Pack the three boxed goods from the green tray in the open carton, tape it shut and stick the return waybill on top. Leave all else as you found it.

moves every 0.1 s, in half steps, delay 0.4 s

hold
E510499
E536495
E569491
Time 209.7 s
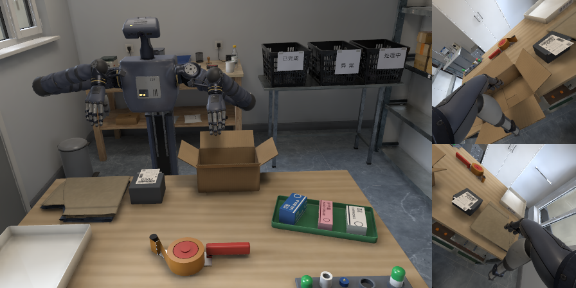C525 R375625600500600500501500400096t515488623i521606624m504606625r487607622l472604602e298599641 L491638595500600500499500600096t515512623i521394624m504394625r487393622l472396602e532635671

E598487
E610486
E602487
E575490
hold
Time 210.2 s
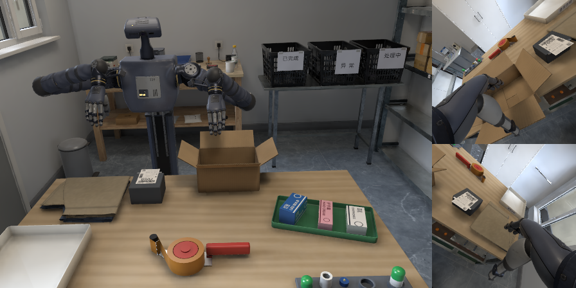C525 R375625600500600500501500400096t515488623i521606624m504606625r487607622l472604602e298599641 L491638595500600500499500600096t515512623i521394624m504394625r487393622l472396602e532635671

hold
hold
hold
hold
hold
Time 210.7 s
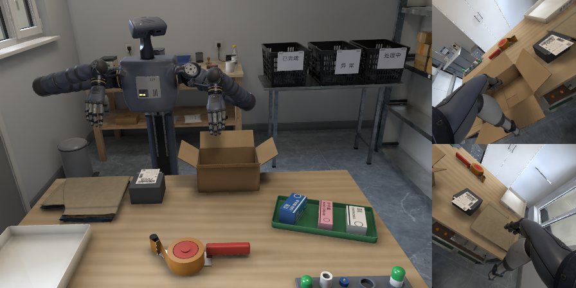C525 R375625600500600500501500400096t515488623i521606624m504606625r487607622l472604602e298599641 L491638595500600500499500600096t515512623i521394624m504394625r487393622l472396602e532635671

hold
B500500501
B502500505
B504500511
B506500517
B508500523
L503500500 B510500528
R503500500 L502500501 B512500533
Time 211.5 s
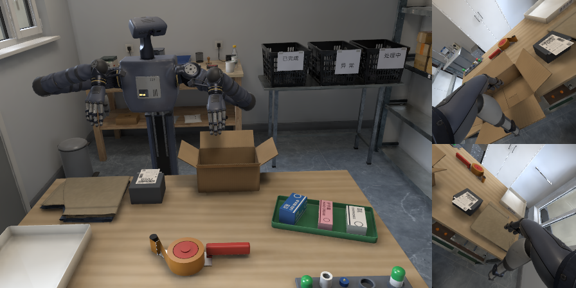C525 R375625600500600500501500400096t515488623i521606624m504606625r487607622l472604602e298599641 L491638595500600500499500600096t515512623i521394624m504394625r487393622l472396602e532635671

B514500538
B516501544
B518501549
L503500500 B519501552
B520501556
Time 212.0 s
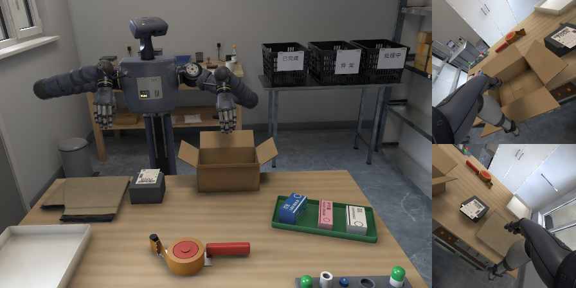C525 R387625592500600500510500401096t515488623i521606624m504606625r487607622l472604602e307599626 L503637599500600500489500599096t515512623i521394624m504394625r487393622l472396602e537635678

L501500501 B522501561
B524502565
B525502569
B526502571
R503500501 B527502573
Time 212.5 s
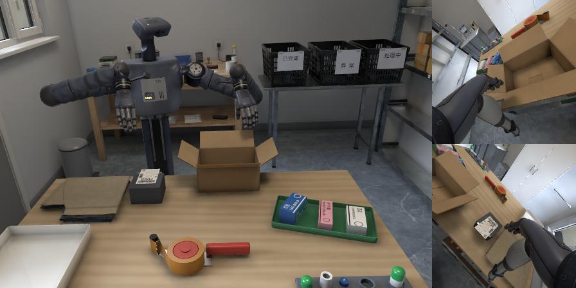C525 R410625582500600500527500404096t515488623i521606624m504606625r487607622l472604602e328599600 L523638608500600500473500596096t515512623i521394624m504394625r487393622l472396602e544635694

B528502576
L501500502 B529502579
B530502581
B530503583
B531503585
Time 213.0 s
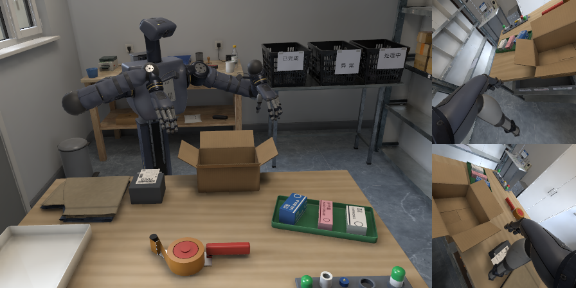C525 R448625574500600500551500414096t515488623i521606624m504606625r487607622l472604602e365599570 L551638629500600500449500586096t515512623i521394624m504394625r487393622l472396602e549635718

B531503584
B531503583
B531503584
B531503584
B531503583
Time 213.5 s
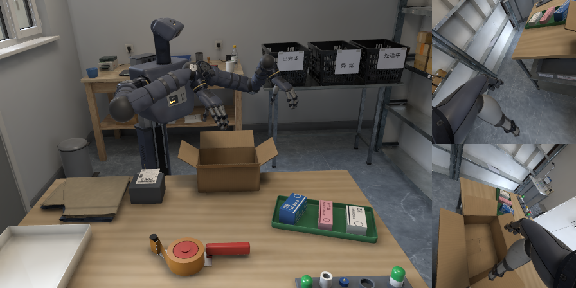C525 R499625580500600500577500436096t515488623i521606624m504606625r487607622l472604602e417599548 L577638666500600500423500564096t515512623i521394624m504394625r487393622l472396602e546635746

B530503582
B530503581
B529503579
B528503576
B527503573
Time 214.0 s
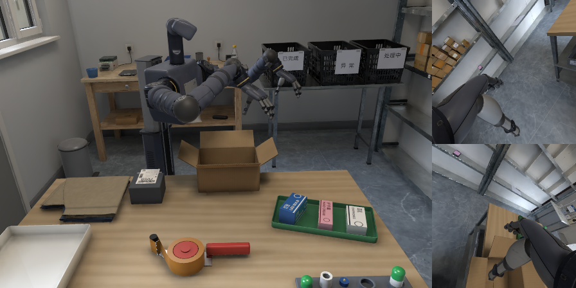C525 R543625600500600500593500464096t515488623i521606624m504606625r487607622l472604602e476599544 L590638706500600500407500536096t515512623i521394624m504394625r487393622l472396602e534635773

B526503570
B525502567
B524502564
B522502561
B521502558
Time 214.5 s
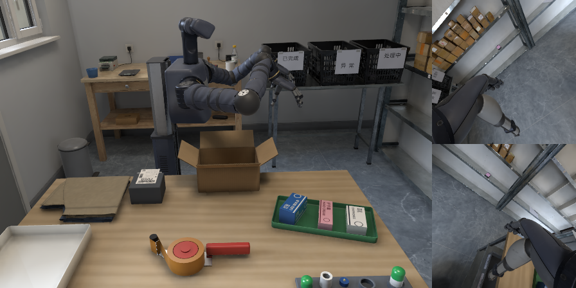C525 R576625631500600500600500493096t515488623i521606624m504606625r487607622l472604602e529599557 L589638747500600500400500506096t515512623i521394624m504394625r487393622l472396602e516635793

L499498499 B519502553
B518502548
L500500497 B516502543
B514502538
R497498497 B512502533
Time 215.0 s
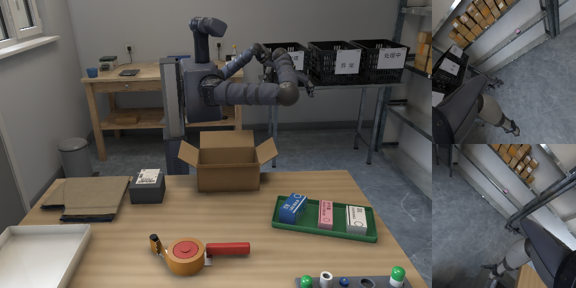C525 R595625662500600500598500518096t515488623i521606624m504606625r487607622l472604602e567599580 L579638778500600500402500482096t515512623i521394624m504394625r487393622l472396602e497635805

R498498497 B510501529
B508501523
B506501518
B505501514
R501500497 L501498497 B503501509
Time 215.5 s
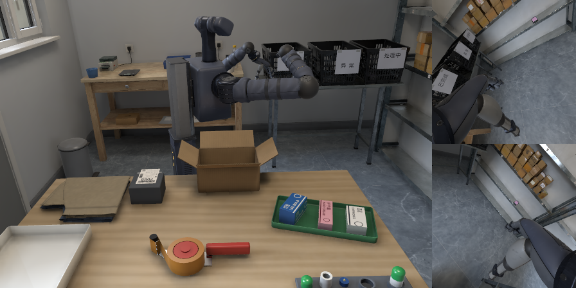C525 R603625684500600500594500533096t515488623i521606624m504606625r487607622l472604602e589599599 L570638795500600500406500467096t515512623i521394624m504394625r487393622l472396602e484635810

B502501503
B506501495
B515501486
L504502502 B525501472
R508504502 L511506502 B534500457
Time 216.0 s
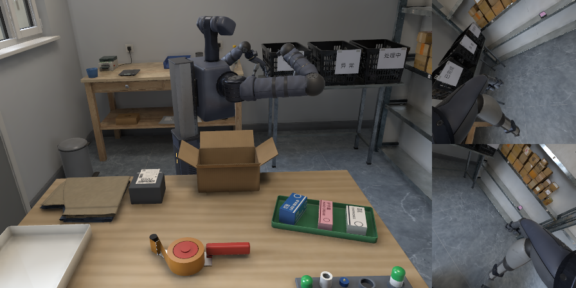C525 R606625694500600500592500539096t515488623i521606624m504606625r487607622l472604602e597599607 L565638803500600500408500460096t515512623i521394624m504394625r487393622l472396602e479635811

B542498444
R505502494 B549497437
L504498495 B556496433
B561495430
B565495427
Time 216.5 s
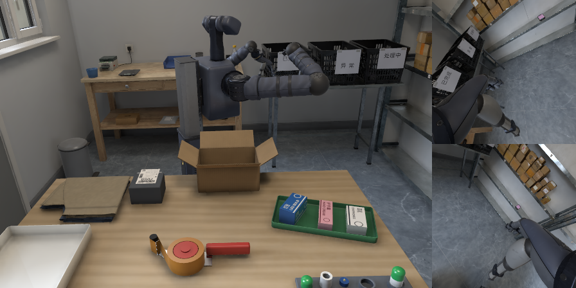C525 R612625693500600500593500537096t515488623i521606624m504606625r487607622l472604602e603599606 L575637803501600500407500463096t515512623i521394624m504394625r487393622l472396602e494635815

B568494426
B570493424
B570493425
B569493431
B567494435
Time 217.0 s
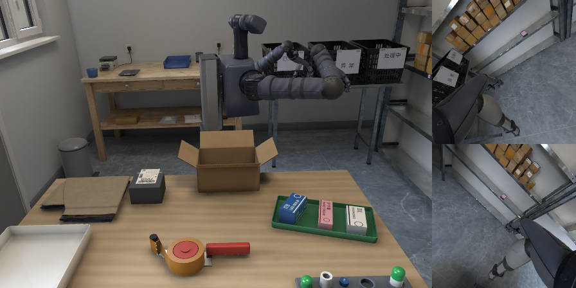C525 R644625671500600500599500513096t515488623i521606624m504606625r487607622l472604602e613599589 L635638786500600500401500487096t515512623i521394624m504394625r487393622l472396602e555635818

B563494439
B558495444
B552496451
B546496459
L495498503 B538497465
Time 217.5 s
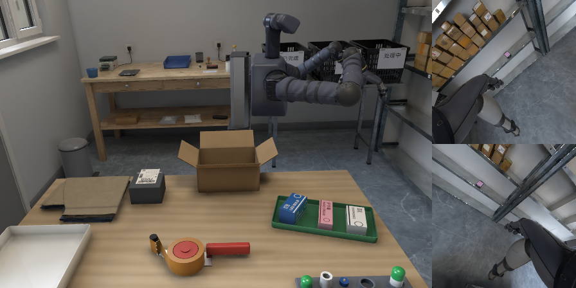C525 R671625640500600500599500488096t515488623i521606624m504606625r487607622l472604602e620599567 L690638754500600500401500512096t515512623i521394624m504394625r487393622l472396602e627635803

R497498503 B529497475
B520498484
R495498505 L494496507 B511498493
B504498498
B500498496
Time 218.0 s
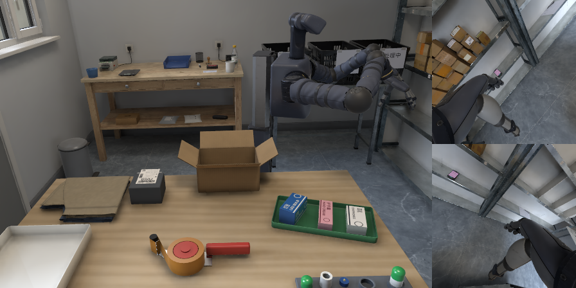C525 R687625610500600500595500468096t515488623i521606624m504606625r487607622l472604602e622599550 L730638718500600500405500532096t515512623i521394624m504394625r487393622l472396602e674635781

B499498489
B499498482
R501500496 B500498476
L501500496 B500498472
B500498469
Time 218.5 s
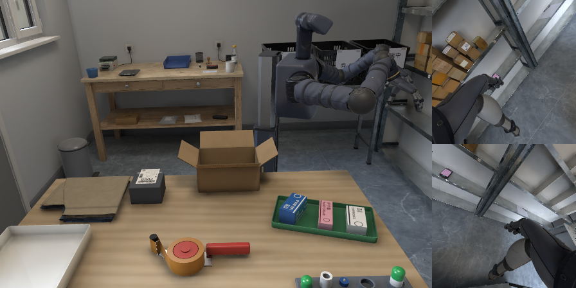C525 R691625604500600500593500464096t515488623i521606624m504606625r487607622l472604602e624599547 L738638710500600500407500536096t515512623i521394624m504394625r487393622l472396602e682635776

L498500500 B500498465
R498500500 B500498460
R498500498 B500498455
L500500496 B500498451
B500498447
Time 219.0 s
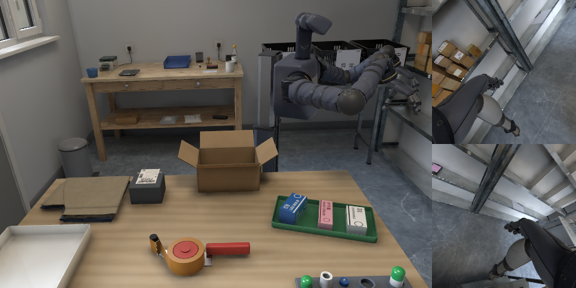C525 R684625595500600500590500456096t515488623i521606624m504606625r487607622l472604602e612599545 L740638697500600500410500544096t515512623i521394624m504394625r487393622l472396602e691635767

B500498443
R498500500 B500498439
B500498436
B500498432
B499498429
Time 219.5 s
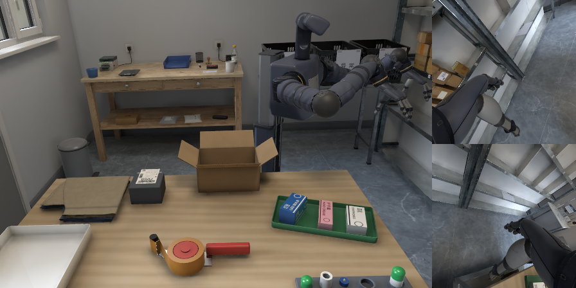C525 R668625579500600500581500441096t515488623i521606624m504606625r487607622l472604602e589599542 L741638670500600500419500559096t515512623i521394624m504394625r487393622l472396602e705635748

B499498426
L498498501 B499498423
B500498421
B499498420
B499498419
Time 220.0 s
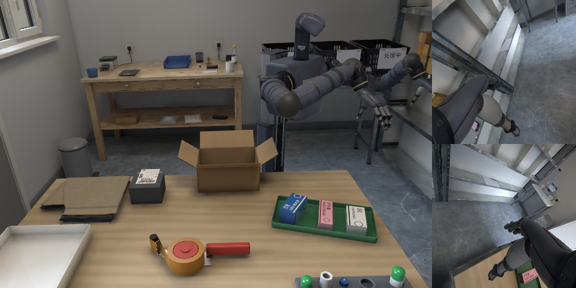C525 R641625562500600500564500423096t515488623i521606624m504606625r487607622l472604602e555599546 L734638632500600500436500577096t515512623i521394624m504394625r487393622l472396602e718635717

R498498501 B498498417
B498498415
B497497414
B497497413
B498497413
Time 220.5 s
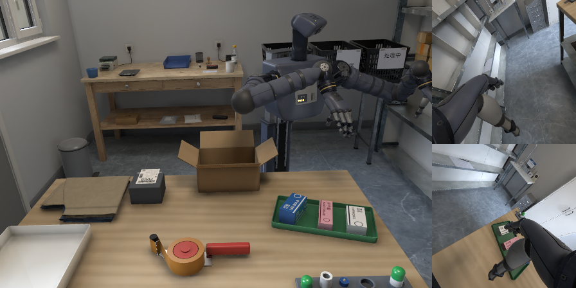C525 R608625552500600500541500409096t515488623i521606624m504606625r487607622l472604602e518599562 L717638594500600500459500591096t515512623i521394624m504394625r487393622l472396602e724635675

B498497412
B498497414
B498497415
B499497416
B499496418
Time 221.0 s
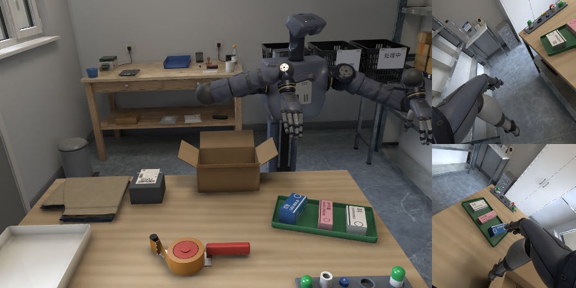C525 R563625553500600500506500400096t515488623i521606624m504606625r487607622l472604602e484599590 L679638554500600500494500600096t515512623i521394624m504394625r487393622l472396602e716635631

B499496420
B498496422
B499496424
B499496426
R500500500 B500496429
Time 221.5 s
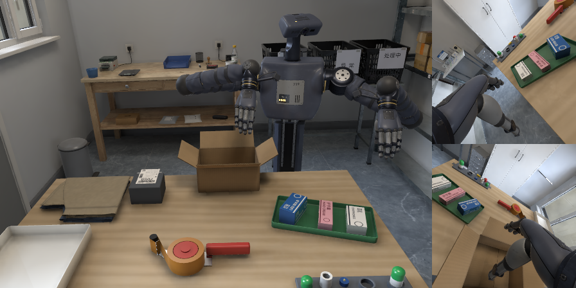C525 R525625567500600500474500403096t515488623i521606624m504606625r487607622l472604602e462599628 L635638531500600500526500597096t515512623i521394624m504394625r487393622l472396602e695635593

B500496433
B500496437
R502500500 B500496441
B500496444
B500496448
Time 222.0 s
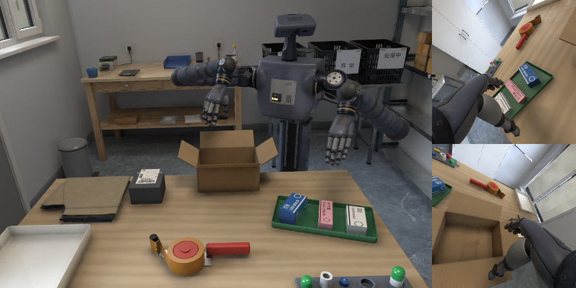C525 R496625589500600500448500414096t515488623i521606624m504606625r487607622l472604602e453599665 L592638524500600500552500586096t515512623i521394624m504394625r487393622l472396602e667635567

L502500500 B500496452
B500496456
B500496462
B500496467
B500496472
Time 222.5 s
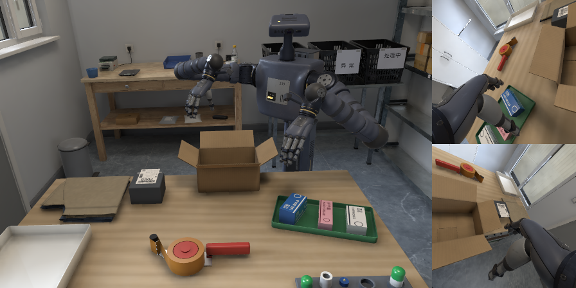C525 R479625612500600500431500428096t515488623i521606624m504606625r487607622l472604602e454599695 L559638527500600500569500572096t515512623i521394624m504394625r487393622l472396602e641635552

R501500498 B500496478
L502500499 B500496483
L504500499 B499496488
B499496492
hold
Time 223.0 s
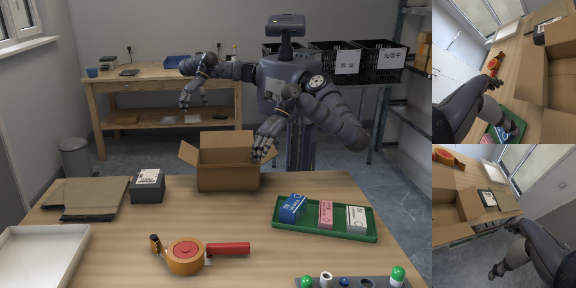C525 R471625628500600500421500439096t515488623i521606624m504606625r487607622l472604602e458599714 L537638532500600500579500561096t515512623i521394624m504394625r487393622l472396602e623635545

hold
hold
hold
hold
hold
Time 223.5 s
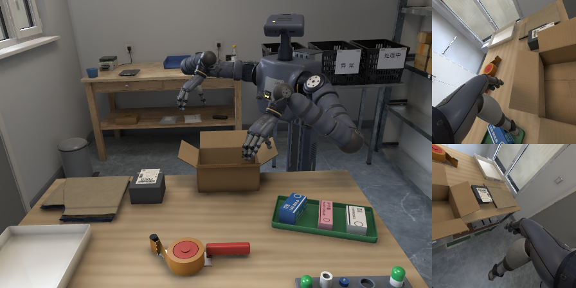C525 R469625632500600500418500442096t515488623i521606624m504606625r487607622l472604602e459599719 L532638534500600500581500558096t515512623i521394624m504394625r487393622l472396602e617635544

hold
L520498491500506500500t500495501i500504501m500505500r500505500l500503502 B500500500
L543494478500514500500t500489501i500512501m500512500r500512500l500509505
L568492464500522500500t500492501i500512501m500512500r500512500
L585490458500528500500t500494500i500505500m500505500r500505500l500504502
L592486455500530500500t500499500r500504500l501503501e599462525
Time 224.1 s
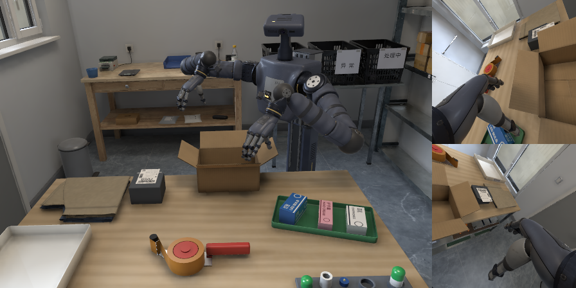C525 R469625632500600500419500442096t515488623i521606624m504606625r487607622l472604602e459599719 L532638534500600500581500558096t515512623i521394624m504394625r487393622l472396602e617635544

L592484455500530500500t500491501i500503500m500502500e570488528
L590488454500530500500t500497500i500503500m500503500l500501500e537520525
L589494452500532500500t500492501m500502500l500501500
L591502452502532499500t500502500
L593512453501532497500t500502500m500501500l500502501
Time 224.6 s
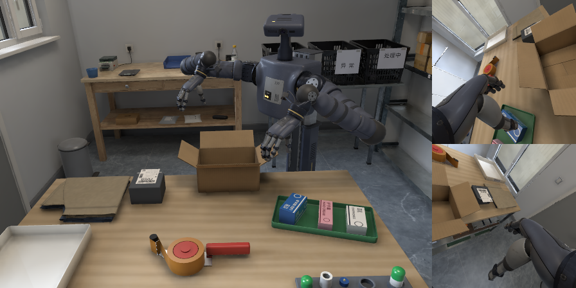C525 R469625632500600500419500442096t515488623i521606624m504606625r487607622l472604602e459599719 L550635525500600500592500540082t515502624i521405626m504404625r488405622l472404607e639628548

L590526456499532498500
L587538457499532498500e512508510
L581552459501532497500e521496511
L575560462501530497500e523490511
L572566463499530498500e519486506
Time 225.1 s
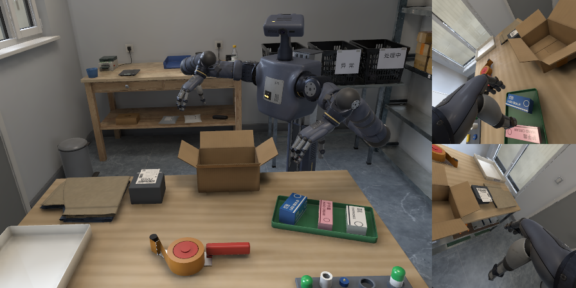C525 R469625632500600500419500442096t515488623i521606624m504606625r487607622l472604602e459599719 L574634512499600500599501511075t515498625i521408626m504407625r488407622l472406607e645635553

L570566464499528498500e512488504
L565566468499522498500e505496502
L556562473499514498500e503500501
L541552478499508498500
L527536486
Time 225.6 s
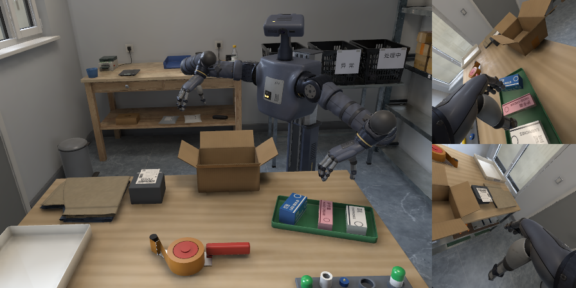C525 R469625632500600500419500442096t515488623i521606624m504606625r487607622l472604602e459599719 L596648501499600501598501482076t515499625i521408626m504408625r488407622l472408608e650634556

L514518493
hold
hold
hold
hold
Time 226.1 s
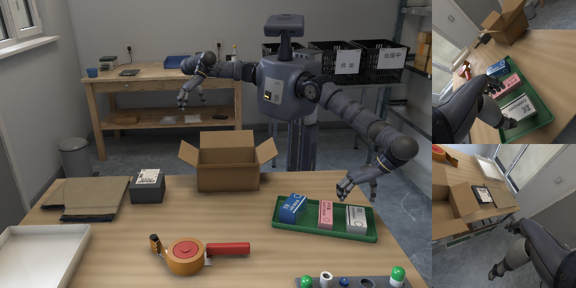C525 R469625632500600500419500442096t515488623i521606624m504606625r487607622l472604602e459599719 L610663494500600501595500470076t515499625i521408626m504408625r488407622l472408608e650634556

L499516498t500498500i500502500m500502500r500502500
L500534496t500496500
L502544493500498500500t500499500
L502546493t500495500i500503500m500502500
L500546496t500487500i500508500m500504500
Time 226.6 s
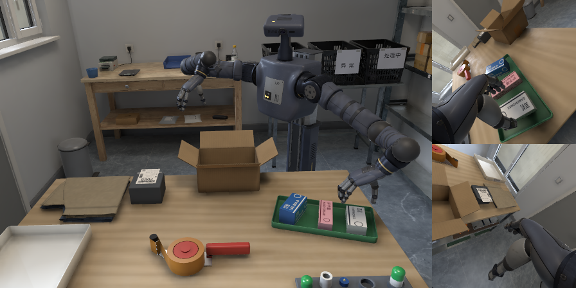C525 R469625632500600500419500442096t515488623i521606624m504606625r487607622l472604602e459599719 L610664494500600500595500470076t515499625i521408626m504408625r488407622l472408608e650634556

L499540498t500498500i500501500m500501500
L500534500t500504500i500497500m500499500l500501501
L500528500
L500516500
L501506502l500499500
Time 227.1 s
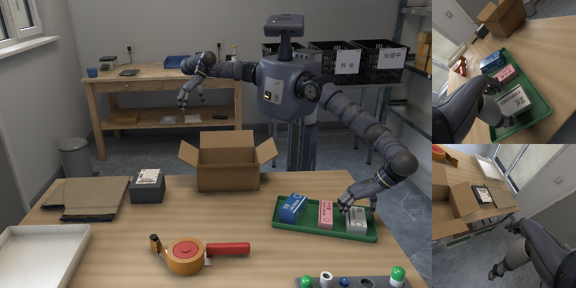C525 R469625632500600500419500442096t515488623i521606624m504606625r487607622l472604602e459599719 L610676492500600500596500471061t515490625i521414626m504412625r488409622l472408608e649637557

hold
hold
Lt500499500i500503500m500504500r500504500l500504501
Lt500498500i500504500m500505500r500505500l500505501
Li500504500m500505500r500505500l500505501
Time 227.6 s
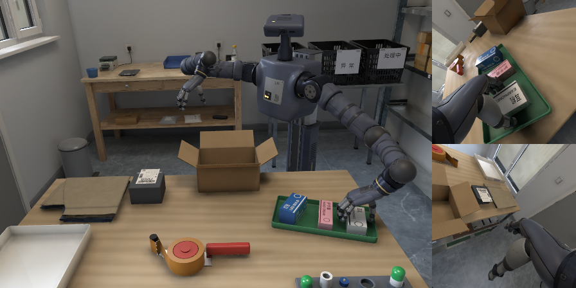C525 R469625632500600500419500442096t515488623i521606624m504606625r487607622l472604602e459599719 L611681493500600500596500471071t515496625i521410626m504410625r488409622l472408608e648640557

Lt500498500i500504500m500505500r500505500l500501499
Lt500498500i500504500m500505500r500505500l499498499
Li500504500m500505500r500505500l499497498
Lt500498500i500505500m500505500r500505500l499497498
Lt500497500i500505500m500505500r500505500l499497498
Li500505500m500505500r500505500l499492498
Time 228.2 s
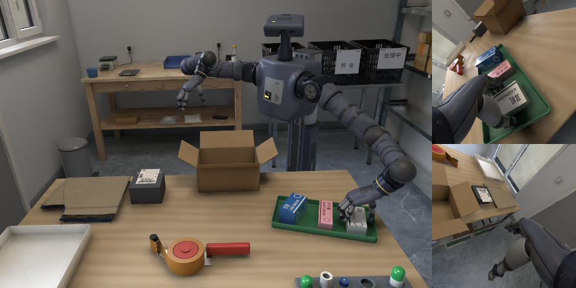C525 R469625632500600500419500442096t515488623i521606624m504606625r487607622l472604602e459599719 L610681493500600500596500471065t515495625i521414626m504415625r488415622l473417611e648640557

Lt500497500i500505500m500501500r500505500
Lt500502500i500505500r500505500
Lt500498500i500501500m500501500r499500500
Lt500491499i500502499m500503499r500501500
Lt500484499i500504499m500504499r500501500
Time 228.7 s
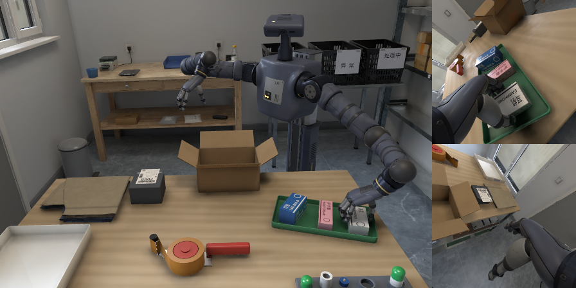C525 R469625632500600500419500442096t515488623i521606624m504606625r487607622l472604602e459599719 L610681493500600500596500471056t515492625i521421626m504422626r488422622l473417611e648640557

L500496500
L496476501t500486499i500508499m500506499
L493450505
L491428510t499487499
L486416514
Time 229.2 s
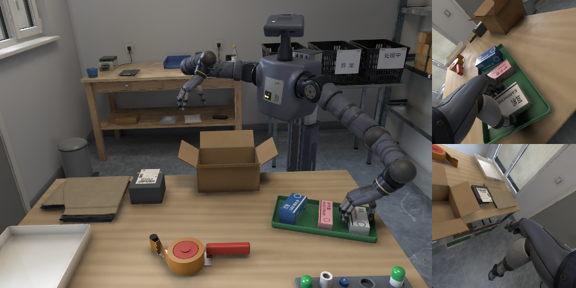C525 R469625632500600500419500442096t515488623i521606624m504606625r487607622l472604602e459599719 L611681493500600500596500471054t516492624i521422625m504423625r487424622l472410609e648640557

L471416526500498500500e511482500
L456424537500496500500e517484506
L442438551500494500500e519492510
L430450560501492502500e510504509
L425456564501492502500
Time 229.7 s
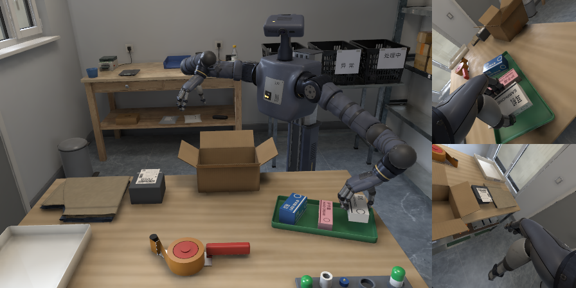C525 R469625632500600500419500442096t515488623i521606624m504606625r487607622l472604602e459599719 L609669494500600500596500471053t516491624i521423625m504424625r487424622l472410609e650636557

L425456564501492502500
L426458566501492502500
L424458564501492502500
L424458564502492499500
L424458564502492499500e498460482
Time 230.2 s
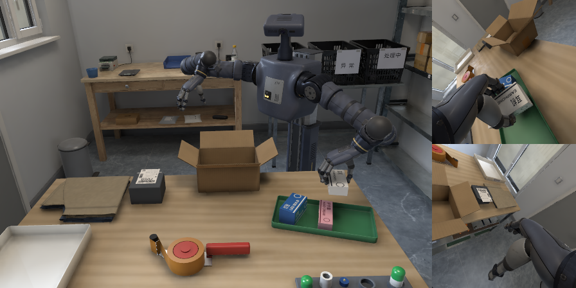C525 R469625632500600500419500442096t515488623i521606624m504606625r487607622l472604602e459599719 L592651508500600500597500477053t516491624i521423625m504424625r487424622l472410609e653635559

L424462566501492502500e499448481
L424466566501492502500
L422472567501492502500
L418476566499492503500
L418482566501492502500
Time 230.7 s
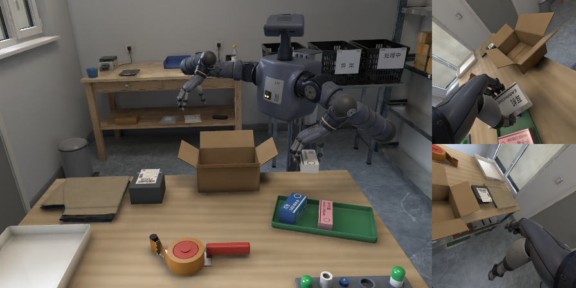C525 R469625632500600500419500442096t515488623i521606624m504606625r487607622l472604602e459599719 L574641524501600500599499483053t515491624i521423625m504424625r487424622l472410609e651630556

L419488568501492502500
L419494568501492502500e449354500
L419498568501492502500e430374502
L418502566501492502500e414390504
L419510564499492503500t499486499r501503499e405404509
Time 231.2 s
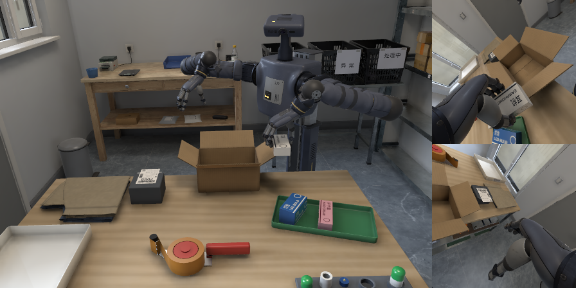C525 R469625632500600500419500442096t515488623i521606624m504606625r487607622l472604602e459599719 L552633542501600500600499490053t515491624i521423625m504424625r487424622l472410609e650602551

L426526559499494503500
L436538551
L454538536501498502500
L470532522
L486518509
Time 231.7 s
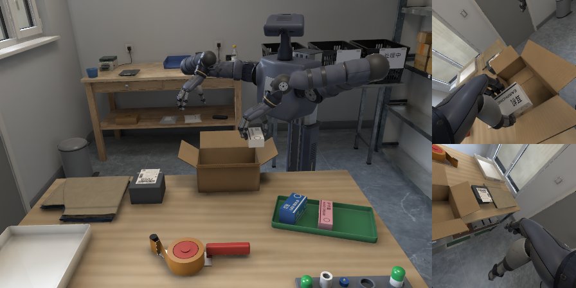C525 R469625632500600500419500442096t515488623i521606624m504606625r487607622l472604602e459599719 L529633563501600500600499498053t515491624i521423625m504424625r487424622l472410609e630568552

hold
hold
hold
hold
hold
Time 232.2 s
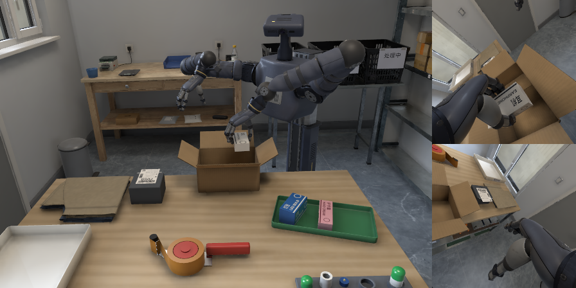C525 R468625632500600500419500442096t515488623i521606624m504606625r487607622l472604602e459599719 L518642572501600501600499500052t515491624i521423625m504424625r488424621l472410609e612559554

L497498499
hold
L499498498
hold
hold
hold
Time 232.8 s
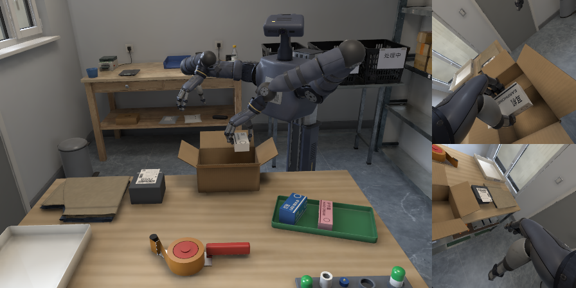C525 R469625632500600500419500442096t515488623i521606624m504606625r487607622l472604602e459599719 L517642572500600500600500500052t515491624i521423625m504424625r488424621l472410609e612559554

L500520500e494514489
L499544498e488528479
L499566496e476532477
L499576496e468534478
L500584500e469546473
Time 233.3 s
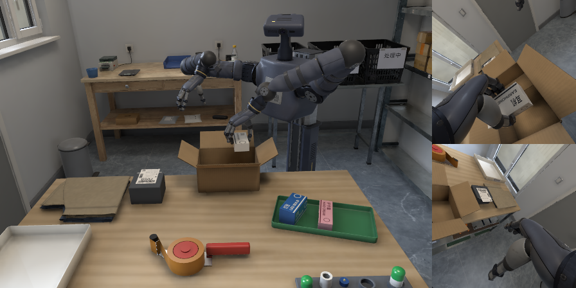C525 R469625632500600500419500442096t515488623i521606624m504606625r487607622l472604602e459599719 L517642572500600500600500500052t515491624i521423625m504424625r488424621l472410609e612559554

L501586502e474560469
L500580500e477562472
L501572497e483558476
L502554499
L500538500
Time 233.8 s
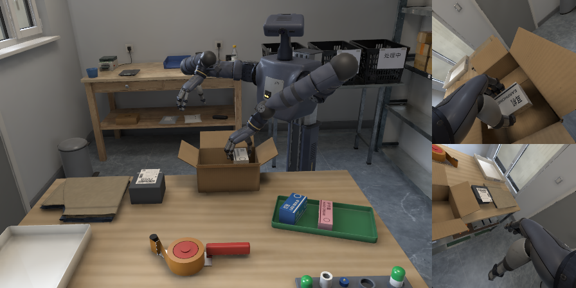C525 R469625632500600500419500442096t515488623i521606624m504606625r487607622l472604602e459599719 L517660571500600500600500500052t515491624i521423625m504424625r488424621l472410609e605568548

L500528500
L501522502
L501512502
hold
hold
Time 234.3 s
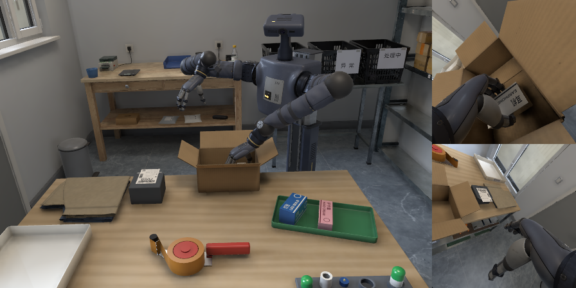C525 R469625632500600500419500442096t515488623i521606624m504606625r487607622l472604602e459599719 L517678571500600500600500500052t515491624i521423625m504424625r488424621l472410609e600582542

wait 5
L501500502t500493500i500503500m500503500r500501500
Lt501500500i500501500m500501500r500501500
Lt500502500i500498500m500498500r500498500l500499499
Lt500502500i500497500m500497500r500497500l500497499
Lt499503500i500496500m500496500r500495500l500496498
Lt499506500i500491500m500489500r500489500l499493497
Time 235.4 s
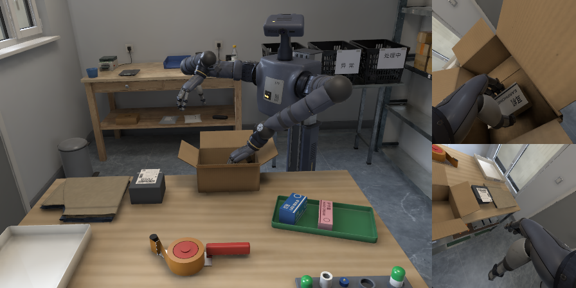C525 R469625632500600500419500442096t515488623i521606624m504606625r487607622l472604602e459599719 L517680571500600500600500500053t515492624i521423625m504424625r488424622l472410609e600585541

Lt499504500i500492500r500490500l500496498
Lt499500500l500498499
Lt500497500l499500500
Li500499500l499501501
L500488500t500498500
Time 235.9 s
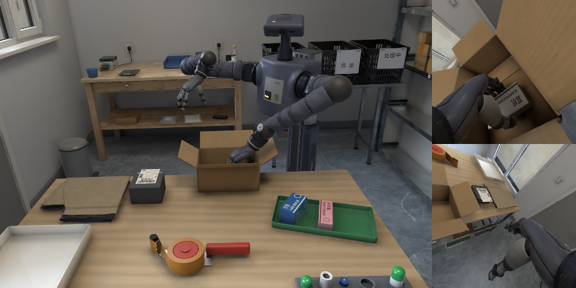C525 R469625632500600500419500442096t515488623i521606624m504606625r487607622l472604602e459599719 L517680571500600500600500500062t515496625i521418625m504419626r488419622l473408608e600585541

L500466500
L501438502
L501416502
L500402500
L500396500e535428536
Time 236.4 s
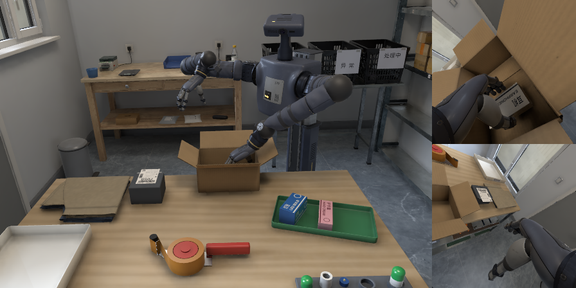C525 R469625632500600500419500442096t515488623i521606624m504606625r487607622l472604602e459599719 L517679571500600500600500500069t515496624i521412625m504411626r488412622l472410609e600585541

L500396500e546452528
L503398497e549466523
L512402487500502500500e558486513
L527410475500504500500e573514501
L544430456500506500500
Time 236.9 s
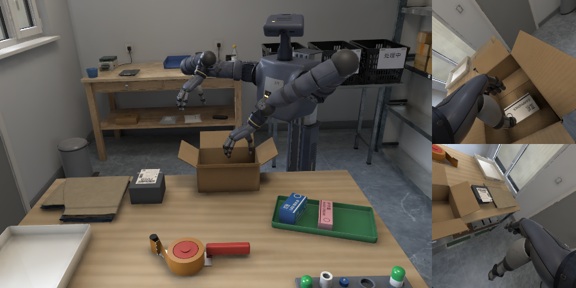C525 R468625632500600500419500442096t515488623i521606624m504606625r487607622l472604602e459599719 L517654571500600500600500500068t515495624i521412625m504411626r488412622l472409609e606566549

L559456440502508499500
L568478430501510497500
L570492425499510498500
L570500425499508498500
L572504424499508498500
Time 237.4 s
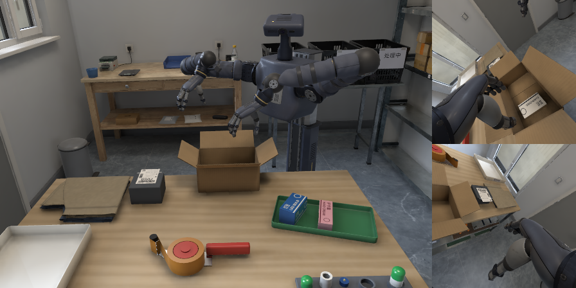C525 R468625632500600500419500442096t515488623i521606624m504606625r487607622l472604602e459599719 L524631564499600500600501497068t515495624i521412625m504411626r488412622l472409609e624566552

L572508424499510498500
L572514424499510498500
L570520425499508498500
L569528426499508498500
L567538426497508499500
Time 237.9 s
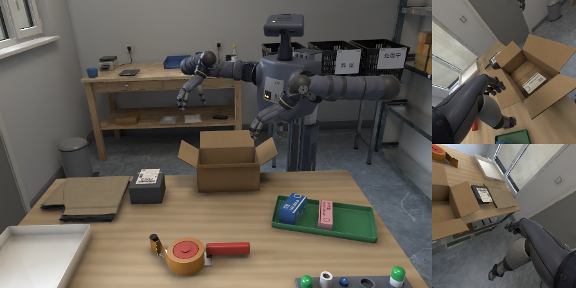C525 R469625632500600500419500442096t515488623i521606624m504606625r487607622l472604602e459599719 L544629544499600501599501488068t515495624i521412625m504411626r488412622l472409609e644588550

L565544429497508497500
L564552432499506496500
L561558435499506498500
L560562437499508498500
L559562440499508496500
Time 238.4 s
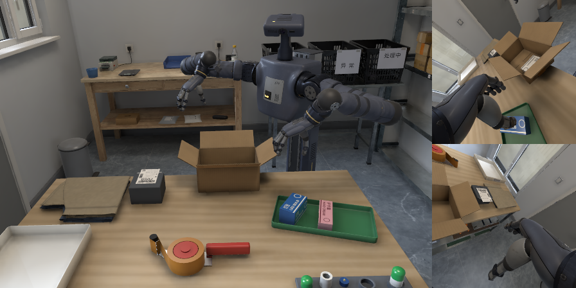C525 R469625632500600500419500442096t515488623i521606624m504606625r487607622l472604602e459599719 L562636525499600501598502479068t515495624i521412625m504411626r488412622l472409609e651612552

L556562443499506498500
L549562448497504499500e500502500
L540554458e503496501
L529542470e499496498
L517526483e497500497
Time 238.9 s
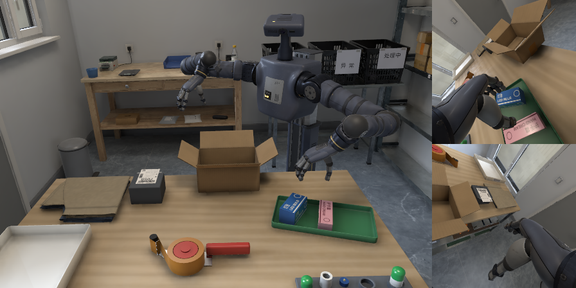C525 R469625632500600500419500442096t515488623i521606624m504606625r487607622l472604602e459599719 L579652508500600501596500472068t515495624i521412625m504411626r488412622l472409609e652623554

L506510493500500500500
hold
hold
L500516500t500496500i500503500m500503500r500503500l500503501
L500534500i500502500m500501500
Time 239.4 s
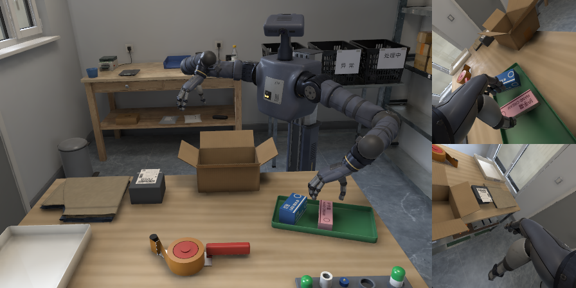C525 R469625632500600500419500442096t515488623i521606624m504606625r487607622l472604602e459599719 L587663499500600500596500471068t515495624i521412625m504411626r488412622l472409609e652623554

L500546500t500498500i500502500m500503500
L503548501t500497500i500502500
L503544501t500492500i500505500m500503500
L500540500t500498500i500501500m500501500
L500534500t500502500i500499500l500499499
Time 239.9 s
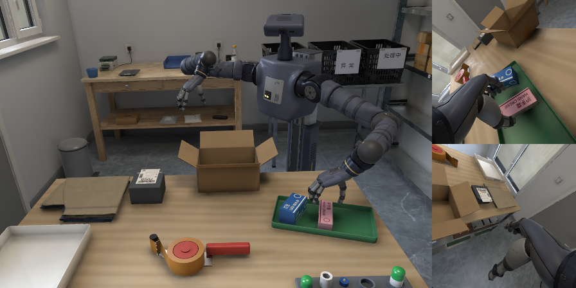C525 R469625632500600500419500442096t515488623i521606624m504606625r487607622l472604602e459599719 L587668499500600500596500471064t515492625i521414625m504413626r488414622l472412609e651625554

L500530500
L500518500l501500500
hold
Ll500501500
hold
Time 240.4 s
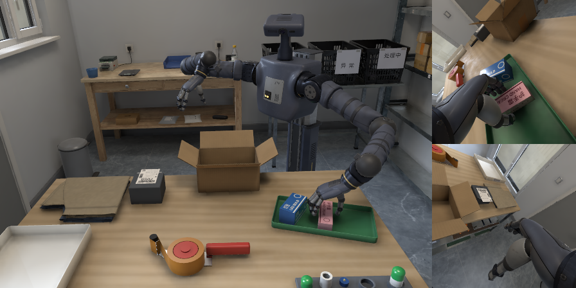C525 R469625632500600500419500442096t515488623i521606624m504606625r487607622l472604602e459599719 L587680499500600500596500471059t515490625i521416625m504415626r488414622l472412609e651630555

Lt500496500i500504500m500504500r500504500l500502500
Li500505500m500505500r500505500l500505500
Lt500496500i500505500m500505500
Lt500496500i500505500m500505500r499505500l500504500
Lt500496500i500505500m500506500r499505500l500504500
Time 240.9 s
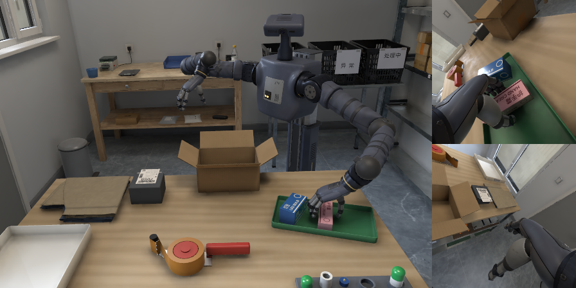C525 R469625632500600500419500442096t515488623i521606624m504606625r487607622l472604602e459599719 L587681499500600500596500471061t515492625i521415625m504415626r488414622l472413609e650631555

Lt500496500i500505500m500506500r500505500l500504500
Lt500496500i500505500m500506500r500505500l500504500
Lt500496500i500505500m500506500r500505500l500504500
Lt500496500i500505500m500506500r500505500l500504500
Lt500499500i500501500m500501500r500506500l500505500
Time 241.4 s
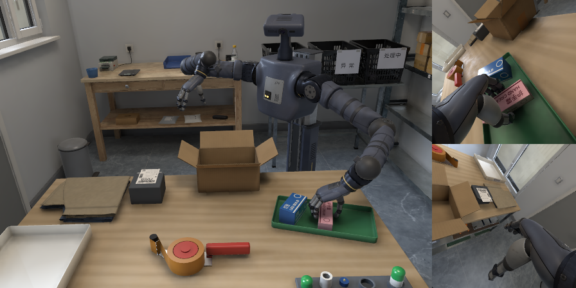C525 R469625632500600500419500442096t515488623i521606624m504606625r487607622l472604602e459599719 L587681499500600500596500471049t515486625i521422625m504422626r487422622l473419609e650631555

Lt500494499i500502500m500501499r500505500l500507500
Lt500488498i500503499m500502498r500501500
L498496501t501485498i500506499m500503499r500502499
L497474503t500486498
L496448506t500486498i500507499m500505499e510474498
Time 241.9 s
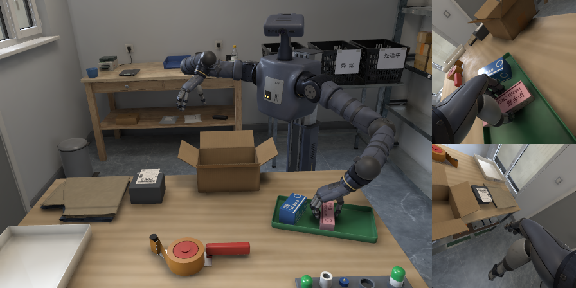C525 R469625632500600500419500442096t515488623i521606624m504606625r487607622l472604602e459599719 L587681499500600500596500471041t515484625i521428626m504428626r487429622l472426609e650631555

L491426510i500508499e509470497
L487414516500498500500e507472495
L477410525500496500500t499486498
L466414536500496500500
L455420546500494500500
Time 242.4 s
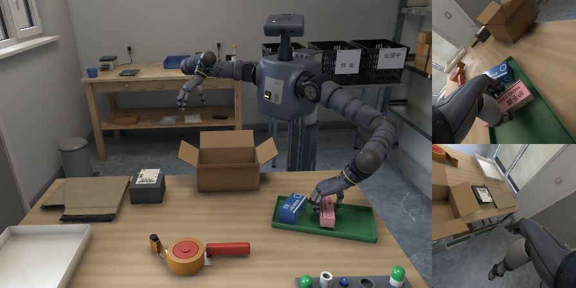C525 R469625632500600500419500442096t515488623i521606624m504606625r487607622l472604602e459599719 L587674500500600500596500471039t516482625i521428625m504428626r487429622l472430609e651628555

L445426554500492500500
L441430560500490500500
L440430563500490500500
L440432563501490502500
L441436565503490501500
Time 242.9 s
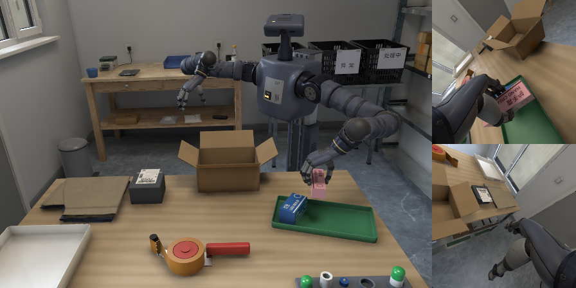C525 R469625632500600500419500442096t515488623i521606624m504606625r487607622l472604602e459599719 L579653507500600500597500475038t516482625i521428626m504429625r487429622l472431609e653623554

L438444568503490501500
L432450570500490500500
L429460573500490500500t498486497
L428470576501492502500e473410495
L426480576501492502500e464416496
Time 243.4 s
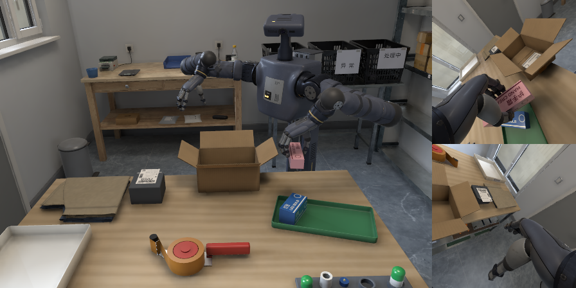C525 R469625632500600500419500442096t515488623i521606624m504606625r487607622l472604602e459599719 L561633526500600500599500484038t516482625i521428626m504429625r487429622l472431609e651613552

L424490577501492502500e453408500
L424496577501492502500e444408504
L424502577501492502500
L429518573501492502500
L435536567501494502500
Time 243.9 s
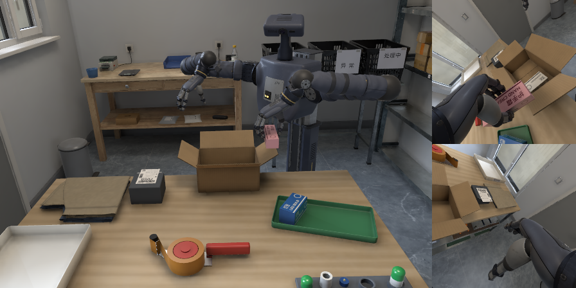C525 R469625632500600500419500442096t515488623i521606624m504606625r487607622l472604602e459599719 L542625546501600500600499493038t515482624i521428626m504429625r487429622l472430609e645589550

L447554554501496502500
L459566539
L473560525
L485546516
L492524507
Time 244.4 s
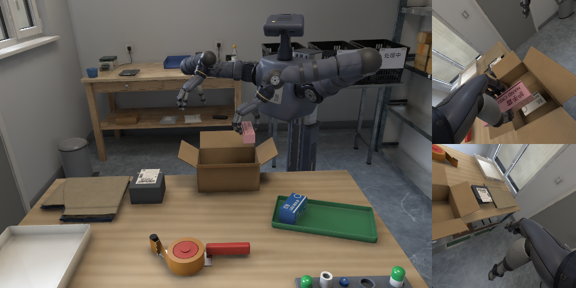C525 R469625632500600500419500442096t515488623i521606624m504606625r487607622l472604602e459599719 L523630566501600500600499499038t515482624i521428626m504429625r487429622l472430609e626566552

hold
hold
hold
hold
hold
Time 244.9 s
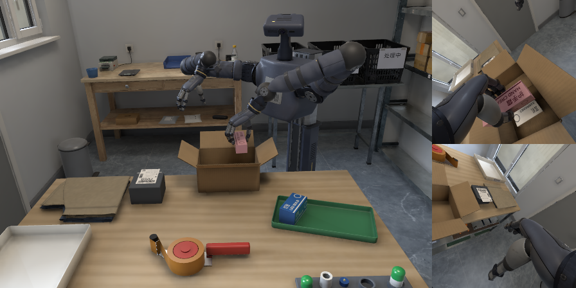C525 R468625632500600500419500442096t515488623i521606624m504606625r487607622l472604602e459599719 L517642572500600500600500500038t515482624i521429626m504429625r487429622l472430609e612560553

hold
L499498498
hold
L500500500
hold
L501502502
L501520502
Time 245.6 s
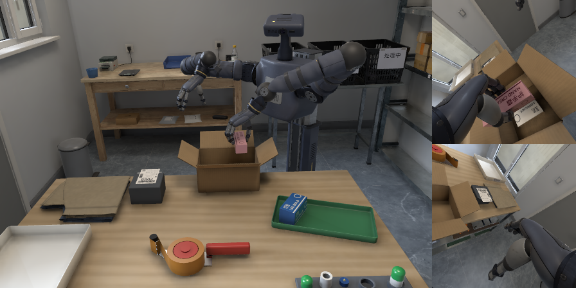C525 R469625632500600500419500442096t515488623i521606624m504606625r487607622l472604602e459599719 L517642571500600500600500500038t515482624i521429626m504429625r487429622l472430609e612560553

L500542500
L500564500e474526482
L500580500e471544472
L500582500e472554470
L502574499e479554472
L502556499
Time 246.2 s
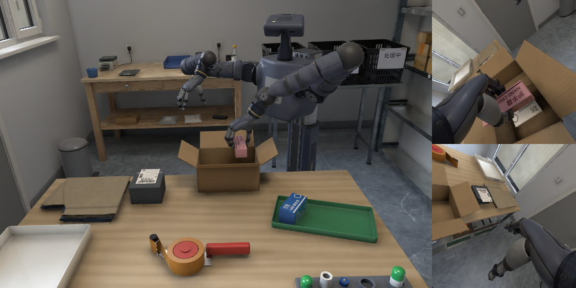C525 R469625632500600500419500442096t515488623i521606624m504606625r487607622l472604602e459599719 L517648571500600500600500500038t515482624i521429626m504429625r487429622l472430609e610561552

L501540502
L501530502
L500522500
L500512500
hold
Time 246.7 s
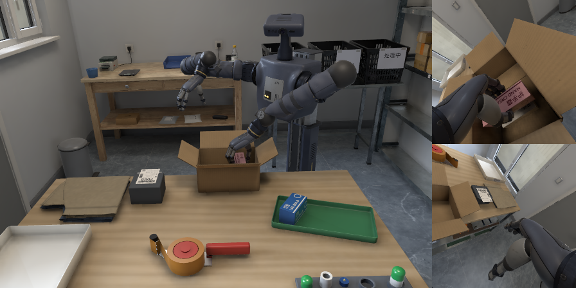C525 R469625632500600500419500442096t515488623i521606624m504606625r487607622l472604602e459599719 L517668571500600500600500500038t515482624i521429626m504429625r487429622l472430609e603574545

hold
hold
hold
hold
hold
Li499507498m500503499r501501500
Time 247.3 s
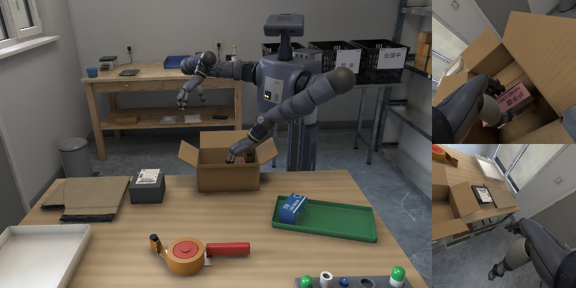C525 R469625632500600500419500442096t515488623i521606624m504606625r487607622l472604602e459599719 L517672571500600500600500500038t515482624i521429626m504429625r487429622l472430609e602579543

L501500502
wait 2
Lt499490499i500505499m501503500
Lt500497500i500502500m500501500r500501500
Lt500501500i500499500m500499500r500499500l500499500
Lt500502500i500498500m500498500r500497500l500497500
Lt500503500i500497500m500496500r500496500l500496500
Lt500504500i500496500m500495500r500495500l500495500
Lt500510500i500488500m500487500r500487500l500483500
Lt500510500i500486500m500486500r500486500l500483499
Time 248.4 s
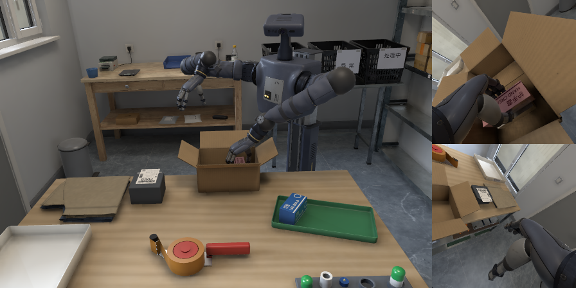C525 R469625632500600500419500442096t515488623i521606624m504606625r487607622l472604602e459599719 L517672572500600500600500500041t515484625i520427625m504428626r488428622l472430609e602579543

Lr500488500
Ll501496499
Li501498500
hold
L500496500
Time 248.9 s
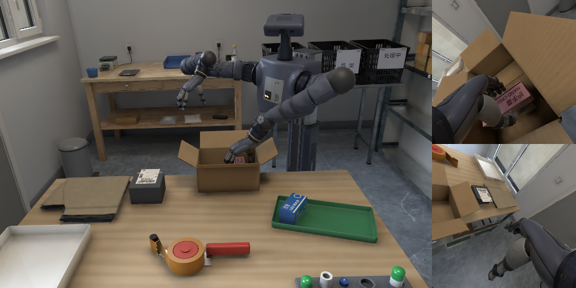C525 R469625632500600500419500442096t515488623i521606624m504606625r487607622l472604602e459599719 L517672572500600500600500500061t515493625i520416626m504416626r488416622l472413610e602579543

L500476500l500499500
L500452500
L501424502
L501404502e531436533
L500396500e545458524
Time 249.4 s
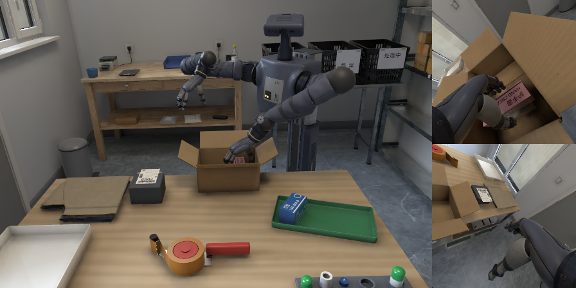C525 R469625632500600500419500442096t515488623i521606624m504606625r487607622l472604602e459599719 L517671571500600500600500500070t515496625i521411626m504411626r488410622l473409609e602578543

L502396495e551476517
L512400481500504500500e560496508
L524410466500510500500
L539434445502516499500
L552460427501520497500
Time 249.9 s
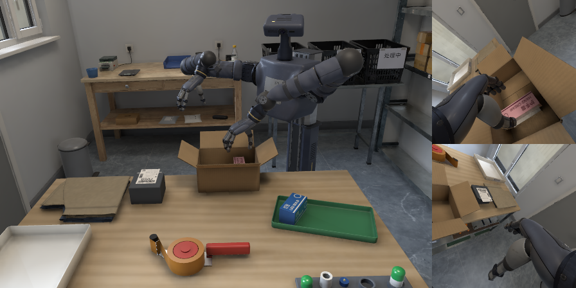C525 R468625632500600500419500442096t515488623i521606624m504606625r487607622l472604602e459599719 L517651572500600500600500500070t515496625i521411626m504411626r488410622l473409609e609565550

L558482415499522498500
L559494412500522500500
L559504412500522500500
L557510413497524499500
L556518415497524499500
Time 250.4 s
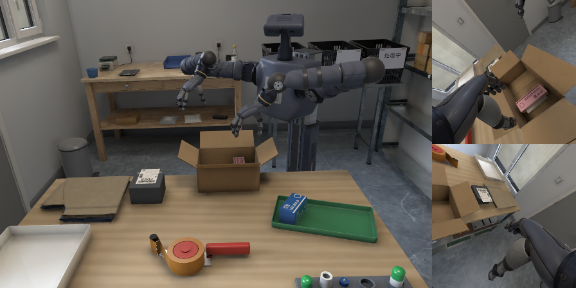C525 R469625632500600500419500442096t515488623i521606624m504606625r487607622l472604602e459599719 L527629558500600500599500487070t515496625i521411626m504411626r488410622l473410609e628573549

L555530418499524498500
L554544420499524498500
L551556426499522498500
L547564430498522501500
L543568433498520501500
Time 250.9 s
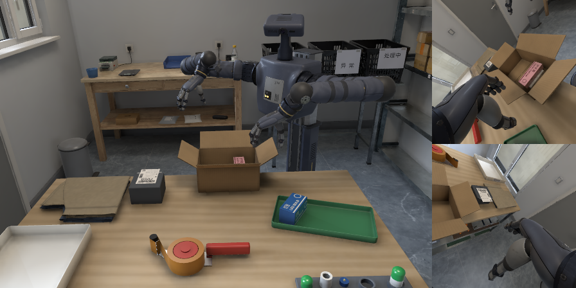C525 R469625632500600500419500442096t515488623i521606624m504606625r487607622l472604602e459599719 L543632534500600500594501466070t515496625i521411626m504411626r488410622l473410609e639588547

L542568440499516498500
L536564446499512498500
L525550459
L517536472498502501500
L510518488
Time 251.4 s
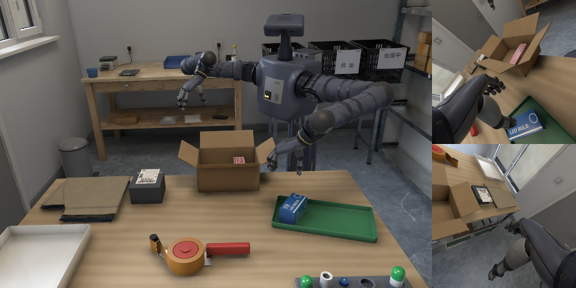C525 R469625632500600500419500442096t515488623i521606624m504606625r487607622l472604602e459599719 L556648514500600501586501449070t515496625i521411626m504411626r488410622l473410609e638593546

hold
hold
hold
L498518501t500502500i500498500m500498500r500498500l499497499
L500538500500502500500
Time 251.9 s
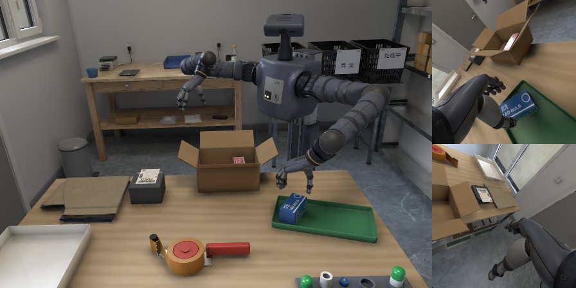C525 R469625632500600500419500442096t515488623i521606624m504606625r487607622l472604602e459599719 L562659506500600500583500445070t515496625i521411626m504411626r488410622l473410609e634595544

L500548500
L499548498
L500546500
L501544502
L501538502
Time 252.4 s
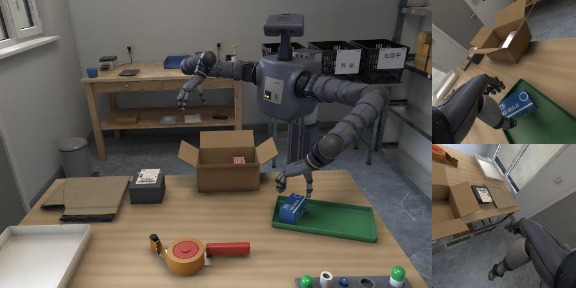C525 R469625632500600500419500442096t515488623i521606624m504606625r487607622l472604602e459599719 L562663506500600500583500444073t515497625i521409626m504409626r488409622l472408608e633595543

L500530500
L498516501
hold
L500500500
hold
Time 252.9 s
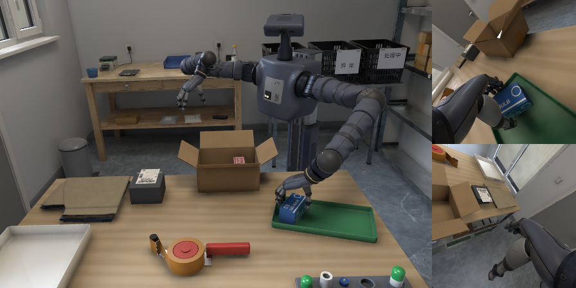C525 R469625632500600500419500442096t515488623i521606624m504606625r487607622l472604602e459599719 L562676506500600500583500444074t515498625i521409626m504409626r488409622l472407608e630598542

Lt500497500i500504500m500504500r500503500l500504501
Lt500496500r500504500
Li500504500m500505500r500504500l500504501
Lt500496500i500504500m500505500r500504500l500507500
Lt500497500i500505500m500505500r500504500
Lt500497500m500505500r500504500l500505500
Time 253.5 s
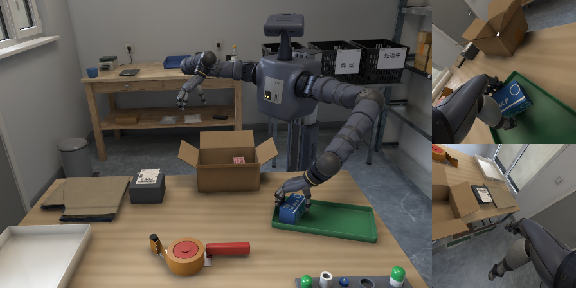C525 R469625632500600500419500442096t515488623i521606624m504606625r487607622l472604602e459599719 L561677506500600500583500444073t515498625i521409626m504409626r488409622l472407608e629598542

Lt500496500i500505500m500506500r500505500l500506500
Li500505500m500506500r500505500l500506500
Lt500496500i500505500m500506500r500505500l500506500
Lt500501500i500505500m500501500r500505500l500506500
Li500505500m500500499r500505500l500506500
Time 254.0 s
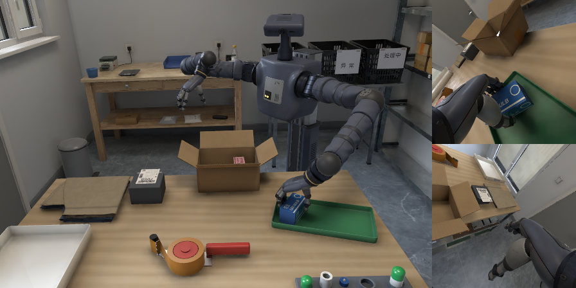C525 R469625632500600500419500442096t515488623i521606624m504606625r487607622l472604602e459599719 L561677506500600500583500444060t515492625i521417626m504417626r488415622l472417609e629598542

Lt500497500i500501500m500502499r500506500l500502500
Lt500489499i500502499m500504499
Lt500483498i500504499m500505499l501498500
L501496502r500502499l501499500
L497474503i500507499m500505499r500503499l500501500
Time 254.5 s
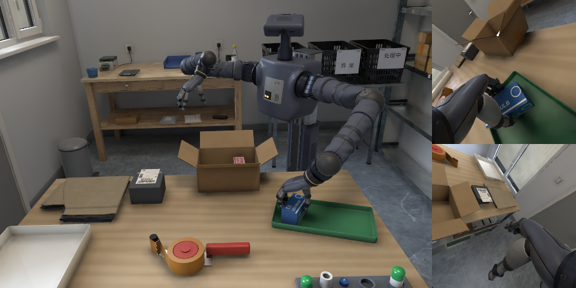C525 R469625632500600500419500442096t515488623i521606624m504606625r487607622l472604602e459599719 L561677506500600500583500444054t515492625i521423626m504422626r488424622l472426609e629598542

L494448507l500501500
L491426510r500503499
L487414516t499486499l500501500
L477410524500496500500
L465412532500494500500
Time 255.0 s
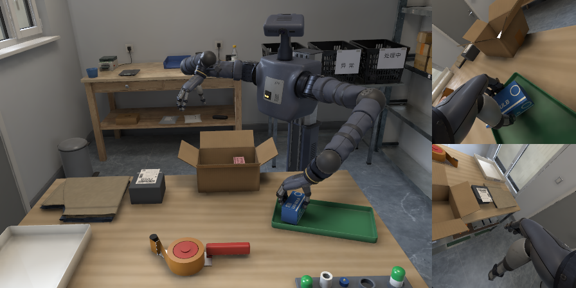C525 R469625632500600500419500442096t515488623i521606624m504606625r487607622l472604602e459599719 L561673507500600500583500444050t516489624i521423625m504424625r488425622l472425609e630598542

L453420545500490500500
L443426553500488500500
L439428559500488500500
L437430560500486500500
L436436562502484499500t498486499r500502500
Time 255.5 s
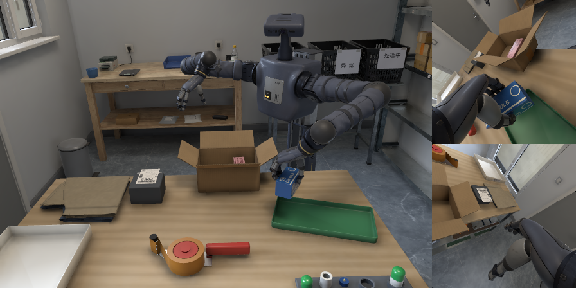C525 R469625632500600500419500442096t515488623i521606624m504606625r487607622l472604602e459599719 L555651513500600500585500447050t516489624i521423625m504424625r487425621l472426609e635593544

L434442565502482499500
L429452569500480500500
L426462572501478502500
L423474573501478502500
L421482574500476500500
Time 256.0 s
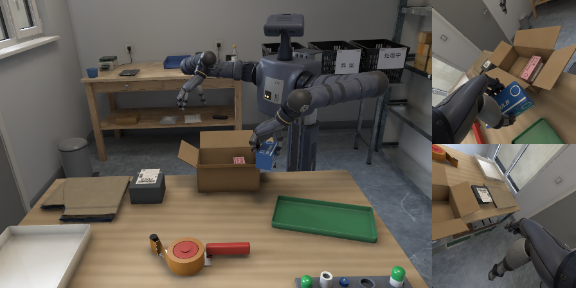C525 R469625632500600500419500442096t515488623i521606624m504606625r487607622l472604602e459599719 L538632529501600500591500459050t516489624i521423625m504424625r487425622l472426609e632583546

L421492576500474500500
L421498576501472502500
L424508573501474502500e424446532
L428522569501478502500e421468523
L437542561500484500500e424496509
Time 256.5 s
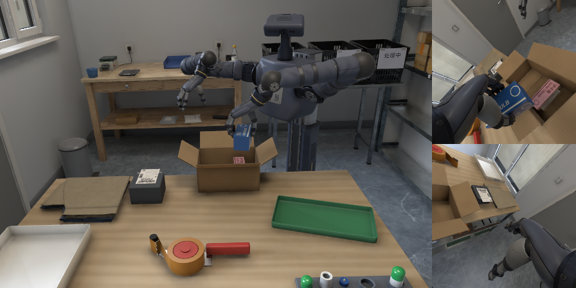C525 R469625632500600500419500442096t515488623i521606624m504606625r487607622l472604602e459599719 L517624549501600500598499479050t515489624i521423625m504424625r487425622l472426609e619568549

L448554549500490500500e433514497
L463552533501496502500e450522493
L478540521e469520490
L492522512e485514493
hold
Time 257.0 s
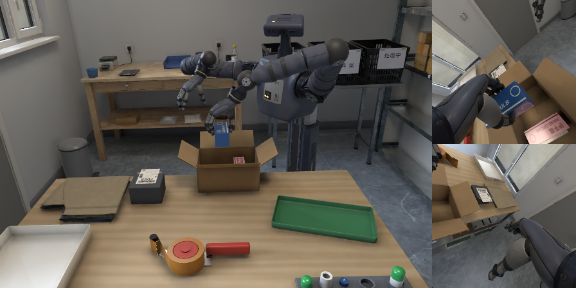C525 R468625632500600500419500442096t515488623i521606624m504606625r487607622l472604602e459599719 L498631567501600499600499498050t515489624i521423625m504424625r487425622l472426609e599557556

hold
hold
L502520499e499512492
L504542499500498500500e494528483
L504564499e489542476
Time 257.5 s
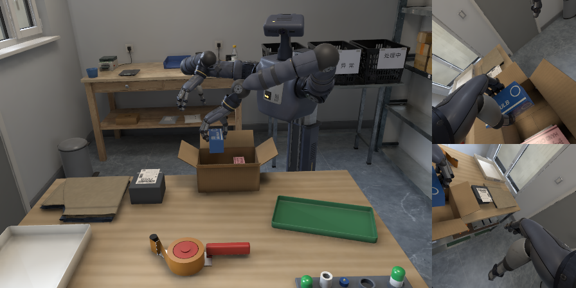C525 R469625632500600500419500442096t515488623i521606624m504606625r487607622l472604602e459599719 L493638571500600500600500499051t515489624i521423625m504424625r487425622l472426609e590561554

L504576499e482544479
L503586501e474538486
L501586502e469536492
L501580502
L500572500
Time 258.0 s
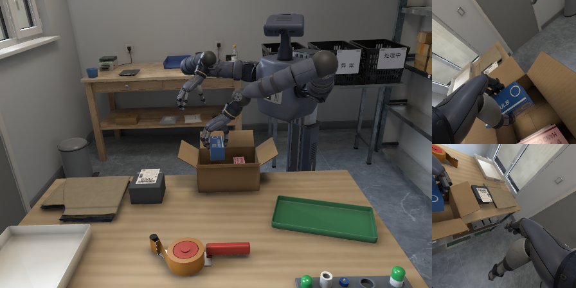C525 R469625632500600500419500442096t515488623i521606624m504606625r487607622l472604602e459599719 L494649571500600500600500500051t515489624i521423625m504424625r487425622l472426609e589566551

L500554500
L502538499
L500528500
L500522500
L500512500
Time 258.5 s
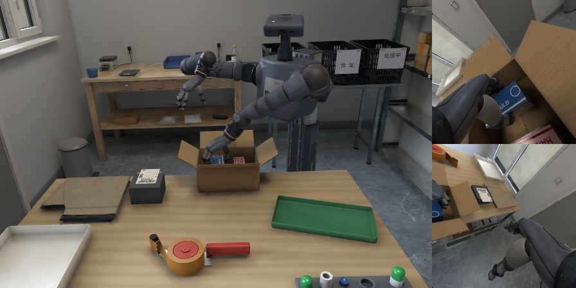C525 R468625632500600500419500442096t515488623i521606624m504606625r487607622l472604602e459599719 L494670571500600500600500500050t515489624i521423625m504424625r487425622l472426609e582577548

hold
Lt498485499i499506500r501502499
hold
hold
R502502499499500498500
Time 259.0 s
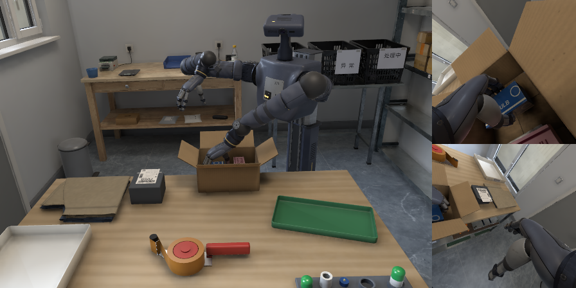C525 R468625632500600500419500442096t515488623i521606624m504606625r487607622l472604602e459599719 L494676571500600500600500500050t515489624i521423625m504424625r487425622l472426609e580583546

R506506498500504494500
R512512498500506487500e500496500
R518518496499510481500e500494500
R523522494499514473500e500496496
R530524493498518467500e500496496
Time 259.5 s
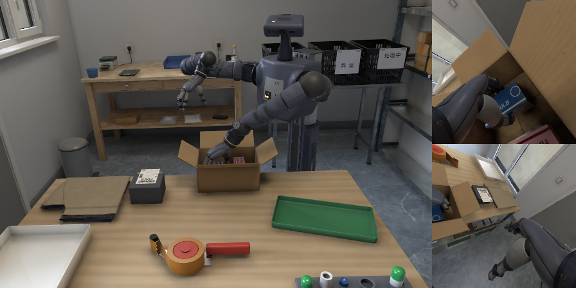C525 R469626632501600500418501442096t515488623i521606624m504606625r487607622l472604602e459599719 L494676571500600500600500500050t514489625i520423626m504424625r488425621l472426609e580583546

R534526494500524460500e502492493
R540528492502532454500e500494494
R543528490505538449500e500492494
R546526492506544447500e502488493
R547522489510552441500e500490496 Lt499486498m501505499r500501500l500501500
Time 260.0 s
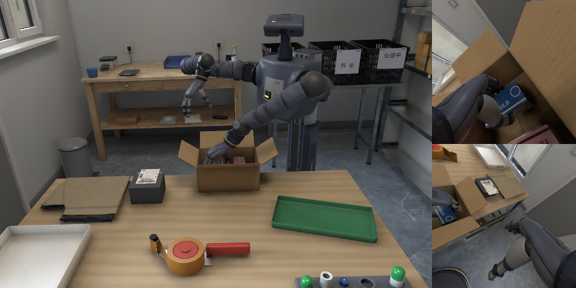C525 R475631631521598498414518451096t515488623i521606624m504606625r487607622l472604602e459598718 L494676571500600500600500500050t514489625i520423626m504424625r488425621l472426609e580583546

R546516487513558438500e502488493
R543510484519566435500e501492491
R540504481527572435500e501490491
R532498477533576433500e502486489
R523492475537582433500e502484495
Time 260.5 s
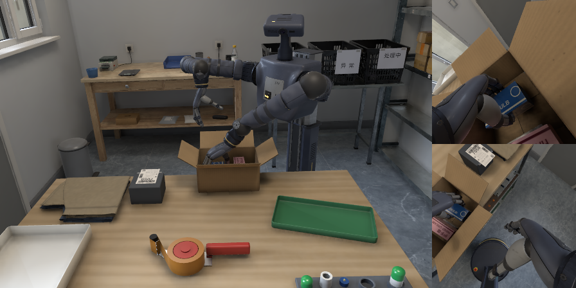C525 R490637627566573483425565491096t515488623i521606624m504606625r487607622l472604602e459596716 L494676571500600500600500500050t514489624i520423626m504424625r488424621l472426609e580583546

R512490470543586433500e502488493
R502488465549586431500e502488489
R490486461553588429500e503488490 L500500500
R479484461557588428500e502490495
R468484460558584427500e503486490
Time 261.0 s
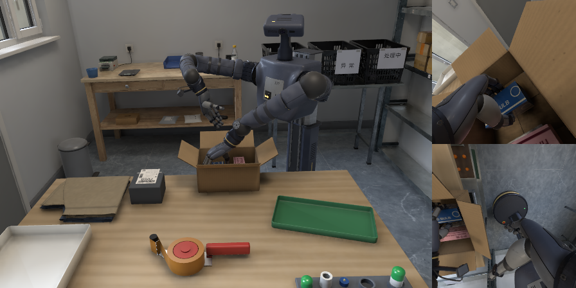C525 R499636619574538444492587548096t515488623i521606624m504606625r487607622l472604602e460593714 L494676571500600500600500500050t514489624i520423626m504424625r488424621l472426609e580583546

R458484460558582425500e504484492
R449486461558580425500e502488495
R442486464555576424500e503488497 Lt500486499i501506499m500505499
R434486467551572424500e503488497
R429484471547568425500e503490497
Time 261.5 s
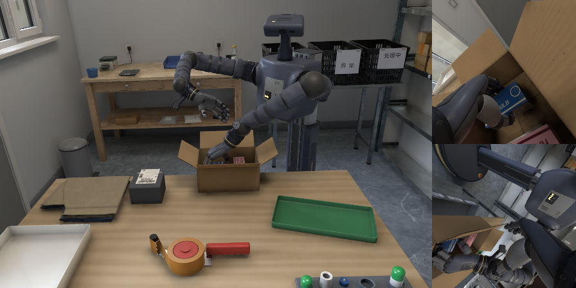C525 R492632607537538415582530549096t515488623i521606624m504606625r487607622l472604602e460589711 L494676571500600500600500500050t514489624i520423626m504424625r488424621l472426609e580583546

R429484475541562427500e503490497
R428486479536558429500e503490497
R425484483531554433500e503488497
R429486486524548438500e504490499
R435488490520544444500e502492499
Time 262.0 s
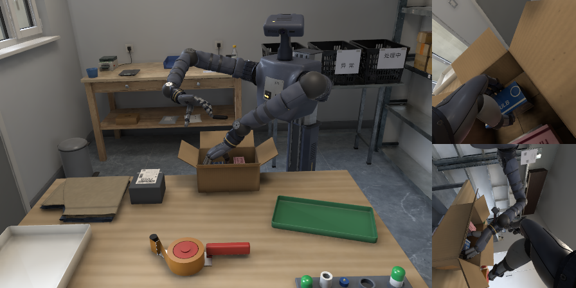C525 R474629598516563424587455481096t515488623i521606624m504606625r487607622l472604602e461585710 L494676571500600500600500500050t515490624i521424625m504424625r488424621l472426609e580583546

R438488493516538450500e502494499
R444486497512532457500e502494499
R452490498508526465500e502496499
R461492499505522473500e500498500
R474494499503516480500e500498500
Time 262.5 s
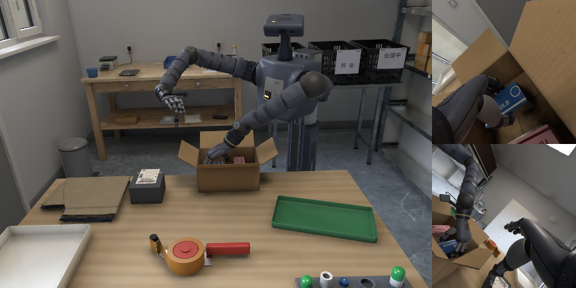C525 R455626594523570432530429437096t515488623i521606624m504606625r487607622l472604602e462582708 L494676571500600500600500500050t515490624i521424625m504424625r488424621l472426609e580583546

R484496502501510487500e501496502
R492498501
R498498501500502500500 Lt501485499
R502500499
hold
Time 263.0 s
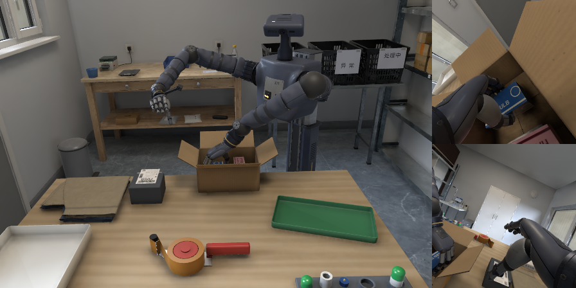C525 R444624594528567431497429430096t515488623i521606624m504606625r487607622l472604602e462581708 L494676571500600500600500500050t515490624i521424625m504424625r488424621l472426609e580583546

Rt500501500i500499500m500499500r500499500 Lt500486499
R501502497t500505501i500495501m500495500r500495500l500497502 Lt500494500i500503500m500502500r500501500
R500506496t500504501i500494501 Lt500501500i500499500m500499500r500499500l500499500
R500508494t500508501i500492501m500495500r500495500l500497502e496516500 L500484500t500502500i500498500m500498500r500498500l500498500
R502508493t500507500m500495500r500495500l500496502e494520500 L500460500t500502500i500497500m500497500r500497500l500496500
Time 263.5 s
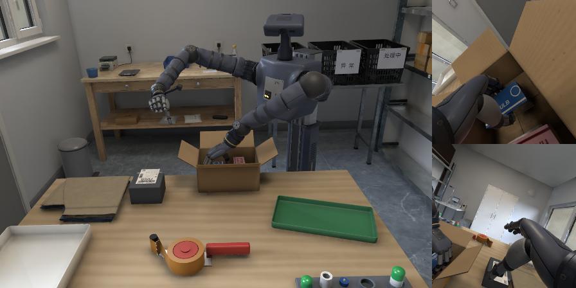C525 R443624594528566431494429430096t515488623i521606624m504606625r487607622l472604602e463581708 L494676571500600500600500500050t516489624i521423625m504424625r488424621l472426609e580583546

R500510496t500506500i500495500m500495500r500495500e496516500 L501432502t500503500i500496500m500496500r500496500l500496500
R500508496t500505500i500496500m500495500r500495500l500497502e497516497 L501408502t500507500i500490500m500490500r500489500l500488500e525442516
R502508493t500506500i500496500m500495500r500495500e495518498 L501396502t500508500i500488500m500487500r500486500l500486499
R501510491t500506500i500496500m500495500r500495500l500498501e496516495 L500392500t499505500l501489499
R500512489t500506500i500496500m500495500r500495500l501495502e495518493 L508394499501502502500
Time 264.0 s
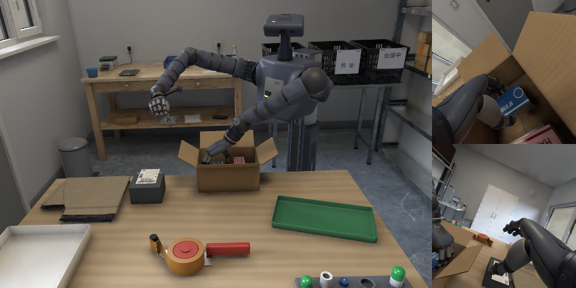C525 R444625592528567431494429430087t515496624i521596626m504600625r488600622l472601604e462584708 L494672571500600500600500500055t516492624i521421626m504422625r488423621l472424609e581579547

R500514489t500506500i500496500m500495500r500495500l500495502e495520493 L519396499502506506500l500498500
R502514489t500505500i500496500m500495500r500495500l500495502e495522491 L544408499507512512500l499498499
R502514489t500505500i500496500m500495500r500495500l500495501e497518491 L574426498509520520500
R501514487t500504500i500496500m500495500r500495500l500495500e498516488 L597452496510526528500
R503512486t500505500i500496500m500495500r500495500l500496500 L607474497512530532500
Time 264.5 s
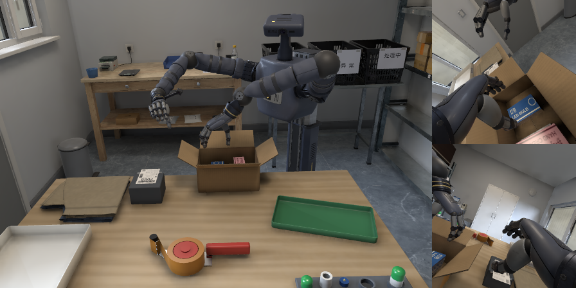C525 R443628590528566431494429430070t515505624i521590626m504592625r488592622l473594608e461588707 L495642571498600500600502499076t515499625i522408626m504408625r488408621l473408608e591566551

R502512489i500496500m500495500r500495500l500496500 L612488497512532534500
R499512492t500504500i500496500m500495500r500495500l500495500 L613494499512534534500
R498510494t500503500i500495500m500495500r500495500l500495500 L613498499514534533500
R500506496t500504500i500495500m500495500r500495500l500495500 L614498496514534531500
R500506496i500495500m500495500r500495500l500495500 L609496496514532531500
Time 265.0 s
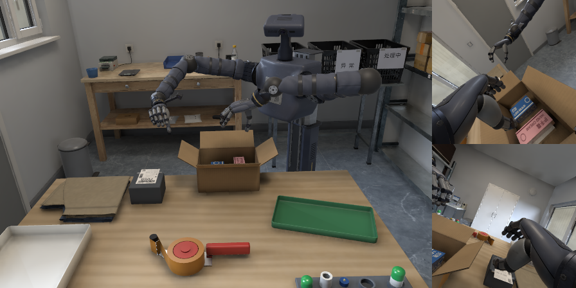C525 R444632587528567431494429430056t515512624i521584626m504584625r488584622l473585609e460593704 L517627571476596511594526479076t515499625i522408626m504408625r488408621l473410609e625581545

R500508494t500504500i500495500m500495500r500495500l500495500 L606496497514532531500
R500508494t500503500i500495500m500495500r500495500l500495500 L588498497510528528500
R500508494t500504500i500494500m500495500r500495500l500495500 L563500498507520519500
Rt500504500i500494500m500495500r500495500l500495500 L536502500505512509500
Rt500504500i500494500m500495500r500495500l500495500 L515502499
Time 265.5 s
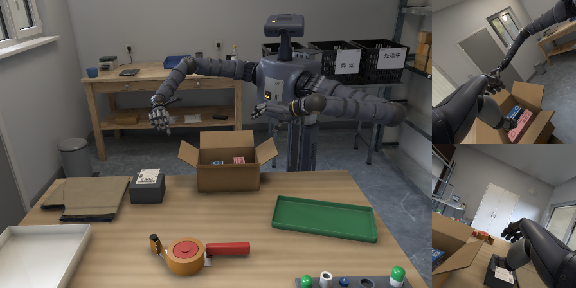C525 R444634585528566431494429430045t515517624i521577626m504577625r488577622l473578609e460594702 L543625571455584530574554459076t515499625i522408626m504408625r488408621l473410609e657615556

Rt500504500i500494500m500495500r500495500l500495500 L502502499
Rt500504500i500494500m500495500r500495500l500495500
Rt500504500i500494500m500495500r500495500l500495500
Rt500504500i500494500m500495500r500495500l500495500
Rt500504500i500494500m500495500r500495500l500495500
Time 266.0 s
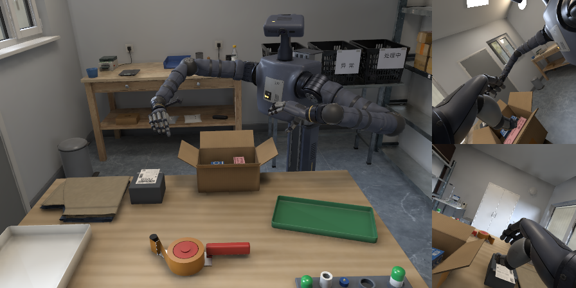C525 R444636584528566431494429430031t515523624i521568626m504569625r488569622l472570609e460596701 L558624572448574543557567452076t515499625i522408626m504408625r488408621l473410609e664629565

Rt500504500i500494500m500495500r500495500l500495500
Rt500505500i500494500m500495500r500495500l500495500
Rt500505500i500494500m500495500r500495500l500495500
Rt499505500i500494500m500495500r500495500l500495500
Rt499505500m500495500r500495500l500495500
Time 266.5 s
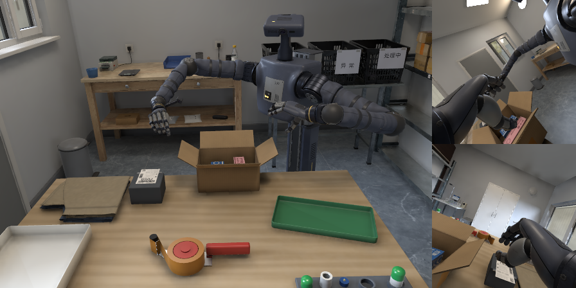C525 R444636584528566431494429430017t515528624i521559626m504561625r488561622l472562609e460596701 L558624571449574543557567453076t515499625i522408626m504408625r488408621l473410609e663629565

Rt500505500m500495500r500495500
R500506500499498498500t500505500m500496500 L500506500501500502500t500505500i499494500m500494500r500494500l500494498
R502524499497496497500t500505500 L496526500503500503500t500513499i499489500m500486500r500487500l499488495
R506546498494494496500t500505500 L490548497504500505500i500490500r500489500l500489495
R507558495493492494500t500503499i500498499m500499499 L485564495507500506500i500494499r500493500e493538511
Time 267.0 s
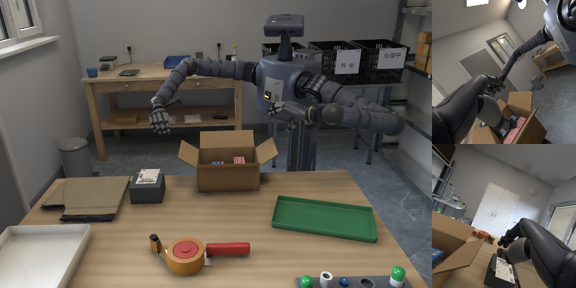C525 R444636584528566431494429430004t515534624i521552626m504555626r488554622l472555609e460596701 L558624571449574543557567453076t515499625i522408626m504408625r488408621l473410609e663629565

R507564495493492492500t501507498i500496498m500498499 L481570494507500508500i500496499r500496500l499495497e483556511
R509566495491492493500t501510497i500494498m500497499 L471562496505500509500m500499500l499496498e474558505
R512560498493492492500t501504499i500497499m500499500 L458542496504500505500e463550492
R529538498494494496500 L447502500500500500500e455528476
R544514499497496497500t500502499i499497499 L441470502497500497500e452498458
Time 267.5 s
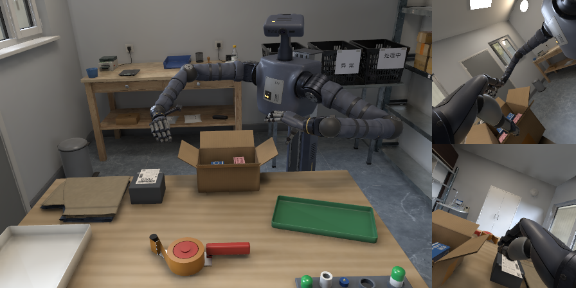C525 R445646583535562430495427432000t515540625i521551626m504550625r488551622l472553609e460603698 L555635571446570546554571455096t515512623i521398626m504394625r488395622l473399604e663633567

R548480502 L437458504493500494500e447482449
R541456502501502502500t500504499 L434464505492498490500e444472446
R541450502500508506500 L429476503490494489500e447462449
R548456502501512508500t501504499 L428488501490488489500
R556462501504512511500t501503499 L434500501490482489500t499498501
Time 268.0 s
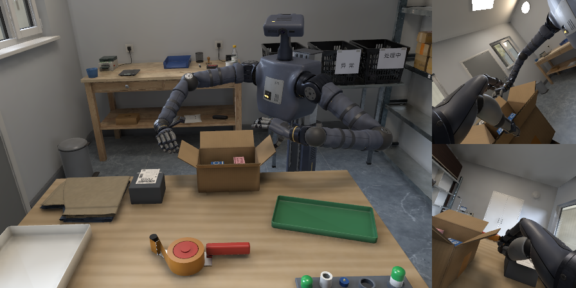C525 R453656583542557429495424436000t515541624i521551626m504550625r488551622l472553609e460614695 L542638571445569547553572456096t515513623i521395624m504394625r488393622l472396602e653642562

R564472500507514512500 L443508502491480488500t498497501
R566482499511514513500 L453516500491480488500
R564492500516510509500 L459520498491480488500t498497501
R559500499518508508500t501504499 L465522498491478486500t498497501
R552506498520508508500 L467524497493478486500
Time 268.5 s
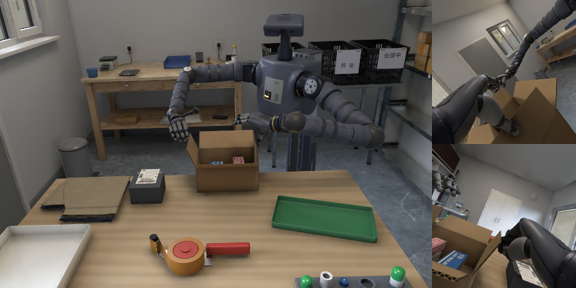C525 R465644583530561427494424435000t515541624i521551626m504550625r488551622l472553609e459608706 L524635571450579535566561455096t516514623i521395624m504394625r488393622l472396602e639634550

R542514497521506505500 L469524497493480486500
R533518496521506505500t501506498i500496498m500499499 L471526496493482486500t498499500
R529522498521506505500t502509497i500494498m500498499 L475528494494482485500
R525526497522504502500t503511496i499492497m500497498 L478528493494482483500
R520532497522502502500i499492497 L481528494493482481500
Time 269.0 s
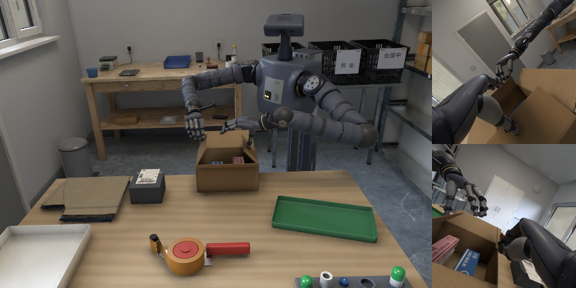C525 R480644583518573434494434425000t514541624i521551626m504550625r488551622l472553609e459621711 L515640570456587521580549465096t516512623i521395624m504394625r488393622l472396602e631632546

R518534496522502502500 L483528494495482481500
R511534496520504503500 L482528492496482482500t497499500
R506528498516502503500 L482530492496484482500
R502516499 L486530492495484481500
Rt502500500i500497499m500499500 L489530493497486480500
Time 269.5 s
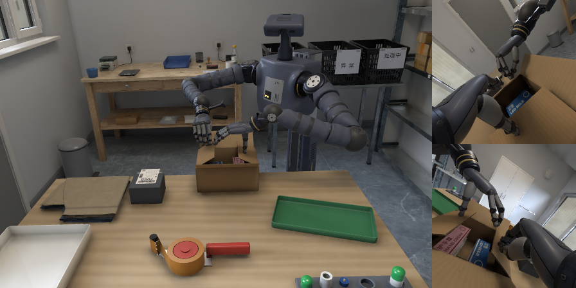C525 R487651583512586451493451413000t513544623i521551626m504550625r488551622l472553609e460622706 L509648568470595508593531478096t515512623i521395624m504394625r488393622l472396602e621634544

Rt501500500 L492528495499486479500
Rt501499500i500497499 L495528493499486481500
L497524492498488484500
L498522494497492486500t499499500
Rt501502499 Lt500499500
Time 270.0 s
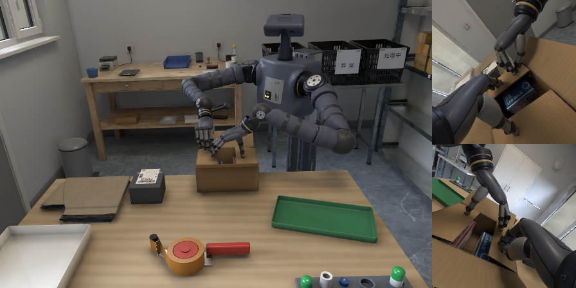C525 R489655583511590458493459409000t514544623i521552626m504550625r488551622l472553609e460621701 L506655566486599502599514491096t515512623i521395624m504394625r488393622l472396602e610636543

R499500498
Lt500498500m499502500
Lt500497500
Lt501497500
Lt501496501m499502501
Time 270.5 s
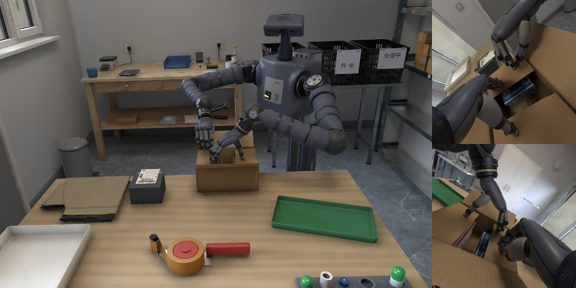C525 R488655583511590459493459409000t514541624i521551626m504550625r488551622l472553609e460621702 L505660565500600499600500501096t514512623i521395624m505393625r488393622l472396602e603636544

R499500498
R499500496t501503500i499497499
hold
hold
R500502500
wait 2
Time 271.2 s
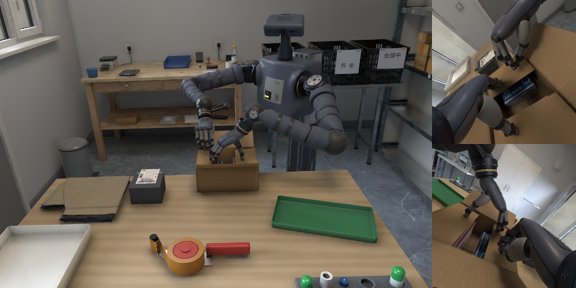C525 R488655583511590458493459409000t514541624i521551626m504550625r488551622l472553609e460621701 L505660564500600499600500501096t515511622i521395624m504393625r488393622l472396602e603636544

Rt501502499i500498499 Lt501497501
hold
Lt502497501
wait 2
Ri500497499
hold
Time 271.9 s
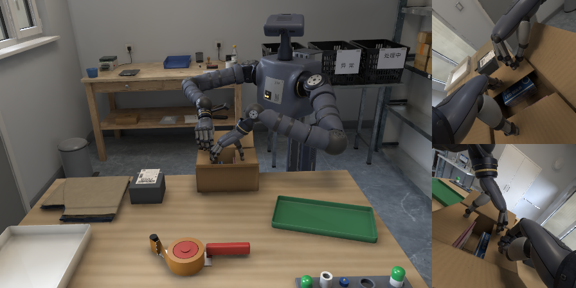C525 R488655583511590458493459409000t514542624i521551626m504550625r488551622l472553609e460621701 L505660564500600499600500501096t515511623i521395624m504393625r488393622l472396602e603636544

hold
Rt501503499 Lm499502500
hold
hold
Lt501498500
Lm500501501
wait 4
Rt501502499
hold
R500494500
R500474500 Lm501500500
R499450503t501503500
R500430511496494501500
R502426523490486502500
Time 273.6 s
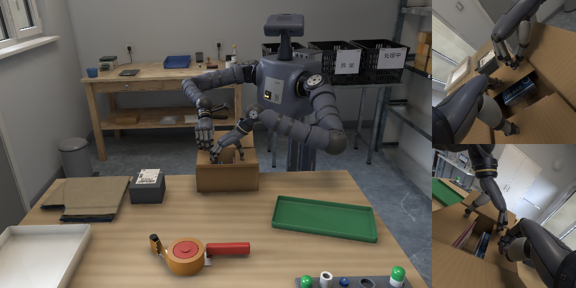C525 R488656583511590458493459409000t514541623i521551625m504550625r488551622l472553609e460621701 L505660564500600499600500501096t516510623i521395624m504394626r488393622l472396602e603636544

R502446535482478504500
R503470544481472505500 Lt499498501
R501482544481472505500
R500486540478474504500 Lm500499500
R502492546475476503500e508558557
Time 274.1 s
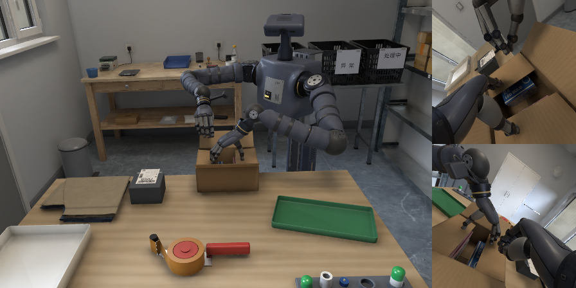C525 R489642585512589456498456410000t514542624i521551626m504550625r488551622l472553609e459613705 L506660564500600499600500501096t516510623i521395624m504394625r488393622l472396602e603636544

R502496557475478501500e519600563
R500508568471484498500e532612576
R500518575470490494500t501502499 Lt499499500
R502528574471494491500
R500534570472498489500
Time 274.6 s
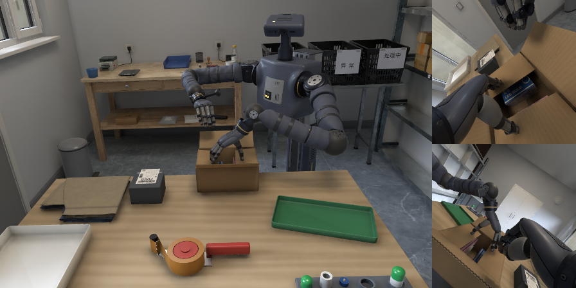C525 R490635598521578441522437425000t514542624i521551626m504550625r488551622l472553609e459615720 L506660564500600499600500501096t516509623i521395624m504394625r488393622l472396602e603637544

R499544560472500489500e578596561 Lm500499499
R501562542471498490500e588606531
R499578522471498490500e604624500
R500588504472500489500t501503499e609622473
R500578487477500489500e595598452
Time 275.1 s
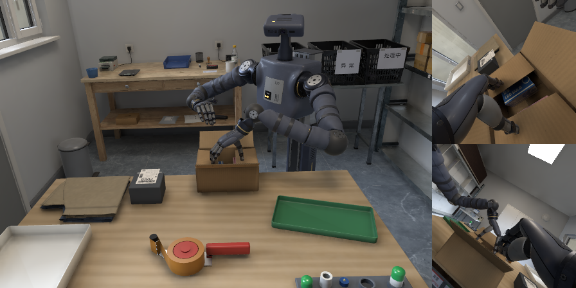C525 R490640617530558424521419446000t514541624i521551626m504550625r488551622l472553609e472643741 L506660564500600499600500501096t516509623i521395624m504394625r488393622l472396602e603637544

R501540463487500494500e551560441 Lm500499501
R500498449
R500464453
R499450464507500502500
R499448464512500504500
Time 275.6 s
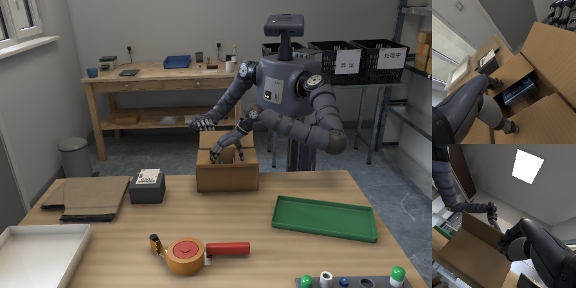C525 R490658619534535413513406468000t514542624i521551626m504550625r488551622l472553609e498672740 L506660564500600499600500501096t515509623i521395624m504394624r488393622l472396602e603636544

R499454458517500506500
R500466455520500508500e426438478
R501478457521500509500t501502499 Lm501499500
R500486460521500509500
R500490460522500507500
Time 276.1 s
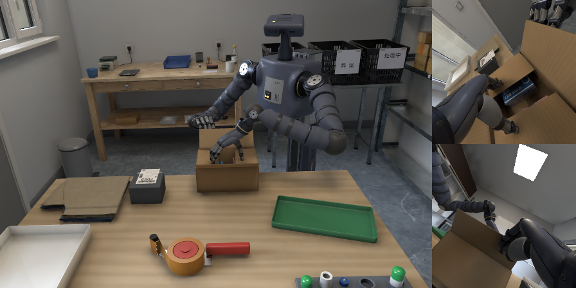C525 R490649608534540415515409462000t514542624i521551626m504550625r488549621l472553609e492671730 L506660564500600499600500501096t515509623i521395624m504394625r488393622l472396602e603636544

R499494458522500507500 Lt500499500
R499496458521500509500
R501500457521500509500t501503500
R501504457521500509500
R501512461522500509500
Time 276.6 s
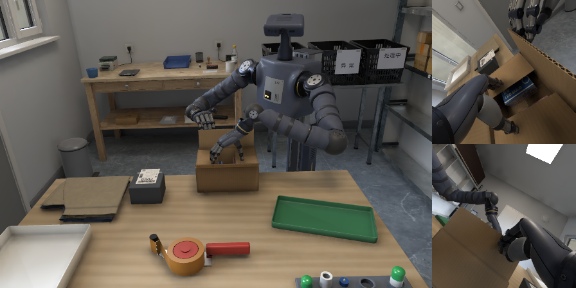C525 R490644597530559425521419445000t514541623i521551625m504550625r488548621l472553609e474654723 L506660564500600499600500501096t515509623i521395624m504393625r488393622l472396602e603636544

R499516464522500509500e478444457 Lm501500500
R500520466522500507500e484450457
R499522468520500508500e490460457 Lt501499500
R499522475517500506500 Lm501501500
R499518481513500506500
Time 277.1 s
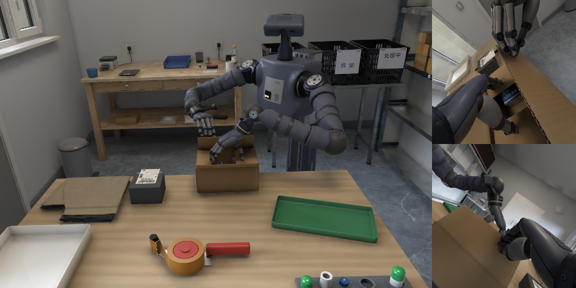C525 R490645587525573437527432432000t514541624i521551625m504549625r488548620l472553609e464638711 L505660564500600499600500501096t515509623i521395624m504393625r488393622l472396602e603636544

hold
R498506494 Lt502499500
R499504496t501506498i499496498
Rt502511496i499493498m500499500
Rt502512495i499493497 Lm500502501
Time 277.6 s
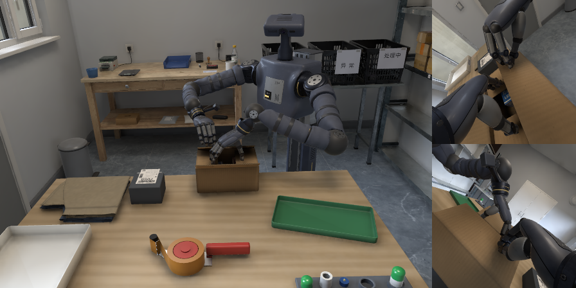C525 R490650581520584450531446422000t514541624i521551625m504548624r488550621l472553609e462627702 L506660564500600499600500501096t515509623i521395624m504393625r488393622l472396602e603636544

R499504498 L498494501
L496470501
L494442496502498499500
L493418486504494500500t500501501m500501500
L495414468508486499500t499504501m500499500
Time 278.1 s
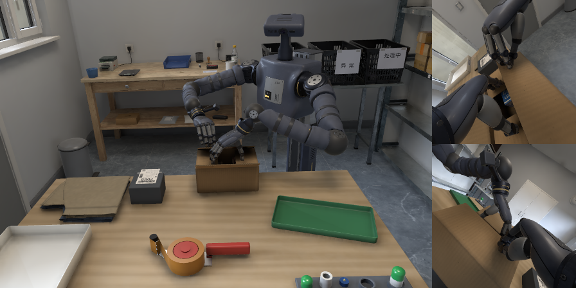C525 R490650581519585450531447421000t514543624i521551626m504548624r488551622l472553609e462627701 L506660564500600499600500501096t515509623i521395624m505393625r488393622l472396602e603636544

L497436446514476497500e490464491
Rt501503499i499496499m500501500 L500460430516468496500
Rt501501500i500498500 L502472425515466494500
R499508498502500499500m500501501 L505476426515466494500
R499516498504500500500 L503476427516466496500
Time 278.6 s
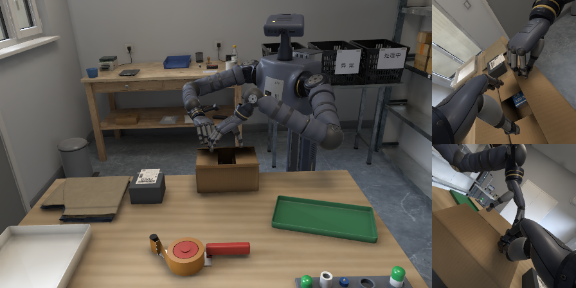C525 R490650580519585450531447421000t514543623i521551625m504548624r488551622l472553609e461627701 L504642560501600504600499509096t516511623i521395624m504394626r488393622l472396602e598630542

R499524498507498502500t501504499i499497499 L503484420518468496500
R499528498507498502500t501509497i499494498m500498500 L500498408522474496500
R499530498507498502500t502511496i499492497m500497499 L500518402528482496500
R499530498506498500500m501496498 L499538400532490499500
R499524498504498500500t502508497i499492497 L499558415528496500500
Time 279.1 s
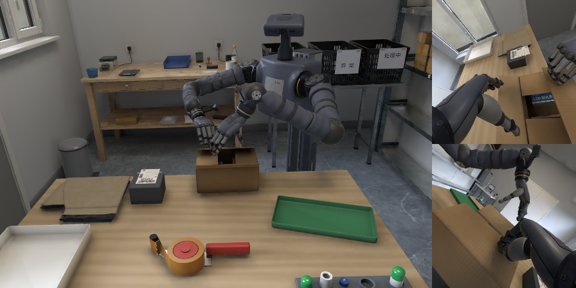C525 R490652580518586452532448420000t514542624i522551626m504550625r488551622l472553609e462627700 L505634540501598520592491539096t516512623i521395624m504394626r488393622l472396602e597624540

R500516500t502508497 L499578445519500499500
Rm500497498 L501584480511500500500
L500576513
L501548532
L500506545
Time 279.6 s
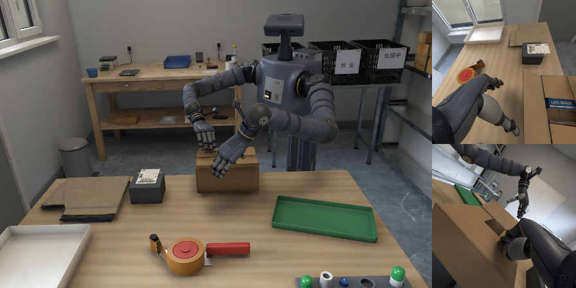C525 R489657580518588456534453418000t515545623i522552626m504550625r488551622l472553609e462628698 L505643517500589545587478545096t516512623i521395624m504394626r488393622l472396602e592624541

Rt502505498i499493497m500497499 L498472552497500499500
Rt501498500i499497499m500499500 L500456551496500500500e517488494
L499458556494500500500t500501500e517486494
Rt500499500 L499466562491500499500
Rt501505498i499493497m500497498 L498476565487500499500
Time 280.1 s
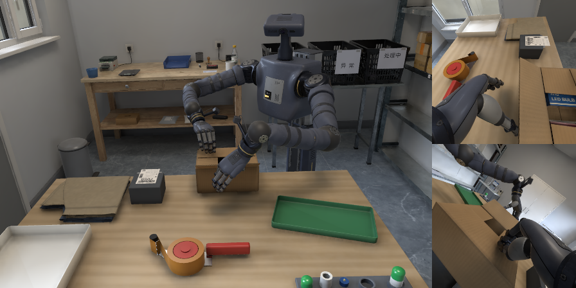C525 R489657580517588456534453418000t514545623i522552626m504550625r488551622l472553609e462628698 L505655524500588547587477544096t515512623i521395624m504394626r488393622l472396602e595632543

Rt501508497i500492497m501497498 L498488565481500501500t504502500
L498498563479500501500t506502500
Rt500504498i500495498 L499510554477498500500t507501500
Rt500497500i499498499m500499500 L500518545477498500500
Rt500501499i499496498 L499526539477500500500t506501500
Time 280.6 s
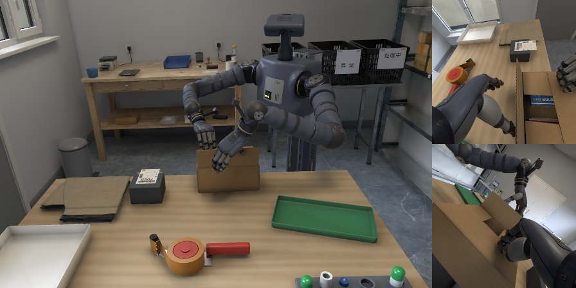C525 R490657580518588456534453418000t515544622i521552626m504550625r488551622l472553609e462628698 L506646539500593538587481546096t511512623i521395624m504394626r488393622l472396602e599629541

Rt500506498i499494498m500497499 L499534532477500500500t505500500
Rt500506498 L498542524477500500500
L500544517478500499500
L500540511481500501500t502497501
L500532504485498501500t501496502
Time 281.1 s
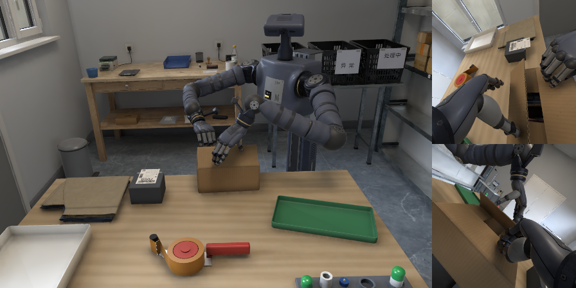C525 R489657580517588456534453418000t515544621i522552626m504550625r488551622l472553609e462628698 L505649551500599517587492549096t516514622i521395624m504394626r488393622l472396602e600631542

Rt500506498i498493498
Rt501506498i498493497 Lt499495502
Lt498494502
Ri498492497 Lt497494502
R499496498t501502500i499496499m500501500r499504501l499503501 L499498496t497494502
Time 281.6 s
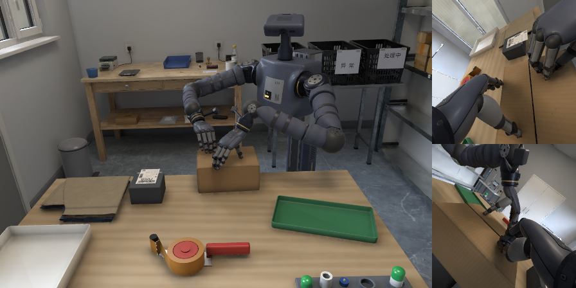C525 R489657580517588456534453418000t515545621i523552626m504550625r488551622l472553609e462628698 L505658554500600500586500550096t519515622i521395624m504394626r488393622l472396602e600634543

R499474498t500481505i502517503m499516503r498521504l497515503 L500476496t496494502i501499500
R498450501500502500500t500458505i502541502m499544503r499544503l497538499e491466505 L496448495
R496430506500504500500t499450502i501550498m500549501r499546500l499544494e488452509 L490428497498502501500t497495501
R486422520499510498500t501451496i498537496r502533497l502530493e487448524 L477420502498506505500
R472426540499520498500t501472494i497519495m501517497l502514495e486442550 L455422506497512510500t501500500
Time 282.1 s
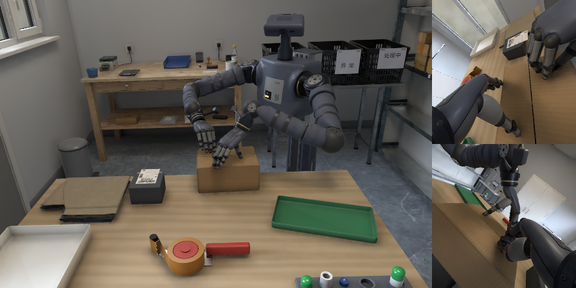C525 R489656580518588457534453418000t515545622i522553626m504551625r487553622l471555610e462628698 L505656555500600501586500551096t517513623i521395624m504394626r488393622l472396602e600634543

R458442558498530501500t501488497i498507498m500509498r501508497l502508496 L435434509497516514500t501503499
R450462572498536501500t500499499l502505497 L419450513494520517500t501504499
R445474578498540501500t499502501r500503499 L409460514492522520500t501503499
R444476578498544501500m500501499 L405466514495524521500
R441476577500544500500 L407466513496524523500e449492517
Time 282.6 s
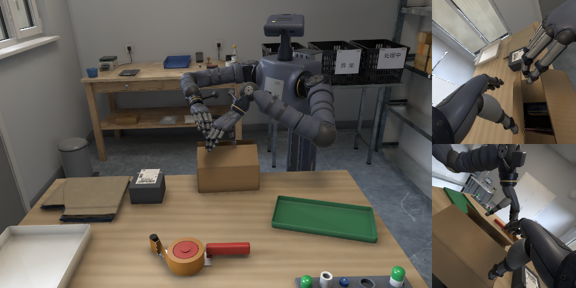C525 R485637586512588455524453415096t516487623i522604625m504602627r488603623l470600605e459615704 L498637555495600499589505545096t514508624i522394624m504394626r488393622l472396602e592627542

R441478577500544500500 L408466510494524524500
R443478576498544501500 L406466511493524522500
R443478576498542501500 L406466511493522522500
R441480577500542500500 L407468513493522522500
R441478577500544500500 L411470512495522521500
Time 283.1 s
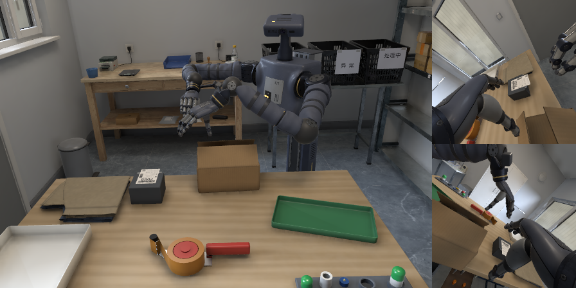C525 R468630607493587452490452413096t515488623i521606624m504606625r488607622l472603603e460609727 L473626558476597497594524524096t515512623i522394624m504394626r488393622l472396602e576625546

R442478575499544503500e520488548 L424472509496520518500
R442478575499542503500 L444478506497514516500
R442478575498542501500 L465486502498508511500i499500500
R442478575500542500500
R442476575501544502500 L497500499
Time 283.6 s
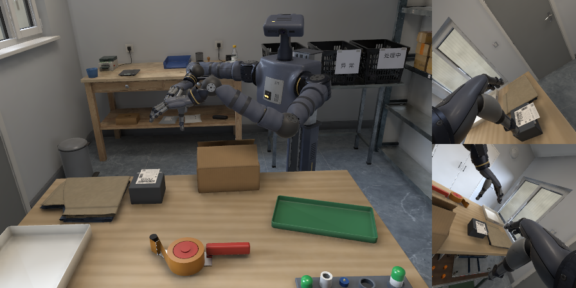C525 R452624628474587457456450425096t515488623i521606624m504606625r488607622l472603603e465609745 L447618562459591499591541502096t515512623i522394624m504394626r488393622l472396602e560622553

R442476575501544502500
R440478575498542501500
R440478575498542501500e513490517
R442478573501544502500e505488507
R445480569501542502500
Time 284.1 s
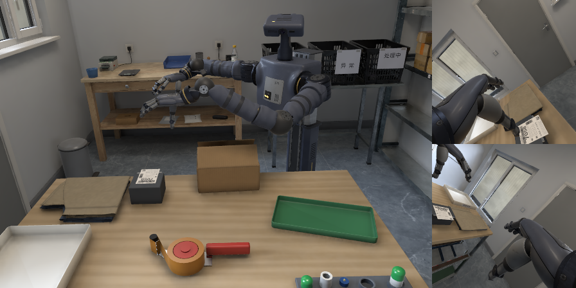C525 R435618649458586470431448449096t515488623i521606624m504606625r488607622l472603603e470607755 L440615562453588500588547497096t515512623i521394624m504394626r488393622l472396602e555620557

R451482558500534500500
R463486544500526500500
R478490527501516502500
R492496512501508502500
hold
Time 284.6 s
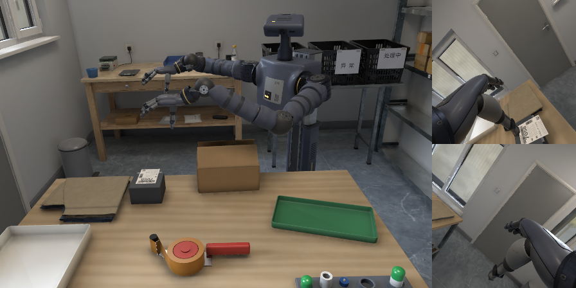C525 R419612670449585488417447480096t515488623i521606624m504606625r488607622l472603603e472605759 L440615562453588500588547497096t515512623i521394624m504394626r488393622l472396602e555620557

hold
hold
hold
E493500
E471498
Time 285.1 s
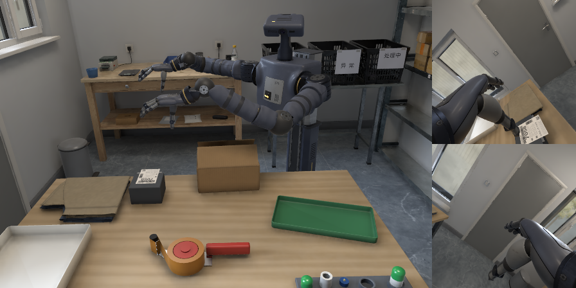C525 R414610675447585493416447489096t515488623i521606624m504606625r488607622l472603603e472605759 L440615562453588500588547497096t515512623i521394624m504394626r488393622l472396602e555620557

E439496
R500500500 E408493
E389492
E388492
E406493
E440496
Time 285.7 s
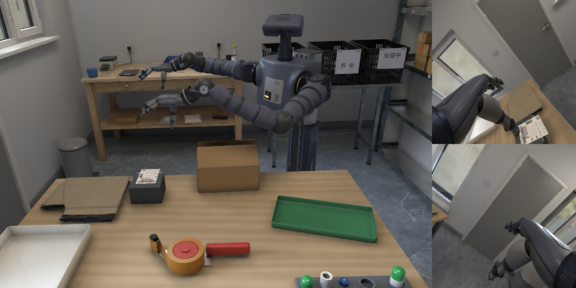C525 R415610675447585493416447489096t515488623i521606624m504606625r488607622l472603603e472605758 L440615562453588500588547497096t515512623i521394624m504394626r488393622l472396602e555620557

hold
hold
hold
hold
hold
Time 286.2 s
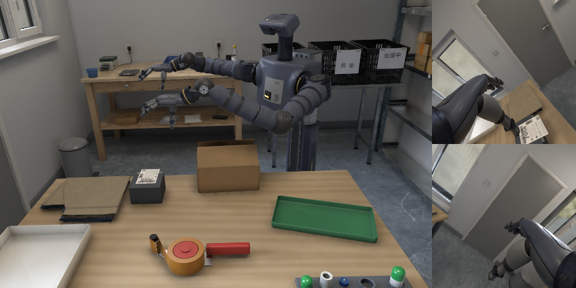C525 R414610675447585493416447489096t515488623i521606624m504606625r488607622l472603603e472605758 L440615562453588500588547497096t515512623i521394624m504394626r488393622l472396602e555620557

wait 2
B500500493
B500500481
L498500503 B500500465
R499500506 B500500452
L498498508 B500500441
R500500504 B500500434
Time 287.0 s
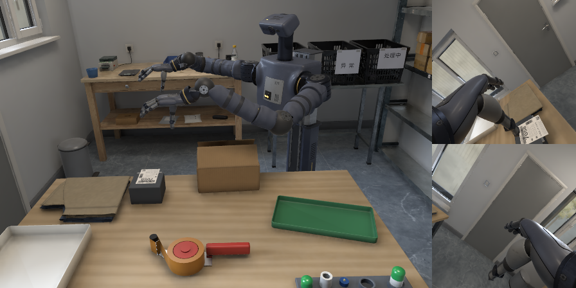C525 R415610676447585494416447489096t515488623i521606624m504606625r488607622l472603603e473605759 L440615563453588500588547497096t515512623i521394624m504394626r488393622l472396602e554620557

L501498503 B500500430
R502500501 L500500500 B500500428
L500500500 B500500429
B500500434
B500500442
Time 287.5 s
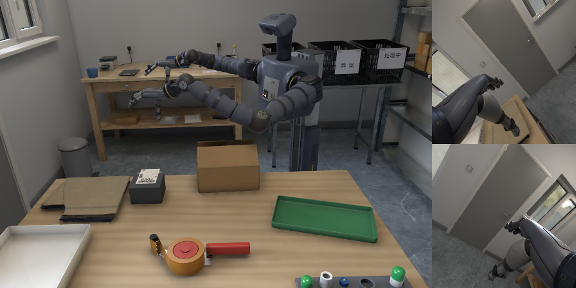C525 R417610708447585503415447505096t515488623i521606624m504606625r488607622l472603603e490605779 L421615593454588509586547480096t515512623i521394624m504394626r488393622l472396602e533620566

B500500452
R500498496 B500500464
L500500494 B500500479
R498498496 L500500494 B501500493
R498498494500500500500 L500500492 B507500500
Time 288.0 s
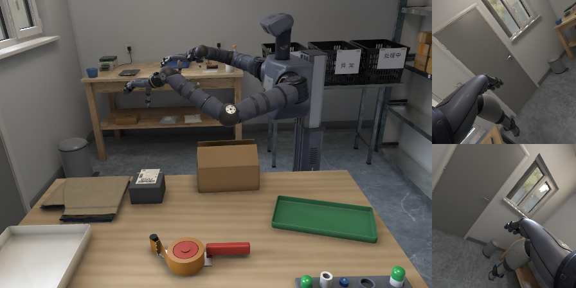C525 R431611751450585516419447526096t515488623i521606624m504606625r488607622l472603603e520605801 L405615639458588520578547459096t515512623i521394624m504394626r488393622l472396602e506620584

B516500501
B527500501
B536500500
B545500500
B553500500
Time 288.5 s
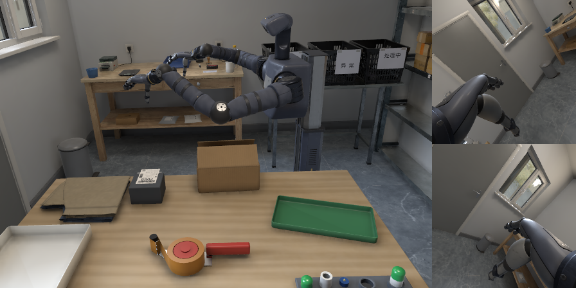C525 R436610761451585520422447532096t515488623i521606624m504606625r488607622l472603603e527605805 L403615651459588523575547453096t515512623i521394624m504394626r488393622l472396602e499620589

B559500500
B563500500
B566500500
B568500500
B568500500
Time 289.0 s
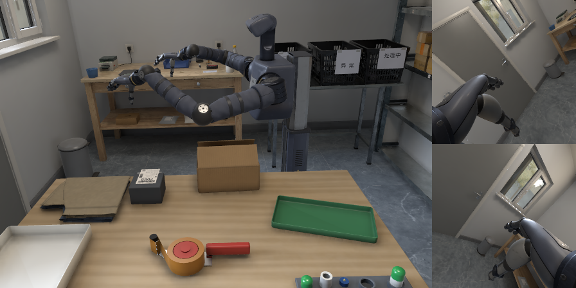C525 R415610759451585520422447532096t515488623i521606624m504606625r488607622l472603603e506605803 L382615649459588523575547454096t515512623i521394624m504394626r488393622l472396602e478620587

B566500500
B562500500
B557500500
B551500500
B544500500
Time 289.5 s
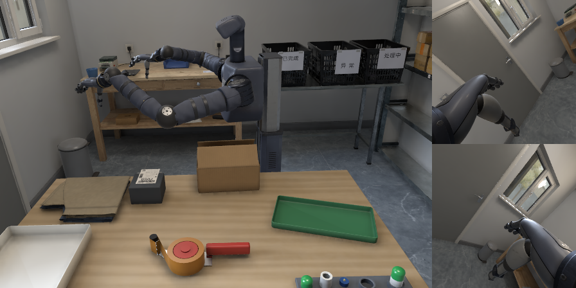C525 R379610755451585520421447532096t515488623i521606624m504606625r488607622l472603603e471605799 L345615645459588523575547454096t515512623i521394624m504394626r488393622l472396602e442620584

B536500500
B526500500
B516500500
hold
B500500503
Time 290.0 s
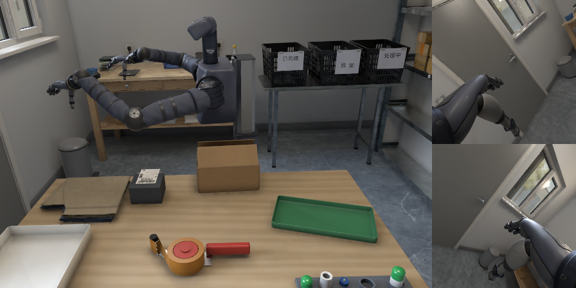C525 R348611752451585520421447532096t515488623i521606624m504606625r488607622l472603603e441605796 L315615642460588524575547453096t515512623i521394624m504394626r488393622l472396602e413620581

B499500508
B500500515
B500500520
R496502496 B500500526
L502500496 B500500531
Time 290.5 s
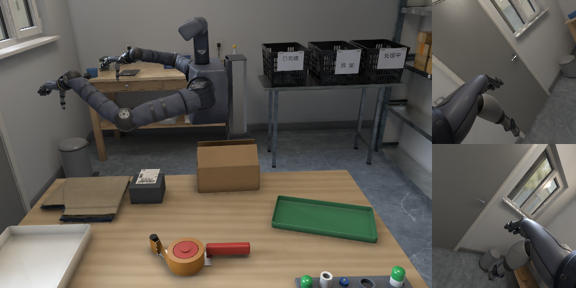C525 R341610751451585520421447532096t515488623i521606624m504606625r488607622l472603603e433605795 L308615641459588523575547454096t515512623i521394624m504394626r488393622l472396602e405620580

B500500536
B500500541
R498500498 B500500546
B500500550
L500500498 B500500555
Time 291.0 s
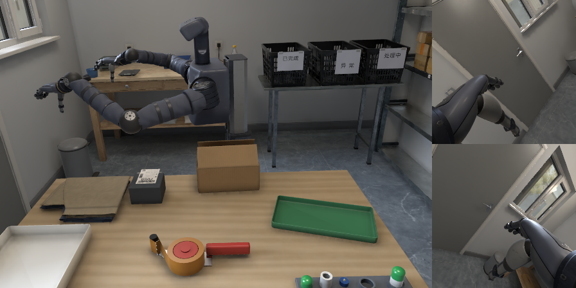C525 R335611739450585516419447525096t515488623i521606624m504606625r488607622l472603603e422605790 L311615626458588520579547460096t515512623i521394624m504394626r488393622l472396602e413620573

B500500559
R502498499 B500500563
L501500498 B500500567
R501500498 L501500498 B500500571
B500500573
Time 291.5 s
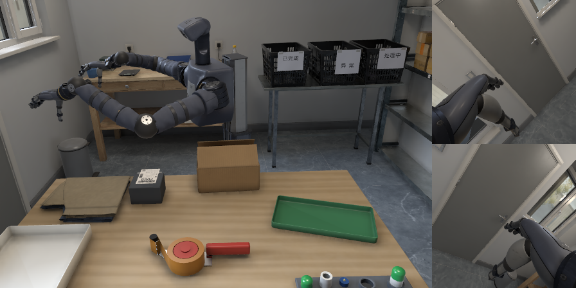C525 R324611709448585506416447510096t515488623i521606624m504606625r488607622l472603603e402605775 L321615594455588512585547475096t515512623i521394624m504394626r488393622l472396602e431621560

B500500576
R503498499 B500500578
B500500581
B500500583
B500500584
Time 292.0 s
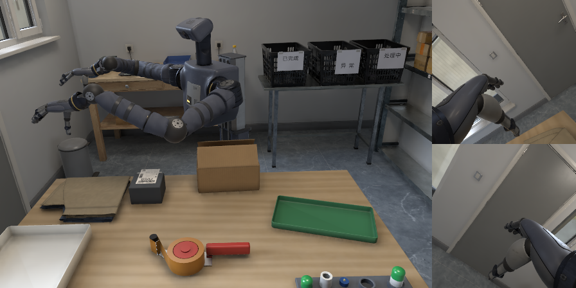C525 R319611669447585494416447491096t515488623i521606624m504606625r488607622l472603603e377605748 L343615556453588501588547495096t515512623i521394624m504394626r488393622l472396602e461621547

L503498500 B500500585
L503498500 B500500586
B500500586
B500500586
B500500586
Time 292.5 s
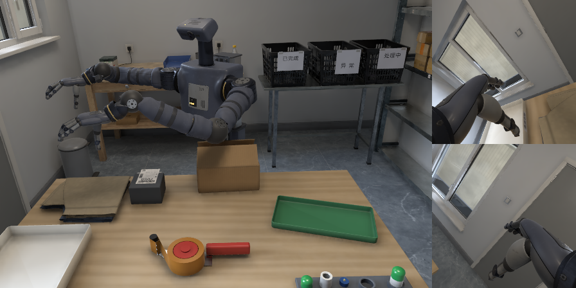C525 R327610617452585479422447466096t515488623i521606624m504606625r488607622l472603603e358605709 L383615516455588487586547521096t515512623i521394624m504394626r488393622l472396602e498621543

R500500500500498500500 B500500585
B500500584
B500500582
B500500580
B500500578
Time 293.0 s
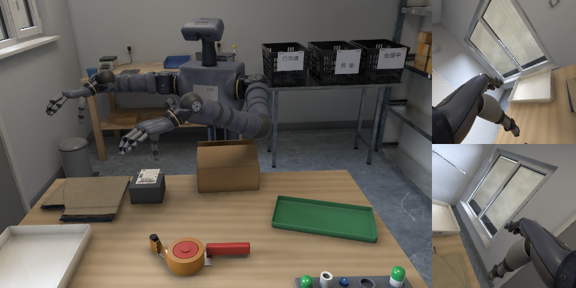C525 R355610562462585463439447441096t515488623i521606624m504606625r488607622l472603603e351605664 L443615487462588472573547550096t515512623i521394624m504394626r488393622l472396602e538621552

B500500575
B500500572
B500500569
L498500500 B500500565
B500500561
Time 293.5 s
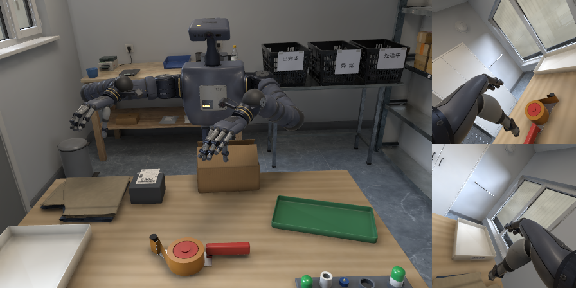C525 R389611528474585454458447426096t515488623i521606624m504606625r488607622l472603603e359605621 L495615481471588463556547568096t515512623i521394624m504394626r488393622l472396602e571621571

B500500557
R498498502 B500500553
B500500549
L498498501 B500500544
B500500539
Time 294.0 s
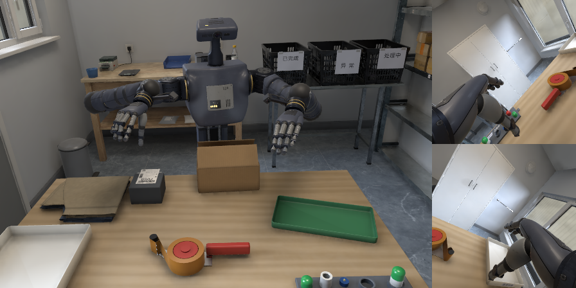C525 R433611504488585449481447417096t515488623i521606624m504606625r488607622l472603603e375605588 L547615489483588456534547581096t515512623i521394624m504394626r488393622l472396602e593621594

R497500501 B500500533
L498500499 B500500528
B500500523
R497500501500502500500 L498500499 B500500518
L496500498 B500500512
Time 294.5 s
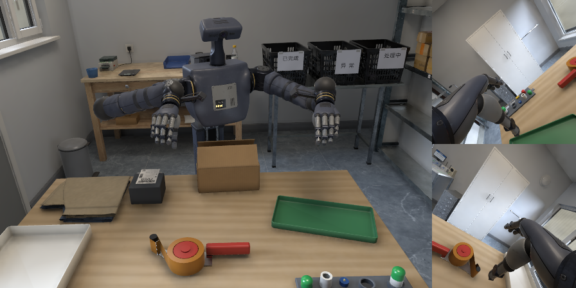C525 R463610496498585447496447415096t515488623i521606624m504606625r488607622l472603603e391605569 L578615501491588454519547586096t515512623i521394624m504394626r488393622l472396602e604621613

B500500506
hold
hold
hold
R500500500
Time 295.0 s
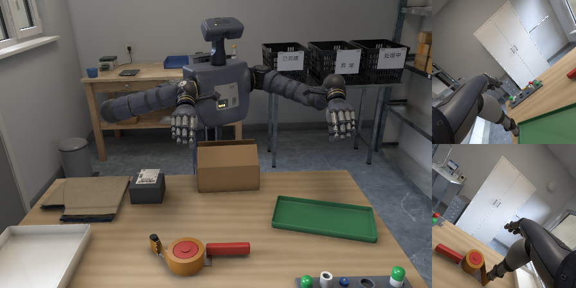C525 R477610495501585447502447415096t515488623i521606624m504606625r488607622l472603603e399605561 L591615509495588453512547587096t515512623i521394624m504394626r488393622l472396602e608620622

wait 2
Rt500499500i500501500
Rt500493497i500508496m500505498r500502499l499502499
Rt499486493i500516491m500512493r500509495l499506496
Rt500481487i500520487m500518488r500513492l499510493
Rt500483487i500519485m500518486r500520485l498517485
Rt502488490i500511490l498518483
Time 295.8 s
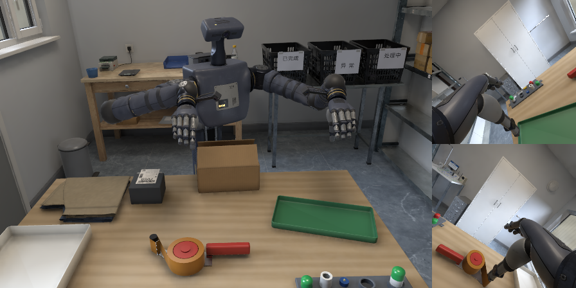C525 R477610495501585447503447415096t515487623i521606624m504606625r488607622l472603603e400605561 L591615509495588453512547587096t515512623i521394624m504394626r488393622l472396602e608620622

Rt499495495i500506493m500508494
Rr500505496
Rm500502499l498505494
R499508493504500500500t501504504i500495504m500495504r500496504l501497503
R498524477511498501500t501505505
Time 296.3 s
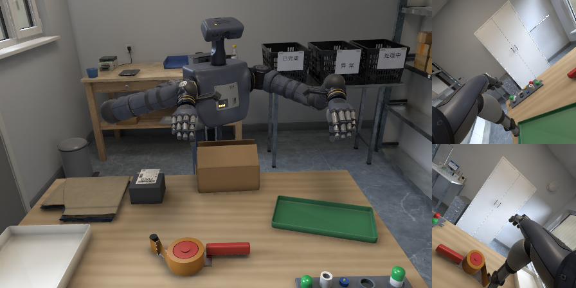C525 R477610495501585447503447415096t515465608i521628609m504628610r487628607l471619590e400605561 L591615509495588453512547587096t515512623i521394624m504394626r488393622l472396602e608620622

R497544456520498501500m500495505
R494562439526498501500t500504503i500496504m500496504r500496503
R492574429530496501500i499500500m500499500
R491576427532496502500t500508504i500496502m500497500
R491576427532496502500t500501501i500499501m500499501
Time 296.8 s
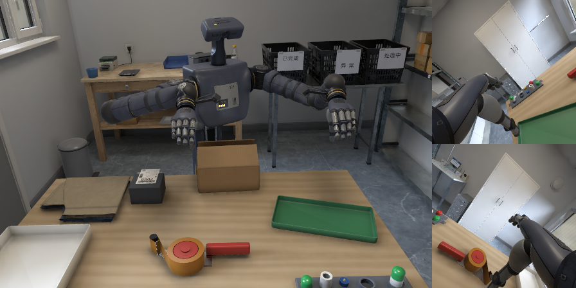C525 R477614491502588452504452412096t515468611i521625611m504626612r488626609l472617592e400605561 L591615509495588453512547587096t515512623i521394624m504394626r488393622l472396602e608620622

R491576427532496502500t500504502i500495503m500497502
R491578427530498501500t501509505i500493504m500495503e553506468
R492576429526498501500t500498499i501500500m500499500
R492570432517498501500i500503499m500502500
R493568437511498501500t500493496i500505498m500503499
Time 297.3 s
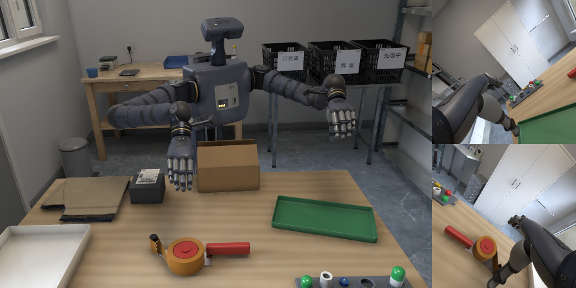C525 R474632475501597477507477403096t515474615i521622613m504623614r488623611l472616593e407608555 L591615509495588453512547587096t515512623i521394624m504394626r488393622l472396602e608620622

R492560447506500501500
R494544462
R498526477
R498510490
hold
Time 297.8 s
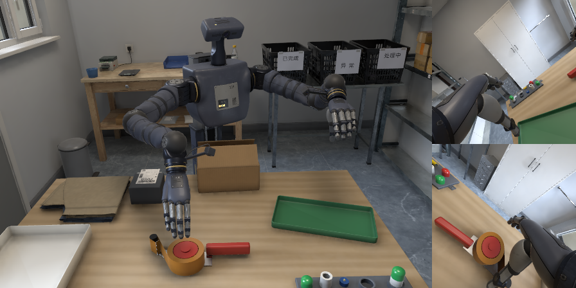C525 R472654456500600500509500400096t515472614i521622614m504622615r488623611l472616593e423612547 L591615509495588453512547587096t515512623i521394624m504394626r488393622l472396602e608620622

hold
hold
hold
R500522500
R500544500
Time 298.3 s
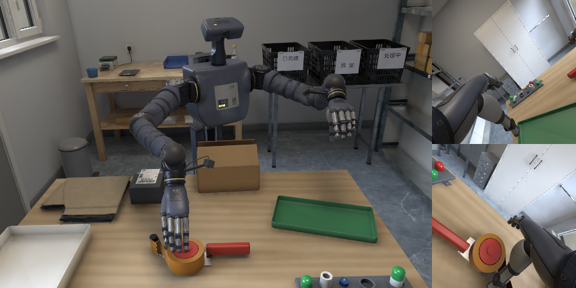C525 R471659451500600500509500400096t515472614i521622614m504622615r488623611l472617593e429614545 L591615509495588453512547587096t515512623i521394624m504394626r488393622l472396602e608620622

R500554500
R500554500
R499552502
R501548503
R502542501
R502536501
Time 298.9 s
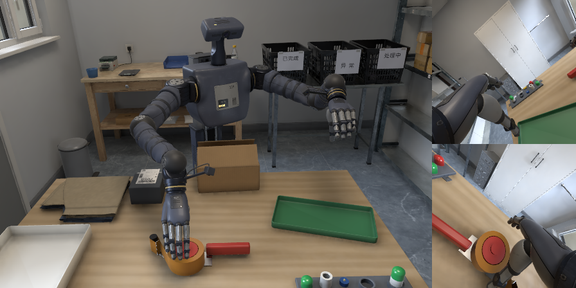C525 R471667451500600500509500400096t515472614i521622614m504622615r488623611l472617593e429617546 L591615509495588453512547587096t515512623i521394624m504394626r488393622l472396602e608620622

R500522500
hold
hold
hold
hold
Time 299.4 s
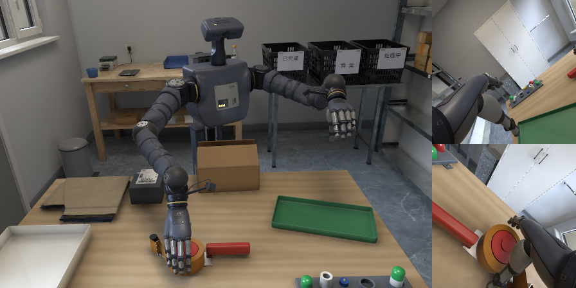C525 R471680452500600500509500400096t515472614i521622614m504622615r488623611l472617593e431623546 L591615509495588453512547587096t515512623i521394624m504394626r488393622l472396602e608620622

hold
R497498501
hold
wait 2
Rt500505503i500493504m500495503r500495504l500494505
hold
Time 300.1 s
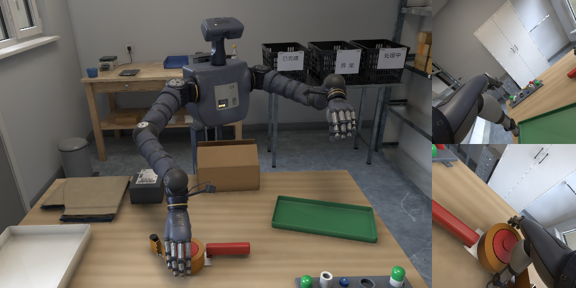C525 R471681452500600500509500400096t515472614i521622614m504622615r488623611l472617593e431623546 L591615509495588453512547587096t515512623i521394624m504394626r488393622l472396602e608620622

Ri500494504m500495504r500495504
Rt500502502i500496503m500496503r500495504l500493505
Rt500497498i500497503m500496503r500494503l500492505
Ri500495503m500495503r500494504
Ri500494503m500495503r500494503
Ri500498501m500495503r500495503l499500500
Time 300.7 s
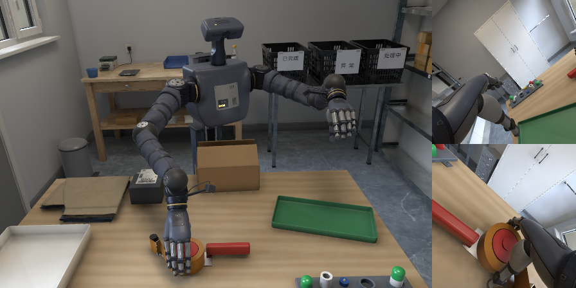C525 R471680452500600500509500400096t515476616i521616618m504618618r488618615l473609599e430623546 L591615509495588453512547587096t515512623i521394624m504394626r488393622l472396602e608620622

Rm500495503r500494502
Rm500495503r500495502l500504498
Rm500495502r500496501l500504498
Rm500495501r500494501
Rm500495500r500495500
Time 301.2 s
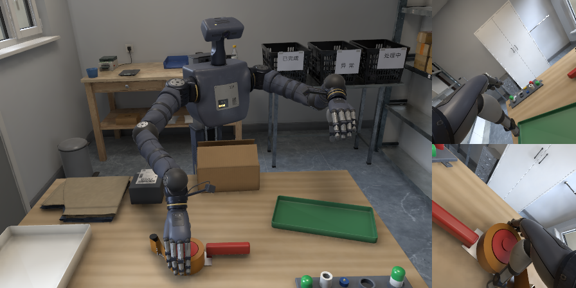C525 R471680451500600500509500400096t515473614i521611621m504611623r488610620l472601604e430623546 L591615509495588453512547587096t515512623i521394624m504394626r488393622l472396602e608620622

Rm500496500r500495500
Rm500496500r500496500
Rm500495500r500495500
Rm500500499r500495500
Rt500510505i500492503m500498500r500503500l500499501
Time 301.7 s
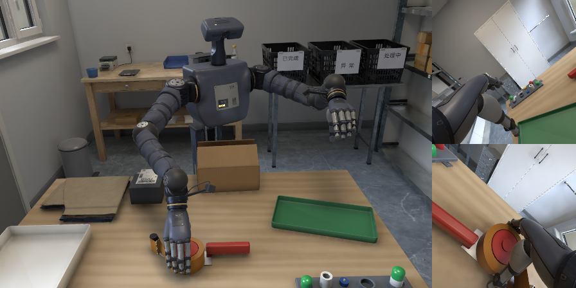C525 R471680452500600500509500400096t515473614i521611621m504603626r488602622l472605602e430623546 L591615509495588453512547587096t515512623i521394624m504394626r488393622l472396602e608620622

Rt501522509i500486505m500494501
Rt501528510i500483505m500491501l500498501
Rm500490501l500499500
Ri499483504m500488500
R502496501t500516505m500487500l500502499e496490500
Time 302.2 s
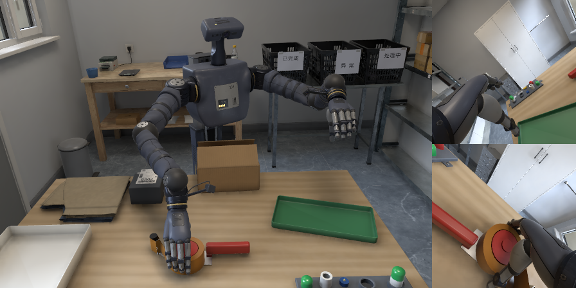C525 R471680452500600500509500400096t515473614i521610622m504601625r488596622l472605602e430623546 L591615509495588453512547587096t515512623i521394624m504394626r488393622l472396602e608620622

R502486501t500511503i499486503m500488500l500503498
R500464500t500508502i500489503
R500440500t499510502l500501500
R502422501
R503420504t500516504i500492503r500497500
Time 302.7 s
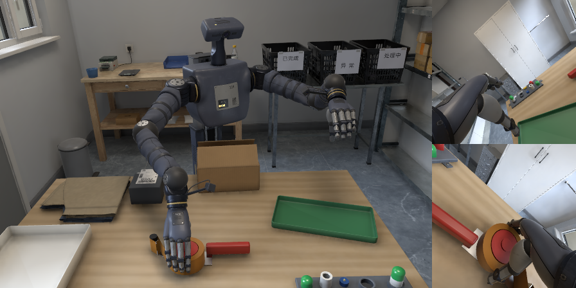C525 R471679452500600501509501400096t516482619i521607623m504602625r488601622l472604602e431622546 L591615509495588453512547587096t515512623i521394624m504394626r488393622l472396602e608621622

R506426505t500517504i500492503m500496500r500494500
R513430506t500486496i500507499m500500499r500498500
R512454503t500481495i500503498m500495500r500496500l500496502
Rt500488499i500505498m500495500r500496500
Rt500496499i500502499l500497502
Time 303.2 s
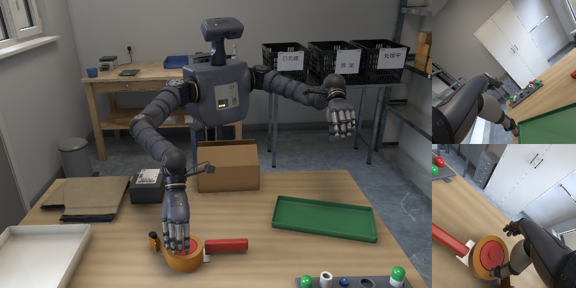C525 R471662452500600500509500400082t515495623i521595627m504590626r488599622l472606601e428616546 L591615509495588453512547587096t515512623i521394624m504394626r488393622l472396602e608620622

R500500500t500497498i500504498m500495500r500496500l500501500
Rt500501501i500505498m500495500r500495500l500501500
Rt500504502i500506498m500495500l500499501
Rt500501501i500509498m500495500r500495500l501497502
Rt500507503m500495500r500495500
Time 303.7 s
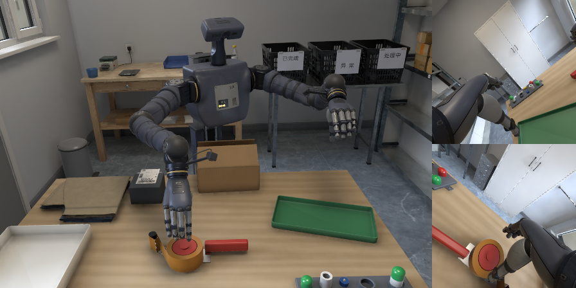C525 R473654453500600500509500400090t515484621i521595627m504584625r488593622l472602603e429613545 L591615509495588453512547587096t515512623i521394624m504394626r488393622l472396602e608621622

Rm500495500r500495500l500497502
Rm500495500r500495500l500496502
Rt500504501m500495500r500495500l500496502
Rt500506501m500495500r500495500
Rt500506500m500495500r500495500l500496502
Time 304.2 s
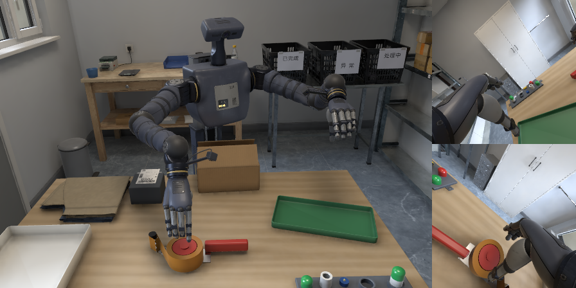C525 R473654453500600500509500400087t515486623i521601626m504577625r488585622l473600605e429612545 L591615509495588453512547587096t515512623i521394624m504394626r488393622l472396602e608621622

Rt500505500m500495500r499495500l500496502
Rt500504500m500495500r499495500l500496502
Rt500505500m500495500r500495500l500496501
Rt500505500m500495500r500495500l500495501
Rt500505500m500495500r500495500l500494500
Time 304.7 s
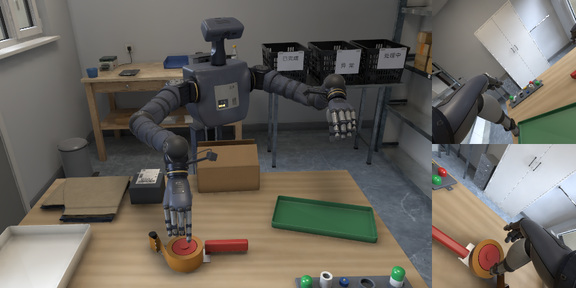C525 R473654453500600500509500400075t515495625i521602626m504570625r488579622l472595607e429613545 L591615509495588453512547587096t515512623i521394624m504394626r488393622l472396602e608621622

Rt500505500m500495500r500495500l500494500
Rt500505500m500495500r500495500l500495500
Rt500505500m500495500r500495500l500494500
Rt500505500m500495500r500495500l500494500
Rt500505500m500495500r500495500l500495500
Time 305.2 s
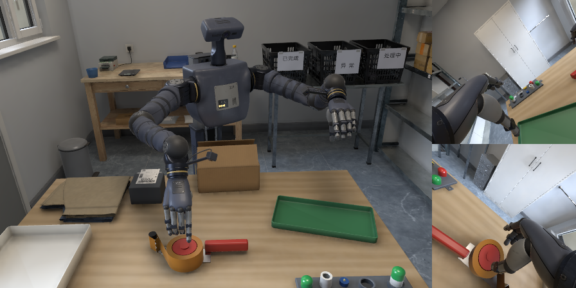C525 R473654453500600500509500400063t515503624i521602626m504561625r487570622l472585609e429613545 L591615509495588453512547587096t515512623i521394624m504394626r488393622l472396602e608621622

Rt500505500m500494500r500495500l500495500
Rt500497500i500489501m499513502r500515501l500510500
Rt500487500i500497500m500541500r500533500l501517498
Rt500480500i500503499m500550499r500536501l500522495
Rt500476495i500517494m500543495r500536495l500522490
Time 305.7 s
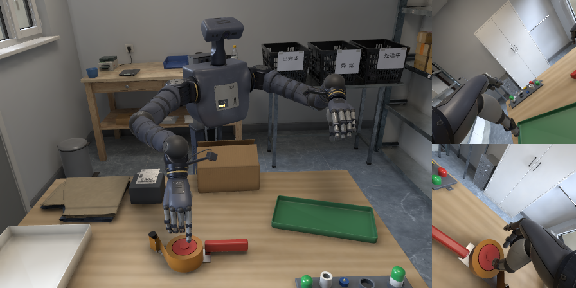C525 R473654453500600500509500400052t515510624i521602626m504554626r487563622l472577609e429613545 L591615509495588453512547587096t515512623i521394624m504394626r488393622l472396602e608621622

Rt500478493i500522490m500533490r500526493l500521488
Rt499480489m500519491r500522489l499519487
Rt501486492i500512492m500512493
Rt500491495m500506496r500508495l499507494
Rt500496498
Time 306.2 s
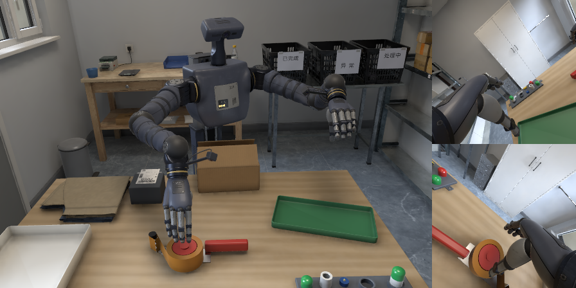C525 R473654453500600500509500400096t515488623i521606623m504604625r487604621l472602603e429613545 L591615509495588453512547587096t515512623i521394624m504394626r488393622l472396602e608621622

hold
R497504501t498500499
R493518501t500501500
R489532499
R487536498t501500500
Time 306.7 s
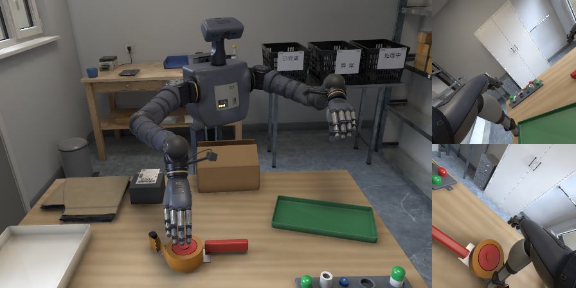C525 R473654453500600500509500400096t515471614i521621614m504622616r487623612l471619591e429613545 L591615509495588453512547587096t515512623i521394624m504394626r488393622l472396602e608621622

R489530499
R495518502
hold
hold
hold
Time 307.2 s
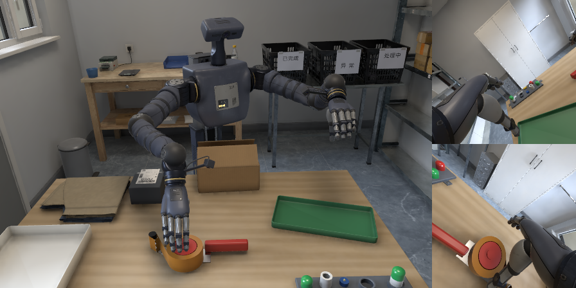C525 R471661452500600500509500400096t515472614i521622614m504622615r487623612l471619590e428615546 L591615509495588453512547587096t515512623i521394624m504394626r488393622l472396602e608621622

R499518506
R498536513
R498548513500498500500
R498548508
R498546504
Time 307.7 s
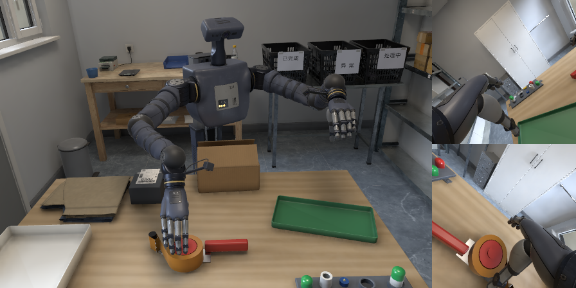C525 R471662453500600500509500400096t515472614i521622614m504622615r487623612l471619590e427616546 L591615509495588453512547587096t515512623i521394624m504394626r488393622l472396602e608621622

R499544502
R502538501
R499532502
R500518500
hold
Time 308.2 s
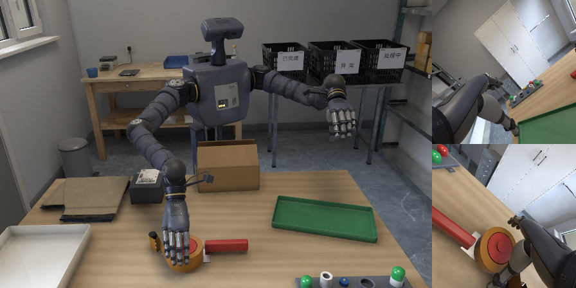C525 R470674455500600500510500400096t515472614i521622614m504622615r487623612l471619590e425621547 L591615509495588453512547587096t515512623i521394624m504394626r488393622l472396602e608621622

R502500501
hold
Rt500504502i500497503m500496503r500495503l501496504
Rt500505503i500496503m500495504r500494504l501495505
Ri500495504m500495504
Rt500501501i500494504m500494504r500496503l500495504
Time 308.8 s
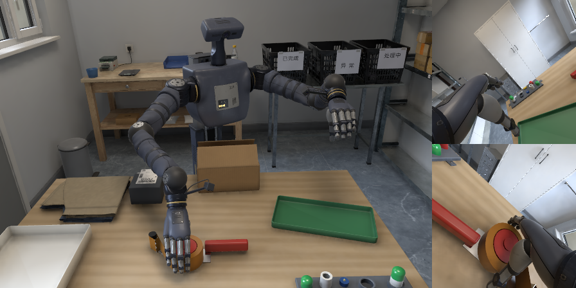C525 R470681455500600500510500400096t515472614i521622614m504622615r487623612l471619590e426624548 L591615509495588453512547587096t515512623i521394624m504394626r488393622l472396602e608621622

Rt500497498i500495503m500494503r500496503l500495504
Ri500494503m500494503r500495503l500495504
Ri500494503m500495503r500495503l500495503
Rm500495503r500495503l500496503
Ri500502500m500495503r500495503l500494504
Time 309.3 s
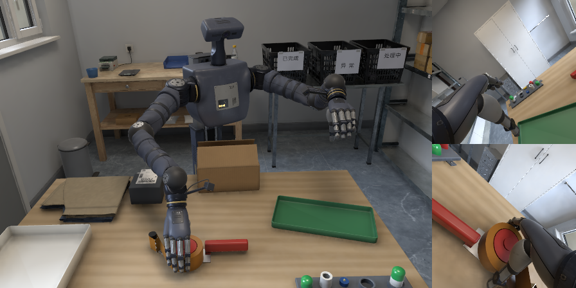C525 R470681455500600500510500400096t515475616i521617618m504616620r487617616l472613596e426624548 L591615509495588453512547587096t515512623i521394624m504394626r488393622l472396602e608621622

Ri500503499m500495502r500495502l500496503
Rm500495501r500494501l500496503
Rm500495500r500495500l500497502
Rm500496500r500494500l500497502
Rm500496500r500494500l500499500
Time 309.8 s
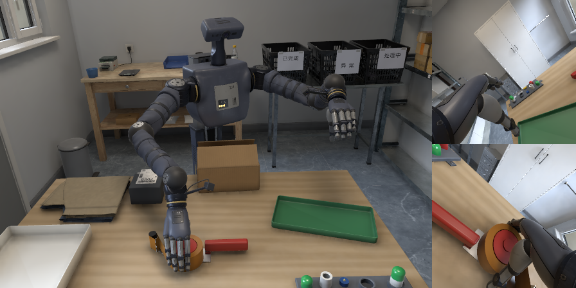C525 R470681455500600500510500400096t515472614i521612621m504607625r487609621l472605602e426624548 L591615509495588453512547587096t515512623i521394624m504394626r488393622l472396602e608621622

Rt500504502i500494502m500499500r500499500
Rt500516507i500488504m500495500l500501500
Rt501527510i500482506m500492501
Rt501528509i500483504m500489500
Ri499481505m500486501
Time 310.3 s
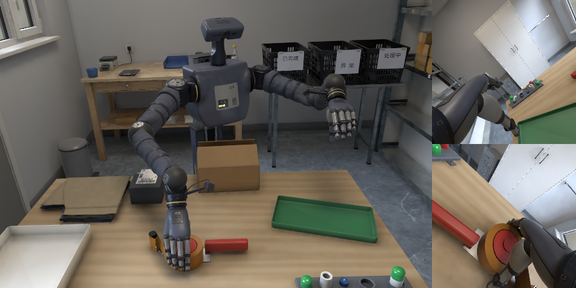C525 R470681455500600500510500400096t515472614i521614620m504602625r487599621l472600604e426624548 L591615509495588453512547587096t515512623i521394624m504394626r488393622l472396602e608621622

Ri499479505m500484500
hold
Rt499518504
hold
R500502500
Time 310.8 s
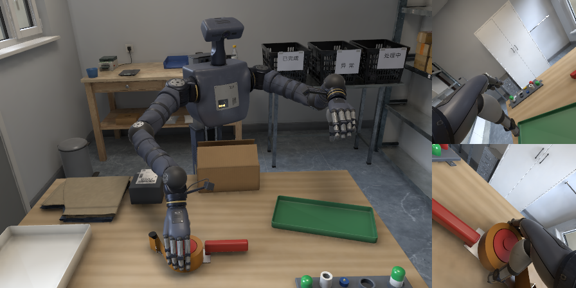C525 R470680455500600501510501400096t516484620i522610621m504604625r487601621l472601604e426623548 L591615509495588453512547587096t515512623i521394624m504394626r488393622l472396602e608620622

R500492500t496515502m502481501
R500476500
R500450500t493514502e493476497
R500430500i497475507m502479501r501496501e489466499
R502418501
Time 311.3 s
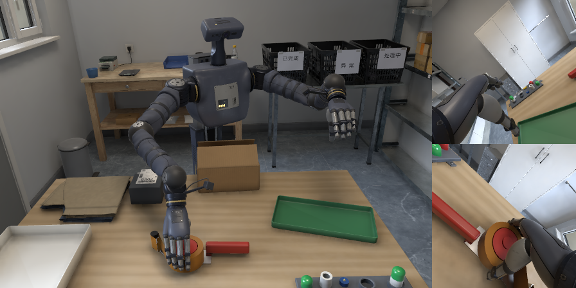C525 R470680455500600501510501400096t519487622i522612620m503606625r487602621l472601604e426623548 L591615509495588453512547587096t515512623i521394624m504394626r488393622l472396602e608621622

R505416503t493513502i497474507r501495501
R513416506
R520420509t493513501m503479500
R535420515500498500500
R551424522500496500500i496473506r501497501
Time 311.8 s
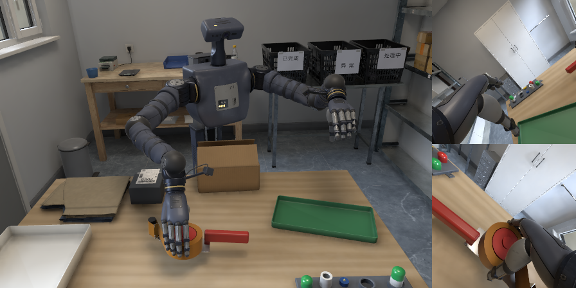C525 R471665455500600500510500400096t517486622i523613620m503606625r487601622l472601604e424618547 L591615509495588453512547587096t515512623i521394624m504394626r488393622l472396602e608621622

R568436530498496499500
R578446533498496499500e527476491
R584452533500496500500t497512502m502480501r501497500e535476492
R585454536500496500500e543482489
R587456537500496500500e546484491
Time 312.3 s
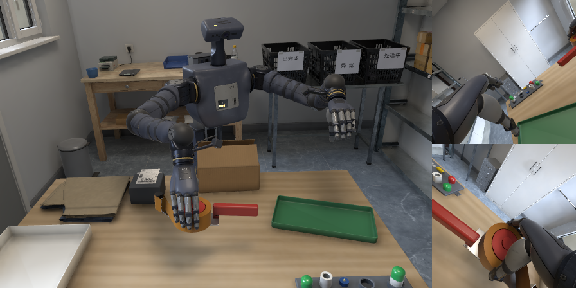C525 R480645459500600500512500401096t515488622i523610622m504604626r488600622l472601604e427611546 L591615509495588453512547587096t515512623i521394624m504394626r488393622l472396602e608621622

R587456537500494500500e548476492
R588458538500494500500t498513502i496477505m502481500r500501500
R588460538499496497500
R587466537499496497500
R585470536500496500500t497512502m502483500r500498500
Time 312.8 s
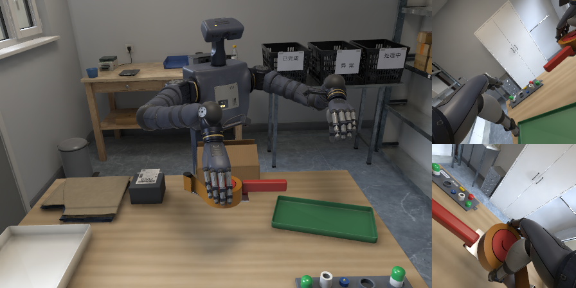C525 R500634467500600499515499401096t515486621i522607622m504602626r488598622l472601604e437605543 L591615509495588453512547588096t515512623i521394624m504394626r488393622l472396602e608621622

R585476536500496500500
R585480536
R585486536498498499500i497481504r500503500e563484508
R582490537498496499500e562484510
R580492536e565488513
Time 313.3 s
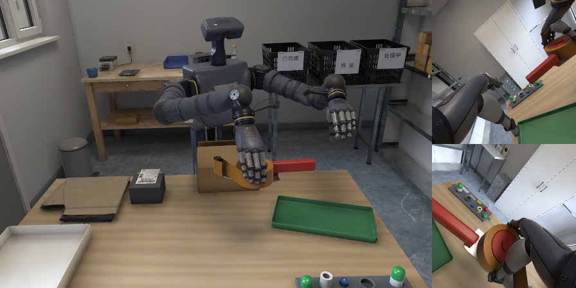C525 R526625478500600499519499402096t516485621i521605623m504600627r488598622l472601604e452600542 L591615509495588453512547588096t515512623i521394624m504394626r488393622l472396602e608620622

R579492533500498500500i498480504r500497500e567490518
R576494532500498500500e563490521
R566494529498498499500
R549494523r500502500
R532494516501498498500r500504499
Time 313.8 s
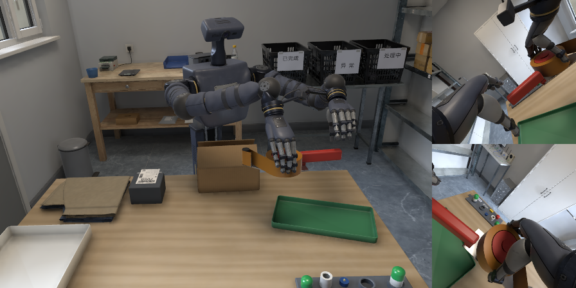C525 R547623486501600498522498402096t516485621i520605623m504600627r488600622l472601604e470597544 L591615509495588453512547587096t515512623i521394624m504394626r488393622l472396602e608621622

R516496508
Rr500499500
hold
hold
Rr499500500
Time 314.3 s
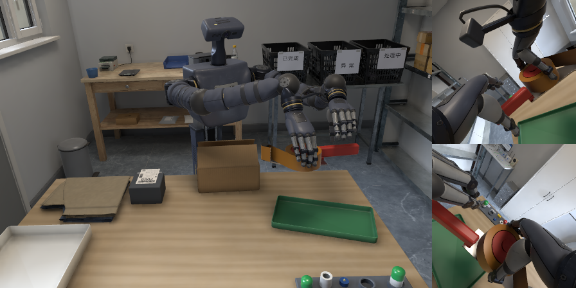C525 R563622493501600498524498403096t516485621i520605623m504600627r488600622l472601604e484595549 L591615509495588453512547587096t515512623i521394624m504394626r488393622l472396602e608620622

hold
R496496503
hold
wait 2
B499500499
B494500492
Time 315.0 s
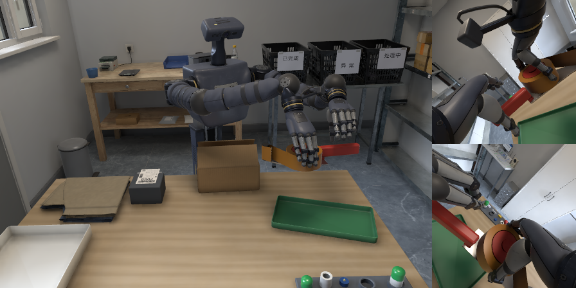C525 R563622493501600498524498403096t516485621i520605623m504600627r487599622l472601604e485595549 L591615509495588453512547587096t515512623i521394624m504394626r488393622l472396602e608620622

B485500479
L494496504 B474501463
R489490506 L487492505 B464502449
R484488507 B456502439
B451503434
R496490511498500499500 L497494510 B448503429
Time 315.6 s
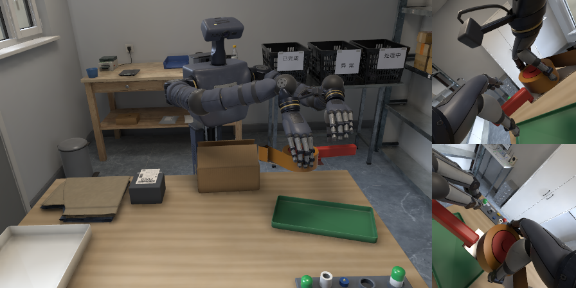C525 R560623493501600498522498403096t516485621i520605623m504600627r487599622l472601604e480595552 L589616508494588454513547587096t515512623i521394624m504394626r488393622l472396602e606620622

B448503429
B451503433
B456503439
R502498500t497514503i499480504m501485500 B462502449
B471501463
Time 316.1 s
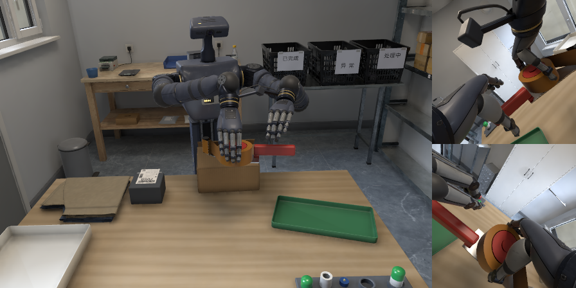C525 R505622506500600497498497400096t516485621i520605623m504600627r487599622l472601604e444595580 L536615514483588456534547581096t515512623i521394624m504394626r488393622l472396602e582620619

R510498500 L508500500 B482501476
B493501490
R508502492 L510506492
L506504494
hold
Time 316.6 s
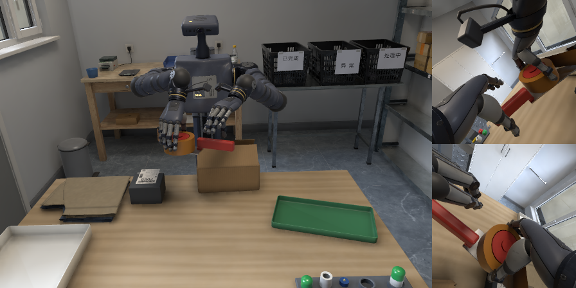C525 R461622528500600497477497403096t515485621i521606623m504601627r487599622l472601604e417595613 L493615529475588460551547572096t515512623i521394624m504394626r488393622l472396602e561620622

R498492506500500500500
hold
hold
hold
L494520492500502500500 B500500500
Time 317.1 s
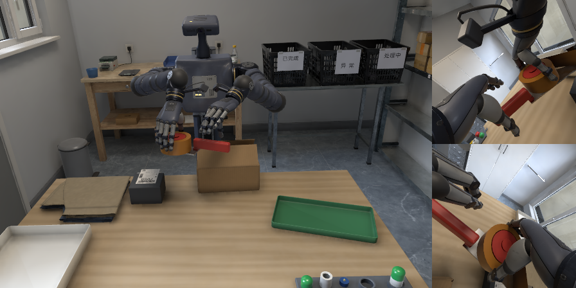C525 R460623528499600497475497403096t516485621i521606623m504602627r487599622l472601604e416595615 L492616529474588461552547572096t515512623i521394624m504394626r488393622l472396602e560620622

L487538485498502502500
L483550481498504502500
L483554479498504502500
L483554477
L483550477
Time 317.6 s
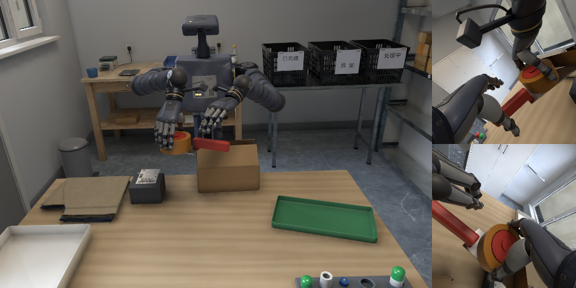C525 R460622529499600498475497403096t516485621i521606623m504602627r487599622l472601604e416595615 L491617529473588461552547571096t515512623i521394624m504394626r488393622l472396602e559621622

L483548481
L485544483
L487534487
L492524490
L496512496
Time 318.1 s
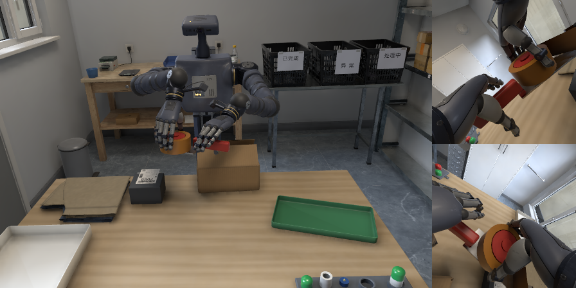C525 R460622529499600497475497403096t516485621i521606623m504602627r487599622l472601604e416595615 L486631523471588461553548570096t515512623i521394624m504394626r488393622l472396602e553627622

L500504500
hold
hold
Lt500502500
Lt517489503i501494497m500497499
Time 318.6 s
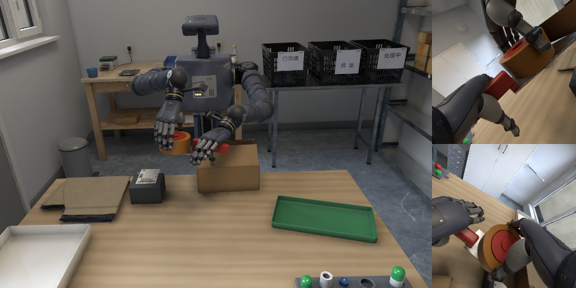C525 R459622529499600498475497403096t516485621i522606623m503602627r487599622l472601604e416595615 L484639519471587461553548570096t515512623i521394624m504394626r488393622l472396602e548629621

Lt548462497i503482491m500485497r499493497l499498499
Lt560431479i505469480m500474492r497479491l496494496
Lt540411459i505468476m500464484r496474486l492488490
Lt497416454i503481483m500472484r496472481l490486488
Rt499514502i497477504m503482500r501501500 Lt481440464m500483488l492487487
Ri497478504r501498501 Lt486458476i501497496m500492493r499494495l496494494
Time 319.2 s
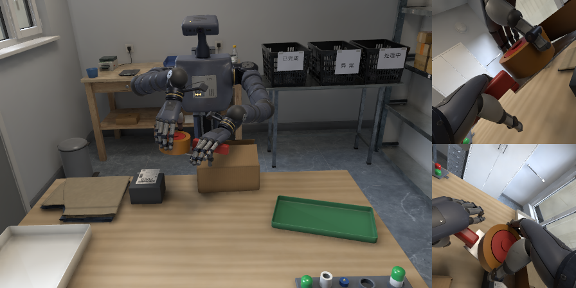C525 R459622529499600498475497403096t516485621i522606623m503602627r487599622l472601604e417595615 L484640519471587461553548570096t534502625i521390622m504390625r488392621l472395602e548629621

Rt503522504i499485504m502488500r502494501 Lt483467487i500518511m500505504r500502502
Lt478476496i497567514m500547521r501524515l500506505
Lt467482503i496595483m501596502r504577512l505544516
Rt503520503i498482504r501494501 Lt456491504i497576453m501599456r507600474l514577495
Lt459496503i499536451m501562438r506576442l516573461
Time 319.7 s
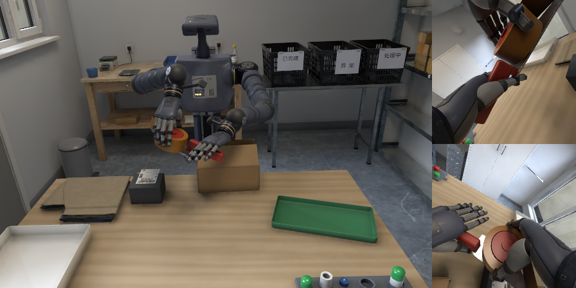C525 R459619528499600497475497403096t513487622i522606623m503604626r486603621l472601604e417593616 L485644519476588459557547567068t586439594i525361602m504351607r483358601l462380590e549631622

Lt470497498l518538450
Rm499486500 Lt484498497i499501486m500500483
Lt493500498i499498487m500497486r500497483l501501480
Lt497500498i500502492m500501492r500502491l502502490
Li500502492m501501491l502502493
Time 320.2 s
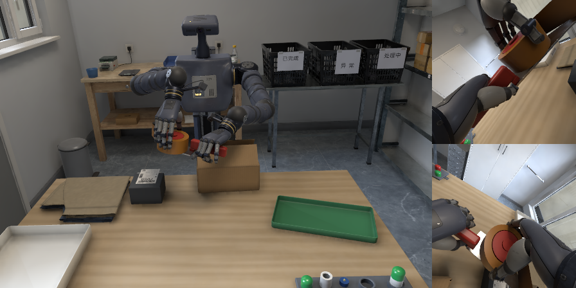C525 R459622529499600497475497403096t513489622i521607623m504604625r487601622l472601604e416595615 L484640519472587460555548568000t547436606i521458579m505460581r490461587l472457588e549629621

Lt499499498
Lm501501491l502502492
hold
Ll501502492
Li500501492l501502492
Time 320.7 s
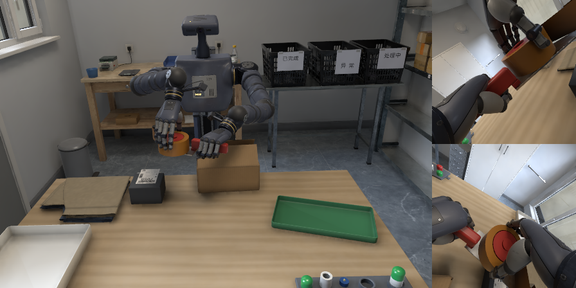C525 R459622529500600497476497403096t513490623i522606623m503605625r487601622l472601604e416595615 L484640519470587461553549569000t533436603i520461576m505463576r490466575l477466574e548629621

Ri499482504m500483501
hold
hold
R500496502500500500500
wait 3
R502500502t501516502i498484504m500485501r501495501
Rt501508502i499493502m500493501r501498500
Rt500499500i500501500m500501500r500501500
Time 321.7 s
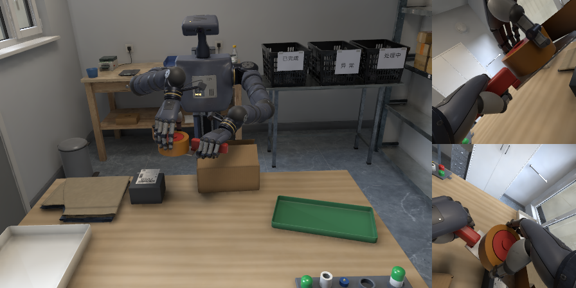C525 R459622529501600499477499403096t514490623i522607623m503606625r487602621l472601604e416595615 L484640519470587461553549569000t534436602i520462576m505464576r490467575l477467574e548629621

Rt500498500i500501499m500502499r500502500l500502499
Rt501498500i500502499m500503499r500503500l500503498
Rt501498500i500504498m500504498l500505497
Rt501493496i500511493m500509494r501508497l501507495
Rt501486492i499517488m501512491r501519489l498518486
Rt501485491i499512491r501516490l498516487
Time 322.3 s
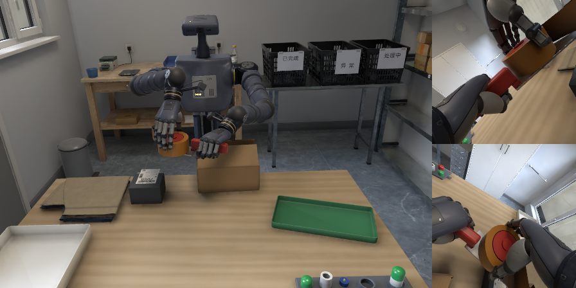C525 R459622529501600499477499403096t514487622i522609622m503607625r486603621l472601604e416595615 L484640519471587461553549569000t534436602i520462576m505464576r490467575l477467574e548629621

Rt503490493i499507495m501508495r501509494l498511491
Rt499496497i499500501r500504497
Rt499500499i500498502m500502499r500502499
hold
R500484500498502502500l500501499
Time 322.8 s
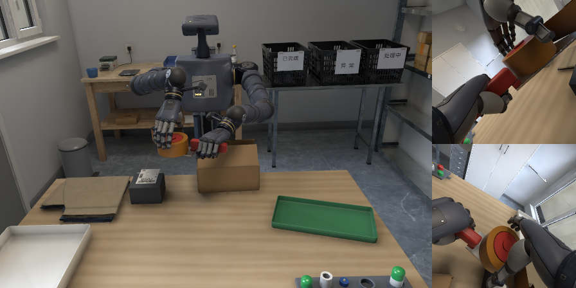C525 R459622529500600498476498403096t515474616i522624612m504620616r487620613l471616593e416595615 L484640519472588461554548569000t534437602i520462576m505464576r490467575l477467574e548629621

R502462502
R500440506498500500500
R492424510496498500500
R467430519492494500500
R439448531486488501500
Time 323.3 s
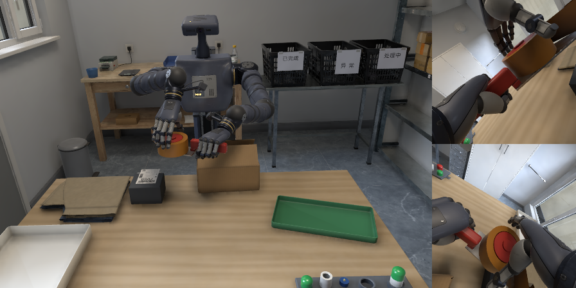C525 R459621529500600498476498403096t515470613i521623613m504623614r487624611l471619590e416594615 L484640519472588461554548569000t534437602i520462576m505464576r490467575l477467574e548629621

R416472538482482501500e371512526 L496488502496502500500
R406492544480480499500e360526538 L490476504488504499500
R406502546480480499500e368534548 L490462508478506495500
R410502546480480501500e380536557 L490452510472508493500
R410500546480480501500e389536567 L490446508470510493500
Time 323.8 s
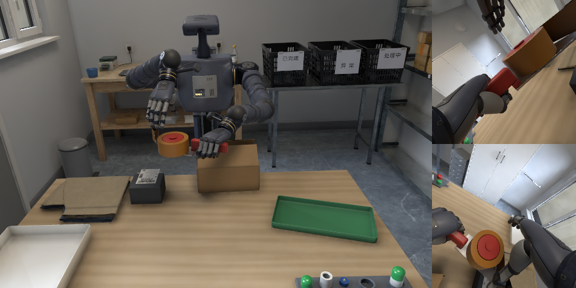C525 R453604533499600491480491402096t515470613i521623613m504623614r487624611l471620589e408589618 L484640519472588460553548569000t534437602i520462576m505464576r490467575l477467574e548629621

R408500546480480501500e397532577 L488444509468510491500
R406502546480480501500 L486448509468508489500
R406502544480480499500 L486448509468508491500
R410502542480482499500 L488448509468510491500
R416500542482482501500 L490448508468510491500i500501492
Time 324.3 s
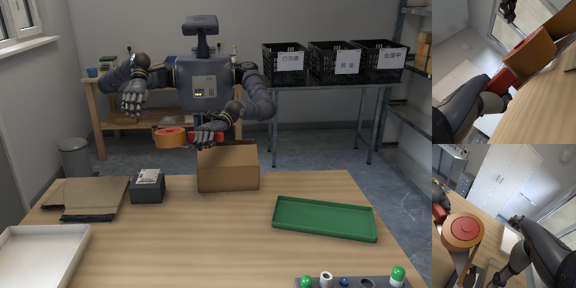C525 R428603543502596472499472404096t515471613i521623613m504623614r487624611l471620589e373597632 L481630519475579444561558554000t534437602i520462576m505464576r490467575l477467574e551629622

R433500533486486501500 L488448509468510491500m501501491r500501491l501502492
R451500524490490500500 L488450507470510491500
R473500513494494500500 L490450504470510491500i500501492
L490450504468510491500r500501491
L490450506468510489500
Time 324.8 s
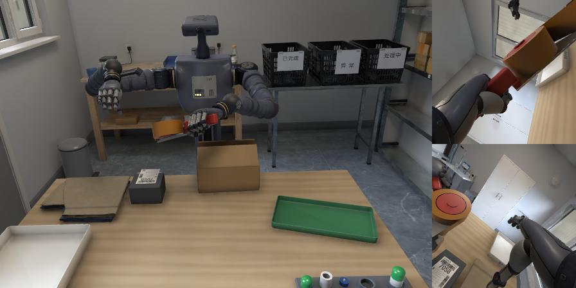C525 R403604554508589455516454413096t515471613i521623613m504623614r487624611l471620589e351606656 L478616520478560423572563528000t534437602i520462576m506464576r490467575l477467574e553628622

L490450506470510489500
L490450504470508491500
L488452505470508491500
L488454505470510491500
L488452505468510491500
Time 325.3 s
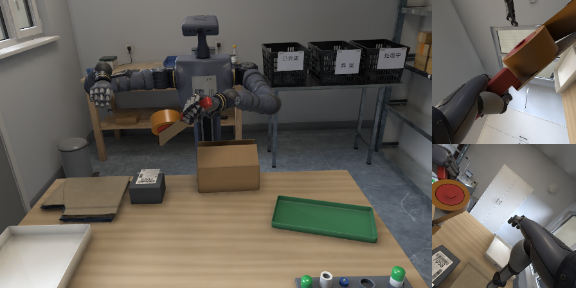C525 R396604557510586450520449416096t515471613i521623613m504623614r487624611l471620589e347607664 L475603521476538411580560504000t534437603i520463576m506465576r490467575l477468574e556622621

L490452502468510489500
L490448502468510489500
L490450504468510489500
L488452505470508489500
L492458502474506493500
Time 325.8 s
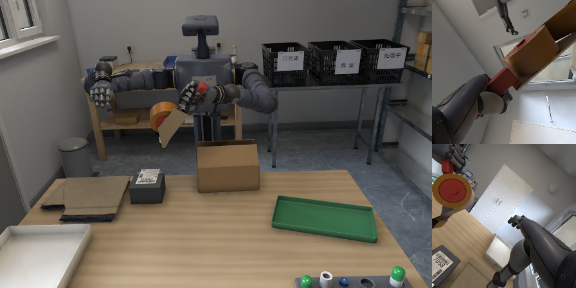C525 R396604557510586451520450416096t515471613i521623613m504623614r487624611l471620589e347607664 L471588522470510405585547478000t534437603i520463576m506465576r490467575l477468574e550623620

L494470502482506495500
L496482502490504496500
hold
hold
hold
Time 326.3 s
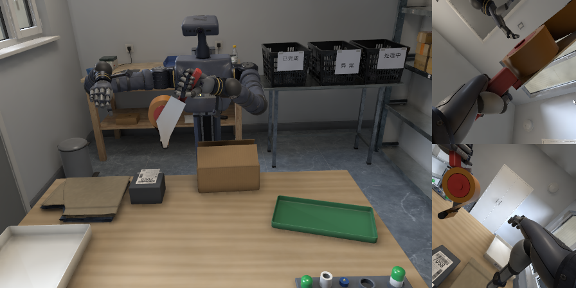C525 R396604557510586451520450416096t515471613i521623613m504623614r487624611l471620589e347607664 L468575522462486409587528459000t534437603i520463576m506465576r490467575l477468574e539622619

L502498500
Rt501500500
Rt520513506i501504498m500503500
Rt550542505i502510493m500509499r499505498
Rt564573490i504512492m500522494r497512494l496501499
Rt546595469i504516486m500523491r496515492l492503496
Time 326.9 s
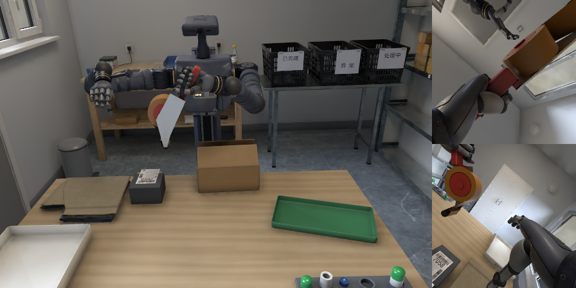C525 R396604557510586451520450416096t515471613i521623613m504623614r487624611l471620589e347607664 L467573522460483410587524457000t534437603i520463576m506465576r490467575l477468574e537621618

Rt502595458i503511490m500519489r496513491l491502498
Rt479566467i502508492l493502497
Rt474533486i501503497r499505496
Rt487510497r500503497l498502497
R502504504t490505499r500502498
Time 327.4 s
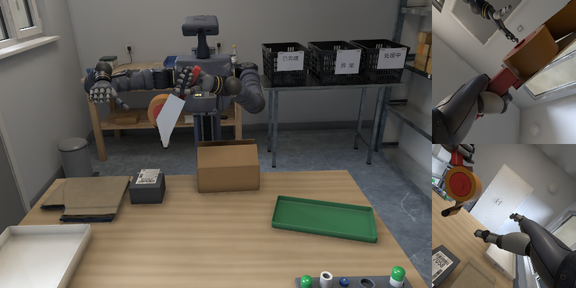C525 R396604557510586451520450416075t587553598i526639602m504647607r484637604l466621589e347607664 L467573522460483410587524457000t534437603i520463576m506465576r490467575l477468574e537620618

R513520513
R525538525502500500500l500499500
R538558538l500499500
R548572548504502500500
R552578550e491506524
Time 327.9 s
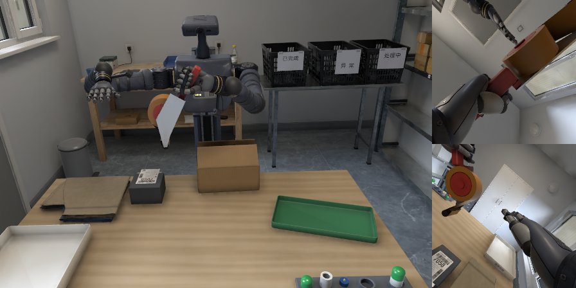C525 R397605558510586451520450416030t558603575i527644597m504653602r483644598l460623585e347607664 L467573522460483410587524457000t534437603i520463576m506465576r490467575l477468574e537620618

R554578550504500502500
R558576548
R564574543504500500500l500500501
R572568539504500500500
R579564533504498502500
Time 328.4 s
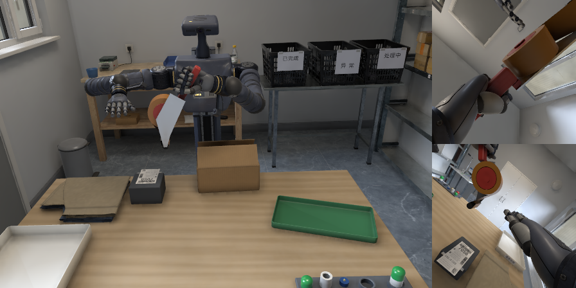C525 R408623569510587452519452415029t555604574i527644597m504653602r483644598l460622585e345609670 L467573522460483410587524456000t534437603i520463576m506465576r490467575l477468574e537620618

R587556526
R595546520502496500500
R601538514502494500500e551538422
R602530506502494502500e558534417
R604520498500494502500l500500499e570534417
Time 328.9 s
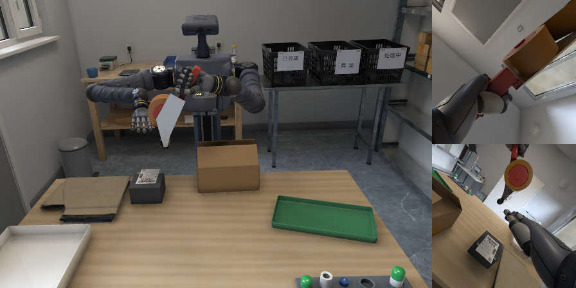C525 R425640579509589455520454413029t555604574i527644597m504653602r483644598l460623585e347615665 L467573522460483410587524457000t534437603i520463576m506465576r490467575l477468574e537620618

R606516495500494500500e581530420 L498498504500500500500
R606512493500494500500 L487508515502500492500
R606508491500494500500 L473518525501500482500
R606508491500494500500 L460526538503502474500
R606508491498492500500e592514450 L450534546503502468500e530478499
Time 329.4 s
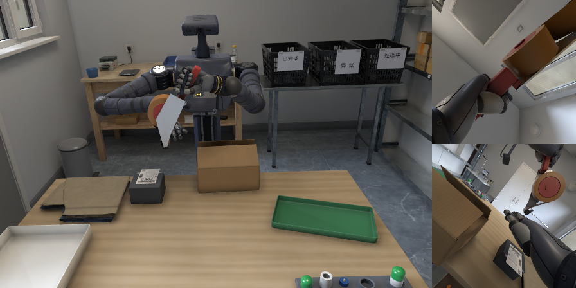C525 R452650581511590457524456414029t555604574i527644597m504653602r483644598l460622586e362626644 L467573522460483410587524457000t534437603i520463576m506465576r490467575l477468574e537620618

R606508491498492500500e592508456 L444538548502502464500
R606508489500494500500e594508462 L444538548504502464500
R604512490500494498500e593510472 L444538548504502464500
R598514490500494498500e587508480 L444538548504502462500
R584518490e575510487 L442538551504502462500
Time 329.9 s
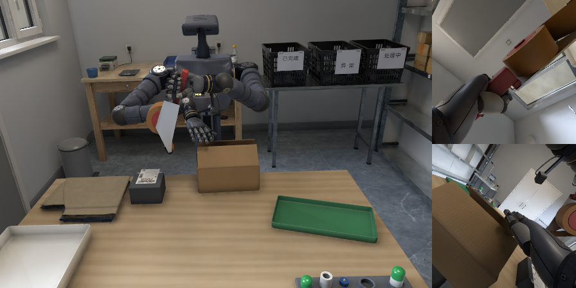C525 R481653579513590458529456415029t555604574i527644597m504653602r483644598l460622585e387632627 L459579530457491410590507456000t534437603i520463576m506465576r490467575l477468574e542619618

R566526489498498500500 L442538551504502464500
R546538492 L444538548504502464500
R530546493 L448534544503502466500
R514556497 L459526534503502474500
R504562502t500500501i500499501e503526512 L475516523503502482500
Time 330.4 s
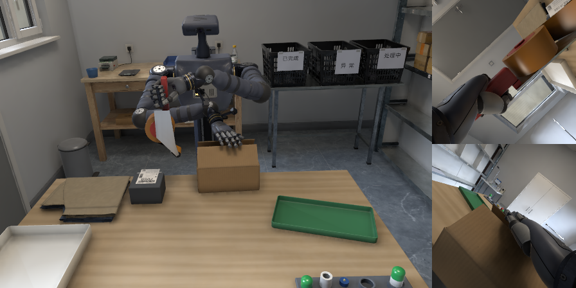C525 R510658575515590459533456417029t555604574i527644597m504653602r483644598l460622585e411634620 L442592544456510411585474455000t534437603i520463576m506465576r490467575l477468574e543608618

R498562502e497524512 L490506510
R498556498t501499501e496522510
R498548494i500498502 L502500498502500498500
R496534494l500501500
R496530496t500499501i500497504l500499502
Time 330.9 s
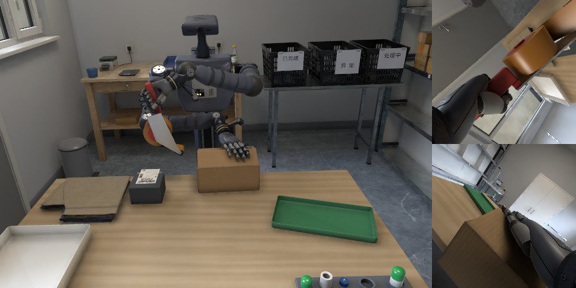C525 R516669574516589458534455417029t555605574i527645595m504653602r483644598l460622585e419641622 L431600553458521412576455453000t534437603i520463576m506465576r490467575l477468574e535601618

Rl500499502
Ri499497504
Rt499500501i499496506m500498502r499498502l500498503
Ri499495506m500498503l500498502 L504500496502500498500
Rr499498503
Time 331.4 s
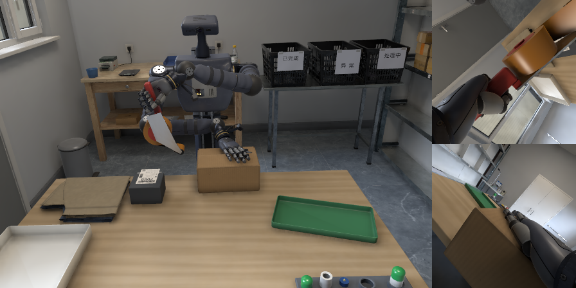C525 R516675574518588456533452419031t556604574i527646594m504654601r483646596l460625583e418644623 L430600553459522412576454453000t534437603i520463576m506465576r490467575l477468574e534600618

Ri499496505r500498503l501497503 L502512496502500498500
Ri499496505 L498536496504500494500
Rt498501501i499495505r500499501 L494560496504500490500
Ri499495505 L490576496501500488500
Rm501499501 L496582496501502486500
Rt495501501i500497503l501500499 L510572498503502488500
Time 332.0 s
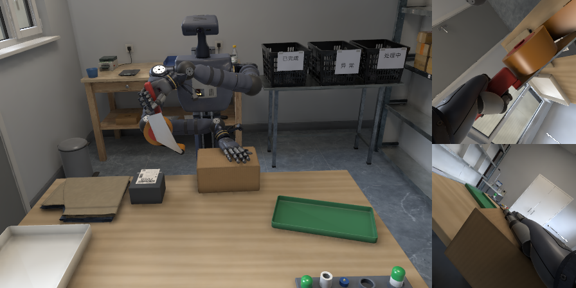C525 R516675574518588456534453419031t557603575i527645596m504654601r482645597l460623585e418644623 L431600553459522412575454453000t534437603i520463576m506465576r490467575l477468574e534600618

Rt493502501l501500499 L524550497504500492500
Rt497501501l501500498 L532524499
Rt502499501l500501498 L536508498502500498500e534496501
Rm500499501l500501497 L536500498
Rr501499501l500502496 L534498497
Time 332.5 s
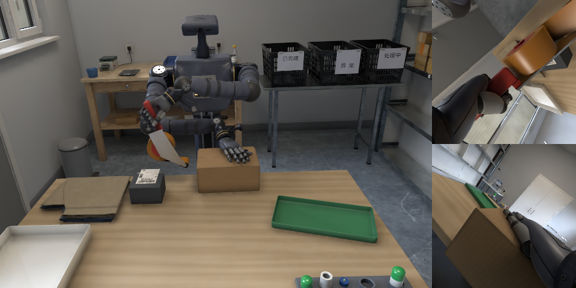C525 R516675574517588456533453418029t557604574i526643597m504653602r482645598l460621587e419644623 L429618553460526412570447453000t534437603i520463576m506465576r490467575l477468574e533608617

Rt502499500m500499501l500503495 L532500497
Rl500503494 L536502496
Ri499497503r500499501l499504493 L536502496l501501493
Rt504498501l499503494 L530502497m501501491r500501492
Rm499498502l499501498 Li500502492l500501493
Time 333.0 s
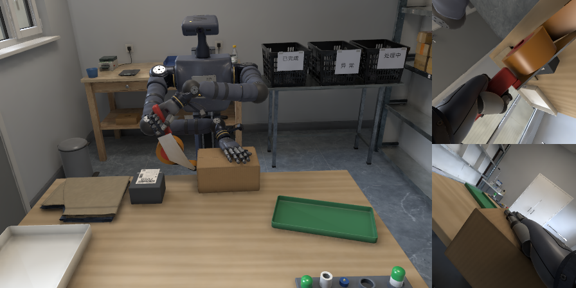C525 R516675574517588456533453418028t553605575i527643597m505654602r482645598l460622587e418644623 L438623554461527412569446453000t534437603i520463576m506465576r490467575l477468574e541609618

Rt505498501i498497504
Rm499498502
Rt504498501l500501499 L508502496
R496524500506502506500t501499501l500500499 L508496496502502492500
R500518508508502506500t503498501 L506482496
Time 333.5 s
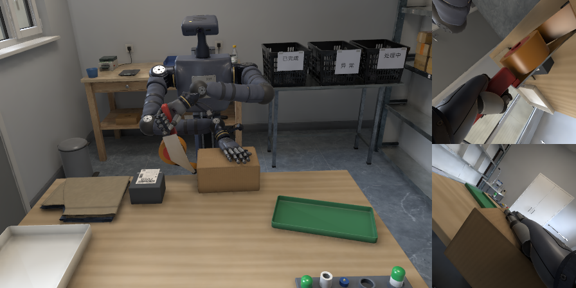C525 R516675574518588457533453418029t555604574i527643597m505654601r483645597l460624584e418644623 L444623554461526412571447453000t534437603i520463576m506465575r490469574l478470573e547610618

R502516510508502506500t501499501l500500499 L504470496502502490500
Rt503498501i499497504m499497503r500498503l500500501 L502466498
R500516506506500506500t502498501m500497504l500500501 L504464502
Ri499497503 L512468501502502496500
Ri499495505r500497503l500500499 L520470499502502500500
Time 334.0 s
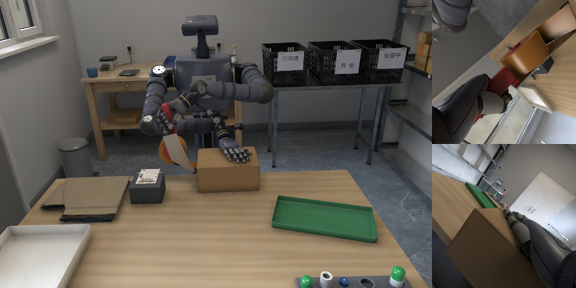C525 R516675575517589458533455417030t556604574i527644596m504654601r482645597l460623585e419644623 L444621554461526412571447453000t534437603i520463576m506466575r490469574l478470572e547610618

Rt502499501m500496505 L526474499502500504500
Rt503499501i500496505 L530476499500500504500
Rt502499501i501497503l500501499 L532478499500502504500
Rm501497503r501498502 L532482499502502504500
Ri501497502m502498503 L534488499502502506500
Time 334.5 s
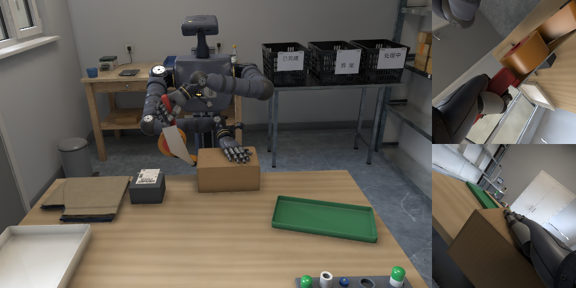C525 R516675575516590459533456416031t556603574i526644597m504654601r482646597l460623585e419644623 L445613554460526412571448453000t534437603i520463576m506466575r490469574l478471572e547606618

Rt500499501i501497502l499502497 L534492499500502506500
Ri502497502m502497503 L534492499500502506500e532504509
Rt499500500i502498501r501498503 L536492498500502506500
Ri502499500m501496504 L540492498500500506500
Ri502498500m501496504 L542494498500500506500
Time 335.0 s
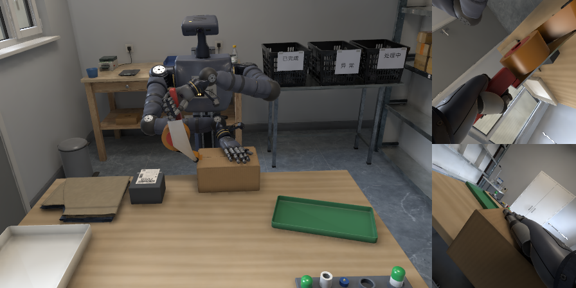C525 R516675575516590459533456417030t557603575i526644597m503654601r482645597l460623585e419644623 L451607554459523412576455453000t534437603i520463576m506466575r490469574l478471572e555608620

Ri502500498 L544500498500502506500
Ri502500497r501498502 L546504498500502506500
Ri501499498m501495505r501498502 L542502498500502508500
Ri500499500 L542504498500502510500l500501493
R500514502i499501500r501496504 L546504498500500510500m501501491r500501492
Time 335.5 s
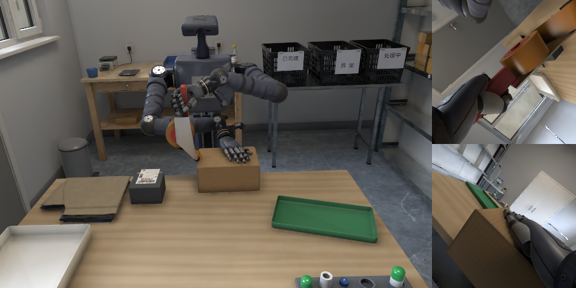C525 R516675575516590459533456417030t556604574i527644596m504654601r482645597l460623585e419644623 L460603554456516411581464454000t534437603i520463576m506466575r490469574l478471572e563611622

R498508510t500499502i499500503l500501498 L550506498500500508500
R495494528i499501501m502494506 L552508498500500508500l500501493e537524524
R492488546i499498504m502494507r501496504 L554508498500500508500i500502492e539520526
R491488560502500502500t501500500i499499502r501497504l500501498 L554510500500500508500e537520526
R491492572t500501499m500497503r500501499l500501498 L554510500500500506500e535526529
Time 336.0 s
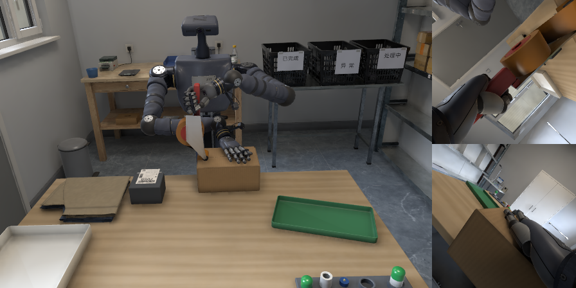C525 R516675575516590459533456416030t555604574i528644593m504654600r482646596l460624585e419644623 L470603555455513412583470453000t534437603i520463576m506466575r490469574l477471572e572616626

R490494585m499499502r499503497 L556510500500500506500e533526529
R488496587m499503497 L558512500500502506500e533526531
R487496579t501500500m499505495 L558512500498502506500e531524531
R481496561 L556514498498500504500e529524531
R465496536 L556514498500500504500e527520529
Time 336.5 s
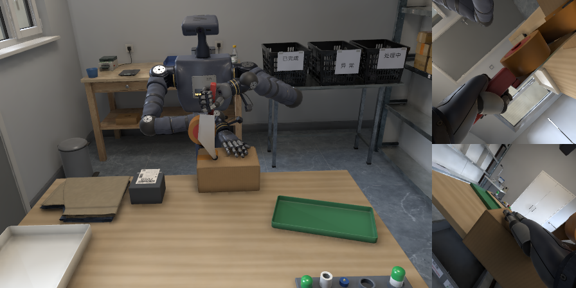C525 R514672589515591460534458416028t556603575i527644597m506649607r483642601l460622587e418645624 L486602555454510412585477453000t534438603i520464576m507467575r491469574l477471572e582621633

R447498516 L556514498500500504500e525522529
R428498505t498501500 L556514496498500506500e525522531
R426498491 L556516498498500506500e523520531
R444500466 L558516497498500504500e521520529
R469504439t500500499 L558516497498500504500e519518527
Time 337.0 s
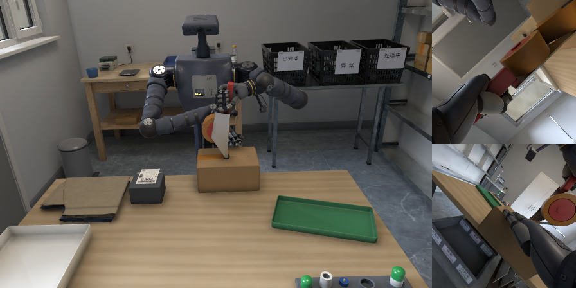C525 R509671607515591460534458416030t557603575i526644597m505653602r482645597l460622587e416649626 L501601556453507412586481453000t534438603i520464576m507467575r490470574l477471572e589625640

R489506420t501500500 L560516495500502504500e517518527
R500504408t500500499 L560516495498502504500e515516525
R504506404t499500500 L558516497498500504500e515516525
R502506412t499500500 L556516498498500504500e513518525
R501508434 L556518498498500504500e511516524
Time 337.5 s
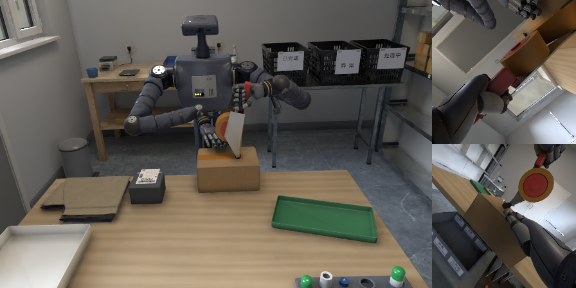C525 R493671602514591461534458416029t556604574i526644597m505653602r482645597l460622587e398645628 L516601556453504412587487453000t534438603i520464576m507467575r491470574l477472572e595628647

R502510456 L554518498498500504500e511516524
R503518474 L554520498498500504500e509516522
R501522486 L554520498498500506500e507516518
R502518492 L554520498498500506500e505518518
R500516494l500501498 L552522496498500504500e499524512
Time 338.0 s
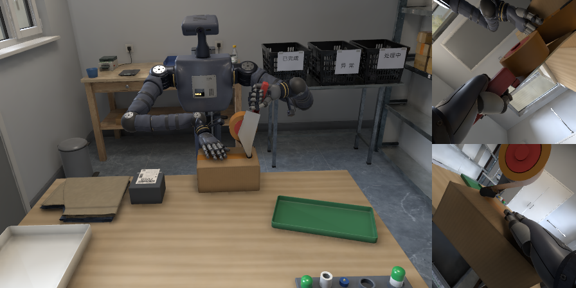C525 R493672579514591461534459416029t555604574i526644597m505653602r482645597l460622587e397640626 L531602557453501412588492453000t534438603i520463576m507467575r490470574l477472572e599631653

Rt502499500 L552522494498502504500e492528508
R500514496m499498502l500501498 L552510496496502510500e490526504
Rt502499501i501498501m499498503r500499502 L552506500498500510500l500501493e490524504
Rt503499501m499497503l499501497 L548504500500500510500r500501492
Rr500498502l499501497 L544504498500500510500m501501491
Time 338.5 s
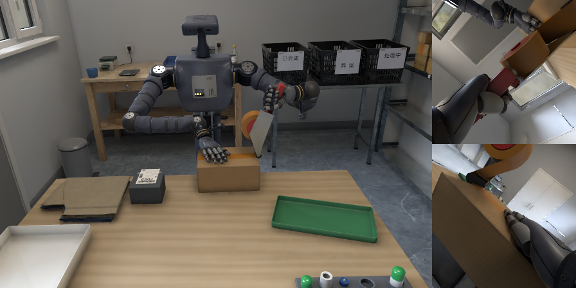C525 R494675575515590459534457416031t555604574i526645596m505655600r482646596l460622586e397641626 L545604557454498411589499454000t534438603i520464576m507467575r491470573l477472572e601635657

Rt499500501i500498502r501497503l499501497 L534504497500498508500r500501491l500502492e490516498
Rt497501501i500500501r501497503l499501496 Le490514498
Rm500497503r500498502
Rt497501501i500499501m500497504l500501496
Rt499500501i500497503l501500500 L500498500502500502500
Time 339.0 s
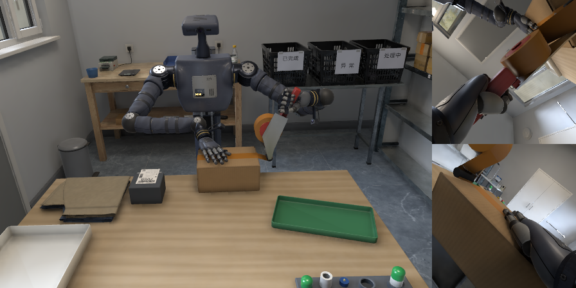C525 R494675575515590459534456417031t558603574i527644595m504654601r482646597l460622586e397642626 L559606557453492412588506453000t534438603i520464576m507467575r491470573l478472572e599640658

Rr501498502l500501500 L504502500502500506500
Rt498500501 L510508498503500512500
Ri500497504m500496504l500500502 L518514495503500520500e480530499
Rm500496505r501498503 L522520497503500524500e470542495
Rt498500501 L522520497503500526500e466542495
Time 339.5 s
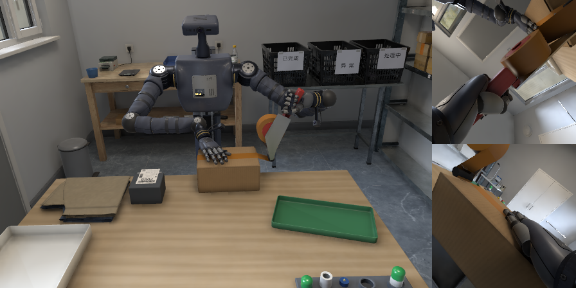C525 R494675575515590459534456417031t557604574i527644595m504655601r482646597l460623582e397642626 L561606557454491412588507453000t534438603i520464576m507468574r491470573l478473572e597642658

Ri500497504m500496505l500499500 L522520497503498526500e470538497
Rm500495505l500499500 L514520497503498524500
Rt499500501 L496520496501500522500
Rr500498502 L486518497501500518500e468532499
Rt500500501m500496504r500499501 L486522497503500514500e466532499
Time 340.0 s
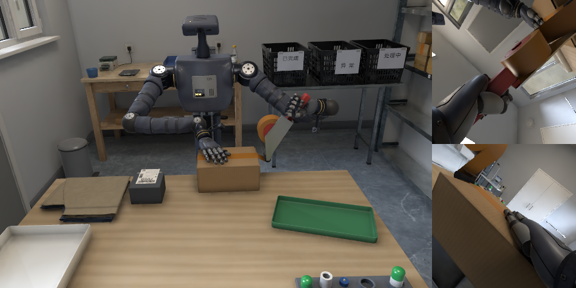C525 R494675575515590459533456417030t555604574i527644596m504654601r482645597l460623585e397642626 L566610557456484412586523453000t534438603i520464576m507468574r491470573l478473572e592650657

Rr500499501l500502497 L492524498503500512500
Rr501498502l500502497 L500526498501500512500
Rt498500500l500502497 L504526498501500512500r500501491l500502492
Rt501500500l500502496 L506526498503500512500i500501492m501501491
Rl500502496 L504520498503498512500e478516499
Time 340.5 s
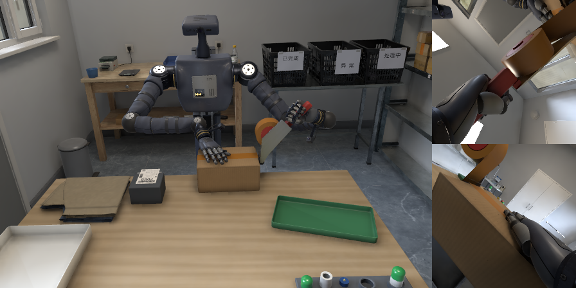C525 R494675575515590458533456417029t554604575i527644597m504653602r482645598l460622587e397642626 L566615557459478411581536454000t534439603i520464576m507468574r491470573l478473572e584658657

Rl500502496 Lt498494497e480514499
Rt502499500r500498502l500501496 L496502498
Ri499497502m500496505l499502495
Rl499501497
Rl500500501 L490496496500500504500
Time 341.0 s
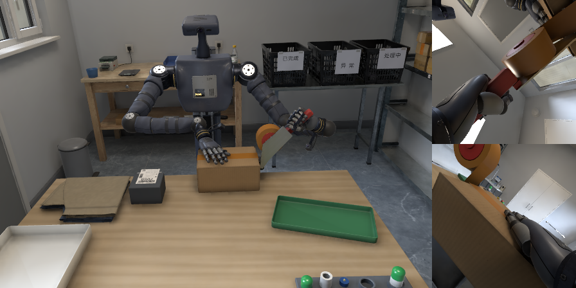C525 R494675575515590458533456417029t554604575i527644597m504653602r483645597l460622586e397642626 L568622557461475411579541454000t534440604i520465575m507468574r491470573l477473571e581662657

Rt501500500i499496504l500499503 L480488497502500496500
L468482497502500490500
L462478498501500486500
L458476498501500484500
Rt501499501 L458474498501500482500
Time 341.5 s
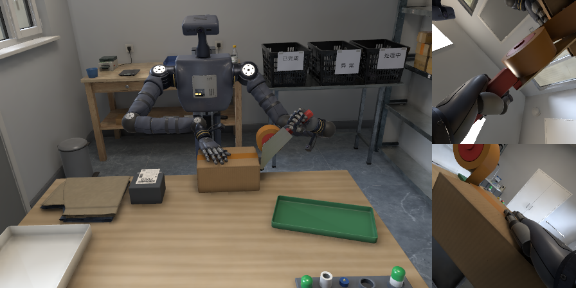C525 R494675575515590459533456417029t555604574i527643596m504654602r482645597l460624582e397642626 L568623557461475411579541454000t534440604i520465575m507468574r491470573l477473571e580662657

L460474498503500482500
Rm501495505 L464476498503500484500e516482497
L472480499501500484500e516482495
L480484499501500484500e514482495
L496482498502500490500e514480495
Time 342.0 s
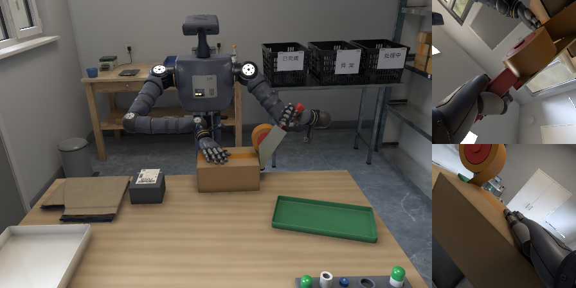C525 R494675575515590458533456417029t556604574i527643596m504654602r482645597l460623585e397642626 L559618557457483411585525454000t534440604i520465575m507468574r491470573l477473571e583659656

Rr500498503 L528478499
R492504502i500497505 L550468500506498506500
R482484501 L554448500512496509500
R470458499t499500500i499497504e474468495 L538430500521492511500
R460432500i499500500m499497503r500500499e464450494 L510416502526490511500
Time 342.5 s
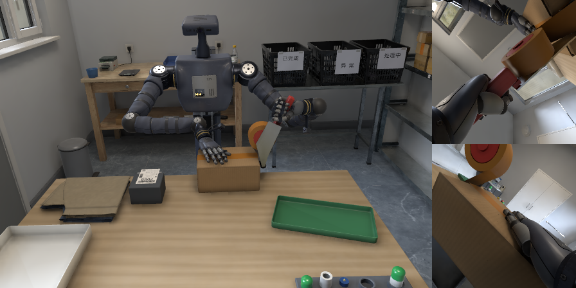C525 R494675575515590459533456417030t557604574i527643596m505653602r483645597l460623585e397642626 L552613557455491411588510454000t534439604i520465575m507468574r491471573l477474571e587653655

R454416500t499501499i500502497m499502498r500502498 L490414504531490513500
R454410498502502500500i500503496m499504496 L484414505531490513500
R458412490504504500500 L482424499533488513500
R459412478506508502500r500501499e480442495 L478438493533488515500
R460414464508514502500m500501499r500502498e492438490 L468460489533490515500e510458490
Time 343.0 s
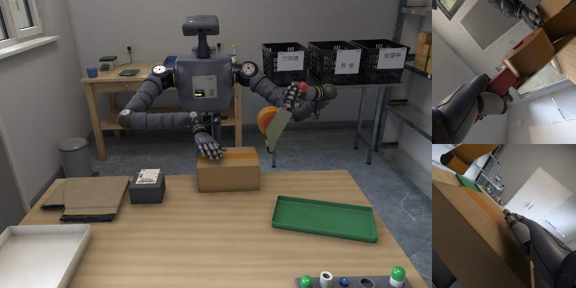C525 R490669574514591460534458416026t556603575i527640601m505649606r482643600l460623585e392635626 L563601556459498409589520459000t534439604i520465575m507468574r491471573l477474571e593644653

R466416451512518501500 L457480484533490515500
R469420441516522501500 L445504476533488515500
R473422433518528501500 L433530469533488515500
R475426427518530501500 L426548463533488515500
R475426423518530503500 L424554461533490515500
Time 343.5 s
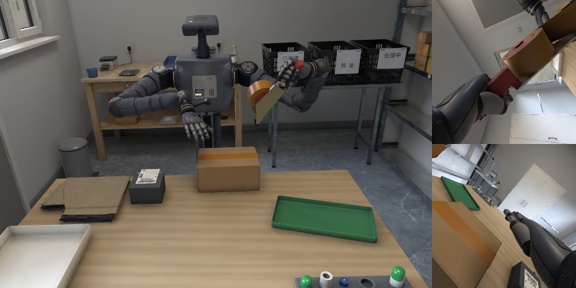C525 R478645571512592463530461413029t556604574i526643597m504653603r482645597l460623585e385620625 L558582555467521408589539476000t534439604i520465575m507468574r491471573l477474571e597631649

R475426423518530503500 L422558461533490515500
R475426425518530503500e571432485 L424558463533488515500
R475432429516528503500e576432491 L428556465531490515500
R479440437514524501500 L435550469529492513500
R482448445512522501500 L439546471526492511500
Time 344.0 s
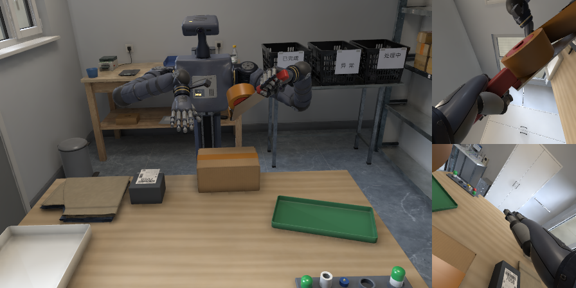C525 R469622552503598478506478403029t556604574i526643597m504653602r482646597l460623585e396606619 L539591546473546415584554501000t534439604i520465575m507468574r491471573l477474571e592629644

R484456455508520504500 L435548467527490513500
R486464465506514504500 L428554463531488515500
R491480478502508502500 L424556463533488515500
L424556461533490515500
L422560461533490513500
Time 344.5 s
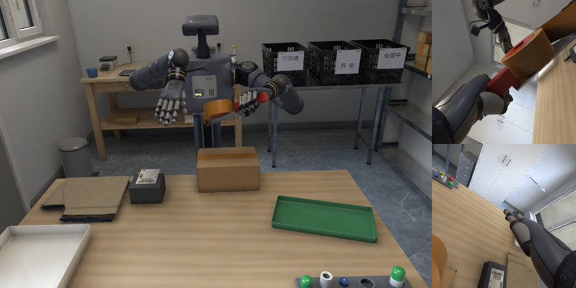C525 R463605534499600495482495402029t556604574i526643597m504653602r482646597l460623585e418589617 L520607536474564427578558524000t534439604i520465575m507468574r491471573l477474571e583630636

R496500500 L422558461531488513500
L430552465529490513500
L443546470525492513500
L457534478519492511500
L469520485514494507500
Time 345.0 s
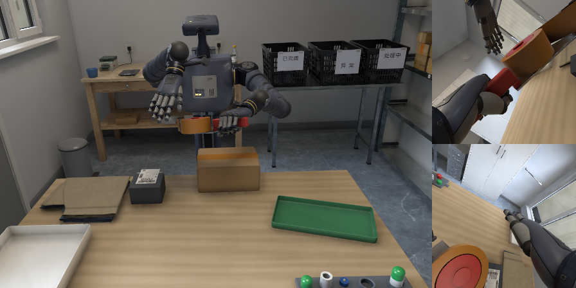C525 R461600529497600499475498403029t556604574i526643597m504653602r482646597l460623585e430583618 L503622527473578443568557545000t534439604i520465576m507468574r491471573l477474571e566630626

L484508493
hold
L500496502
hold
hold
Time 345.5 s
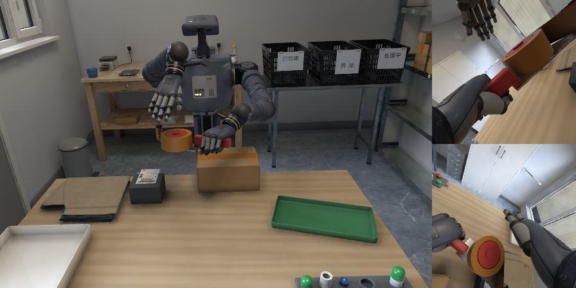C525 R461600529497600498475497403029t556604574i526643597m504653602r482646597l460623585e430583618 L486636519470586460559550563000t534439604i520465576m507468574r491471573l477474571e549628621

L500496502502500504500
Rt502499500r500501498
Rt520484507i499497503m500498502
Rt530453522i497492506m500492504r501500499l501500500
Rt516419537i496491508m500487505r503493505l504501499
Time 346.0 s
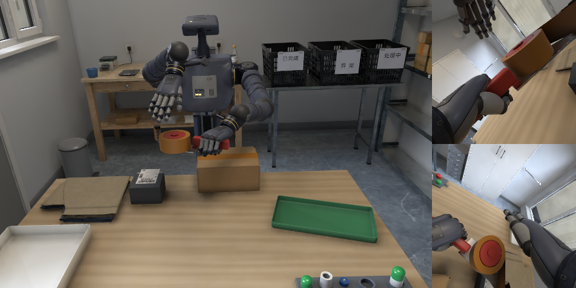C525 R461600529497600498475497403029t556604574i526643597m504653602r482646597l460623585e430583618 L485637518470587460559550564000t534439604i520465576m507468574r491471573l477474571e548628621

Rt476398536i496490507m500481504r504488505l507502498
Rt435401514m500488501r504487505l508502499
Rt441435499r502494500
Rt461466489m500497500r501498500l503500500
Rt486488491l501501499
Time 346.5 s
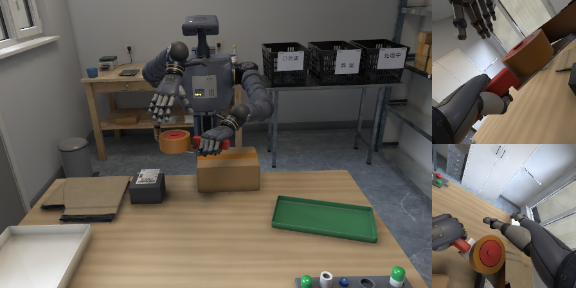C525 R461600529497600498475497403075t583548603i523635604m504643607r484641602l462623585e430583618 L485637518469587460558550564000t534439604i520465576m507468574r491471573l477474571e548628621

Rt494495495
Rt498498497
B505500507
Rt500500499 B515500520
R504500498 L504498500 B527501536
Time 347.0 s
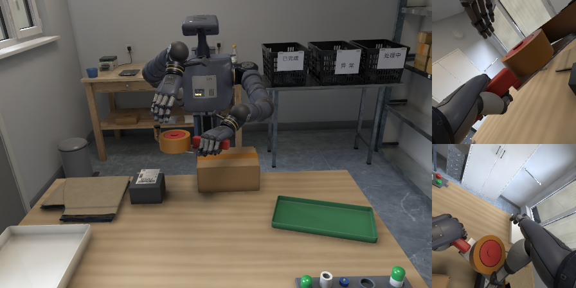C525 R461600529497600498475497403096t517464608i521630607m504631608r487631605l469624585e430583618 L485637518469587460559550564000t534439604i520465576m507468574r491471573l477474571e548628621

R510506490 L510504494 B537502549
B545502559
B551503566
R502496504 L502494502 B554503571
R503496505 L501494504 B554504571
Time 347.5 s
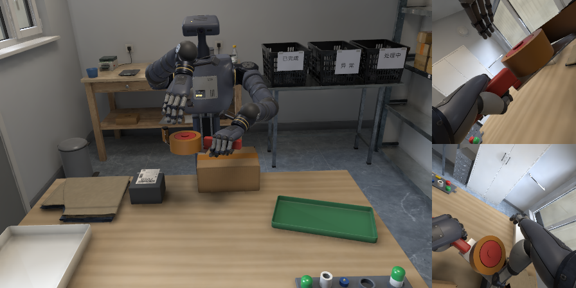C525 R475599521498600497483497402096t515464606i521630607m504631608r487631605l469625583e436583610 L500636512473586458554550568000t534439604i520465576m507468574r491471573l477474571e553628619

R503498503 B551503567
B546503560
B539502549
R492494505500500500500 B529501537
L491490505 B518501523
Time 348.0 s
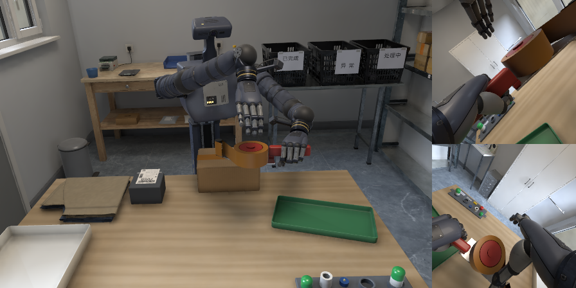C525 R531600498498600497509498400096t515464606i521630607m504631608r488631605l469625583e469582576 L557637496484587452534550580000t534439604i520465576m507468574r491471573l477474571e579628614

R489494506 L489490506
R488494508 L489490506
hold
hold
hold
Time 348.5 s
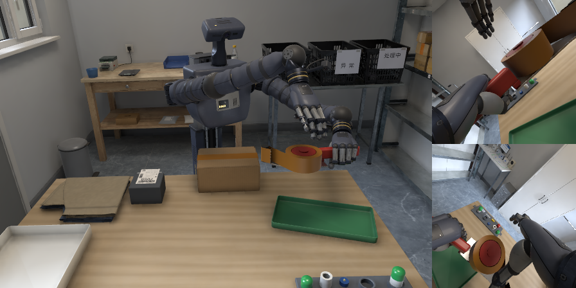C525 R565601491497600498523498403096t515464606i521630607m504631608r488631605l469625583e495582558 L591638493491587451522550584000t534439604i520465576m507468574r491471573l477474571e597628613

hold
hold
hold
hold
hold
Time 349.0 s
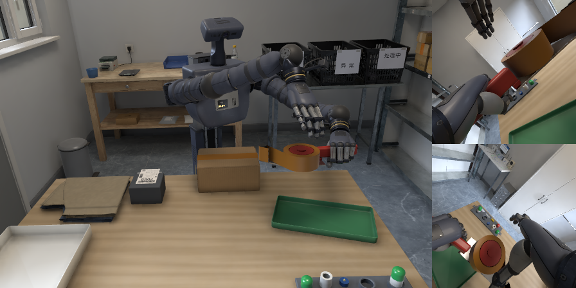C525 R563600491498600497523498403096t515464606i521630607m504631608r488631605l469625583e494583557 L589637493491587451523550584000t534439604i520465576m507468574r491471573l477474571e597628613

R497522501499502497500t500504505i500494505m500494505r500495505l502496505
R491546505497506496500
R485558504497506496500m500494505r500494505l502496505
R488558503498504495500t500503503i500495504m500495504r500494504l501496505
R495556502t500503502
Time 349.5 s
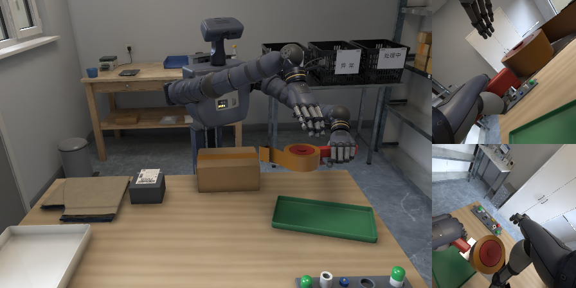C525 R563600492498600497523498403096t515464606i521630607m504631609r488631605l469625583e494583557 L589637493491587451522550584000t534439604i520465576m507468574r491471573l477474571e597628613

R500550500t500504503
R502544501
R500538500i500498501m500498500
R498522499t500500499i500499501m499500500
Rt500501500i500499501m500499500
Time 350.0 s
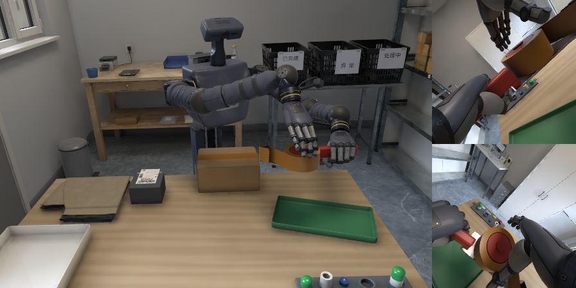C525 R560615492501600495519495402096t515469612i521622613m504622615r488622612l471619590e485594548 L589637493491587451523550584000t534439604i520465576m507468574r491471573l477474571e597628613

Rt500505503i500497502m500498501
Rt500499500i500499500m500499500
Rt500502501i500498501m500499500
Rt500498498i500502498m500502499
Rt500503502i500497503m500497503r500495504l501496504
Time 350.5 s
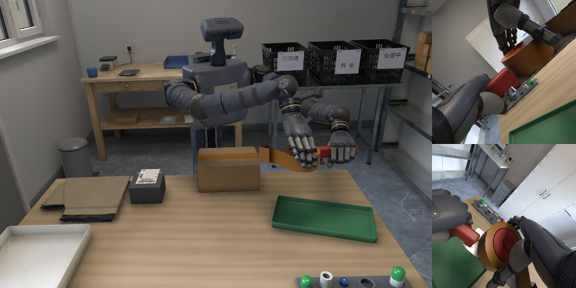C525 R561623492501600495519495402096t515472614i521620615m504621616r488622612l471618591e483599547 L589637493491587451522550584000t534439604i520465576m507468574r491471573l477474571e597628613

Rt500504503
Rt500505503i500497503m500496503l501496504
Ri500494504m500495504r500494503l500495504
Ri500494504m500495503r500494503l500495504
Rt500501501i500493504m500495503r500495503l500495504
Rt500502501i500499500m500494503r500496503l500496503
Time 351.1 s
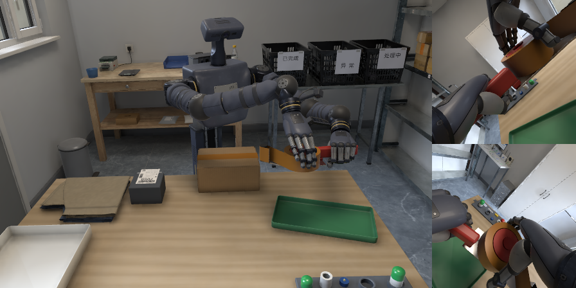C525 R561623492501600495519495402096t515475616i521617617m504618618r488618615l472616594e483599547 L589637493491587451522550584000t534439604i520465576m507468574r491471573l477474571e597628613

Rt500503502m500495503r500496502l500495503
Rt500503502m500495503r500495502l500493504
Rt500504503m500495502r500495502l500495503
Rm500495501l500498501
Rt500501500m500495500r500494501
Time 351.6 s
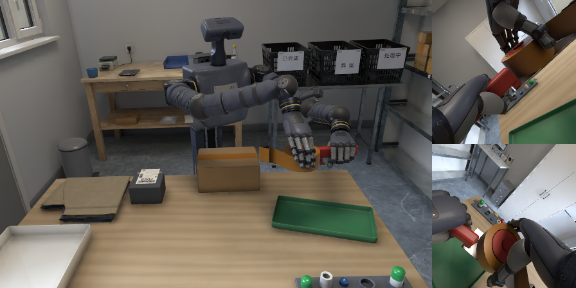C525 R561622491501600495519495402096t515479618i521612621m504612622r488612619l472609599e483599547 L589637493491587451523550584000t534439604i520465576m507469574r491471573l477474571e597628613

Rt501511503i500495502m500498500r500498500
Rt501525506i500488505m500495501
Rt500536505i499482505m500491501l500500501
Rt500536504i499480505m500487501
Rt500533503m500486501
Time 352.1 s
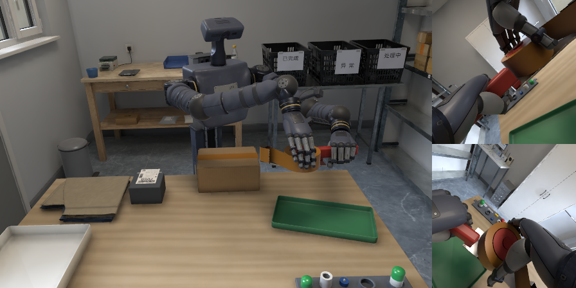C525 R561622492501600496519495402096t515480620i521614620m504606625r488604622l472602603e483599547 L589637493491587451522550584000t534439604i520465576m507469574r491471573l477474571e597628613

Rt501530503m500485501
Rt501529503m500484501
Ri499480506
hold
hold
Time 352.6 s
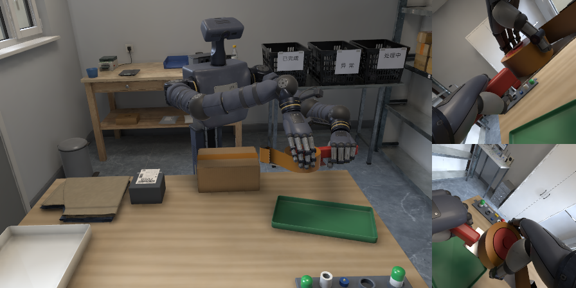C525 R561622492501600496519496402096t515491623i521612620m504607625r488603622l472602603e483599547 L589637493492587451522550584000t534439604i520465576m507469574r491471573l477474571e597628613

L498498504500502500500i500501493m501501494r500501495l501501496
Lt498500503i500503505m501501496r500501496
Lt496518516i501492534m499495519r500500506l501500499
Rt501529503i499477507 Lt490545522i502456551m496466545r498481536l501490521
L499498502499500502500t486559516i503431544m496439549r496447549l498457538
Lt487550506i501436518m498430531r497426539l493430530
Rm501481501r500495501 Lt489534498i499468499l495436512
Lt493517496i499489496l498462495
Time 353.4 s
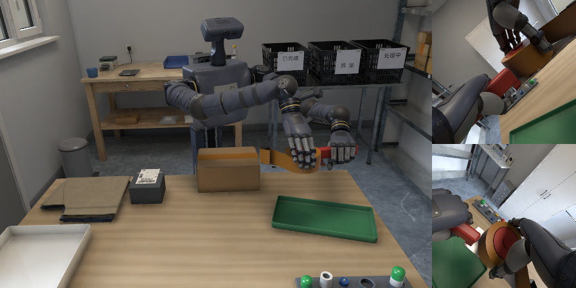C525 R561623492501600496520496402096t514490623i521614619m504608625r488604622l472602603e483599547 L589637493492587451523550584000t534449614i519467593m507468583r491471577l477474573e597628613

Li500496498r500489498l500485494
Lm500498500r500495499l500493496
Li500498500
Rt499528502i499476506
Ll499498499
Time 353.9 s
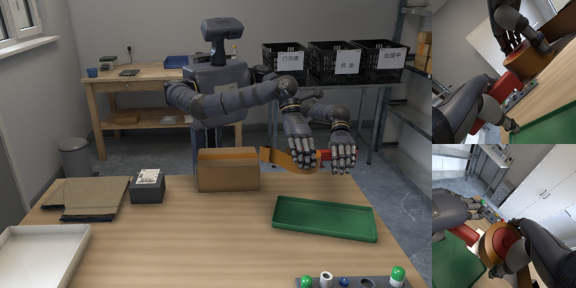C525 R561623492501600495519495402096t516490623i521613620m504608625r487603622l472602603e483599547 L589637493491586451522550584096t516510624i521397625m504395625r488397623l473401605e597628613

hold
hold
Rt498526502
hold
hold
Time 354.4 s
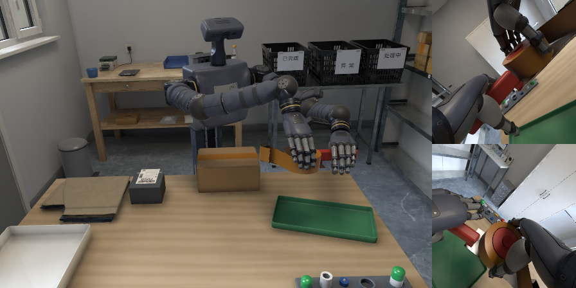C525 R561623492501600495519495402096t516491623i521613620m504608625r487603622l472602603e483599547 L589637493491586451522550584096t515512623i521394624m504393625r487393622l472397603e597628613

hold
Rt497526502m501480502
hold
hold
hold
Rt497525502m501479501r501495501
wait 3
Rt497524502i499476506
hold
hold
L500480513t500498501i500502501m500503500r500502500l500502501
L503460526
L507438536r500502500
L508426544
Rt498524502i498476506 L508420548
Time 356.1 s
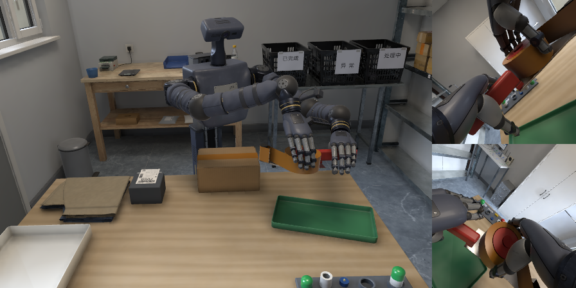C525 R561623492501600495519495402096t514491623i521612620m504609625r488603622l472602603e483599547 L589637493491586451522550584096t515512623i521394624m504393625r487393622l472396602e597628613

L510426553502502501500
L516444565503508499500
R497496501 L525464580503512499500
R488496497500502500500 L530488591504516500500
R475498493 L533504595506518501500
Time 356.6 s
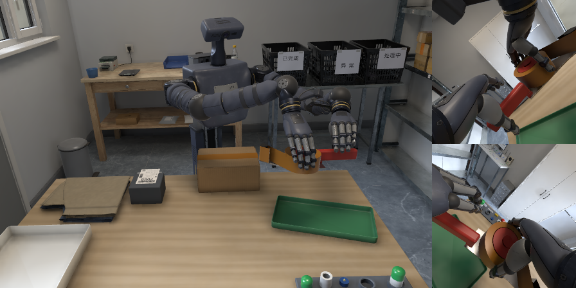C525 R561623492501600495519495402096t514491623i521612620m504609625r488603622l472602603e483599547 L591623501491586450522550584096t515510624i521396625m504396625r487396622l472398603e605624618

R457500484500502500500e460500486 L533512595506520501500e542516566
R440502477500502500500e449502483 L532512592504520500500e539512567
R424502469500504500500e440508481 L532510592504520500500
R415504465502504501500e435508483 L531510594506520501500
R409506462502504501500 L533512595507520499500
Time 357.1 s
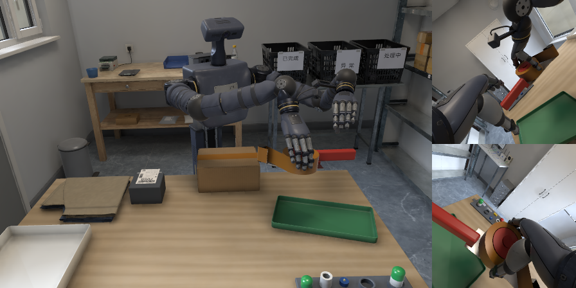C525 R558623491501600495518495402096t514491623i521612620m504609625r488603622l472602603e481600546 L597613524487588454532548582096t515510624i521396625m504396625r487396622l472398603e616625631

R409506462500504500500t499524503i498475507m501478502 L533512595507520499500
R409504462500504500500 L531510590506520501500
R409504462502504501500 L530510582504518500500
R410508465502504501500 L523508564504514500500
R413512464500504500500e443506500 L516506545504510502500
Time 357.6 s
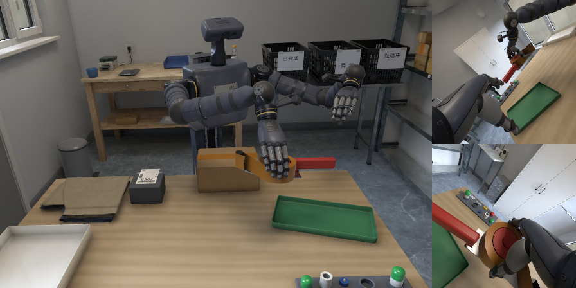C525 R538625482500600496515496401096t514491623i521612620m504609625r488603622l472602603e464602542 L606616550480590461546544577096t515510624i521396625m504396625r487396622l472398603e625629650

R415518465500504500500e446506501 L508504521502506501500
R417526466502504501500e449510505 L501502507
R420532467502504501500
R427536468m502481501
R431542472500502500500
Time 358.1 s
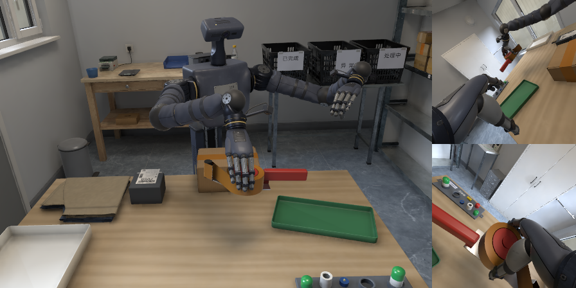C525 R516627473499600497512497401096t514489623i521612620m504607626r488602622l472602603e447605541 L612618568475591467556541572096t515510624i521396625m504396625r487396622l472398603e628630663

R435546474500504500500
R440552477
R447556477
R450558479500502500500
R452558480
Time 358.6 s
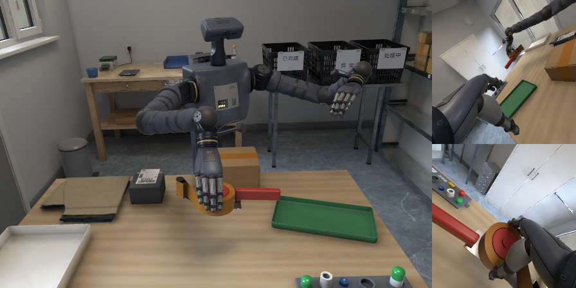C525 R493638462499600498509498400096t514489623i521612620m504607626r488602622l472602603e435610543 L613618570475591468557541571096t515510624i521396625m504396625r487396622l472398603e628630663

R457554484
R462548487e487514505
R472536489e489506506
R479524493500502500500
R490508498
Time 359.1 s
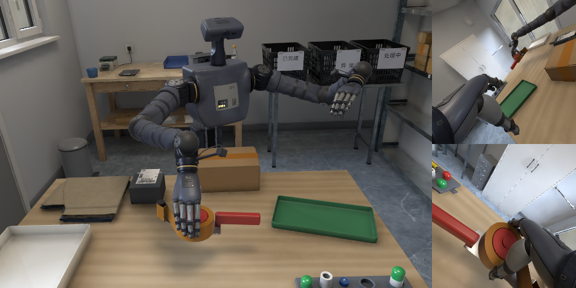C525 R479653456498600498507498400096t514489623i521612620m504607626r488602622l472602603e428616545 L613618570475591468557540571096t515510624i521396625m504396625r487396622l472398603e628630663

R497500501t500526503m501481501
hold
hold
hold
hold
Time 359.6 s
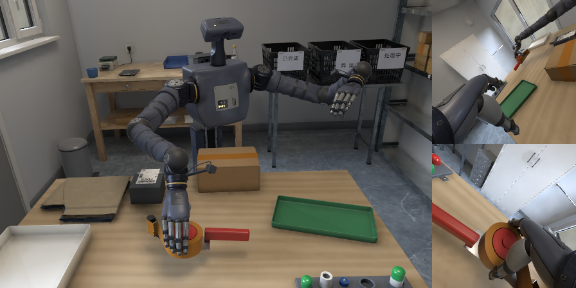C525 R471664453498600498506499400096t514489623i521612620m504607626r488602622l472602603e426619546 L613618570475591468557540571096t515510624i521396625m504396625r487396622l472398603e628630663

R502492501
hold
R502494501
hold
hold
R499516502500500496500
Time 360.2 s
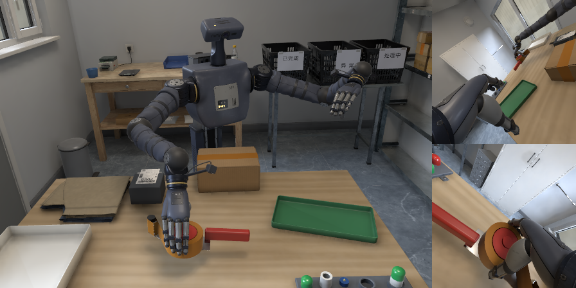C525 R471664453498600498506498400096t515489623i521612620m504607626r488602622l472602603e426619546 L613618570475591468557540571096t515510624i521396625m504396625r487396622l472398603e628630663

R498538504500500491500
R496550503500500491500
R499546502500498491500 L500500500
R499538502
R499528502499500497500t498526503i499475506r501497501
R501520503
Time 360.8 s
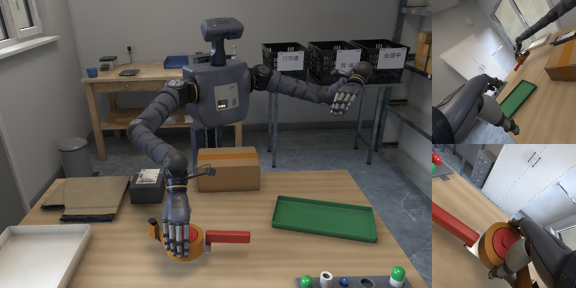C525 R471668453501600498506498400096t515489623i521612620m504607626r488602622l472602603e425621546 L613618570475591468557541571096t515510624i521396625m504396625r487396622l472398603e628630663

R501516503
hold
R499500502
hold
hold
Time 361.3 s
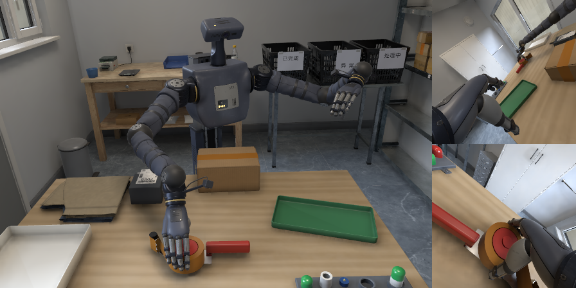C525 R471679453505600498506498400096t515489623i521612620m504607626r488602622l472602603e425626547 L613619570475591468557540571096t515510624i521396625m504396625r487396622l472398603e628630663

hold
R500498500
R500500500
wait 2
R499500502t498519503i499482505m501486501r500498500
Rt499507502i499494503m500495501r500499500
Rt500499500i500501500m500501500r500501500l500501499
Rt500498500i500501499m500502499r500502500l500502498
Rt500499500i500501499m500503498r500504499l500504497
Rt500499500i500502498m500504497r500505498l500505497
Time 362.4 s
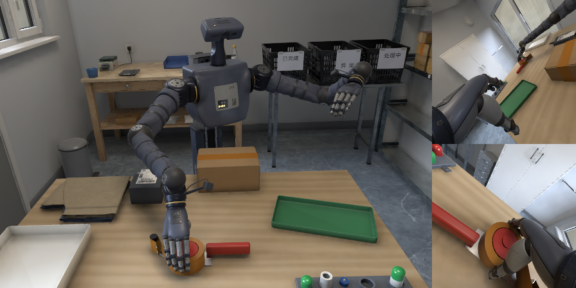C525 R471680453505600498506498400096t515489623i521612620m504607626r488602622l472602603e425626547 L613619570475591468557541571096t515510624i521396625m504396625r487396622l472398603e628630663

Rt500491495i500512490m500513491r500512494l500511493
Rt505483488i499512488m500510491r500515491l500510492
Rt499485490i500512490m500509493l500509492
Rt498494495i500504497m500503497r500508494l499506495
R500494500t497502500i500499503l500503498
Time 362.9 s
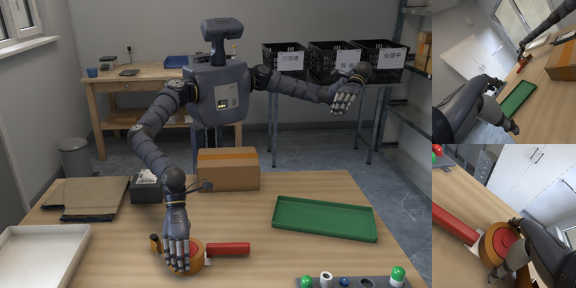C525 R471680453505600498506498400096t515483621i521616618m504611624r488606621l472606601e425626547 L613619570475591468557541571096t515510624i521396625m504396625r487396622l472398603e628630663

R500474500i500495505l500501499
R500450500i500493506
R501426503t500501501i500495504l500501499
R501408507498500499500e482460500
R505402518492498498500
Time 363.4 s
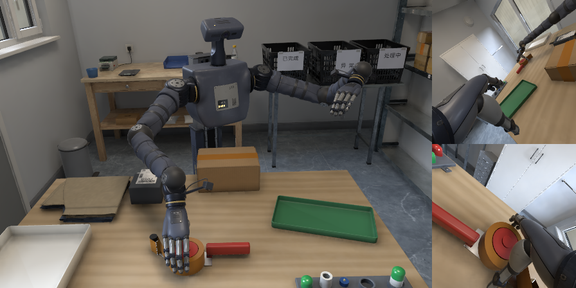C525 R471680453505600498506498400096t515469612i521628608m504622615r488622612l471619591e425626547 L613619570475591468557541571096t515510624i521396625m504396625r487396622l472398603e628630663

R509404533485496500500
R513410548478494499500
R517416559472492498500
R521422569468492498500
R523426573466490497500
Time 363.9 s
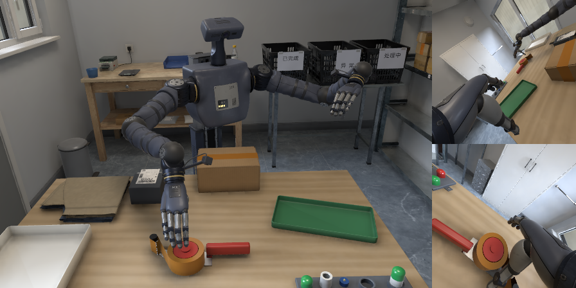C525 R472657456506600494507493400096t515472614i521622614m504622615r488622611l471619590e421618548 L613619570475591468557541571096t515510624i521396625m504396625r487396622l472398603e628630663

R523428573464490497500
R523430573464490497500
R522432572467490496500
R520438567470492497500
R516452551477494498500
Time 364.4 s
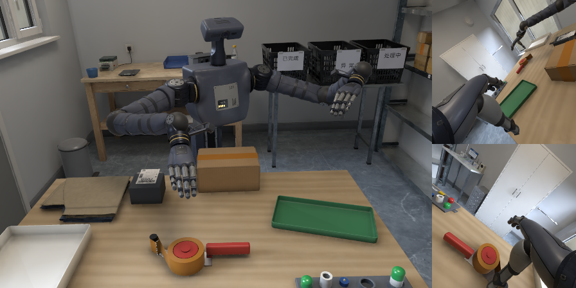C525 R477634472509593465514464408096t515472614i521622614m504622615r488623611l471619590e405614556 L613619570475591468557541571096t515510624i521396625m504396625r487396622l472398603e628630663

R513466535485494500500
R508484517491496500500
hold
hold
hold
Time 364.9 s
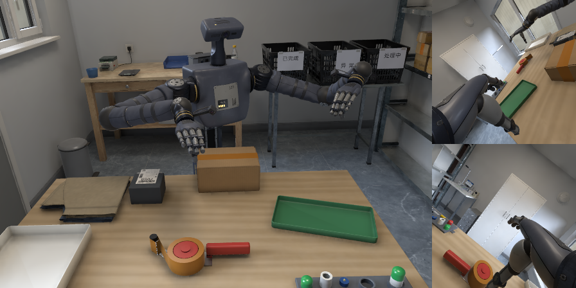C525 R482619487514581443518441421096t515472614i521622614m504622615r488623611l471619590e396612562 L613618570475591468557541571096t515510624i521396625m504396625r487396622l472398603e628630663

hold
hold
hold
R501500498
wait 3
Ri500499501
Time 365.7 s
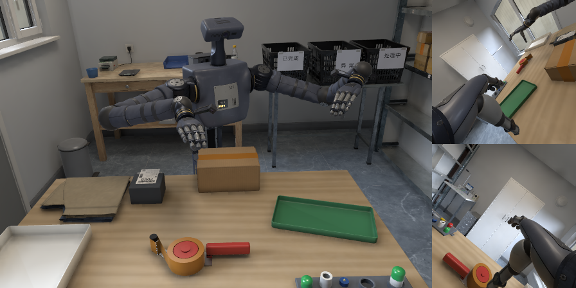C525 R483617489515578440520438424096t515472614i521622614m504622615r488623611l471619590e396612563 L613619570475591468557541571096t515510624i521396625m504396625r487396622l472398603e628630663

Rt500503503i500496504m500498502r500499501
Rt501509506i500492507m500492505r500495504l500497503
Rt499513508i500488508m500490507r500494505l500493506
Rt503513507i500487507m500490507r500491507l500489509
Rm500490506r500488507l500492507
Rt500505502r500492505l500495504
Rr500494503l500497503
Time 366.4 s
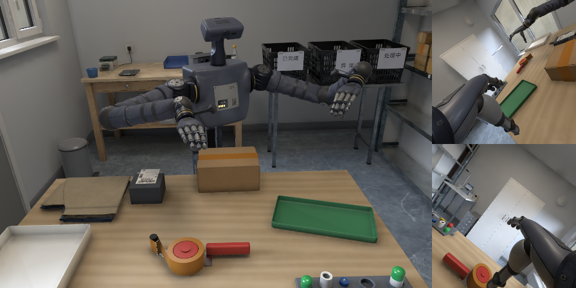C525 R483617489515578440520438424096t515474616i521619617m504620617r488621612l471619591e396612563 L613619570475591468557541571096t515510624i521396625m504396625r487396622l472398603e628630663

Rt498501500l501496503
Lt505497501i500498499m500499500
Lt533477501i501490496m500492499r500497499
Lt556447489i503474486m500477496r499488496l498495497
Lt554421468i505467478m500462486r497474488l494492495
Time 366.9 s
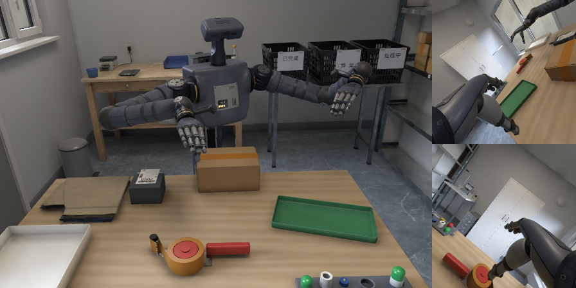C525 R483617489515578440520438424096t516488623i521606624m504607625r488608621l471608600e396612563 L613619570475591468557541571096t515510624i521396625m504396625r487396622l472398603e628630663

Lt519412453i505471477m500465483r496468482l491486489
Lt489433460i503481482m500474482r496478486l491486487
Lt479462477i501492491r498489492
Lt489488492i499502501m500496496l497496495
Lt495505505i493523520m500522515r500508506l499500500
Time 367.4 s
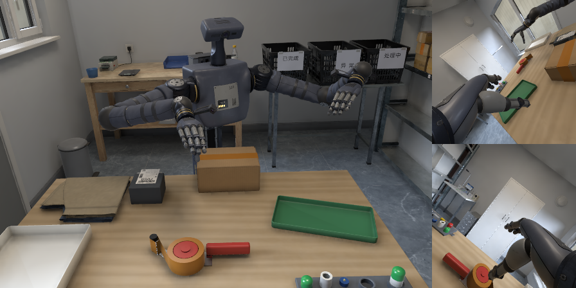C525 R483617489515578440520438424096t515488623i521606624m504606626r488607622l472604602e396612563 L613619570475591468557541571076t570465616i524373613m504374621r486384618l470394601e628630663

Lt493521512i490553528m500569520r502544517l501517511
Lt482534512i492578521m501600488r505587498l510559512
Lt470543502i497570507m502583459r507587461l516578483
Lt472538494i501540498m502542455r506555451l514561463
Lt480525493i501512497r503516465
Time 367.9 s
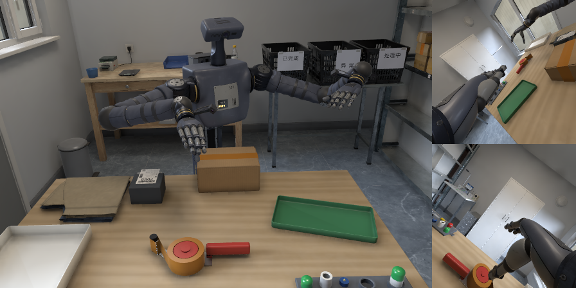C525 R483617489515578440520438424096t515488623i521606624m504606626r488607622l472604602e396612563 L613619570475591468557541571026t560400577i524364606m504353608r483362605l461380589e628630663

Lt490511496i500503499m501502493l504503483
Lt494503497m500500495r500501494l501501494
Lt497503498i500503499r500500495l500500495 B497500497
Li500499500m500500497 B488500487
Li500501500 B474501474
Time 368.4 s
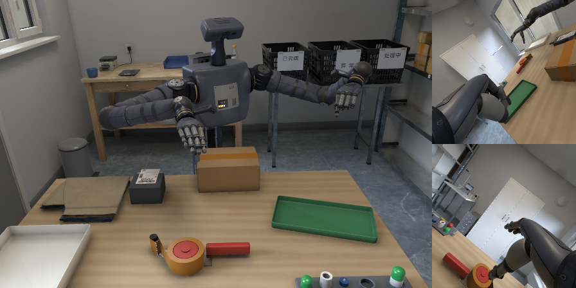C525 R483617489515578440520438424096t515488623i521606624m504606626r488607622l472604602e396612563 L613619570475591468557541571000t528451584i517450625m506456580r490460573l477461568e628630663

R489496506 L491494505i500501500 B461501465
B451501460
R494494511 L495494509i500501500 B444501451
R501498504500500500500 B440502443
R502500501 B440502440
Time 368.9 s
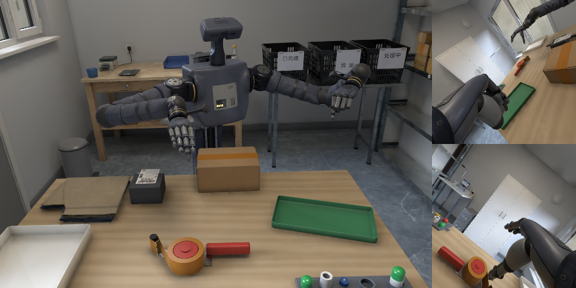C525 R475617492512579440517438423096t515488623i521606624m504606626r488607622l472604602e387612574 L608619567473591470560541569000t521456580i517452624m506456575r490460566l478461560e625630659

B442502442
B448501448
B457500456
R506500497 B468500467
B481499479
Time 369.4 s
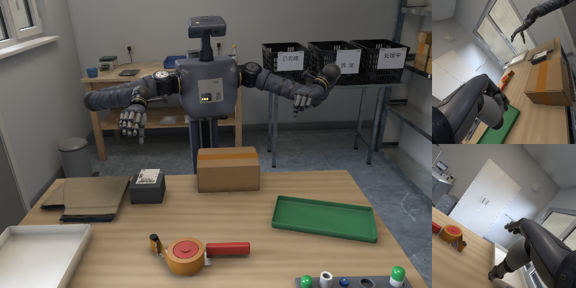C525 R423617531499579438499438421096t515488623i521606624m504606626r488607622l472604602e359612626 L570619574467591476574541553000t521456580i517453624m506457575r490460566l478461560e610630660

R504504492 L504504492
R506504490 L506504494
hold
hold
hold
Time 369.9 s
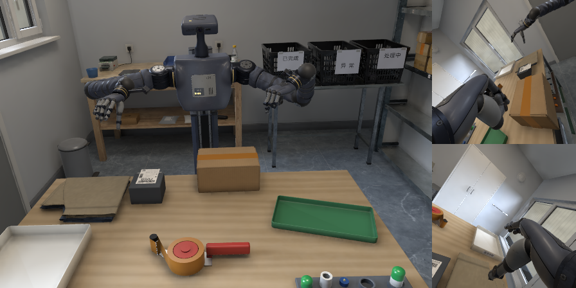C525 R395616563490578439487438423096t515488623i521606624m504606626r488607622l472604602e346612666 L547618585464591481581541542000t521456580i517453624m506457575r490460566l478461560e599630662

hold
hold
hold
hold
hold
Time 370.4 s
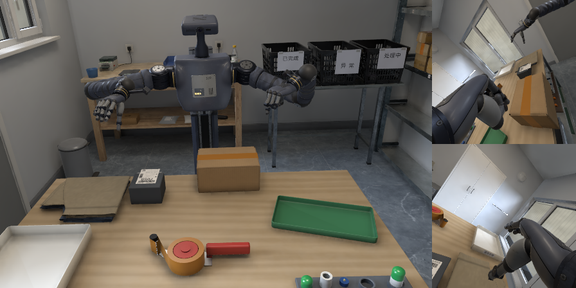C525 R396617562489579439487438422096t515488623i521606624m504606626r488607622l472604602e346612665 L548619583464591481581541542000t521456580i517453624m506457575r490460566l478461560e599630662

R514516510496498500500t500511502i500494502m500494500r500494500l500496502 B500500500
R532538519492496500500t500517502i500488502m500488500r500488500l500491505
R548558525490492502500t500516501i500489501r500488500l500492504
R559568531488490502500t500511500i500490500m500489500r500488500
R565576535486490502500t500510500i500492499m500488500r500488500l500492503
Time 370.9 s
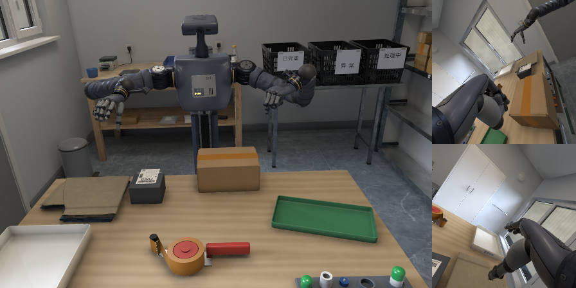C525 R395617562489579439487438422096t515488623i521606624m504606626r488607622l472604602e346612665 L547619583464591481581541542000t521456580i517453624m506457575r490460566l478461560e599630662

R565578537484490500500t500513500i500490500m500488500r500488500l500491503
R565578535484490500500t500513500i500490500m500488500r500488500l500483502
R563578533486490502500t500510500i500489500m500488500r500488500l501486501e518548482
R556580527484492502500t500507500i500489500m500488500r500488500l500489500e522552482
R544580519482494502500t500502500i500489500m500494500r500495500l500496500e522556488
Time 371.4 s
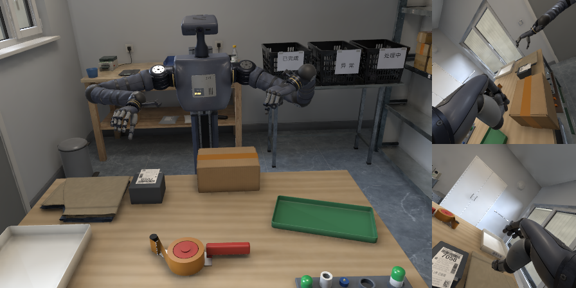C525 R409632569493572431493430429068t515507625i521591626m504590626r488590622l472595607e346618666 L547618583464591481581541542000t521456580i517453624m506457575r490460566l478461560e599630662

R528580506482496502500t500503500i500494500m500495500r500496500l500496500e522556494
R512574496482498500500t500502499i500498499m500498499e522548496
R504562494484498500500t500509498i500497499m500496499
R502546494488498502500t500501500i500499500m500499500
R500524496t500499500
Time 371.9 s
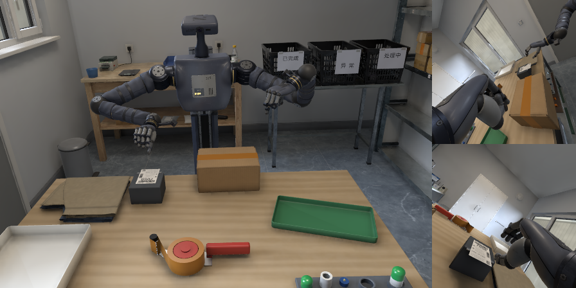C525 R424653577498560420498420440036t515522625i521574626m504572626r488573622l472576610e352632662 L547618583464591481581541542000t521456580i517453624m506457575r490460566l478461560e599630662

R500506498498500500500
R500500500m500501500
hold
R498500498
R500504488
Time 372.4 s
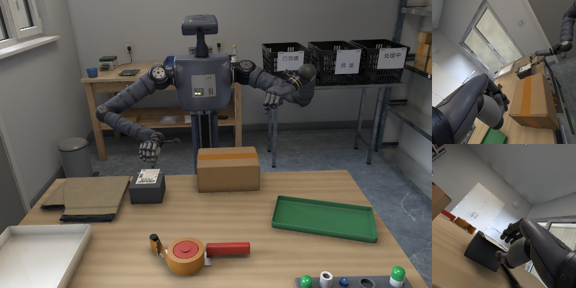C525 R426667575499550414500414450028t515526624i521570625m504569625r488571622l472573609e356642662 L547619583464591481581541542000t521456580i517453624m506457575r490460566l478461560e599630662

R500508478
R500508472
R500506472
R498502472
R500500474
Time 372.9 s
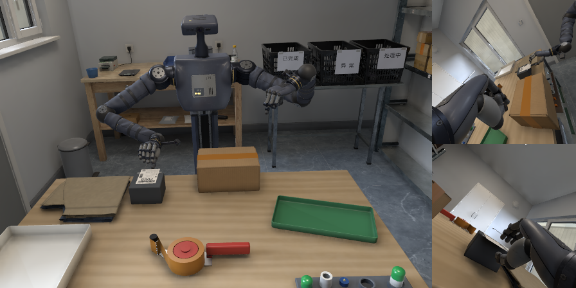C525 R426668574499550413500413450032t515524624i521570625m504571625r488571622l472573609e356642661 L547618583464591481581541542000t521456580i517453624m506457575r490460566l478461560e599630662

R500500478
R500500480
R500500488
hold
hold
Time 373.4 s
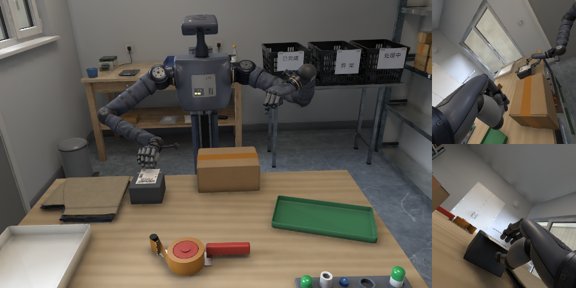C525 R426669566499550413500413450032t515524624i521570625m504571625r488571622l472573609e359643658 L547618583464591481581541542000t521456580i517453624m506457575r490460566l478461560e599630662

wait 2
Rt500504500i500495500m500495500r500495500l500496500
hold
Ri500494500m500495500r500495500l500496500
Rt500503500i500494500m500495500r500495500l500495500
Rt500503500i500494500m500495500r500495500l500495500
Rt500503500i500494500m500495500r500495500l500494500
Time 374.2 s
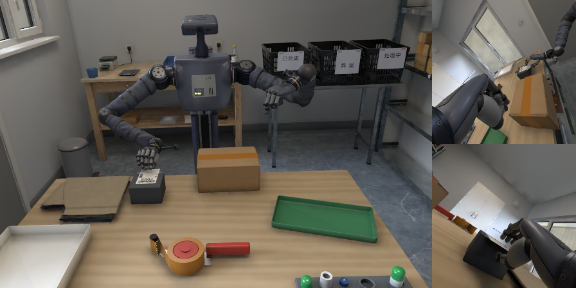C525 R426670564499550413500413450030t515524624i521570626m504570625r488570622l472573609e360644657 L547619583464591481581541542000t521456580i517453624m506457575r490460566l478461560e599630662

Rt500503500i500494500m500495500r500495500l500494500
Rt500503500i500494500m500495500r500495500l500494500
Rt500504500i500494500m500495500r500495500l500494500
Ri500494500m500495500r500495500l500494500
Rt500504500i500498499m500495500r500495500l500494500
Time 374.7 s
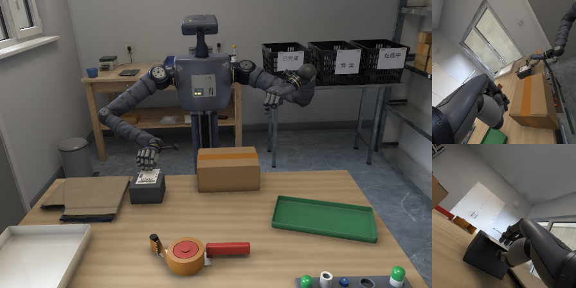C525 R426670564499550413500413450016t515530624i521560626m504561625r488562622l472565610e360644657 L547619583464591481581541542000t521456580i517453624m506457575r490460566l478461560e599630662

Rt499504500i500499499m500495500r500495500
Rt499504500i500500498m500499499
Rt500505500i500501499m500500499
Rt501511497i500488496m500495498r500495500l501495500
Rt503522490i499481493m500491496r500496498
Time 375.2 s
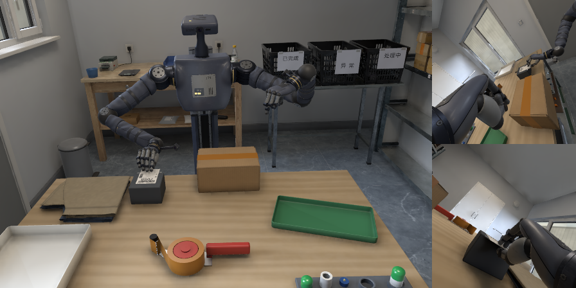C525 R426669564499550413500413450005t516534624i521554627m504554626r488554622l472555610e360644657 L547618583464591481581541541000t521456580i517453624m506457575r490460566l478461560e599630662

Rt504530484i498476490m501488494r501494497
Rm501489494r501493496
Ri500477489m501488494r501494497
Rt504528486
R500500500
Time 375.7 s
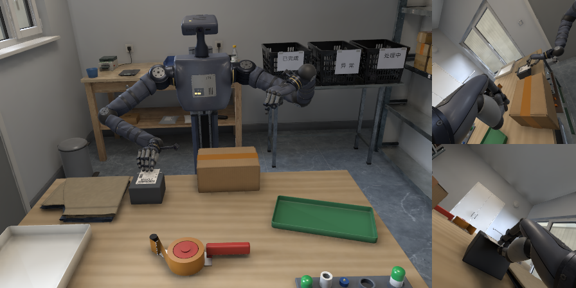C525 R426669564499550413500413450000t515538624i521553626m504554626r487551623l472551610e360644657 L547619583464591481581541542000t521456580i517453624m506457575r490460566l478461560e599630662

R498488500
R500470498e492480494
R500452498i498479490m503491496
R500442500
R500440498r500499500
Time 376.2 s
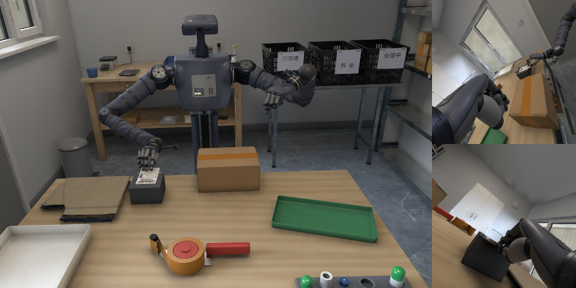C525 R426668564499549413500413451000t515540623i521550626m501551625r487550621l473548610e360643657 L547619584464591481581541542000t521456580i517453624m506457575r490460566l478461560e599630662

R500440494
R500442494
R506440496
R514438498e502478484
R532442501e514488472
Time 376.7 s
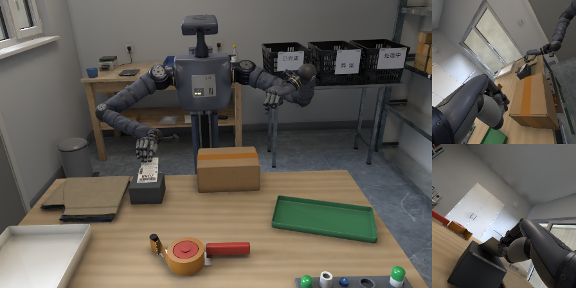C525 R426658563499550413500413450000t516541623i521550625m503550625r488545619l473548610e357638656 L547618583464591481581541541000t521456580i517453624m506457575r490460566l478461560e599630662

R558452503e531502458
R578466505e549516447
R590476507m502491494e561522441
R594484508e571526441
R594486508e577524443
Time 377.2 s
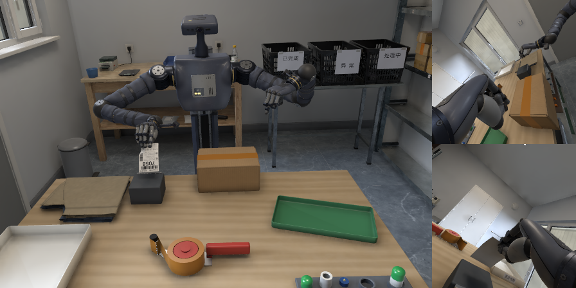C525 R430640562499550413500413450000t516541623i521550625m503550625r488545620l473548610e358633653 L547618583464591481581541541000t521456580i517453624m506457575r490460566l478461560e599630662

R596488510e581522447 L494506492500502500500
R596488510500498500500t503527487i497479489e585518453 L484520474500504500500
R594492508e587516459 L471536452500506500500
R592496506e589512463 L461550433500510500500
R590500505e589510469 L455560427500512500500
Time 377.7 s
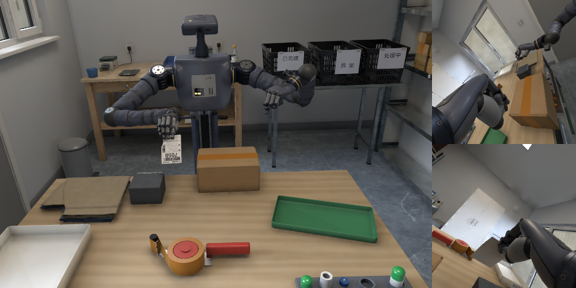C525 R453633564500550413500413450000t516541623i521550625m504550625r488545620l473548610e375639638 L547619583464591481581540542000t521456580i517453624m506457575r490460566l478461560e599630662

R590502505e588510477 L453562429500510500500
R586504505e586506483 L455564443498508500500
R580504505e578504487 L459566463
R568504505e566504493 L466562479500502500500
R550502503e548502497 L474550492
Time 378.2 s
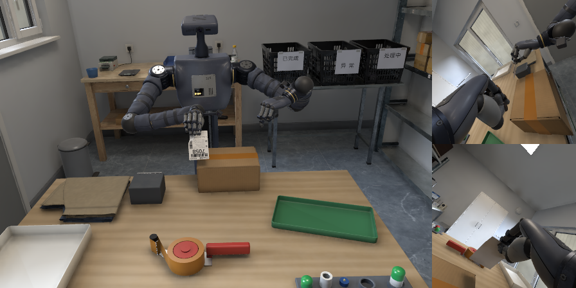C525 R479632566500550413500413450000t516541623i522550625m504551625r488545620l473548610e399643627 L539629570462591485584541535000t521456580i517453624m506457575r490460566l478461560e589632651

R528502500e528498498 L482532498
R510502502
hold
L500500502
hold
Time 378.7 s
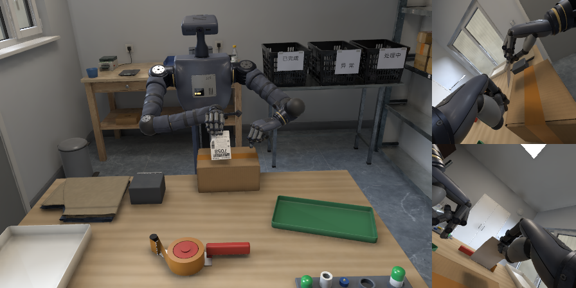C525 R499633567500550413500413450000t516541623i522550625m504551625r488545620l473548610e418644624 L529646560462591487586541531000t521456580i517453624m506457575r490460566l478461560e579637645

R500508504t501519492i497482492m500493497 L502500500
R500526510500498500500t501513495i498485493m500494497r500501501
R498538520t500508497i498487495m500496498
R498540530t501507498i499490496r500501501
R499536534502500500500t502507498i502494498 L488500500
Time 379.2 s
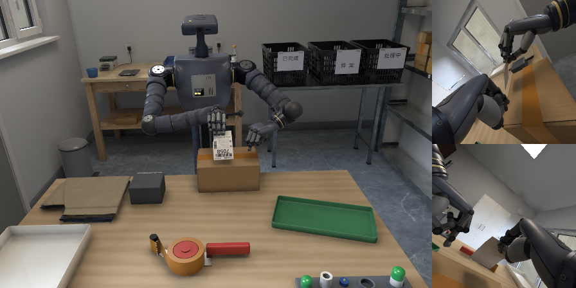C525 R500633567500550413500413450000t516541623i522550625m504551625r488545620l473548610e420644624 L528648560462591486586541532000t521456580i517453624m506457575r490460566l478461560e579638645

R499536534504500500500t501506499m500497499e498518510 L468504499
R500534530504500500500t501505499i500495498m500498499r500501500e498514508 L448508499
R498534524506500500500t501504499 L438508499
R500530520506500500500i499496499 L434508499500498500500
R500526518506500500500t501504499 L434508499
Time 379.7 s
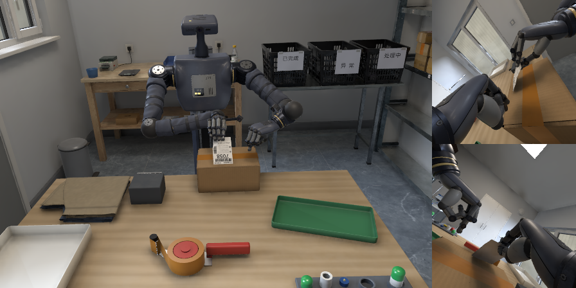C525 R500642573501551414501414449000t515538624i521548625m504551625r488546621l473548610e418650627 L527647560462591486586541532000t521456580i517453624m506457575r490460566l478461560e578638645

R502520514506500500500t501503499r500501501 L436510499
R500510506i500497499 L440516499
L456524497
L480532498
Rt502504499 L496534500
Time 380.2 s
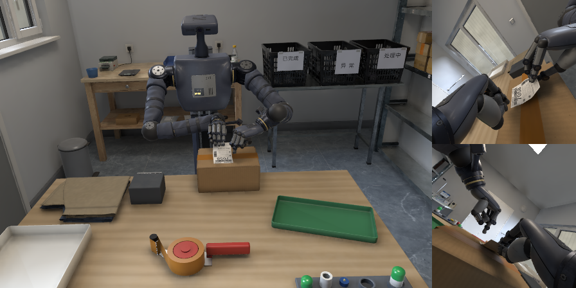C525 R500651580501555416501416445000t515537624i521548625m504550625r488547621l473548610e418654630 L511650560462591486585541532000t521456580i517453624m506457575r490460566l478461560e572641643

L500528502
Rm500499500 L500516502
L500512500
Li500499500
hold
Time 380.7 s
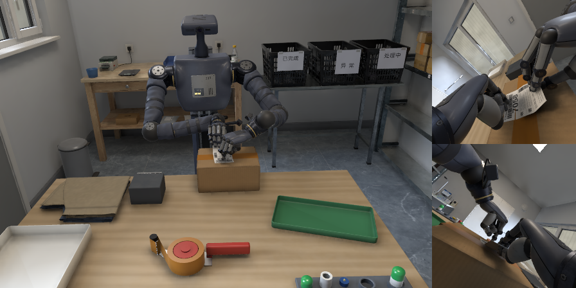C525 R500652581501556417501417444000t515536624i521548625m504550625r488548622l473548610e418655630 L502657559462591486585541532000t521456580i517453624m506457575r490460566l478461560e568645642

L500510500i500498501
Rt500502500i500499500
Rt500499500i500501500
Rt500498500m500502500r500502500l500502500 L500510500500500498500i499498501
Rt500497500i500503501m500503500r500503500l500503500
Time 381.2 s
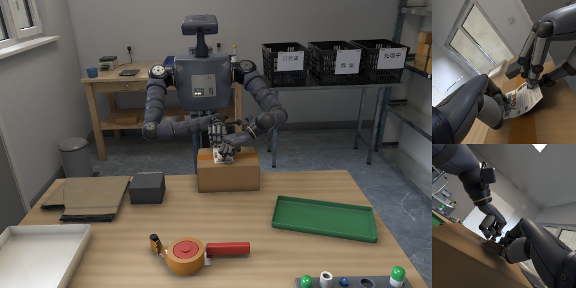C525 R500652581501556417501417444000t515536624i521548625m504550625r488548622l473548610e418655630 L502658559461591485585541532000t521456580i517454624m506457575r490460566l478461560e567645642

Rt500497499i500506501m500505500r500505500l500505500
Rt500493500i500515501m500511500r500512500l499513501
Rt500492499i500514501m500510500r500511500l499511500 Li500499500
Rt500493500i500512501l500507500
Ri500505499r500504500l500505499 Li500501500
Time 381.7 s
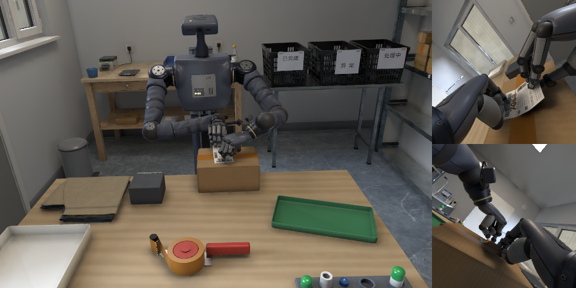C525 R500652581501556417501417444000t515533625i521547624m504551625r488550622l473550610e418655630 L502658560462591485585541532000t521456580i517452624m506457575r490460566l478461560e568645642

Ri500501499 Li499500500
Li499500500
hold
Li500501500
Rt500501499
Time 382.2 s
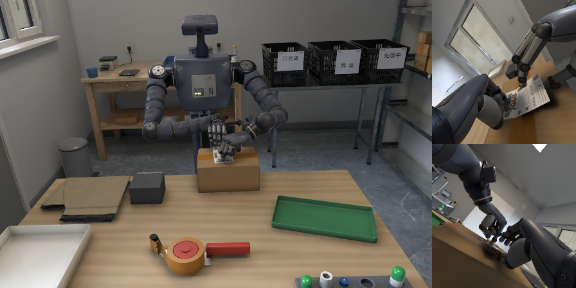C525 R500652581501556417501417444022t515525624i521563626m504562625r488562622l472562610e418655630 L502658560461591485585541532000t521456580i517452624m506457575r490460566l478461560e568645642

hold
R500500510t500502500 Li500498500
R500500528504500500500
R501496542506498500500t500502500e504504502
R499494542510498500500t500504500e504502500 Li499499501
R498490528516496502500t500505500
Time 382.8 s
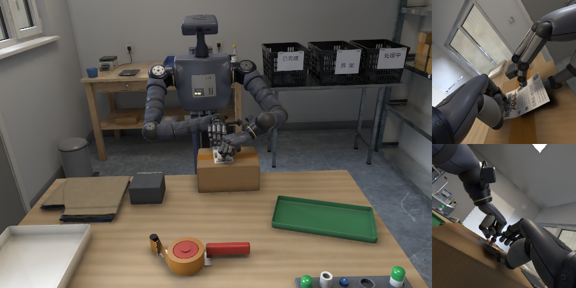C525 R500652581501556417501417444022t515525624i521562625m504562625r488563622l472565609e418655630 L502658560462591485585541532000t521456580i517453624m506457575r490460566l478461560e568645642

R496482510524494502500
R494476498528492502500 L502500498i500501500
R494476494530490503500 L508478500
R496476494530490503500 L526464508i500501500
R496474498530492502500 L554468523e544488519
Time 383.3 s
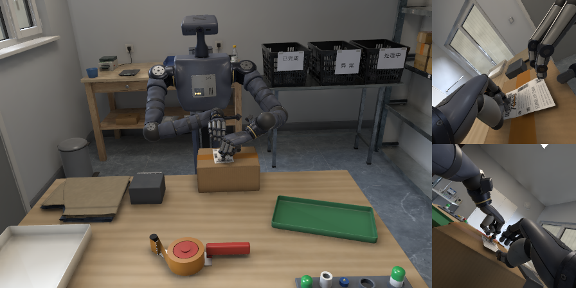C525 R500651590502561420502420440019t515528624i521562625m504562625r488563622l472565609e419656631 L502658560461591485585541532000t521456580i517452624m506457575r490460566l478461560e568645642

R498476500526492502500 L573482533e555496533
R500480500518494502500 L581492537e555502541
R500488498512496500500 L579500537
L577504535
R498500500 L562516529
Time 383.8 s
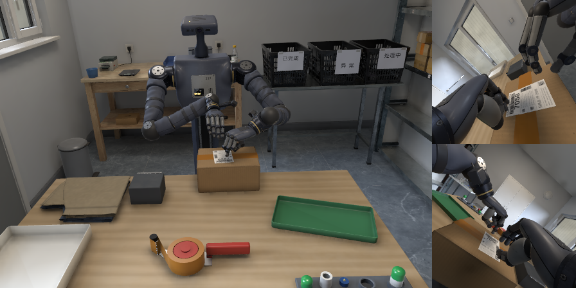C525 R498645590507581442510442419016t515531624i521562625m504562625r488563622l472565609e419652628 L508652562462591485586540532000t521456580i517453624m506457575r490460566l478461560e572643644

L534528515
L512534504
L502530500
L500520498
hold
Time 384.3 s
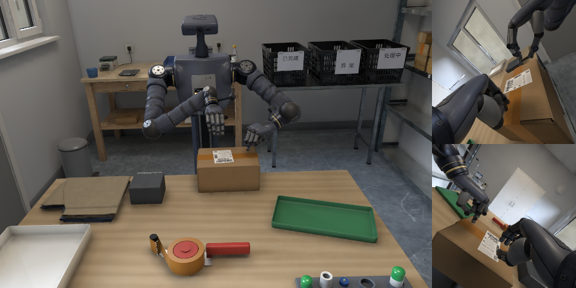C525 R499642590508587451513450414016t515531624i521562625m504562625r488563622l472565609e420650627 L528653571462591485585541532000t521456580i517453624m506457575r490460566l478461560e585645655

Li500498501
hold
hold
hold
hold
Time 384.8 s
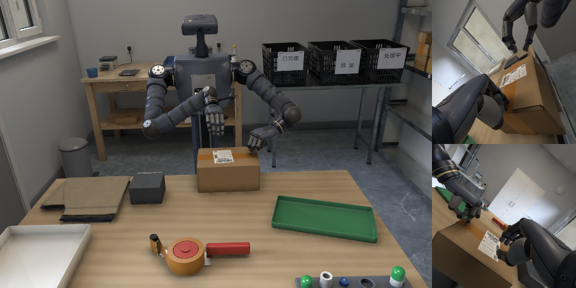C525 R498642590508586450513450415016t515531624i521562625m504562625r488563622l472565609e420650627 L530658572462591485585541532000t521456580i517453624m506457575r490460566l478461560e586647657

Li499499500
hold
Li499500500
R500502496 Li499498501
hold
Ri500501500 Li500499500
Rt514505500i501514502m500505502r500501500
Rt537522492i502539498m500529506r499514503l499505500
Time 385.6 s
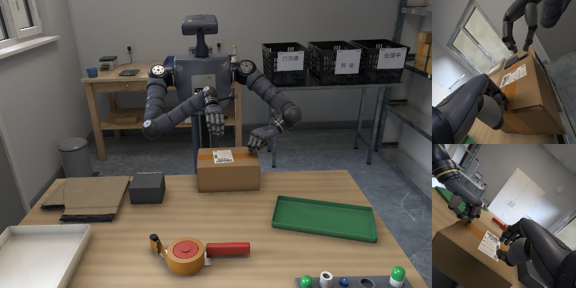C525 R498642590508586450513450415016t515531624i521562625m504562625r488563622l472565609e420650627 L530658572462591485585541532000t521456580i517452624m506457575r490460566l478461560e586647657

Rt549540477i504562486m500560498r497536502l495516500 Li499497501
Rt537553462i505565472m501572485r496562490l489541490 Li499497501
Rt506555456i503539479m501561474r496566474l489548481
R500500498t493537469i501517487m501535477l492536481
Rt494516485i500506494m500510492r500513491l497516488
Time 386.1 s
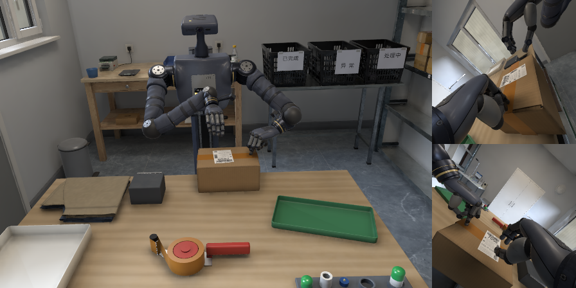C525 R498643590508586450513450415022t530536624i522577627m504570628r488566622l472565609e420650627 L530658572462591485585541532000t521456580i518454624m506457575r490460566l478461560e586647657

Rt498500500i497493506m500495504r500501500l499507493
Rt498485510i491464523m499454521r501474516l500496503
Rt488472514i491428527m500411503r503433512l505464515
Rt476460509i495419515m502406466r506407479l515428499
Rt467458496i499445503m502439453r506428453l517428469
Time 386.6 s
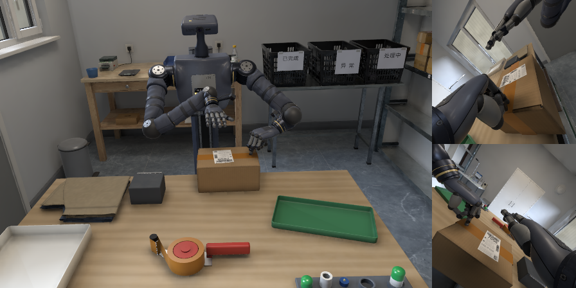C525 R498643590508586450513450415028t560601575i526639602m504650606r483640601l460617591e420650627 L530658572462591485585541532000t521456580i517453624m506457575r490460566l478461560e586647657

Rt473469492i501477497r504466451l508455459
Ri500491498l505488469
Rt494495497m501499494r500499491
R502504496t497499498m501500495r500500497l501501496 Li499497501
R510516484502496502500t498498499l501500498
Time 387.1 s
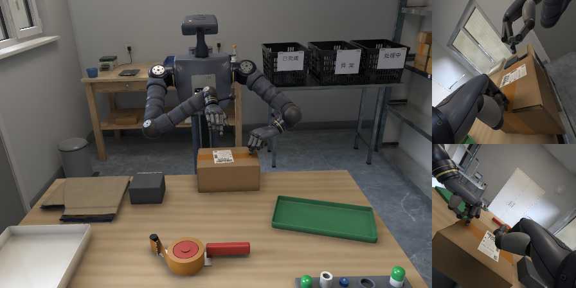C525 R498642590508586450513450415000t539563588i517557627m505547590r489546593l473550592e420650627 L530658572462591485585541532000t521456580i517453624m506457575r490460566l478461560e586647657

R520532472504492502500m500500498e496502500
R527544464506490500500i500499500e496504502
R527546462506490500500
R518546474506494500500
R510542486
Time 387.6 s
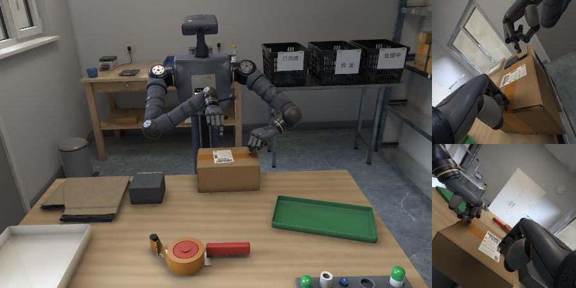C525 R499643590508586450513450415000t522546581i517549625m506544575r490540566l477539561e420651627 L530658572462591485585541532000t521456580i517452624m506457575r490460566l478461560e586647657

R504534490500498500500
R502528484
R503516466
R503512446 Li499499500
R503512434i500502501e504482488
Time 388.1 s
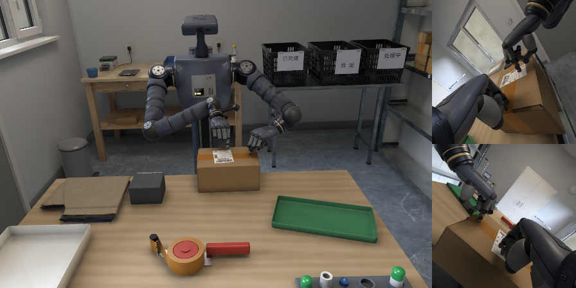C525 R505655582510589456520454413000t521544581i517548624m506544574r490540566l478538560e419653629 L530658572462591485585541532000t521456580i517452625m506457575r490460566l478461560e586647657

R503512432e506480488
R503512430i499504501e510484490
R501512436e510486490 Li500502499
R485512458i499505502
R468512485i499505502
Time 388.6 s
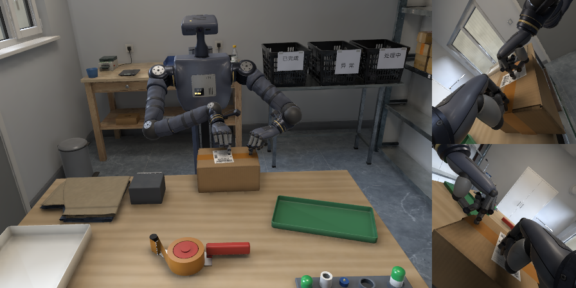C525 R506658573511589455521454414000t521544581i518545624m506544574r490540566l478538560e419652628 L530658572462591485585541532000t521456580i517451625m506457575r490460566l478461560e586647657

R470512519i499505502 Li500501500
R483510546i500501500
R493508560 Li500501500
R495508562e488514510 Li500502500
R493508562i501496499e490512510 Li500501500
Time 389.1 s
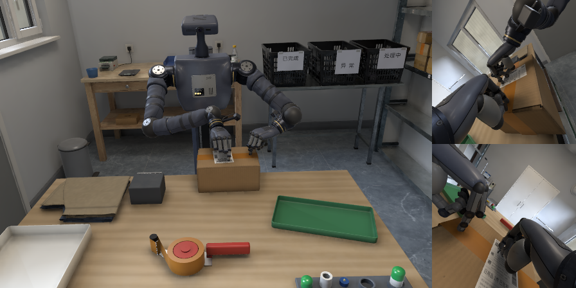C525 R505658562511589455521454414000t521544581i517549625m506544574r490540566l478538560e419649626 L530658572461591485585541532000t521456580i517451625m506457575r490460566l478461560e586647657

R489508556i501495499e490512510 Li500501500
R482508524i501495498
R476508486i500494498
R483508456i500496499
R493510440 L498510498
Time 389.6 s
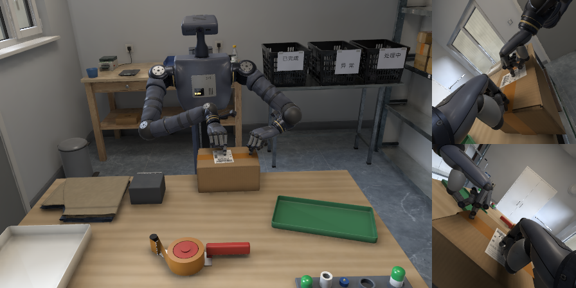C525 R501658576511588454520453414000t521544581i517552626m506544574r490540566l478538560e414653629 L530658572462591485585541532000t521456580i517452624m506457575r490460566l478461560e586647657

R501512432i500499500
R503512432
R497512436
R489512446i499502501e498484492
R480514478i499503501
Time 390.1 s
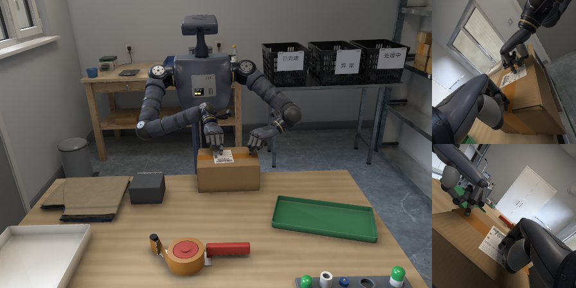C525 R498658573511588455521453414000t521544581i517546624m506544574r490540566l478538560e412652629 L530658572462591485585541532000t521456580i517452624m506457575r490460566l478461560e586647657

R472512516i499504501
R477512544i499502501
R487510556i499502501
R493510562 Li500499500
R495508562i500497499e488512510
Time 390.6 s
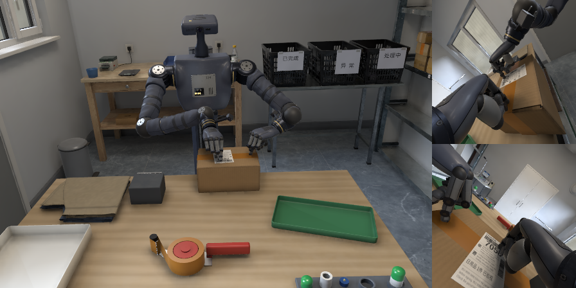C525 R498658560511589455521454414000t521544581i518545623m506544574r490540566l478538560e412649627 L530658572462591485585541532000t521456580i517452625m506457575r490460566l478461560e586647657

R495508554i500495499
R495508544
R498508526i501494498
R500508510i501491497
Ri501490497
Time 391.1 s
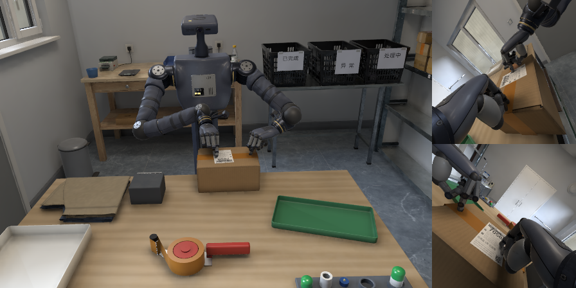C525 R493658575511588455521453414000t521544581i516553626m506544574r490540566l478538560e407653631 L530658572462591485585541532000t521456580i517453624m506457575r490460566l478461560e586647657

Ri502489497
R500504502
R500486502
R496462500i501491497 L500506498
R484436494i500497499 L500488500i499498501
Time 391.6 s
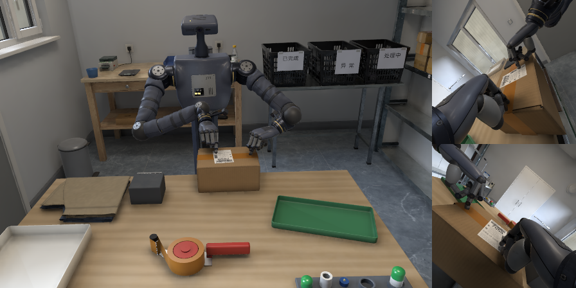C525 R493658580511588454520453414000t521544581i516554626m506544574r490540566l478538560e406654632 L530658572462591485585541532000t521456580i517453624m506457575r490460566l478461560e586647657

R468424487i499502501e482460480 L502466500
R444432481498500500500i500503501e456460487 L512440502500498500500
R422444477498498500500 L526426506500496500500i500499500
R412454473498498498500i500502501 L548430513500494500500
R410456472496498498500 L568442517500492500500
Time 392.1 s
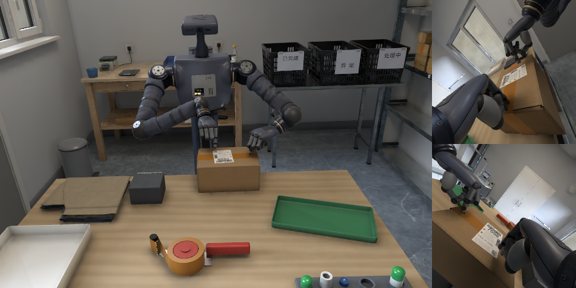C525 R492653581511589455521454414000t521544581i518544623m506544574r490540566l478538560e407651629 L530658572462591485585541532000t521456580i518453624m506457575r490460566l478461560e586647657

R410458471 L580452519500490500500i500498501e540470527
R412458473498498500500i499501500 L584454521500490500500i500498501e539470531
R414460473498498500500 L586458521500490500500e536472529
R420464475496500500500 L584458519500490500500
R438472479 L580460519500490500500
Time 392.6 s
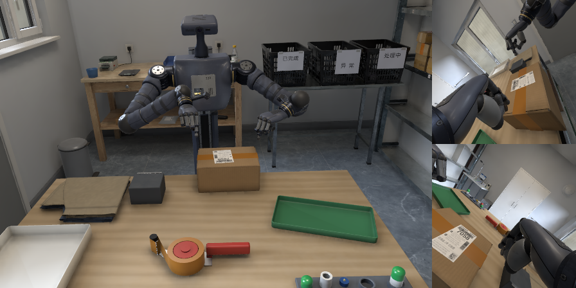C525 R471635574512588454521452415000t521544581i518547624m506544574r490540566l478538560e390643630 L540640574463591484584541536000t521456580i518455624m506457575r490460566l478461560e591639658

R458482487i500499500 L574464517502492500500
R480490494500498500500 L556472513502494500500
Ri500500501 L538480509500496500500
L518490504
hold
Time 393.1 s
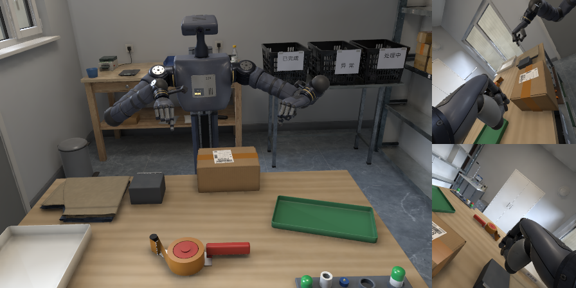C525 R450625567513587452522450416000t521544581i517548624m506544574r490540566l478538560e374636637 L563628579464591480580541544000t521456580i518453624m506457575r490460566l478461560e601632666

hold
L500502500
hold
hold
hold
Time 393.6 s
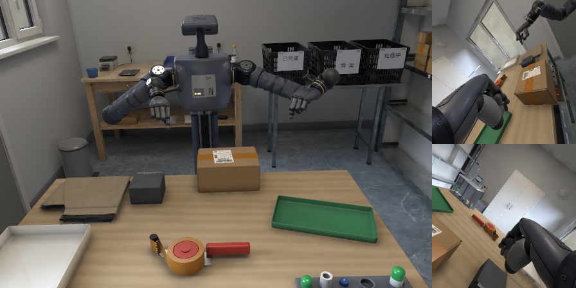C525 R447624566513587452523450416000t521544580i517547624m506544574r490540566l478538560e372636638 L572624582465591479578541547000t521456580i518453624m506457575r490460566l478461560e603629667

R500500502
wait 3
Rt500500502i499504501m500500501
Rt499499517i499516504m499501512r500499505l500500501
Rt497482537i499537504m498511532r499502526l501497514
Rt495454541i501549501m498539547r498529551l499511539
Rt496449527i503543497m498559538r498557550l494543547
Rt497460508i505527496m499552519r499559530l493564530
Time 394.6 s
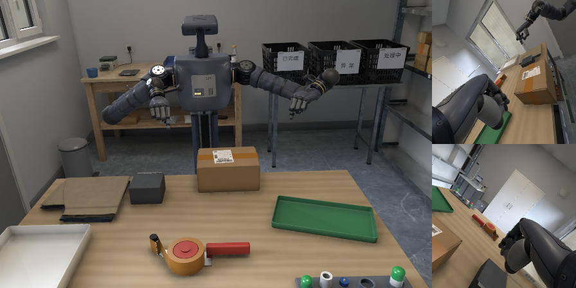C525 R448624566513587452523450416000t521544581i517547624m506544574r490540566l478538560e372636638 L572624582465591479579541547000t521456580i518453624m506457575r490460566l478461560e603629667

Rt499481498i504513497m500525503r499543506l496556506
Rt500493498m500511499l500524496
Rt500497499r500509498l500511495
Lt500499501i499497501
Lt499500513i498484504m499499510r500501504
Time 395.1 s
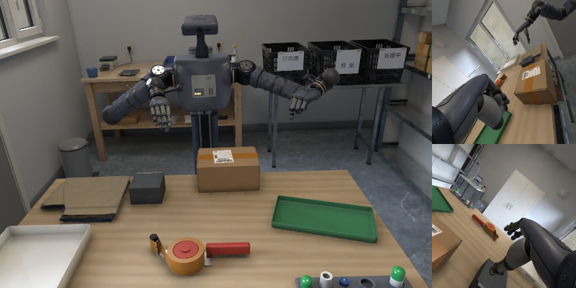C525 R448624566513587452523450416094t515492624i520602625m504600626r488593624l472586609e372636638 L572624582465591479579541547000t521456580i518453624m506457575r490460566l478461560e603629667

Lt497515535i500464504m498492529r499499522l501502512
Lt495542543i502453501m498465547r497475549l499492536
Lt495553530i503457497m498446540r496448552l494461548
Lt497543510i504472496m499450522r498436533l493439533
Li503486496r500458509l496447510
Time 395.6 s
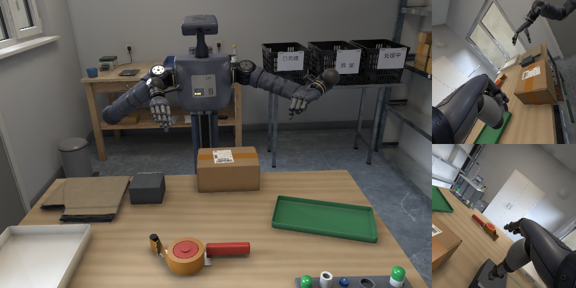C525 R448624566513587452523450416096t515488623i521604625m503607625r488607622l472603603e372636638 L572624582465591479579541547000t521456587i516444627m506457580r490461568l478462560e603629667

Lt500508498m500484500l500472495
Lr500491498l500487494
Li500499500
Lr500495499l499492496
hold
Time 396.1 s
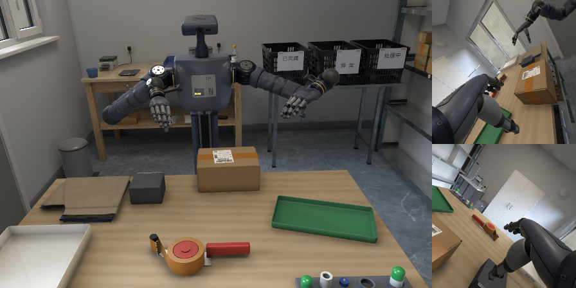C525 R448624566513587452523450416096t515488623i521604625m503607625r488607621l472603603e372636638 L572624582465591479579541547096t515510624i521396625m504400626r487400623l472405607e603629667

hold
hold
hold
hold
hold
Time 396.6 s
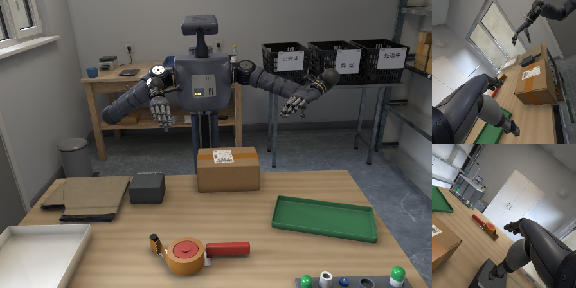C525 R448624566513587452523450416096t515488623i521604625m503607625r488607621l472603603e372636638 L572624582465591479579541547096t515512623i521394624m503393626r488393622l472396602e603629667

hold
hold
hold
hold
hold
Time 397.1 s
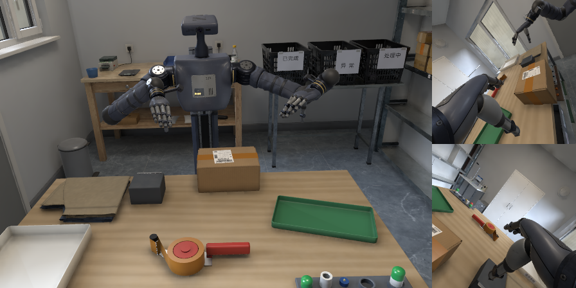C525 R448624566513587452523450416096t515488623i521604625m503607625r488607621l472603603e372636638 L572624582465591479579541547096t515512623i521394624m503393626r488393622l472396602e603629667

done
